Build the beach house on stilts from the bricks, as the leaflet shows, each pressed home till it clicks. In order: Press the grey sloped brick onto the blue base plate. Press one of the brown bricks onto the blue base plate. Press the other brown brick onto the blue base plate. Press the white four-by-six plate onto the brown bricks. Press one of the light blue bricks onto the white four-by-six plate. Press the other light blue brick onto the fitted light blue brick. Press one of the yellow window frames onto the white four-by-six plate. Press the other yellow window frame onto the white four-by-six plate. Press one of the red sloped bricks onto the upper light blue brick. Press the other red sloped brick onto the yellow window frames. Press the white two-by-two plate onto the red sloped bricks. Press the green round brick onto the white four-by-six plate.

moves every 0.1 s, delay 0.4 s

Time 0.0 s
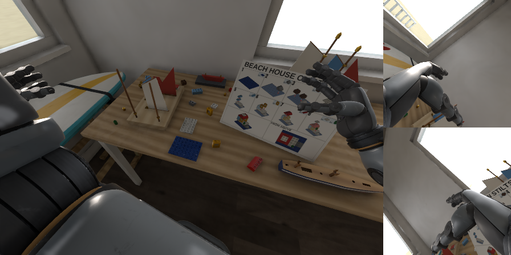C550 R570548319413491548549471582096t517487622i529606624m506607625r482607621e625551194 L404548327565495576576504435096t517513622i529394623m506393625r482393621e433481289 E527549

hold
Rm500498500
Rm500481499r501490501
Rm500456486r504458495
Ri500499500m500444464r505436468
Rm500456457r504446448
Rm500479467r501474452
Rr500495474
Rm500498493r500500492
Rm500500495r500500497
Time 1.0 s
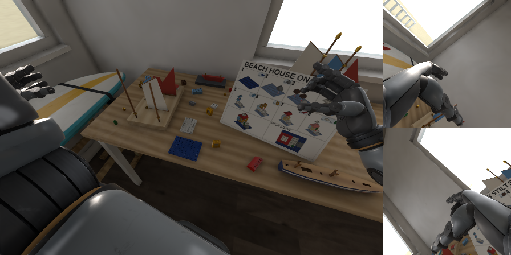C550 R570548319413491548549471582077t517487622i529605624m506555602r487553606e625551194 L404548327565495576576504435096t517513622i529394623m506393625r482393621e433481289 E527549

R500497500 L500497500
R500490500e500491500 L500490500e501491500
R500482500e500482500 L500482500e500482500
R500476499e500477500 L500476500e501477500
R500475499e500476500 L500475499e503477499
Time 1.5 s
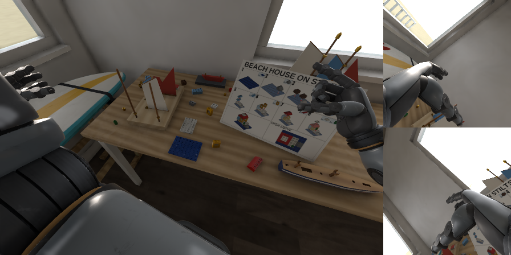C550 R570548319413491548549471582071t517487622i529605624m506544576r487540567e625551194 L404548327565495576576504435096t517513622i529394623m506393625r482393621e433481289 E527549

R500477500e500477500 L500477499e502478499
R500481500e500481500 L500481500e498481500
R500488500e500486501 L500488501e493485502
hold
hold
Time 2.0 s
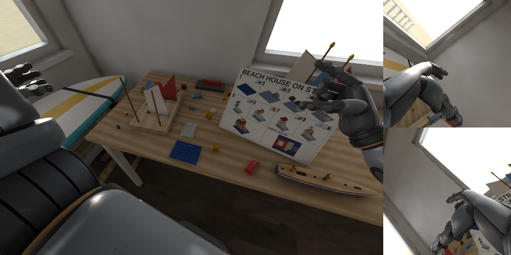C550 R570546319413491548549471582071t517487622i529605624m506544575r487540567e625551194 L404546327565495576576504435096t517513622i529394623m506393625r482393621e435482289 E527549

hold
hold
hold
B500500501
B500500506
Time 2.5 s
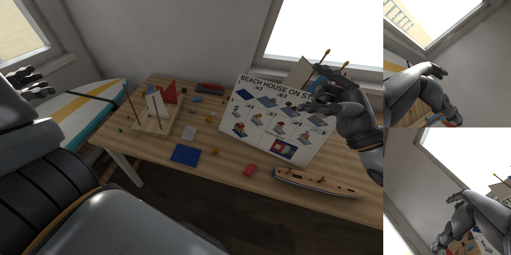C550 R570548319413491548549471582071t517487622i529605624m506544575r487540567e625551194 L404548327565495576576504435096t517513622i529394623m506393625r482393621e433482289 E527549

B500500514
B500500523
R499500501 L499500499 B500500530
B500500537
B500500544
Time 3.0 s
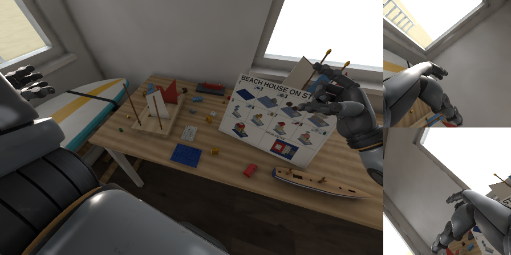C550 R570548319413491548549471582071t517487622i529605624m506544575r487540567e625551194 L404548327565495576576504435096t517513622i529394623m506393625r482393621e433481289 E527549

L499500500 B500500550
B500500555
R499500500 L499500499 B500500560
B500500566
B500500571
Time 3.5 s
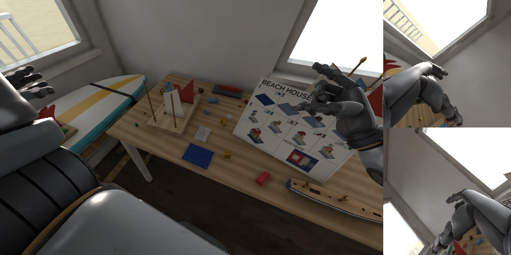C550 R570548319413491548549471582071t517487622i529605624m506544575r487540567e624551192 L404548327565495576576504435096t517513622i529394623m506393625r482393621e434482291 E527549

R499499500 B500500575
B500500578
B500500581
B500500583
L499500499 B500500584
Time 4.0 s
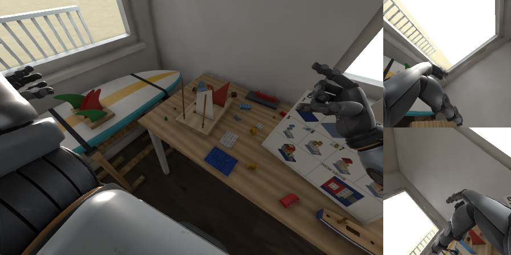C550 R570548319413491548549471582071t517487622i529605624m506544575r487540567e624551191 L403548327565495576576504435096t517513622i529394623m506393625r482393621e435482291 E527549

R500500500 B500500585
B500500585
B500500584
B500500582
B500500580
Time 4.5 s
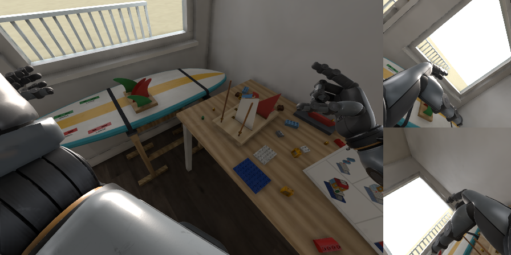C550 R570548319413491548549471582071t517487622i529605624m506544575r487540567e625551195 L403548327565495576576504435096t517513622i529394623m506393625r482393621e432482289 E527549

B500500577
B500500573
B500500569
B500500564
L501500500 B500500559
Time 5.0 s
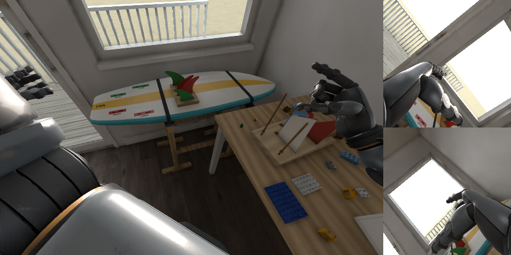C550 R570548319413491548549471582071t517487622i529605624m506544575r487540567e625551195 L403548327565495576576504435096t517513622i529394623m506393625r482393621e432482289 E527549

B500500552
R501500499 L501499501 B500500546
B500500539
B500500533
B500500526
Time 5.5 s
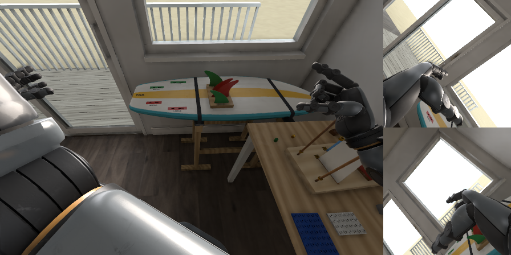C550 R570548319413491548549471582071t517487622i529605624m506544575r487540567e624551192 L403548327565495576576504435096t517513622i529394623m506393625r482393621e434482291 E527549

B500500518
R501500499 L501500501 B500500510
B501500503
L501500500 B506500500
B515500500
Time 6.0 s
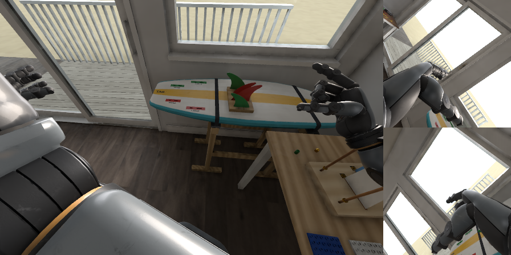C550 R570548319413491548549471582071t517487622i529605624m506544575r487540567e625551194 L404548327565495576576504435096t517513622i529394623m506393625r482393621e433482290 E527549

B525500500
B534500500
B542500500
B549500500
B555500500
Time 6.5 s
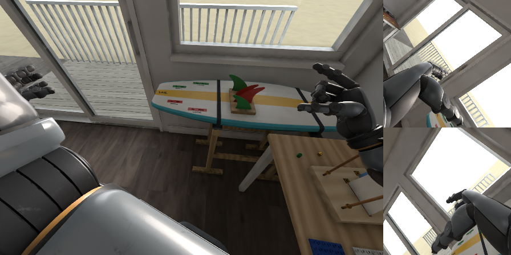C549 R570548319413491548549470582071t517487622i529605624m506544575r487540567e625551196 L404548328565495576576504435096t517513622i529394623m506393625r482393621e433482291 E527549

B560500500
B565500500
B568500500
B569500500
B569500500
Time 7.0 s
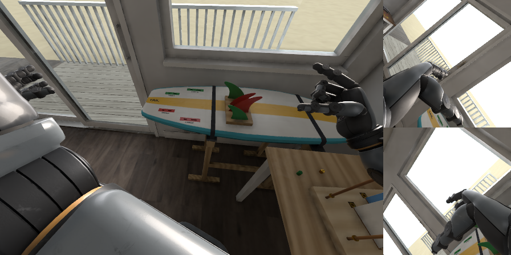C550 R570548319413491548549471582071t517487622i529605624m506544575r487540567e623551192 L404548327565495576576504435096t517513622i529394623m506393625r482393621e431482287 E527549

B568500500
B565500500
B561500500
B556500500
B550500500
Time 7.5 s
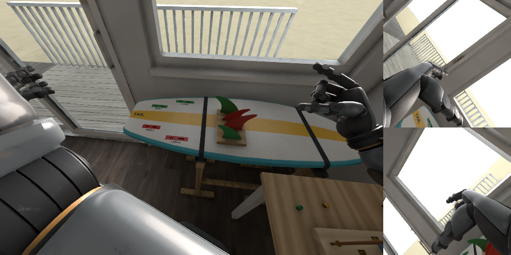C550 R570548319413491548549471582071t517487622i529605624m506544575r487540567e623551191 L404548327565495576576504435096t517513622i529394623m506393625r482393621e431482286 E527549

B543500500
B535500500
B526500500
B517500500
B508500500
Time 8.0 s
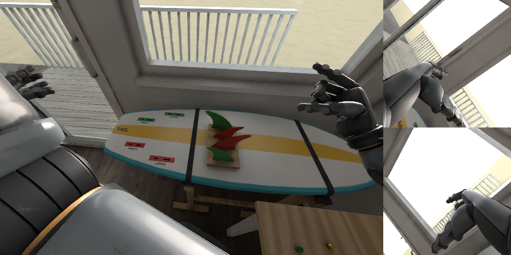C550 R570548319413491548549471582071t517487622i529605624m506544575r487540567e624551194 L404548327565495576576504435096t517513622i529394623m506393625r482393621e432481289 E527549

B502500497
B499500489
B499500477
B500500466
R503501500 L503500501 B501500457
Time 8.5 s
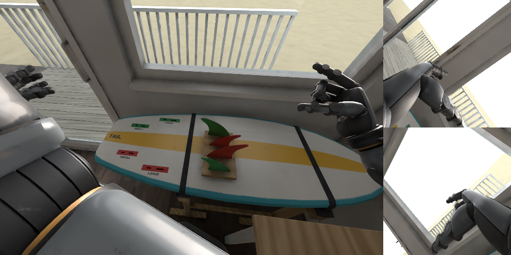C550 R570548319413491548549471582071t517487622i529605624m506544575r487540567e624551194 L404548327565495576576504435096t517513622i529394623m506393625r482393621e432481289 E527549

B500500450
L501499500 B500500443
B500500436
L500500500 B500500430
B500500425
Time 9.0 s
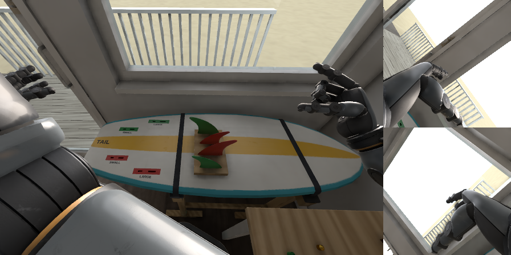C550 R570548319413491548549471582071t517487622i529605624m506544575r487540567e625551197 L404548327565495576576504435096t517513622i529394623m506393625r482393621e431482288 E527549

R501500500 B500500422
B500500420
B500500418
B500500418
B500500420
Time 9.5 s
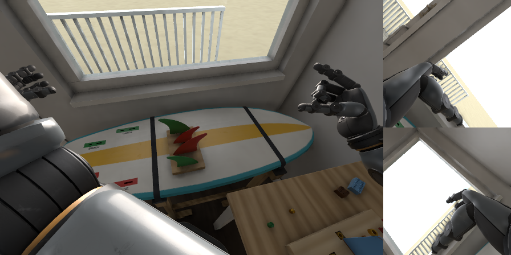C550 R570548319413491548549471582071t517487622i529605624m506544575r487540567e625551194 L404548328565495576576504435096t517513622i529394623m506393625r482393621e433481289 E527549

B500500424
B500500428
B500500432
B500500438
B500500446
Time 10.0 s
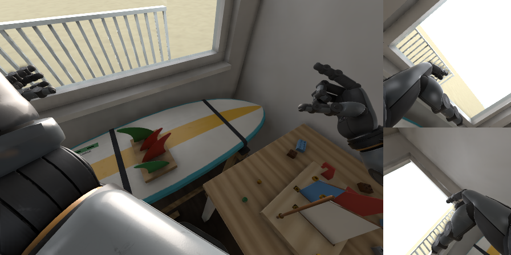C550 R571548319413491548549471582071t517487622i529605624m506544575r487540567e625550198 L404548328565495576576504435096t517513622i529394623m506393625r482393621e431481288 E527549

R499500500 B500500455
L499500499 B500500464
B500500473
B500500482
R499500501 L498500499 B500500492
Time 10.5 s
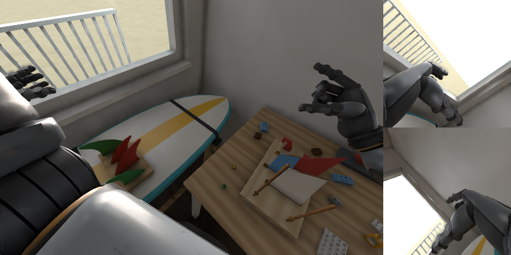C550 R571548319413491548549471582071t517487622i529605624m506544575r487540567e625550194 L404548328565495576576504435096t517513622i529394623m506393625r482393621e433481289 E527549

hold
L499500500 B500500499
R499499500 B500500497
B500500495
B500500493
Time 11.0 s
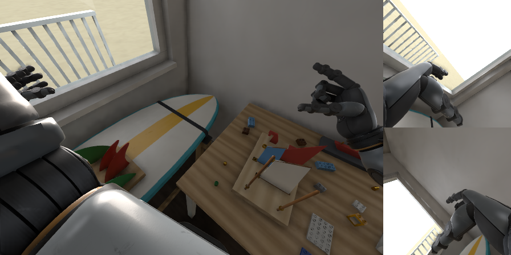C550 R570548319413491548549471582071t517487622i529605624m506544575r487540567e625551194 L404548327565495576576504435096t517513622i529394623m506393625r482393621e433482289 E527549

B500500491
B500500490
B500500489
B500500488
B500500487
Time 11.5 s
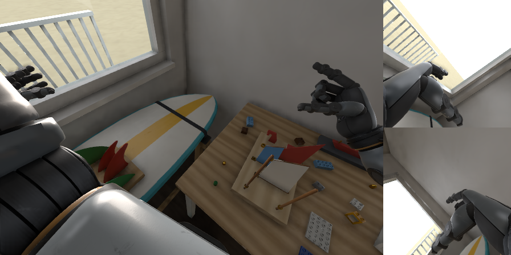C550 R570548319413491548549471582071t517487622i529605624m506544575r487540567e625551194 L404548327565495576576504435096t517513622i529394623m506393625r482393621e433482289 E527549

B500500486
B500500485
B500500484
B500500484
B500500483
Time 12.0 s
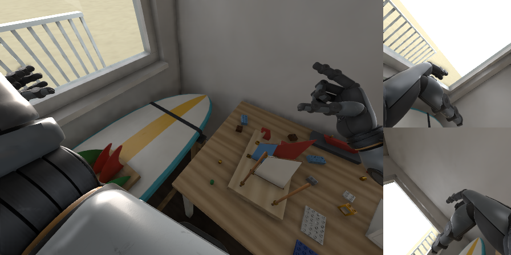C550 R570548319413491548549471582071t517487622i529605624m506544575r487540567e625551194 L404548327565495576576504435096t517513622i529394623m506393625r482393621e433482289 E527549

B500500483
B500500482
B500500482
B500500482
B500500483
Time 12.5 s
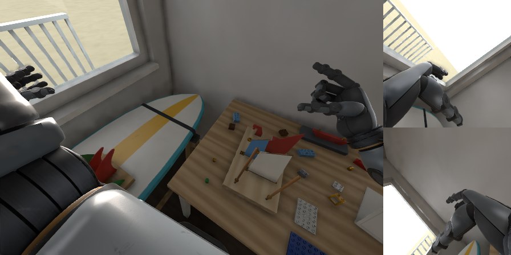C550 R570548319413491548549471582071t517487622i529605624m506544575r487540567e625551195 L404548327565495576576504435096t517513622i529394623m506393625r482393621e432482289 E527549

B500500483
B500500483
B500500483
B500500484
B500500485
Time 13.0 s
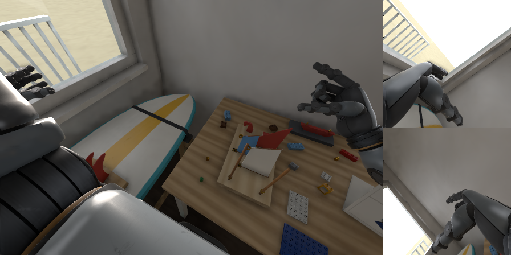C550 R570548319413491548549471582071t517487622i529605624m506544575r487540567e625551195 L404548327565495576576504435096t517513622i529394623m506393625r482393621e432482289 E527549

B500500486
B500500487
B500500489
B500500490
B500500491
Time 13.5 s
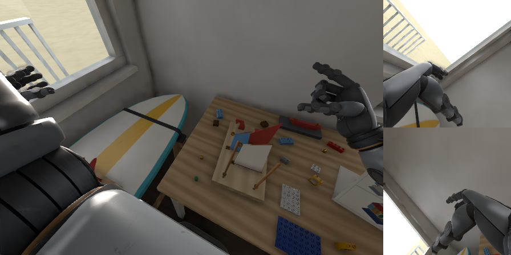C550 R570548319413491548549471582071t517487622i529605624m506544575r487540567e625551195 L404548327565495576576504435096t517513622i529394623m506393625r482393621e432482289 E527549

B500500491
B500500493
B500500495
B500500497
B500500498
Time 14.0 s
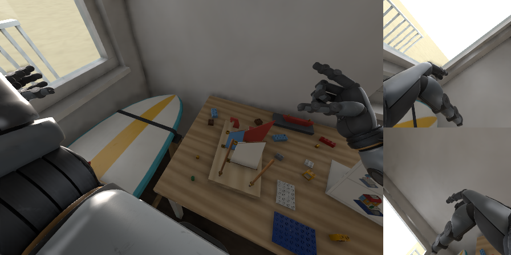C550 R570548319413491548549471582071t517487622i529605624m506544575r487540567e625551194 L404548327565495576576504435096t517513622i529394623m506393625r482393621e433482289 E527549

hold
hold
hold
hold
hold
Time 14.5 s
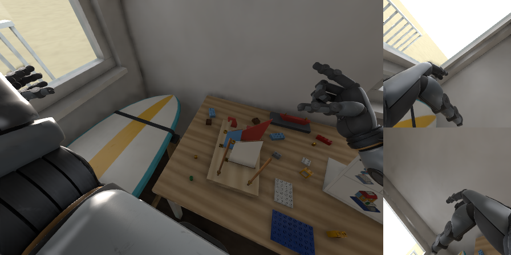C550 R570548319413491548549471582071t517487622i529605624m506544575r487540567e625551194 L404548327565495576576504435096t517513622i529394623m506393625r482393621e433482289 E527549

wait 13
B498500500
B489500500
B474500499
B460500499
B450500499
B445500499
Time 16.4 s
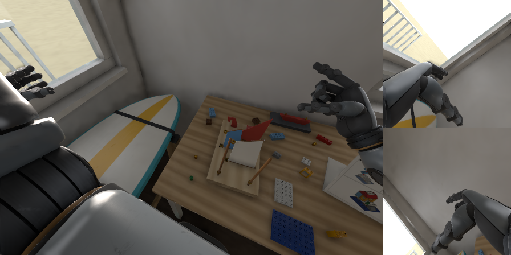C550 R570548319413491548549471582071t517487622i529605624m506544575r487540567e625551194 L404548327565495576576504435096t517513622i529394623m506393625r482393621e433481289 E527549

B447500499
B454500499
B466500499
B481500499
B494500495
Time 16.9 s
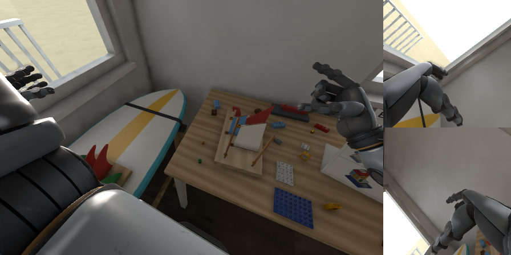C550 R570548319413491548549470582071t517487622i529605624m506544575r487540567e627551198 L404548327565495576576504435096t517513622i529394623m506393625r482393621e435482293 E527549

B501500482
B502500464
R502500499 L502500501 B500500447
B499500439
R501499496 L501498497 B500500439
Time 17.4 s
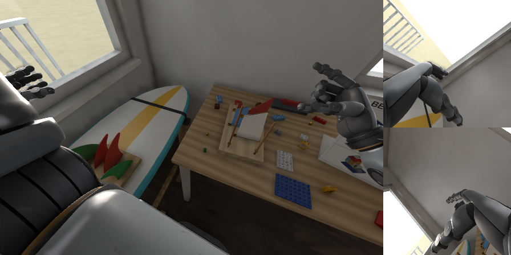C550 R570548319413491548549471582071t517487622i529605624m506544575r487540567e625551196 L404548327565495576576504435096t517513622i529394623m506393625r482393621e433482290 E527549

B500500446
B500500458
R499500502 B500500476
R498499500 L498500499
R497499500 L497500498 B500500501
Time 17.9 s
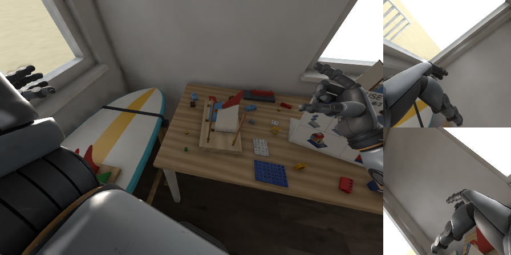C550 R570548319413491548549470582071t517487622i529605624m506544575r487540567e625550195 L404548328565495576576504435096t517513622i529394623m506393625r482393621e433482290 E527549

B500500500
B500500497
B500500494
B500500491
B500500489
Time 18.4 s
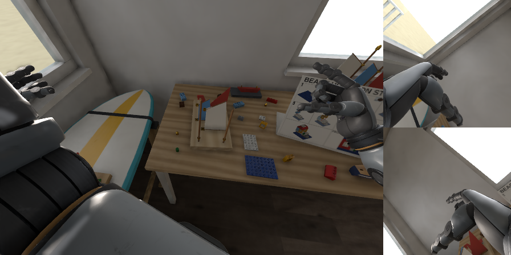C550 R570548319413491548549471582071t517487622i529605624m506544575r487540567e625551195 L404548327565495576576504435096t517513622i529394623m506393625r482393621e433482290 E527549

B500500488
R500500500 L500500500 B500500488
B500500488
B500500487
B500500485
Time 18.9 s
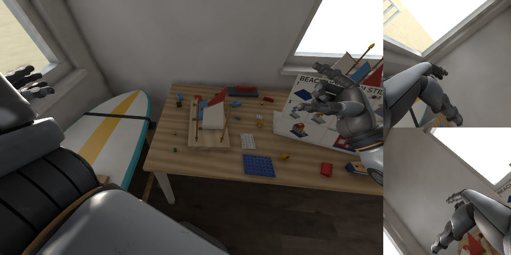C550 R570548319413491548549471582071t517487622i529605624m506544575r487540567e625551195 L404548327565495576576504435096t517513622i529394623m506393625r482393621e433482290 E527549

B500500484
B500500484
B500500484
B500500483
B500500482
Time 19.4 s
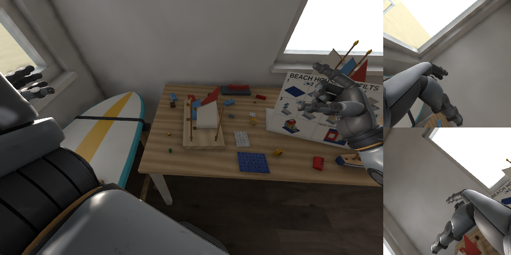C550 R570548319413491548549471582071t517487622i529605624m506544575r487540567e625551195 L404548327565495576576504435096t517513622i529394623m506393625r482393621e432482289 E527549

B500500482
B500500482
B500500483
B500500483
B500500483
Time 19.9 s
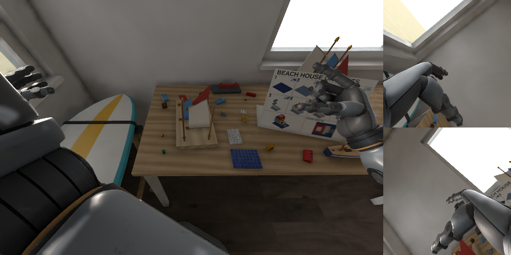C550 R570548319413491548549471582071t517487622i529605624m506544575r487540567e625551195 L404548327565495576576504435096t517513622i529394623m506393625r482393621e432482289 E527549

B500500483
B500500484
B500500485
B500500486
B500500486
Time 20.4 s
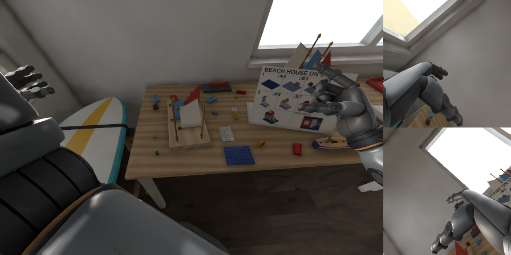C550 R570548319413491548549471582071t517487622i529605624m506544575r487540567e625551195 L404548327565495576576504435096t517513622i529394623m506393625r482393621e432482289 E527549

B500500487
B500500489
B500500491
B500500492
B500500492
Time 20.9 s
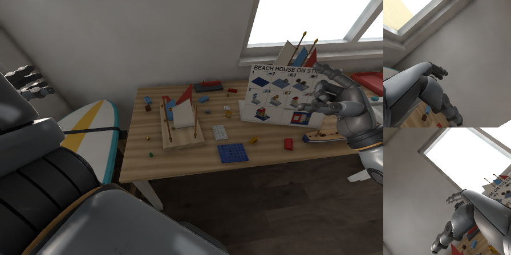C550 R570548319413491548549471582071t517487622i529605624m506544575r487540567e625551194 L404548327565495576576504435096t517513622i529394623m506393625r482393621e433482289 E527549

B500500494
B500500496
B500500497
hold
hold
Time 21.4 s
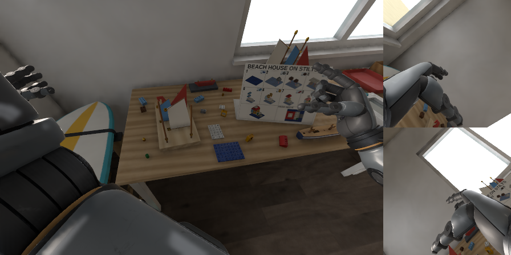C550 R570548319413491548549471582071t517487622i529605624m506544575r487540567e625551195 L404548327565495576576504435096t517513622i529394623m506393625r482393621e433482289 E527549

hold
hold
hold
hold
hold
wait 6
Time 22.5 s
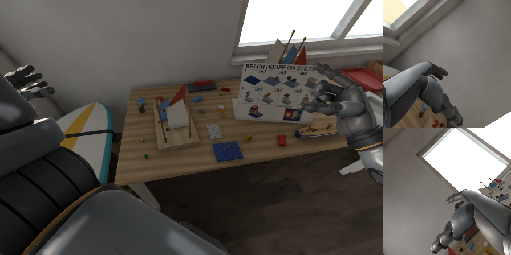C550 R570548319413491548549471582071t517487622i529605624m506544575r487540567e625551194 L404548327565495576576504435096t517513622i529394623m506393625r482393621e433482289 E527549

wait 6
R500498500 L500498500
R500493500e500493500 L500493500e500493500
R500487500e500486500 L500487500e499486500
R500482499e500481500 L500482500e499481500
R500477499e500479500 L500478499e502479500
R500474500e500477500 L500474499e505477499
R500476500e500477500 L500475500e504478499
R500479500e500479500 L500478500e501479500
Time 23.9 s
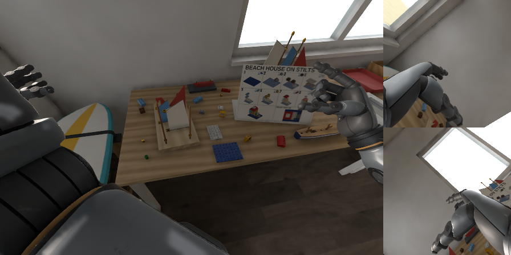C550 R570548319413491548549471582071t517487622i529605624m506544575r487540567e625551194 L404547327565495576576504435096t517513622i529394623m506393625r482393621e433481289 E527549

R500479500e500480500 L500480500e499480500
R500479500e500480500 L499480500e499480500
R500481500e500480500 L499481500e499480500
R500480500e500480500 L500480500e500480500
R500480500e500480500 L501481500e499480500
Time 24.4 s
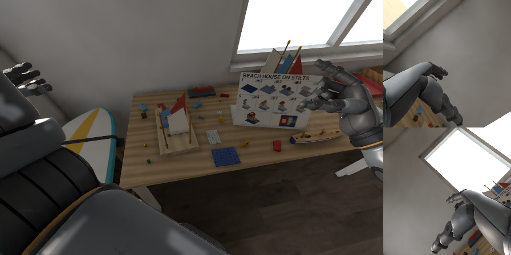C550 R570546319413491548549471582071t517487622i529605624m506544575r487540567e625550194 L404546327565495576576504435096t517513622i529394623m506393625r482393621e435481289 E527549

R500481500e500480500 L500480500e499480500
R500480500e500480500 L500480500e499480500
R500478500e500479500 L500479500e501479500
R500480500e500480500 L500480500e500480500
R500481500e500481500 L500480500e499480500
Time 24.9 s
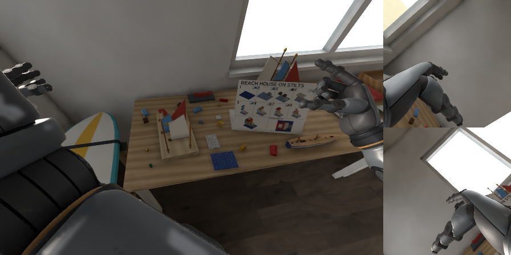C550 R570546319413491548549471582071t517487622i529605624m506544575r487540567e625550194 L404546327565495576576504435096t517513622i529394623m506393625r482393621e435481289 E527549

R500479500e500480500 L500479500e500479500
R500479500e500479500 L500480500e499480501
R500482500e500480500 L500482500e497481501
R500487500e500484500 L500486500e493483501
R500492500e500490500 L500492500e495490501
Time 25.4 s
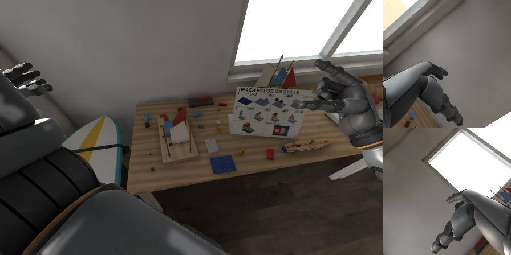C550 R570546319413491548549471582071t517487622i529605624m506544575r487540567e625550194 L404546327565495576576504435096t517513622i529394623m506393625r482393621e435481289 E527549

hold
hold
L500499500
hold
hold
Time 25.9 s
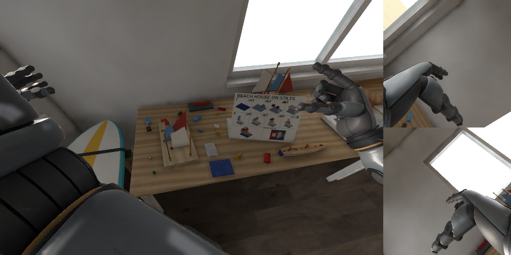C550 R570548319413491548549471582071t517487622i529605624m506544575r487540567e625551195 L404548327565495576576504435096t517513622i529394623m506393625r482393621e433482290 E527549

B502500501
B508500503
B519500507
B530500512
B541501516
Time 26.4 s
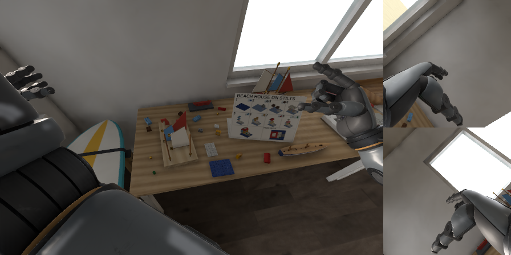C550 R570548319413491548549471582071t517487622i529605624m506544575r487540567e625551194 L404548327565495576576504435096t517513622i529394623m506393625r482393621e433482289 E527549

B549501519
B556501520
B561501521
R499500500 B565501523
B566501524
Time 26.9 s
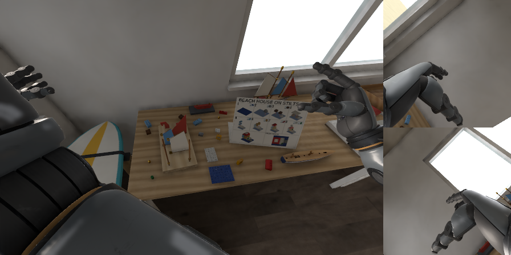C549 R570548319413491548549470582071t517487622i529605624m506544575r487540567e625551196 L404548327565495576576504435096t517513622i529394623m506393625r482393621e433482291 E527549

L500500501 B565501524
B563502523
B558501521
B551501517
B543501514
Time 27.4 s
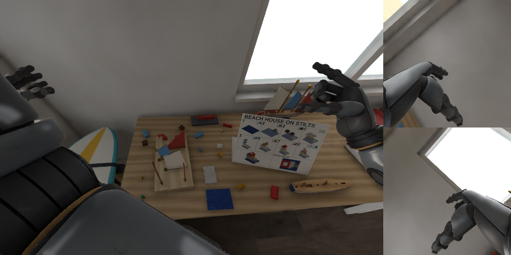C550 R570548319413491548549471582071t517487622i529605624m506544575r487540567e625551195 L404548327565495576576504435096t517513622i529394623m506393625r482393621e433482290 E527549

B533501513
B523500507
B512500502
hold
L499499496
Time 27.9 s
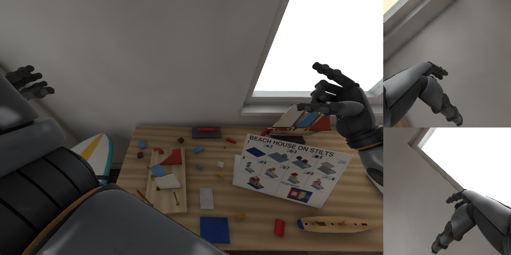C550 R570548319413491548549471582071t517487622i529605624m506544575r487540567e624551194 L404548327565495576576504435096t517513622i529394623m506393625r482393621e432482288 E527549

R499498496
hold
hold
hold
hold
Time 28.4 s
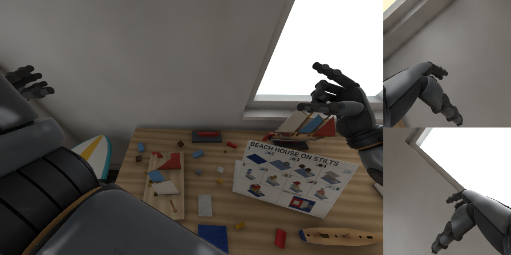C550 R570548319413491548549471582071t517487622i529605624m506544575r487540567e625551194 L404548327565495576576504435096t517513622i529394623m506393625r482393621e433482289 E527549

hold
hold
E490500
E468500
E444500
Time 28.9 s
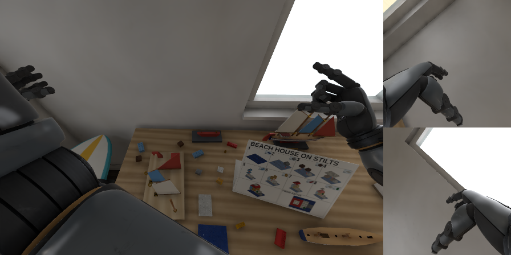C550 R570548319413491548549471582071t517487622i529605624m506544575r487540567e625551194 L404548327565495576576504435096t517513622i529394623m506393625r482393621e433482289 E527549

E434500
E448500
hold
hold
hold
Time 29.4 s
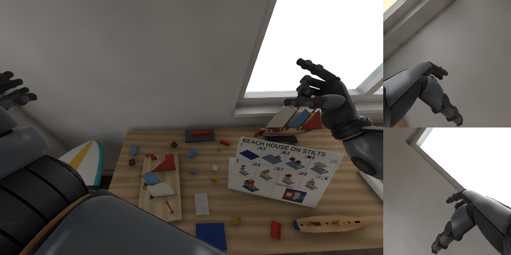C550 R563548324410491542543471586071t517487622i529605624m506544575r487540567e627551203 L397548320559495580581504441096t517513622i529394623m506393625r482393621e429482285 E523549

hold
hold
hold
hold
R500500500500500501500
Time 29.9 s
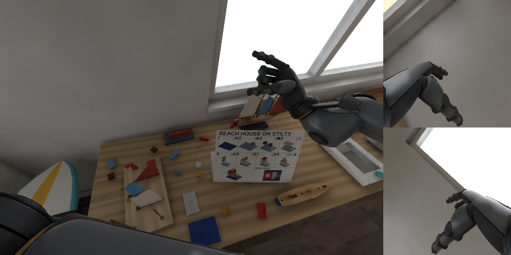C550 R542548335403491522523471593071t517487622i529605624m506544575r487540567e629551231 L380548296541495591591504459096t517513622i529394623m506393625r482393621e418482268 E510549

R499498499498499504500
R497496499495498509500
R495493499493496514500
R495491499490494520500e498511508
R496489500487493526500e498513509
R498488501484492531500e498517508
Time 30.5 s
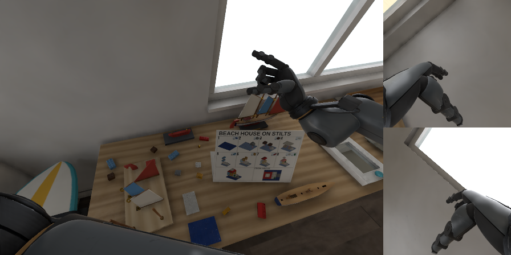C550 R541547335403487521524474594071t517487622i529605624m506544575r487540567e629551231 L380548296541495591591504460096t517513622i529394623m506393625r482393621e418482268 E510549

R500488504482491536500e497522510
R502489507480490540500e495523513
R505493510478489544500e494525513
R508499514475488547500e491529513
R509507519473487550500e489531514
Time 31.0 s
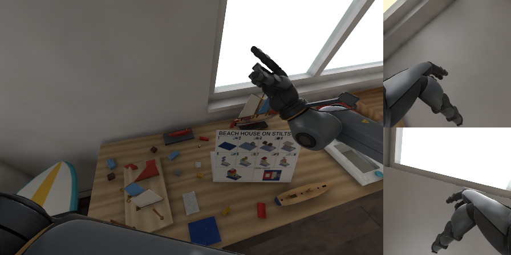C550 R540540335416448517516507598071t517487622i529605624m506544575r487540567e629558235 L380548296541495591591504460096t517513622i529394623m506393625r482393621e418482268 E510549

R508517522472488552500e486531515
R504528524469489553500e484530516
R498540524467489554500e482531515
R490551522466489553500e479531514
R482563519464491550500e479528513
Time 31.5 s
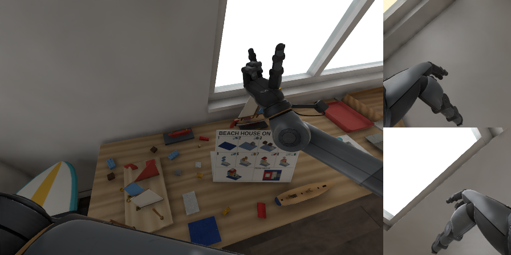C550 R544537342469412536476544587071t517487622i529605624m506544575r487540567e624572242 L380548296541495591591504460096t517513622i529394623m506393625r482393621e418481268 E510549

R475573512461493546500e479525511
R467579503460495542500e479523508
R459580493459495538500e478521506
R453577482459496535500e479520505
R448571472460496531500e480518505
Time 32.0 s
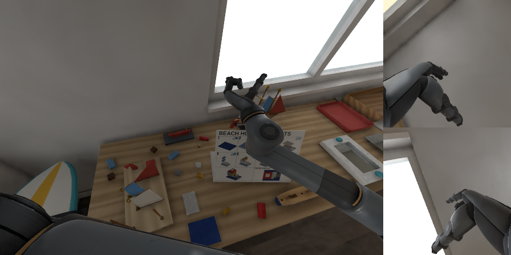C550 R544563356532454583419531549071t517487622i529605624m506544575r487540567e614589250 L380548296541495591591504460096t517513622i529394623m506393625r482393621e418482268 E510549

R446562464462496527500e480516505
R446553459463497523500e480514504
R448544455465497520500e481512503
R453535454469496516500e484511502
R459527455473496513500e486509502
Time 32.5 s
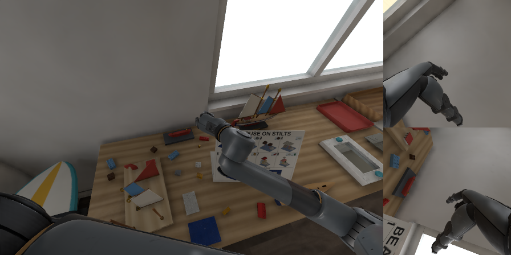C550 R521608350526546585405496531071t517487622i529605624m506544575r487540567e602601253 L380548296541495591591504460096t517513622i529394623m506393625r482393621e418482268 E510549

R465519459476497511500e488507502
R472513465480497508500
R479509473485498506500
R486505481490498504500
R492502489494499502500
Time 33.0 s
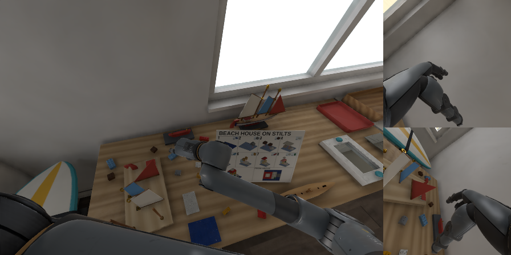C550 R493632325498591542407483533071t517487622i529605624m506544575r487540567e592608254 L380548296541495591591504460096t517513622i529394623m506393625r482393621e418482268 E510549

hold
hold
hold
hold
R503517510502500501500t500503501i499492502
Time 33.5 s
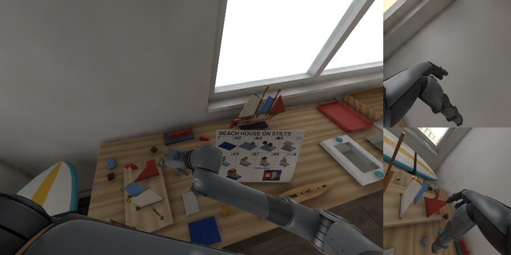C550 R482637310488598518408482534071t517487622i529605624m506544575r487540567e588610254 L380548296541495591591504460096t517513622i529394623m506393625r482393621e418482268 E510549

R505535521503500503500t500508502i499486502
R506546528504500504500t500512502i499484501
R507550531504500503500t500510501i499489500
R506550531500500499500t500512500i500497500
R505546528496500496500t500502500i500499500
R502540520496500497500t500507501i499491500m500500499r500500499
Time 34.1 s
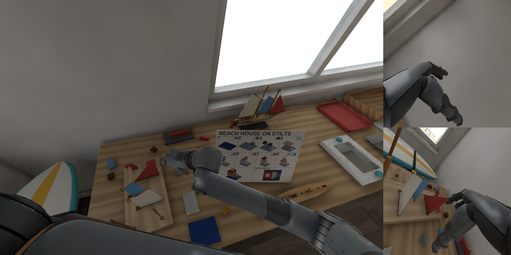C550 R483644315486597520408480534065t517490623i528598625m506544575r487540567e588611254 L380548296541495591591504460096t517513622i529394623m506393625r482393621e418482268 E510549

R501533510t500501500i500499500m500499500r500500501
R501519503i500499500r500500501
Rm500500501r500500501
Rt500501499
Rt500501500i500498500r500500499
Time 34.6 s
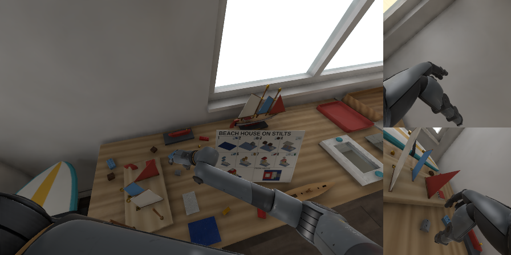C550 R485669329487598518408482534047t517502624i527587625m506544575r487540567e583610260 L380548296541495591591504460096t517513622i529394623m506393625r482393621e418481268 E510549

R500501501499500499500t500511500i499488499m500500497r500500497
R497506500497500498500t500503500i500496500m500500499r500500499
R493510499495499496500t500502500i500496500
R492512499493499495500t500501500i500495500m500500501
R494513499492499494500i500495500m500500501r500500501
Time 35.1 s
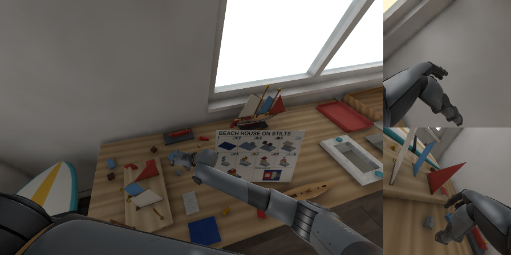C550 R485674330487598518408482534043t517505624i527585625m506544575r487540567e581611260 L380548296541495591591504460096t517513622i529394623m506393625r482393621e418482268 E510549

R496514499492499494500i500495500
R497514500493499495500t500503500i500495500
R499514500495499496500t500504500i500495500
R500514500497500498500t500504500i500494500
R500513500t500504500i500495500
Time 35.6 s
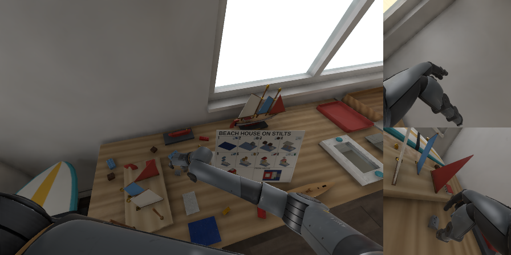C550 R483680329495600508406492534033t517510624i526575625m506544574r487540566e575609266 L380548296541495591591504460096t517513622i529394623m506393625r482393621e418482268 E510549

R500512500500500500500t499505500i499494500
R500507500t499505500i499494500
R502505500t500506500i500501500
Rt500506500i500502500
Rt500506500
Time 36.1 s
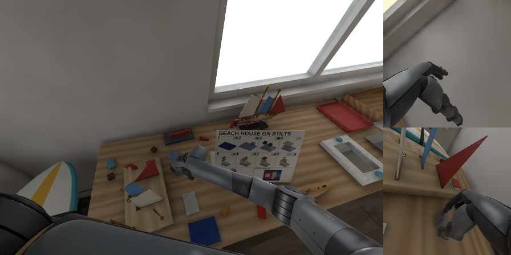C550 R483687329500600499406501533025t517515624i525568625m506544575r487540567e569608269 L380548296541495591591504460096t517513622i529394623m506393625r482393621e418482268 E510549

Rt500506500
Rt501508498i499490497m500500499r500500499
Rt502518495i498479493m500500497r500500497
Rt503528490i497470487
Rt504529490m500500497r500500497
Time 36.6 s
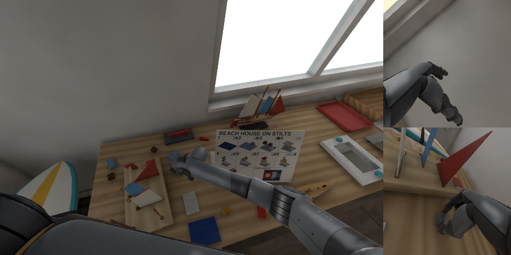C550 R482689329500600500406500533017t517522624i525567625m506544575r487540567e568608269 L380548296541495591591504460096t517513622i529394623m506393625r482393621e418482268 E510549

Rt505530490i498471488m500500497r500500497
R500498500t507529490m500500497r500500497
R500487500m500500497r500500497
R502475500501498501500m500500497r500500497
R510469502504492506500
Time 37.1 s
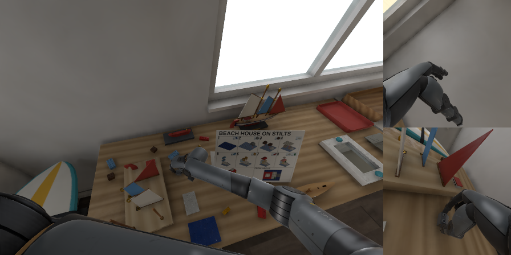C550 R483689329501600500406501533013t514525623i525565624m506544572r487540564e568608269 L380548296541495591591504460096t517513622i529394623m506393625r482393621e418482268 E510549

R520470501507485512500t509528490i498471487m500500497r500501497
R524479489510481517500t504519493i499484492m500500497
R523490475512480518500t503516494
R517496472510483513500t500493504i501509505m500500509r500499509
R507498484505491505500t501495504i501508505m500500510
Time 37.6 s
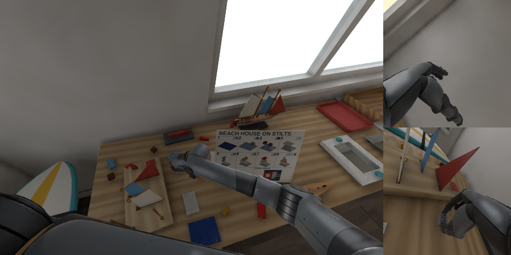C550 R484680330497600502404496528000t516538620i524552621m506544567r487540559e575606270 L380548296541495591591504459096t517513622i529394623m506393625r482393621e419482268 E510549

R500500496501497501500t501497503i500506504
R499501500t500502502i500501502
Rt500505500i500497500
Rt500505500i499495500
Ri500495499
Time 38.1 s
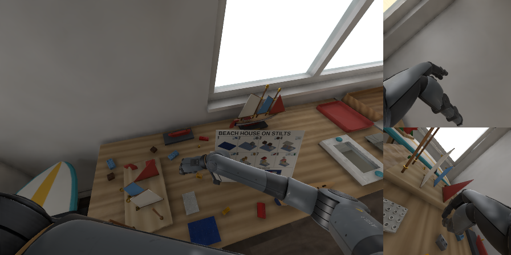C550 R492674321472595514404472497000t516537622i524554623m506543572r487540564e591601265 L379547296541495591591504459096t517513622i529394623m506393625r482393621e418482268 E510549

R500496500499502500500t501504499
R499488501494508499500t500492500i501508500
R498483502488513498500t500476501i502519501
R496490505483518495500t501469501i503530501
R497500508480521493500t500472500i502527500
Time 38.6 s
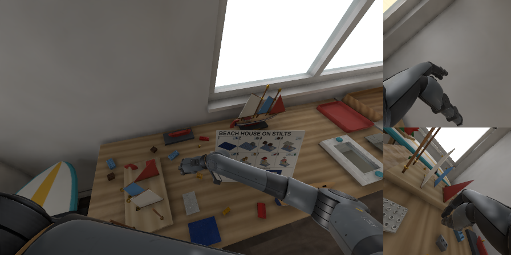C550 R492674321472595514404472497000t516541624i524553625m506544575r487540567e592601265 L380548296541495591591504459096t517513622i529394623m506393625r482393621e418482268 E510549

R499503509481523492500
R503502509483524491500
R504501508487526492500
R504501506490528493500
R504500505493529493500
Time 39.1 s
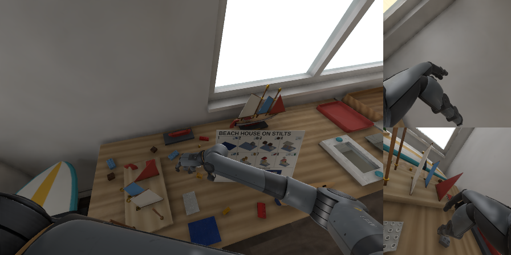C550 R492669322478598500405479523025t517518625i526574626m506544575r487540567e590602266 L380548296541495591591504460096t517513622i529394623m506393625r482393621e418482268 E510549

R504500505496529494500
R504500505498529496500
R504500504498530497500
R503500503499530498500
R503500502501529499500
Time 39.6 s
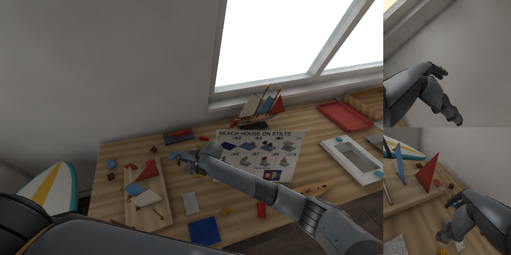C550 R493670326487597482426503567043t516506624i527586625m506544575r487540567e584609261 L380548296541495591591504460096t517513622i529394623m506393625r482393621e418481268 E510549

R504501502502529500500
R504501502502529501500
R503501502501529502500e485506490
R503502503502528503500e496500503
R504503504502528504500e495500502
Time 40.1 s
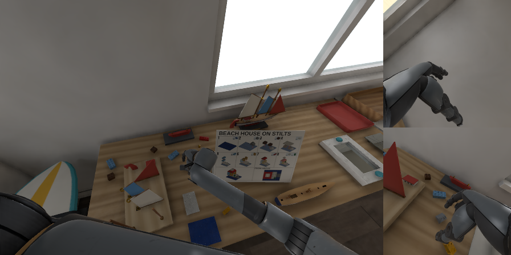C550 R496670329483598487478510597043t516506624i527586625m506544575r487540567e575618249 L380548296541495591591504460096t517513622i529394623m506393625r482393621e418482268 E510549

R505506503502526505500e487503495
R503515501502520505500e486504491
R501520499503513504500
R500513499
hold
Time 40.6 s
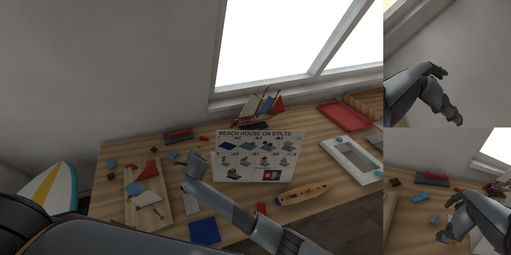C550 R498671331475597501531507595043t516506624i527586625m506544575r487540567e568621244 L380548296541495591591504460096t517513622i529394623m506393625r482393621e418481268 E510549

hold
hold
R497503504t500502500i499496500
R494507508t500503500
R494510509i499495500
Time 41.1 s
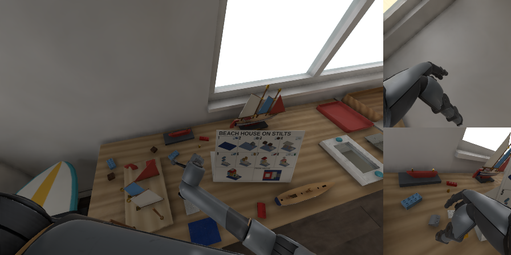C550 R498677332471595510550506587043t516506624i527586625m506544575r487540567e564622241 L380548296541495591591504460096t517513622i529394623m506393625r482393621e418482268 E510549

R495512508i499495500
R496512505t500501500i499495500
R498513502t500501500i499495500
R499514501t500502500i499495500
R500515500i499495500
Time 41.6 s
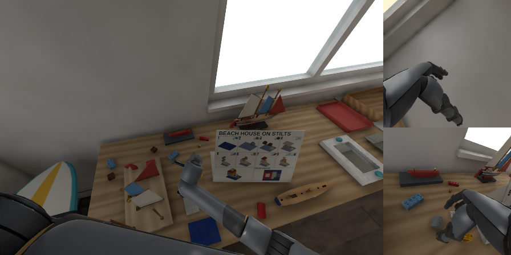C550 R496680334471595510550506587039t517508624i527582625m506544575r487540567e561622244 L380548296541495591591504460096t517513622i529394623m506393625r482393621e418482268 E510549

R500513500t500503500i499494500
R501511500t500503500i499494500
R501507500t500504500i499494500
Rt500504500i499494500
Rt500505500i499494500
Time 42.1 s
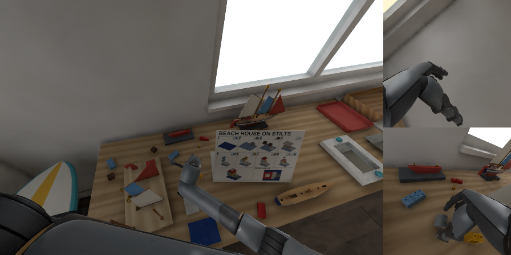C550 R495687336471595510549506587033t517510624i526575625m506544575r487540567e558621246 L380548296541495591591504460096t517513622i529394623m506393625r482393621e418482268 E510549

Rt500505500i499494500
Rt500506500i499494500
Rt500506500i499494500
R500500500t500507499i499493498
Rt502518496i499483493m500500498r500500498
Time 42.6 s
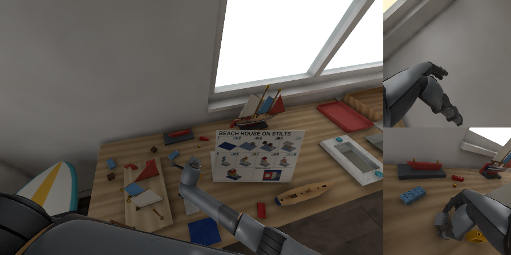C550 R495691336471595510549506587023t517515624i525566625m506544575r487540567e557621246 L380548296541495591591504460096t517513622i529394623m506393625r482393621e418482268 E510549

Rt503528492i498474487m500500497r500500497
Rt504531490i498472485
R500498500t505532490i498470485m500500497r500500497
R500488499m500500497r500500497
R501478494501498500500m500500497e513502495
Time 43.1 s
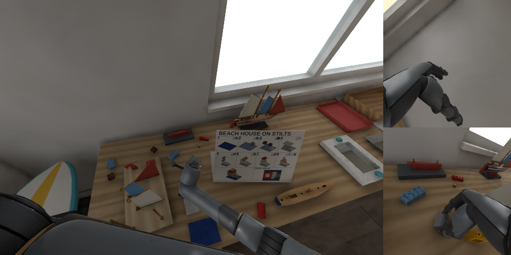C550 R495690336471595510549506587018t516518624i525562626m506544575r487540567e557621246 L380548296541495591591504460096t517513622i529394623m506393625r482393621e418482268 E510549

R504479475504492501500t508531491m500500497r500500497e528504480
R507487454507487501500e540504463
R508491441510482500500t509531491m500500497r500500497e547499456
R508492436511478499500e550492458
R508493435508478498500e547487463
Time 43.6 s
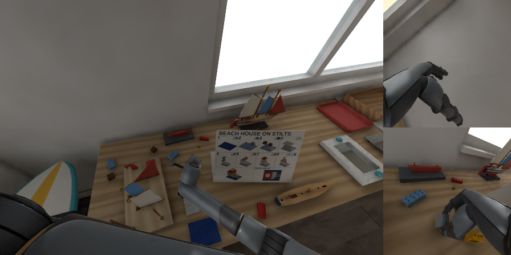C550 R495685335470595510548506587015t513521623i525560625m506544569r487540561e560622245 L380548296541495591591504459096t517513622i529394623m506393625r482393621e418482268 E510549

R507494436504480497500m500500497r500501499e542484468
R507494437500485497500e534483470
R507495437497490498500e526483469
R507496438492494499500m500501499r500501499e521483472
R507497442488497499500e517485477
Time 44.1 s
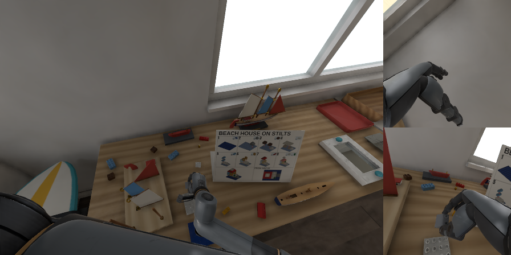C550 R499679305467593515517491598016t514521623i525561625m506544566r487540558e583620225 L380548296541495591591504459096t517513622i529394623m506393625r482393621e418482268 E510549

R506502451489498499500e511488481
R504508461492498499500e506491484
R502515478t509531491r500501500e501497492
R501520493
R500515500499500500500
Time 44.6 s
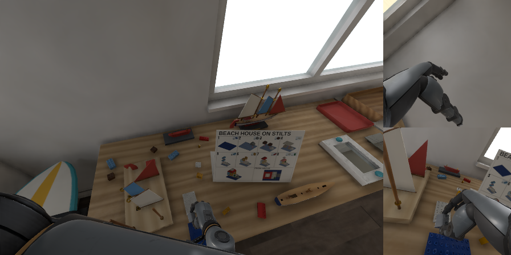C550 R503676272469595501500499600016t514521623i525561625m506545563r487542557e597611209 L380548296541495591591504459096t517513622i529394623m506393625r482393621e418482268 E510549

hold
hold
hold
R501505499
R502511498500500499500
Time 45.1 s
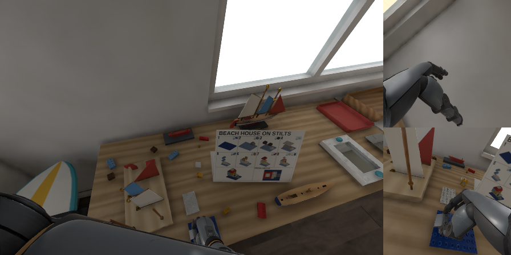C550 R505683260470595493499507600016t516520623i525561625m506545563r486543557e598609205 L380547296541495591591504460096t517513622i529394623m506393625r482393621e419481268 E510549

R502511499
R501508500
hold
R500501499
hold
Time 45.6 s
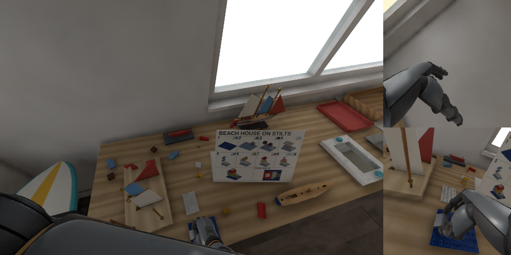C550 R505686260470595493499507600016t516520623i525561625m506545563r486543557e597609205 L380547296541495591591504460096t517513622i529394623m506393625r482393621e419481268 E510549

hold
R500501498499499499500
R499501497499499498500
R498500499
R498500501
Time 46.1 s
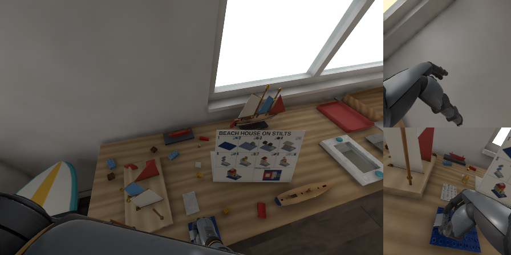C550 R505688260471595493499507600016t517520623i525561625m506545563r486543557e597610205 L380548296541495591591504460096t517513622i529394623m506393625r482393621e418481268 E510549

R501501501
R503501501
hold
R500502500
R498507499
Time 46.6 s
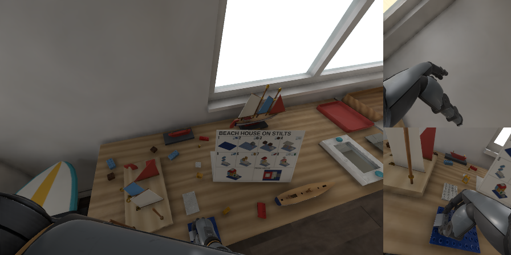C550 R505688260472596492498508600017t517520624i525561625m506545563r486543557e596610205 L380547296541495591591504460096t517513622i529394623m506393625r482393621e419481268 E510549

R498511499
R498511499
Rt504533490
R499506498
R500501498e501500502
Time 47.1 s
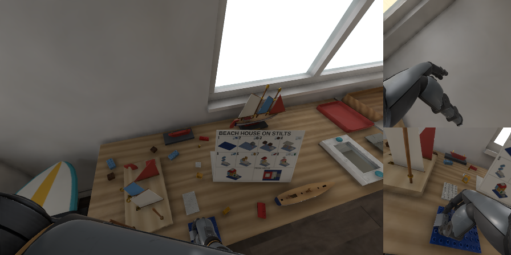C550 R505689260472596492498508600017t516520624i525560625m506545563r486543557e596610205 L380547296541495591591504460096t517513622i529394623m506393625r482393621e418481268 E510549

R500500499
hold
hold
Rt505528493i498475488
Rt504523495i499484494m500500501
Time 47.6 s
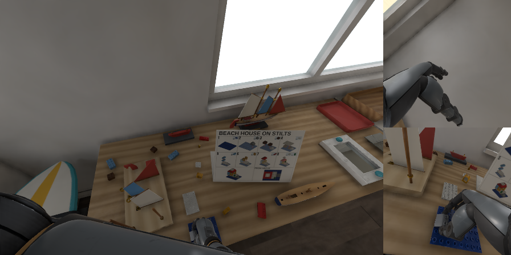C550 R505689260472596492498508600017t515520623i525560625m506545563r486543557e596610205 L380548296541495591591504460096t517513622i529394623m506393625r482393621e419481268 E510549

R500501500t503507501i500504502m500499504r500499501
Rt502486502i503528503m500500506r500499504
Rt501475500i504538501m500499510r500498508
Rt500470497i503533500m500499508r500498508
Rt501478497i502520497m500500505r500499506
Rt502488497i502517495m500500502
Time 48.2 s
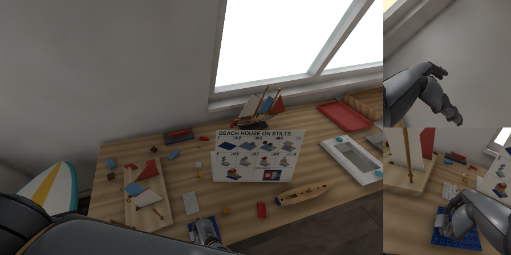C550 R505689260472596492498508600017t514519624i525561625m506545564r486543557e596610205 L380548296541495591591504460096t517513622i529394623m506393625r482393621e419481268 E510549

Ri502517494
Ri502516494m500500501
Rt500499500i501505498
Ri500499500
Ri500497501
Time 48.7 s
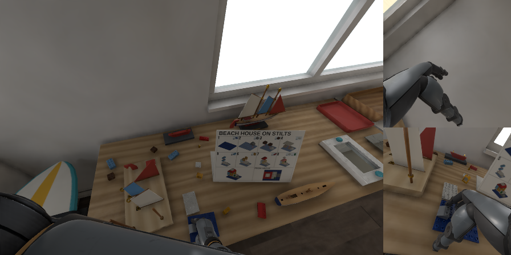C550 R505689260472596492498508600065t516489622i528597626m506544574r487540566e596610205 L380548296541495591591504460096t517513622i529394623m506393625r482393621e419481268 E510549

hold
R500497500t500503501i500497501
R500480500501499500500t500508502i500493501
R500461502503497498500t500511502i499490500
R499451514507492492500t500510501i499491499e507497511
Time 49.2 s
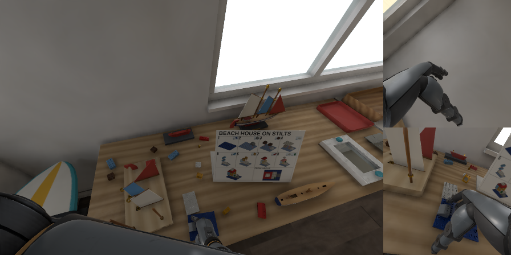C550 R505689260472596492498508600071t517486622i529604624m506544575r487540566e596610205 L380548296541495591591504460096t517513622i529394623m506393625r482393621e418481268 E510549

R497451528510487485500t500510499e500506526
R496458539506484480500t500510493i500494493e490515540
R496465544500483477500t500512489i500491489e480519551
R496470545493482478500t500505493i500496493e475516560
R496471545489481479500t500504493i500497493e473509565
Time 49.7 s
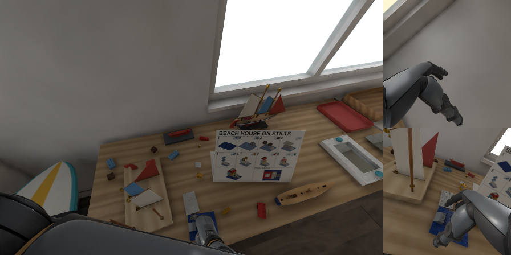C550 R505678261475597494495505600057t517495624i528593627m506544575r487540566e599609206 L380548296541495591591504460096t517513622i529394623m506393625r482393621e418481268 E510549

R497471546488478482500t500502500i500498500e475501567
R499470548488476486500t500509499i499491498m500500498r500500498e480492563
R504470550490474493500t500501500i500499500m500500499r500500501e493484553
R511471549494473500500t500506498i500495498m500500498r500500499
R525479538500473506500t500509497i499492497m500500497r500500497
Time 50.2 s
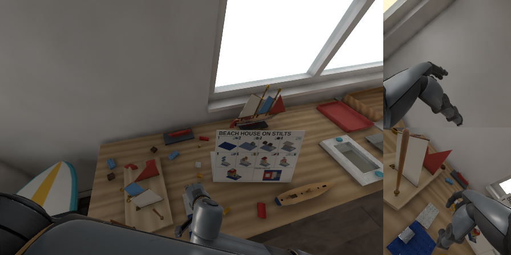C550 R505658283513599494466511594037t517510615i527583616m506544575r487540566e589616234 L380548296541495591591504460096t517513622i529394623m506393625r482393621e418481268 E510549

R538489524504473510500t499498500i500502500m500500501r500500501
R548500510507475512500t500500499i500500499m500499500r500500499
R552507501510477513500t500492499i501508500m500500503r500500503
R555512497513479513500
R556516496514482513500
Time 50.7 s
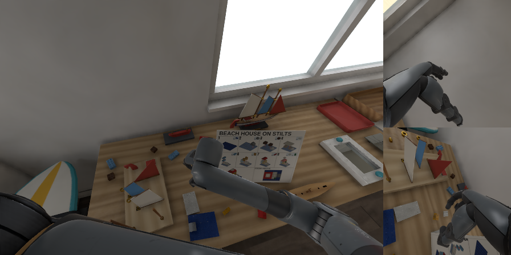C550 R510641310532595493427529562026t518517612i526575613m506544573r487540565e590607257 L380548296541495591591503460096t517513622i529394623m506393625r482393621e419481267 E510549

R548526497512488511500
R537535499509494508500
R520538500505498505500
R506536501
R499522501
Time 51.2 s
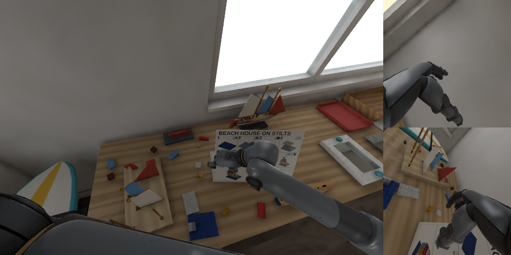C550 R534644314509598518405503531032t517513611i527580613m506544575r487540567e617591234 L380547296541495591591504459096t517513622i529394623m506393625r482393621e418481268 E510549

R499507500
hold
hold
hold
R500495500e499495499 L500495500e499495500
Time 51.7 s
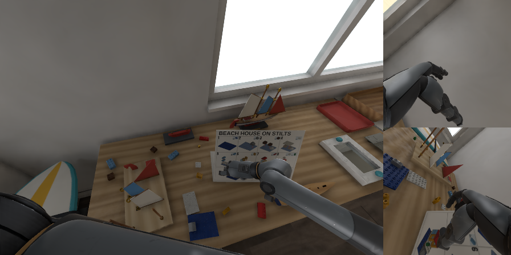C550 R546662314497596529403490523034t517512611i527581613m506544575r487540567e619589227 L380548296541495591591504460096t517513622i529394623m506393625r482393621e418481268 E510549

R500487500e499487499 L500487500e499486500
R500479500e500480499 L500479500e501480500
R500476500e501478500 L500476499e503478500
R500477500e501478500 L500477499e503478500
R500481500e500480500 L500481500e499480500
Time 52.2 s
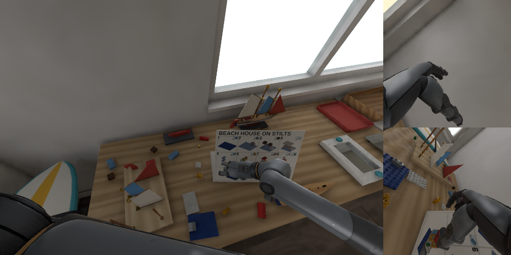C550 R547662314497596529403490523034t517512611i527581613m506544575r487540567e619588227 L380548296541495591591504460096t517513622i529394623m506393625r482393621e418481268 E510549

R500489500e499486500 L500489501e495486500
hold
hold
hold
hold
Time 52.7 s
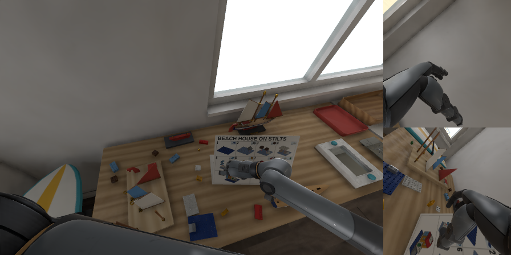C550 R547661314497596529403490523034t517512611i527581613m506544575r487540567e619588227 L380546296541495591591504460096t517513622i529394623m506393625r482393621e419480268 E510549

hold
hold
L499500499
L497500497499499500500
L495501495497497500500e503501506
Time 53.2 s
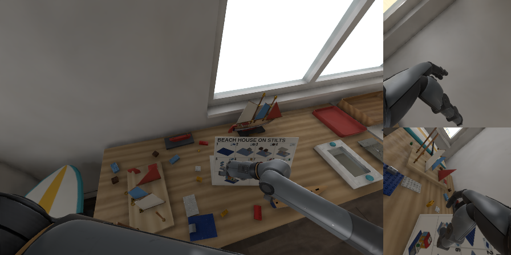C550 R547662314497596529403490523034t517512611i527581613m506544575r487540567e619589227 L380548296541495591591504460096t517513622i529394623m506393625r482393621e418482268 E510549

L495501494496496501500e504502510
L494501493495496501500e504503511
L492501491495495501500e504504513
L490501488494494501500e504505515
L488500486493493501500e505506517
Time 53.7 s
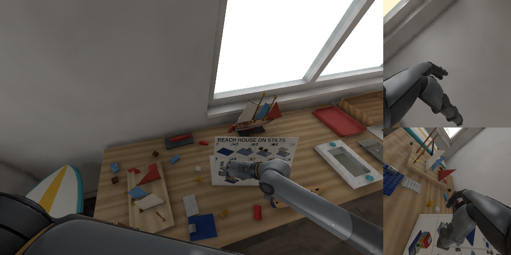C550 R547662314497596529403490523034t517512611i527581613m506544575r487540567e619589227 L378548295539497592592503461096t517513622i529394623m506393625r482393621e419482269 E510549

L487499485492492502500e506508519
L488498484491492503500e506510521
L488496483491491503500e506512523
L487494482490490504500e506514525
L487492481490489505500e506517526
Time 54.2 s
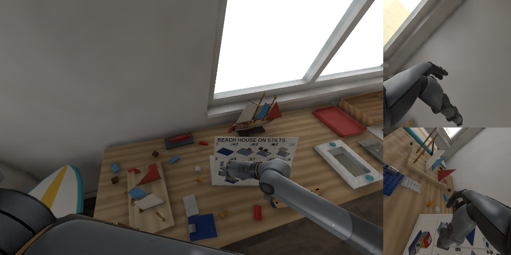C550 R547662314497596529403490523034t517512611i527581613m506544575r487540567e619589227 L373549289529508595596501471096t517513622i529394623m506393625r482393621e421484276 E510549

L488489481490489505500e506520527
L489486482489489506500e505523527
L489483483488489507500e505526528
L491481485488490508500e504530527
L493478487488490509500e503534526
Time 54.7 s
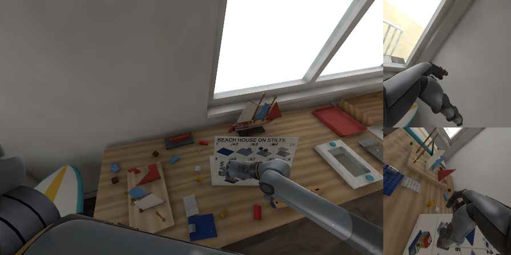C550 R547662314497596529403490523034t517512611i527581613m506544575r487540567e619589227 L366547280511527596599504488096t517513622i529394623m506393625r482393621e424491289 E510549

L494476490488490510500e503537525
L496474494488491511500e502540523
L499473498488492511500e500544521
L501473503488493512500e499547518
L503474509487495512500e498550515
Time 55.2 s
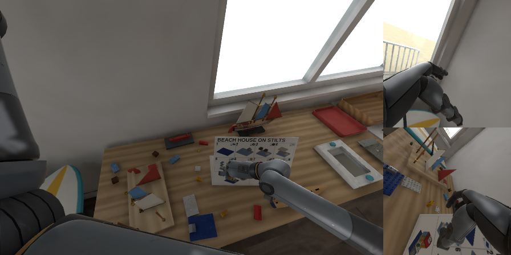C550 R547662314497596529403490523034t517512611i527581613m506544575r487540567e619589227 L360538271487547587598517505096t517513622i529394623m506393625r482393621e426507304 E510549

L505476514487496512500e497551510
L506479519487497513500e496555506
L508482523486498513500e496556502
L510487528486500512500e494557496
L511492532486501511500e493556490
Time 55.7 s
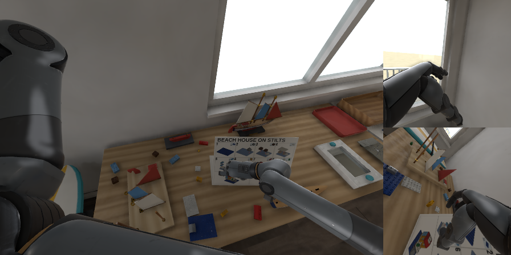C550 R547662314497596529403490523034t517512611i527581613m506544575r487540567e619589227 L359525270466560572592538512096t517513622i529394623m506393625r482393621e426531315 E510549

L511499534485502509500e493555486
L511505536485503508500e492553481
L511512537485504508500e492552475
L511518537485505507500e493550472
L511524535485506505500e492546468
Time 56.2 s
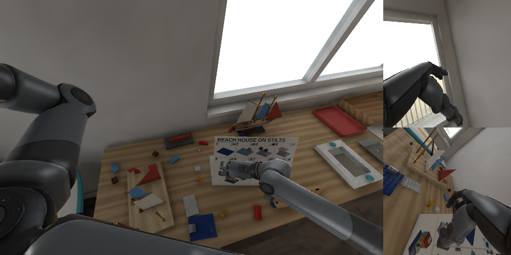C550 R547662314497596529403490523034t517512611i527581613m506544575r487540567e619589227 L363516284447567552579561501096t517513622i529394623m506393625r482393621e423562314 E510549

L510530533485506503500e492542464
L509535531485506501500e492539461
L509540528486507500500e493535458
L508543525487507499500e493531457
L507546521487506497500e493526456
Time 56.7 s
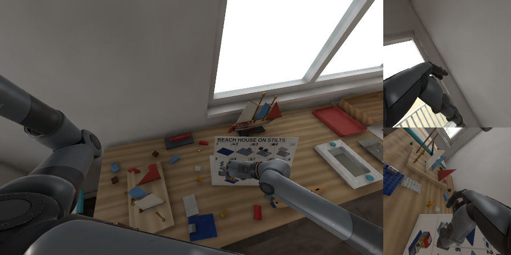C550 R547662313497596529403490523034t517512611i527581613m506544575r487540567e619589227 L369523302441572537570568479096t517513622i529394623m506393625r482393621e419590300 E510549

L507548517487505496500e493521455
L507550512487505495500e494517455
L506550508488505494500e495514457
L505550503489504493500e496510458
L505549499489502493500e496507460
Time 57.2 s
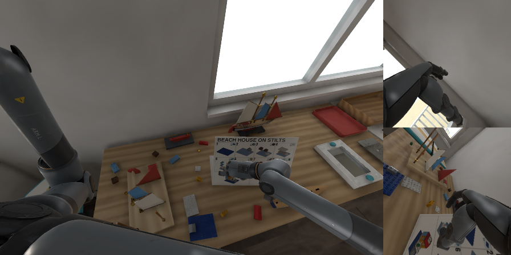C550 R547662314497596529403490523034t517512611i527581613m506544575r487540567e619589227 L374545317444580522566559453096t517513622i529394623m506393625r482393621e415608277 E510549

L505547495489501493500e497504462
L505544493490501493500e498502465
L505540490491501493500e499500467
L505537489491500493500e499499470
L504533488492499494500e500498473
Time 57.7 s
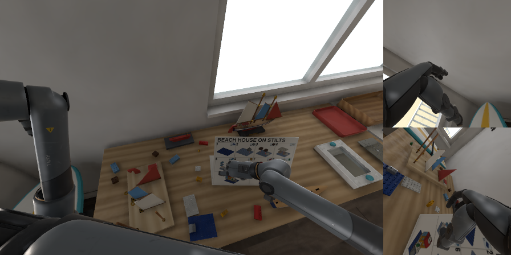C550 R547662314497596529403490523034t517512611i527581613m506544575r487540567e619589227 L377575320455589505567538436096t517513622i529394623m506393625r482393621e412615253 E510549

L504530488493499495500e500498476
L503525488494499495500e500498479
L503521489495499495500e500497483
L502516491496499497500e501497486
L502512493497499498500e501498490
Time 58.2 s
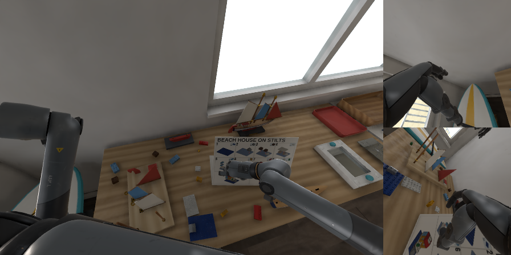C550 R547662314497596529403490523034t517512611i527581613m506544575r487540567e619589227 L380598314466593489570517431096t517513622i529394623m506393625r482393621e412615235 E510549

L501508495498499498500e500499493
L501505497
hold
hold
hold
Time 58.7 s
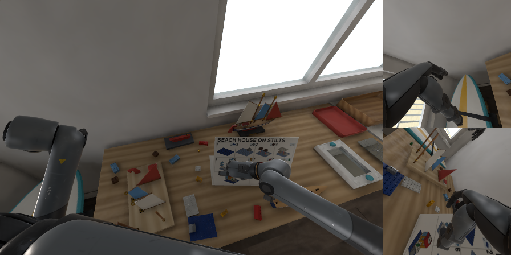C550 R547662314497596529403490523034t517512611i527581613m506544575r487540567e619589227 L382608308472594480572507431096t517513622i529394623m506393625r482393621e412614226 E510549

Lm500502500
Lm500519499r501511502
Lm500544486r504542495
Li500501500m500556464r505564468
Lm500544457r504554450
Lm500521467r501527455
hold
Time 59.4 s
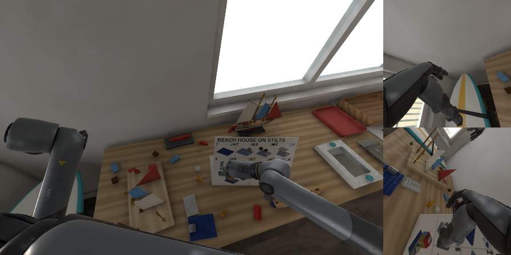C550 R547662314497596529403490523034t517512611i527581613m506544575r487540567e619589227 L382610307474594479573505432096t517513622i529394623m506397625r482395621e412614225 E510549

Lm500502493r500501492
Li500501501m500500495r500499494
L505508506501504497500t500494502i499511502
L513520515504511493500t500489502i498517502r500499497
L518527521507518492500t500488502i499514501
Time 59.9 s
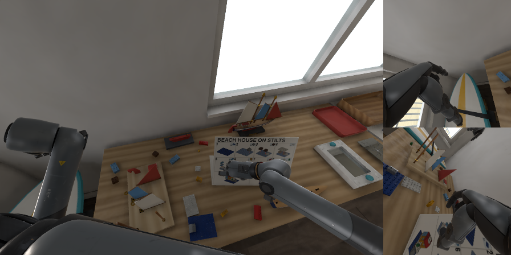C550 R547662314497596529403490523034t517512611i527581613m506544575r487540567e619589227 L382610307474594479573505432071t517513622i529395624m506456580r487460572e412614225 E510549

L520527521511521492500t500489500i499509499
L520527520512523493500t500490499i500502499
L519527520509526494500t500495500i500499500
L519528521505527495500t500492500i499510500m500500499r500500499
L519528523502528496500t500499500i500502500m500501500r500501500
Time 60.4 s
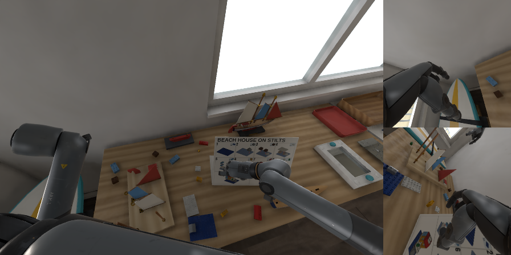C550 R547662313497596529403490523034t517512611i527581613m506544575r487540567e619589227 L387617313479597488562503422054t517503624i527410626m506456575r487460567e416615222 E510549

L519529525500529496500t500491500i499509500m500500499r500500499
L520529525500529496500t500501500i501496500m500500501r500500501
L521530525501528497500
L523532527501528497500
L525536530502526496500
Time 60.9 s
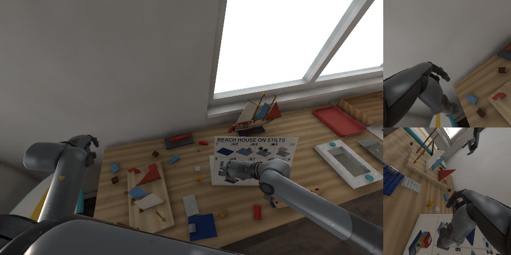C550 R546662314497596529403490523034t517512611i527581613m506544575r487540567e619589227 L398632325490599507521509403039t517492624i527418625m506456574r487460566e418612213 E510549

L527539533502522496500
L528541534502514497500
L529542534502506498500
L529542534497501496500
L528541535490501492500
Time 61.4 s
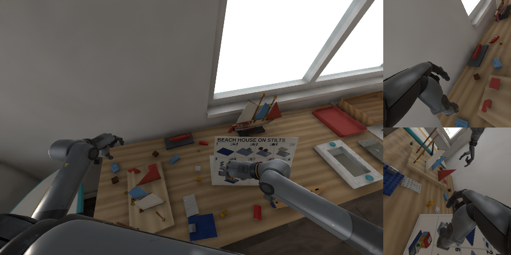C550 R547662314497596529403490523034t517512611i527581613m506544575r487540567e619589227 L409648338500600509475509404041t517493624i527415625m506456575r487460567e406609224 E510549

L526539534484501489500
L522537533481501488500
L517534525485501490500
L511531514492501495500
L505523504497500499500
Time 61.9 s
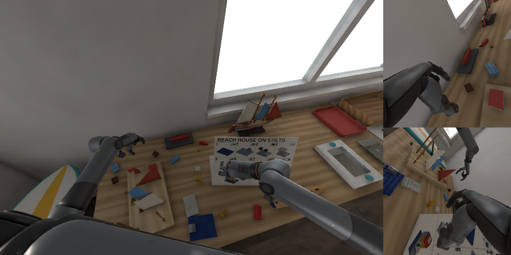C550 R546662314497596529403490523034t517512611i527581613m506544575r487540567e619589227 L426673357511599503459508409041t517493624i527414625m506456575r487460567e410615247 E510549

L501509500
hold
hold
hold
hold
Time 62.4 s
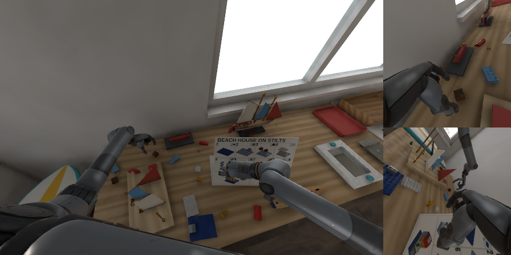C550 R547662313497596529403490523034t517512611i527581613m506544575r487540567e619589226 L435689366525595481458493410041t517493624i527414625m506456575r487460567e418612271 E510549

L506506499t500498500i500503500
L511511498500499499500t500496500i500505500
L512515498500498499500
L509517498i500505500
L505518499500499500500t500498500i500505500
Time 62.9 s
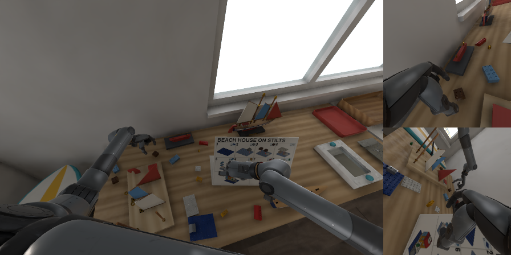C550 R547662314497596529403490523034t517512611i527581613m506544575r487540567e619589227 L435690367524595482458493409041t517493624i527414625m506456575r487460567e418612272 E510549

L501518500t500498500i500505500
L500518500t500497500i500505500
L500516500t500497500i500505500
L500508500t500496500i500505500
L500502500t500496500i500505500
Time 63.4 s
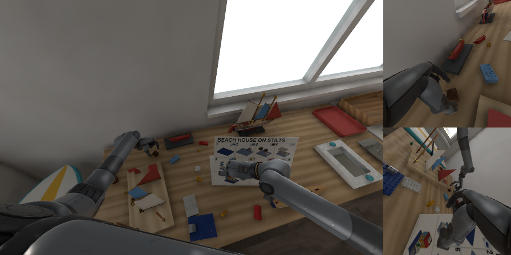C550 R546662314497596529403490523034t517512611i527581613m506544575r487540567e619589227 L440697366526595482460494409035t517489624i527420625m506456575r487460567e422613274 E510549

Lt500496500i500505500
Lt499495500i499506500
Lt499495500i499506500
Lt500495500i500506500
Lt500495500i499506500
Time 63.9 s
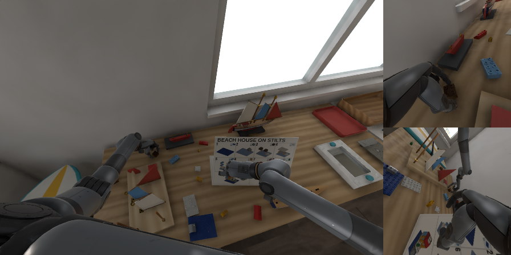C550 R547662313497596529403490523034t517512611i527581613m506544575r487540567e619589227 L440704366526595482460494409027t517485624i526428625m506456575r487460567e425612278 E510549

Lt501495499i500506498m500500499r500500499
Lt502483496i499516494m500500497r500500497
Lt503473492i498525489
L500498500t503469490i498527487m500500497r500500497
L500488500t504469490i497529487m500500497r500500497
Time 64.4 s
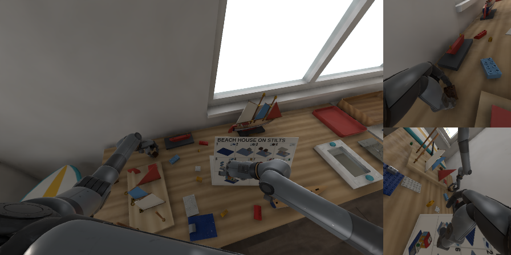C550 R547662314497596529403490523034t517512611i527581613m506544575r487540567e619589227 L440704366526595482460494408017t517480624i525435626m506456575r487460567e425612278 E510549

L498476500502499501500t506470491m500500497r500500497
L489467499508499504500t508471491m500500497r500500497
R500499499 L481463498515499508500m500500497r500500497
L473465498520499512500
L468469499522498514500t509470490m500500497r500499497
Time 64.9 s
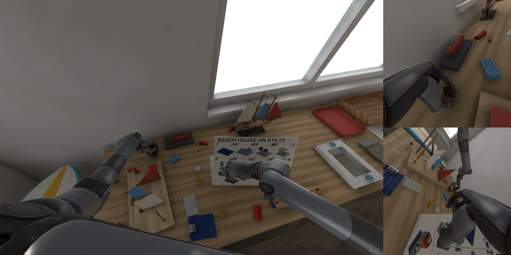C550 R547662313497596529403490523034t517512611i527581613m506544575r487540567e619589227 L440702366526595482460494408014t513477623i525437625m506456571r487460563e424613276 E510549

L461468501516497511500e489501471
L456465503508497507500m500500497
L456460504500498503500i498529486r500499499
L463457501494498499500
L490454495491497496500m500499499r500499499
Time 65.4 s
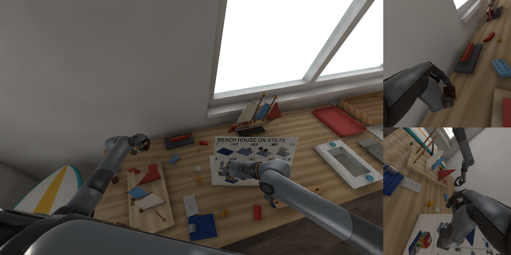C550 R547662314497596529403490523034t517512611i527581613m506544575r487540567e619589227 L428685367509599510462513408014t513477623i525437625m506456567r487459559e415616256 E510549

L520455488491497494500
L541463484491497493500
L551472483490497492500
L556479484490496492500t509471491
L556482485491496492500
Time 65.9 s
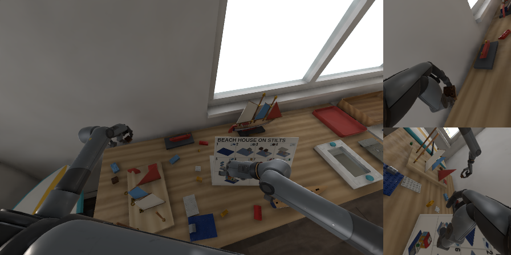C550 R547662313497596529403490523034t517512611i527581613m506544575r487540567e619589227 L411663367505599509466511407014t514477623i525437625m506456564r487458557e405611252 E510549

L556485485492495492500
L557487485492495493500e522512503
L558488483493495494500
L558489482494494495500
L557491480495493495500
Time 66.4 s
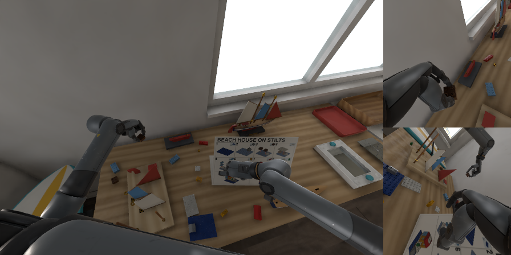C550 R547662314497596529403490523034t517512611i527581613m506544575r487540567e619589227 L437647358519598494474499404014t515477623i525437625m506455564r486458557e408613250 E510549

L556494477496492496500
L554497472497492497500
L552500469498492498500
L550504465499491499500
L547508461500490500500e512502478
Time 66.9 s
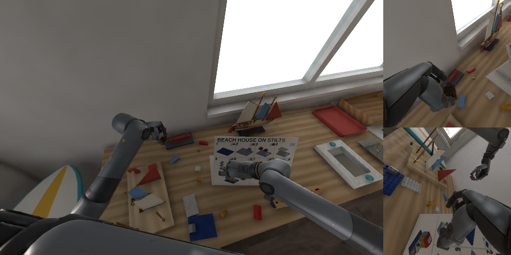C550 R546662314497596529403490523034t517512611i527581613m506544575r487540567e619589227 L468641348530594485484490402015t516477623i525437625m506455564r486458557e421620250 E510549

L541513457501490501500e504500474
L534519453501490501500e507498466
L527524450501490502500e502496463
L521528449502490503500e498492463
L513532449503490503500e496489460
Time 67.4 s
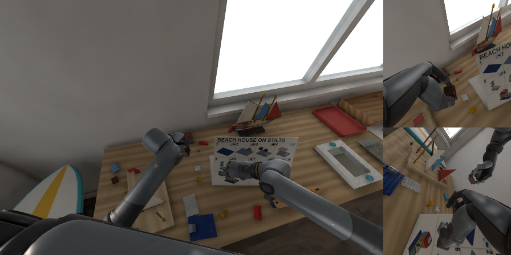C550 R546662314497596529403490523034t517512611i527581613m506544575r487540567e619589227 L497642331534593488501487401015t516477623i525437625m506455564r486458557e433623240 E510549

L507534448503490502500e495487459
L504535448503490502500e494486464
L503536449502491502500e496486470
L502537450501492502500e497487476
L502537451500492501500e498489481
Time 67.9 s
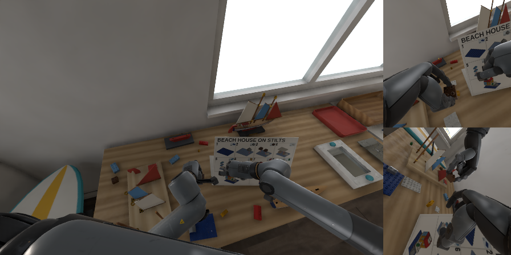C550 R547662314497596529403490523034t517512611i527581613m506544575r487540567e619589227 L510653307532595497518491402015t516477623i525437625m506455564r486458557e433620221 E510549

L502537453499493500500e499492487
L502537457499494499500e495499501
L502536469499496499500e495506513
L500535482500497499500e499508515
L500531493
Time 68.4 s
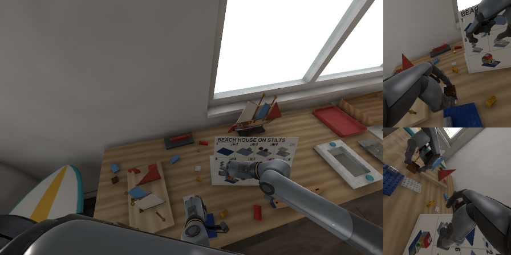C550 R547662314497596529403490523034t517512611i527581613m506544575r487540567e619589227 L512674276527596507536497407015t516477623i525437625m506455564r486458557e431613205 E510549

L500525498e508503503
L500514500
L500504499499500500500
hold
hold
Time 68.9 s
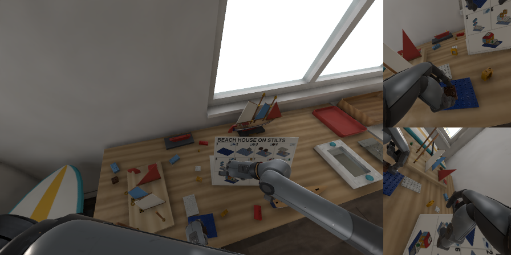C550 R547662313497596529403490523034t517512611i527581613m506544575r487540567e619589227 L513693261528596509543496410015t516477623i525437625m506455564r486458557e431615209 E510549

hold
hold
L495502508500504500500
L490505514499507500500
L490507514499507500500
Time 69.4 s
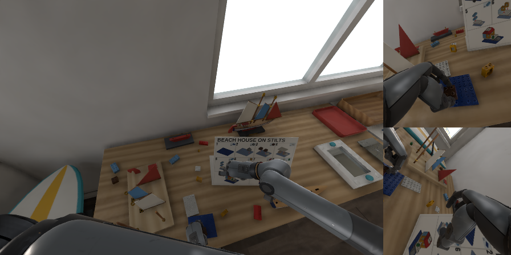C550 R547662314497596529403490523034t517512611i527581613m506544575r487540567e619589227 L513697261528596508543495410015t516477623i525437625m506455564r486458557e432615209 E510549

L492508511499506500500
L495507506
L499504501
L501503499
L501503500
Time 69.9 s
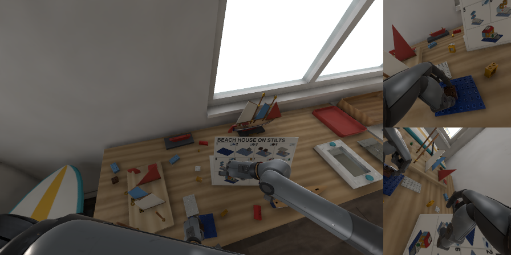C550 R546662314497596529403490523034t517512611i527581613m506544575r487540567e619589227 L510699265528596506537495407015t516477623i525437625m506455564r486458557e428616212 E510549

hold
Lt508470490
hold
hold
L499501498
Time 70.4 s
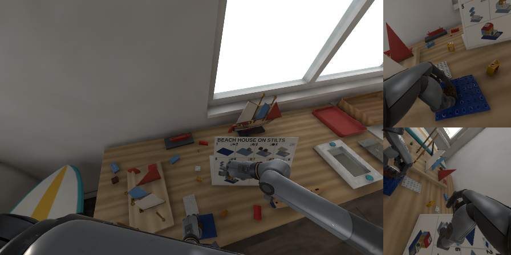C550 R547662314497596529403490523034t517512611i527581613m506544575r487540567e619589227 L508702267528596504533494406015t516477623i525437625m506455564r486458557e427616213 E510549

L499500497501499499500
L499501498
L499501501
L499501502
L500500503
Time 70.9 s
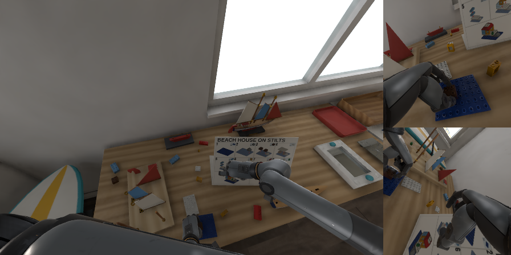C550 R547662314497596529403490523034t517512611i527581613m506544575r487540567e619589227 L508702267528596504534494406015t518478624i525437625m506455564r486458557e427616213 E510549

L500501502
L501502499
L501506498
L502511499t505470490
L502512499499500500500
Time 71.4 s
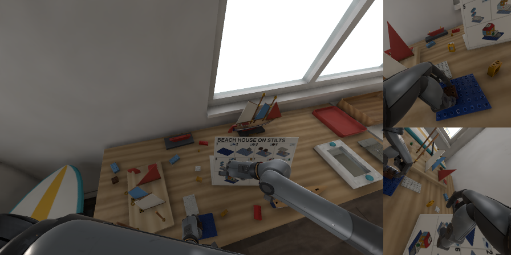C550 R547662314497596529403490523034t517512611i527581613m506544575r487540567e619589227 L508702267529595505534494406015t518478624i525437625m506455564r486458557e427616213 E510549

Lt502469490
L500505498
L499500498
L499500498
hold
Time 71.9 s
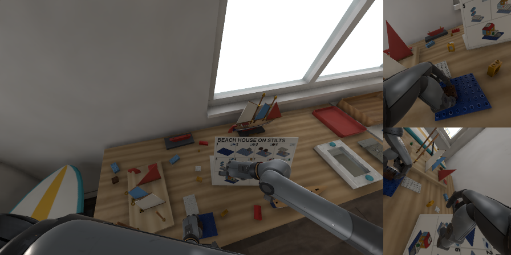C550 R547662314497596529403490523034t517512611i527581613m506544575r487540567e619589227 L509703268530595505534495406015t517478623i525437625m506455564r486458557e429617214 E510549

hold
hold
Lt507470491
Lt506476493i498523490
L499500500t502490498i499509497
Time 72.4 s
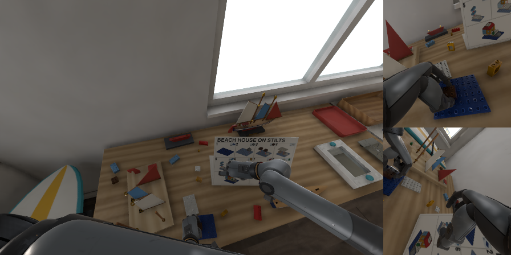C550 R546662313497596529403490523034t517512611i527581613m506544575r487540567e619589227 L508703267530595504534494406015t514477623i525438625m506455564r486458557e427616213 E510549

L499499500t500501500i500499500
L500499500t500501500i500499500
Lt500502500i500499500
L501499499t500502500i500499500
L501499497t501504500i501494500m500500501r500500501
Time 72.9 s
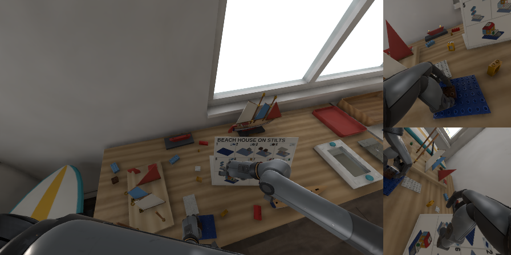C550 R547662314497596529403490523034t517512611i527581613m506544575r487540567e619589227 L508703267530595504534494406015t514478623i525437625m506455564r486458557e427616213 E510549

L501497497t502508500i501487500m500501505r500501505
L500495498t503512500i502484500m500500506r500502506
L500485499t502512500i501484500m500500506r500502507
L500472499t501507500m500500506r500501505
L500458501501500501500t501503500m500501505r500500504e491492489
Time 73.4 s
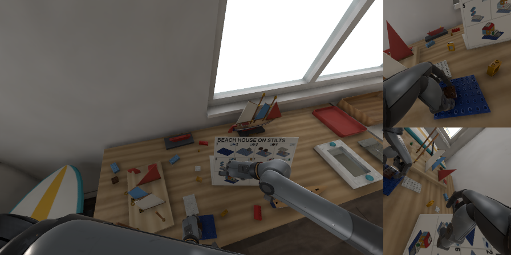C550 R547662314497596529403490523034t517512611i527581613m506544575r487540567e619589227 L508702266529595504534494406020t514481623i525434625m506455564r486458557e428616213 E510549

L501448504503499501500e492492489
L504446516505500500500m500500502
L508449528506501499500
L510454538507502497500
L510458544507502495500
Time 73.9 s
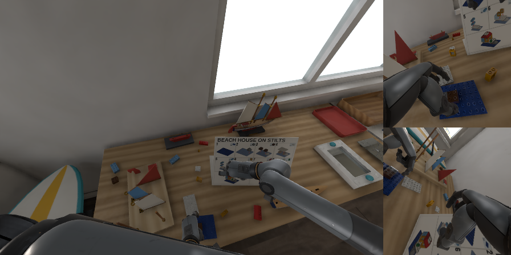C550 R547662313497596529403490523034t517512611i527581613m506544575r487540567e619589227 L509693266529595505534494406042t516494623i527415625m506456572r487460565e425613209 E510549

L504462547507503494500e500509520
L495465548508504494500e491507523
L480470547508504495500e479501522
L467476545508504495500
L458481541508504495500
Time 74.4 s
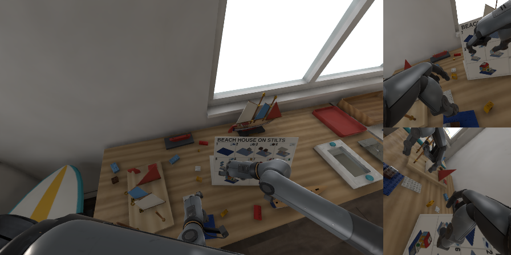C550 R547662314497596529403490523034t517512611i527581613m506544575r487540567e619589227 L512666279532594513533502405043t517494623i527414625m506456575r487459566e425614210 E510549

L453485536508503496500
L450489533507502498500e459476508
L448491531506501499500e461473507
L446493530505500500500e467472504
L446495528503499501500e472472502
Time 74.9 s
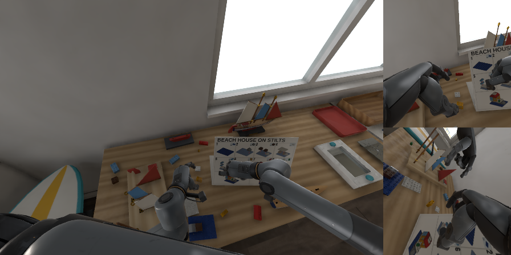C550 R547662313497596529403490523034t517512611i527581613m506544575r487540567e619589227 L503650305543587523526512404043t517494623i527414625m506456575r487459566e413613220 E510549

L446496526502498502500e477474503
L445497525501496503500e480476504
L444498525499494505500e482477506
L444498524498493506500e484477509
L444499522497491507500e485478510
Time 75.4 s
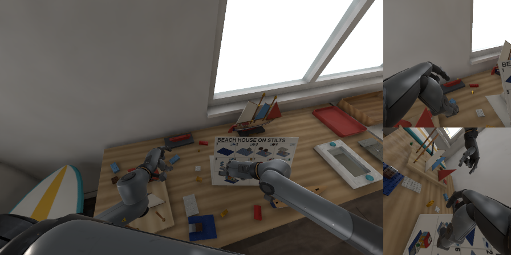C550 R547662314497596529403490523034t517512611i527581613m506544575r487540567e619589227 L475644323546583531524521405043t517494623i527414625m506456575r487459566e393598224 E510549

L444501521497490509500e487480511
L443502519496489509500e490482512
L442504516496488510500e492484511
L442508511496487510500e494489508
L443511504496486511500e497494504
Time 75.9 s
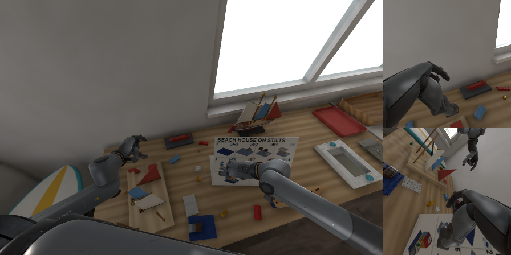C550 R547662314497596529403490523034t517512611i527581613m506544575r487540567e619589227 L441643338535588533533522408043t517494623i527414625m506456575r487459566e383584227 E510549

L448518491496486511500e501500495
L456525477496487510500e504505486
L468532464496488509500e508511478
L480536456496489508500e512515475
L486540455495490506500e513515478
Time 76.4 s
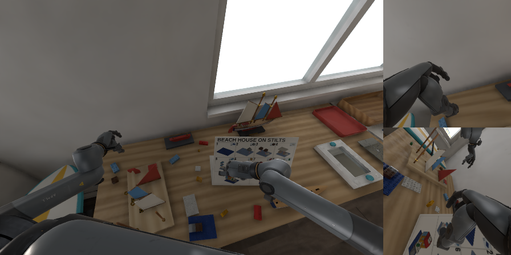C550 R547662313497596529403490523034t517512611i527581613m506544575r487540567e619589227 L408646345511594532549523416043t517494623i527414625m506456575r487459566e379577232 E510549

L488544460494491503500e512515485
L491548474494494500500e512519495
L495550488494496499500e513524505
L499546496496498499500e513525510
L500538499e512522509
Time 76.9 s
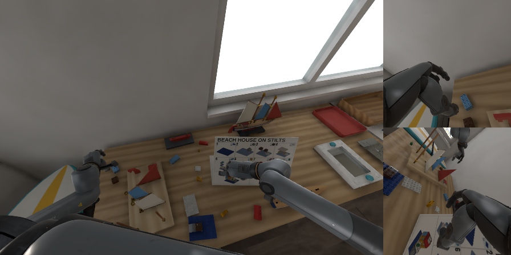C550 R547662314497596529403490523034t517512611i527581613m506544575r487540567e619589227 L391664326490597524562525426043t517494623i527414625m506456575r487459566e383582222 E510549

L501522500500499500500
hold
L500500499500500500500
hold
hold
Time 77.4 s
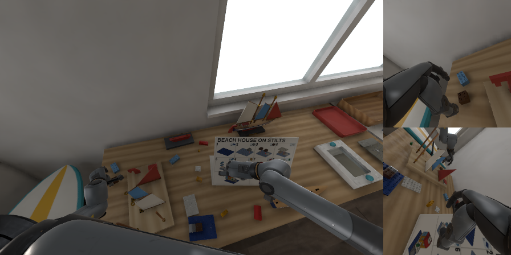C550 R547662313497596529403490523034t517512611i527581613m506544575r487540567e619589227 L389689318489598515567519428043t517494623i527414625m506456575r487459566e390594222 E510549

L500500501e493493508
Le486487516
Le484484519
Le486484519
L500500500e490488515
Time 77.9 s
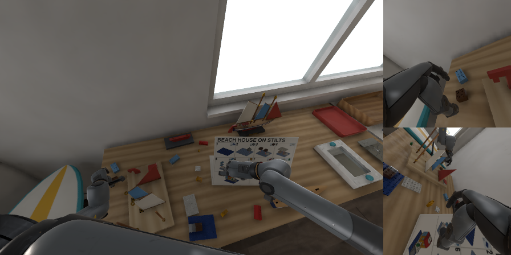C550 R547662314497596529403490523034t517512611i527581613m506544575r487540567e619589227 L389690318489598515568519429043t517494623i527414625m506456575r487459566e391595223 E510549

hold
hold
hold
L500501500499500499500
L499506505496500497500t500495501i500505500
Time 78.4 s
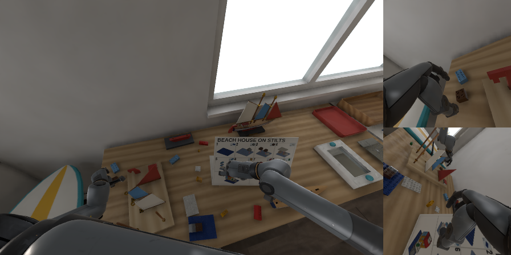C550 R547662314497596529403490523034t517512611i527581613m506544575r487540567e619589227 L389690318488598516568519429043t517494623i527414625m506456575r487459566e384588232 E510549

L497511510494501496500
L496515511492501494500
L497517508491501494500t500498500i500505500
L498517505493501495500i500505500
L500517501495501496500i500505500
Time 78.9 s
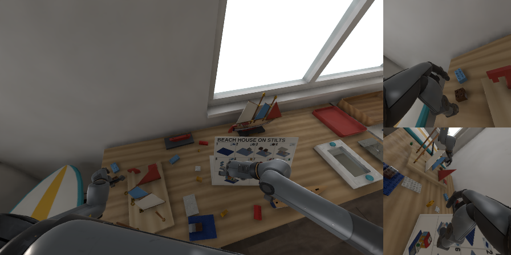C550 R547662314497596529403490523034t517512611i527581613m506544575r487540567e619589227 L389691319490599513568516429042t517493623i527415625m506456575r487459566e384588233 E510549

L500516500t500498500i500505500
L500514500t500497500i500505500
L500509500t500496500i500505500
Lt500496500i500505500
Lt500496500i500505500
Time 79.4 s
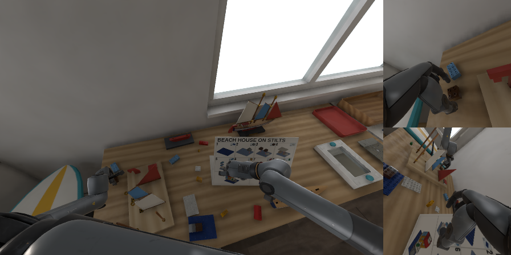C550 R547662313497596529403490523034t517512611i527581613m506544575r487540567e619589227 L388700322500600500567500426033t517489624i526423625m506456575r487459566e385591240 E510549

Lt500496500i500505500
Lt500495500i500506500
Lt500495500i500506500
Lt500495500i500506500
Lt500499500i500502500
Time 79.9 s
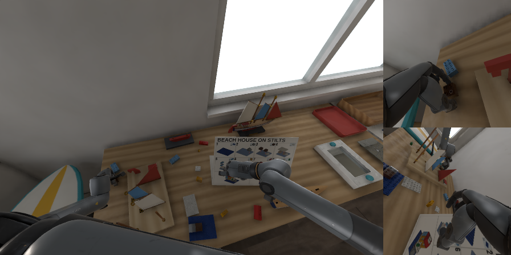C550 R547662313497596529403490523034t517512611i527581613m506544575r487540567e619589227 L388705322500600500567499426025t517484624i526430625m506456575r487459566e387594241 E510549

Lt500488497i499511496m500500499r500500499
Lt501477494i498521491m500500497r500500497
L500498499t503469490i498528486
L500487500i498527487m500500497r500500497
L501473500500500501500t507470491i498528487m500500497r500500497e487479498
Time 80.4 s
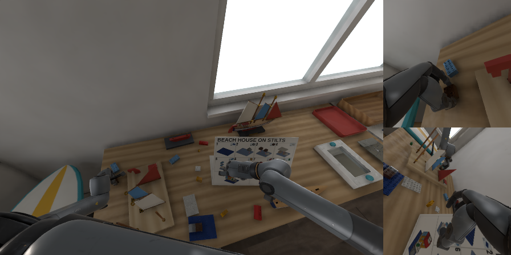C550 R547662314497596529403490523034t517512611i527581613m506544575r487540567e619589227 L388704322500600500567500426018t517480624i525436626m506456575r487459566e387594241 E510549

L505460500504501503500m500500497e484473493
L511450501509504506500m500500497r500500497e486473487
L522447504514507508500e491479484
L533448508517510509500m500500497r500500497e495486487
L539450511514513506500e494485495
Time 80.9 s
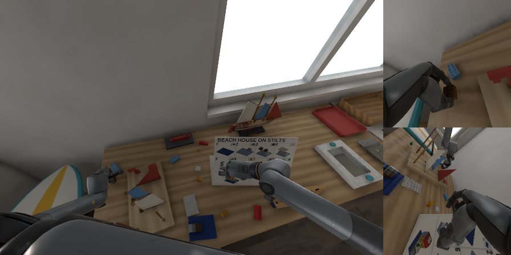C550 R547662313497596529403490523034t517512611i527581613m506544575r487540567e619589227 L388699322500600500567500426014t513477623i525438624m506456571r487459563e385590240 E510549

L542452513508515502500e492480503
L544454513505517500500t509470490m500500497r500499498e491477507
L546457512505519500500e493479509
L550462508505520501500e495485509
L553466503505520501500m500499499r500498499e497490509
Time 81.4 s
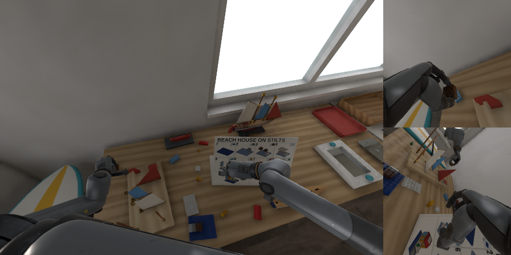C550 R547662314497596529403490523034t517512611i527581613m506544575r487540567e619589227 L403669327490596525552527419014t514478623i525438624m506456566r487459558e379578234 E510549

L556472499505519500500e499499508
L558476496505518500500e502508508
L560482493504516500500e505519507
L560487490503514499500e509527507
L560492486502511498500e514535506
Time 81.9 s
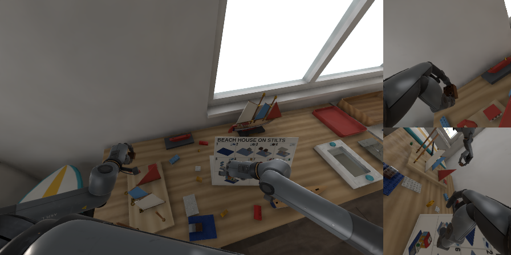C550 R547662314497596529403490523034t517512611i527581613m506544575r487540567e619589227 L430647331499594535520535409015t516477623i525437625m506455564r486457556e376569239 E510549

L560495484501508497500e519542506
L560499482499506497500e525546506
L559503479498503496500e531548504
L557507475496500495500e538547500
L554512471494497495500e542544495
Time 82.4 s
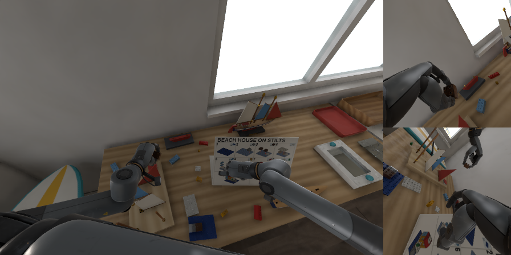C550 R547662314497596529403490523034t517512611i527581613m506544575r487540567e619589227 L463640326510591540497540408015t516477623i525437625m506455563r486457556e380581243 E510549

L550518467492495495500e544539490
L545522464491494495500e544533485
L539527460490492495500e541525479
L534532458489490495500e538518476
L528536457489490496500
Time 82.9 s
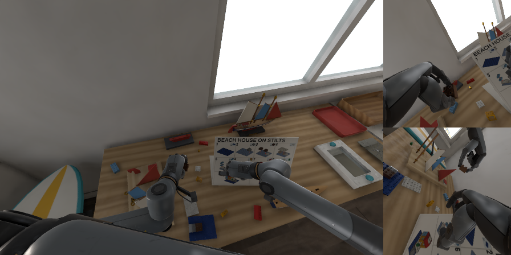C550 R547662313497596529403490523034t517512611i527581613m506544575r487540567e619589227 L492643314517592535498536407015t516477623i525437625m506455563r486457556e399606243 E510549

L523538456489491497500
L521540456489491499500
L520542457490492501500
L520545461489493508500t508470490i498529486e537505487
L518547469489495514500
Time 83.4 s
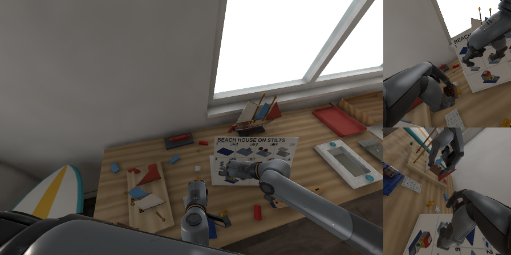C550 R547662314497596529403490523034t517512611i527581613m506544575r487540567e619589227 L513658292521596521516518403015t516477623i525437625m506455563r486457556e420619232 E510549

L513546482492498514500
L505543493495500511500
L500536499497500506500
L499527500
L499515500
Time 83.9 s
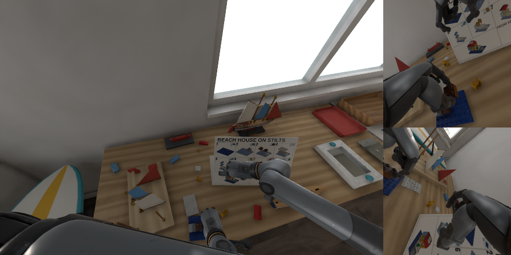C550 R547662314497596529403490523034t517512611i527581613m506544575r487540567e619589227 L524682270509599505529502404015t517478623i525437625m506455563r486457556e440622223 E510549

hold
L500500500
hold
L499501500
L499504501
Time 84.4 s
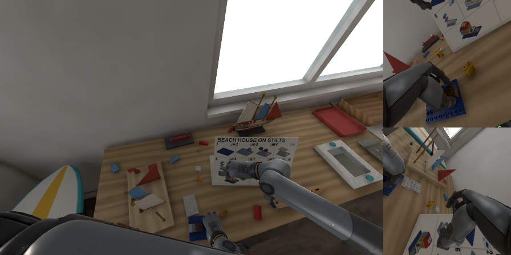C550 R547662314497596529403490523034t517512611i527581613m506544575r487540567e619589227 L525699268498600500529501404015t518478623i525437625m506455563r486457556e450623225 E510549

L498507501
L499507501
L500507500
hold
hold
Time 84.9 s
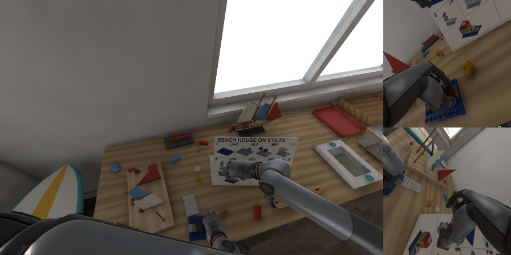C550 R547662314497596529403490523034t517512611i527581613m506544575r487540567e619589227 L524700268498600500529501404015t518478623i525437625m506455563r486457556e449623226 E510549

hold
L499501500
L498501501
L499501500
L500503499
L500507499
L500512499
L499512499
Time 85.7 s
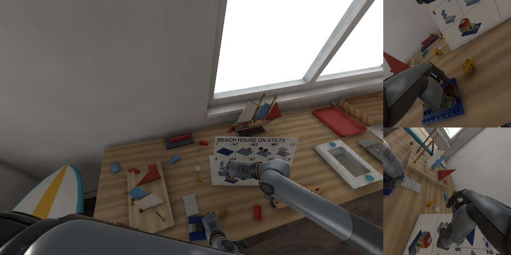C550 R547662314497596529403490523034t517512611i527581613m506544575r487540567e619589227 L524702268499600500529501404015t518478623i525437625m506455563r486457556e450623226 E510549

L499512499t503470491i498528487
L499508499499500501500
L499503499
L499502499
hold
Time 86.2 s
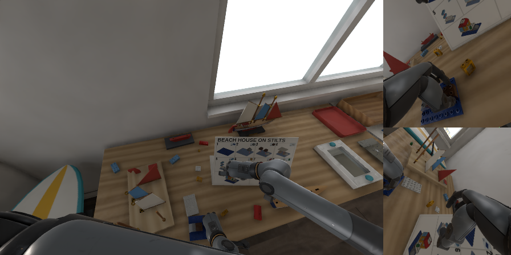C550 R547662314497596529403490523034t517512611i527581613m506544575r487540567e620589228 L525703269499600501529501404015t517478623i525437625m506455563r486457556e451623227 E510549

hold
L499500499t503477494i498522491
L499499499t501492499i499508498
L500498500t501501500i500499500
hold
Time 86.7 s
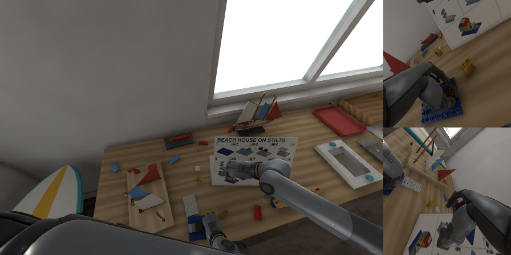C550 R546662313497596529403490523034t517512611i527581613m506544575r487540567e619589227 L524702268499600500530501405015t516478623i525437625m506455563r486457556e450623226 E510549

L500499499t501501500i500498500
L500499498t501502500i500498500
L500497497t501505500i501493500m500501502r500501502
L500494498t501507500i501488500m500501505r500502506
L500486499t501504500i501491500m500500506r500503506
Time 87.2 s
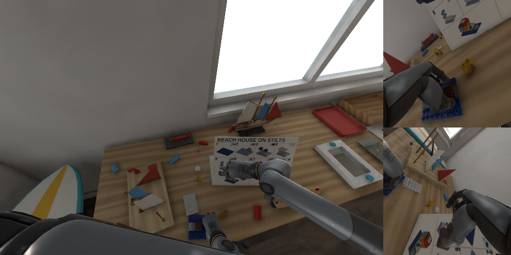C550 R547662313497596529403490523034t517512611i527581613m506544575r487540567e619589227 L524702268498600500529501404018t515480623i525435625m506455563r486457556e450623226 E510549

L500479501t501500500m500500506r500502507e493500499
L498485509m500500506r500501505
L495496516t500498500m500501505r500500504
L494502519500500499500
L495503517m500500502
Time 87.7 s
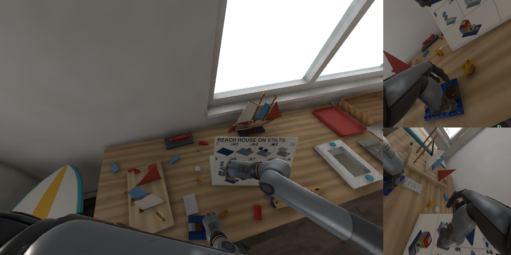C550 R547662314497596529403490523034t517512611i527581613m506544575r487540567e619589227 L524699267499600500529500404029t516486623i526425625m506456568r487459561e449622224 E510549

L497503510
hold
hold
hold
L500501499
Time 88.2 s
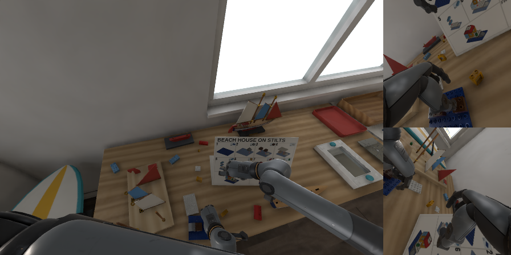C550 R547662313497596529403490523034t517512611i527581613m506544575r487540567e619589227 L522696274500600500529500404027t517484623i526424625m506456574r487460566e446623227 E510549

L501508498
L502514498
L502513499500500499500
L500511499
L498511499t503501501
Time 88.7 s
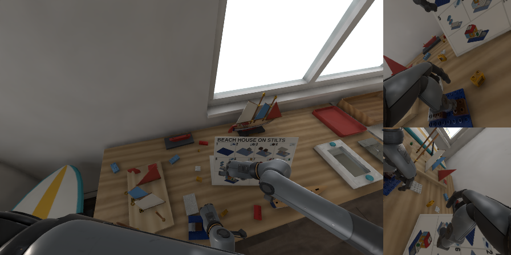C550 R547662314497596529403490523034t517512611i527581613m506544575r487540567e619589227 L522696275500600500529500404027t517484623i526424625m506456575r487460566e446623228 E510549

L498511499t504502501
Lt505502502
L498512499t505503502
Lt506503502
hold
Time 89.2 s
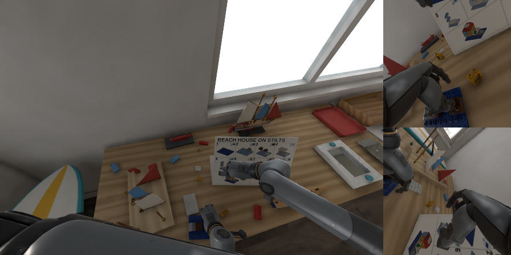C550 R547662314497596529403490523034t517512611i527581613m506544575r487540567e619589228 L524699275501600499529499404025t514482623i526424625m506456575r487460566e448623229 E510549

Lt507503501
L499511499t507504501
Lt508504501
L499511499
Lt508504502
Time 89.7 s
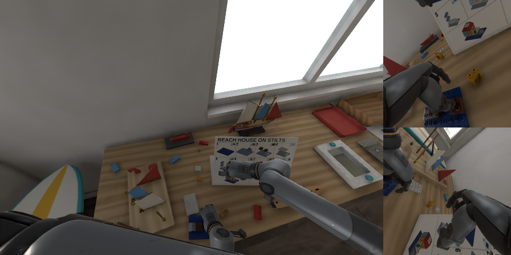C550 R547662314497596529403490523034t517512611i527581613m506544575r487540567e619589228 L524699275502600498529498404025t514482623i526424625m506456575r487460566e448623229 E510549

Lt508504502
L500510498t508507502i500497500
L500503499t509514501i501492500
L500493499t507521499i501486500
L501480500t504527497i502483500
L500468500502500500500t498521497i502482500
L498456499505499496500t494509499i501490501
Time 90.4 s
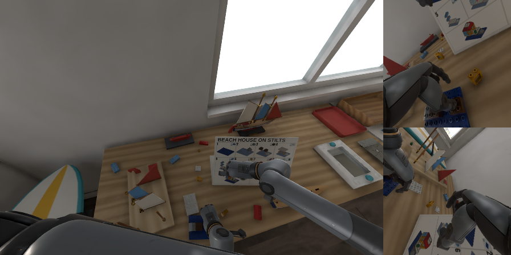C550 R547662314497596529403490523034t517512611i527581613m506544575r487540567e620589228 L523699275502600498529498404027t517484624i526423625m506456575r487460566e448623229 E510549

L495447501508498491500t493499500i501494499e475496491
L487445509512498486500e463495496
L479447518515499485500e455492500
L472450525515499489500i500499500e458491504
R497502499500499500500 L468454530514499494500e463491508
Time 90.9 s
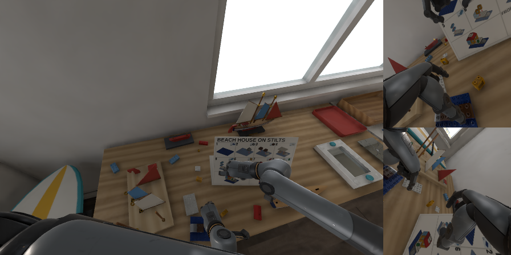C550 R547662314497596529403490523034t517512611i527581613m506544575r487540567e619589227 L523686275503600502530501404069t522513622i528400625m506456575r487460566e443622224 E510549

R483510493498494499500 L467458533515499497500e465490512
R467519486496489498500 L466461534516499497500
R455525481499483499500 L465462535517499497500
R449528478502479501500 L464463536517499497500
R447530476498482501500 L464464536517499497500e464480517
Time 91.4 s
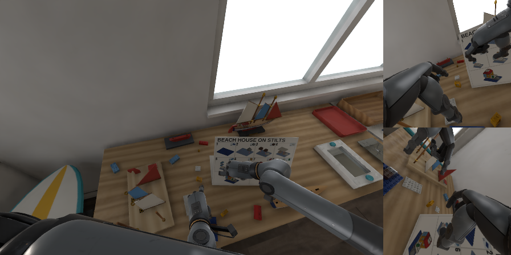C550 R547662314497596529403490523034t517512611i527581613m506544575r487540567e619589227 L514660284523595523533515407066t517509623i529398625m506456575r487460566e423619225 E510549

R447530477491487498500 L464466536516499497500e465477518
R449528481485493494500 L464468536515498497500e468475517
R454527484482498492500 L463469537514498497500
R467528488487500493500 L462471539512497498500
R482527493493500496500 L461474539509497499500
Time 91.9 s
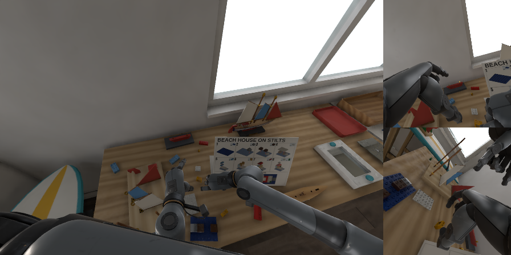C550 R523676303490596524401491493034t517512611i527581613m506544575r487540567e609600236 L493637305528581552536542417066t517509623i529398625m506456575r487460566e404610233 E510549

R493517496 L461480539507496499500e479471513
L461486540505496499500e482472513
L459498541502495500500e487478511
L458511540499494500500e493487509
L463528535496493500500e499499507
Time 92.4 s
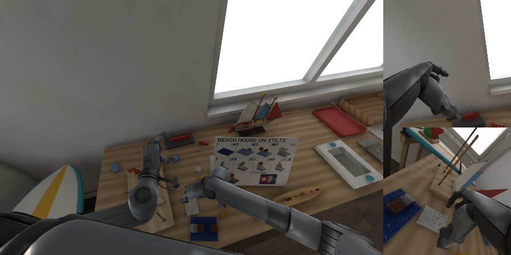C550 R503692294500600500401500488034t517512611i527581613m506544575r487540567e591612248 L473621327529565570541557429066t517509623i529398625m506456575r487460566e388595240 E510549

R500500500 L468543527493493500500e505509506
L470550519491493501500e507512504
L468550512490492501500e506510502
L463546504488491502500e503504500
L456541498486490503500e498497498
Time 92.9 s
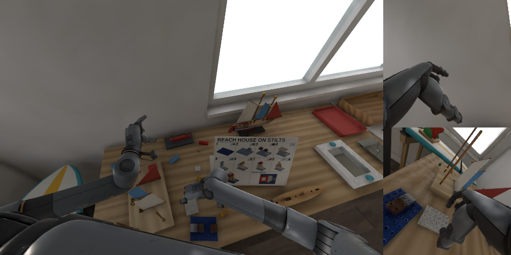C550 R502693294500600500401500488034t517512611i527581613m506544575r487540567e590612248 L452620347524563574548559435066t517509623i529398625m506456575r487460566e382585246 E510549

L451533492485490504500e494490496
L448525487485490505500e491484495
L446517482486490506500e489478494
L446513479486490507500e489476495
L446514478487490507500e491478496
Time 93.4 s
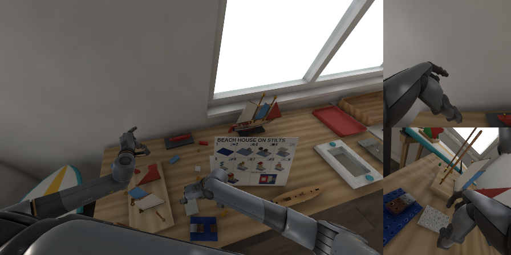C550 R502693294500600500401500488034t517512611i527581613m506544575r487540567e590612248 L433647354512576563556547432066t517509623i529398625m506456575r487460566e384588247 E510549

L447518479488490506500e494484497
L452528481488492504500e498494499
L460537485488493502500e502506502
L476546492489495500500e509523505
L492549498492496498500e514532508
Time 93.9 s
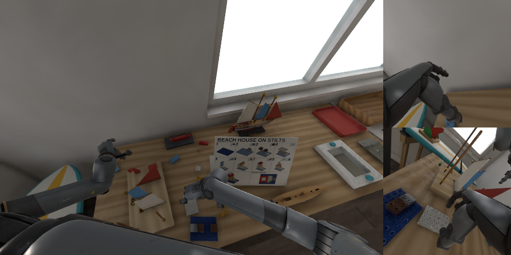C550 R502693294500600500401500488034t517512611i527581613m506544575r487540567e590612248 L400659343492592539566535433066t517509623i529398625m506456575r487460566e378577244 E510549

L500545500
L501536501498499500500
L501521499
hold
hold
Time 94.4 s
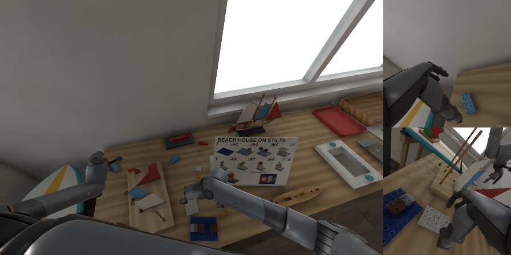C550 R502693294500600500401500488034t517512611i527581613m506544575r487540567e590612248 L383681336486597519573523436066t517509623i529398625m506456575r487460566e381583246 E510549

hold
hold
hold
R495513499500501500500
R491525498500502500500 L500500500
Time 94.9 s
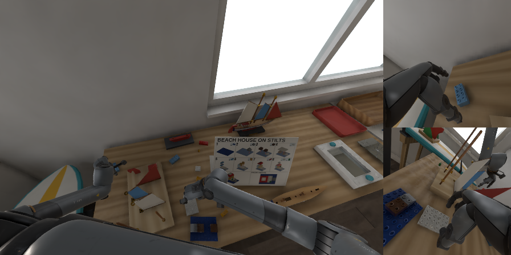C550 R502693294500600500401500488034t517512611i527581613m506544575r487540567e590612248 L383691336486598517573522436066t517509623i529398625m506456575r487460566e385591247 E510549

R493528498500502499500
R498525500
R500519501
R500514500
R501507500
hold
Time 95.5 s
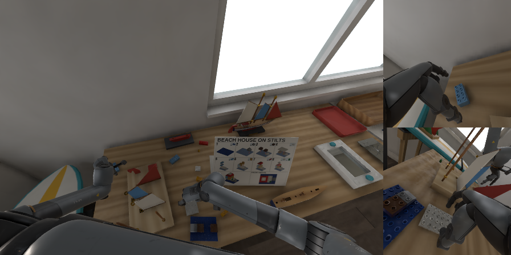C550 R500701293500600500400500490034t517512611i527581613m506544575r487540567e585615248 L383690336486598517574522436066t517509623i529398625m506456575r487460566e385591247 E510549

hold
hold
Rt500505497i500495496
R500503499500501501500
Ri500499500
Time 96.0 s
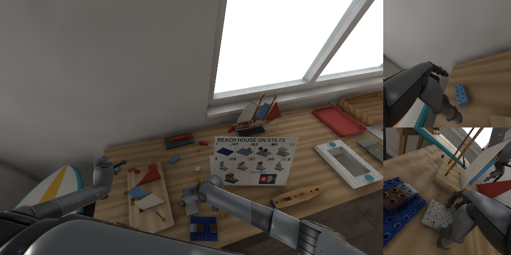C550 R499707294501600500400501490034t518512610i527581613m506544575r487540567e581616249 L383690336486598517574522436066t517509623i529398625m506456575r487460566e385591247 E510549

Rt500501501i500496501r500500499
Rt500503501i499492500m500500497r500500498
Rt500506500i499489498r500500497
Rt501507500m500500497r500500497
Rm500500497r500500497
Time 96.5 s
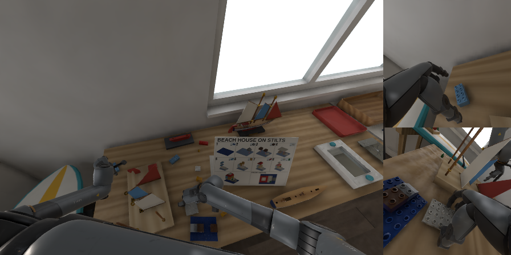C550 R499707294500600500400500491032t517515608i527583611m506544575r487540567e581616249 L383690336486598517574522436066t517509623i529398625m506456575r487460566e385591247 E510549

Rm500500497r500500497
hold
Rm500500497r500500497
R502494500
R502481500
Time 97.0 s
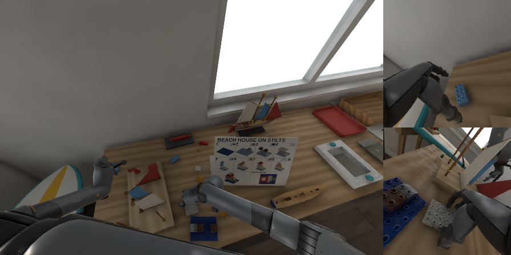C550 R499707294500600500400500491032t517514609i527581612m506544572r487540563e582616249 L383690336486598517574522436066t517509623i529398625m506456575r487460566e386591247 E510549

R502468498501495501500t501508499m500500497r500501497
R504461494504486503500
R507464489508479505500
R510473483510475505500m500501498r500501499
R513480479511474505500
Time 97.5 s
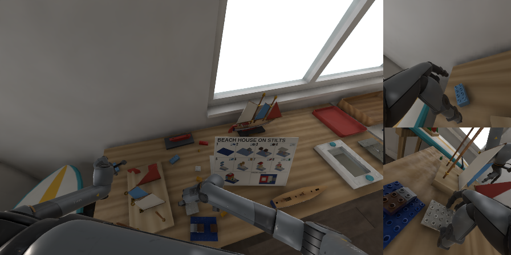C550 R500702293500600501400500490033t517513610i527580612m506544567r487540560e584615248 L383690336486598517574522436066t517509623i529398625m506456575r487460566e385591247 E510549

R514485477511473504500
R514488476509473502500
R514489477506473498500
R514490477502473494500
R513491478498473490500
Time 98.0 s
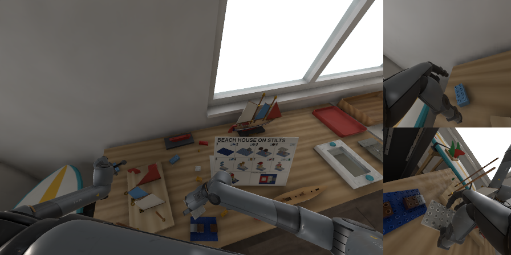C550 R504686286488598515413497450033t517513610i527580612m506545564r487542557e597607249 L383690336486598517574522436066t517509623i529398625m506456575r487460566e385591247 E510549

R513495478495473488500
R513502477493474488500
R510513482493475488500
R504527492493476490500
R500532498495483493500
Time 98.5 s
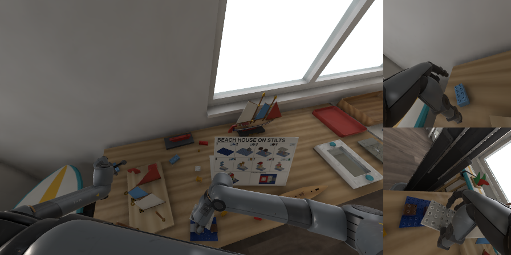C550 R512681273488598515449507414033t517513610i527580612m506545564r487542557e602600255 L383690336486598517574522436066t517509623i529398625m506456575r487460566e385591247 E510549

R499529500498492496500
R500520500
R501509500
hold
hold
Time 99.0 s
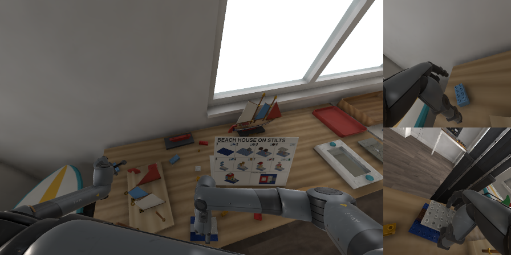C550 R516692267502600502487502401033t517513610i527580612m506545564r487542557e589602266 L383690336486598517574522436066t517509623i529398625m506456575r487460566e386591247 E510549

hold
R502502498500502499500
R505505496501504499500t502509498r500501500
R506507496501504499500
R504507498501503499500
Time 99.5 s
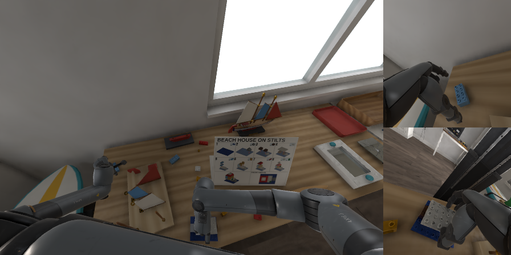C550 R516696267502600502488502401033t517513610i527580612m506545564r487542557e586604266 L383690336486598517574522436066t517509623i529398625m506456575r487460566e385591247 E510549

R501506500
R500504500
R500503500
R500503500
hold
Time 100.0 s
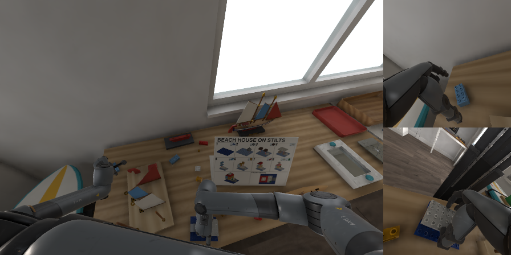C550 R518699266504600503482504402033t517513610i527580612m506545564r486543557e587605265 L383690336486598517574522436066t517509623i529398625m506456575r487460566e385591247 E510549

hold
hold
R500501499500499499500
R500501498
hold
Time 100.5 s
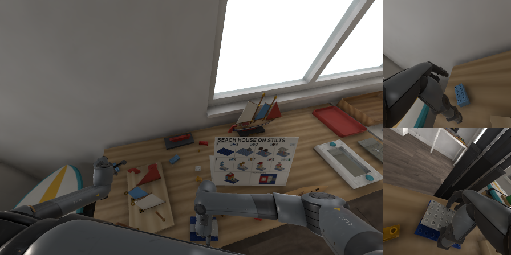C550 R518700266504600503483504402033t517513610i527581612m506545564r486543557e587605264 L383690336486598517574522436066t517509623i529398625m506456575r487460566e385591247 E510549

R499500500
R500500501
R502501501
hold
R500502500
R500508500
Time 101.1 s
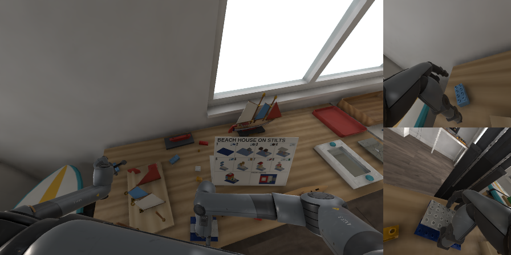C550 R518700265505600503483504401033t517513610i527581612m506545564r486543557e586605264 L383690336486598517574522436066t517509623i529398625m506456575r487460566e385591247 E510549

R500514500
R500514500
Rt500508500
R500506499
R500500499
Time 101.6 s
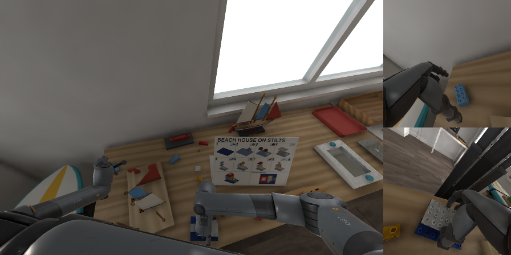C550 R518701266505600503484504401033t517514609i527581611m506545564r486543557e586605265 L383690336486598517574522436066t517509623i529398625m506456575r487460566e385591247 E510549

R500499499
hold
hold
R500499500t501507499i500494499 L497506506497500497500t500494501i500504500
R500498500t500502500i500498500 L494512513492500494500t500492501i500506500
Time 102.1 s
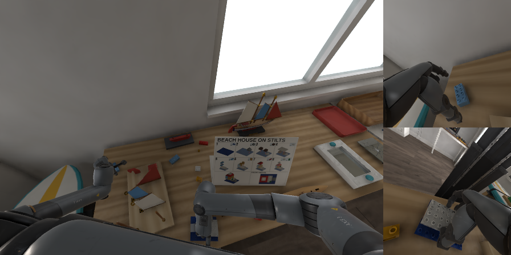C550 R518701266505600503484504401034t517513610i527581611m506545564r486543557e586606264 L383690336486598517574522436066t517509623i529398625m506456575r487460566e385591247 E510549

R500498501t500499501i500501501 L494516514490501492500t500492501
R500497501t500498502i500502502 L495517511490501491500t500495500i500505500
R500494500t500497503i500503503 L498518505493501494500t500496500i500505500
R500490499i500502502m500499504r500499504 L500518502496500497500t500496500i500505500
R501482499501503500500i500500501m500500506r500499505 L500516499498500499500t499495500i499505500
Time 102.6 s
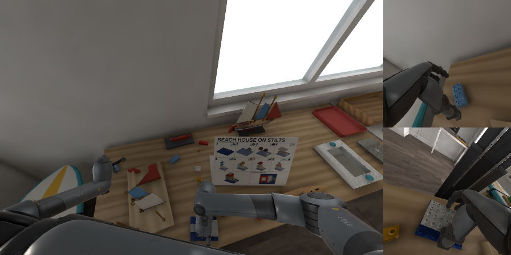C550 R518701266505600503483504401033t517513610i527580611m506545564r486543557e586606265 L381693338491599512574515435059t517505624i528402625m506456575r487460566e386591250 E510549

R503475501502507501500m500500506r500499505 L500512499i499505500
R511478506505515504500m500500506r500499505 L500506500500500500500t500496500i500505500
R519485510507523507500m500499505r500499504 Lt500496500i499505500
R522491510507526509500m500499504r500499504 Li499505500
R521493510507526509500 L501499499t500497500i500505500
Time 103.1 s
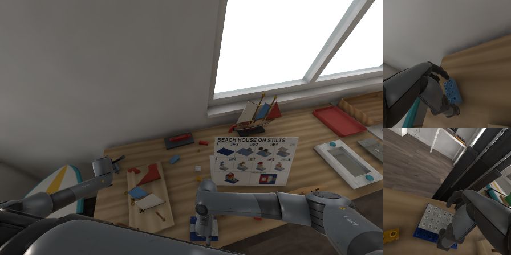C550 R518694266505600504480505402037t517510613i527583614m506545568r487542561e589604264 L380703341500600500574500433047t517497624i527410625m506456575r487460566e390595256 E510549

R520494509507526509500m500500501 Lt500501500i500501500
R518495509506526510500m500500501 Lt500492500i499508500m500500499r500500499
R517495509504527509500 Lt501482499i499517498m500500497r500500497
R517495509503527509500 Lt501475498i498523497
R517496509502527508500 Li498522496m500500497r500500497
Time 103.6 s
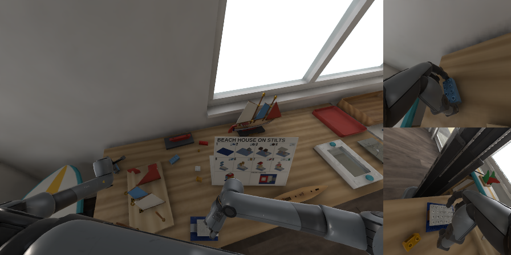C550 R527687271496599516440510421037t517510613i527582614m506544574r487541566e608596251 L380704341500600500574500433041t517493624i527416625m506456575r487460566e391597257 E510549

R516496509500527507500 Lt503475497i498524496m500500497r500500497
R516496509499527506500 Lt505476497m500500497
R516495510499527505500 Lm500500497r500500497
R516495510499528505500 Lm500500497r500500497
R517495510500528505500
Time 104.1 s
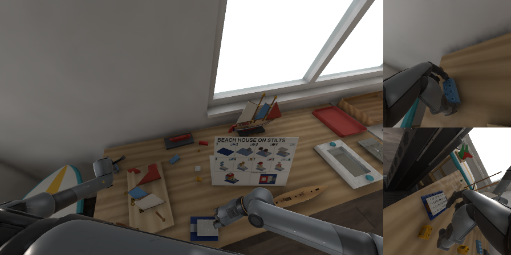C550 R536684276491596526408502461037t517510613i527582614m506544575r487541566e619588233 L380704341500600500574500433038t514491624i527418625m506456571r487460563e391597257 E510549

R518495510500527505500 Lm500500497r500499498
R518495511500527505500
R520495512500528505500e479515453
R523494513500527504500e474517453 Lm500499498r500499499
R531492517500524502500
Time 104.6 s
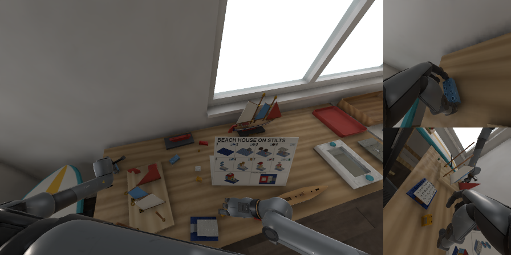C550 R545681282495596527401492512037t517510613i527582614m506544575r487541566e621585217 L381704340500600500574500433037t515491624i527418625m506456567r487459559e391597256 E510549

R539490523500519500500
R545489528500511497500
R548489530501505494500
R547489530501501495500
R542492526500500497500
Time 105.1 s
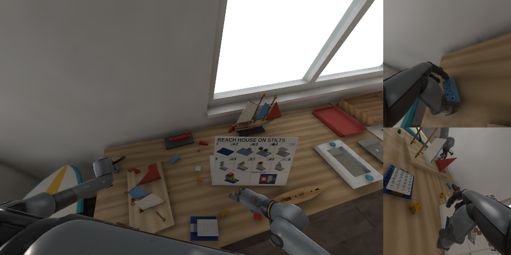C550 R557678289500596527417485553037t517510613i527582614m506544575r487541566e612591196 L381704341500600500574500433038t515491624i527418625m506455564r487458557e391597257 E510549

R529502518500500498500 Lt505476497r500499499
R516513509
R507511503
R502504501
hold
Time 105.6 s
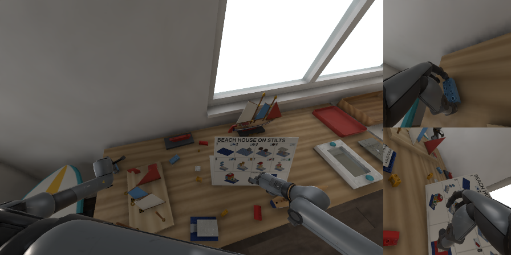C550 R581672304509596528422489562037t517510613i527582614m506544575r487541566e620582205 L380704340500600500574500433038t515491624i527418625m506455564r487458557e391596256 E510549

hold
L500488500e491489500
L500473500501500500500e484479496
L501459499504500503500e480473489
L507450499509501506500e481473484
R500500499 L520448499514502509500e486480482
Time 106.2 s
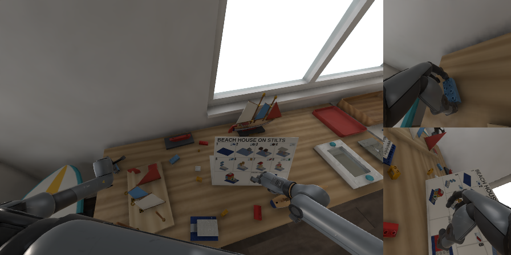C550 R586676306510596528422490562037t517510613i527582614m506544575r487541566e622581210 L381704341500600500574500433038t516491624i527418625m506455564r486457556e391597257 E510549

L534451501517503510500e493490484
L544455503514504507500e496494491
L548458506508506503500
L549461507504507501500
L550463506504507500500
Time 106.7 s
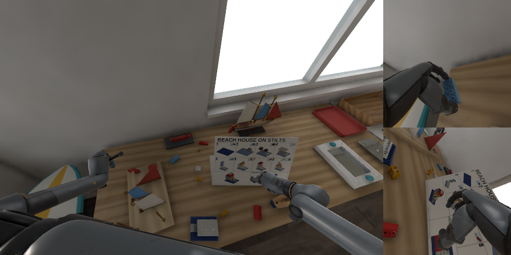C550 R586676306510596528422490562037t517510613i527582614m506544575r487541566e622581210 L382685341494599510574511433038t516491624i527418625m506455564r486457556e382584250 E510549

L551464505504507500500e502502508
L551464505503508501500e504504512
L552465505503509501500e505507513
L553467504502510501500e507510514
L553469502502511501500e509512515
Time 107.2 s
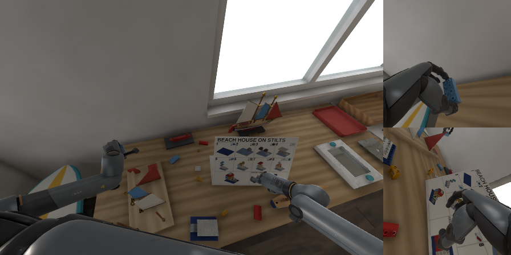C550 R586676306510596528422490562037t517510613i527582614m506544575r487541566e622581210 L409660344488595530564530429038t516491624i527418625m506455564r486457556e381582249 E510549

L553473498502512501500e511513515
L551487486501511501500e512516510
L547503472500510501500e512518502
L543513462499510500500
L540516457498509500500
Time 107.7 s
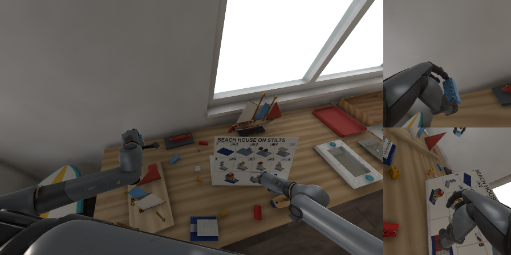C550 R586676306510596528422490562037t517510613i527582614m506544575r487541566e622581210 L438641347492593536550535421038t516491624i527418625m506455564r486457556e384586256 E510549

L540517456497508499500
L540517457496507498500e516520492
L540518457495506497500e517520492
L539518457495505496500e519521489
L539517456494505495500e521521487
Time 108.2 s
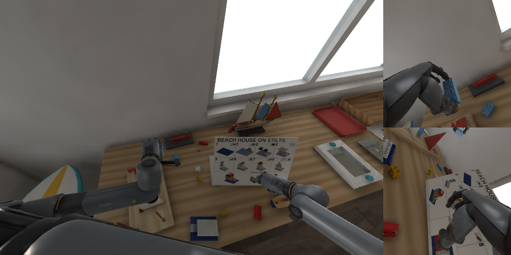C550 R586676306510596528422490562037t517510613i527582614m506544575r487541566e622581210 L464643331497593537534535413038t516491624i527418625m506455564r486457556e391596256 E510549

L539517456494504495500e523520487
L540517457493504495500e525519487
L540518457493504495500e526518486
L539520458493503495500e527517485
L538521458492502495500e528515484
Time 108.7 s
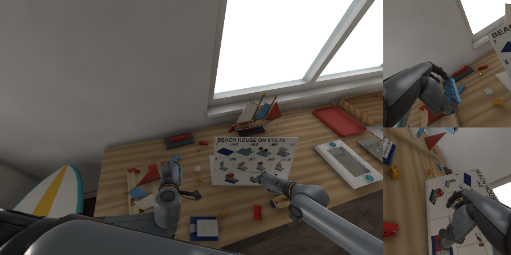C550 R586676306510596528422490562037t517510613i527582614m506544575r487541566e622581210 L486652307507596529525526407038t516491624i527418625m506455564r486457556e401608250 E510549

L538523459492503497500e530513485
L537527460492503499500e532512486
L533534466491503506500e538512488
L527540474491503512500e542511492
L517542486492503512500e533507497
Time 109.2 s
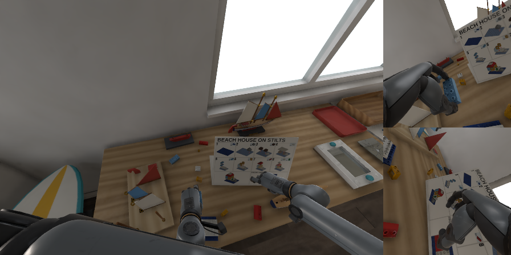C550 R586676306510596528422490562037t517510613i527582614m506544575r487541566e622581210 L506661285516597518522514403038t516491624i527418625m506455564r486457556e416618242 E510549

L506540496495503508500e520503502
L500534500497502504500e510501503
L499526501e505501503
L499514500
L500504500
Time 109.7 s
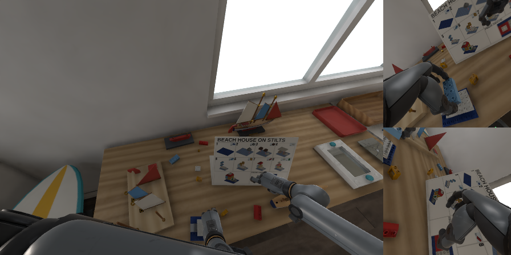C550 R586676306510596528422490562037t517510613i527582614m506544575r487541566e622581210 L523679267506600502516501401038t516491624i527418625m506455564r486457556e436624237 E510549

L500500500
hold
L500500500
L503501499501500500500
L507502497501500499500
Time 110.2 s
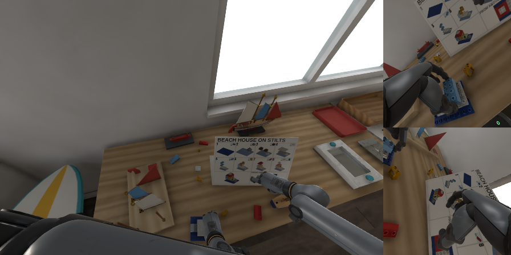C550 R586676306510596528422490562037t517510613i527582614m506544575r487541566e622581210 L524693267501600499514499401038t516491624i527418625m506455564r486457556e439624238 E510549

L507504497501500499500
L503505499
L501505500
L500504500
L499504500
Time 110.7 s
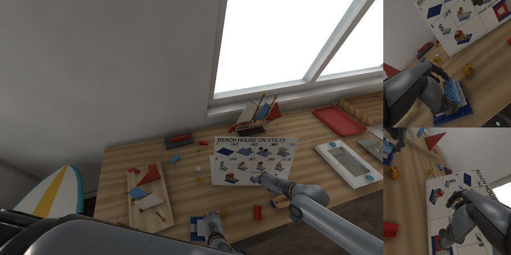C550 R586676306510596528422490562037t517510613i527582614m506544575r487541566e622581210 L525693266501600500514499401038t516491624i527418625m506455564r486457556e441624238 E510549

L500503500
hold
L500501500
hold
hold
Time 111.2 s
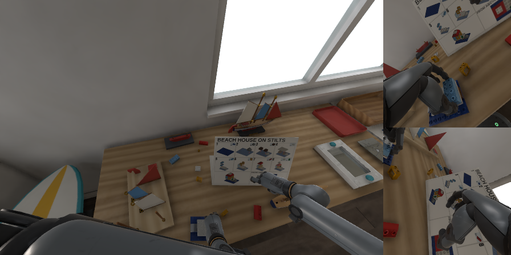C550 R586676306510596528422490562037t517510613i527582614m506544575r487541566e622581210 L526696266501600500514500401038t516491624i527418625m506455564r486457556e442624238 E510549

hold
L501501499500499499500
L500501499
L498501499
L499501501
L500501502
hold
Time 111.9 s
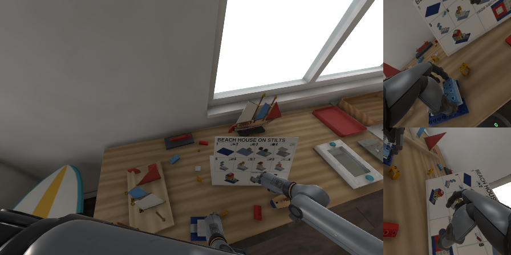C550 R586676306510596528422490562037t517510613i527582614m506544575r487541566e622581210 L526696266502600500515500401038t516491624i527418625m506455564r486457556e442624238 E510549

L500502500
L500504499
L500505499
hold
hold
L500501500t503488500i499513499
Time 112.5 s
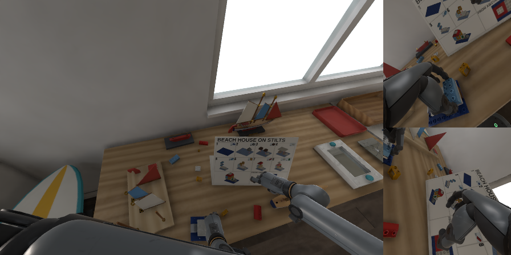C550 R586676306510596528422490562037t517510613i527582614m506544575r487541566e622581210 L526696266502600500515500401038t516491624i527418625m506455564r486457556e442624238 E510549

L500499500t501500500i500501500
L500498500t500501500i500499500
Lt500501500i500498500
L500497500t500501500i500498500
L500494500t500502500i500498500
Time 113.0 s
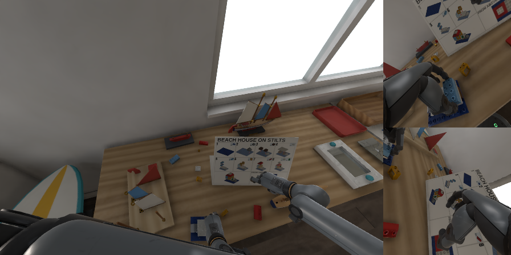C550 R586676306510596528422490562037t517510613i527582614m506544575r487541566e622581210 L526696266502600500515500401039t516492624i527418625m506455564r486457556e442624238 E510549

L499485500t500507500i501492500m500501504r500502504
L499479502t500506500m500500506r500503506
L499485512t500504500i500495500m500500506r500502507e496500507
L498496523500500501500m500500506r500501506
L498502528500500502500m500501505r500500505
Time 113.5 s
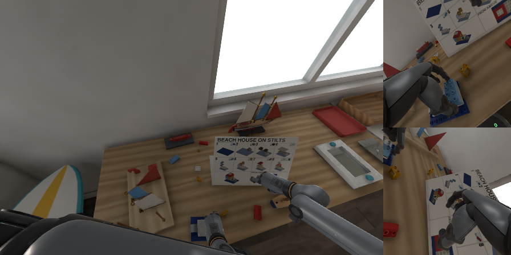C550 R586676306510596528422490562037t517510613i527582614m506544575r487541566e622581210 L526694266502600500515500401043t516494624i527415625m506455564r486457556e441624238 E510549

L499503526m500501504
L500503515499500501500
Lm500500501
hold
hold
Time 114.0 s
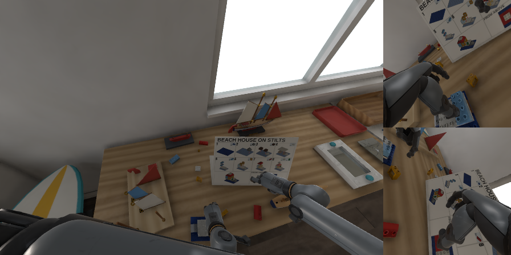C550 R586676306510596528422490562037t517510613i527582614m506544575r487541566e622581210 L525689275501600500515500401051t516500624i528408625m506456573r487460566e440624241 E510549

L499501500
L500508500501500500500
L501514499
L501513499
L499512499t503499501
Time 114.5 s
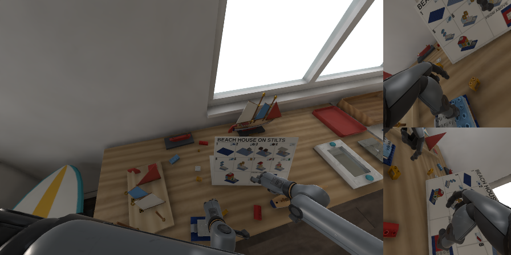C550 R586676306510596528422490562037t517510613i527582614m506544575r487541566e622581210 L525690278500600499515499401051t516500624i528408625m506456574r487460566e441624243 E510549

L498513498t505498501
L498513498502500501500t506498501
L498513497t507498501
Lt508497501
L497513497t509497501
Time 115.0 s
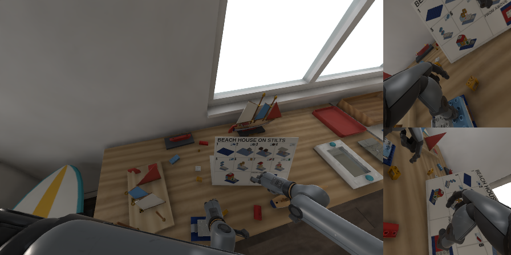C550 R586676306510596528422490562037t517510613i527582614m506544575r487541566e622581210 L526692278501600498515498401052t512501623i528408625m506456574r487460566e442625243 E510549

L497514497
Lt510496501
Lt510496501
Lt511495501
hold
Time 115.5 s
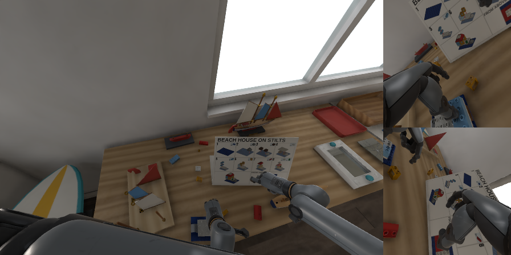C550 R586676306510596528422490562037t517510613i527582614m506544575r487541566e622581210 L527693279501600497514497401052t513501623i528408625m506456574r487460566e443625243 E510549

Lt511494501
Lt512494501
L498512497t512497502i500497500
L499504498t513502502i501492500
L500493499t512506501
L501480501t507506499i501494499
L500467502504499499500t496505499i500497500
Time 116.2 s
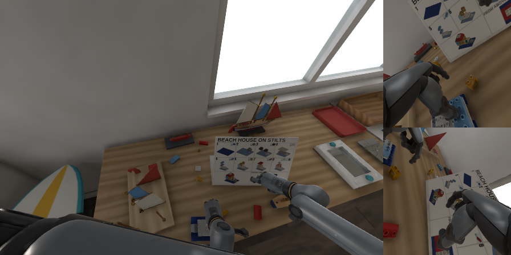C550 R586676307510596528422490562037t517510613i527582614m506544575r487541566e622581210 L526693278501600496514496401052t515501623i528408625m506456574r487460566e442625243 E510549

L497457508504499494500t491503499e484497502
L494449516505499488500t491502499e476496506
L493445525504499486500e474495507
L491445531501499487500t497501500e478495508
L484450536495501491500e480495512
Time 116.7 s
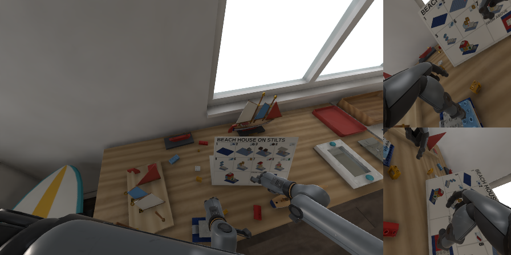C550 R586676306510596528422490562037t517510613i527582614m506544575r487541566e621581210 L525682279502600500515500401064t525508624i529398625m506456574r487460566e440624242 E510549

L476457539490504496500e482495516
L467463541488506499500e482493518
L461469542488507500500e480491518
L457473541489507499500e479490517
L455476540489508499500e479489517
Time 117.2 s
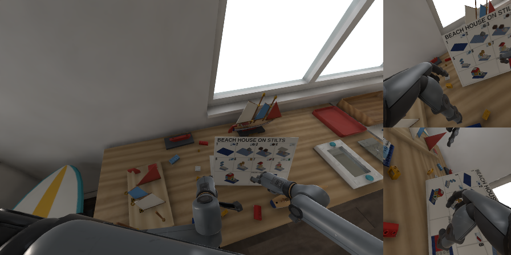C550 R586676306510596528422490562037t517510613i527582614m506544575r487541566e621581210 L520654294523597498515495401066t517510623i529398625m506456574r487460566e428622246 E510549

L454478539491509499500e479487516
L454480539494509499500e479486515
L453482538497509499500
L452484538500509500500
L451485538504510500500
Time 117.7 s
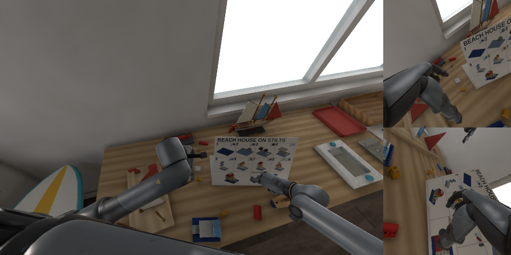C550 R586676306510596528422490562037t517510613i527582614m506544575r487541566e622581210 L498639316522594474501473404066t517510623i529398625m506456574r487460566e417617255 E510549

L451487538507511501500
L452492538511511501500
L454498539514511502500
L459512538516512502500
L467527535518512502500
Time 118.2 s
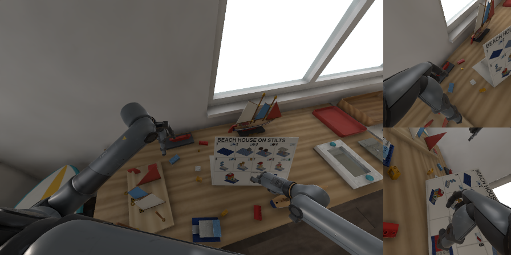C550 R586676306510596528422490562037t517510613i527582614m506544575r487541566e622581210 L472630337519593469483472405066t517510623i529398625m506456574r487460566e406609261 E510549

L486544524519511502500
L505556512519511502500
L519561501518510501500
L526561496514510500500
L528559495502510497500
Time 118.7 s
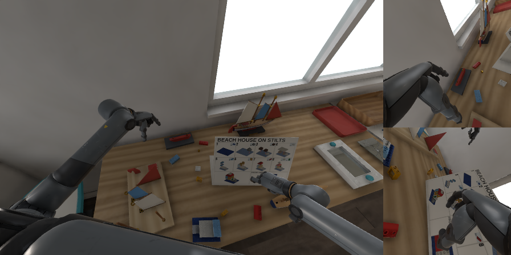C550 R586676306510596528422490562037t517510613i527582614m506544575r487541566e622581210 L450636358511599493463498407066t517510623i529398625m506456574r487460566e398603259 E510549

L526556497489509494500
L522553501480508492500
L517549502478507491500
L511542501486505494500
L506535499494502497500
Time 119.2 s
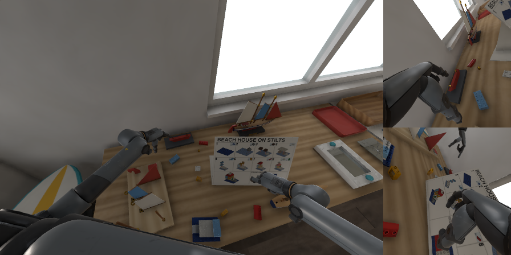C550 R586676307510596528422490562037t517510613i527582614m506544575r487541566e621581210 L459665359512599510447515417066t517510623i529398625m506456575r487460566e405610254 E510549

L502520498
L500506498
L500500499500500500500
L500500500
hold
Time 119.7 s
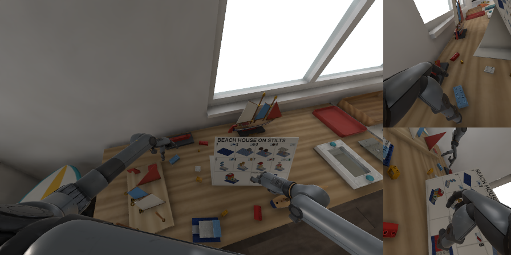C550 R586676306510596527422490562037t517510613i527582614m506544575r487541566e622581209 L467689358523595482439499420066t517510623i529398625m506456575r487460566e413610270 E510549

L501501500t500495501i500503500
L506506498499501501500t500492501i499506500
L511512497
L512516497498502501500i500505500
L509518498t500497500i500505500
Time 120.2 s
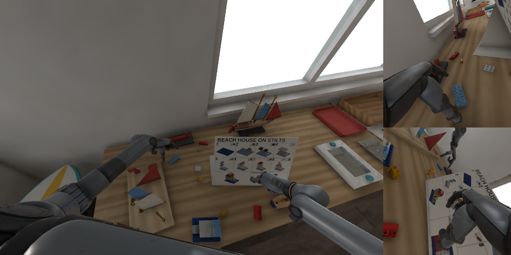C550 R586676306510596528422490562037t517510613i527582614m506544575r487541566e622581210 L467691358524595481439499420066t517510623i529398625m506456575r487460566e414610271 E510549

L505519500499501501500t500497500i500505500
L501520500t500497500i500505500
L500516500t500497500i500505500
L499512499t500497500i500505500
L500507500t500497500i500505500
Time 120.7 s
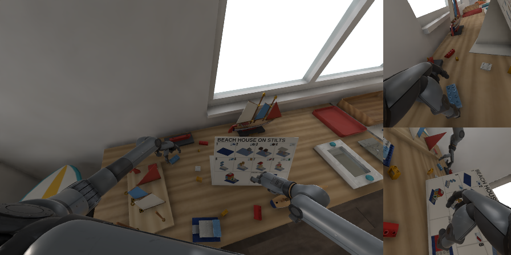C550 R586676306510596528422490562037t517510613i527582614m506544575r487541566e622581210 L471698357522595478438496422052t517501624i528407625m506456575r487460566e419612274 E510549

Lt500497500i500505500
L500500500t500497500i500505500
Lt500497500i500505500
Li500505500
hold
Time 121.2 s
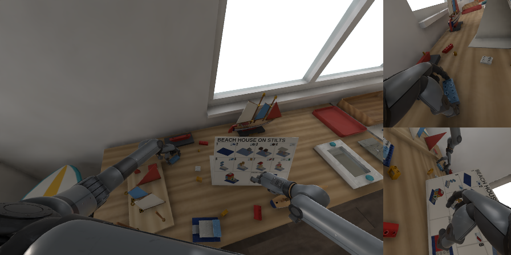C550 R586676306510596528422490562037t517510613i527582614m506544575r487541566e622581210 L472705357521595478437496422044t517496624i527414625m506456575r487460566e424612277 E510549

Lt500488500i499512499m500500498r500500498
Lt501478499i498520497m500500497r500500497
Lt501476498i498522496
Lt502475497i498523495m500500497r500500497e496497504
L501500500t503475498i498524495m500500497r500500497e492492508
Lt504476498m500500497e490490511
Lt505476498m500500497r500500497e491489511
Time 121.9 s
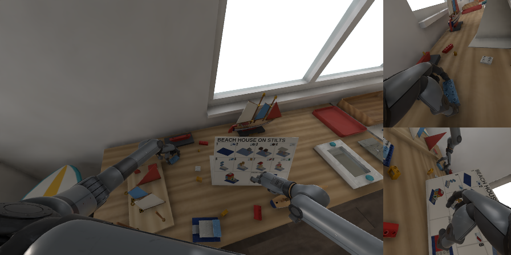C550 R586676306510596528422490562037t517510613i527582614m506544575r487541566e622581210 L472705357521595478437496422039t516494624i527420625m506456573r487459565e424612277 E510549

L500494499
L500482499t505476498m500500497r500499497e482492500
L500469498501501502500
L501456497503501505500
L505448491506501510500m500499498r500499498
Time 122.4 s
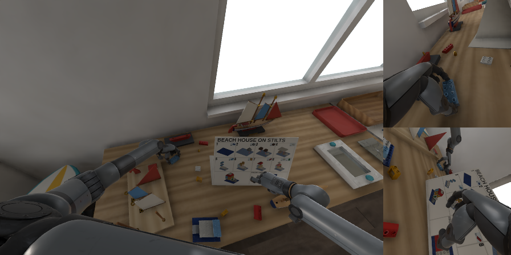C550 R586676306510596528422490562037t517510613i527582614m506544575r487541566e622581210 L472705357521595478437496422038t515493624i527420625m506456569r487459561e420608281 E510549

L511445484510501515500
L515444477511500513500
L517446473507499507500
L519452468503500502500
L522460462501500499500
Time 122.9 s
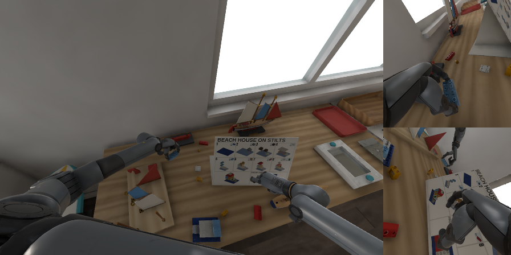C550 R586676306510596528422490562037t517510613i527582614m506544575r487541566e622581210 L472687355513598483437494423039t516493624i527420625m506456565r487458558e406602277 E510549

L525470456501500498500
L528478452501499498500
L529486449502496497500
L530492448503491496500
L530496448503487496500t505475498m500500499r500499500
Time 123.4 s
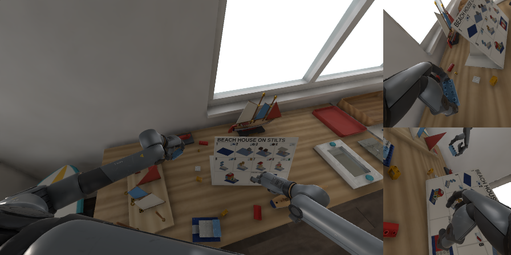C550 R586676306510596528422490562037t517510613i527582614m506544575r487541566e621581210 L480662342501600494438496422039t516493624i527420625m506455564r486458556e398601266 E510549

L530499449503485495500
L530502449503483495500
L529505448503481494500
L529507448503480494500e532503443
L530511449502480493500e530498451
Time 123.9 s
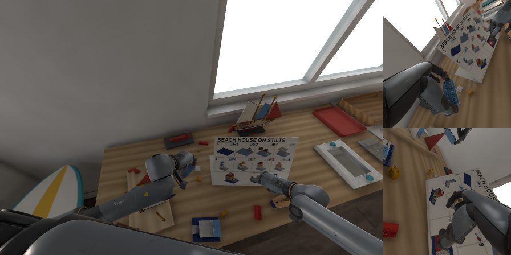C550 R586676306510596528422490562037t517510613i527582614m506544575r487541566e622581210 L498653313508600500448504415039t516493624i527420625m506455564r486458556e404611246 E510549

L529517451501481493500e527495460
L527525454499482492500e524495469
L522535463495484492500
L515545475489487492500
L508548487488490493500
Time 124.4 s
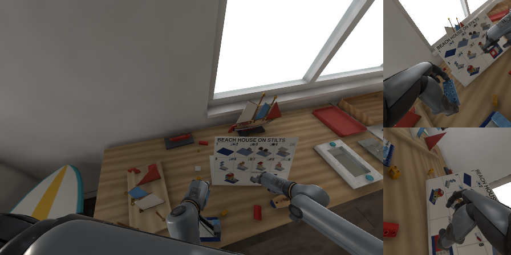C550 R586676306510596528422490562037t517510613i527582614m506544575r487541566e622581210 L515655285518598509481513403039t517493624i527420625m506455563r486457556e421615216 E510549

L503544495490493495500e508505507
L500537500494496497500e502507514
L499529501498498498500e501506513
L499519501e501504508
L500508501
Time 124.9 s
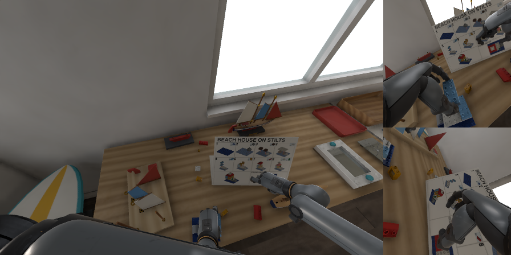C550 R586676306510596528422490562037t517510613i527582614m506544575r487541566e621581210 L526675267528596504510501401039t517493624i527420625m506455563r486457556e433614206 E510549

hold
hold
L503500496501500501500
L506501493502499501500
L506503494
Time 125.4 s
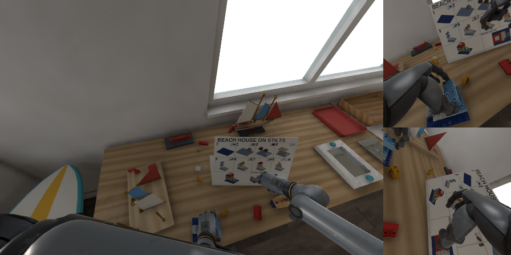C550 R586676306510596528422490562037t517510613i527582614m506544575r487541566e622581210 L526688267531595501514496401039t517493624i527420625m506455563r486457556e434617211 E510549

L504505496501500500500
L502504498
L501503500
L500503501
L500503500
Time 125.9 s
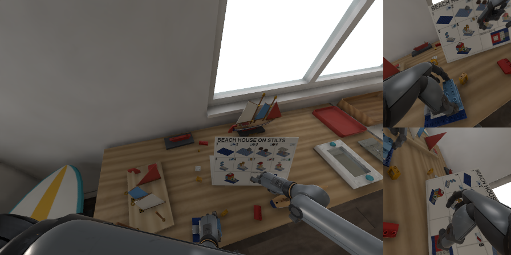C550 R586676306510596528422490562037t517510613i527582614m506544575r487541566e622581210 L528689265530595503515498401039t517493624i527420625m506455563r486457556e436617211 E510549

L500502500
hold
hold
L500501501
L501501502
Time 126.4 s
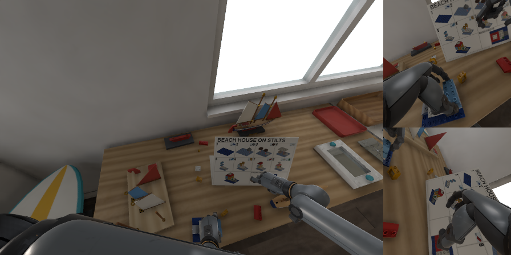C550 R586676306510596528422490562037t517510613i527582614m506544575r487541566e622581210 L528691264531595503515499401039t517493624i527420625m506455563r486457556e437617211 E510549

L501501501
L501501499
L499501499
L497501500
hold
L500502500
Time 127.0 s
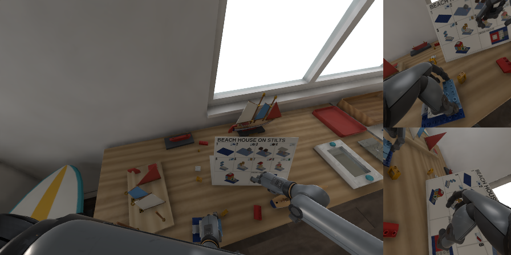C550 R586676306510596528422490562037t517510613i527582614m506544575r487541566e622581210 L529691265531595503515498401039t517493624i527420625m506455563r486457556e437617212 E510549

L501503500
L501504500
L501505500499500501500
hold
hold
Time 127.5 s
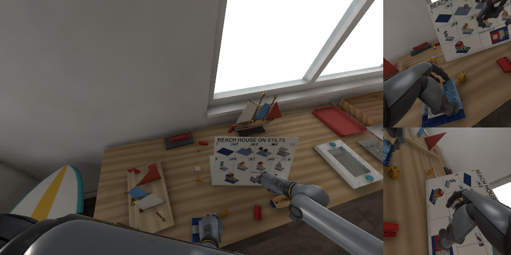C550 R586676306510596528422490562037t517510613i527582614m506544575r487541566e622581210 L528691265531595503515498401039t517493624i527420625m506455563r486457556e436617212 E510549

hold
L499501500t501487500i499512499
L499498500t500499500i500500501
L500498500t500501500i500499500
L500498500t500502500i500499500
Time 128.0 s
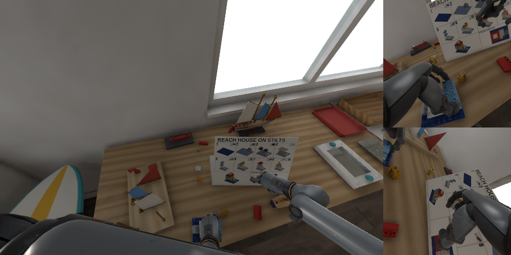C550 R586676306510596528422490562037t517510613i527582614m506544575r487541566e622581210 L529691265530595502515498401039t517493624i527420625m506455563r486457556e437618212 E510549

L500498499t500502500i500499499
L500498498t500503500i500498500
L500498498t500507500i501489500m500501504r500502504
L500495498t500505500i501491500m500500506r500503506
L500485499t500502500m500499507r500503507
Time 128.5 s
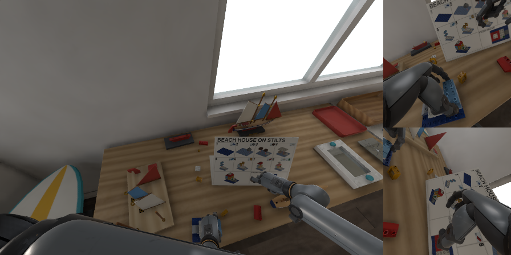C550 R586676306510596528422490562037t517510613i527582614m506544575r487541566e621581210 L528691265530595502515498401042t517495624i527418625m506455563r486457556e437617211 E510549

L500478501t500498500m500500506r500501506
L499484510500500503500m500500505r500500504
L499494518500500506500m500501504r500500503
L501500519499500512500
L502502517499499517500r500500501
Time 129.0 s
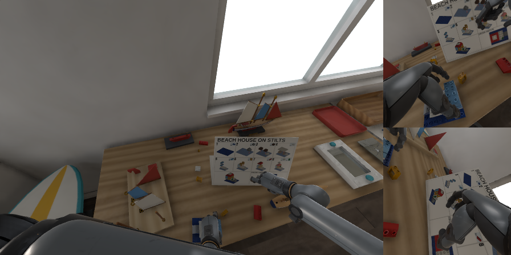C550 R586676306510596528422490562037t517510613i527582614m506544575r487541566e622581210 L528689264530595502515498401053t516502624i528409625m506456568r487459561e436616210 E510549

L502503516499499517500m500500501
L501503515498500514500
L500502510499500509500
hold
hold
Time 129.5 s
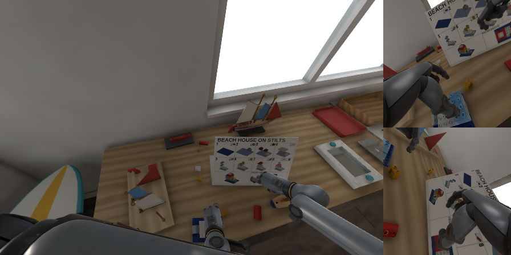C550 R586676306510596528422490562037t517510613i527582614m506544575r487541566e622581210 L528684272514599502516500401051t517499624i528408625m506456574r487460566e445618211 E510549

hold
L500501499
L501507500499500499500
L501514500
L501513500
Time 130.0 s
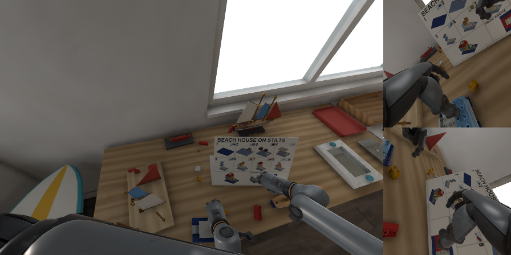C550 R586676306510596528422490562037t517510613i527582614m506544575r487541566e622581210 L528685276499600501516501401051t517499624i528408625m506456575r487460567e452619214 E510549

L499513499
L499512498t504498500
L498513497t506497501
L498514497
L498514497t508497501
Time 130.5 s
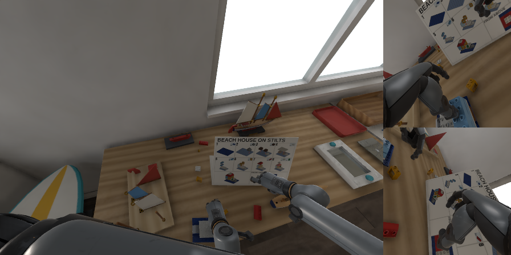C550 R586676306510596528422490562037t517510613i527582614m506544575r487541566e622581210 L528687276500600500516499401052t514501623i528408625m506456575r487460567e452619215 E510549

L498511498t506496501
L498512498t507496501
L498513498t507495501
L498514498
Lt507494501
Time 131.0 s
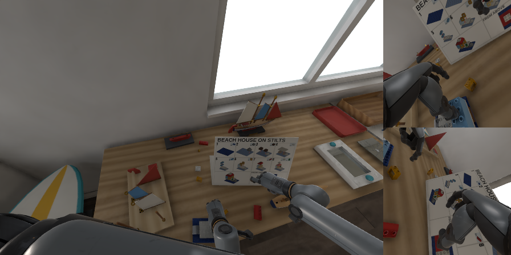C550 R586676306510596528422490562037t517510613i527582614m506544575r487541566e622581210 L529689277501600497515497401053t514502623i528408625m506456575r487460567e453619215 E510549

L498514497t508493502
hold
Lt508493502
Lt508492502
Rt500499502i500503504 Lt509491502
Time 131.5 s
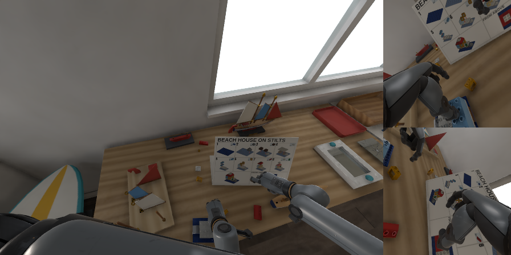C550 R586676307510596528422490562037t517510613i527582614m506544575r487541566e622581210 L529689277502600496515496401053t515502623i528408625m506456575r487460567e453619216 E510549

Rt500492507i501510509
Rt500484510i501518510
Rt500480507i501518506 Lt509490501
Rt501486502i501509501
Ri501504499
Rt500497499 Lt508490501
Lt508489502
hold
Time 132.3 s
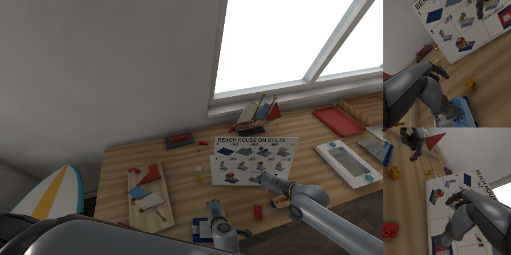C550 R586676307510596528422490562061t516495623i529601625m506544575r487541566e622581210 L529689277502600496515496401053t516501623i528408625m506456575r487460567e453619215 E510549

Rt500499500
L499514498
Lt509488501
Rt500503501i500499500 L499513498t509491502i501497500
Rt500508502i499494500 L500504498t509498502i501491500e495503508
Rt500511502i499490500 L501494499t509501502i501491500e492504510
Rt500510501i499491499 L501482501t506505500e494502505
Rt500512500i499491499 L499471502t501506499
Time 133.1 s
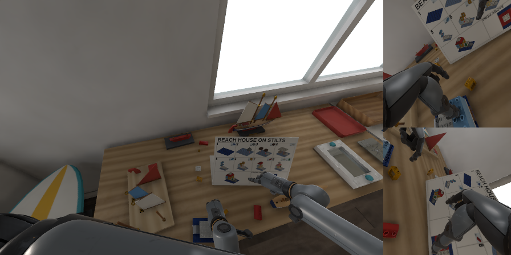C550 R586676307510596528422490562070t517487622i529602625m506544575r487541566e622581210 L529689277502600496514496401052t517501624i528408625m506456575r487460567e453619215 E510549

Rt500510500i499489500 L493461508499500497500t494507498
R496499500500501500500t500511500i499489500 L485457517495500494500t492506498
R480497507497504502500t500511500i500495500 L475461530494500492500e479503508
R464494514492508506500t500504500 L468469541494500490500e469507524
R454490518484510508500t500504500i499494500m500500499 L465474547498500492500e473506524
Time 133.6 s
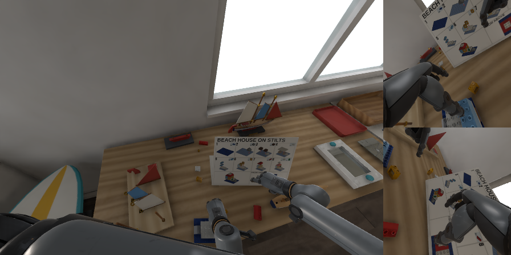C550 R586676306510596528422490562048t517502624i527588625m506544575r487541566e621581209 L528679276501600498515498401060t525504625i529398625m506456575r487460567e450620216 E510549

R449487518478510510500t500498500i500498500m500501500 L464476547502501496500t499501500e481503518
R450484514476512510500t500502500i500498500m500501500 L465478546505505497500e477501517
R453482510477515508500t500501500i500498500m500500501 L467479544508512497500
R455483506482520505500t500509499i499490498m500499498r500500499 L470481538511519497500
R455485502489525502500t500501500i500501500m500499500r500499500 L473484533513524497500
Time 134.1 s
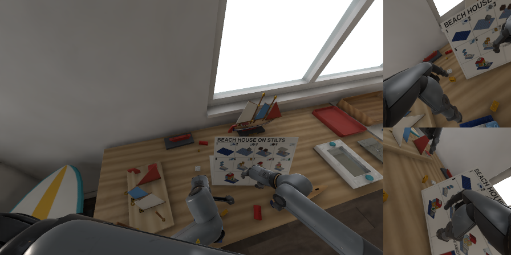C550 R573673311505599514429493570034t517512624i527580625m506544575r487541566e615593211 L516662293515598490514488402065t517509623i529399625m506456575r487460567e439621221 E510549

R459490501497528499500t500501500i500503500 L475486530514526497500
R463496501502528497500m500500501 L478487527514527498500
R468502500506528497500t500499500 L481489524513527499500
R471506500508528498500 L482490524513527500500
R473509500509528498500 L482492524513527501500e454456538
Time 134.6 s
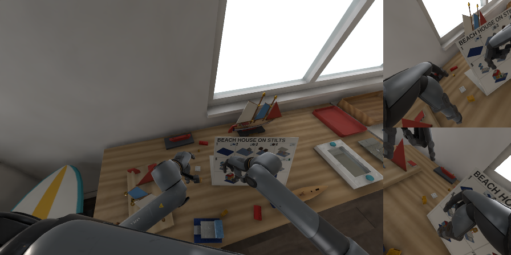C550 R544664315489598481461514591026t517516624i526574624m506543574r487540566e603607223 L497651318520598502482505402066t517510623i529398625m506456575r487460567e420619231 E510549

R473511501510527498500 L482492524513527501500e458447543
R472514501509527498500 L481493524513526503500e466441546
R471517501508527499500e464506502 L481493525513525506500
R472525501507527500500e478504516 L481494526513525510500
R477532502506525501500e483503524 L481497527513523513500e497437547
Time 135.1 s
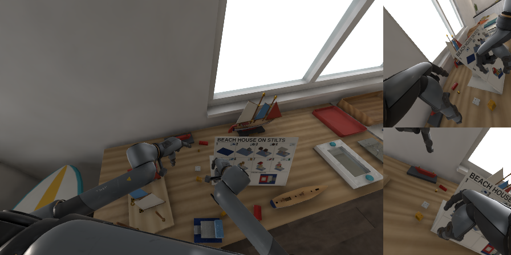C550 R528665316487599499513502599030t517515624i526578625m506543575r487540566e579621215 L487645332525596514437527427066t517510623i529398625m506456575r487460567e393601248 E510549

R487535501504517501500e491502522 L481506526512522515500e505454539
R496533500501508501500e497501514 L484516522510520515500
R501521499500503501500 L491526512506514511500
L497529503503508505500
L500520498
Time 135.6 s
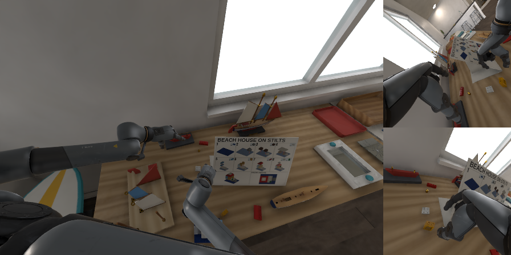C550 R514678317492598517557490581030t517515624i526578625m506543575r487540566e561624218 L476642347518594528408526471066t517510623i529398625m506456575r487460567e383568273 E510549

hold
R500500500 L500501500500500501500
hold
hold
R499505507496500499500t500503500i500498500
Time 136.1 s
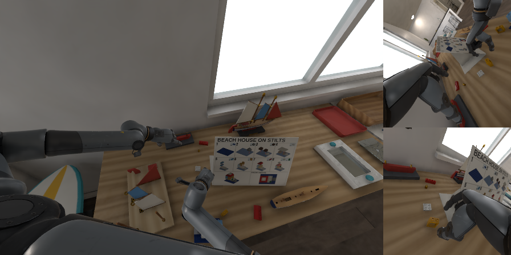C550 R513685317492598518561490579030t517515624i526578625m506543575r487540566e560625222 L472653352512594533402516490066t517510623i529398625m506456575r487460567e387562284 E510549

R497510513492500497500t500506500i500495500
R497513515490499496500
R498516512489499496500t500505500i500495500
R499517506492500497500t500504500i500496500
R500517501495500498500t500504500i500496500
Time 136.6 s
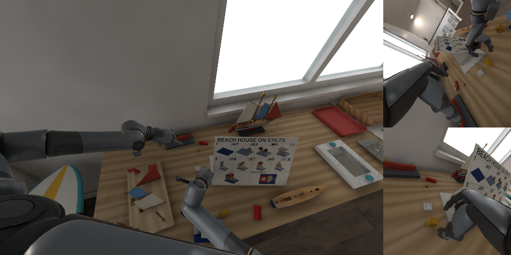C550 R513686319493598516561492579029t517515624i526577625m506544575r487540566e559625224 L472653352511594533402515490066t517510623i529398625m506456575r487460567e387563285 E510549

R500516499t500504500i500496500
R500513500t500505500i500496500
R500508500t500505500i500496500
Rt500505500i500496500 L500500500
R500500500t500505500i500496500
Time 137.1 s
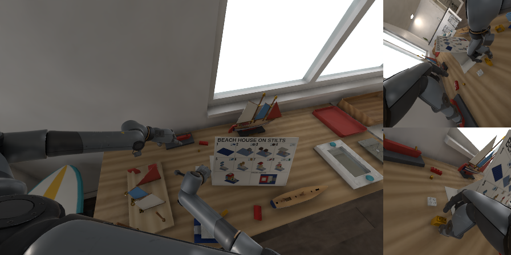C550 R513695323499600500560500580018t517522624i526570625m506543575r487540566e552624233 L472653352511594533402515490066t517510623i529398625m506456575r487460567e387563284 E510549

Rt500505500i500496500
Rt500505500i500495500
Rt500505500i500495500
Rt500505500i500495500
Rt500505498i499496498
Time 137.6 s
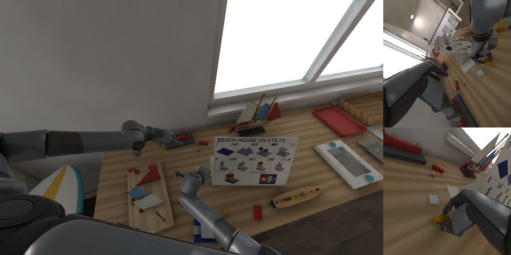C550 R513699323499600500560500580008t517530624i525564625m506543575r487540566e551623235 L472653352511594533402515490066t517510623i529398625m506456575r487460567e387563284 E510549

Rt501512496i499489496m500500497r500501498
Rt503518493i499483493r500500497
R500498500t503519493i499482492m500500497
R500488499500499499500t504519493i499481492m500500497r500500497
R501478495502498499500m500500497r500500497
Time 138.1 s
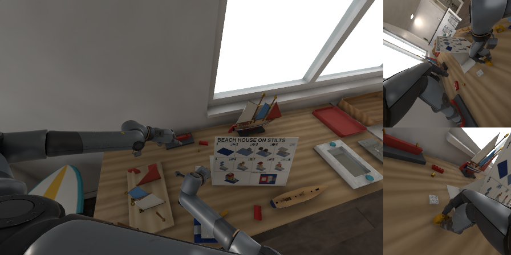C550 R513698323499600500560500580002t516533624i525561625m506544575r487540566e551624235 L472653352511594533402515490066t517510623i529398625m506456575r487460567e387563284 E510549

R504477478510496498500m500500497
R507481459518493497500m500500497r500500497e538502456
R509484447522489496500
R510485442521487496500t506518494m500500497r500501497
R509486440512486497500
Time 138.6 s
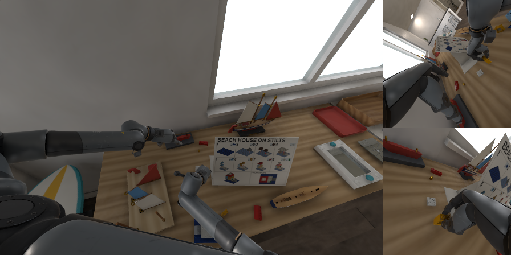C550 R513692321500600503558497581000t515535623i525559624m506544570r487540562e552624232 L472653351511594533402515490066t517510623i529398625m506456575r487460567e387563284 E510549

R509486440502487498500m500500497r500501498e543480463
R510486440498491500500e538477466
R510486440495494501500e531475466
R510487442486497501500m500501499r500501499e521476467
R510491447478499500500e512480471
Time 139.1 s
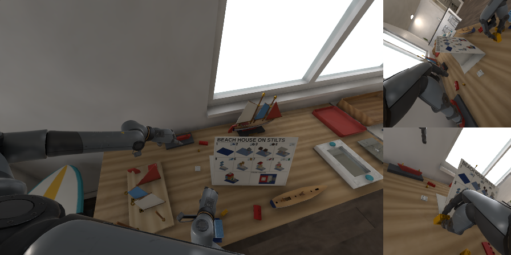C550 R517683293502595533539469587000t515535623i525559624m506544566r487541558e575621209 L472653352511594533402515490066t517510623i529398625m506456575r487460567e387563285 E510549

R507503459479500498500e504489481
R504515473485500498500
R502522487492500498500
R501522496
R500514500
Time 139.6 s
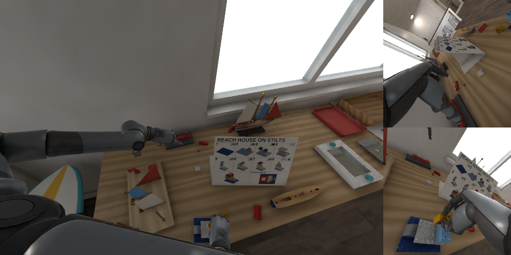C550 R523677262499600510532491594000t515535623i525559624m506545564r486542556e590608191 L472653352511594533402515490066t517510623i529398625m506456575r487460567e387563285 E510549

R500505500
hold
Rt507519493r500501500
R500500501500501501500
R500502502501503501500
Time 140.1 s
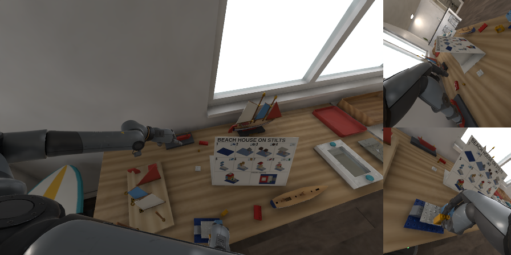C550 R524686257501600500532500595000t515535623i525559624m506545564r486542556e588608189 L472653352511594533402515490066t517510623i529398625m506456575r487460567e387563284 E510549

R500504502502504501500
R500505502502504502500
R500506501501503501500
R500507500
R501506500
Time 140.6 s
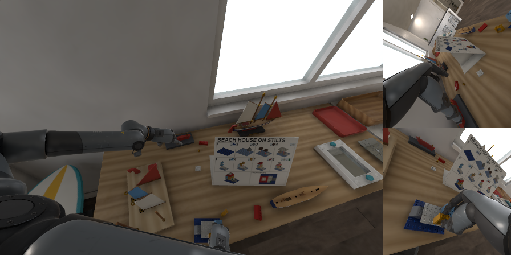C550 R524687257500600501535499594001t517535623i525560624m506545564r486543556e588609189 L472653352511594533402515490066t517510623i529398625m506456575r487460567e387563284 E510549

R501504500
hold
hold
R501500498500499500500
R502500497500498500500
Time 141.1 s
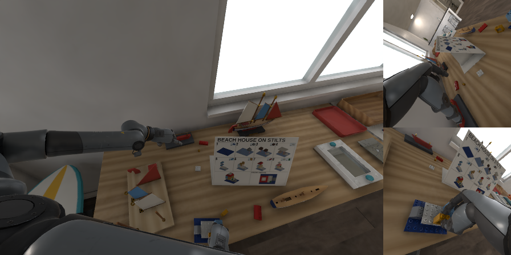C550 R524690258499600502538498593001t517535623i525560624m506545564r486543556e586610189 L472653352511594533402515490066t517510623i529398625m506456575r487460567e387563284 E510549

hold
R501500501
R500501503
R500501503
R500501501
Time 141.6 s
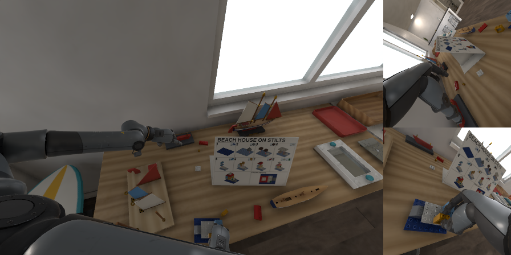C550 R524690257499600502536498593001t517535623i525560624m506545564r486543556e587609189 L472653352511594533402515490066t517510623i529398625m506456575r487460567e387563284 E510549

R500501499
R500504498
R500506499
R499506500500500498500
R499505500500500497500
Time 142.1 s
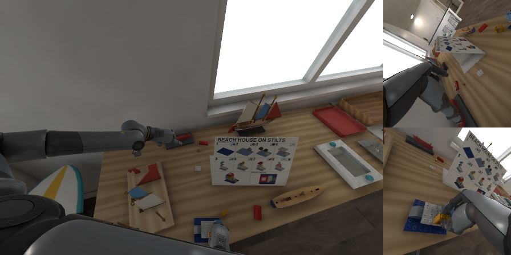C550 R524690258499600502536498593001t517535623i525560624m506545564r486543556e587609190 L472653352511594533402515490066t517510623i529398625m506456575r487460567e387563284 E510549

R500505499500500501500
R502504500500500505500
R501502500499500503500
R500499500499500499500
hold
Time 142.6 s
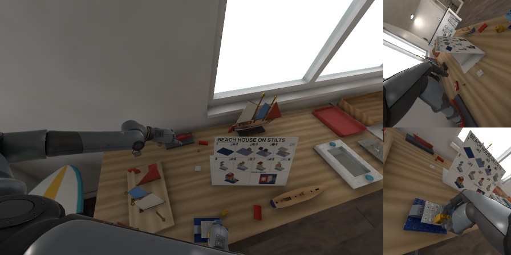C550 R524691258501600503536497593001t516535623i525560624m506545564r486543556e586610190 L472653352511594533402515490066t517510623i529398625m506456575r487460567e387563285 E510549

R500500500500500498500
R500500499500500499500e501500503
hold
hold
R500499501t504514496i499486495
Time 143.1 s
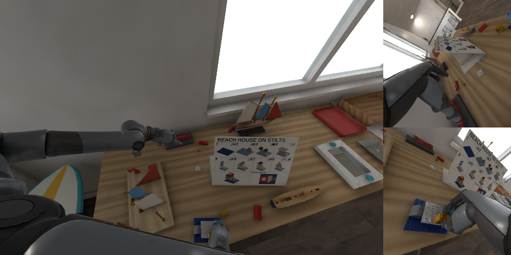C550 R524691258498600502536499593001t517535623i525560624m506545564r486543556e587609189 L472653352511594533402515490066t517510623i529398625m506456575r487460567e387563284 E510549

Rt501505499i499495499
R500499500t500499500i500501500
R500499500t500499500i500501500
R500497500t500499500i500502500
R500494500t500498500i500502500
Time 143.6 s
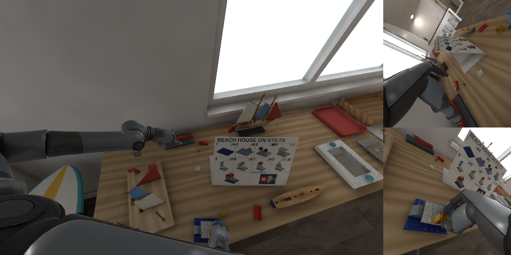C550 R524691257499600502536498593001t517535623i525560625m506545564r486543556e587610190 L472653352511594533402515490066t517510623i529398625m506456575r487460567e387563284 E510549

R500488500t501493500i501505500m500500502r500499502
R500484500t501492500i501506500m500499506r500499505
R500489500t500494500i500504500m500500506r500499505
Ri500502500m500500506r500499505
R500500500m500500506r500499505
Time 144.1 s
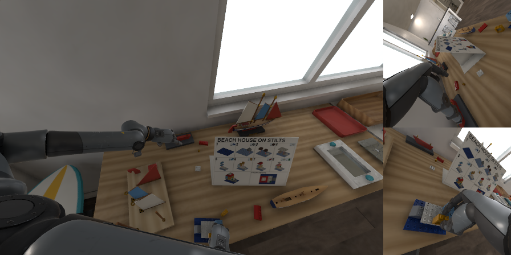C550 R524689257499600502536498593006t516532624i525563625m506545564r486543556e587609190 L472653352511594533402515490066t517510623i529398625m506456575r487460567e387563284 E510549

Rr500499504
R502498501t500498500i500502500r500499503
R510490508503500502500t500493500i501507500r500499502
R519482516506498503500t500490500i501510500m500500501
R527486523509492503500
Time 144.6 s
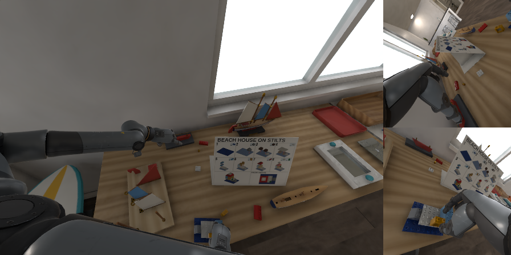C550 R524685258499600502536498593015t517525624i525568625m506544573r487541564e588608188 L472653352511594533402515490066t517510623i529398625m506456575r487460567e387563284 E510549

R531494527511485502500e542477519
R527498524507478499500e541476525
R521499520502473495500e536477527
R517499517501470493500
R516501516502471494500
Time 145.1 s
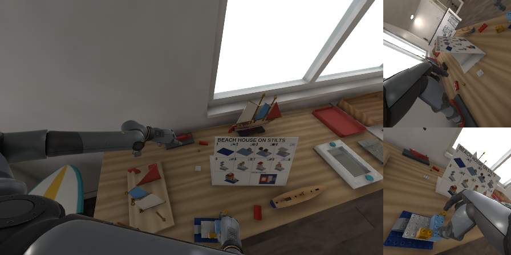C550 R532680264496599510532492595027t517517624i526577625m506544575r487540566e597603190 L472653352511594533402515490066t517510623i529398625m506456575r487460567e388563285 E510549

R514511513502476496500
R510519509502483498500
R506514504501491499500
hold
hold
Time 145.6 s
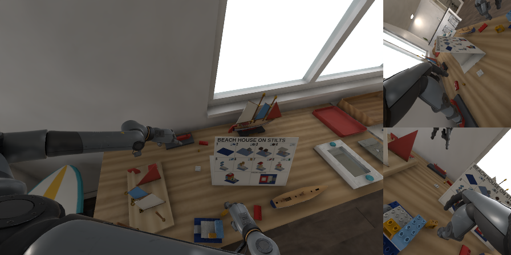C550 R544680276497599515478484596030t517515624i526578625m506544575r487540567e615591203 L472653352511594533402515490066t517510623i529398625m506456575r487460567e387563284 E510549

R499500499
hold
hold
R496506506497501500500t500507500i499495500
R492511510494502499500
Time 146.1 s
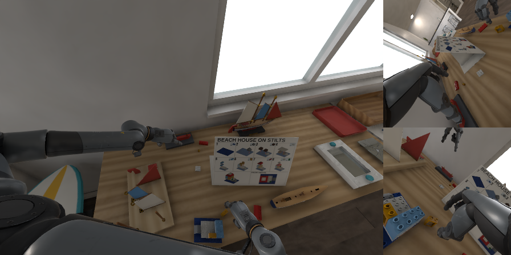C550 R546684277496599516466484593030t517515624i526578625m506544575r487540567e617590207 L472653352511594533402515490066t517510623i529398625m506456575r487460567e387563284 E510549

R491515511491503498500i499495500
R493517508490503498500t500505500i499495500
R496518504493502498500t500504500i499495500
R499518501496501499500t500504500i499495500
R500516500t500504500i499495500e495507507
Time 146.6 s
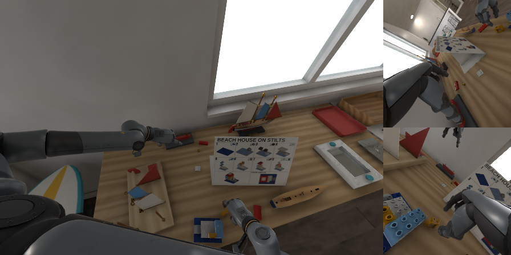C550 R544688280497599510468490594022t517520624i526574625m506544575r487540567e615593210 L472653352511594533402515490066t517510623i529398625m506456575r487460567e387563285 E510549

R500513500499500500500t500505500i499495500e496506505
R500507500i499494500
Rt500505500i499494500
Rt500505500i499494500
Rt500505500i499494500
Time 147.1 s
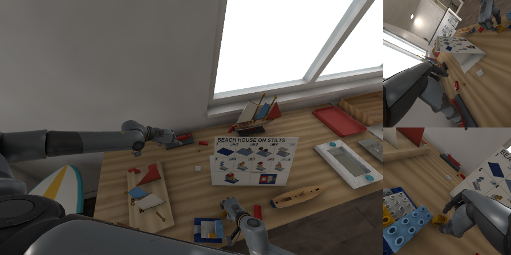C550 R543697281500600501471499596014t517525624i525567625m506544575r487540567e612599217 L472653352511594533402515490066t517510623i529398625m506456575r487460567e387563284 E510549

Rt500505500i499494500
Rt501505499i500494498
Rt501512496i499488495m500500497r500500498
Rt503519493i499482491r500500497
Rt503520492i499481491m500500497
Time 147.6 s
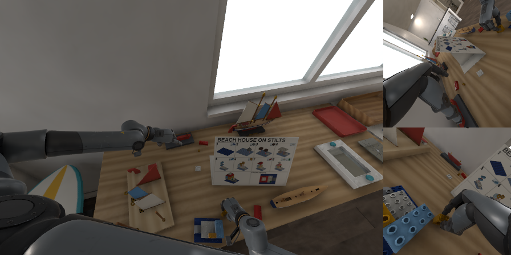C550 R542698281499600500471500596004t517531624i525560626m506544575r487540567e611600217 L472653352511594533402515490066t517510623i529398625m506456575r487460567e387563284 E510549

Rt504521493i498480492m500500497r500500497
R500498500t505520493m500500497r500500497
R499488499i498480492m500500497
R496476497502500500500i498480491m500500497r500500497
R484467489509501503500
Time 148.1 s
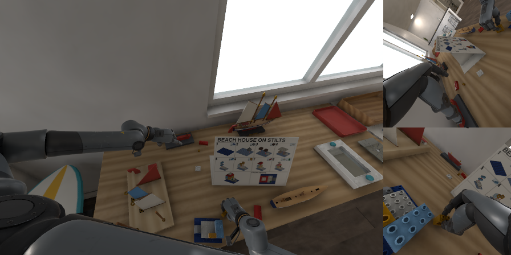C550 R543698281500600500471500596001t515533623i524558625m506544572r487540564e611600217 L472653352511594533402515490066t517510623i529398625m506456575r487460567e387563284 E510549

R473465481514504506500t507519494m500500497r500500497e495498469
R470471480508513506500e486507471
R473478485500522504500m500500497r500501498
R477483489494527501500
R479488490491528499500
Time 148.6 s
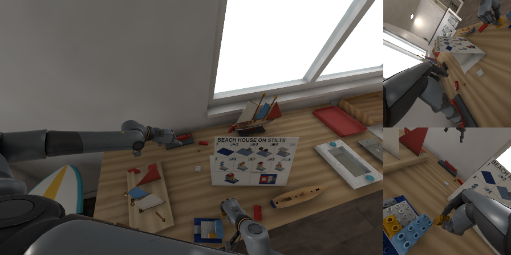C550 R538687278497600508472491596000t514534623i524557625m506544568r487540560e613597212 L472653351511594533402515490066t517510623i529398625m506456575r487460567e387563284 E510549

R482500491491528498500t507520493m500501499r500501499
R486512493493526498500e455526491
R492520496496517498500e470517499
R497522499499507499500
R500515500
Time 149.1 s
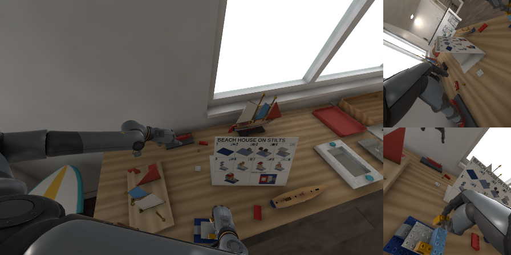C550 R525678271497600506515495599001t515533623i524557625m506544564r487541557e599606199 L472653352511594533402515490066t517510623i529398625m506456575r487460567e387563284 E510549

hold
hold
hold
R504501499500502501500
R507503499501504501500
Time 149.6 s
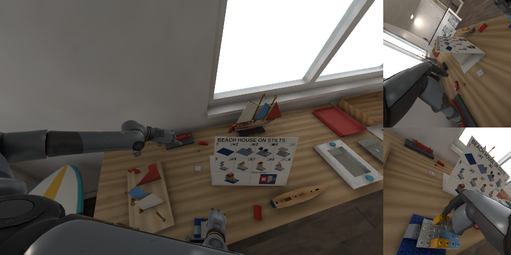C550 R522686269500600501536499593002t515533623i524557625m506545564r487542557e585614197 L472653352511594533402515490066t517510623i529398625m506456575r487460567e387563284 E510549

R506505500501504501500
R503506500500503500500
R501505500
R501504500
R501504500
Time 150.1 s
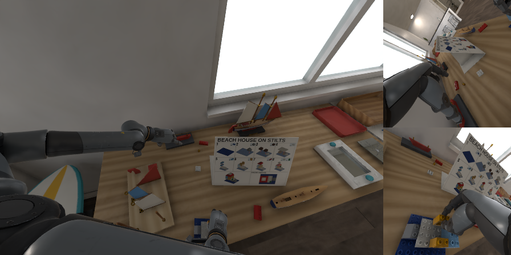C550 R524687269499600502539498592002t515533623i524557625m506545564r487542557e586613196 L472653352511594533402515490066t517510623i529398625m506456575r487460567e387563284 E510549

hold
R500502500
hold
hold
R500501500501501500500
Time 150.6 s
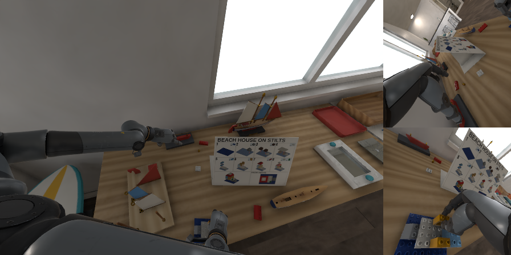C550 R525690269499600502541499591002t515533623i524557625m506545564r487542557e585614196 L472653352511594533402515490066t517510623i529398625m506456575r487460567e387563284 E510549

R500500500501502499500
R500501499
R500502499
R499504499t507521493r500501500
R500505499
R501505499500500502500
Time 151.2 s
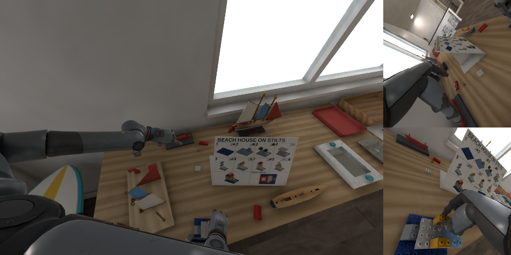C550 R525690269499600503542498591002t515533623i524557625m506545564r487542557e584614196 L472653352511594533402515490066t517510623i529398625m506456575r487460567e387563284 E510549

R501505500500500503500
R499505499500500499500
R498504499499500495500
R498501499499500497500
R500499499499500501500
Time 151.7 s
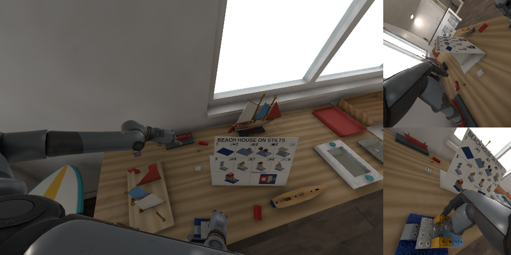C550 R525691269499600504542497591002t516533623i524557625m506545564r486543557e584614196 L472653352511594533402515490066t517510623i529398625m506456575r487460567e387563285 E510549

R501499500500500502500
hold
hold
hold
L509494516500494500500
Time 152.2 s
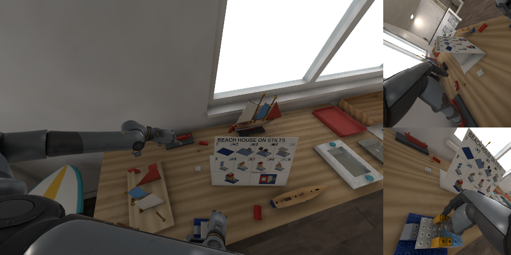C550 R524691269501600503542497591002t516533623i524557625m506545564r486543557e584614196 L472653352511594533402515490066t517510623i529398625m506456575r487460567e387563284 E510549

L518488530500487500500
L519482531501480499500
L514479527502474499500
L507476520504471498500
L503475515505470498500
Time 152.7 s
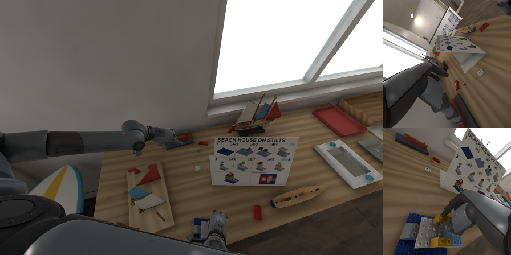C550 R525690269500600503542497591002t516533624i524557625m506545564r486543557e584614196 L473652354510594533402515487066t517510623i529399625m506456575r487460567e388565285 E510549

L501474512506471497500
L500473510506471497500
R500500500 L499470507507472497500
L497465505507473497500
L494455502506479497500
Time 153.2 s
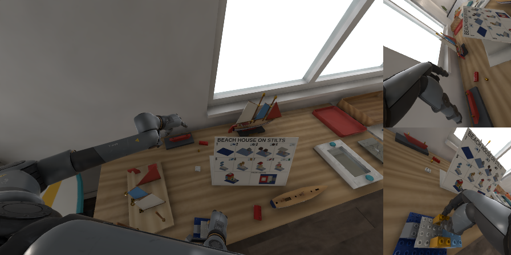C550 R524690269499600503542497591002t516533624i524557625m506545564r486543557e584614196 L480641367496593538418518446066t517510623i529399625m506456575r487460567e395590278 E510549

L490445499504487499500
L488446497500503502500
L488453494495518504500
L489463490493526505500
L491475486493528505500
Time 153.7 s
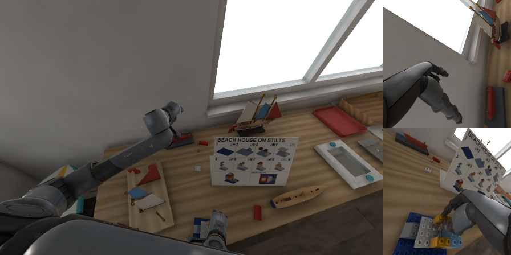C550 R524690269499600503542497591002t516533624i524557625m506545564r486543557e583614196 L478623371482589542453530417066t517510623i529399625m506456575r487460567e406604274 E510549

L495492482494528504500
L498508480494528503500
L500519481494528503500
L500525483495528502500
L500531483497527502500
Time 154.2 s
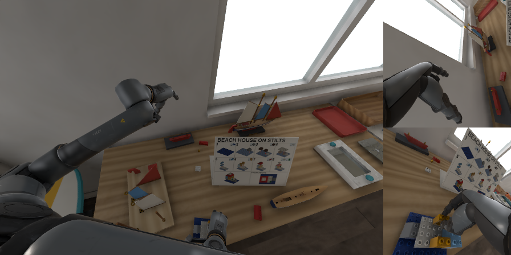C550 R524690269499600503542497591002t516533624i524557625m506545564r486543557e584614196 L472600367489591540430521432066t517510623i529399625m506456575r487460567e394589277 E510549

L500535482498524502500
L501537486498516501500
L501534492499507500500
L501521497499502500500
L500507499
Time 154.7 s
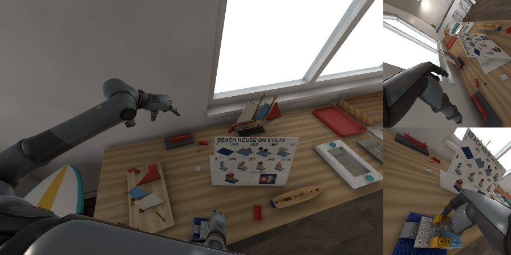C550 R524690269499600503542497591002t516533624i524557625m506545564r486543557e584614196 L472610357503594535404512475066t517510623i529399625m506456575r487460567e385578272 E510549

hold
hold
R500499500t505516495i498484493
Rt502505499i500495498
Rt500499500i500501500
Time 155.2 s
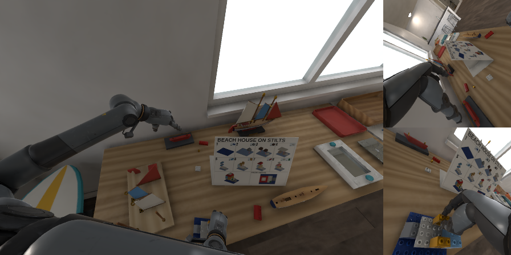C550 R524690269499600503542497591002t516533624i524557625m506545564r486543557e584614196 L472623352508594532401511490066t517510623i529399625m506456575r487460567e386580270 E510549

R500499500t500499500i500501500
R500497500t500498500i500501500
R500493499t500498500i500502500
R500483499t500495500i500506500m500500502r500499502e505497499 L500500500
R500471500t500490500i501512500m500499505r500499505e508495497
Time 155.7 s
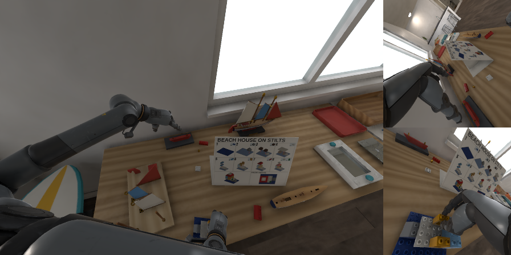C550 R524690269499600503542497591005t516531624i525559625m506545564r486543557e584614196 L472623352507595532401511490066t517510623i529399625m506456575r487460567e386580270 E510549

R501458503503500502500t500486500i501515500m500498507r500498506e512492493
R502450508506499505500t500488500i501513500m500499507r500498506
R505456524508498505500t501493500m500500506r500499505
R507467543508498504500
R507478556503498500500m500501503r500500502e499513533
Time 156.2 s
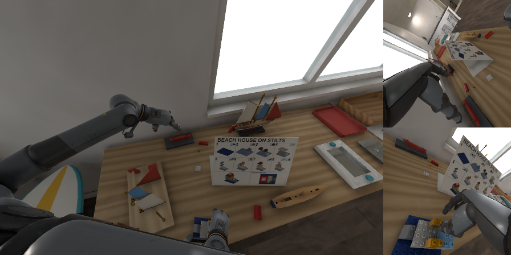C550 R524680269499600504542497591016t516524624i525568625m506544567r487542560e586613195 L472624352507595532401511490066t517510623i529399625m506456575r487460567e386580270 E510549

R508484561497497496500e494519545
R515484559494496494500m500500501r500500501e495515546
R523480553493496494500e501507543
R533474543492496493500e509500538
R541469533492495492500e515494532
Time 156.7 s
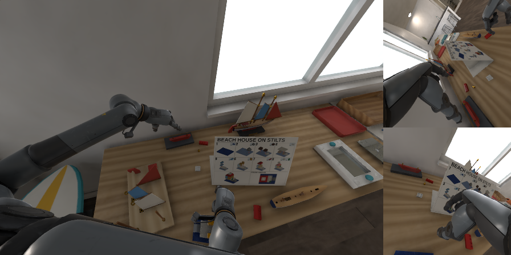C550 R527662290494599513540491591030t517515624i526578625m506544574r487540566e590612201 L472623352507594532401511490066t517510623i529399625m506456575r487460567e385580271 E510549

R545466525492495493500e519490526
R547466519491496493500e520487522
R549465515491496493500e521485519
R549464512492496493500e521483516
R549464508493497493500e521482512
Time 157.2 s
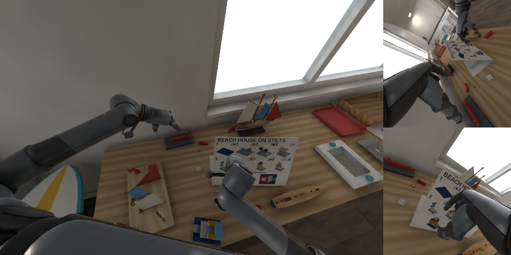C550 R544649313506600498531500595030t517515624i526578625m506544575r487540567e592615222 L472623352507595532401511490066t517510623i529399625m506456575r487460567e386580270 E510549

R550465506494498494500
R550465504495498495500
R551465502497498495500
R552466500499499495500
R553468497501500495500
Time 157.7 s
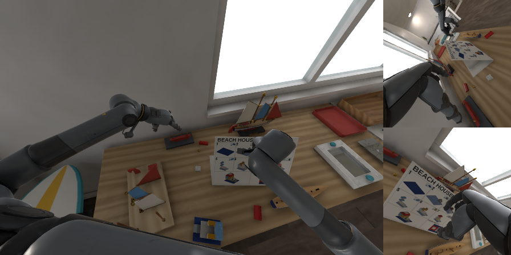C550 R571629320519597484525511596030t517515624i526578625m506544575r487540567e604607231 L472623352507595532401511490066t517510623i529399625m506456575r487460567e386580270 E510549

R554470493502500496500
R554473490504501497500
R555478484505501497500
R555484478506502497500
R553493471508502498500
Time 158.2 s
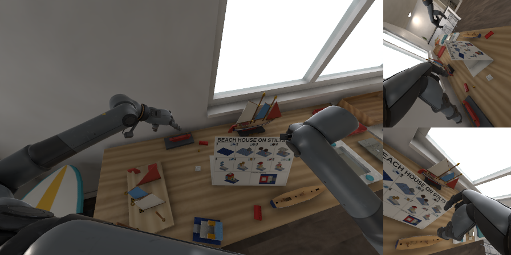C550 R600611320527595482524511596030t517515624i526578625m506544575r487540567e613597229 L472623352507595532401511490066t517510623i529399625m506456575r487460567e386580270 E510549

R549502464508502499500
R542513457508503499500
R534522453509503499500
R527529451508503499500
R522533451508503500500
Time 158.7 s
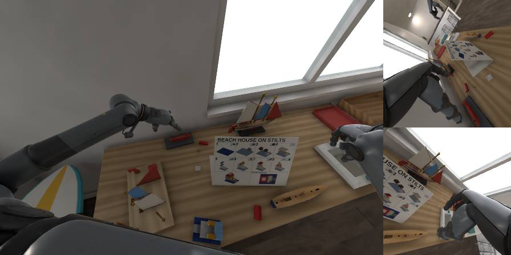C550 R629603309530595492526500596030t517515624i526578625m506544575r487540567e614594210 L472623352507595532401511490066t517510623i529399625m506456575r487460567e385580270 E510549

R520536452507503501500
R520538454506502501500
R519541457504502500500
R517545461503502500500
R511548473502501500500
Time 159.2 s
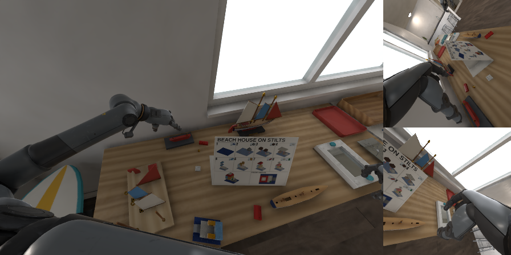C550 R646617283530595506531485594030t517515624i526578625m506544575r487540567e594600182 L472623352507595532401511490066t517510623i529399625m506456575r487460567e386580271 E510549

R505549487502501500500
R502545496
R500537500
R499521501
hold
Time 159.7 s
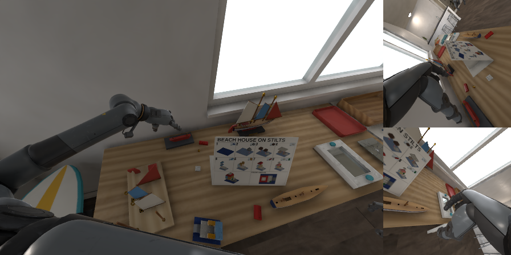C550 R654640264529595511534478592030t517515624i526578625m506544575r487540567e576599169 L472623352507595532401511490066t517510623i529399625m506456575r487460567e386580271 E510549

hold
hold
hold
R500500500
R500503500 L500503500
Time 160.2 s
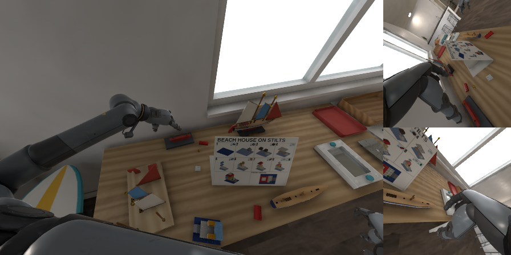C550 R654653264529595512534478591030t517515624i526578625m506544575r487540567e572603172 L472623352507595532401511490066t517510623i529399625m506456575r487460567e386580270 E510549

R500509500e501507499 L500509500e500509500
R500515500e501515499 L500515500e500516500
R500520499e500520500 L500520500e500520500
R500523500e500521501 L500523500e500521499
R500525500e500522501 L500526500e501523499
R500523500e500522501 L500523500e500522500
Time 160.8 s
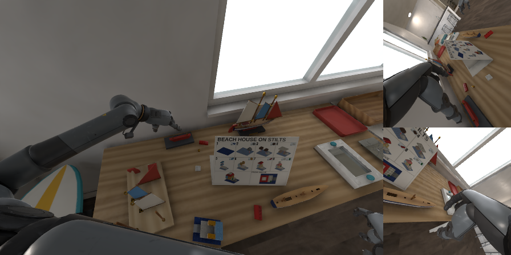C550 R654654264529595512534478591030t517515624i526578625m506544575r487540567e573601172 L472624352507595532401511490066t517510623i529399625m506456575r487460567e386579270 E510549

R500521500e500521500 L500520500e500521500
R500520500e500521500 L500520500e500520500
R500520500e500521500 L500521500e500521500
R500520500e500521500 L500521500e500521500
R500520500e500521500 L500520500e500521500
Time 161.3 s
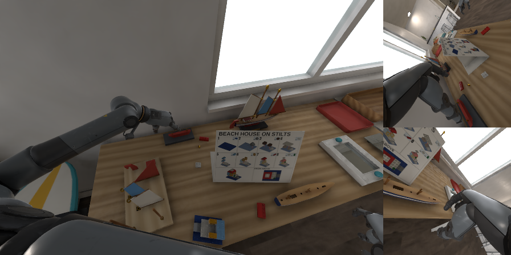C550 R654655264529595512534478591030t517515624i526578625m506544575r487540567e572602172 L472625352507595532401511490066t517510623i529399625m506456575r487460567e386580270 E510549

R500520500e500521500 L500520500e500521500
R500521500e500521500 L500521500e500521500
R500520500e501520500 L500520500e500520500
R500521500e500520500 L500520500e500520500
R500520500e500520500 L500520500e500520500
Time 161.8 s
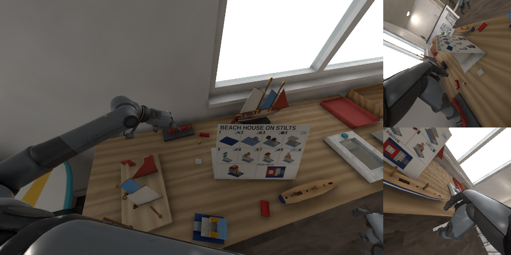C550 R654655264529595512534478591030t517515624i526578625m506544575r487540567e572602172 L472625352507595532401511490066t517510623i529399625m506456575r487460567e386580270 E510549

R500520500e500520500 L500520500e500520500
R500516500e500519499 L500517500e499519500
R500512499e501517498 L500511500e499516501
Re501509499 L500505500
R500501500
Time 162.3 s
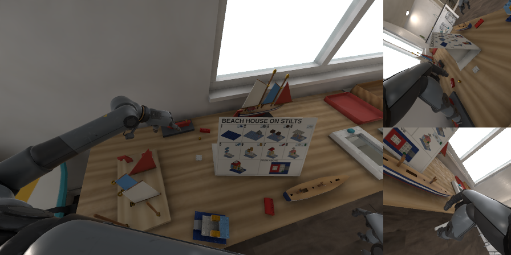C550 R654655264529595512534478591030t517515624i526578625m506544575r487540567e572602172 L472625352507595532401511490066t517510623i529399625m506456575r487460567e386580270 E510549

hold
hold
hold
R500481500t500496500i501504500 L515504513
R500461500t500491500i501509500 L532507526500500499500
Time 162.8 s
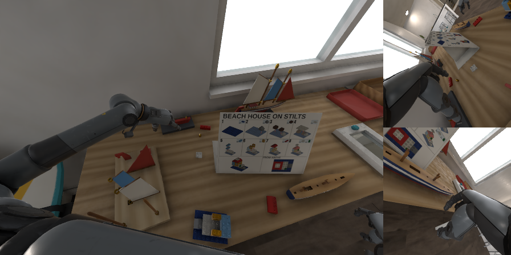C550 R654653264529595512534478591030t517515624i526578625m506544575r487540567e573602171 L472623352507595532401511490066t517510623i529399625m506456575r487460567e386580271 E510549

R501451501t500485500i502514500 L543509536501500497500
R501454501t500483500i502517500 L547511540502501496500
R500474500t500484499i501515500 L549512540502503496500
R500496499i501510499 L549512540502504498500
R501504499t500495499 L550514540502505501500
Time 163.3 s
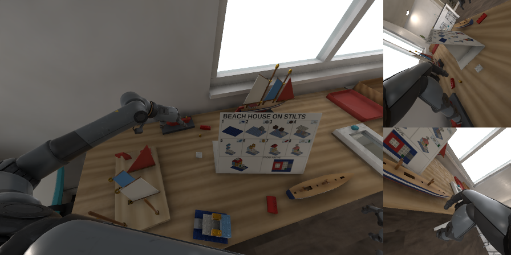C550 R654645264530595512534478591035t517512624i527582626m506544575r487540567e574600170 L479625358508595532401512490066t517510623i529399625m506456575r487460567e391584278 E510549

L549517539501506504500
L542523533499505507500
R500501500 L533529526498504508500
L518534514499503506500
L506534505
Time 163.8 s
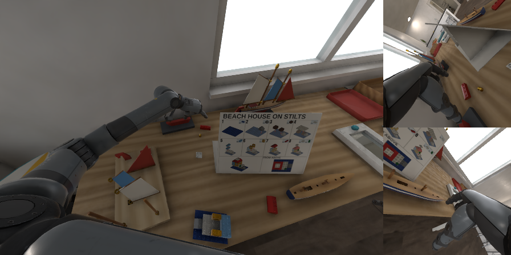C550 R654633263529595512534478591065t517491623i529602625m506544575r487540567e577596167 L508633381513594533401515497066t517510623i529399625m506456575r487460567e417591298 E510549

L499523500
R499499500
L499501500
hold
L501501500t500497501i500503500
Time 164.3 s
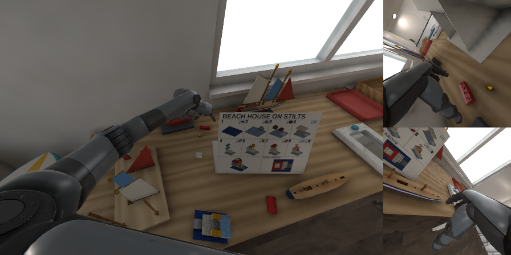C550 R654634263529595512534478591066t517491623i529602625m506544575r487540567e576596167 L519648390505595530400505503066t517510623i529399625m506456575r487460567e442588308 E510549

L503507501t500495501i499505500
L504513501500499501500i499505500
L504516501t500496500i500504500
L504517500t500496500i500505500
L502517500
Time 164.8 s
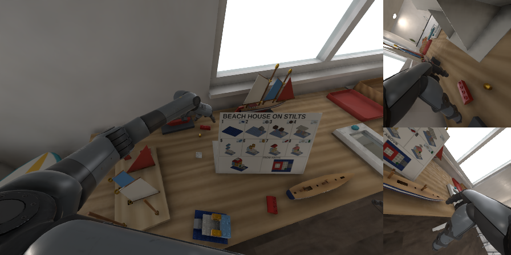C550 R654634264529595512534478591066t517491623i529602625m506544575r487540567e576596167 L519650390506595531400505503064t517508623i528401625m506456575r487460567e442589308 E510549

L500517500t500496500i500504500
L499516500i500505500
L500513500t500497500
L500507500t500497500i500505500
Lt500497500i500505500
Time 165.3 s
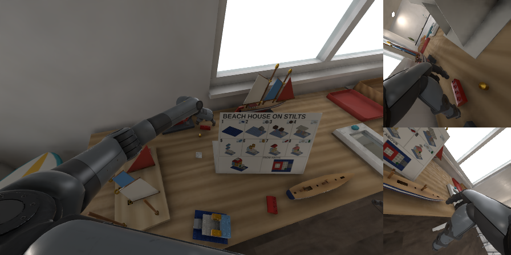C550 R654634264529595512534478591066t517491623i529602625m506544575r487540567e576596167 L521658391504595530400504502053t517502624i528408625m506456575r487460567e448590307 E510549

Lt500497500i500505500
Lt500497500i500505500
Lt500497500i500505500
Li500505500
Lt500497500
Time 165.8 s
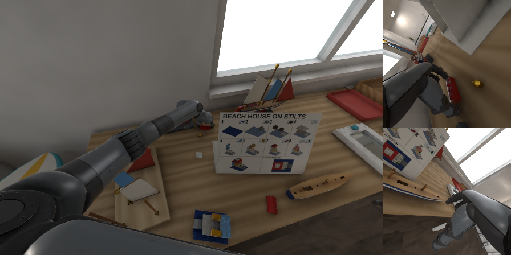C550 R654634264529595512534478591066t517491623i529602625m506544575r487540567e576596167 L521663391505595531400504502045t517497624i527415625m506456575r487460567e451591307 E510549

L500500500t500486500i499514498m500500497r500500498
Lt501475498i498523495r500500497
Lt502472497i498526494m500500497
Lt503471497i498527494m500500497r500500497
R500497500 L500497500m500500497r500500497
R500491500e499492501 L500491500t505471497m500500497e499491500
R500485500e499485501 L500485500m500500497r500500497e500483500
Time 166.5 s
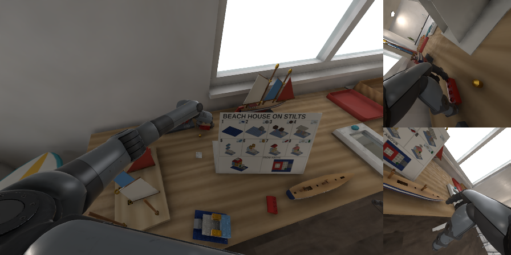C550 R654634264529595512534478591066t517491623i529602625m506544575r487540567e576596167 L521663391504595531400504502040t516495624i527420625m506456574r487460566e451591307 E510549

R499480500e500480500 L500479500e500480500
R499476499e501479499 L500476499t506471497m500500497r500500497e497481500
R500475499e501479499 L500476500e497480500
R500478500e501480500 L500479500m500500497r500499498e499480500
R500480501e500480500 L500480500e499481500
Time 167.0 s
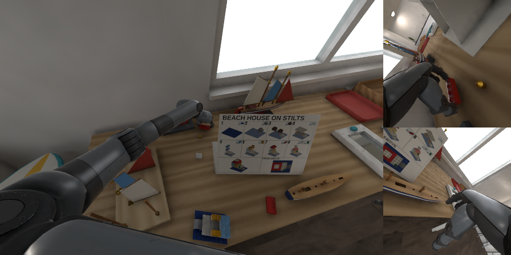C550 R654633264530595512534478591066t517491623i529602625m506544575r487540567e576597167 L521663391504595531400504502038t514493624i527421625m506456569r487460561e451591307 E510549

R500482501e500481501 L500481500e500481500
R500481500e499481500 L500481500m500499499r500499499e500481500
R500481500e499481500 L500481500e500481500
R499482500e499481500 L500482500e500481500
R499482500e500481500 L499481500e500481500
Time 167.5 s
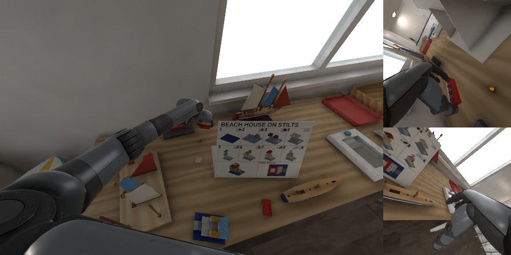C550 R654632263529595512534478591066t517491623i529602625m506544575r487540567e577595167 L521661391504595531400504502039t516494624i527421625m506456565r487459558e450589307 E510549

R500480500e500480500 L500480500e500481499
R500480500e500480500 L500480500e500480500
R500481500e499481500 L500482499e500480500
R500481500e499480500 L500480500e500480500
R500480500e500480500 L500480500e500480500
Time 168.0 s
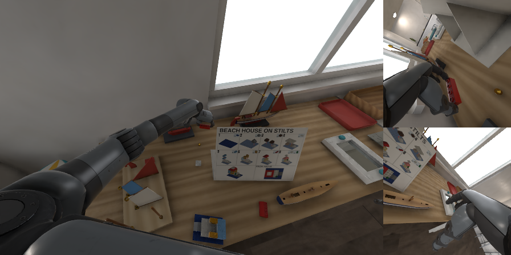C550 R654632264529595512534478591066t517491623i529602625m506544575r487540567e577596167 L521661391504595531400504502039t516494624i527421625m506455564r487458557e450590307 E510549

R500481500e500480500 L500481500e500481500
R500484500e499482501 L499484500e502481499
R500489500e498484501 L500489500e504483499
R500495500e498491501 L500495500e503490499
Re499498500 Lt506471496r500499500
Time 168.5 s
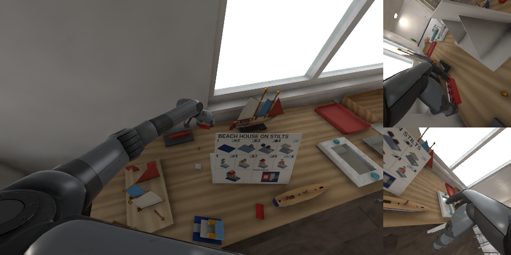C550 R654632264529595512534478591066t517491623i529602625m506544575r487540567e577596167 L521661391504595531400504502039t516494624i527421625m506455564r487458557e450590307 E510549

L500500500
hold
hold
R500499499 L499487500
L498476497500501500500
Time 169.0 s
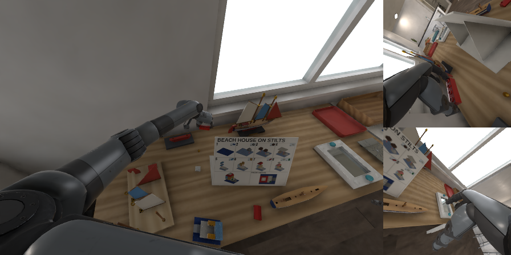C550 R654634264529595512534478591066t517491623i529602625m506544575r487540567e576597168 L521663391504595531400504502039t516493624i527421625m506455564r487458557e452591307 E510549

L489474483501505497500
L479480467502510494500
L473488453503514491500
L474496445503516490500
L480507442503518491500
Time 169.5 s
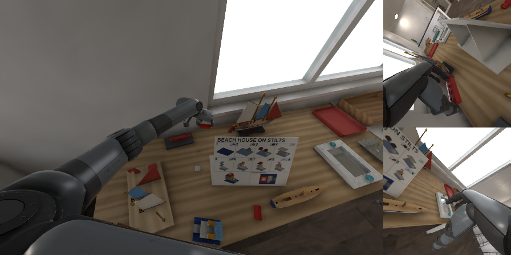C550 R654634264529595512534478591066t517491623i529602625m506544575r487540567e576597167 L521658390505595531400504503039t517493624i527420625m506455564r486457557e447591307 E510549

L489514442503519492500
L498517442504520493500e478510474
L504517442505521493500e484508478
L507515441505522495500
L509513441506522498500
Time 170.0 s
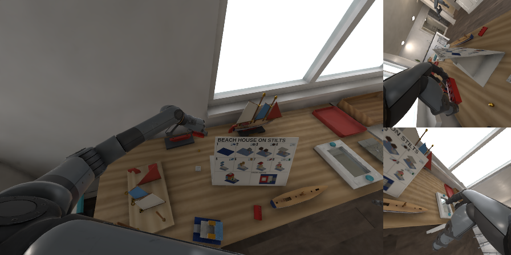C550 R655634264529595512534478591066t517491623i529602625m506544575r487540567e577597167 L511653369524592532404516525039t517493624i527420625m506455564r486457557e420599293 E510549

L511511441506521501500
L512510441506521503500
L514510441506521506500t503472496i497528493
L515509441506520509500
L516508442504519511500
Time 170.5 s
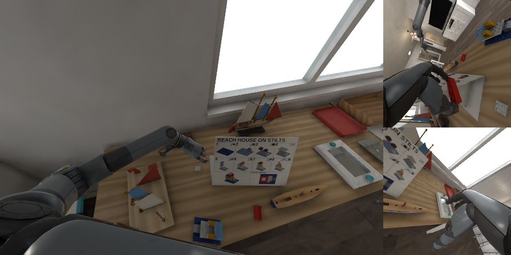C550 R654634264529595512534478591066t517491623i529602625m506544575r487540567e576597167 L512662334546585526426521563039t517493624i527420625m506455564r486457557e411604281 E510549

L515507442503519512500
L515508442502519512500
L516508443500518511500
L515509445497516509500
L513511448494515506500
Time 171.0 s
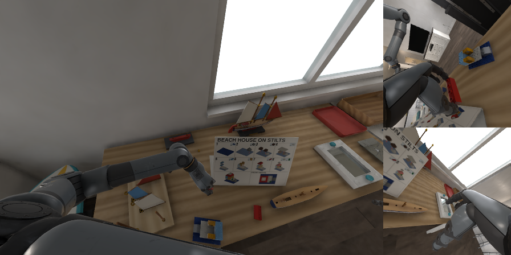C550 R654634264529595512534478591066t517491623i529602625m506544575r487540567e576597167 L520667301543588518454505588039t516493623i527420625m506455564r486457557e413605279 E510549

L511515459495512503500
L508518470497508501500
L503521484498504500500
L501521495499502500500
L500513500
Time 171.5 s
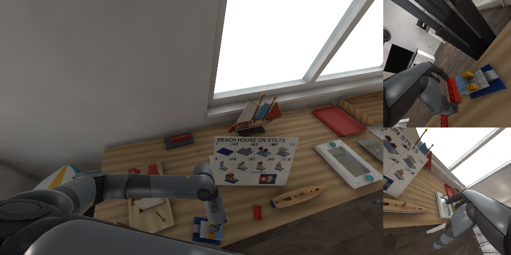C550 R654634264529595512534478591066t517491623i529602625m506544575r487540567e576597167 L527672270530595504484501599039t516493623i527420625m506455564r486457557e426610282 E510549

L500504501
hold
hold
L502504500500502501500
L505508499500504502500
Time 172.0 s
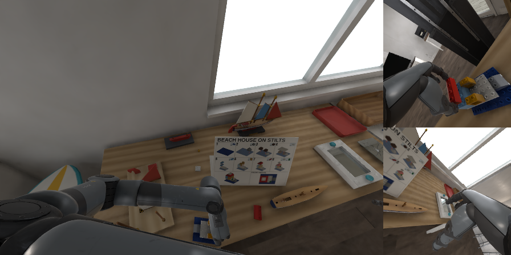C550 R654634264529595512534478591066t517491623i529602625m506544575r487540567e576597167 L529682262529596498493504600039t516493623i527420625m506455564r486457557e432613280 E510549

L505509499499504502500
L503508500
L501506500500501501500t505472497
L499504500
L499503500
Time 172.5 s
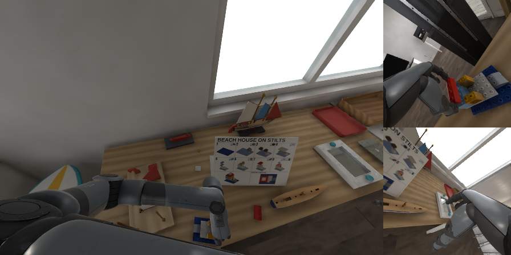C550 R654634264529595512534478591066t517491623i529602625m506544575r487540567e576597167 L531684262527596497496504600039t516493623i527420625m506455564r486457557e435613281 E510549

L500503500
L500503500
hold
hold
L499501500500500501500
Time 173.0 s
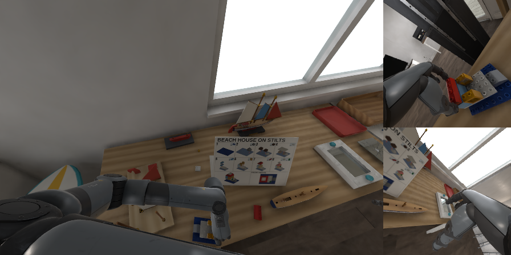C550 R654634264529595512534478591066t517491623i529602625m506544575r487540567e576597167 L531687262526596496498504600039t517493624i527421625m506455564r486457557e438614281 E510549

L499500501500500502500
L500500501
L501500501
L501500499
L500501498
hold
L500502500
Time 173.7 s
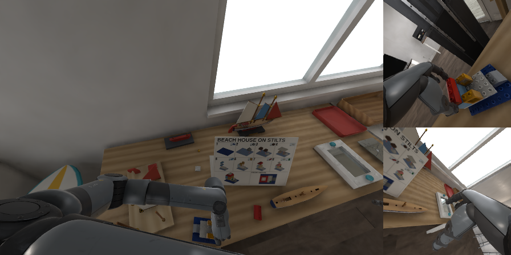C550 R654634264529595512534478591066t517491623i529602625m506544575r487540567e576597167 L530687262525597496498504600039t517494624i527421625m506455564r486457557e438614281 E510549

L500506500
L501510500
L501511500
L500510501t502471497i498527494
L499506501
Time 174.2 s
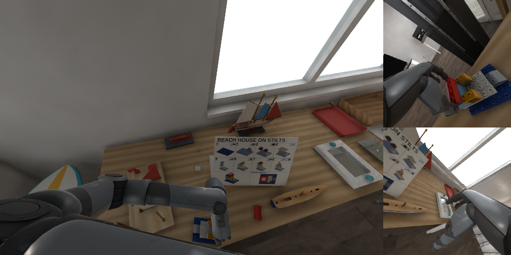C550 R654634264529595512534478591066t517491623i529602625m506544575r487540567e576597167 L531687262525597496498504600039t517494624i526421625m506455564r486457557e439614281 E510549

L499502501
L499501501
hold
hold
hold
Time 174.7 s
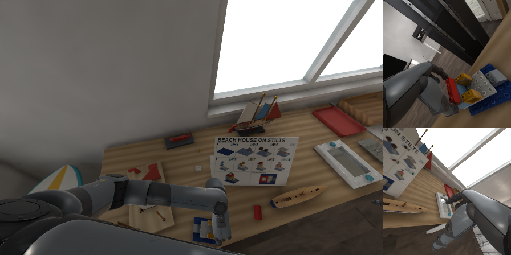C550 R655634264530595512534478591066t517491623i529602625m506544575r487540567e577597168 L531688262525597496497504600039t516494623i526421624m506455564r486457557e440614281 E510549

L499500500t502478499i498521496
L500498500t501493500i499507499
Lt500501500i500499500
L500499501
L500499501t500501500i500498500
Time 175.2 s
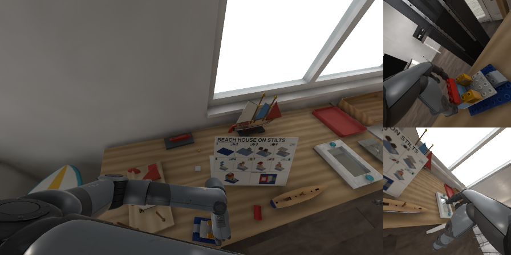C550 R654634264529595512534478591066t517491623i529602625m506544575r487540567e576597167 L531688262525597496497505600039t515494623i526421625m506455564r486457557e439614281 E510549

L500499502t500502500i500498500
L500497502t501505500i501493500m500500502r500501501
L499494502t501507500i501489500m500501505r500501505
L499484501t502504500i501491500m500502507r500503507
L499477499t501499500m500501508r500502507
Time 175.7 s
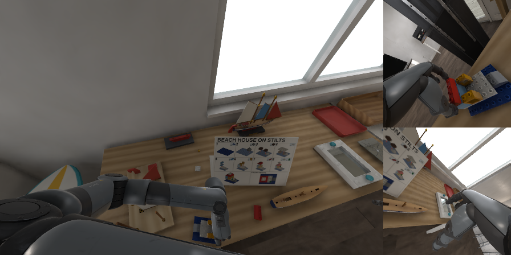C550 R654634264529595512534478591066t517491623i529602625m506544575r487540567e576597167 L531687262524597496498505600043t515496623i527419625m506455564r486457557e439614281 E510549

L499483491501500502500t501497500i500499500r500501505
L498494482501500505500m500500504r500500503
L499500480502500509500m500500502
L500502482502500514500r500500501
L500503483502500515500r500500501
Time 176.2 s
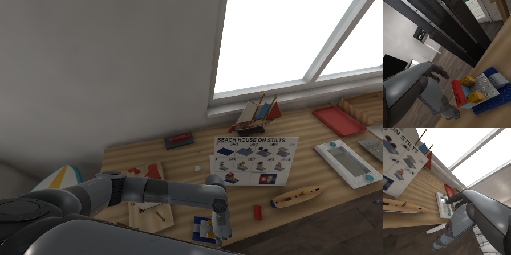C550 R654634264529595512534478591066t517491623i529602625m506544575r487540567e576597167 L530681263525597496498504600053t516502623i528408625m506457571r487460563e437613283 E510549

L500503485502500512500e518504495
L499502490501500507500
hold
hold
hold
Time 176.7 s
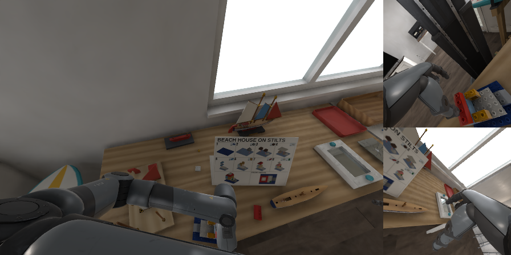C550 R654634264529595512534478591066t517491623i529602625m506544575r487540567e576597167 L529680253506600500497500600051t516499623i528408625m506456574r487460566e443614283 E510549

L500501501
L501507502
L500513503499500499500
L499513502
L499511501
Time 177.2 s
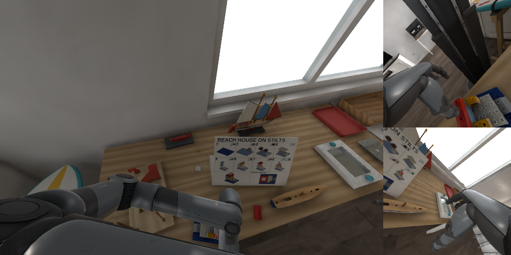C550 R654634264529595512534478591066t517491623i529602625m506544575r487540567e576597167 L529680251500600501497499600051t516499623i528408625m506456574r487460567e446615281 E510549

L499512502
L500511502t499500501
L499512502
L499513503t498500501
Lt497499501
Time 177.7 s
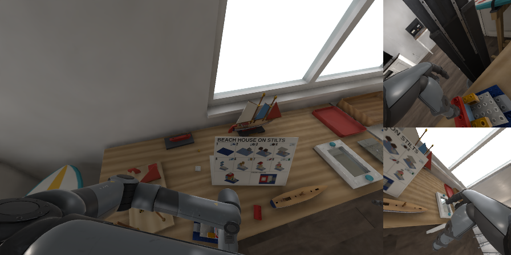C550 R655634264530595512534478591066t517491623i529602625m506544575r487540567e577597168 L529684252501600501497499600051t518500623i528408625m506456574r487460567e447615281 E510549

hold
L498514504t496498501
hold
Lt496498500
Lt496498500
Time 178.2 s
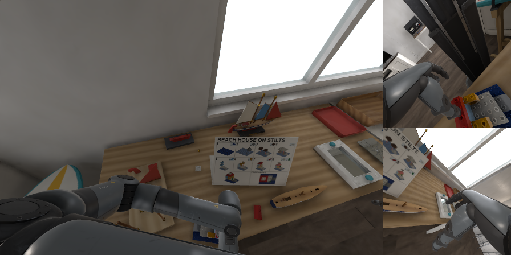C550 R655634264530595512534478591066t517491623i529602625m506544575r487540567e577597168 L530684252501600503497497600052t519501623i528408625m506456574r487460567e447615281 E510549

hold
hold
R496506521496500499500 L499503502t498496500i500504500
R491512541492501497500 L500492502t499491500i499509500
R485517554488502494500 L502479502t501487500i499513500
R478519557487503492500 L500469504497501499500t501488500i499511500
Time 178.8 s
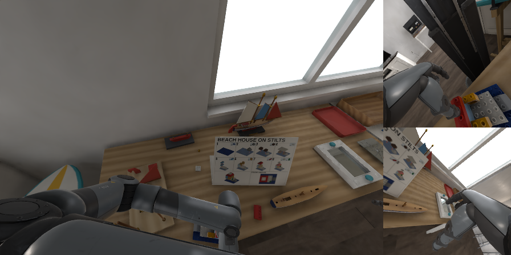C550 R655634264530595512534478591066t517491623i529602625m506544575r487540567e577597168 L530684252501600504496496600051t517500623i528408625m506456574r487460567e447615281 E510549

R471520553490502493500 L495464514503500494500t501496500i500504500
R465521547494501496500 L491463528509500489500t501488500i499512499m500500498r500500498
R459524540497500498500 L489468541514500487500t500499500i500502500m500500501r500499500
R454526533498500498500 L488474551515500489500t500498500m500500501r500500501
R450528523 L485479556512500496500r500500501
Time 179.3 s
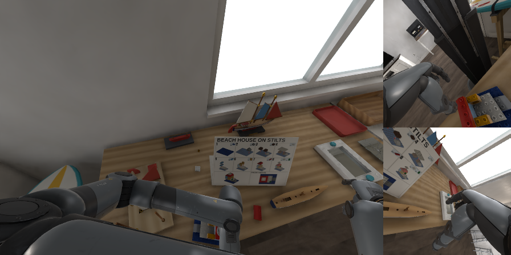C550 R646641286538592495536491593066t517491623i529602625m506544575r487540567e580609184 L529674252502600501497499600032t517488623i526421625m506456574r487460567e444614282 E510549

R448529513499500500500 L481482556507499502500e484481516
R447530502500500500500e479502493 L474485552504499505500e483482513
R447530493501500500500e483497483 L467487549503499507500
R450529482e487493475 L461489545503499507500
R454528472502500502500e490488468 L457491542502497507500
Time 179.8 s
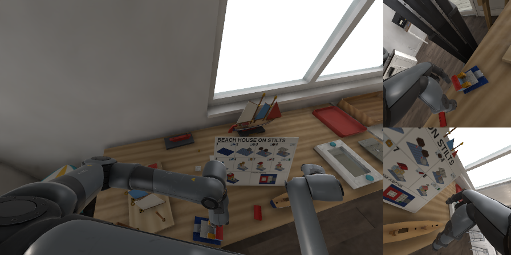C550 R623655303541590489536494593066t517491623i529602625m506544575r487540567e573619200 L523659279518596523495477597028t517484623i526423625m506456575r487460567e430605291 E510549

R460528462502500505500e487484462 L456492538501490504500
R466527458502499507500e483480462 L457493535500482501500
R471528460501500508500e483481468 L460495529500476498500
R477530467501500507500e489485478 L464497524500473496500
R487533481500500505500e500495492 L467498521501472495500
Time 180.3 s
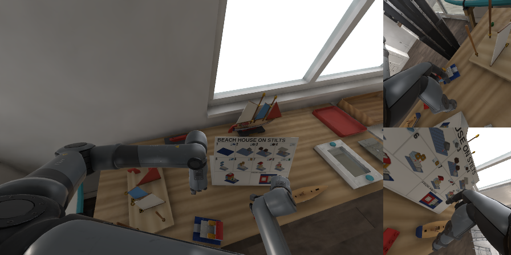C550 R595671295540591491536493593066t517491623i529602625m506544575r487540567e563617191 L503652304506596528493472596028t517484623i526423625m506456575r487460567e418594296 E510549

R497533494e510503504 L470497519501472495500
R501521500e510504506 L473497518501472495500
Re505501502 L474498517501472494500
L473498515501472493500
L473497512502472493500
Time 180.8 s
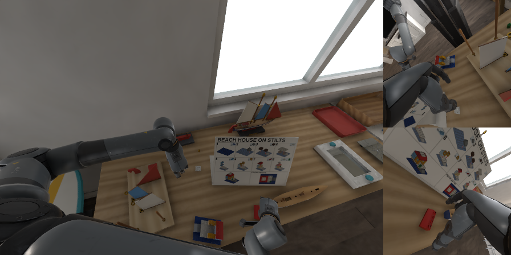C550 R583687279529595493537496593066t517491623i529602625m506544575r487540567e558609177 L482650319498596529448474582028t517484623i526423625m506456575r487460567e399586287 E510549

L473497512502472494500
L474498512502472494500
L476498511503473494500
L475498510504473494500
L474497509503472494500
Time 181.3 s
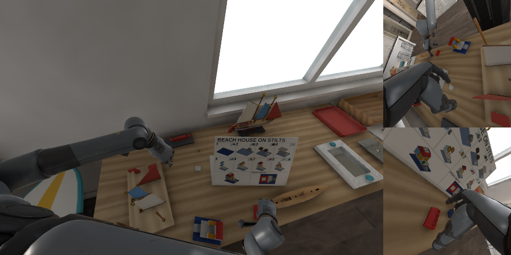C550 R583691279529595492537496593066t517491623i529602625m506544575r487540567e560610178 L467648327494595529411481542028t517484623i526423625m506456575r487460567e385578272 E510549

R500500500 L474497508503472493500
L473497507504472494500
L473497506504472494500
L473497505504472494500
L471497504505472495500e512535451
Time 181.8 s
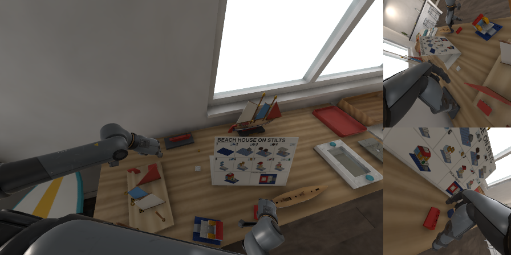C550 R583691279529595492537496593066t517491623i529602625m506544575r487540567e560610178 L453646333489595530401491491028t517484623i526423625m506456575r487460567e378569258 E510549

L469496502505471495500e519540449
L467496499504471495500e525539451
L467497495504471495500e529535453
L466497493504471494500e533530455
L464497491505472491500e536525458
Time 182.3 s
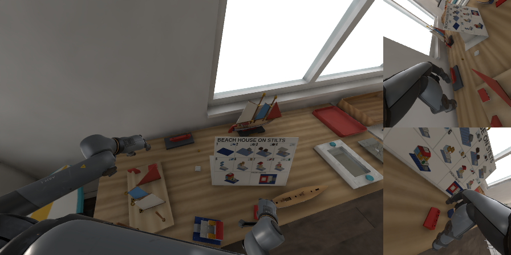C550 R583691279529595492537496593066t517491623i529602625m506544575r487540567e560611178 L437645335484594530419505442028t517484623i526423625m506456575r487460567e378577237 E510549

L463498489505473488500e538522461
L461502488506474487500e540520466
L461508489507476487500
L475521493505483492500
L492529498503491496500
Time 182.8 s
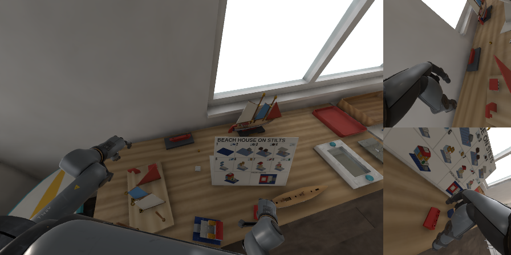C550 R583691279529595492537496593066t517491623i529602625m506544575r487540567e560610178 L421643332482594528456518412028t517484623i526423625m506456575r487460567e394593213 E510549

L500521501501496499500
hold
L501501500
hold
R500501500t500504500i500496500
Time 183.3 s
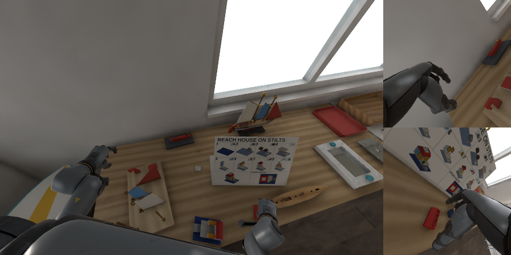C550 R583691279529595492537496593066t517491623i529602625m506544575r487540567e560610179 L407652328489594532495532405028t517484623i526423625m506456575r487460567e412602201 E510549

R501506504t500506500i499494500
R503511508t500506500
R503515508500500499500t500506500i500495500
R502517505t500506500i500495500
R501517502t500507500i500495500
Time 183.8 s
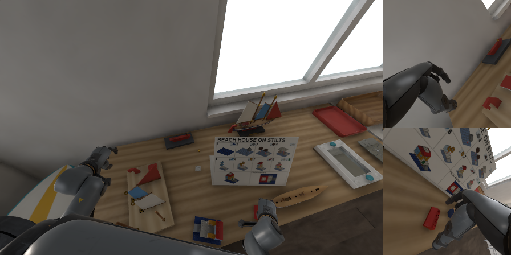C550 R583691280529595492537496593062t517493623i528599625m506544575r487540567e560611179 L407652328489594532495531405028t517484623i526423625m506456575r487460567e414604202 E510549

R500517500t500507500i500495500
R500515500501500500500t500506500i500495500
R500512500t500506500i500495500
R500507500t500505500i500495500
Rt500505500i500495500
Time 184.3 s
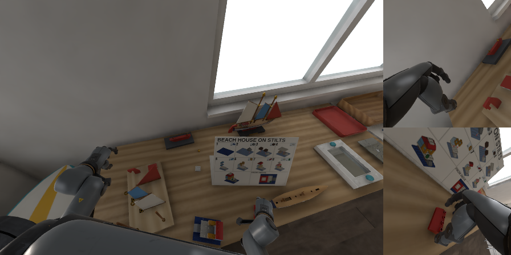C550 R584700282530595492537496593049t517503623i528591625m506544575r487540567e560614184 L407652328488594532495531405028t517484623i526423625m506456575r487460567e414604201 E510549

Rt500499500i500499500
Rt500509500i499490500m500500499r500500499
Rt501520498i498480498m500500497r500500497
Rt502529496i498472495
Rm500500497r500500497
Rt504529496i498472495m500500497r500500497
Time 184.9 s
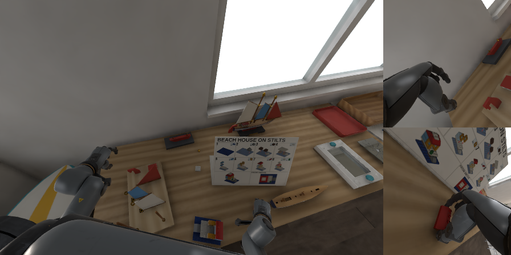C550 R584704282530595493537495593040t517509623i527586625m506544575r487540567e559615186 L407652328488594532495531405028t517484623i526423625m506456575r487460567e414604201 E510549

Rm500500497
Rm500500497r500500497
R500498500t506529495m500500497r500500497
R500488500
R499476502500500501500m500500497r500501497
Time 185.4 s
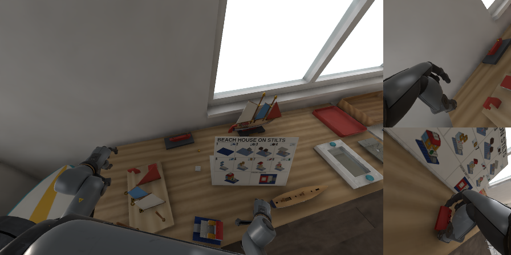C550 R584704282530595493537495593037t514510623i527583625m506544571r487540563e559615186 L407652328488594532495531405028t517484623i526423625m506456575r487460567e414604201 E510549

R492466510503500505500e505494492
R485463520505500509500m500500497
R476466532506499513500
R469471541506499515500m500501498r500501499
R462474541503500511500e502513525
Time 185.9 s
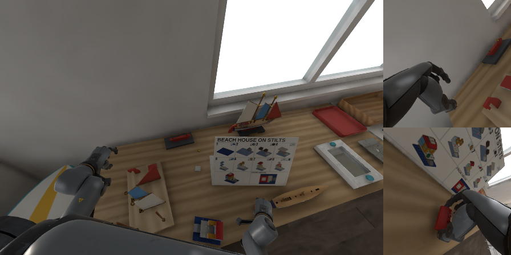C550 R584699283529595493537495593037t515511624i527584625m506544567r487541559e559614184 L407652328488594532495531405028t517484623i526423625m506456575r487460567e414604201 E510549

R454477535499500505500e503514529
R447481523497500502500e504512527
R442484510497500502500e505509523
R440488497497499501500e501505515
R441492486497498500500e501503510
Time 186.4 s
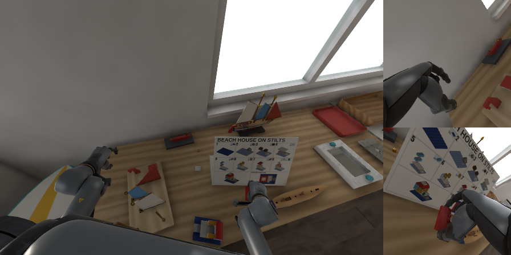C550 R572683298510599502537494593037t515511624i527584625m506544564r487542557e561617189 L407652328488594532495531405028t517484623i526423625m506456575r487460567e414604202 E510549

R445493475497498500500e496500500
R451493465496498500500e494498491
R461492455497497499500t506528495r500501500e497493480
R473493446498497496500e501488471
R482495442499498490500e502486469
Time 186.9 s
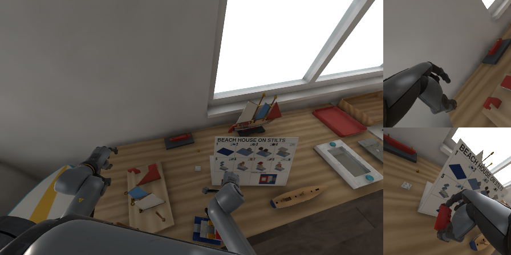C550 R538674303507600497536500593037t515511624i527584625m506545563r486542556e563621199 L407652328488594532495531405028t517484623i526423625m506456575r487460567e414604201 E510549

R487500444500498485500e501487475
R491512458501498486500
R495524475502498489500
R498529489
R500525498
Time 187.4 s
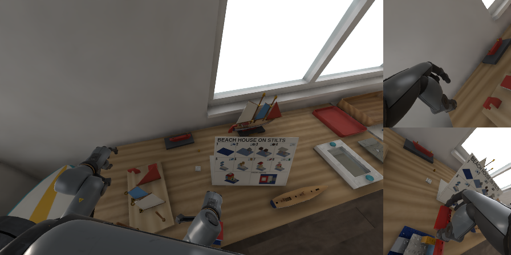C550 R520670281512599494533502594037t517511624i527584625m506545563r486543556e562616188 L407652328489594532495531405028t517484623i526423625m506456575r487460567e415604201 E510549

R501515501
R501505500
hold
hold
R507502498499499499500
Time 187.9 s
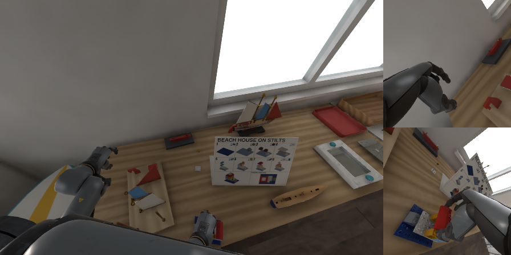C550 R517680265531595497530494595037t517511624i527584625m506545563r486543556e561615186 L407652328488594532495531405028t517484623i526423625m506456575r487460567e415604201 E510549

R514504496
R514506496499499500500
R509506497499499500500
R505505498
R501504499
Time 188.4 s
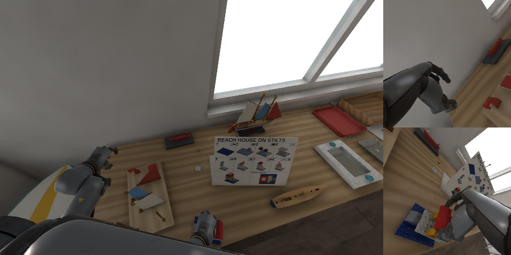C550 R519682265531595496529494595037t517511624i527584625m506545563r486543556e562615186 L407652328489594532495531405028t517484623i526423625m506456575r487460567e415604201 E510549

R500504500
R500503500
R500502500
hold
hold
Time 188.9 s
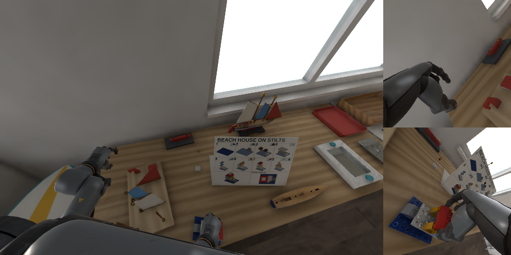C550 R523685263531595495528496596037t517511624i527584625m506545563r486543556e565614185 L407652328488594532495531405028t517484623i526423625m506456575r487460567e414604202 E510549

hold
R501501500499500500500
hold
hold
R500502499
R501506499
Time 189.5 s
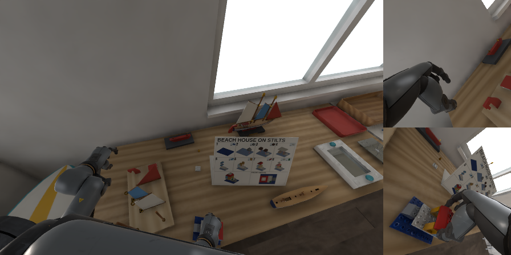C550 R523685263531595495528495596037t516511624i527584625m506545563r486543556e565614185 L407652328488594532495531405028t517484623i526423625m506456575r487460567e414604202 E510549

R502510499
R502511499
R502511499t503528496
R501504499
R501500499
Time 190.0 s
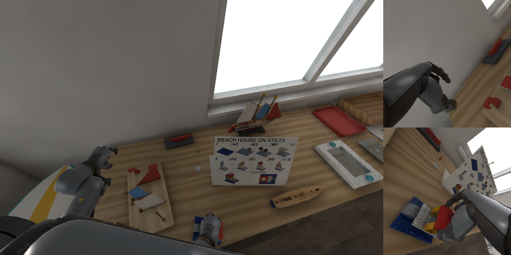C550 R523686263531595495528496596037t516511623i527584625m506545563r486543556e565614185 L407652328488594532495531405028t517484623i526423625m506456575r487460567e414604202 E510549

R501499499
hold
hold
hold
hold
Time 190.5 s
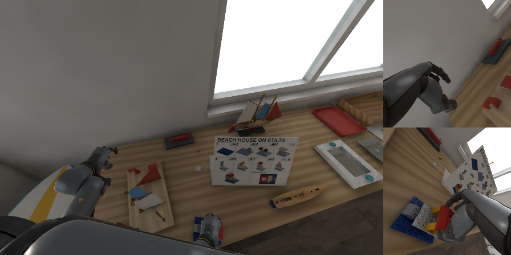C550 R523686263531595495528496596037t514511623i527583625m506545563r486543556e565614185 L407652328488594532495531405028t517484623i526423625m506456575r487460567e414604201 E510549

Rt504523497i498476496
Rt504522497i498478497
Rt504514500i499489501m500500502r500499501
Rt503497502i500502502m500499505r500498503
Rt502482500i502515500m500499508r500497506
R500501500t502478498i502520498m500501507r500498508
Rt501481497m500500506r500498507
Ri501509498m500500504r500500505
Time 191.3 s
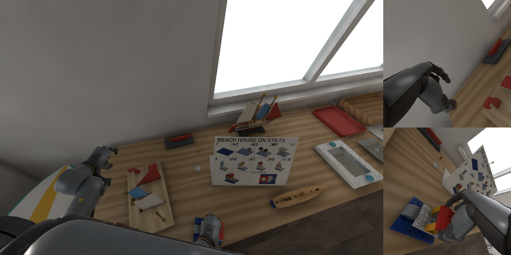C550 R523686263531595495528496596037t514511624i527584625m506545564r486543556e565614185 L407652328488594532495531405028t517484623i526423625m506456575r487460567e414604201 E510549

Rm500499503
Rt500499500i500499500
R500488502501500501500t500505501i499494501
R500470504503500503500t500511502i499489501
R499464511509499508500t500514502i499486499e518493494
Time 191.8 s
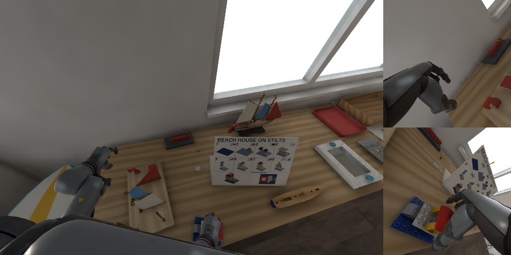C550 R523687263531595495528496596069t517489623i529604624m506544573r487540565e565614185 L407652328488594532495531405028t517484623i526423625m506456575r487460567e414604201 E510549

R499470522516498514500t500511501i499488496
R498479533521497518500i499488489
R497486540523497518500i499488486
R495491548518498512500t500501496i500491488
R492495556509499505500t500506492i500497494
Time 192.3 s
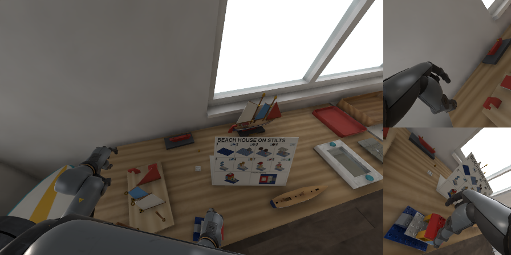C550 R522675267523597504528489596053t517498624i528591624m506544575r487540567e569612183 L407652328489594532495531405028t517484623i526423625m506456575r487460567e415604202 E510549

R490497561504499500500t500510485i500499498e483523540
R490499562503499498500t500511486i500499500e481522545
R491503562503500497500t500506496i500497499e479518548
R491508561502500497500t500505504i499492498m500500498r500500498e479513550
R492516558495499498500t500502498i500501500m500500501r500500499e483509557
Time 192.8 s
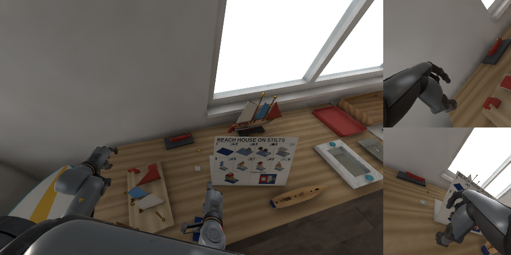C550 R518669294501595532529469591037t517507620i527577609m506544575r487540567e576615192 L407652328488594532495531405028t517484623i526423625m506456575r487460567e414604202 E510549

R492524553484499499500t501503497i500497500m500500499e488503568
R493531545478499501500t500496496i500504501m500500501r500500501e487497565
R494536536476499504500t500496500i500501500e487492558
R497538522482500505500t499499498i500503501e491492542
R500535508491500504500e494495522
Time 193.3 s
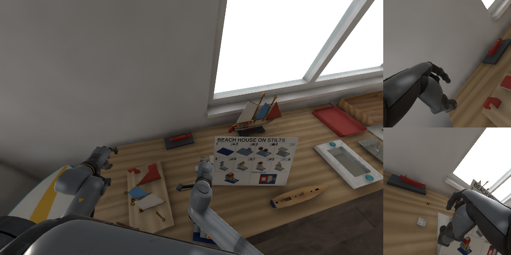C550 R514674326506595530526470592025t517517612i526573608m506544574r487540566e565624220 L407652328488594532495531405028t517484623i526423625m506456575r487460567e414604202 E510549

R501526499t500502498i500501500
hold
R500502499
R501500500
hold
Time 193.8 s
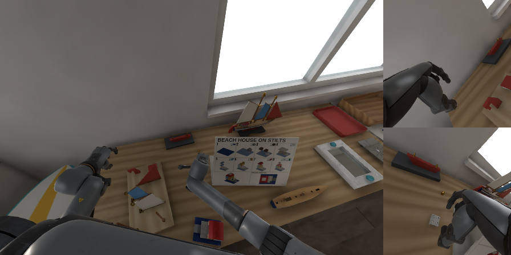C550 R512692338501600500526500597028t517516608i527576609m506544575r487540566e560621246 L407652327488594532495531405028t517484623i526423625m506456575r487460567e415604201 E510549

hold
R500512505500499500500
R499523511500498500500
R499527509500498501500
R499525504500498501500
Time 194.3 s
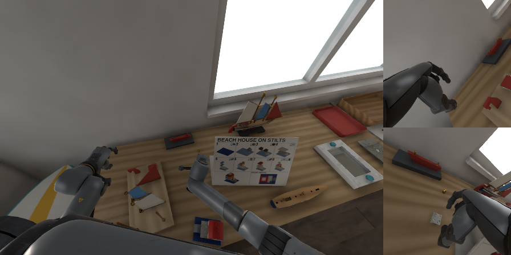C550 R512695338500600500526500597027t517517608i527576609m506544575r487540567e559621246 L407652328488594532495531405028t517484623i526423625m506456575r487460567e414604201 E510549

R500520500
R500513499
R500507499
hold
hold
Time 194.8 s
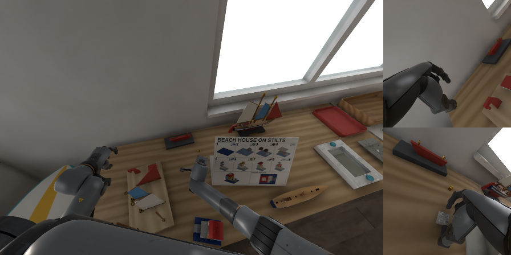C550 R512706341500600500523501597027t517517608i527576609m506544575r487540567e554619251 L407652328488594532495531405028t517484623i526423625m506456575r487460567e415604201 E510549

hold
hold
Rt500505500i500496501
hold
R500502500i500495500
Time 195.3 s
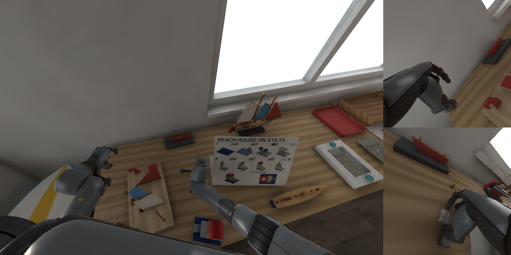C550 R512709342499600500523500597027t517517608i527576608m506544575r487540567e552619253 L407652328488594532495531405028t517484623i526423625m506456575r487460567e414604201 E510549

Rt500503500i499495500
R500501499i500495500
Rt500502500i500495500
Rt500502500i500495500
Rt500503500i500498500
Rt500500499
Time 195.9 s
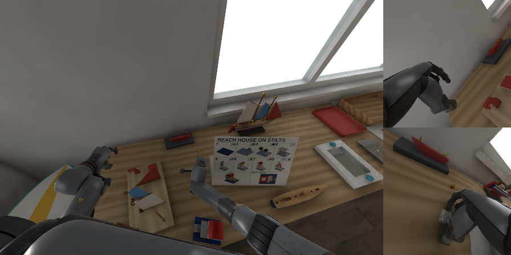C550 R512709342499600500523500597020t517521608i526572609m506544575r487540567e552618253 L407652328488594532495531405028t517484623i526423625m506456575r487460567e414604201 E510549

R501502500t501503499i500497499m500500497r500500498
Rt501504499i500495498r500500497
R500501500m500500497
Rt500506499i499494498m500500497r500500497
Rm500500497r500500497
Rm500500497
Rm500500497r500500497
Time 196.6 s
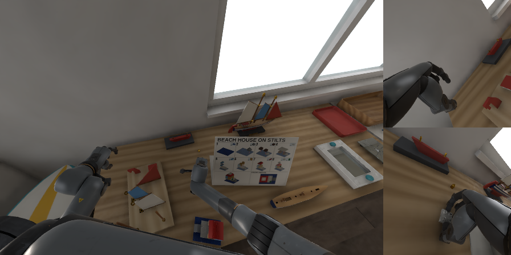C550 R512709342499600500523500597015t517524607i526566608m506544573r487540565e552618253 L407652328488594532495531405028t517484623i526423625m506456575r487460567e414604202 E510549

hold
Rm500500497r500500497
hold
R501494500m500500497r500501498
R501481500
R500471493502494498500
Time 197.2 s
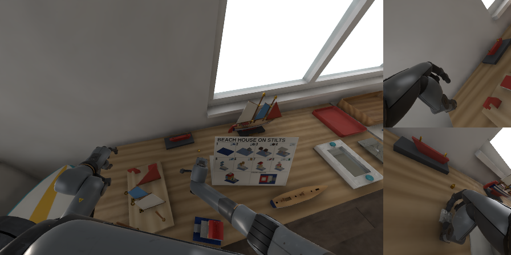C550 R512709342499600500523500597014t517525608i526567609m506544568r487540560e552618253 L407652328488594532495531405028t517484623i526423625m506456575r487460567e414604202 E510549

R499468481504483495500m500501499r500501499
R499474470505476492500
R499484464505473490500t501505498i499494498r500501499e539501478
R499491463504471490500e538496484
R499494464502471491500r500501500e537493488
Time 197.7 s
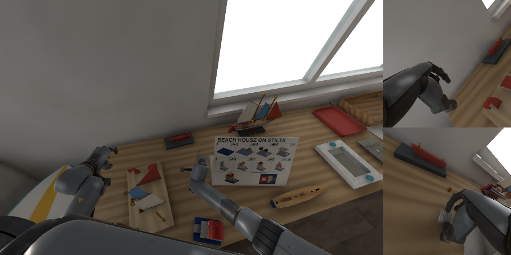C550 R512704341500600500522500598014t517525608i526566609m506544564r487541557e557620249 L407652328489594532495531405028t517484623i526423625m506456575r487460567e414604201 E510549

R499494466500470493500t501505498e538489494
R500494467497470495500e539485502
R502493467495470496500e540480508
R503492467495470497500e539476513
R504491466495470497500
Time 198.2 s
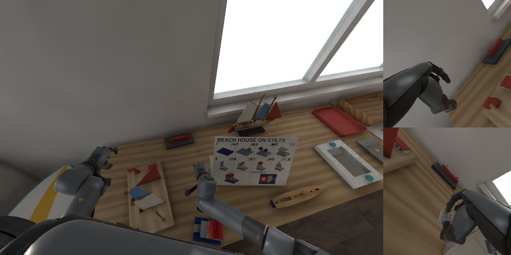C550 R512693325513598512475492596012t517526608i526564609m506545564r486542556e577620238 L407652328488594532495531405028t517484623i526423625m506456575r487460567e414604202 E510549

R505490464495470497500
R506488459495471497500
R508485452495472497500
R510482446496479499500
R513479442e526478478
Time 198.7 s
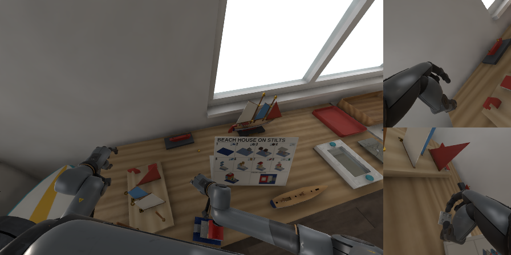C550 R513689307514598515427500569012t517527608i526564609m506545564r486543557e598609242 L407652328488594532495531405028t517484623i526423625m506456575r487460567e414604201 E510549

R516477443496498503500
R520474448492500506500
R520484463490500507500
R518505486490500506500
R513520501493500504500
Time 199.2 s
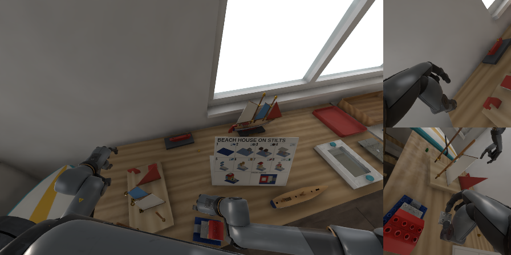C550 R518680278512598514405507529012t517527608i526564609m506545564r486543557e613594241 L407652327489594532495531405028t517484623i526423625m506456575r487460567e414604201 E510549

R506525504
R501520501
R500509499
hold
hold
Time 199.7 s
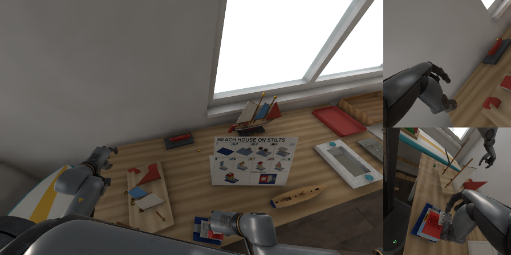C550 R527677263501600500404501528012t517527608i526564609m506545564r486543557e622583234 L407652328488594532495531405028t517484623i526423625m506456575r487460567e414604202 E510549

hold
R500501501496503499500
R500501501492505498500
R499500501490506497500
R500501502491506497500
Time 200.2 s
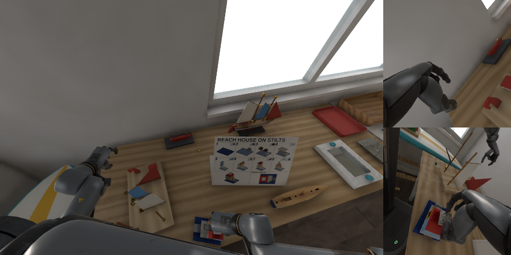C550 R527682263501600500404501528012t517527608i526564609m506545564r486543557e620586234 L407652328488594532495531405028t517484623i526423625m506456575r487460567e414604202 E510549

R500502501492506497500
R500502501492505498500
R500504501495503499500
R500506501
hold
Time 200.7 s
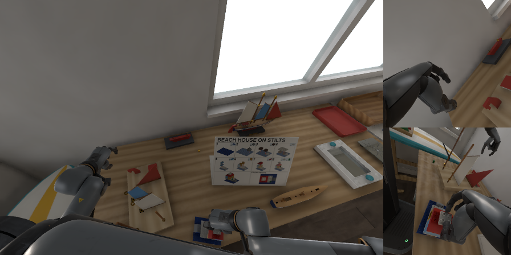C550 R527683263504599487407509536012t517527608i526564609m506545564r486543557e620585239 L407652328488594532495531405028t517484623i526423625m506456575r487460567e414604201 E510549

hold
hold
R499501501500499499500
R498501502
R500501502500499500500
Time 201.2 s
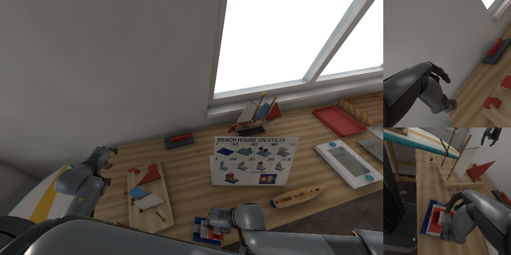C550 R527684263505598479409514540012t517526608i526564608m506545564r486543557e618586242 L407652328488594532495531405028t517484623i526423625m506456575r487460567e414604201 E510549

R502501500
R501501499
R499501497
R499501498
R500502500
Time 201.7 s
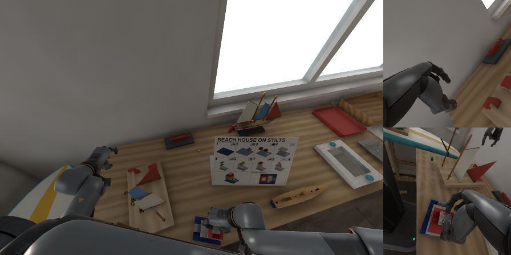C550 R527685264506598479409514538012t516526608i526564608m506545564r486543557e618586244 L407652328488594532495531405028t517484623i526423625m506456575r487460567e414604201 E510549

R501505500
R501508500499500500500
R501509499498500501500
R501508500497500502500
R501508500497500499500
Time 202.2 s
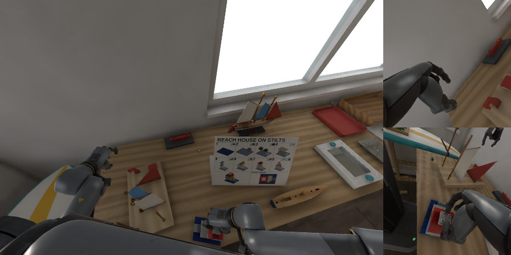C550 R527685264506598479409514538012t517526608i526564608m506545564r486543557e618586243 L407652328488594532495531405028t517484623i526423625m506456575r487460567e414604202 E510549

R500508500499500495500
R500508499502500495500
R501507499505500498500
R502507499504500502500
R502506499502500505500
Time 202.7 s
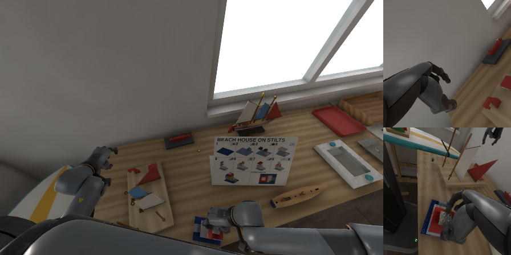C550 R526686264506597476409515538012t517526607i526564607m506545564r486543557e617586246 L407652328488594532495532405028t517484623i526423625m506456575r487460567e414604202 E510549

R501504500499500503500
R501501501497500499500
R500501501497500498500
Re499498507
hold
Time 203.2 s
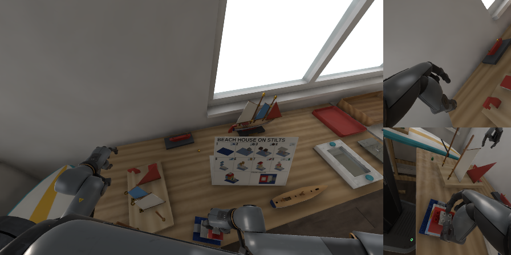C550 R527686264505598482408512538012t516526607i526564608m506545564r486543557e618587242 L407652328488594532495532405028t517484623i526423625m506456575r487460567e414604202 E510549

hold
hold
Le486491501
L501500501e473482502
Le469479504
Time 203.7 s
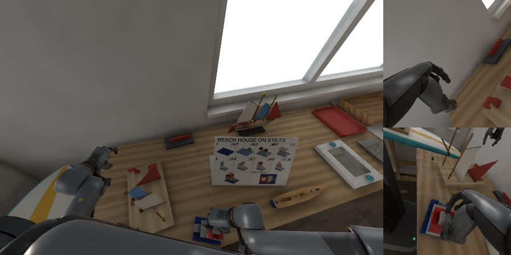C550 R527686264506598479409514538012t516526608i526564608m506545564r486543557e618586245 L407652328488594532495531405028t517484623i526423625m506456575r487460567e414604201 E510549

Le472479505
Le474479507
L501501500e475479508
L502501500500501499500e476479510
Le478479511
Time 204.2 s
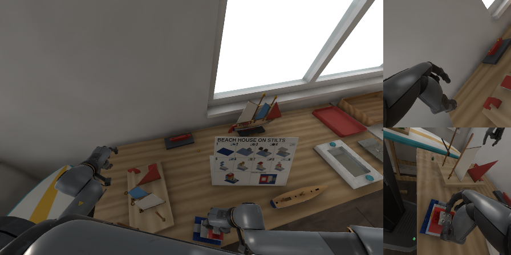C550 R527686264506598479409514538012t516526608i526564608m506545564r486543557e618586245 L407652328488594532495531405028t517484623i526423625m506456575r487460567e405598202 E510549

L501500500e479479512
Le482481512
hold
hold
hold
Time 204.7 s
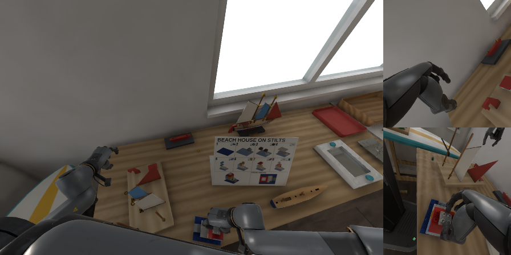C550 R527686264506598479409514538012t516526608i526564608m506545564r486543557e618586245 L407652328488594532494531405028t517484623i526423625m506456575r487460567e392586207 E510549

Lt500501500i500498500
Lt500507501i501491502m500499511
Lt500517501i502483501m500490531
Lt500521500i502475499m500462546
Lt500521498i502482498m500440538
Lt500514497m500446519
Li500495499m500472503
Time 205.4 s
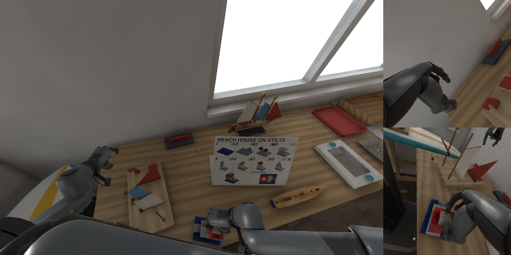C550 R527685264506598479409514538012t516526608i526564608m506545564r486543557e618586245 L407652328488594532495531405030t517486624i526421625m506457577r487460567e388581210 E510549

Lm500488499
hold
hold
Lm500499500
hold
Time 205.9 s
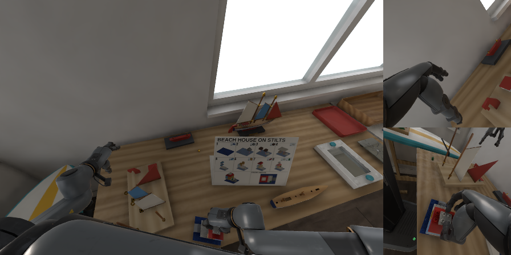C550 R527685264506598479409514538012t516526608i526564608m506545564r486543557e618586245 L407652328489594532495531405096t517511622i529396624m506397625r487460567e388581210 E510549

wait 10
R500499500t501504498i500496499 L488516502496500502500t500490502i500503501m500503500
R501498500t500501500i500499500 L475534503492500505500t500484502i499509501m500509500
R500497500t500499500i500501500 L468544501487503511500t500482502i499511501m500512500e483491534
Rt500498500i500502500 L468547497482506516500t500487500i499511499m500512500e477480547
R499497500t500497501i500503500 L469543493479509518500t500488500i499509499m500512500
R500494500t501493500i501508500m500499505r500498504 L472538488477511518500t500493500i499510500m500512500
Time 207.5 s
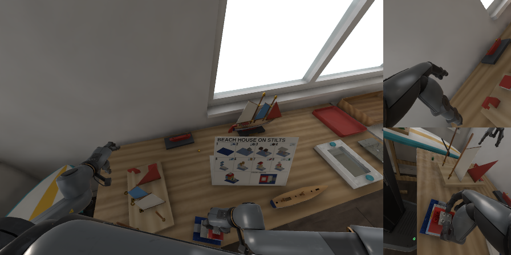C550 R527685264506598479409514538012t516526608i526564608m506545564r486543557e617586245 L405655328487595530494529405096t517511622i529396624m506393625r487460567e387581212 E510549

R501483501501500500500t501492499i501510500m500500506r500499505 L476533480475512518500t500492500i499512500m500512500
R504474502504499502500m500500506r500499505 L480528473474511516500i499505500m500511500
R514484512513496505500m500500506r500499506 L485521463473510515500i500505500m500505500
R525499520522492508500m500500505 L491513453473508514500t500499500i500501500m500501500
R532502518526488508500m500499504r500499504 L500503444475505511500t500491499i499507500m500503499r500500498
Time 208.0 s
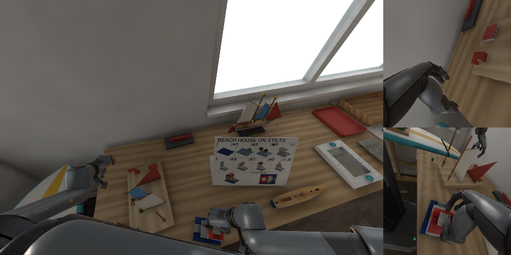C550 R527684263506598479409514538015t516524608i526566608m506545564r486543557e619585244 L389676325466594505480498402064t517491624i527411624m506409625r487460567e378573236 E510549

R534495509525486506500 L507495439479502509500t500499500i500501500m500502500r500500499
R531477490519488503500m500500501 L512489437489498507500t500492499i500505499m500506499r500500498
R527462477513494500500 L514485438499493505500t500504500i500499500m500500501r500500501
R532467488506506498500 L515482439509489502500i500499500m500499500
R540484507500517497500 L516482441517487499500
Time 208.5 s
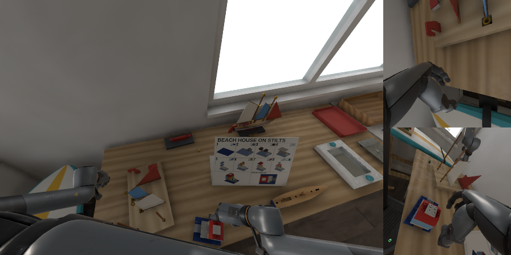C550 R536677271497600507404495529027t517517607i527576608m506544574r487540565e624578232 L378686302437572469472443423046t517484624i526421625m506420624r487460566e376565251 E510549

R542504524498522498500 L518484447522485497500
R539518532499521499500 L520486454525482495500
R528526526501514500500 L521488460525481494500e500495479
R515528514502507500500 L522491463524480493500e500504480
R505519505502503500500e495517495 L526494466523479492500e501514479
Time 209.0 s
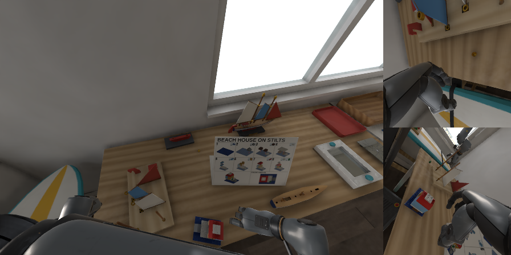C550 R554664270498596526404491528027t517517607i527576608m506544575r487540566e627562209 L385678269437568463487444418044t517483623i526423625m506422624r487460566e374552245 E510549

L531497471522479490500e503521473
L538503480521479488500e507530465
L543509488519480486500
L540520493516484486500
L532531496512488488500
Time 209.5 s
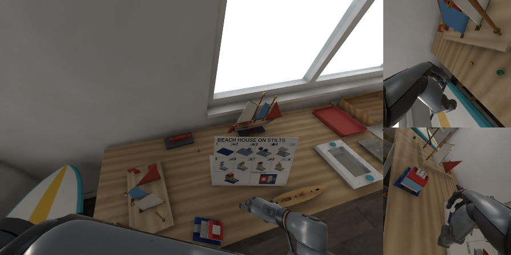C550 R566675279504596526413490548027t517517607i527576608m506544575r487540566e623572202 L397672247455587480515485402045t517484623i526422625m506422624r487460566e374551233 E510549

L518536498506493492500
L506534500
L500521501500500499500
hold
L500500500
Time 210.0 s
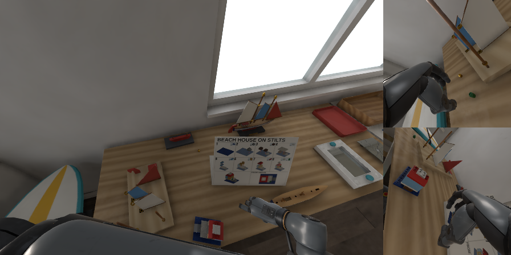C550 R566675279504596527413490548027t517517607i527576608m506544575r487540566e623573202 L418681241480598500545509411045t517484623i526422625m506422624r487460566e380569215 E510549

hold
L500501500t500497500i500503500m500502500
L499506504500500496500t500495500i500505500m500504500
L498512507500500493500m500504500
L497516507499500491500t500496500i500505500m500504500
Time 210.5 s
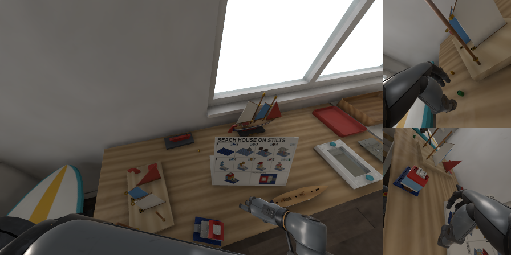C550 R566675279504596527413491548027t517517607i527576608m506544575r487540566e623573202 L420690241484599501547509412045t517484623i526422625m506422624r487460566e384576212 E510549

L499517505499500490500t500497500i500505500m500504500e497502511
L499517502499500492500t500497500i500505500m500504500
L499517500t500497500i500505500m500504500
L500515500500500498500t500497500i500505500m500504500
L501512500t500497500i500505500m500504500
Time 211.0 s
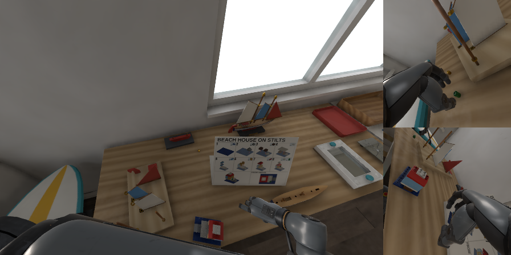C550 R566675279504596527413491548027t517517607i527576608m506544575r487540566e623573202 L419695243492600500548504412036t517479623i526427625m506426624r487460566e383577215 E510549

L500507500t500496500i500505500m500504500
Li500505500m500504500
Lt500496500i500505500m500504500
Lt500496500i500505500m500504500
Lt500496500i500505500m500504500
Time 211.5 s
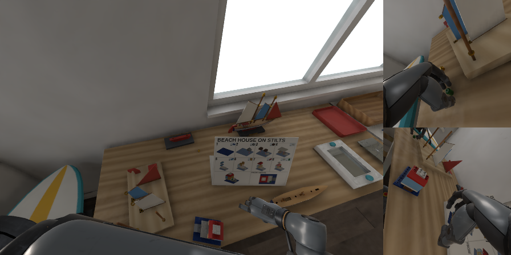C550 R566675279504596527413490548027t517517607i527576608m506544575r487540566e623573202 L419703244500600500548500412026t517476623i525434625m506432624r487460566e385581217 E510549

Lt500496500i499505500m500504500
Lt500496500i499506500m500504500
Lt500496500m500505500
Lt500501500i500501499m500505500
L500500500t500495498i500504498m500501499
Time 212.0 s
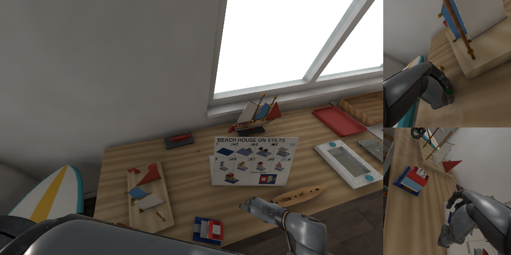C550 R566675279504596527413491548027t517517607i527576608m506544575r487540566e623573202 L419704244500600500548500412015t517471623i525441625m506438624r487460566e385582216 E510549

L500498500t501487496i499507497m500503497r500500498
L500487500t502483495i499508498m500504497r500500497
L502476499501501502500
L515470494503502507500i499507497m500507497r500500497
L529471487504504513500t502485495i499508496r500500497
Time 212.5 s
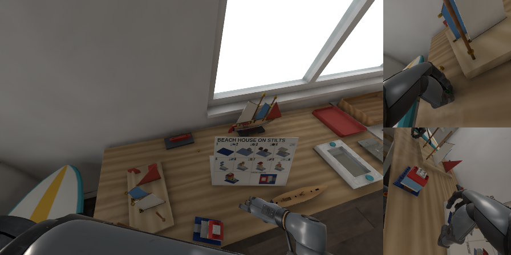C550 R566675279504596527413491548027t517517607i527576608m506544575r487540566e623573202 L419704244500600500548500412009t517470624i524446625m506443625r487460566e385582216 E510549

L542480483500505520500t501484495m500510496e523525475
L549490484493506522500t501484494i499507497r500500497
L545495491483505511500i499509497r500500497
L535496499477503498500t500505502i500499501m500496503r500500506
L519498502484501494500t500502503i500500501m500499504
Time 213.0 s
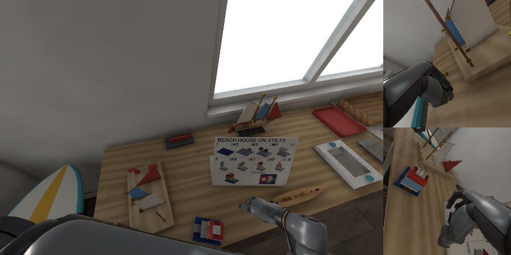C550 R566675279504596527413491548027t517517607i527576608m506544575r487540566e623573202 L424694242493600502546505411002t518464623i524451623m506440624r487460563e385578212 E510549

Lt500501502
Lt500497501m500502501
Lt501495499i500503499m500502499
Lt502487495i499507497m500506497r500500498
Lt502483493i499509496m500508496r500500497
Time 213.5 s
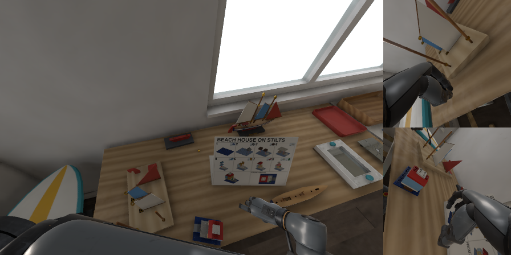C550 R566675279504596527413490548027t517517607i527576608m506544575r487540566e622573202 L444688236476595480537490408000t517462623i524448625m506447623r487460564e394588206 E510549

Lt501490496i500505497m500504498
Lt501498499i500502499m500499500r500500497
Lt500499499r500500497
hold
Li500502499r500499498
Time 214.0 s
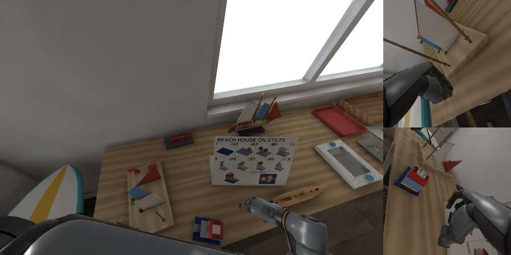C550 R566675279504596527413490548027t517517607i527576608m506544575r487540566e623573202 L445688236477595479537489408000t517459623i524449625m506450624r487460566e394588206 E510549

Lm500501500
hold
hold
hold
hold
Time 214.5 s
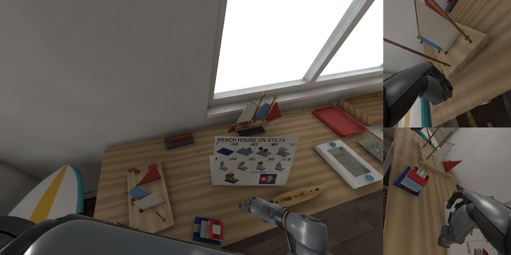C550 R566675279504596527413490548027t517517607i527576608m506544575r487540566e623573202 L445688236477595479537489408000t516459623i524448625m506450624r487459561e394588206 E510549

B497500502
B488500509
Lt501497500i500503500 B475500520
Lr500500501 B463499531
R498498495 Li500503499 B452498539
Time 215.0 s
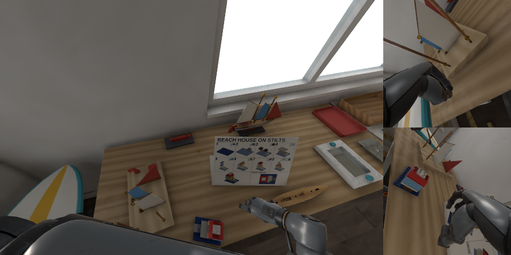C550 R566675279504596527413491548027t517517607i527576608m506544575r487540566e623573202 L445688236477595479537489408000t516459623i524448624m506450624r487459561e394588206 E510549

B444498544
B439498546
B438497548
B439497549
B442497545
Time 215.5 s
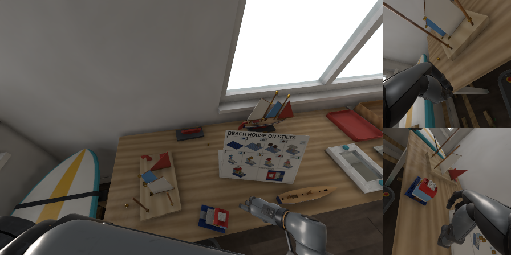C550 R566675279504596527413491548027t517517607i527576608m506544575r487540566e623573203 L445688236477595479537489408000t517459623i524448625m506450624r487459561e394588210 E510549

B448498538
B458499531
B469499523
B481499515
B493500507
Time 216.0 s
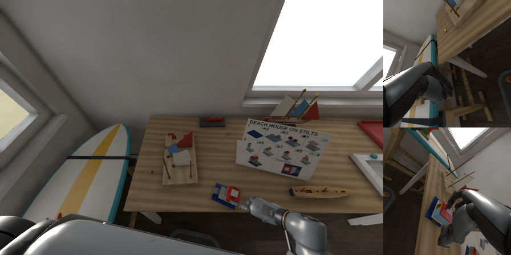C550 R566675280504596527413491548027t517517607i527576608m506544575r487540566e623573203 L445689237477595479537489408000t517459623i524448625m506450624r487459561e394588211 E510549

R501501503 B499500507
B498500516
B496500530
R499499498 B494499542
B492499551
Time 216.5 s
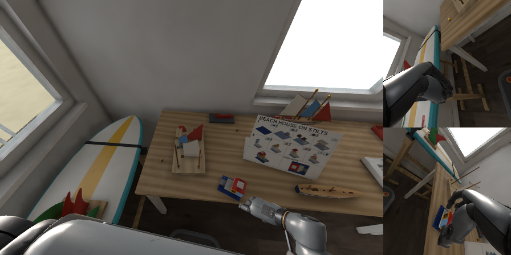C550 R566675280504596527413490548027t517517607i527576608m506544575r487540566e623573203 L445689237477595480537489408000t517459623i524448625m506450624r487459561e394588207 E510549

B490499557
L500500500 B489499563
R500500501 B489499569
B488499574
R499500500 B488499577
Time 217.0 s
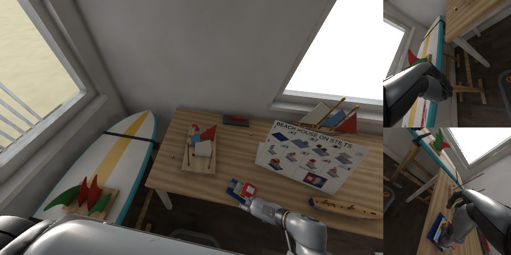C550 R566675280504596527413490548027t517517607i527576608m506544575r487540566e623573202 L445689236477595479537489408000t517459623i524448625m506450624r487459562e394588206 E510549

B487499579
B487499578
B488499576
Li500502500 B489499573
Lt500498499 B489499569
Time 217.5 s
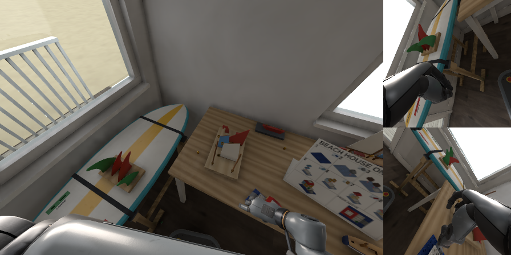C550 R566675280504596527413490548027t517517607i527576608m506544575r487540566e623573199 L445689236477595479537489408000t517459623i524448625m506450624r487459562e394588210 E510549

Li500502499 B490499563
B491499555
Li500502499 B493499546
R501500500 B494499537
B496499527
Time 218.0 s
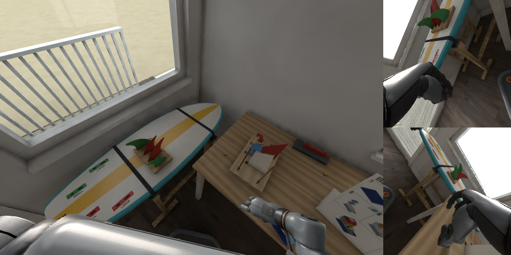C550 R566675280504596527413491548027t517517607i527576608m506544575r487540566e623573200 L445688236477595479537489408000t517459623i524448625m506450624r487459562e394588209 E510549

R501500500 Lt500497499 B497499517
R501500499 L501500501
Lt501497499i500503499
hold
hold
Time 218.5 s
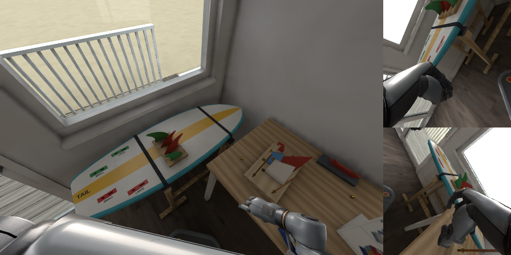C550 R566675280504596527413491548027t517517607i527576608m506544575r487540566e623573202 L445689236477595479537489408000t516459623i524448625m506450624r487459562e394588207 E510549

hold
hold
E509510
E530532
E552556
E561566
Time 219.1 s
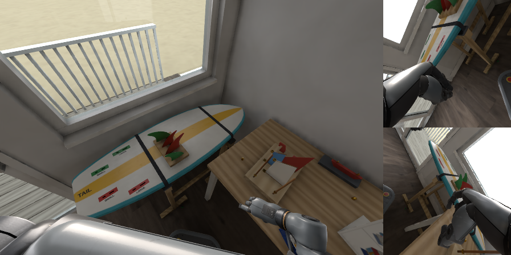C550 R566675279504596527413491548027t517517607i527576608m506544575r487540566e623573202 L445689236477595479537489408000t517459623i524448625m506450624r487459562e394588206 E510549

E549553
hold
Lt500497499i500502499
hold
hold
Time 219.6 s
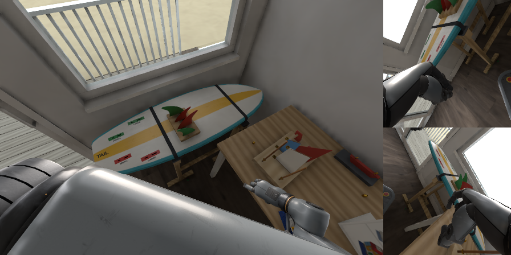C560 R574671270509596526422490562027t517517607i527576608m506544575r487540566e617569184 L447685248473595484521489403000t517459623i524448625m506450624r487459562e392584227 E520560

hold
Li500503499
B500500499
B497500494
B490500482
B480501464
R499499496 B472502444
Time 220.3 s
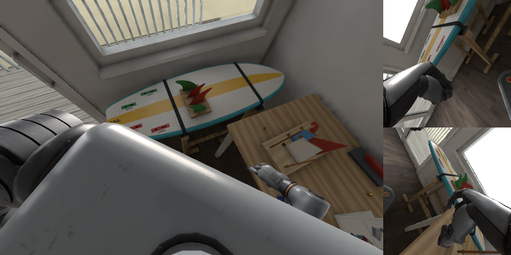C566 R577669265511596525429490570027t517517607i527576608m506544575r487540566e611567175 L449683256472595486511489401000t516459623i524448625m506450624r487459562e392582240 E526566

L499500497 B466503430
R499499496 B461503423
B459504421
B459504421
B462504427
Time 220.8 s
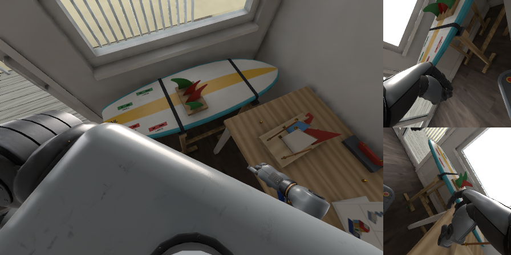C567 R577670264511596524429491570027t517517607i527576608m506544575r487540566e611567174 L449683255472595486511489401000t516459623i524448625m506450624r487459562e391582239 E526566

B467504439
B474503452
B482502469
L500500502 B491502487
R500501504
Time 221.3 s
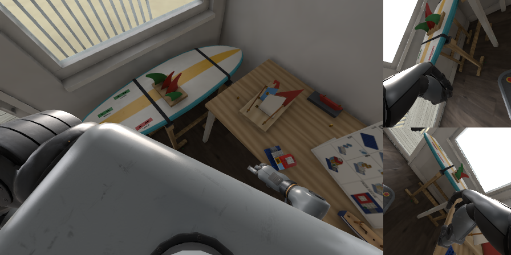C566 R577669265511596525429490569027t517517607i527576608m506544575r487540566e611567175 L449683256472595486511489401000t516459623i524448625m506450624r487459562e392583240 E526566

hold
R501500502
hold
hold
R499500499
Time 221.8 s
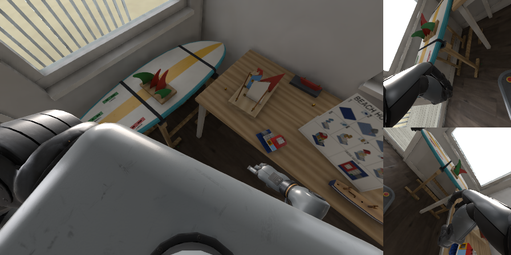C566 R578669265511596525429490569027t517517607i527576608m506544575r487540566e612567176 L449683256472595487511489401000t516459623i524448625m506450624r487459562e392582241 E526566

L500500500
hold
hold
B500500500
Lt500501501i500497501m500501499
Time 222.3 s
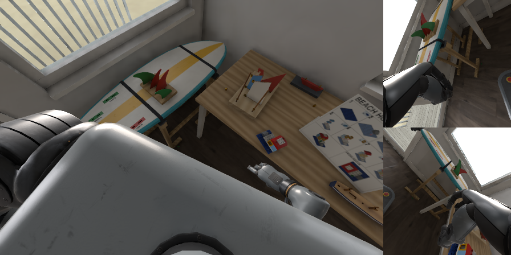C566 R577669265511596525429490569027t517517607i527576608m506544575r487540566e612567175 L449683256472595486511489401000t516459623i524448625m506450624r487459562e392582241 E526566

Lt500516504i502482504m500508488
Lt499527504i503468504m500512470r500501502
Lt498543500i505454499m500508461r500501504
Lt501538497m500499464r500501505
Lt502527495i502480496
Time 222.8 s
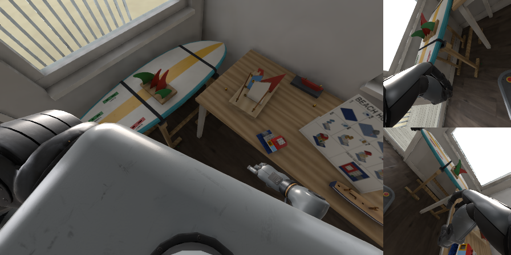C566 R577669265511596525429491570027t517517607i527576608m506544575r487540566e611567175 L449683256472595486511489401000t516459623i524448625m506450624r487459562e392582240 E526566

Lt502515496i501490497
Lm500498498
Lt500502500i500499500m500499499
R503496502500502499500 L504496508501500499500t499489501i499510501
R507490505499505499500 L510489520t500482501i499515501
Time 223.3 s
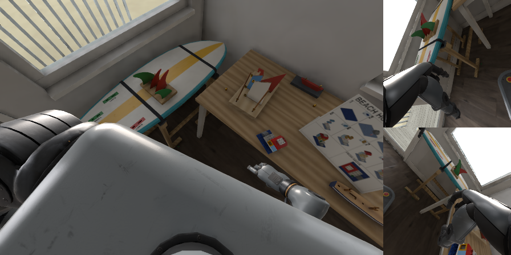C566 R577669265511596525429491570027t517517607i527576608m506544575r487540566e611567175 L449683256472595486511489401060t517505624i528400625m506458577r487460566e392582240 E526566

R510487507499508498500 L517482532503500497500t500484501i499511500
R511487507499509498500 L523477540504501495500t500488500i499510499
R510488506500509498500 L527473544505501494500t500492500i499511500e501507515
R508488506500509497500 L529471545506501494500t500491500i499513500e502509516
R508489506500509497500 L530470546507501493500i500506500e504511514
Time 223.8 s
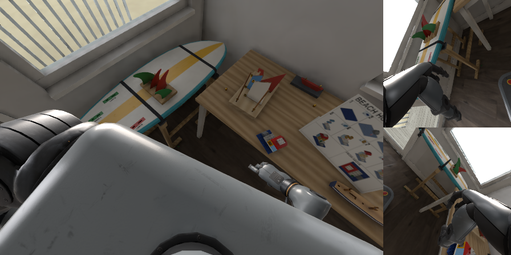C566 R579667266513596524431491572027t517517607i527576608m506544575r487540566e612566175 L451681260473595487511490401055t517502623i528405625m506456575r487460567e392583241 E526566

R508489506500509497500 L531469544508501492500t500497500i500505500e506512513
R508490505500509497500 L531469543508501492500t500499500i500502500e508514514
R508489506500509497500 L532469542508501492500t500499500e509516515
R508489506500510497500 L533468542508501491500t500498500i500504500e513518516
R509488507501509497500 L533468541508501491500t500492499i499510499m500500497r500500497e516519517
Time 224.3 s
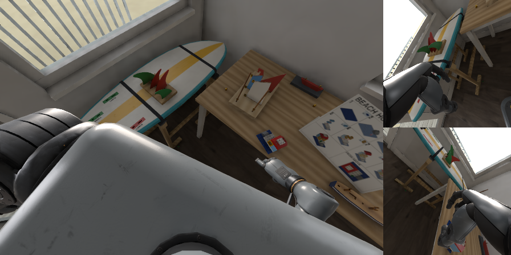C566 R584661269521596520444495583027t517517607i527576608m506544575r487540566e610565171 L466667284483599497509498400032t517487623i526421625m506456575r487460567e393587248 E526566

R510487507501508497500 L533468539508501492500t500499500i500499500m500500501r500500501e520521519
R510486507501508497500 L534468538508501493500i500497500m500500501r500500501e524523521
R508490505500506498500 L533469536506501494500e526522522
L530471532505501495500e527519522
R501499501 L526476527504501496500e525515521
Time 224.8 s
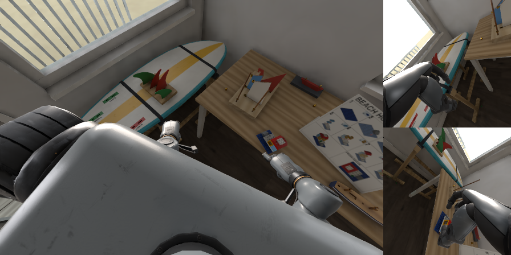C566 R589655272529594516459497591027t517517607i527576608m506544575r487540566e608566169 L485649307499599511508511401026t517484623i526426625m506456574r487460566e399596256 E526566

L522481521503500497500e522512518
L514487514502500498500
hold
hold
L499500499
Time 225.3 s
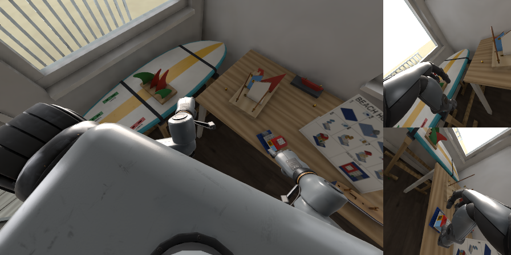C566 R592650274533593514467498594027t517517607i527576608m506544575r487540566e608566169 L502634326510597522508521403027t517484623i526423625m506456575r487460567e413607268 E526566

hold
hold
R500502500 L500502500
R500505500e499506499 L500505500e501506500
R500508500e500509499 L500508500e501510501
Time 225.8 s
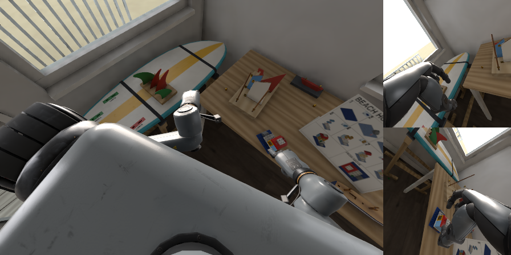C566 R593651274533593514467498594027t517517607i527576608m506544575r487540566e608566169 L506630330511597523509523403028t517484623i526423625m506456575r487460567e417609271 E526566

R500511500e500511500 L500511500e501513501
R500514500e500514500 L500514500e500515500
R500518500e500518500 L500518500e500518500
R500520500e500520500 L500520500e500520500
R500523500e499523500 L500523500e500521499
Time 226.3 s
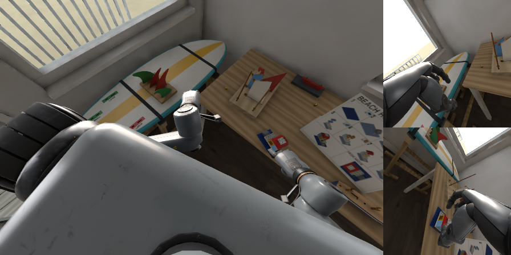C566 R592651274533593514467498594027t517517607i527576608m506544575r487540566e607566169 L506630330511597523509523403028t517484623i526423625m506456575r487460567e417609271 E526566

R500526500e498525500 L500526500e500521499
R500524500e499524500 L500524500e500521499
R500521500e500522500 L500522500e500521500
R500521500e500522500 L500522500e500521500
R500521500e500521500 L500521500e500521500
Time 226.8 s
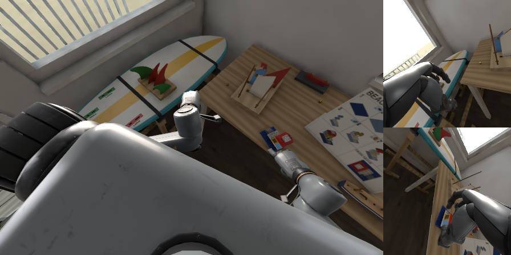C566 R593652274533593514467498594027t517517607i527576608m506544575r487540566e607566169 L506631330511597523509523403028t517484623i526423625m506456575r487460567e417608271 E526566

R500521500e500521500 L499520500e500521500
R500521500e500521500 L500521500e500521500
R500520500e501520500 L500520500e500521500
R500520500e500520500 L500520500e500521500
R500521500e500521500 L500521500e500521500
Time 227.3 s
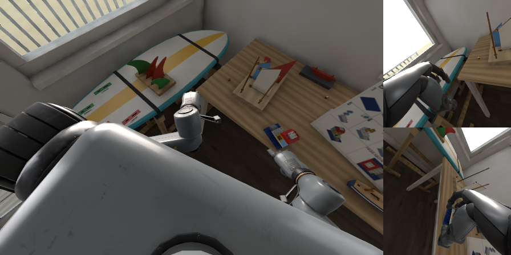C566 R593652274533593514466498594027t517517607i527576608m506544575r487540566e607566169 L506632330511597523509523403028t517484623i526423625m506456575r487460567e417608271 E526566

R500521500e500521500 L500521500e500521500
R500520500e500520500 L500520500e500521500
R500521500e500521500 L500521500e500521500
R499521500e500521500 L500521500e500521500
R499520500e500520500 L500520500e500521500
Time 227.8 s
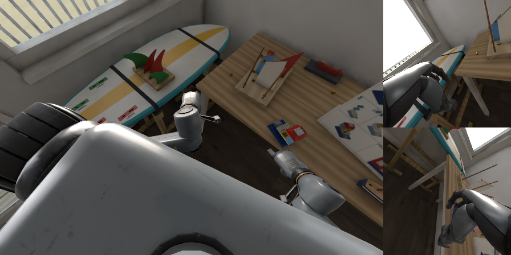C566 R593652274533593514467498594027t517517607i527576608m506544575r487540566e607568169 L506632330511597523509523403028t517484623i526423625m506456575r487460567e417609271 E526566

R500519500e500519500 L500519500e500521500
R500521500e500521500 L500521500e500521500
R500521500e500521500 L500521500e500521500
R500520500e500520500 L500520500e500521500
R500521500e500521500 L500521500e500520500
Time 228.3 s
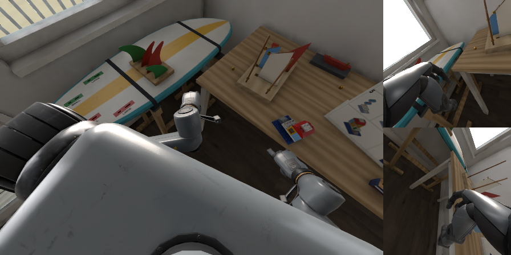C566 R592652274533593514467498594027t517517607i527576608m506544575r487540566e607566169 L506632330511597523509523403028t517484623i526423625m506456575r487460567e417608271 E526566

R500521500e500521500 L500521500e500520500
R500520500e500520500 L499520500e500520500
R500520500e500520500 L499520500e500520500
R500520500e500520500 L500520500e500520500
R500519500e500519500 L500519500e501520501
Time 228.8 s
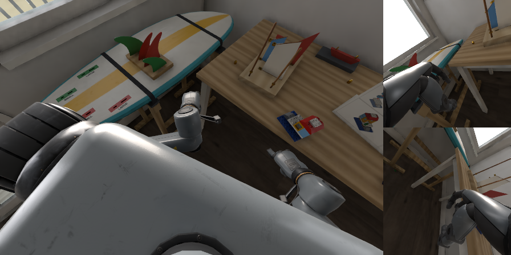C566 R592652274533593514467498594027t517517607i527576608m506544575r487540566e607567169 L506632330511597523509523403028t517484623i526423625m506456575r487460567e417608271 E526566

R500519500e500519500 L500519500e500521501
R500520500e500520500 L500520500e500521500
R500520500e500520500 L500521500e500521500
R500521500e500521500 L500522500e500521500
R500522500e500522500 L500522500e500521500
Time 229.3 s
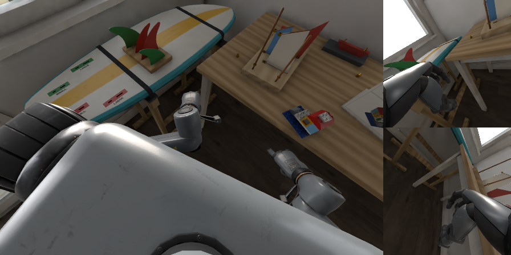C566 R593652274533593514466498594027t517517607i527576608m506544575r487540566e607566169 L506632330511597523509523403028t517484623i526423625m506456575r487460567e417608271 E526566

R500521500e500521500 L500521500e500521500
R500520500e500520500 L500520500e500521500
R500520500e500520500 L500520500e500521500
R500521500e500521500 L500520500e500521500
R500521500e500521500 L500520500e500521500
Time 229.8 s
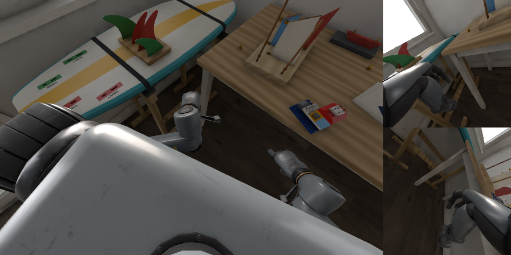C566 R593652274533593514467498594027t517517607i527576608m506544575r487540566e607566169 L506632330511597523509523403028t517484623i526423625m506456575r487460567e417608271 E526566

R500519500e501519500 L500519500e501521500
R500516500e501517500 L500517500e501521501
R500513500e502514500 L500514500e501519502
R500510500e501511500 L500510500e501514501
R500507500e500507500 L500506500e500507500
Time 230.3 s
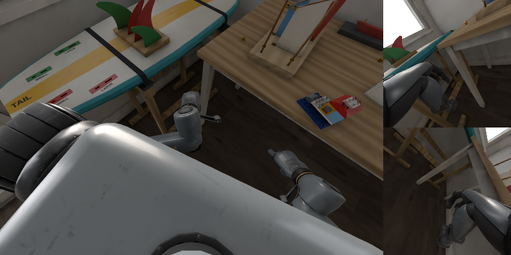C566 R593652274533593514467498594027t517517607i527576608m506544575r487540566e607566169 L506632330511597523509523403028t517484623i526423625m506456575r487460567e417608271 E526566

R499504500e500504500 L500504500e500503500
Re500502500
R500501500
hold
hold
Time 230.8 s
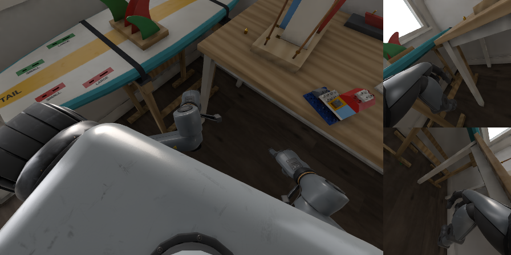C566 R593650274533593514467498594027t517517607i527576608m506544575r487540566e608566169 L506630330511597523509523403028t517484623i526423625m506456575r487460567e417609271 E526566

hold
R500501500
R500504500 L500503500
R500507500e500507500 L500507500e500507500
R500510500e501510500 L500511499e500512500
R500513500e501513500 L500513500e500515500
R500516500e500516500 L500515500e500516500
R500519500e500519500 L500519500e500519500
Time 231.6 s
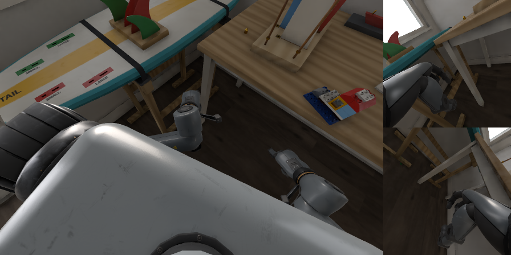C566 R593650274533593514467498594027t517517607i527576608m506544575r487540566e607566169 L506630330511597523509523403028t517484623i526423625m506456575r487460567e417609271 E526566

R500522500e499522500 L500522500e500520499
R500525500e498524500 L500525500e499520499
R500524500e498524500 L500525500e499520499
R500522500e499522500 L500523500e499520499
R500520500e500520500 L500520500e500520500
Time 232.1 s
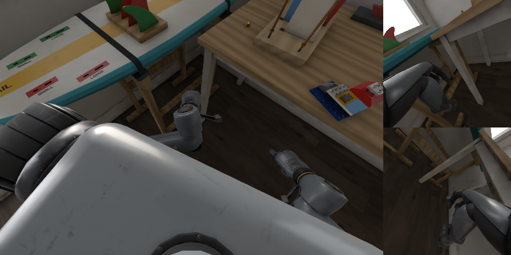C566 R593651274533593514467498594027t517517607i527576608m506544575r487540566e608566169 L506630330511597523509523403028t517484623i526423625m506456575r487460567e417609271 E526566

R500520500e500520500 L500519500e500520500
R500520500e500520500 L500520500e500520500
R500519500e500519500 L500519500e500520500
R500519500e500520500 L499520500e500520500
R500521500e500521500 L500521500e500521500
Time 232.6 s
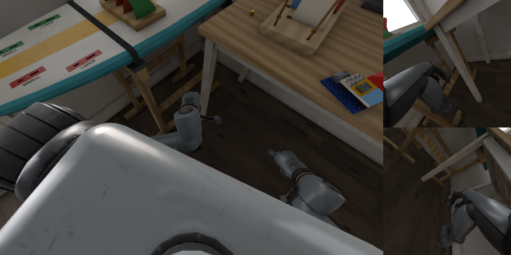C566 R593652274533593514466498594027t517517607i527576608m506544575r487540566e607568169 L506632330511597523509523403028t517484623i526423625m506456575r487460567e417609271 E526566

R500520500e500520500 L500520500e500521500
R500521500e500520500 L500520500e500520500
R500520500e500520500 L500520500e500520500
R500520500e500520500 L500520500e500520500
R500519500e500519500 L500519500e500520500
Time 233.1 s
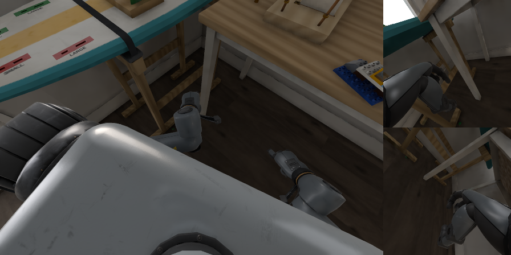C566 R593652274533593514466498594027t517517607i527576608m506544575r487540566e607568169 L506632330511597523509523403028t517484623i526423625m506456575r487460567e417609271 E526566

R500519500e500520500 L500519500e500520500
R500519500e500520500 L500520500e500520500
R499520500e500520500 L500520500e500520500
R499520500e500520500 L500520500e500520500
R500520500e500520500 L500519500e500520500
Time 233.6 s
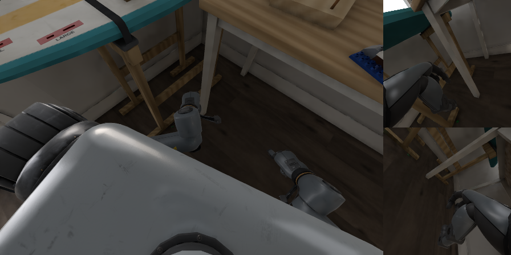C566 R593652274533593514467498594027t517517607i527576608m506544575r487540566e607568169 L506632330511597523509523403028t517484623i526423625m506456575r487460567e417609271 E526566

R500519500e500519500 L500519500e500520500
R500519500e500519500 L500519500e500520500
R500521500e500521500 L500521500e500520500
R500521500e500521500 L500521500e500520500
R500520500e500520500 L500520500e500520500
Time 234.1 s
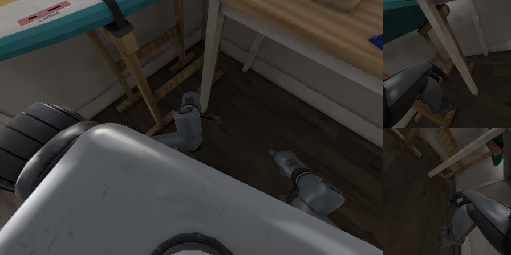C566 R592652274533593514467498594027t517517607i527576608m506544575r487540566e607568169 L506632330511597523509523403028t517484623i526423625m506456575r487460567e417609271 E526566

R500518500e501519500 L500519500e500520500
R500520500e500520500 L500520500e500520500
R500520500e500519500 L500520500e500520500
R500520500e500520500 L500520500e500520500
R500520500e500520500 L500520500e500520500
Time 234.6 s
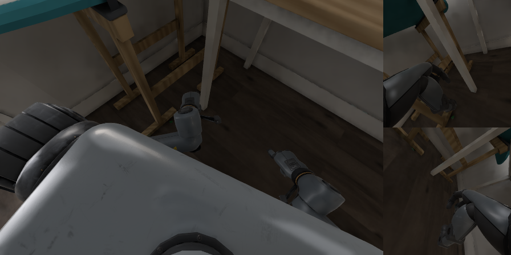C566 R592652274533593514467498594027t517517607i527576608m506544575r487540566e607569169 L506632330511597523509523403028t517484623i526423625m506456575r487460567e417610271 E526566

R500520500e500520500 L500520500e500520500
R500519500e500519500 L500519500e500520500
R500520500e500520500 L500520500e500520500
R500520500e500520500 L500520500e500520500
R500520500e500520500 L500520500e500520500
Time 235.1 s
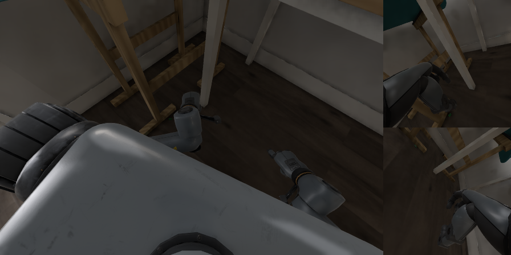C566 R592652274533593514466498594027t517517607i527576608m506544575r487540566e607569169 L506632330511597523509523403028t517484623i526423625m506456575r487460567e417610271 E526566

R500520500e500520500 L500520500e500520500
R500519500e500519500 L500519500e500520500
R500519500e500519500 L500519500e500520500
R500519500e500519500 L500519500e500520501
R500517500e501517500 L500517500e500520501
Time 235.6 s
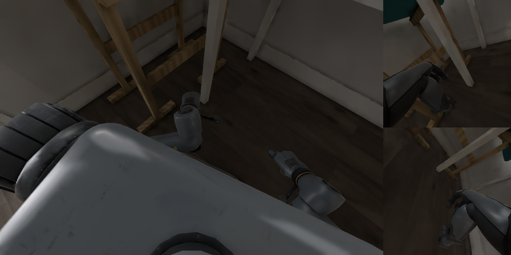C566 R592652274533593514467498594027t517517607i527576608m506544575r487540566e607568169 L506632330511597523509523403028t517484623i526423625m506456575r487460567e417609271 E526566

R500513500e502514500 L500513500e501520501
R500509500e501510500 L500509500e501514501
R500506500e500506500 L500506500e500508501
R500504500e500503500
Re500502500 L500502500
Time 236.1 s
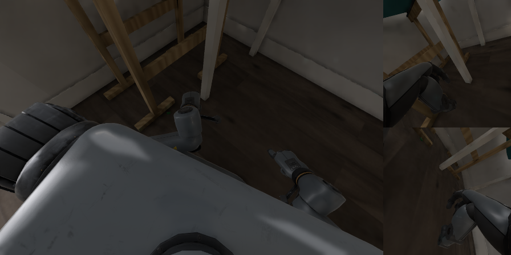C566 R592652274533593514467498594027t517517607i527576608m506544575r487540566e607567169 L506631330511597523509523403028t517484623i526423625m506456575r487460567e417609271 E526566

hold
R500500500
hold
Lt500499500
L497502509502503502500
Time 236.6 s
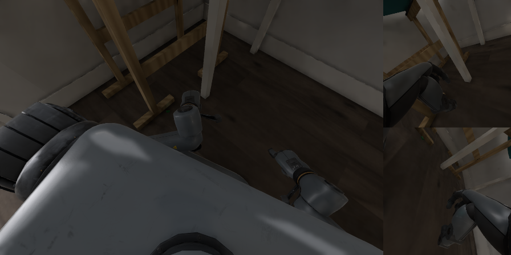C566 R593650274533593514466498594027t517517607i527576608m506544575r487540566e608566169 L506630330511597523509523403028t517484623i526423625m506456575r487460567e417609271 E526566

L493503523504508505500
L490507533507514509500
L487510538509519513500
L485513537510522516500e472468527
L484516533510523517500e474466525
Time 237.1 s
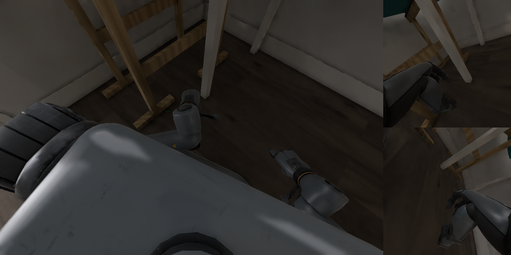C566 R593650274533593514467498594027t517517607i527576608m506544575r487540566e608566169 L505630331511596524507524403027t517484623i526423625m506456575r487460567e416608272 E526566

L483520527509523518500e479468520
L482524523509522519500e483472516
L480528519508521519500
L478531515506521520500
L475537510505520520500
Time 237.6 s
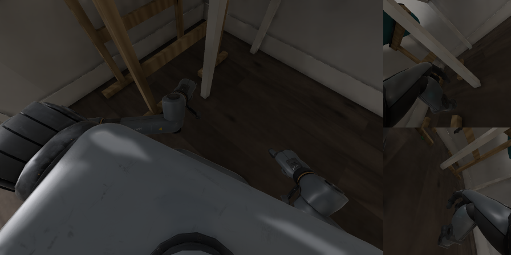C566 R593650274533593514467498594027t517517607i527576608m506544575r487540566e608566169 L496637352496592539462535414027t517483623i526423625m506456575r487460567e404595285 E526566

L472543506505518520500
L470547500503513514500e497499496
L471546495501506506500e499506489
L474542492e500511485
L477536491e501511486
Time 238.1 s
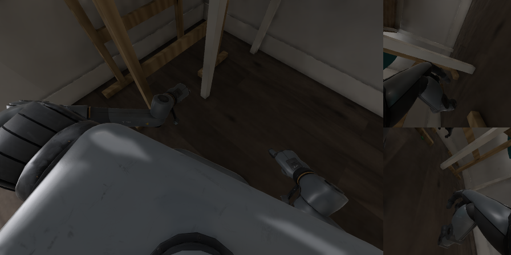C566 R592650274533593514467498594027t517517607i527576608m506544575r487540566e608566169 L485652361483583553424524439027t517483623i526423625m506456575r487460567e397583291 E526566

L482528492e501509489
L487521493e502507493
L492513495
hold
L500501500
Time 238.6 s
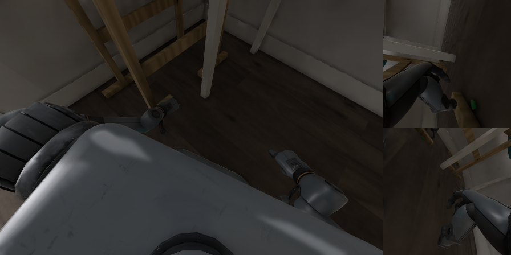C566 R593650274533593514467498594027t517517607i527576608m506544575r487540566e608566169 L469676358479579558415515449027t517483623i526423625m506456575r487460567e397586286 E526566

hold
Li500501500
L498504504500501500500t500499500r500500499
L495512509501502500500t500493499i499507499m500500498r500500498
L493517512501503500500t500498500i500503500m500500499r500500499
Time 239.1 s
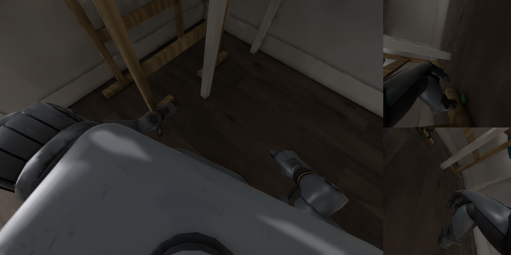C566 R593650274533593514467498594027t517517607i527576608m506544575r487540566e608566169 L466681356479579558415515449027t517483623i526423625m506456575r487460567e397588284 E526566

L492519511500504500500t500495500i500505500
L494518509499504500500t499502501i500498501m500500501r500500501
L496515506t500501500i500499500
L497508504500501500500
hold
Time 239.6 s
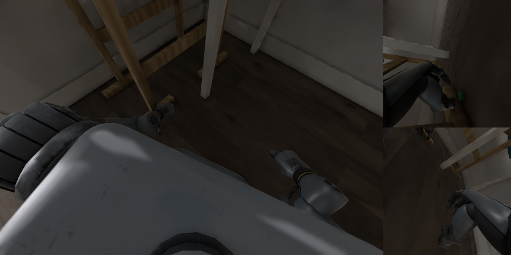C566 R593650274533593514467498594027t517517607i527576608m506544575r487540566e608566169 L464686360481578559413515452021t517479623i526428624m506456574r487460566e399590285 E526566

hold
hold
L500500500
L500502500
L500504500
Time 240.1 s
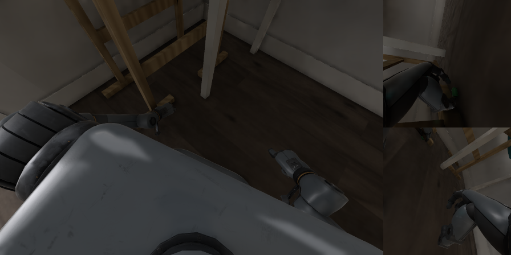C566 R593650274533593514467498594027t517517607i527576608m506544575r487540566e608566169 L462692363483578560412515455022t517480623i526427625m506456575r487460567e402591289 E526566

L500505500499500500500
L500506500
L500506499
L500506499
L500500500
hold
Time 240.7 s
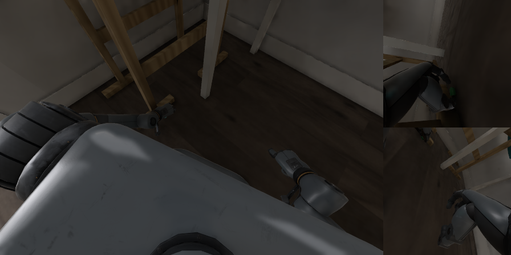C566 R593650274533593514467498594027t517517607i527576608m506544575r487540566e608566169 L462693363483579559412515455022t517480623i526427625m506456575r487460567e403591289 E526566

hold
Lt501500501
hold
hold
L499500500500500502500t501497500i500503500
L499501500499500504500t501494499i500504500m500500499
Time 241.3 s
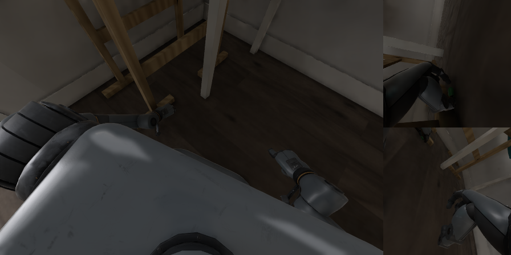C566 R593650274533593514467498594027t517517607i527576608m506544575r487540566e608566169 L462694362483579559412514455022t516480623i526427625m506456575r487460567e403592290 E526566

Lt501487497i499511498m500500497r500500497
Lt501480495i498517495
Lt499503501i500498501m500500501r500500501
Lt499508502r500500502
Lt500510502i501493502
Lt500505501
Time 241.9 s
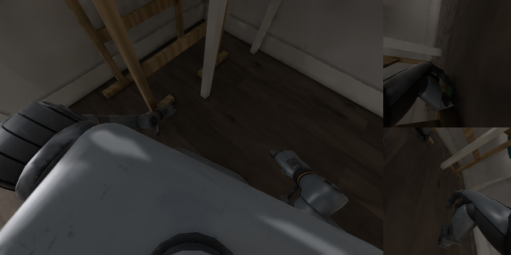C566 R593650274533593514467498594027t517517607i527576608m506544575r487540566e608566169 L462694362480579558411511455010t518472622i525434624m506456573r487460565e403592288 E526566

Lt500495500i499504500
Lt500492500i499506500
Li499507500
Lt500494500i499507500
Lt500495500i499507500
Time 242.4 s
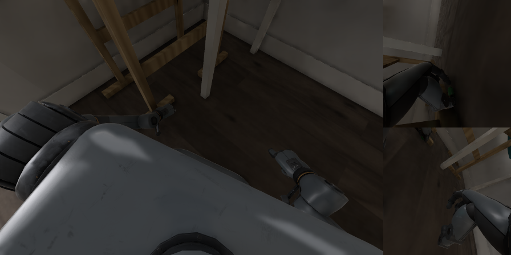C566 R593650274533593514467498594027t517517607i527576608m506544575r487540566e608566169 L462694362480579558412511455020t517479624i526429625m506456575r487460566e403592288 E526566

Lt501496499i500505499
Lt501490497i499510496m500500497r500500498
Lt502484495i499515494r500500497
Lt502484495i499515494m500500497
Lt503483495i498516494m500500497r500500497
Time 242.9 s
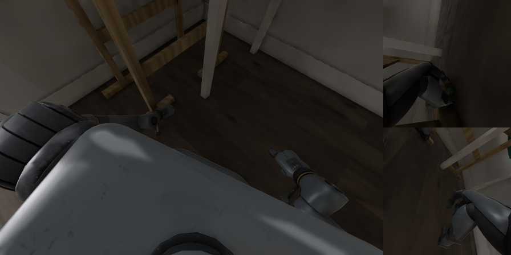C566 R593650274533593514467498594027t517517607i527576608m506544575r487540566e608566169 L462694362480579558411511455008t516471624i525436626m506456575r487460567e403592288 E526566

Lm500500497r500500497
Lt505484495m500500497
Lm500500497r500500497
L501498499
L504489497m500500497r500499497
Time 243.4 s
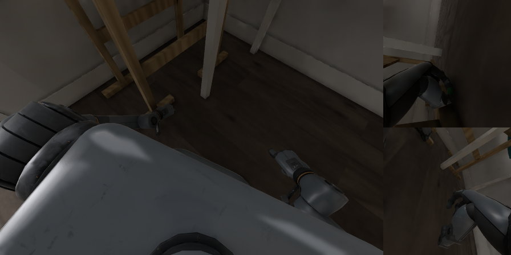C566 R593650274533593514467498594027t517517607i527576608m506544575r487540566e608566169 L462694362480579558412511455006t515469623i525438625m506456571r487460563e403592288 E526566

L508479497
L515467499m500500497r500499498
L520458501
L523454504e491480512
L524453507500499499500m500499499r500499499e494478519
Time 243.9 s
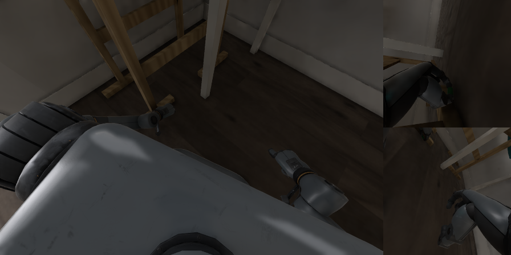C566 R593650274533593514467498594027t517517607i527576608m506544575r487540566e608566169 L463691362480579558412511455006t515469623i525438625m506456567r487459559e402592287 E526566

L524453510499496495500e497483517
L525454510498491490500e499489512
L526454509496485485500e500495507
L525454504495482481500e502502502
L525458494495480480500e504509497
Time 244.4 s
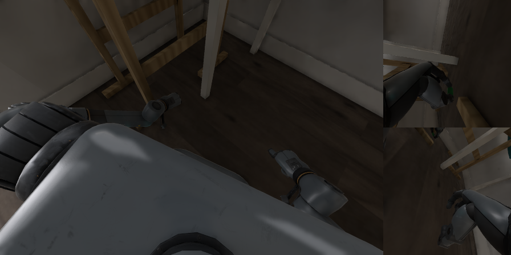C566 R593651274533593514467498594027t517517607i527576608m506544575r487540566e608566169 L474671363480579558412512454006t515469623i525438625m506456564r487458557e398584290 E526566

L524463485494478480500
L523470476493477481500
L521475470492477482500
L519480464491476482500
L517484460491476484500e523534478
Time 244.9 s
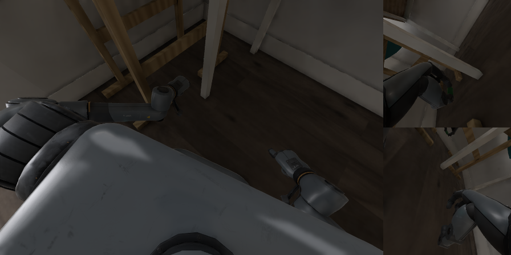C566 R593650274533593514467498594027t517517607i527576608m506544575r487540566e608566169 L489644364491588546438531428006t515469623i525438625m506455564r486458557e398582293 E526566

L516489457491478486500e525531477
L514491458492481488500e525528476
L511495462493486492500e522522479
L509497470495491495500t506484495e517515484
L505499484498495498500e509507491
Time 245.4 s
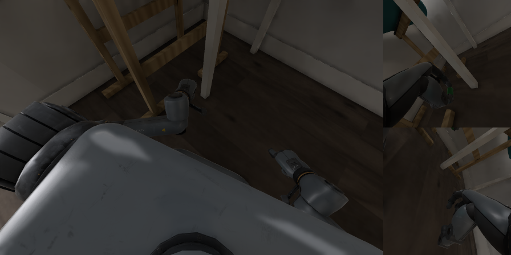C566 R593650274533593514467498594027t517517607i527576608m506544575r487540566e608566169 L501633345505595530487531406006t515469623i525438625m506455564r486458557e406598283 E526566

L502500495
hold
hold
hold
R500498500 L500498500
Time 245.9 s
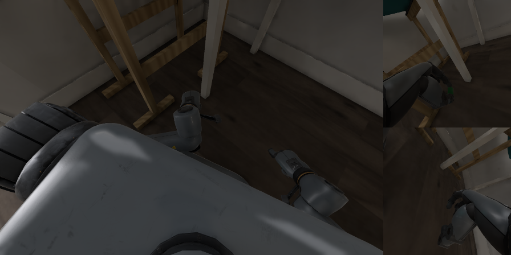C566 R593650274533593514467498594027t517517607i527576608m506544575r487540566e608566169 L506630330511597524509523403007t517470623i525438625m506455564r486458557e416608274 E526566

R500495500e500495500 L500495500e499495500
R500491500e500491500 L500491500e499490500
R500488500e500488500 L500489500t503483495e499487500
R500486500e500486500 L500486500e499485500
R500483500e500483500 L500482500e500482500
R500480500e500480500 L500479500e500480500
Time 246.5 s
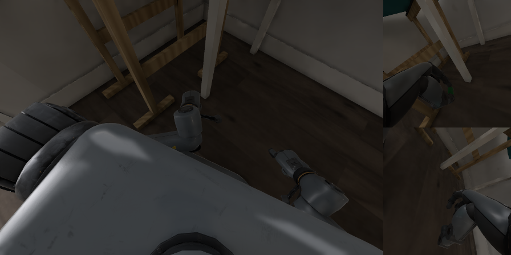C566 R593650274533593514467498594027t517517607i527576608m506544575r487540566e608566169 L506630330511597524509523403007t517470623i525438625m506455564r486458557e416608274 E526566

R500477500e501477500 L500477500e500479500
R500474500e501475500 L500474500e501479500
R500474500e501475500 L500475500e501479500
R500476500e501477500 L500477500e500479500
R500479500e500479500 L500479501e500479500
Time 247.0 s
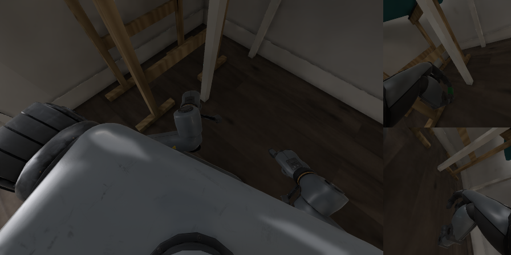C566 R593650274533593514466498594027t517517607i527576608m506544575r487540566e608566169 L506630330511597524508523403007t516470623i525438625m506455564r486458557e416608274 E526566

R500479500e500478500 L500478500e500479500
R500478500e500478500 L500479500e499479500
R500480500e500480500 L500480500e499479500
R500480500e500480500 L500480500e499479500
R500478500e500479500 L500479500e499479500
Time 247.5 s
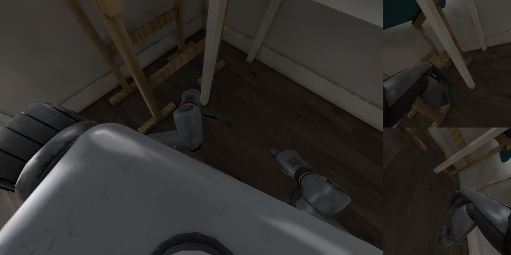C566 R593649274533593514467498594027t517517607i527576608m506544575r487540566e608566169 L506629330511597524508523403007t516470623i525438625m506455564r486458557e417609274 E526566

R500479500e500479500 L500479500e499479500
R500479500e500479500 L500479500e500479500
R500479500e500480500 L500480500e499479499
R500480500e499480500 L500480500e499479499
R500479500e500479500 L500479500e499479500
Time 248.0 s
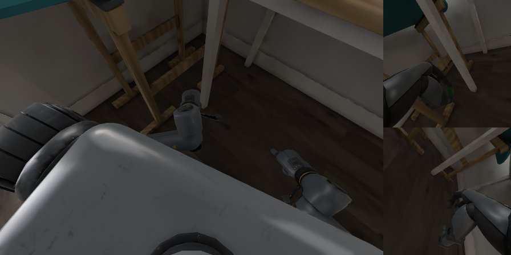C566 R593648274533593514467498594027t517517607i527576608m506544575r487540566e608564169 L506629330511597524508523403007t516470623i525438625m506455564r486458557e417608274 E526566

R500479500e500479500 L500479500e499479500
R500478500e500478500 L500478500e500479500
R500479500e500479500 L500478500e500479500
R500480500e500480500 L500479500e499479500
R500479500e500479500 L500479500e499479500
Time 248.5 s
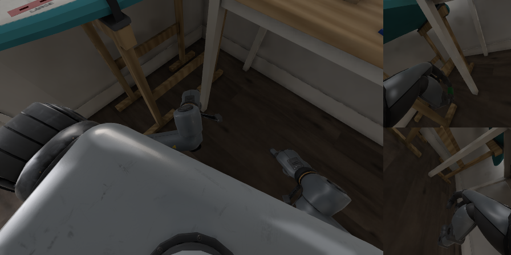C566 R593649274533593514467498594027t517517607i527576608m506544575r487540566e608564169 L506629330511597524508523403007t516470623i525438625m506455564r486458557e417608274 E526566

R500479500e500479500 L500479500e499479500
R500478500e500478500 L500478500e500479500
R500479500e500479500 L500480500e499479499
R499479500e500479500 L500479500e499479499
R499479500e500479500 L500479500e500479500
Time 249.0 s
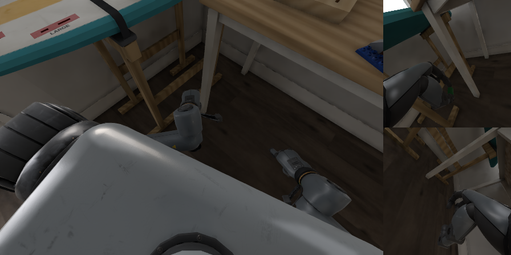C566 R593649274533593514467498594027t517517607i527576608m506544575r487540566e608566169 L506629330511597524508523403007t516470623i525438625m506455564r486458557e417609274 E526566

R500478500e500478500 L500478500e500479500
R500478500e500478500 L500479500e499479500
R500479500e500479500 L500479500e499479500
R500480500e499480500 L500480500e499479500
R500480500e499480499 L500479500e499479500
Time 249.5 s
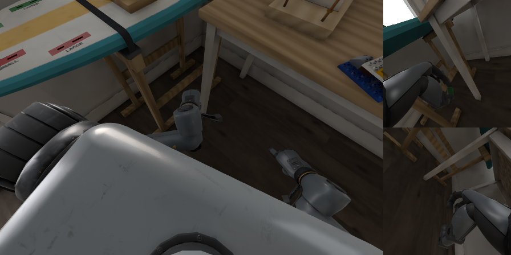C566 R592649274533593514467498594027t517517607i527576608m506544575r487540566e608564169 L506629330511597524508523403007t516470623i525438625m506455564r486458557e417608274 E526566

R500479500e500479500 L500479500e499479500
R500479500e500479500 L500479500e499479500
R500479500e500479500 L500479500e500479500
R500479500e500479500 L500479500e500479499
R500478500e500478500 L500478500e500479499
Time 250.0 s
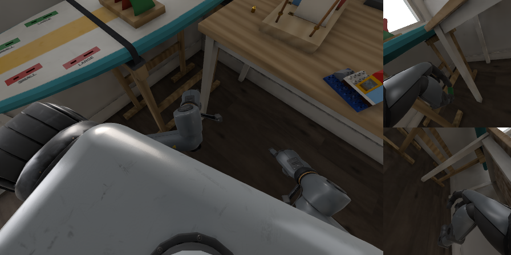C566 R592649274533593514467498594027t517517607i527576608m506544575r487540566e608565169 L506629330511597524508523403007t516470623i525438625m506455564r486458557e417608274 E526566

R500479500e500479500 L500480500e499478500
R500482500e499482500 L500482500e498478500
R500486500e498485500 L500486500e498479499
R500489500e499489500 L500489500e499485499
R500492500e499492500 L500492500e499491500
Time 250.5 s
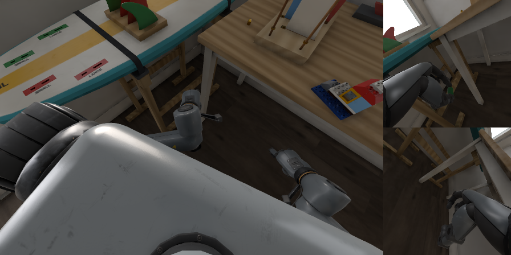C566 R592649274533593514467498594027t517517607i527576608m506544575r487540566e608565169 L506629330511597524508523403007t516470623i525438625m506455564r486458557e417608274 E526566

R500495500 L500495500
hold
hold
hold
hold
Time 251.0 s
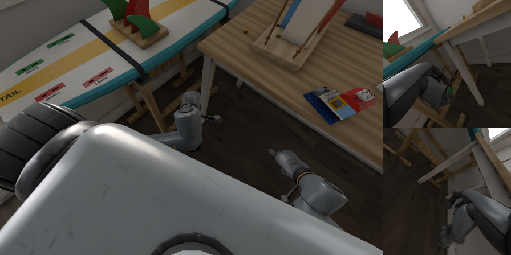C566 R592651274533593514467498594027t517517607i527576608m506544575r487540566e608566169 L506631330511597524508523403007t516470623i525438625m506455564r486458557e416608274 E526566

R500498500 L500497500
R500494500e500494500 L500494500e499494500
R500490500e500490500 L500490500e499489499
R500486500e499486500 L500486500e499485499
R500482500e500483500 L500482500e499482500
R500478500e500479500 L500478500e500479500
R500475500e501476500 L500475500e500478500
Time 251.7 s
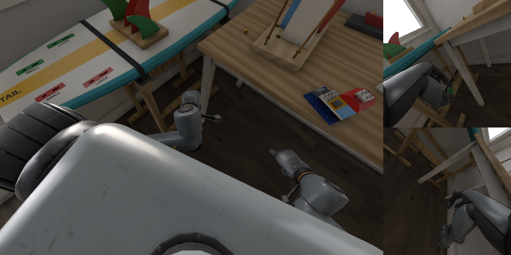C566 R592650274533593514467498594027t517517607i527576608m506544575r487540566e608566169 L506630330511597524508523403007t516470623i525438625m506455564r486458557e416608274 E526566

R500472500e502473500 L500472500e501479500
R500475500e501475500 L500475500e500479500
R500477500e501477500 L500478500e500478500
R500479500e500478500 L500479500e499478500
R500479500e500479500 L500478500e499478500
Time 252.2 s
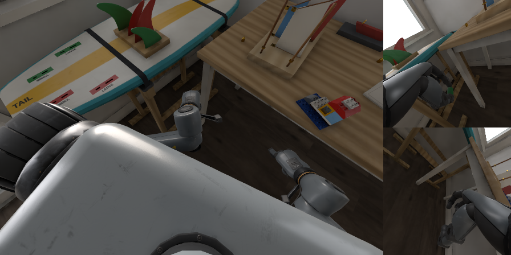C566 R593650274533593514467498594027t517517607i527576608m506544575r487540566e608565169 L506630330511597524508523403007t516470623i525438625m506455564r486458557e416608274 E526566

R500478500e500479500 L500478500e499478500
R500477500e500478500 L500478500e499478500
R500477500e500477500 L500478500e499478500
R500478500e500477500 L500478500e499478500
R499479500e500479500 L500479500e499478499
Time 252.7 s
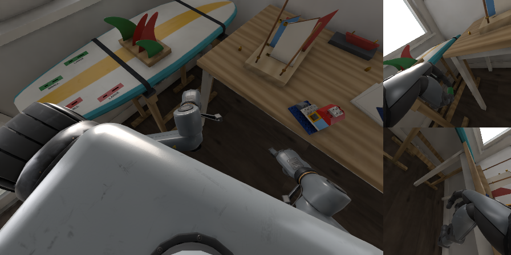C566 R593649274533593514467498594027t517517607i527576608m506544575r487540566e608563169 L506629330511597524508523403007t516470623i525438625m506455564r486458557e417607274 E526566

R500479500e500479500 L500479500e499478499
R500478500e500478500 L500478500e499478500
R500477500e500477500 L500477500e499478500
R500478500e500478500 L500477500e499478500
R500478500e500478500 L500478500e499478500
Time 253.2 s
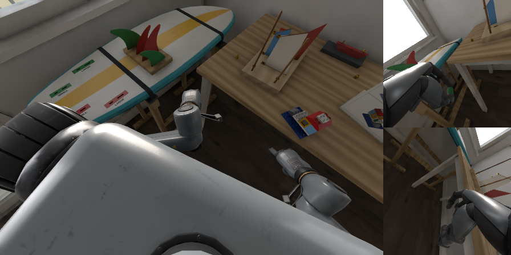C566 R593649274533593514466498594027t517517607i527576608m506544575r487540566e608563169 L506629330511597524508523403007t516470623i525438625m506455564r486458557e417607274 E526566

R500477500e500477500 L500477500e499478500
R500478500e500478500 L500478500e499478500
R500479500e500479500 L500478500e499478499
R500477500e500478500 L500478500e499478499
R500477500e500477499 L500477500e499478500
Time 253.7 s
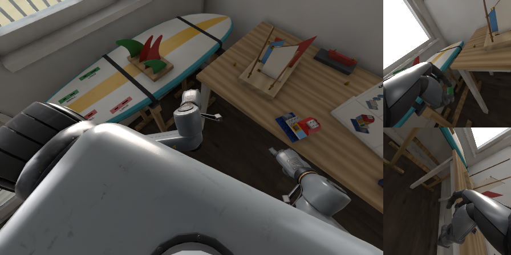C566 R593649274533593514467498594027t517517607i527576608m506544575r487540566e608565169 L506629330511597524508523403007t516470623i525438625m506455564r486458557e417608274 E526566

R499479499e500479500 L500479500e499478500
R499479500e500479500 L500479500e499478500
R500480500e499480500 L500481500e499478499
R500484500e498483500 L500484500t503484495e498478499
R500488500e498488500 L500488500e498483499
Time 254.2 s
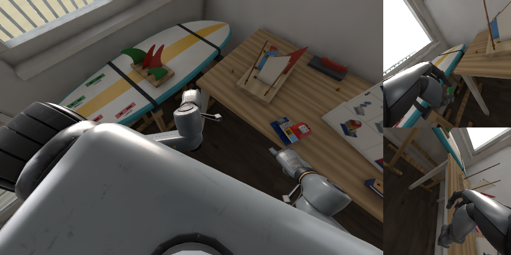C566 R593649274533593514467498594027t517517607i527576608m506544575r487540566e608563169 L506629330511597524508523403007t516470623i525438625m506455564r486458557e417607274 E526566

R500492500 L500492500e499490500
R500496500 L500496500
hold
hold
hold
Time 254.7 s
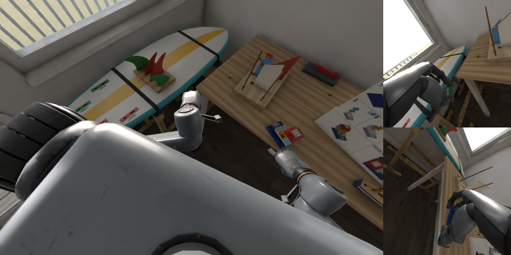C566 R592651274533593514466498594027t517517607i527576608m506544575r487540566e608566169 L506631330511597524508523403007t516470623i525438625m506455564r486458557e416608274 E526566

hold
B501500495
B503500486
B506500474
R501500500 B509500463
B511500454
R501500500 L501500500 B513499446
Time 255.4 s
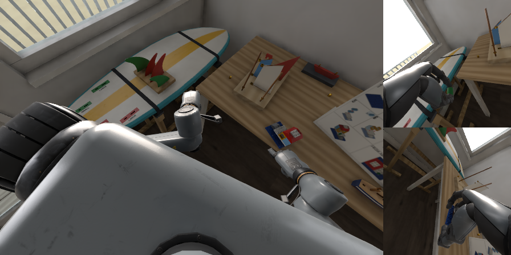C566 R592650274533593514467498594027t517517607i527576608m506544575r487540566e608566169 L506631330511597524508523403006t516469623i525438625m506455564r486458557e416608274 E526566

B515499438
L501499500 B517499432
R501500499 B518499427
B519499423
B519498420
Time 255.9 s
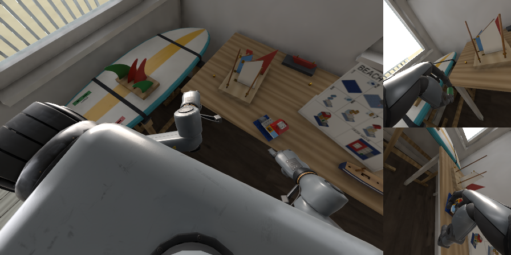C566 R593650274533593514467498594027t517517607i527576608m506544575r487540566e608566169 L506631330511597524508523403006t516469623i525438625m506455564r486458557e416608274 E526566

B519498419
B519498420
B519498424
B518498428
B516499433
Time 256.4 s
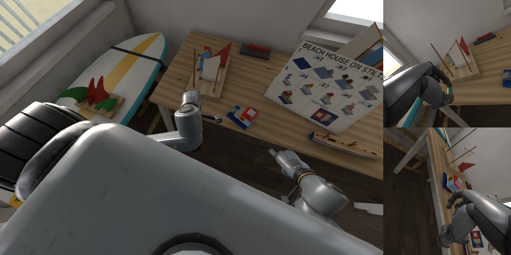C566 R593650274533593514466498594027t517517607i527576608m506544575r487540566e607566168 L506630330511597524508523403006t516469623i525438625m506455564r486458557e417608274 E526566

B515499440
B513499447
B511499454
R499500501 B509499464
B506499474
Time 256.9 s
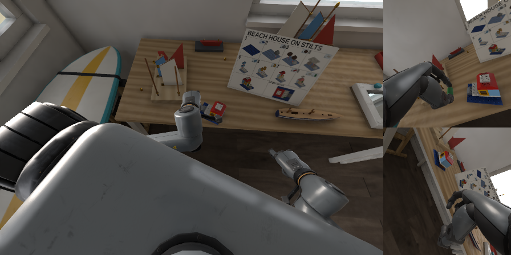C566 R593650274533593514466498594027t517517607i527576608m506544575r487540566e606566166 L506630330511597523508523403006t516469623i525438625m506455564r486458557e418608276 E526566

L499500500 B504499486
R499499500 L498500499500500499500t505484495
hold
hold
hold
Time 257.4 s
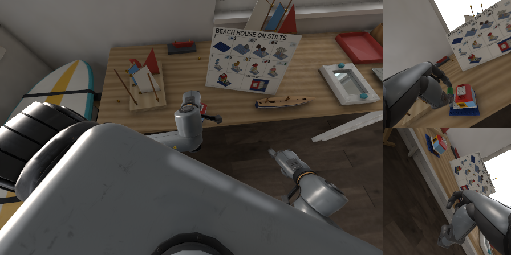C566 R592651274533593514467498594027t517517607i527576608m506544575r487540566e607566168 L506630330511597523508523403006t516469623i525438625m506455564r486458557e416608274 E526566

hold
B500500500
E494489
E484467
E474447
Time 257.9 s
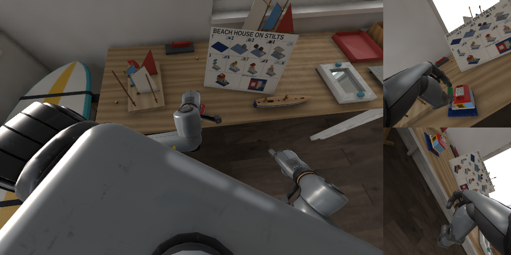C566 R593650274533593514467498594027t517517607i527576608m506544575r487540566e608566169 L506630330512597523509523403007t517470623i525438625m506455564r486458557e416608274 E526566

E472444
E480460
hold
hold
hold
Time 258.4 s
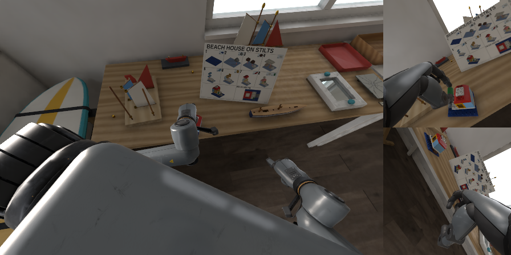C560 R590652277532593516462498592027t517517607i527576608m506544575r487540566e611568173 L501632328510597524514523404007t517470623i525438625m506455564r486458557e414610267 E523560

hold
hold
hold
L508505509500500499500
L517511519500500498500
L526516528501500496500
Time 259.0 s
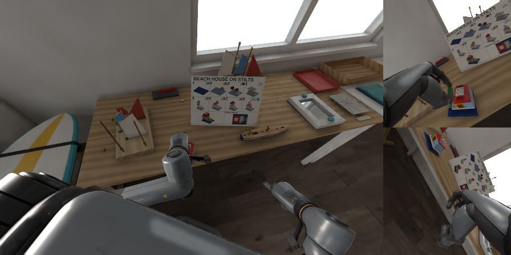C552 R587655281531593518455498589027t517517607i527576608m506544575r487540566e614571178 L494635325509597525520523405007t517470623i525438625m506455564r486458557e412613259 E519552

L532520535501500494500e525508521
L535524539501496493500e534509523
L536526540500490492500e544510521
L535527538497482492500e556510519
L532528535493476492500e562505520
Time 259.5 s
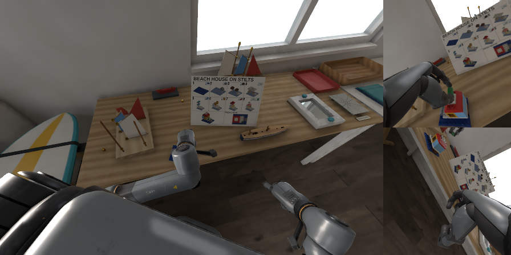C552 R587655281531593518455498589027t517517607i527576608m506544575r487540566e614571178 L503641335513596525521522405007t517470623i525438625m506455564r486458557e418615263 E519552

L527531528489475493500e555496527
L521534521487477494500e542488533
L511535512489483496500e525487528
L503533504493489497500e510490519
L500526500497494498500e502493513
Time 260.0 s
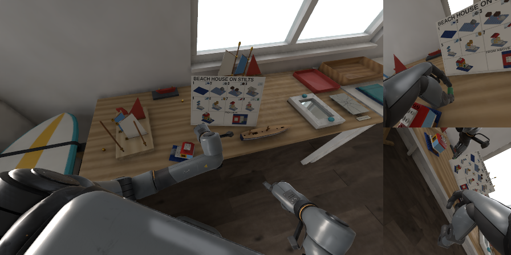C552 R587655281531593518455498589027t517517607i527576608m506544575r487540566e614571178 L521655355518595524551511415007t517470623i525438625m506455564r486458557e444620275 E519552

L499518500e500497506
L500510500e500499501
hold
hold
hold
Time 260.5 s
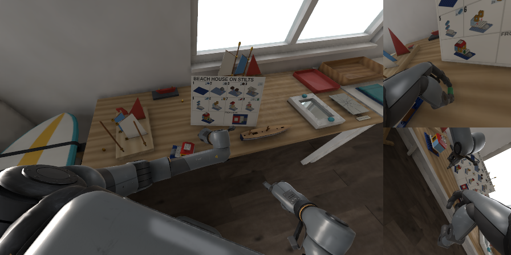C552 R587655281531593518455498589027t517517607i527576608m506544575r487540566e615571178 L525672359519597515570498429007t517470623i525438625m506455564r486458557e456614287 E519552

L499501500
L499503500
L500505500
L500506499
L500506500
L500506500
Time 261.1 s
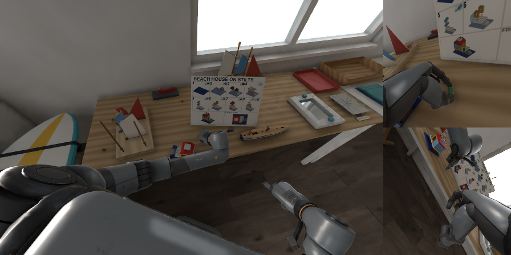C552 R587655281531593518455498589027t517517607i527576608m506544575r487540566e614571178 L525674359519597515570497429007t517470623i525438625m506455564r486458557e456614288 E519552

L500500500
hold
L500500501
hold
hold
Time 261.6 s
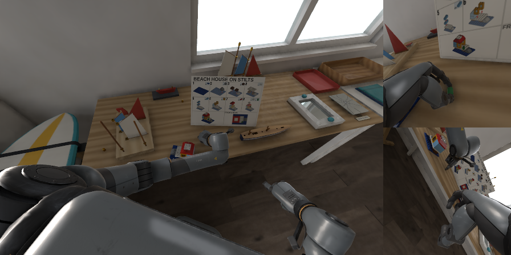C552 R587655281531593518455498589027t517517607i527576608m506544575r487540566e615571179 L525676359519597515570497428006t517469623i525438625m506455564r486458557e457614288 E519552

hold
Lt501491498i499509497
Lt500499500i500501500
Lt500501500i500499500
Lt501501500i500498500
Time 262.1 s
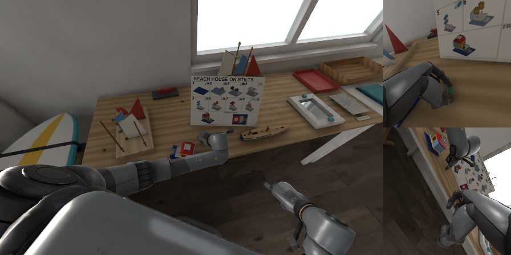C552 R587655281531593518455498589027t517517607i527576608m506544575r487540566e614571178 L525676359519597515570497429007t517470623i525438625m506455564r486458557e457614287 E519552

L500500500t501502500i500498500
Lt500502500i500498500
Lt501508500i501493500m500501504r500501503
Lt500512500i501488500m500501507r500501505
Lm500502507r500501505
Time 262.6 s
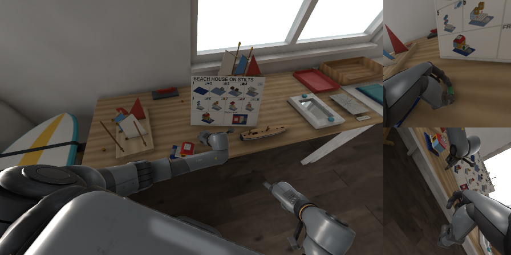C552 R587655281531593518455498589027t517517607i527576608m506544575r487540566e614571178 L525676359519597515570497429010t516472624i525435625m506455564r486458557e457614287 E519552

Lm500500506r500501506
Lm500500505r500501505
Lr500501504
hold
Lr500500501
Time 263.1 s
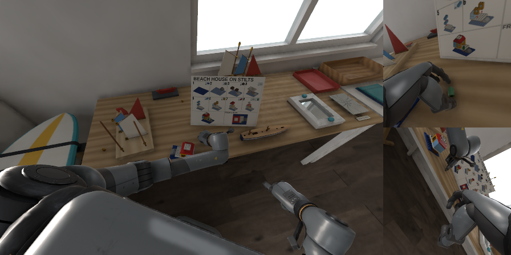C552 R587655281531593518455498589027t517517607i527576608m506544575r487540566e614571178 L525676359519597515570497429026t517483624i526424625m506457570r487459561e457614287 E519552

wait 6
L500498500
L500495500
L499492500
L499489500
L500487500499506500500
L500486501497517501500
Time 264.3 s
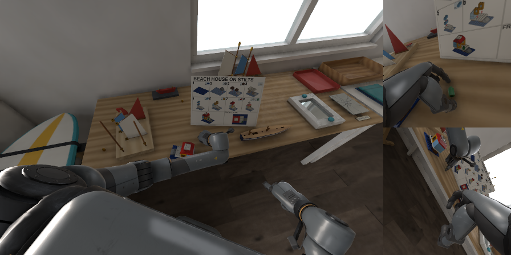C552 R587655281531593518455498589027t517517607i527576608m506544575r487540566e614571178 L525676359519597515570497429029t516485624i526423625m506456574r487460566e457614287 E519552

L499487502497525502500
L500489502497528502500e472493511
L500491501496529500500
L500491501496529499500
L500491501496529498500
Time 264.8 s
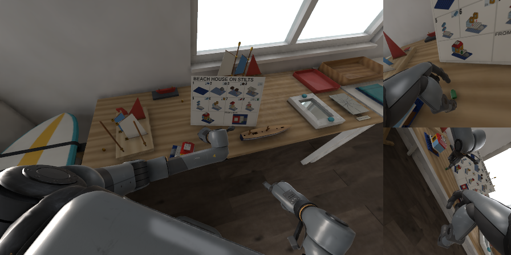C552 R587655281531593518455498589027t517517607i527576608m506544575r487540566e614571178 L525670359520597511561496421029t516485624i526423625m506456574r487460566e452614288 E519552

L500491502497529497500
L500492502497528495500e476484513
L499492502496528494500
L498493502496528494500
L496493504497528493500
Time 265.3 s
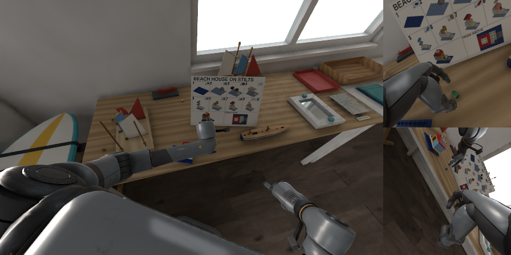C552 R587655281531593518455498589027t517517607i527576608m506544575r487540566e614571178 L525665359521598492512490401029t517485624i526423625m506456574r487460566e438610294 E519552

L494497504497528492500
L492501506496527491500
L492503506497521492500
L496501504498511495500
hold
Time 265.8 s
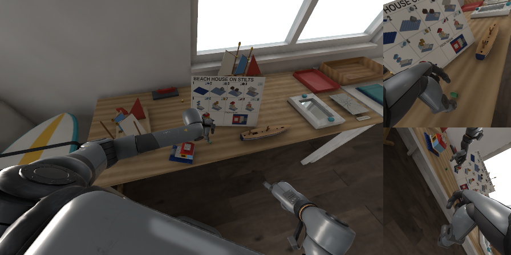C552 R587655281531593518455498589027t517517607i527576608m506544575r487540566e614571178 L524661359522594475459485410029t517485624i526423625m506456574r487460566e427600301 E519552

hold
L500500500
L501504501499500499500t500495500i499506500
L504511501497501498500
L506516500494501497500t500495500i499506500
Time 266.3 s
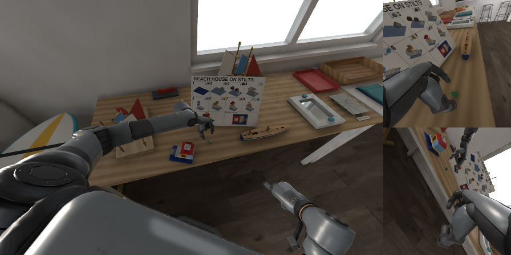C552 R587655281531593518455498589027t517517607i527576608m506544575r487540566e615571178 L521661361523590464433488427029t517485624i526423625m506456574r487460566e425593306 E519552

L506518500493501496500t500499500i500502500
L506518500493501496500t501496500i500505499
L505518500495501497500t500499500i500501500
L504517500497500498500t501497499i500503499
L502515500t500499500i500499500
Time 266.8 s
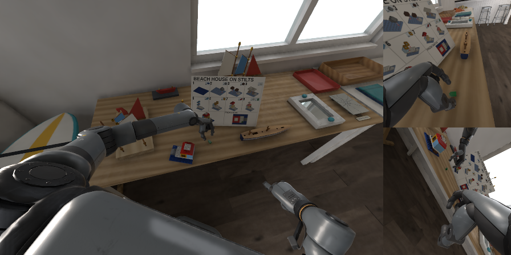C552 R587655281531593518455498589027t517517607i527576608m506544575r487540566e615571178 L523665361525588459432486428022t517480624i526428625m506456574r487460566e429595307 E519552

L501511500i500499500
hold
hold
L499500500
hold
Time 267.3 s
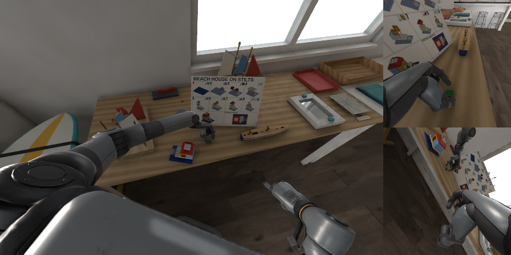C552 R587655281531593518455498589027t517517607i527576608m506544575r487540566e614571178 L525673361529583452430484430017t517478623i525432625m506456574r487460566e437598307 E519552

L500501500
L500504500
L500505500
L499505500
L500500500
hold
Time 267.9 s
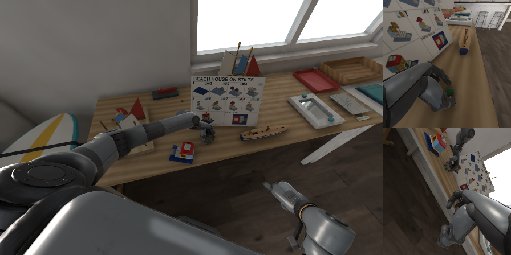C552 R587655281531593518455498589027t517517607i527576608m506544575r487540566e614571178 L525676361529583452430484430017t517477624i526430625m506456574r487460566e438598307 E519552

L500500500i500499500
hold
hold
hold
Lt500496500i500502500
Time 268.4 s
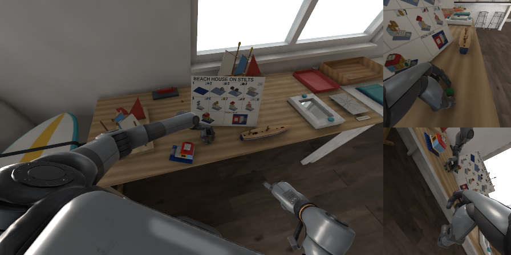C552 R587655281531593518455498589027t517517607i527576608m506544575r487540566e614571178 L525677361529583452430484430017t517477624i526431625m506456574r487460566e438598307 E519552

Lt500495500i500504500
L499500501t500495500
Lt500496500i500504500
Lt500496500i500504500
Lt500496500i500504500
Lt500496500i500504500
Lt500496500i500504500
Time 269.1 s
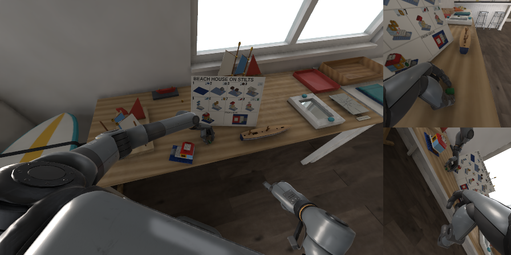C552 R587655281531593518455498589027t517517607i527576608m506544575r487540566e614571178 L525677361529583452430484430011t517473624i525434625m506456574r487460566e438598307 E519552

Lt500496500i500504500
Lt500496500i500504500
Lt500496499i500503499
Lt501491497i500509497m500500498r500500498
Lt502485494i499514494m500500497r500500497
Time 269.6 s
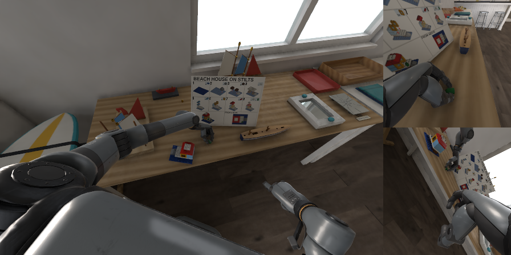C552 R587655281531593518455498589027t517517607i527576608m506544575r487540566e614571178 L525677361529583452430484430003t517467624i525439625m506456574r487460566e438598307 E519552

hold
Lt502485495i499515494m500500497r500500497
Lm500500497r500500497
Lm500500497
Lt504485496m500500497r500500497
hold
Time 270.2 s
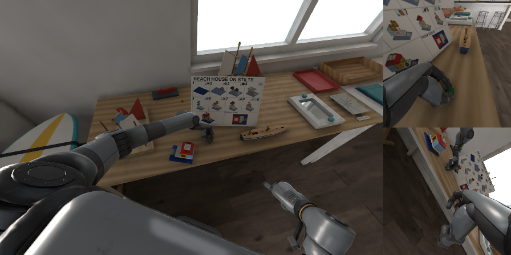C552 R587655281531593518455498589027t517517607i527576608m506544575r487540566e614571178 L525677361529583452430484430000t516465623i525441624m506456572r487460564e438598307 E519552

Lm500500497r500499497
hold
Lt505485495m500500497r500499498
hold
hold
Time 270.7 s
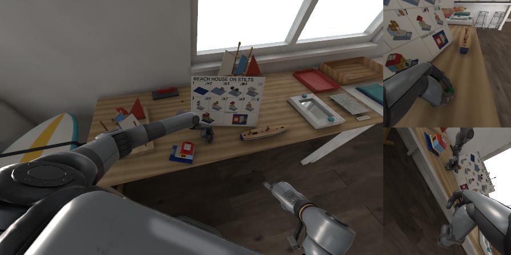C552 R587655281531593518455498589027t517517607i527576608m506544575r487540566e614571178 L525676361529583452430484430000t515465623i525441624m506456568r487460560e438598307 E519552

L501494499504500503500m500499499r500499499
L501489498509499507500
L501488497514497511500
L501490496517496513500
L503492496518496514500
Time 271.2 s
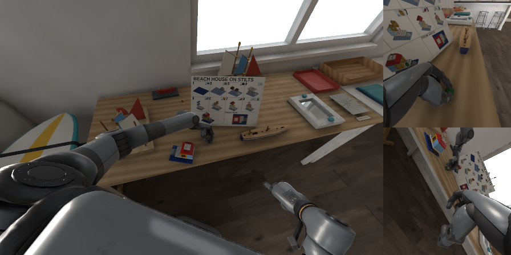C552 R587655281531593518455498589027t517517607i527576608m506544575r487540566e614571178 L525676361529583452430484430000t516465623i525441624m506456564r487458557e438598307 E519552

L502494497519496514500
L503494497519496513500
L502495497519496513500
L502495497520496513500
L502496497520496513500
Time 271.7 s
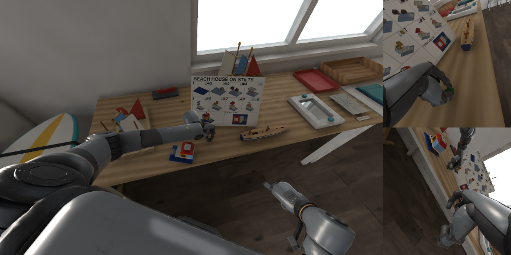C552 R587655281531593518455498589027t517517607i527576608m506544575r487540566e615571178 L525671361509597480437490423000t516465623i525441624m506455564r486458556e432598305 E519552

L502497496520496513500
L503498496520496512500
L503502496521496512500
L502506496521496512500
L502508496520496511500e522505496
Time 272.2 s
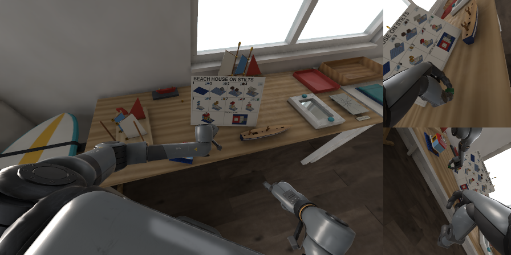C552 R587655281531593518455498589027t517517607i527576608m506544575r487540566e614571178 L526669360485598516444505417000t516465623i525441624m506455564r486457556e436605300 E519552

L502509497520497511500
L502511499516498509500t506485495
L501512499510498506500
L500508499505499502500
hold
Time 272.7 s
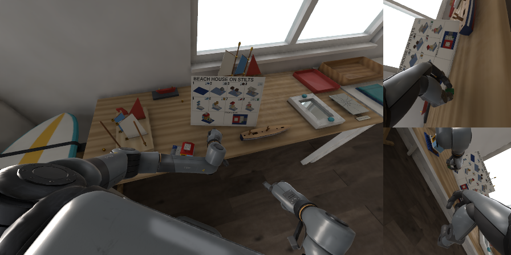C552 R587655281531593518455498589027t517517607i527576608m506544575r487540566e614571178 L526670359463579549447525419000t516465623i525441624m506455564r486457556e446609296 E519552

L499500500500500500500
hold
L500500501
L500503501
L500505500
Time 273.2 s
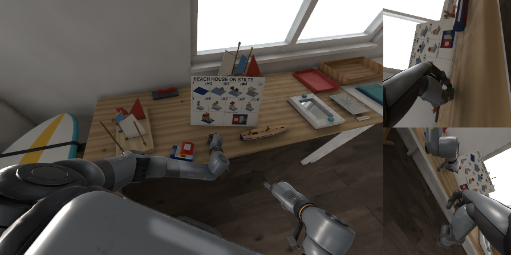C552 R587655281531593518455498589027t517517607i527576608m506544575r487540566e614571178 L527674359457569558446532422001t517465624i525441624m506455564r486457556e453611294 E519552

L499506500
L499505500
L499499500
hold
hold
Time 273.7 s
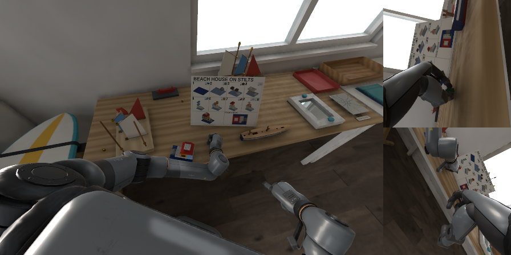C552 R587655281531593518455498589027t517517607i527576608m506544575r487540566e614571178 L526675359457569558446532422001t517465624i525441624m506455564r486457556e454611294 E519552

hold
hold
hold
Lt502492498i499508498
Lt500499500i500501500
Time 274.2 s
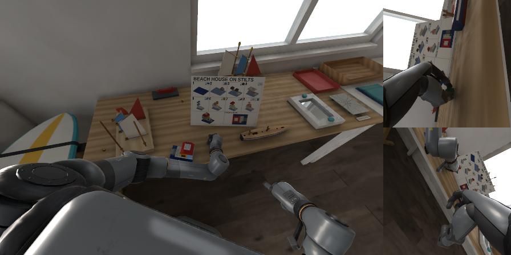C552 R587655281531593518455498589027t517517607i527576608m506544575r487540566e614571178 L526675359457569558446532422000t517465623i525441624m506455564r486457556e454611294 E519552

Lt500501500i500499500
Lt500502500i500499500
Lt500502500i500498500
Lt500503500i500498500
Lt500509500i501491500m500501504r500501504
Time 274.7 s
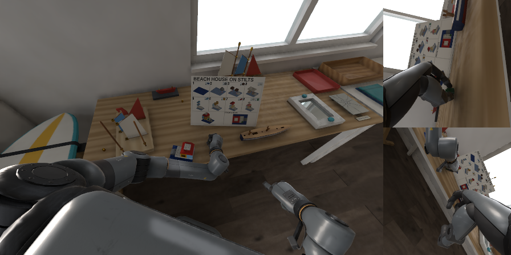C552 R587655281531593518455498589027t517517607i527576608m506544575r487540566e614571178 L526675359457569558446532422002t517466624i525440625m506455564r486457556e454611294 E519552

Lt500514500i501486500m500501507r500502506
Lt500517500i501487500m500501509r500503507
Lt501517500m500500506r500501506
Lt501515500m500500504r500500504
Lt502513500m500500502r500499503
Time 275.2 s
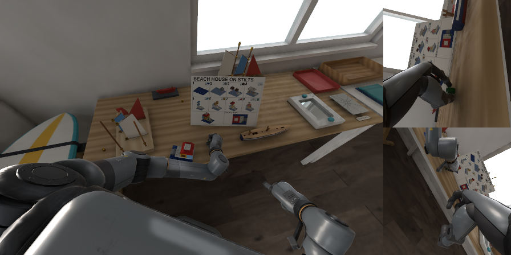C552 R587655281531593518455498589027t517517607i527576608m506544575r487540566e614571178 L526675359457569558446532422009t516471624i525434625m506456565r487458558e454611294 E519552

Lt503511500m500500502
Lt504510500r500500501
hold
Lt505508500
Lt505508501
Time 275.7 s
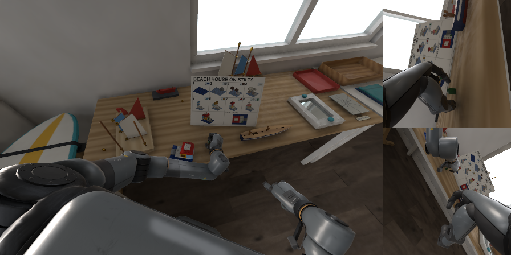C552 R587655281531593518455498589027t517517607i527576608m506544575r487540566e614571178 L527674359457569558446532422028t515485623i526423625m506457574r487459566e454611294 E519552

L499502499
Lt505507501
L499502499t505506501
L500501499t505506501
L500499498t505505501
L501494496500500498500
L501486494499499495500t504502501
L500482495497495489500t500498500
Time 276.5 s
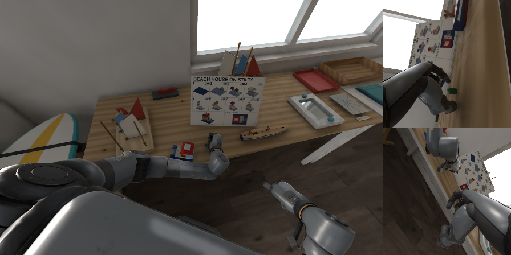C552 R587655281531593518455498589027t517517607i527576608m506544575r487540566e614571178 L527674359457569558446532422030t516486623i526423625m506457575r487460567e453611294 E519552

L498484496494491480500t497495500
L496487498491489475500t496494499
L495489500490488473500e482503493
L495490500489487474500e484503492
L495491500488487475500e486505489
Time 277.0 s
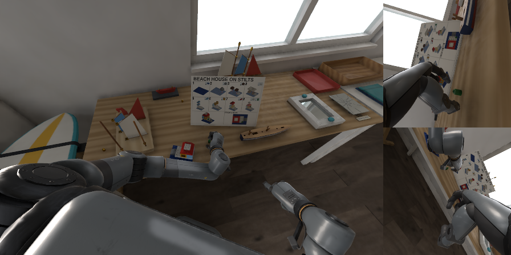C552 R587655281531593518455498589027t517517607i527576608m506544575r487540566e614571178 L527669357461574555451535420034t521490624i526423625m506457575r487460567e450611294 E519552

L493491500487486476500e487505487
L491490499485486477500e488505487
L493492499488489483500
hold
L500499500499499499500
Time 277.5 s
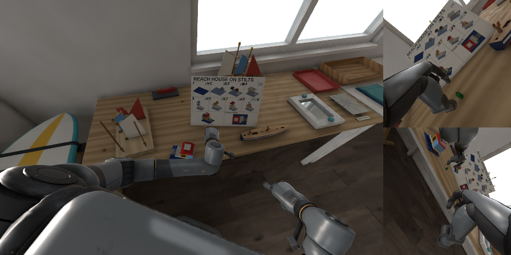C552 R587655281531593518455498589027t517517607i527576608m506544575r487540566e614571178 L526664355493594533489532406028t517484623i526423625m506457575r487460567e441613289 E519552

hold
L500500500
Lt500501500i500498500m500500501
Lt500507501i501491501m500499511
Lt500517501i502481501m500490531
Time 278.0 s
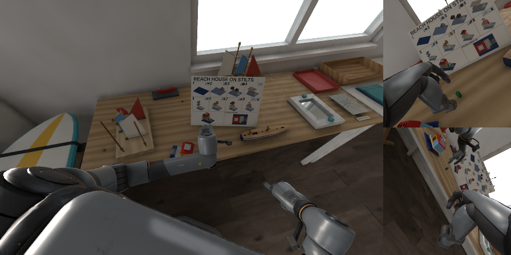C552 R587655281531593518455498589027t517517607i527576608m506544575r487540566e614571178 L524661355513598517510516402028t517484623i526423625m506457575r487460567e438615285 E519552

Lt500524499i502478499m500461546
Lt500521498i502480497m500440538
Lt500514497i501488497m500453520
Li501494499m500472503
Lm500487499
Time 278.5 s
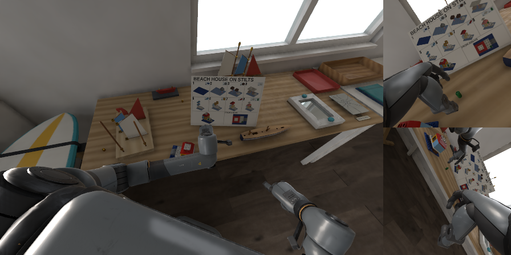C552 R587655281531593518455498589027t517517607i527576608m506544575r487540566e614571178 L524661355512598517510516402039t517491624i527414626m506456587r487460567e438615285 E519552

Li500499500
Lm500495500
hold
hold
L502502502499500501500t500488502i499505502m500505500
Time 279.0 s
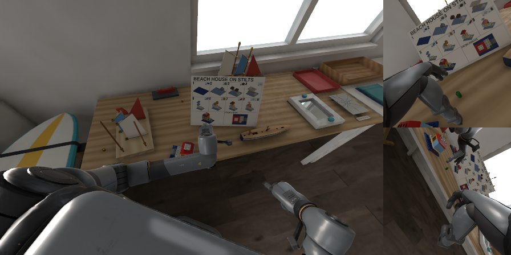C552 R587655281531593518455498589027t517517607i527576608m506544575r487540566e614571178 L524661355512598517510516402096t517513622i529394623m506398625r487460567e438615285 E519552

L504504505497500502500t500482502i499510502m500511500
L505506507496500502500t500482502i499511501m500512500
L505506507496500503500t500487500i499512500m500512500
L505506506495500503500t500488500i499509499m500512500
L504506505495500503500t500485500i499511500m500512500
L503507505495500504500t500490500i499512500m500512500
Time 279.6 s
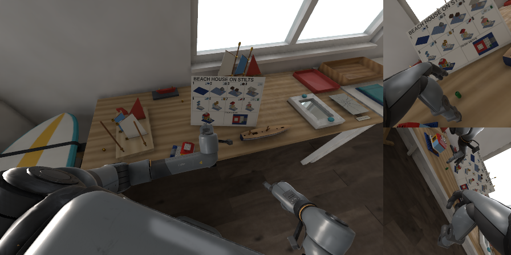C552 R587655281531593518455498589027t517517607i527576608m506544575r487540566e615571178 L525662356511598515509514402090t517504623i529398625m506397625r487460567e439615286 E519552

L503508504495500504500t500494500i499512500m500512500
L502508502495500503500t500497500i499512500m500512500
L501509501496500502500i500505500m500505500
L501509501498500502500t500498500i500505500m500504500
L500509500499500501500t500501500i500501500
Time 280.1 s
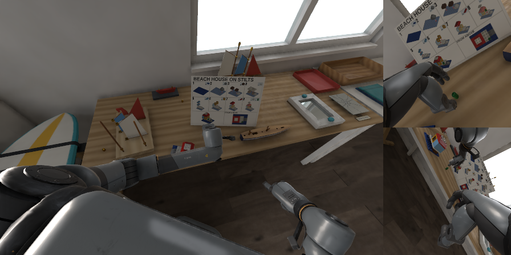C552 R587655281531593518455498589027t517517607i527576608m506544575r487540566e614571178 L527665359505600507509506401050t517483624i527416625m506416625r487460567e446613289 E519552

L500509500t500495499i500504499m500504499r500500499
L500509500t500499500i500501500m500501500r500501500
L500509500t500493499i500504499m500503499r500500499
L500508499t500501500i500499500m500499500r500500501
L500505499
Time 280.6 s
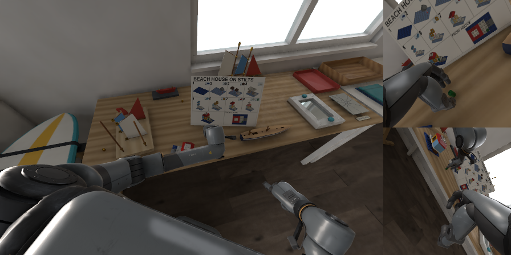C552 R587655281531593518455498589027t517517607i527576608m506544575r487540566e614571178 L527670359500600501509501400036t517480624i526427625m506427625r487460567e450613291 E519552

hold
hold
hold
Lt500496500i500504500m500504500
L499500501
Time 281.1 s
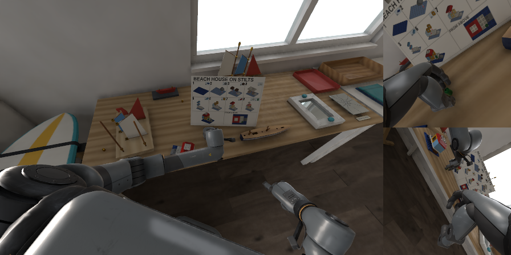C552 R587655281531593518455498589027t517517607i527576608m506544575r487540566e614571178 L527674359501600500509500400032t517477623i526429624m506428624r487460567e451613290 E519552

Lm500504500
Lt500497500i500503500m500504500
Lt500497500i500503500m500504500
Lt500497500i500503500m500504500
Lt500497500i500503500m500504500
Lt500497500i500503500m500504500
Lt500497500i500503500m500504500
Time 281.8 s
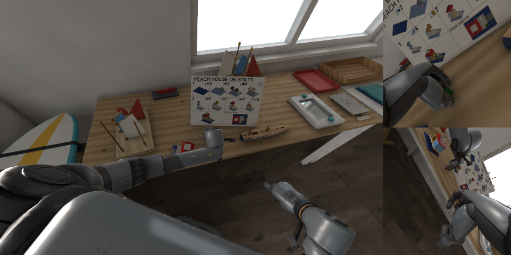C552 R587655281531593518455498589027t517517607i527576608m506544575r487540566e614571178 L527674359501600500509500400026t517474623i525432624m506432624r487460567e450613290 E519552

Lt500496500i500504500m500504500
Lt500496500m500504500
Lt500496500i500504500m500505500
Lt500501500i500504500m500500501
Li500504500m500499500
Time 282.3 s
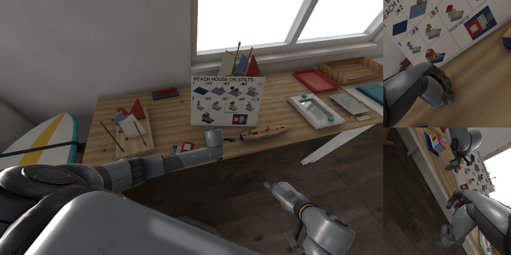C552 R587655281531593518455498589027t517517607i527576608m506544575r487540566e614571178 L527674359501600501509500400016t517470623i525436624m506439624r487460567e450613290 E519552

Li500504500
Li500504500
Li500504500
Lt500496499i500501499m500502499
Lt501490498i500502499m500505498r500500497
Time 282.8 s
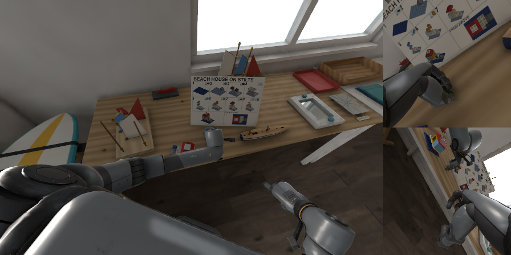C552 R587655281531593518455498589027t517517607i527576608m506544575r487540566e614571178 L527674359501600501509500400011t517469624i524442624m506441625r487460567e450613290 E519552

Lt501489497i500502498
Li500504498m500505498r500500497
Lt501490497i500505498m500506498r500500497
Lt501488496i499506498m500507497r500500497
Lr500500497
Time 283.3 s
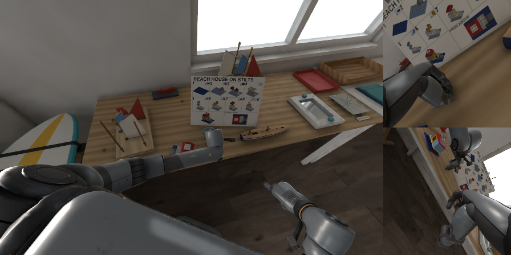C552 R587655281531593518455498589027t517517607i527576608m506544575r487540566e614571178 L527674359501600501509500400009t517468623i524445624m506441624r487460567e450613290 E519552

Lm500507497r500500497
hold
Lr500499497
hold
hold
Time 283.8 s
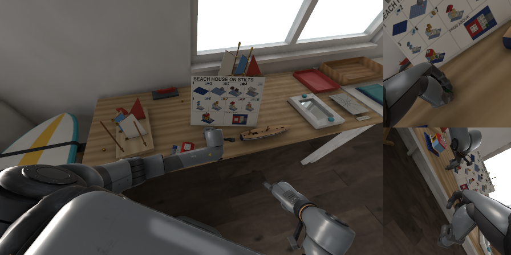C552 R587655281531593518455498589027t517517607i527576608m506544575r487540566e614571178 L527674359501600501509500400006t517466623i524445624m506442624r487460562e450613290 E519552

Lr500499498
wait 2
L500498500
L500496500
L499493500
L499491499
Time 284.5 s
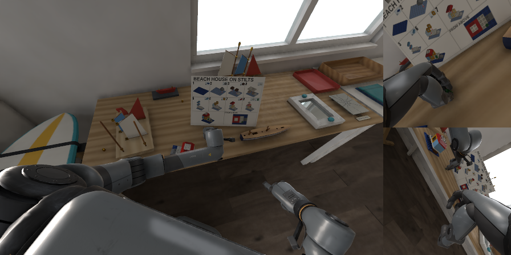C552 R587655281531593518455498589027t517517607i527576608m506544575r487540566e614571178 L527674359501600501509500400006t517466623i524445624m506442624r487458557e450613290 E519552

L500491500
L500492500e499498504
L500494500e499497504
Le500499502
hold
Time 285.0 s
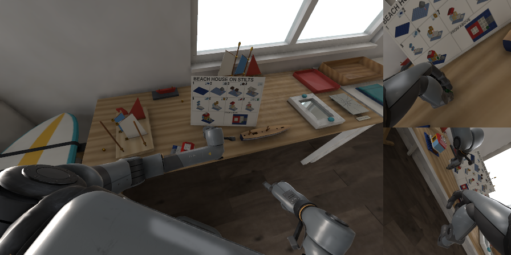C552 R587655281531593518455498589027t517517607i527576608m506544575r487540566e614571178 L527672359501600501509500400006t517466623i524445624m506442624r487458556e450613290 E519552

hold
L500487500t500489497m500508496r500499500
L498475502
L488470510506500496500
L477472518514500492500
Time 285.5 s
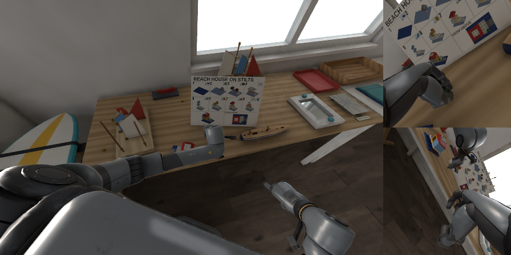C552 R587656281531593518455498589027t517517607i527576608m506544575r487540566e614571178 L527669359500600500509500400006t517466623i524445624m506442624r487458556e449613291 E519552

L462480523520499490500t500487496e454498490
L452489522521499490500t501485495i500506498m500509496e448496485
L445492510515502496500t501483494i499507497m500510495e445491482
L442491495507505502500t501482494i499508497e443485481
L445490479501508506500m500511495e442478480
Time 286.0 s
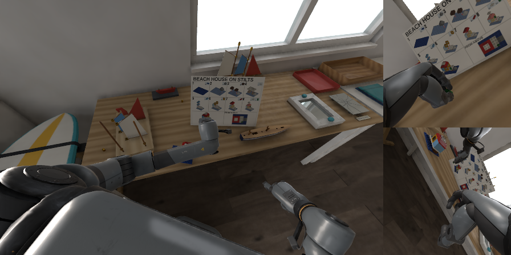C552 R587656281531593518455498589027t517517607i527576608m506544575r487540566e614571178 L521657365508599514510513401006t517466623i524445624m506442624r486457556e441612291 E519552

L451490467496511509500e445471481
L466494459487512510500e457469489
L481500456481511510500e472473499
L493515467482509508500e487485503
L498528481487506505500e499497502
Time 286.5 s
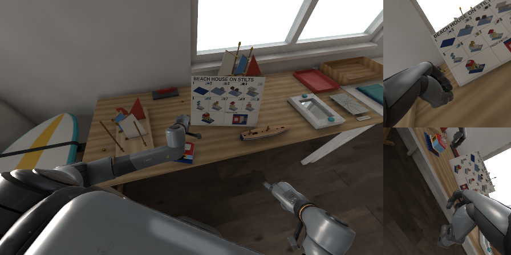C552 R587655281531593518455498589027t517517607i527576608m506544575r487540566e614571178 L492651364511595529501529404005t517466623i524446624m506442624r486457556e412605281 E519552

L499530493494503503500e504504500
L499524498498501501500
L500514500
hold
hold
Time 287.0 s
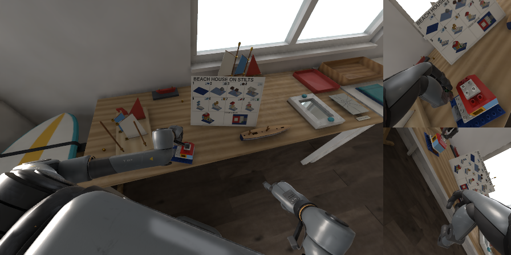C552 R587656281531593518455498589027t517517607i527576608m506544575r487540566e614571178 L483656347501600504484504401005t517466623i524446624m506442624r486457556e399595279 E519552

hold
L499505501499500499500
L499509501
L499510500
L500507500
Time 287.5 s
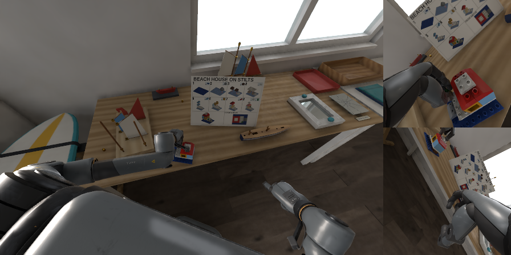C552 R587656281531593518455498589027t517517607i527576608m506544575r487540566e614571178 L483663346500600502483502402005t517466623i524446624m506442624r486457556e400597278 E519552

L500504500
L499504500
hold
hold
L498502500499500500500t502482494i500506498
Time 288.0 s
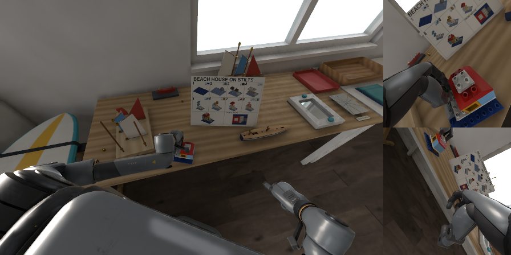C552 R587656281531593518455498589027t517517607i527576608m506544575r487540566e614571178 L483666347501600502482502402005t517466623i524446624m506442624r486457556e401598278 E519552

L497501500
L497501501
L497502502
L497502501
L497501499
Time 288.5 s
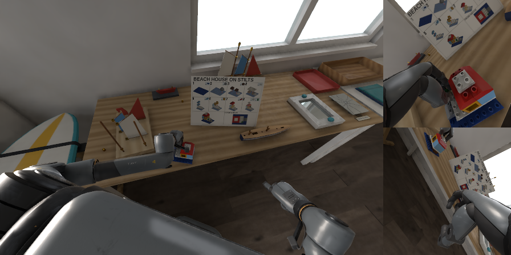C552 R587656281531593518455498589027t517517607i527576608m506544575r487540566e614571178 L483666347501600501482501402005t517466623i524446624m506442624r486457556e401598278 E519552

L499502498
L501502497
L502502498
L502502500
L501501502t501486495i500506498m500511495
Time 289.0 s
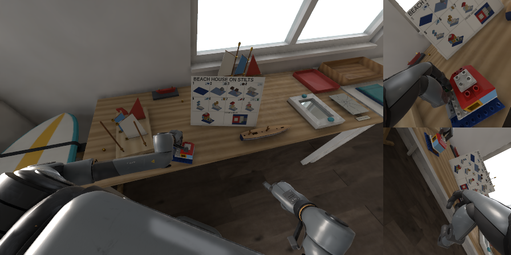C552 R587656281531593518455498589027t517517607i527576608m506544575r487540566e614571178 L482666347502600501482501402005t517465623i524446624m506442624r486457556e400597278 E519552

L500501502t501484494m500511494
L499501501t502483494i499507497m500512494
L498502500
L498504500
L499506500
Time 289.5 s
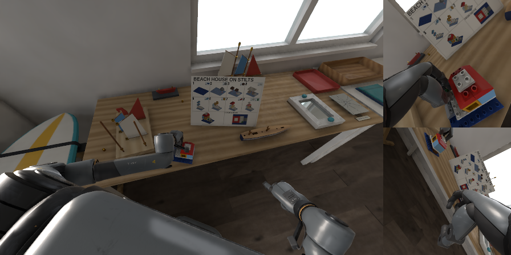C552 R587656281531593518455498589027t517517607i527576608m506544575r487540566e614571178 L483666347501600501482501402005t517466623i524446624m506442624r486457556e401598278 E519552

L500506500499500502500
L500506501498500503500
L499505501497500500500
L498505501498500496500
L497505500501500496500
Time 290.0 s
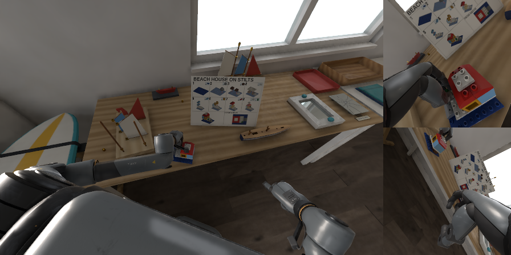C552 R587656281531593518455498589027t517517607i527576608m506544575r487540566e614571178 L483667347501600501482501402005t518466623i524446624m506442624r486457556e401598278 E519552

L498505499504500498500
L499505499504499501500
L500505499502499504500t500482493i500505498m500510495
L499503500499500503500
L499501501497500500500
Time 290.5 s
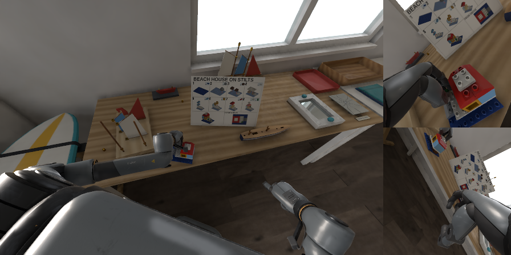C552 R587656281531593518455498589027t517517607i527576608m506544575r487540566e614571178 L483667347504600501482501402005t518466623i524447623m506443623r486457556e401598278 E519552

L499501501497500499500
hold
hold
L499500500t500487496i500505498m500508496
Lt500496499i500502500m500503499
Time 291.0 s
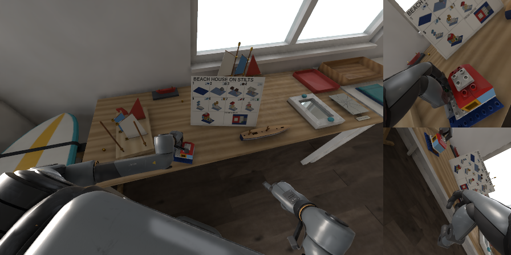C552 R587656281531593518455498589027t517517607i527576608m506544575r487540566e614571178 L483667347501600501482501402005t517465623i524446624m506442624r486457556e401599277 E519552

Lt500501500i500499500m500499500
Lt500501500i500499500m500499500
Lt500502500i500498500m500498500
L500500500t500502500i500497500m500498500
Lt500506500i501492500m500494500r500501502
L500499500t500509500i501487500m500489500r500501505
L500496500t499507500i501488500m500492500r500501505
L500492500i501492501r500501505e497495503
L499485500r500501505e495492504
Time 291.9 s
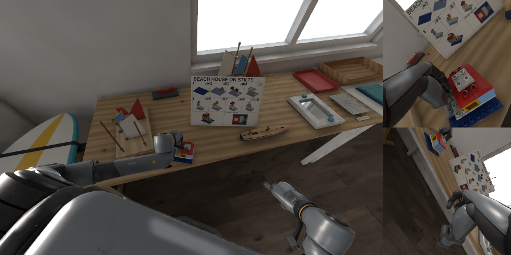C552 R587656281531593518455498589027t517517607i527576608m506544575r487540566e614571178 L483667346501600500482501402010t518468623i524444624m506439624r486457556e401598277 E519552

L498477500m500500501r500501505e492490504
L495467498e488485503
L491460496501500500500t500500501e483478501
L483459486503500500500
L476464475506500499500
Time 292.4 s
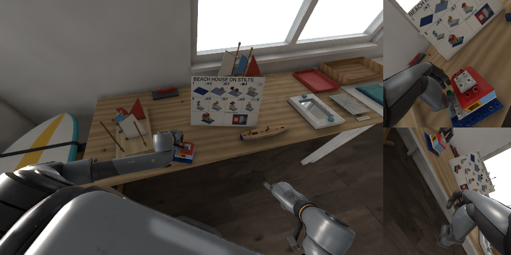C552 R587656281531593518455498589027t517517607i527576608m506544575r487540566e614571178 L482664346501600500482501402030t517476623i526430625m506430624r487459563e400597278 E519552

L473474463510500499500
L474484455512500498500
L477492455512500498500e479469455
L481496460511500499500e485472460
L485498467508500499500e491477468
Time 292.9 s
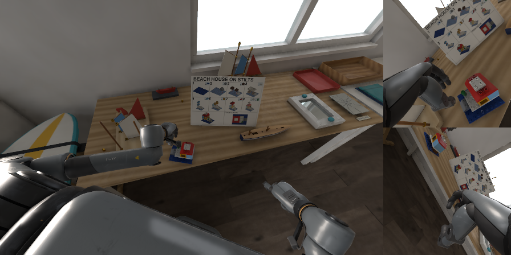C552 R587656281531593518455498589027t517517607i527576608m506544575r487540566e614571178 L475644341502600505483506402030t517477624i526430625m506430625r487459566e389584274 E519552

L488499474505500499500
L492501485
hold
hold
hold
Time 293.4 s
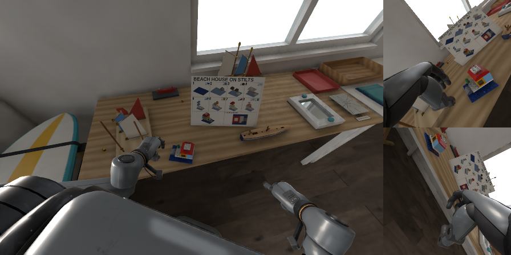C552 R587655281531593518455498589027t517517607i527576608m506544575r487540566e614571178 L464638320505597525483526405030t517476624i526430625m506430625r487459566e378568252 E519552

hold
hold
hold
hold
hold
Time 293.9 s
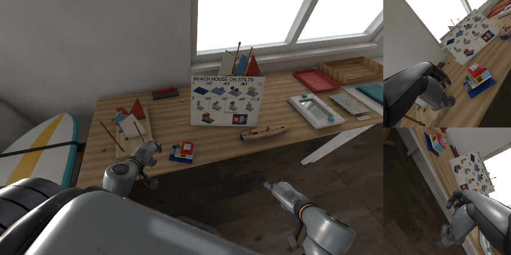C552 R587655281531593518455498589027t517517607i527576608m506544575r487540566e614571178 L462638316506596527483528405030t517476624i526430625m506430625r487459566e378565249 E519552

hold
hold
hold
hold
hold
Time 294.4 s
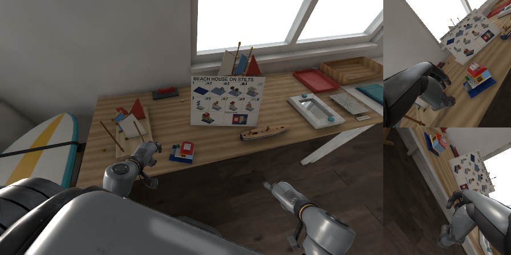C552 R587655281531593518455498589027t517517607i527576608m506544575r487540566e614571178 L462638316506596527483527405030t517476624i526430625m506430625r487459566e378565249 E519552

hold
hold
hold
hold
hold
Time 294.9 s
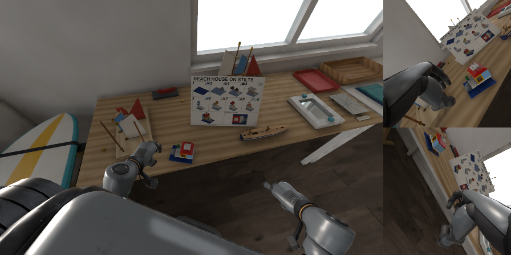C552 R587655281531593518455498589027t517517607i527576608m506544575r487540566e614571178 L462638316506596527483527405030t517476624i526430625m506430625r487459566e378565249 E519552

done
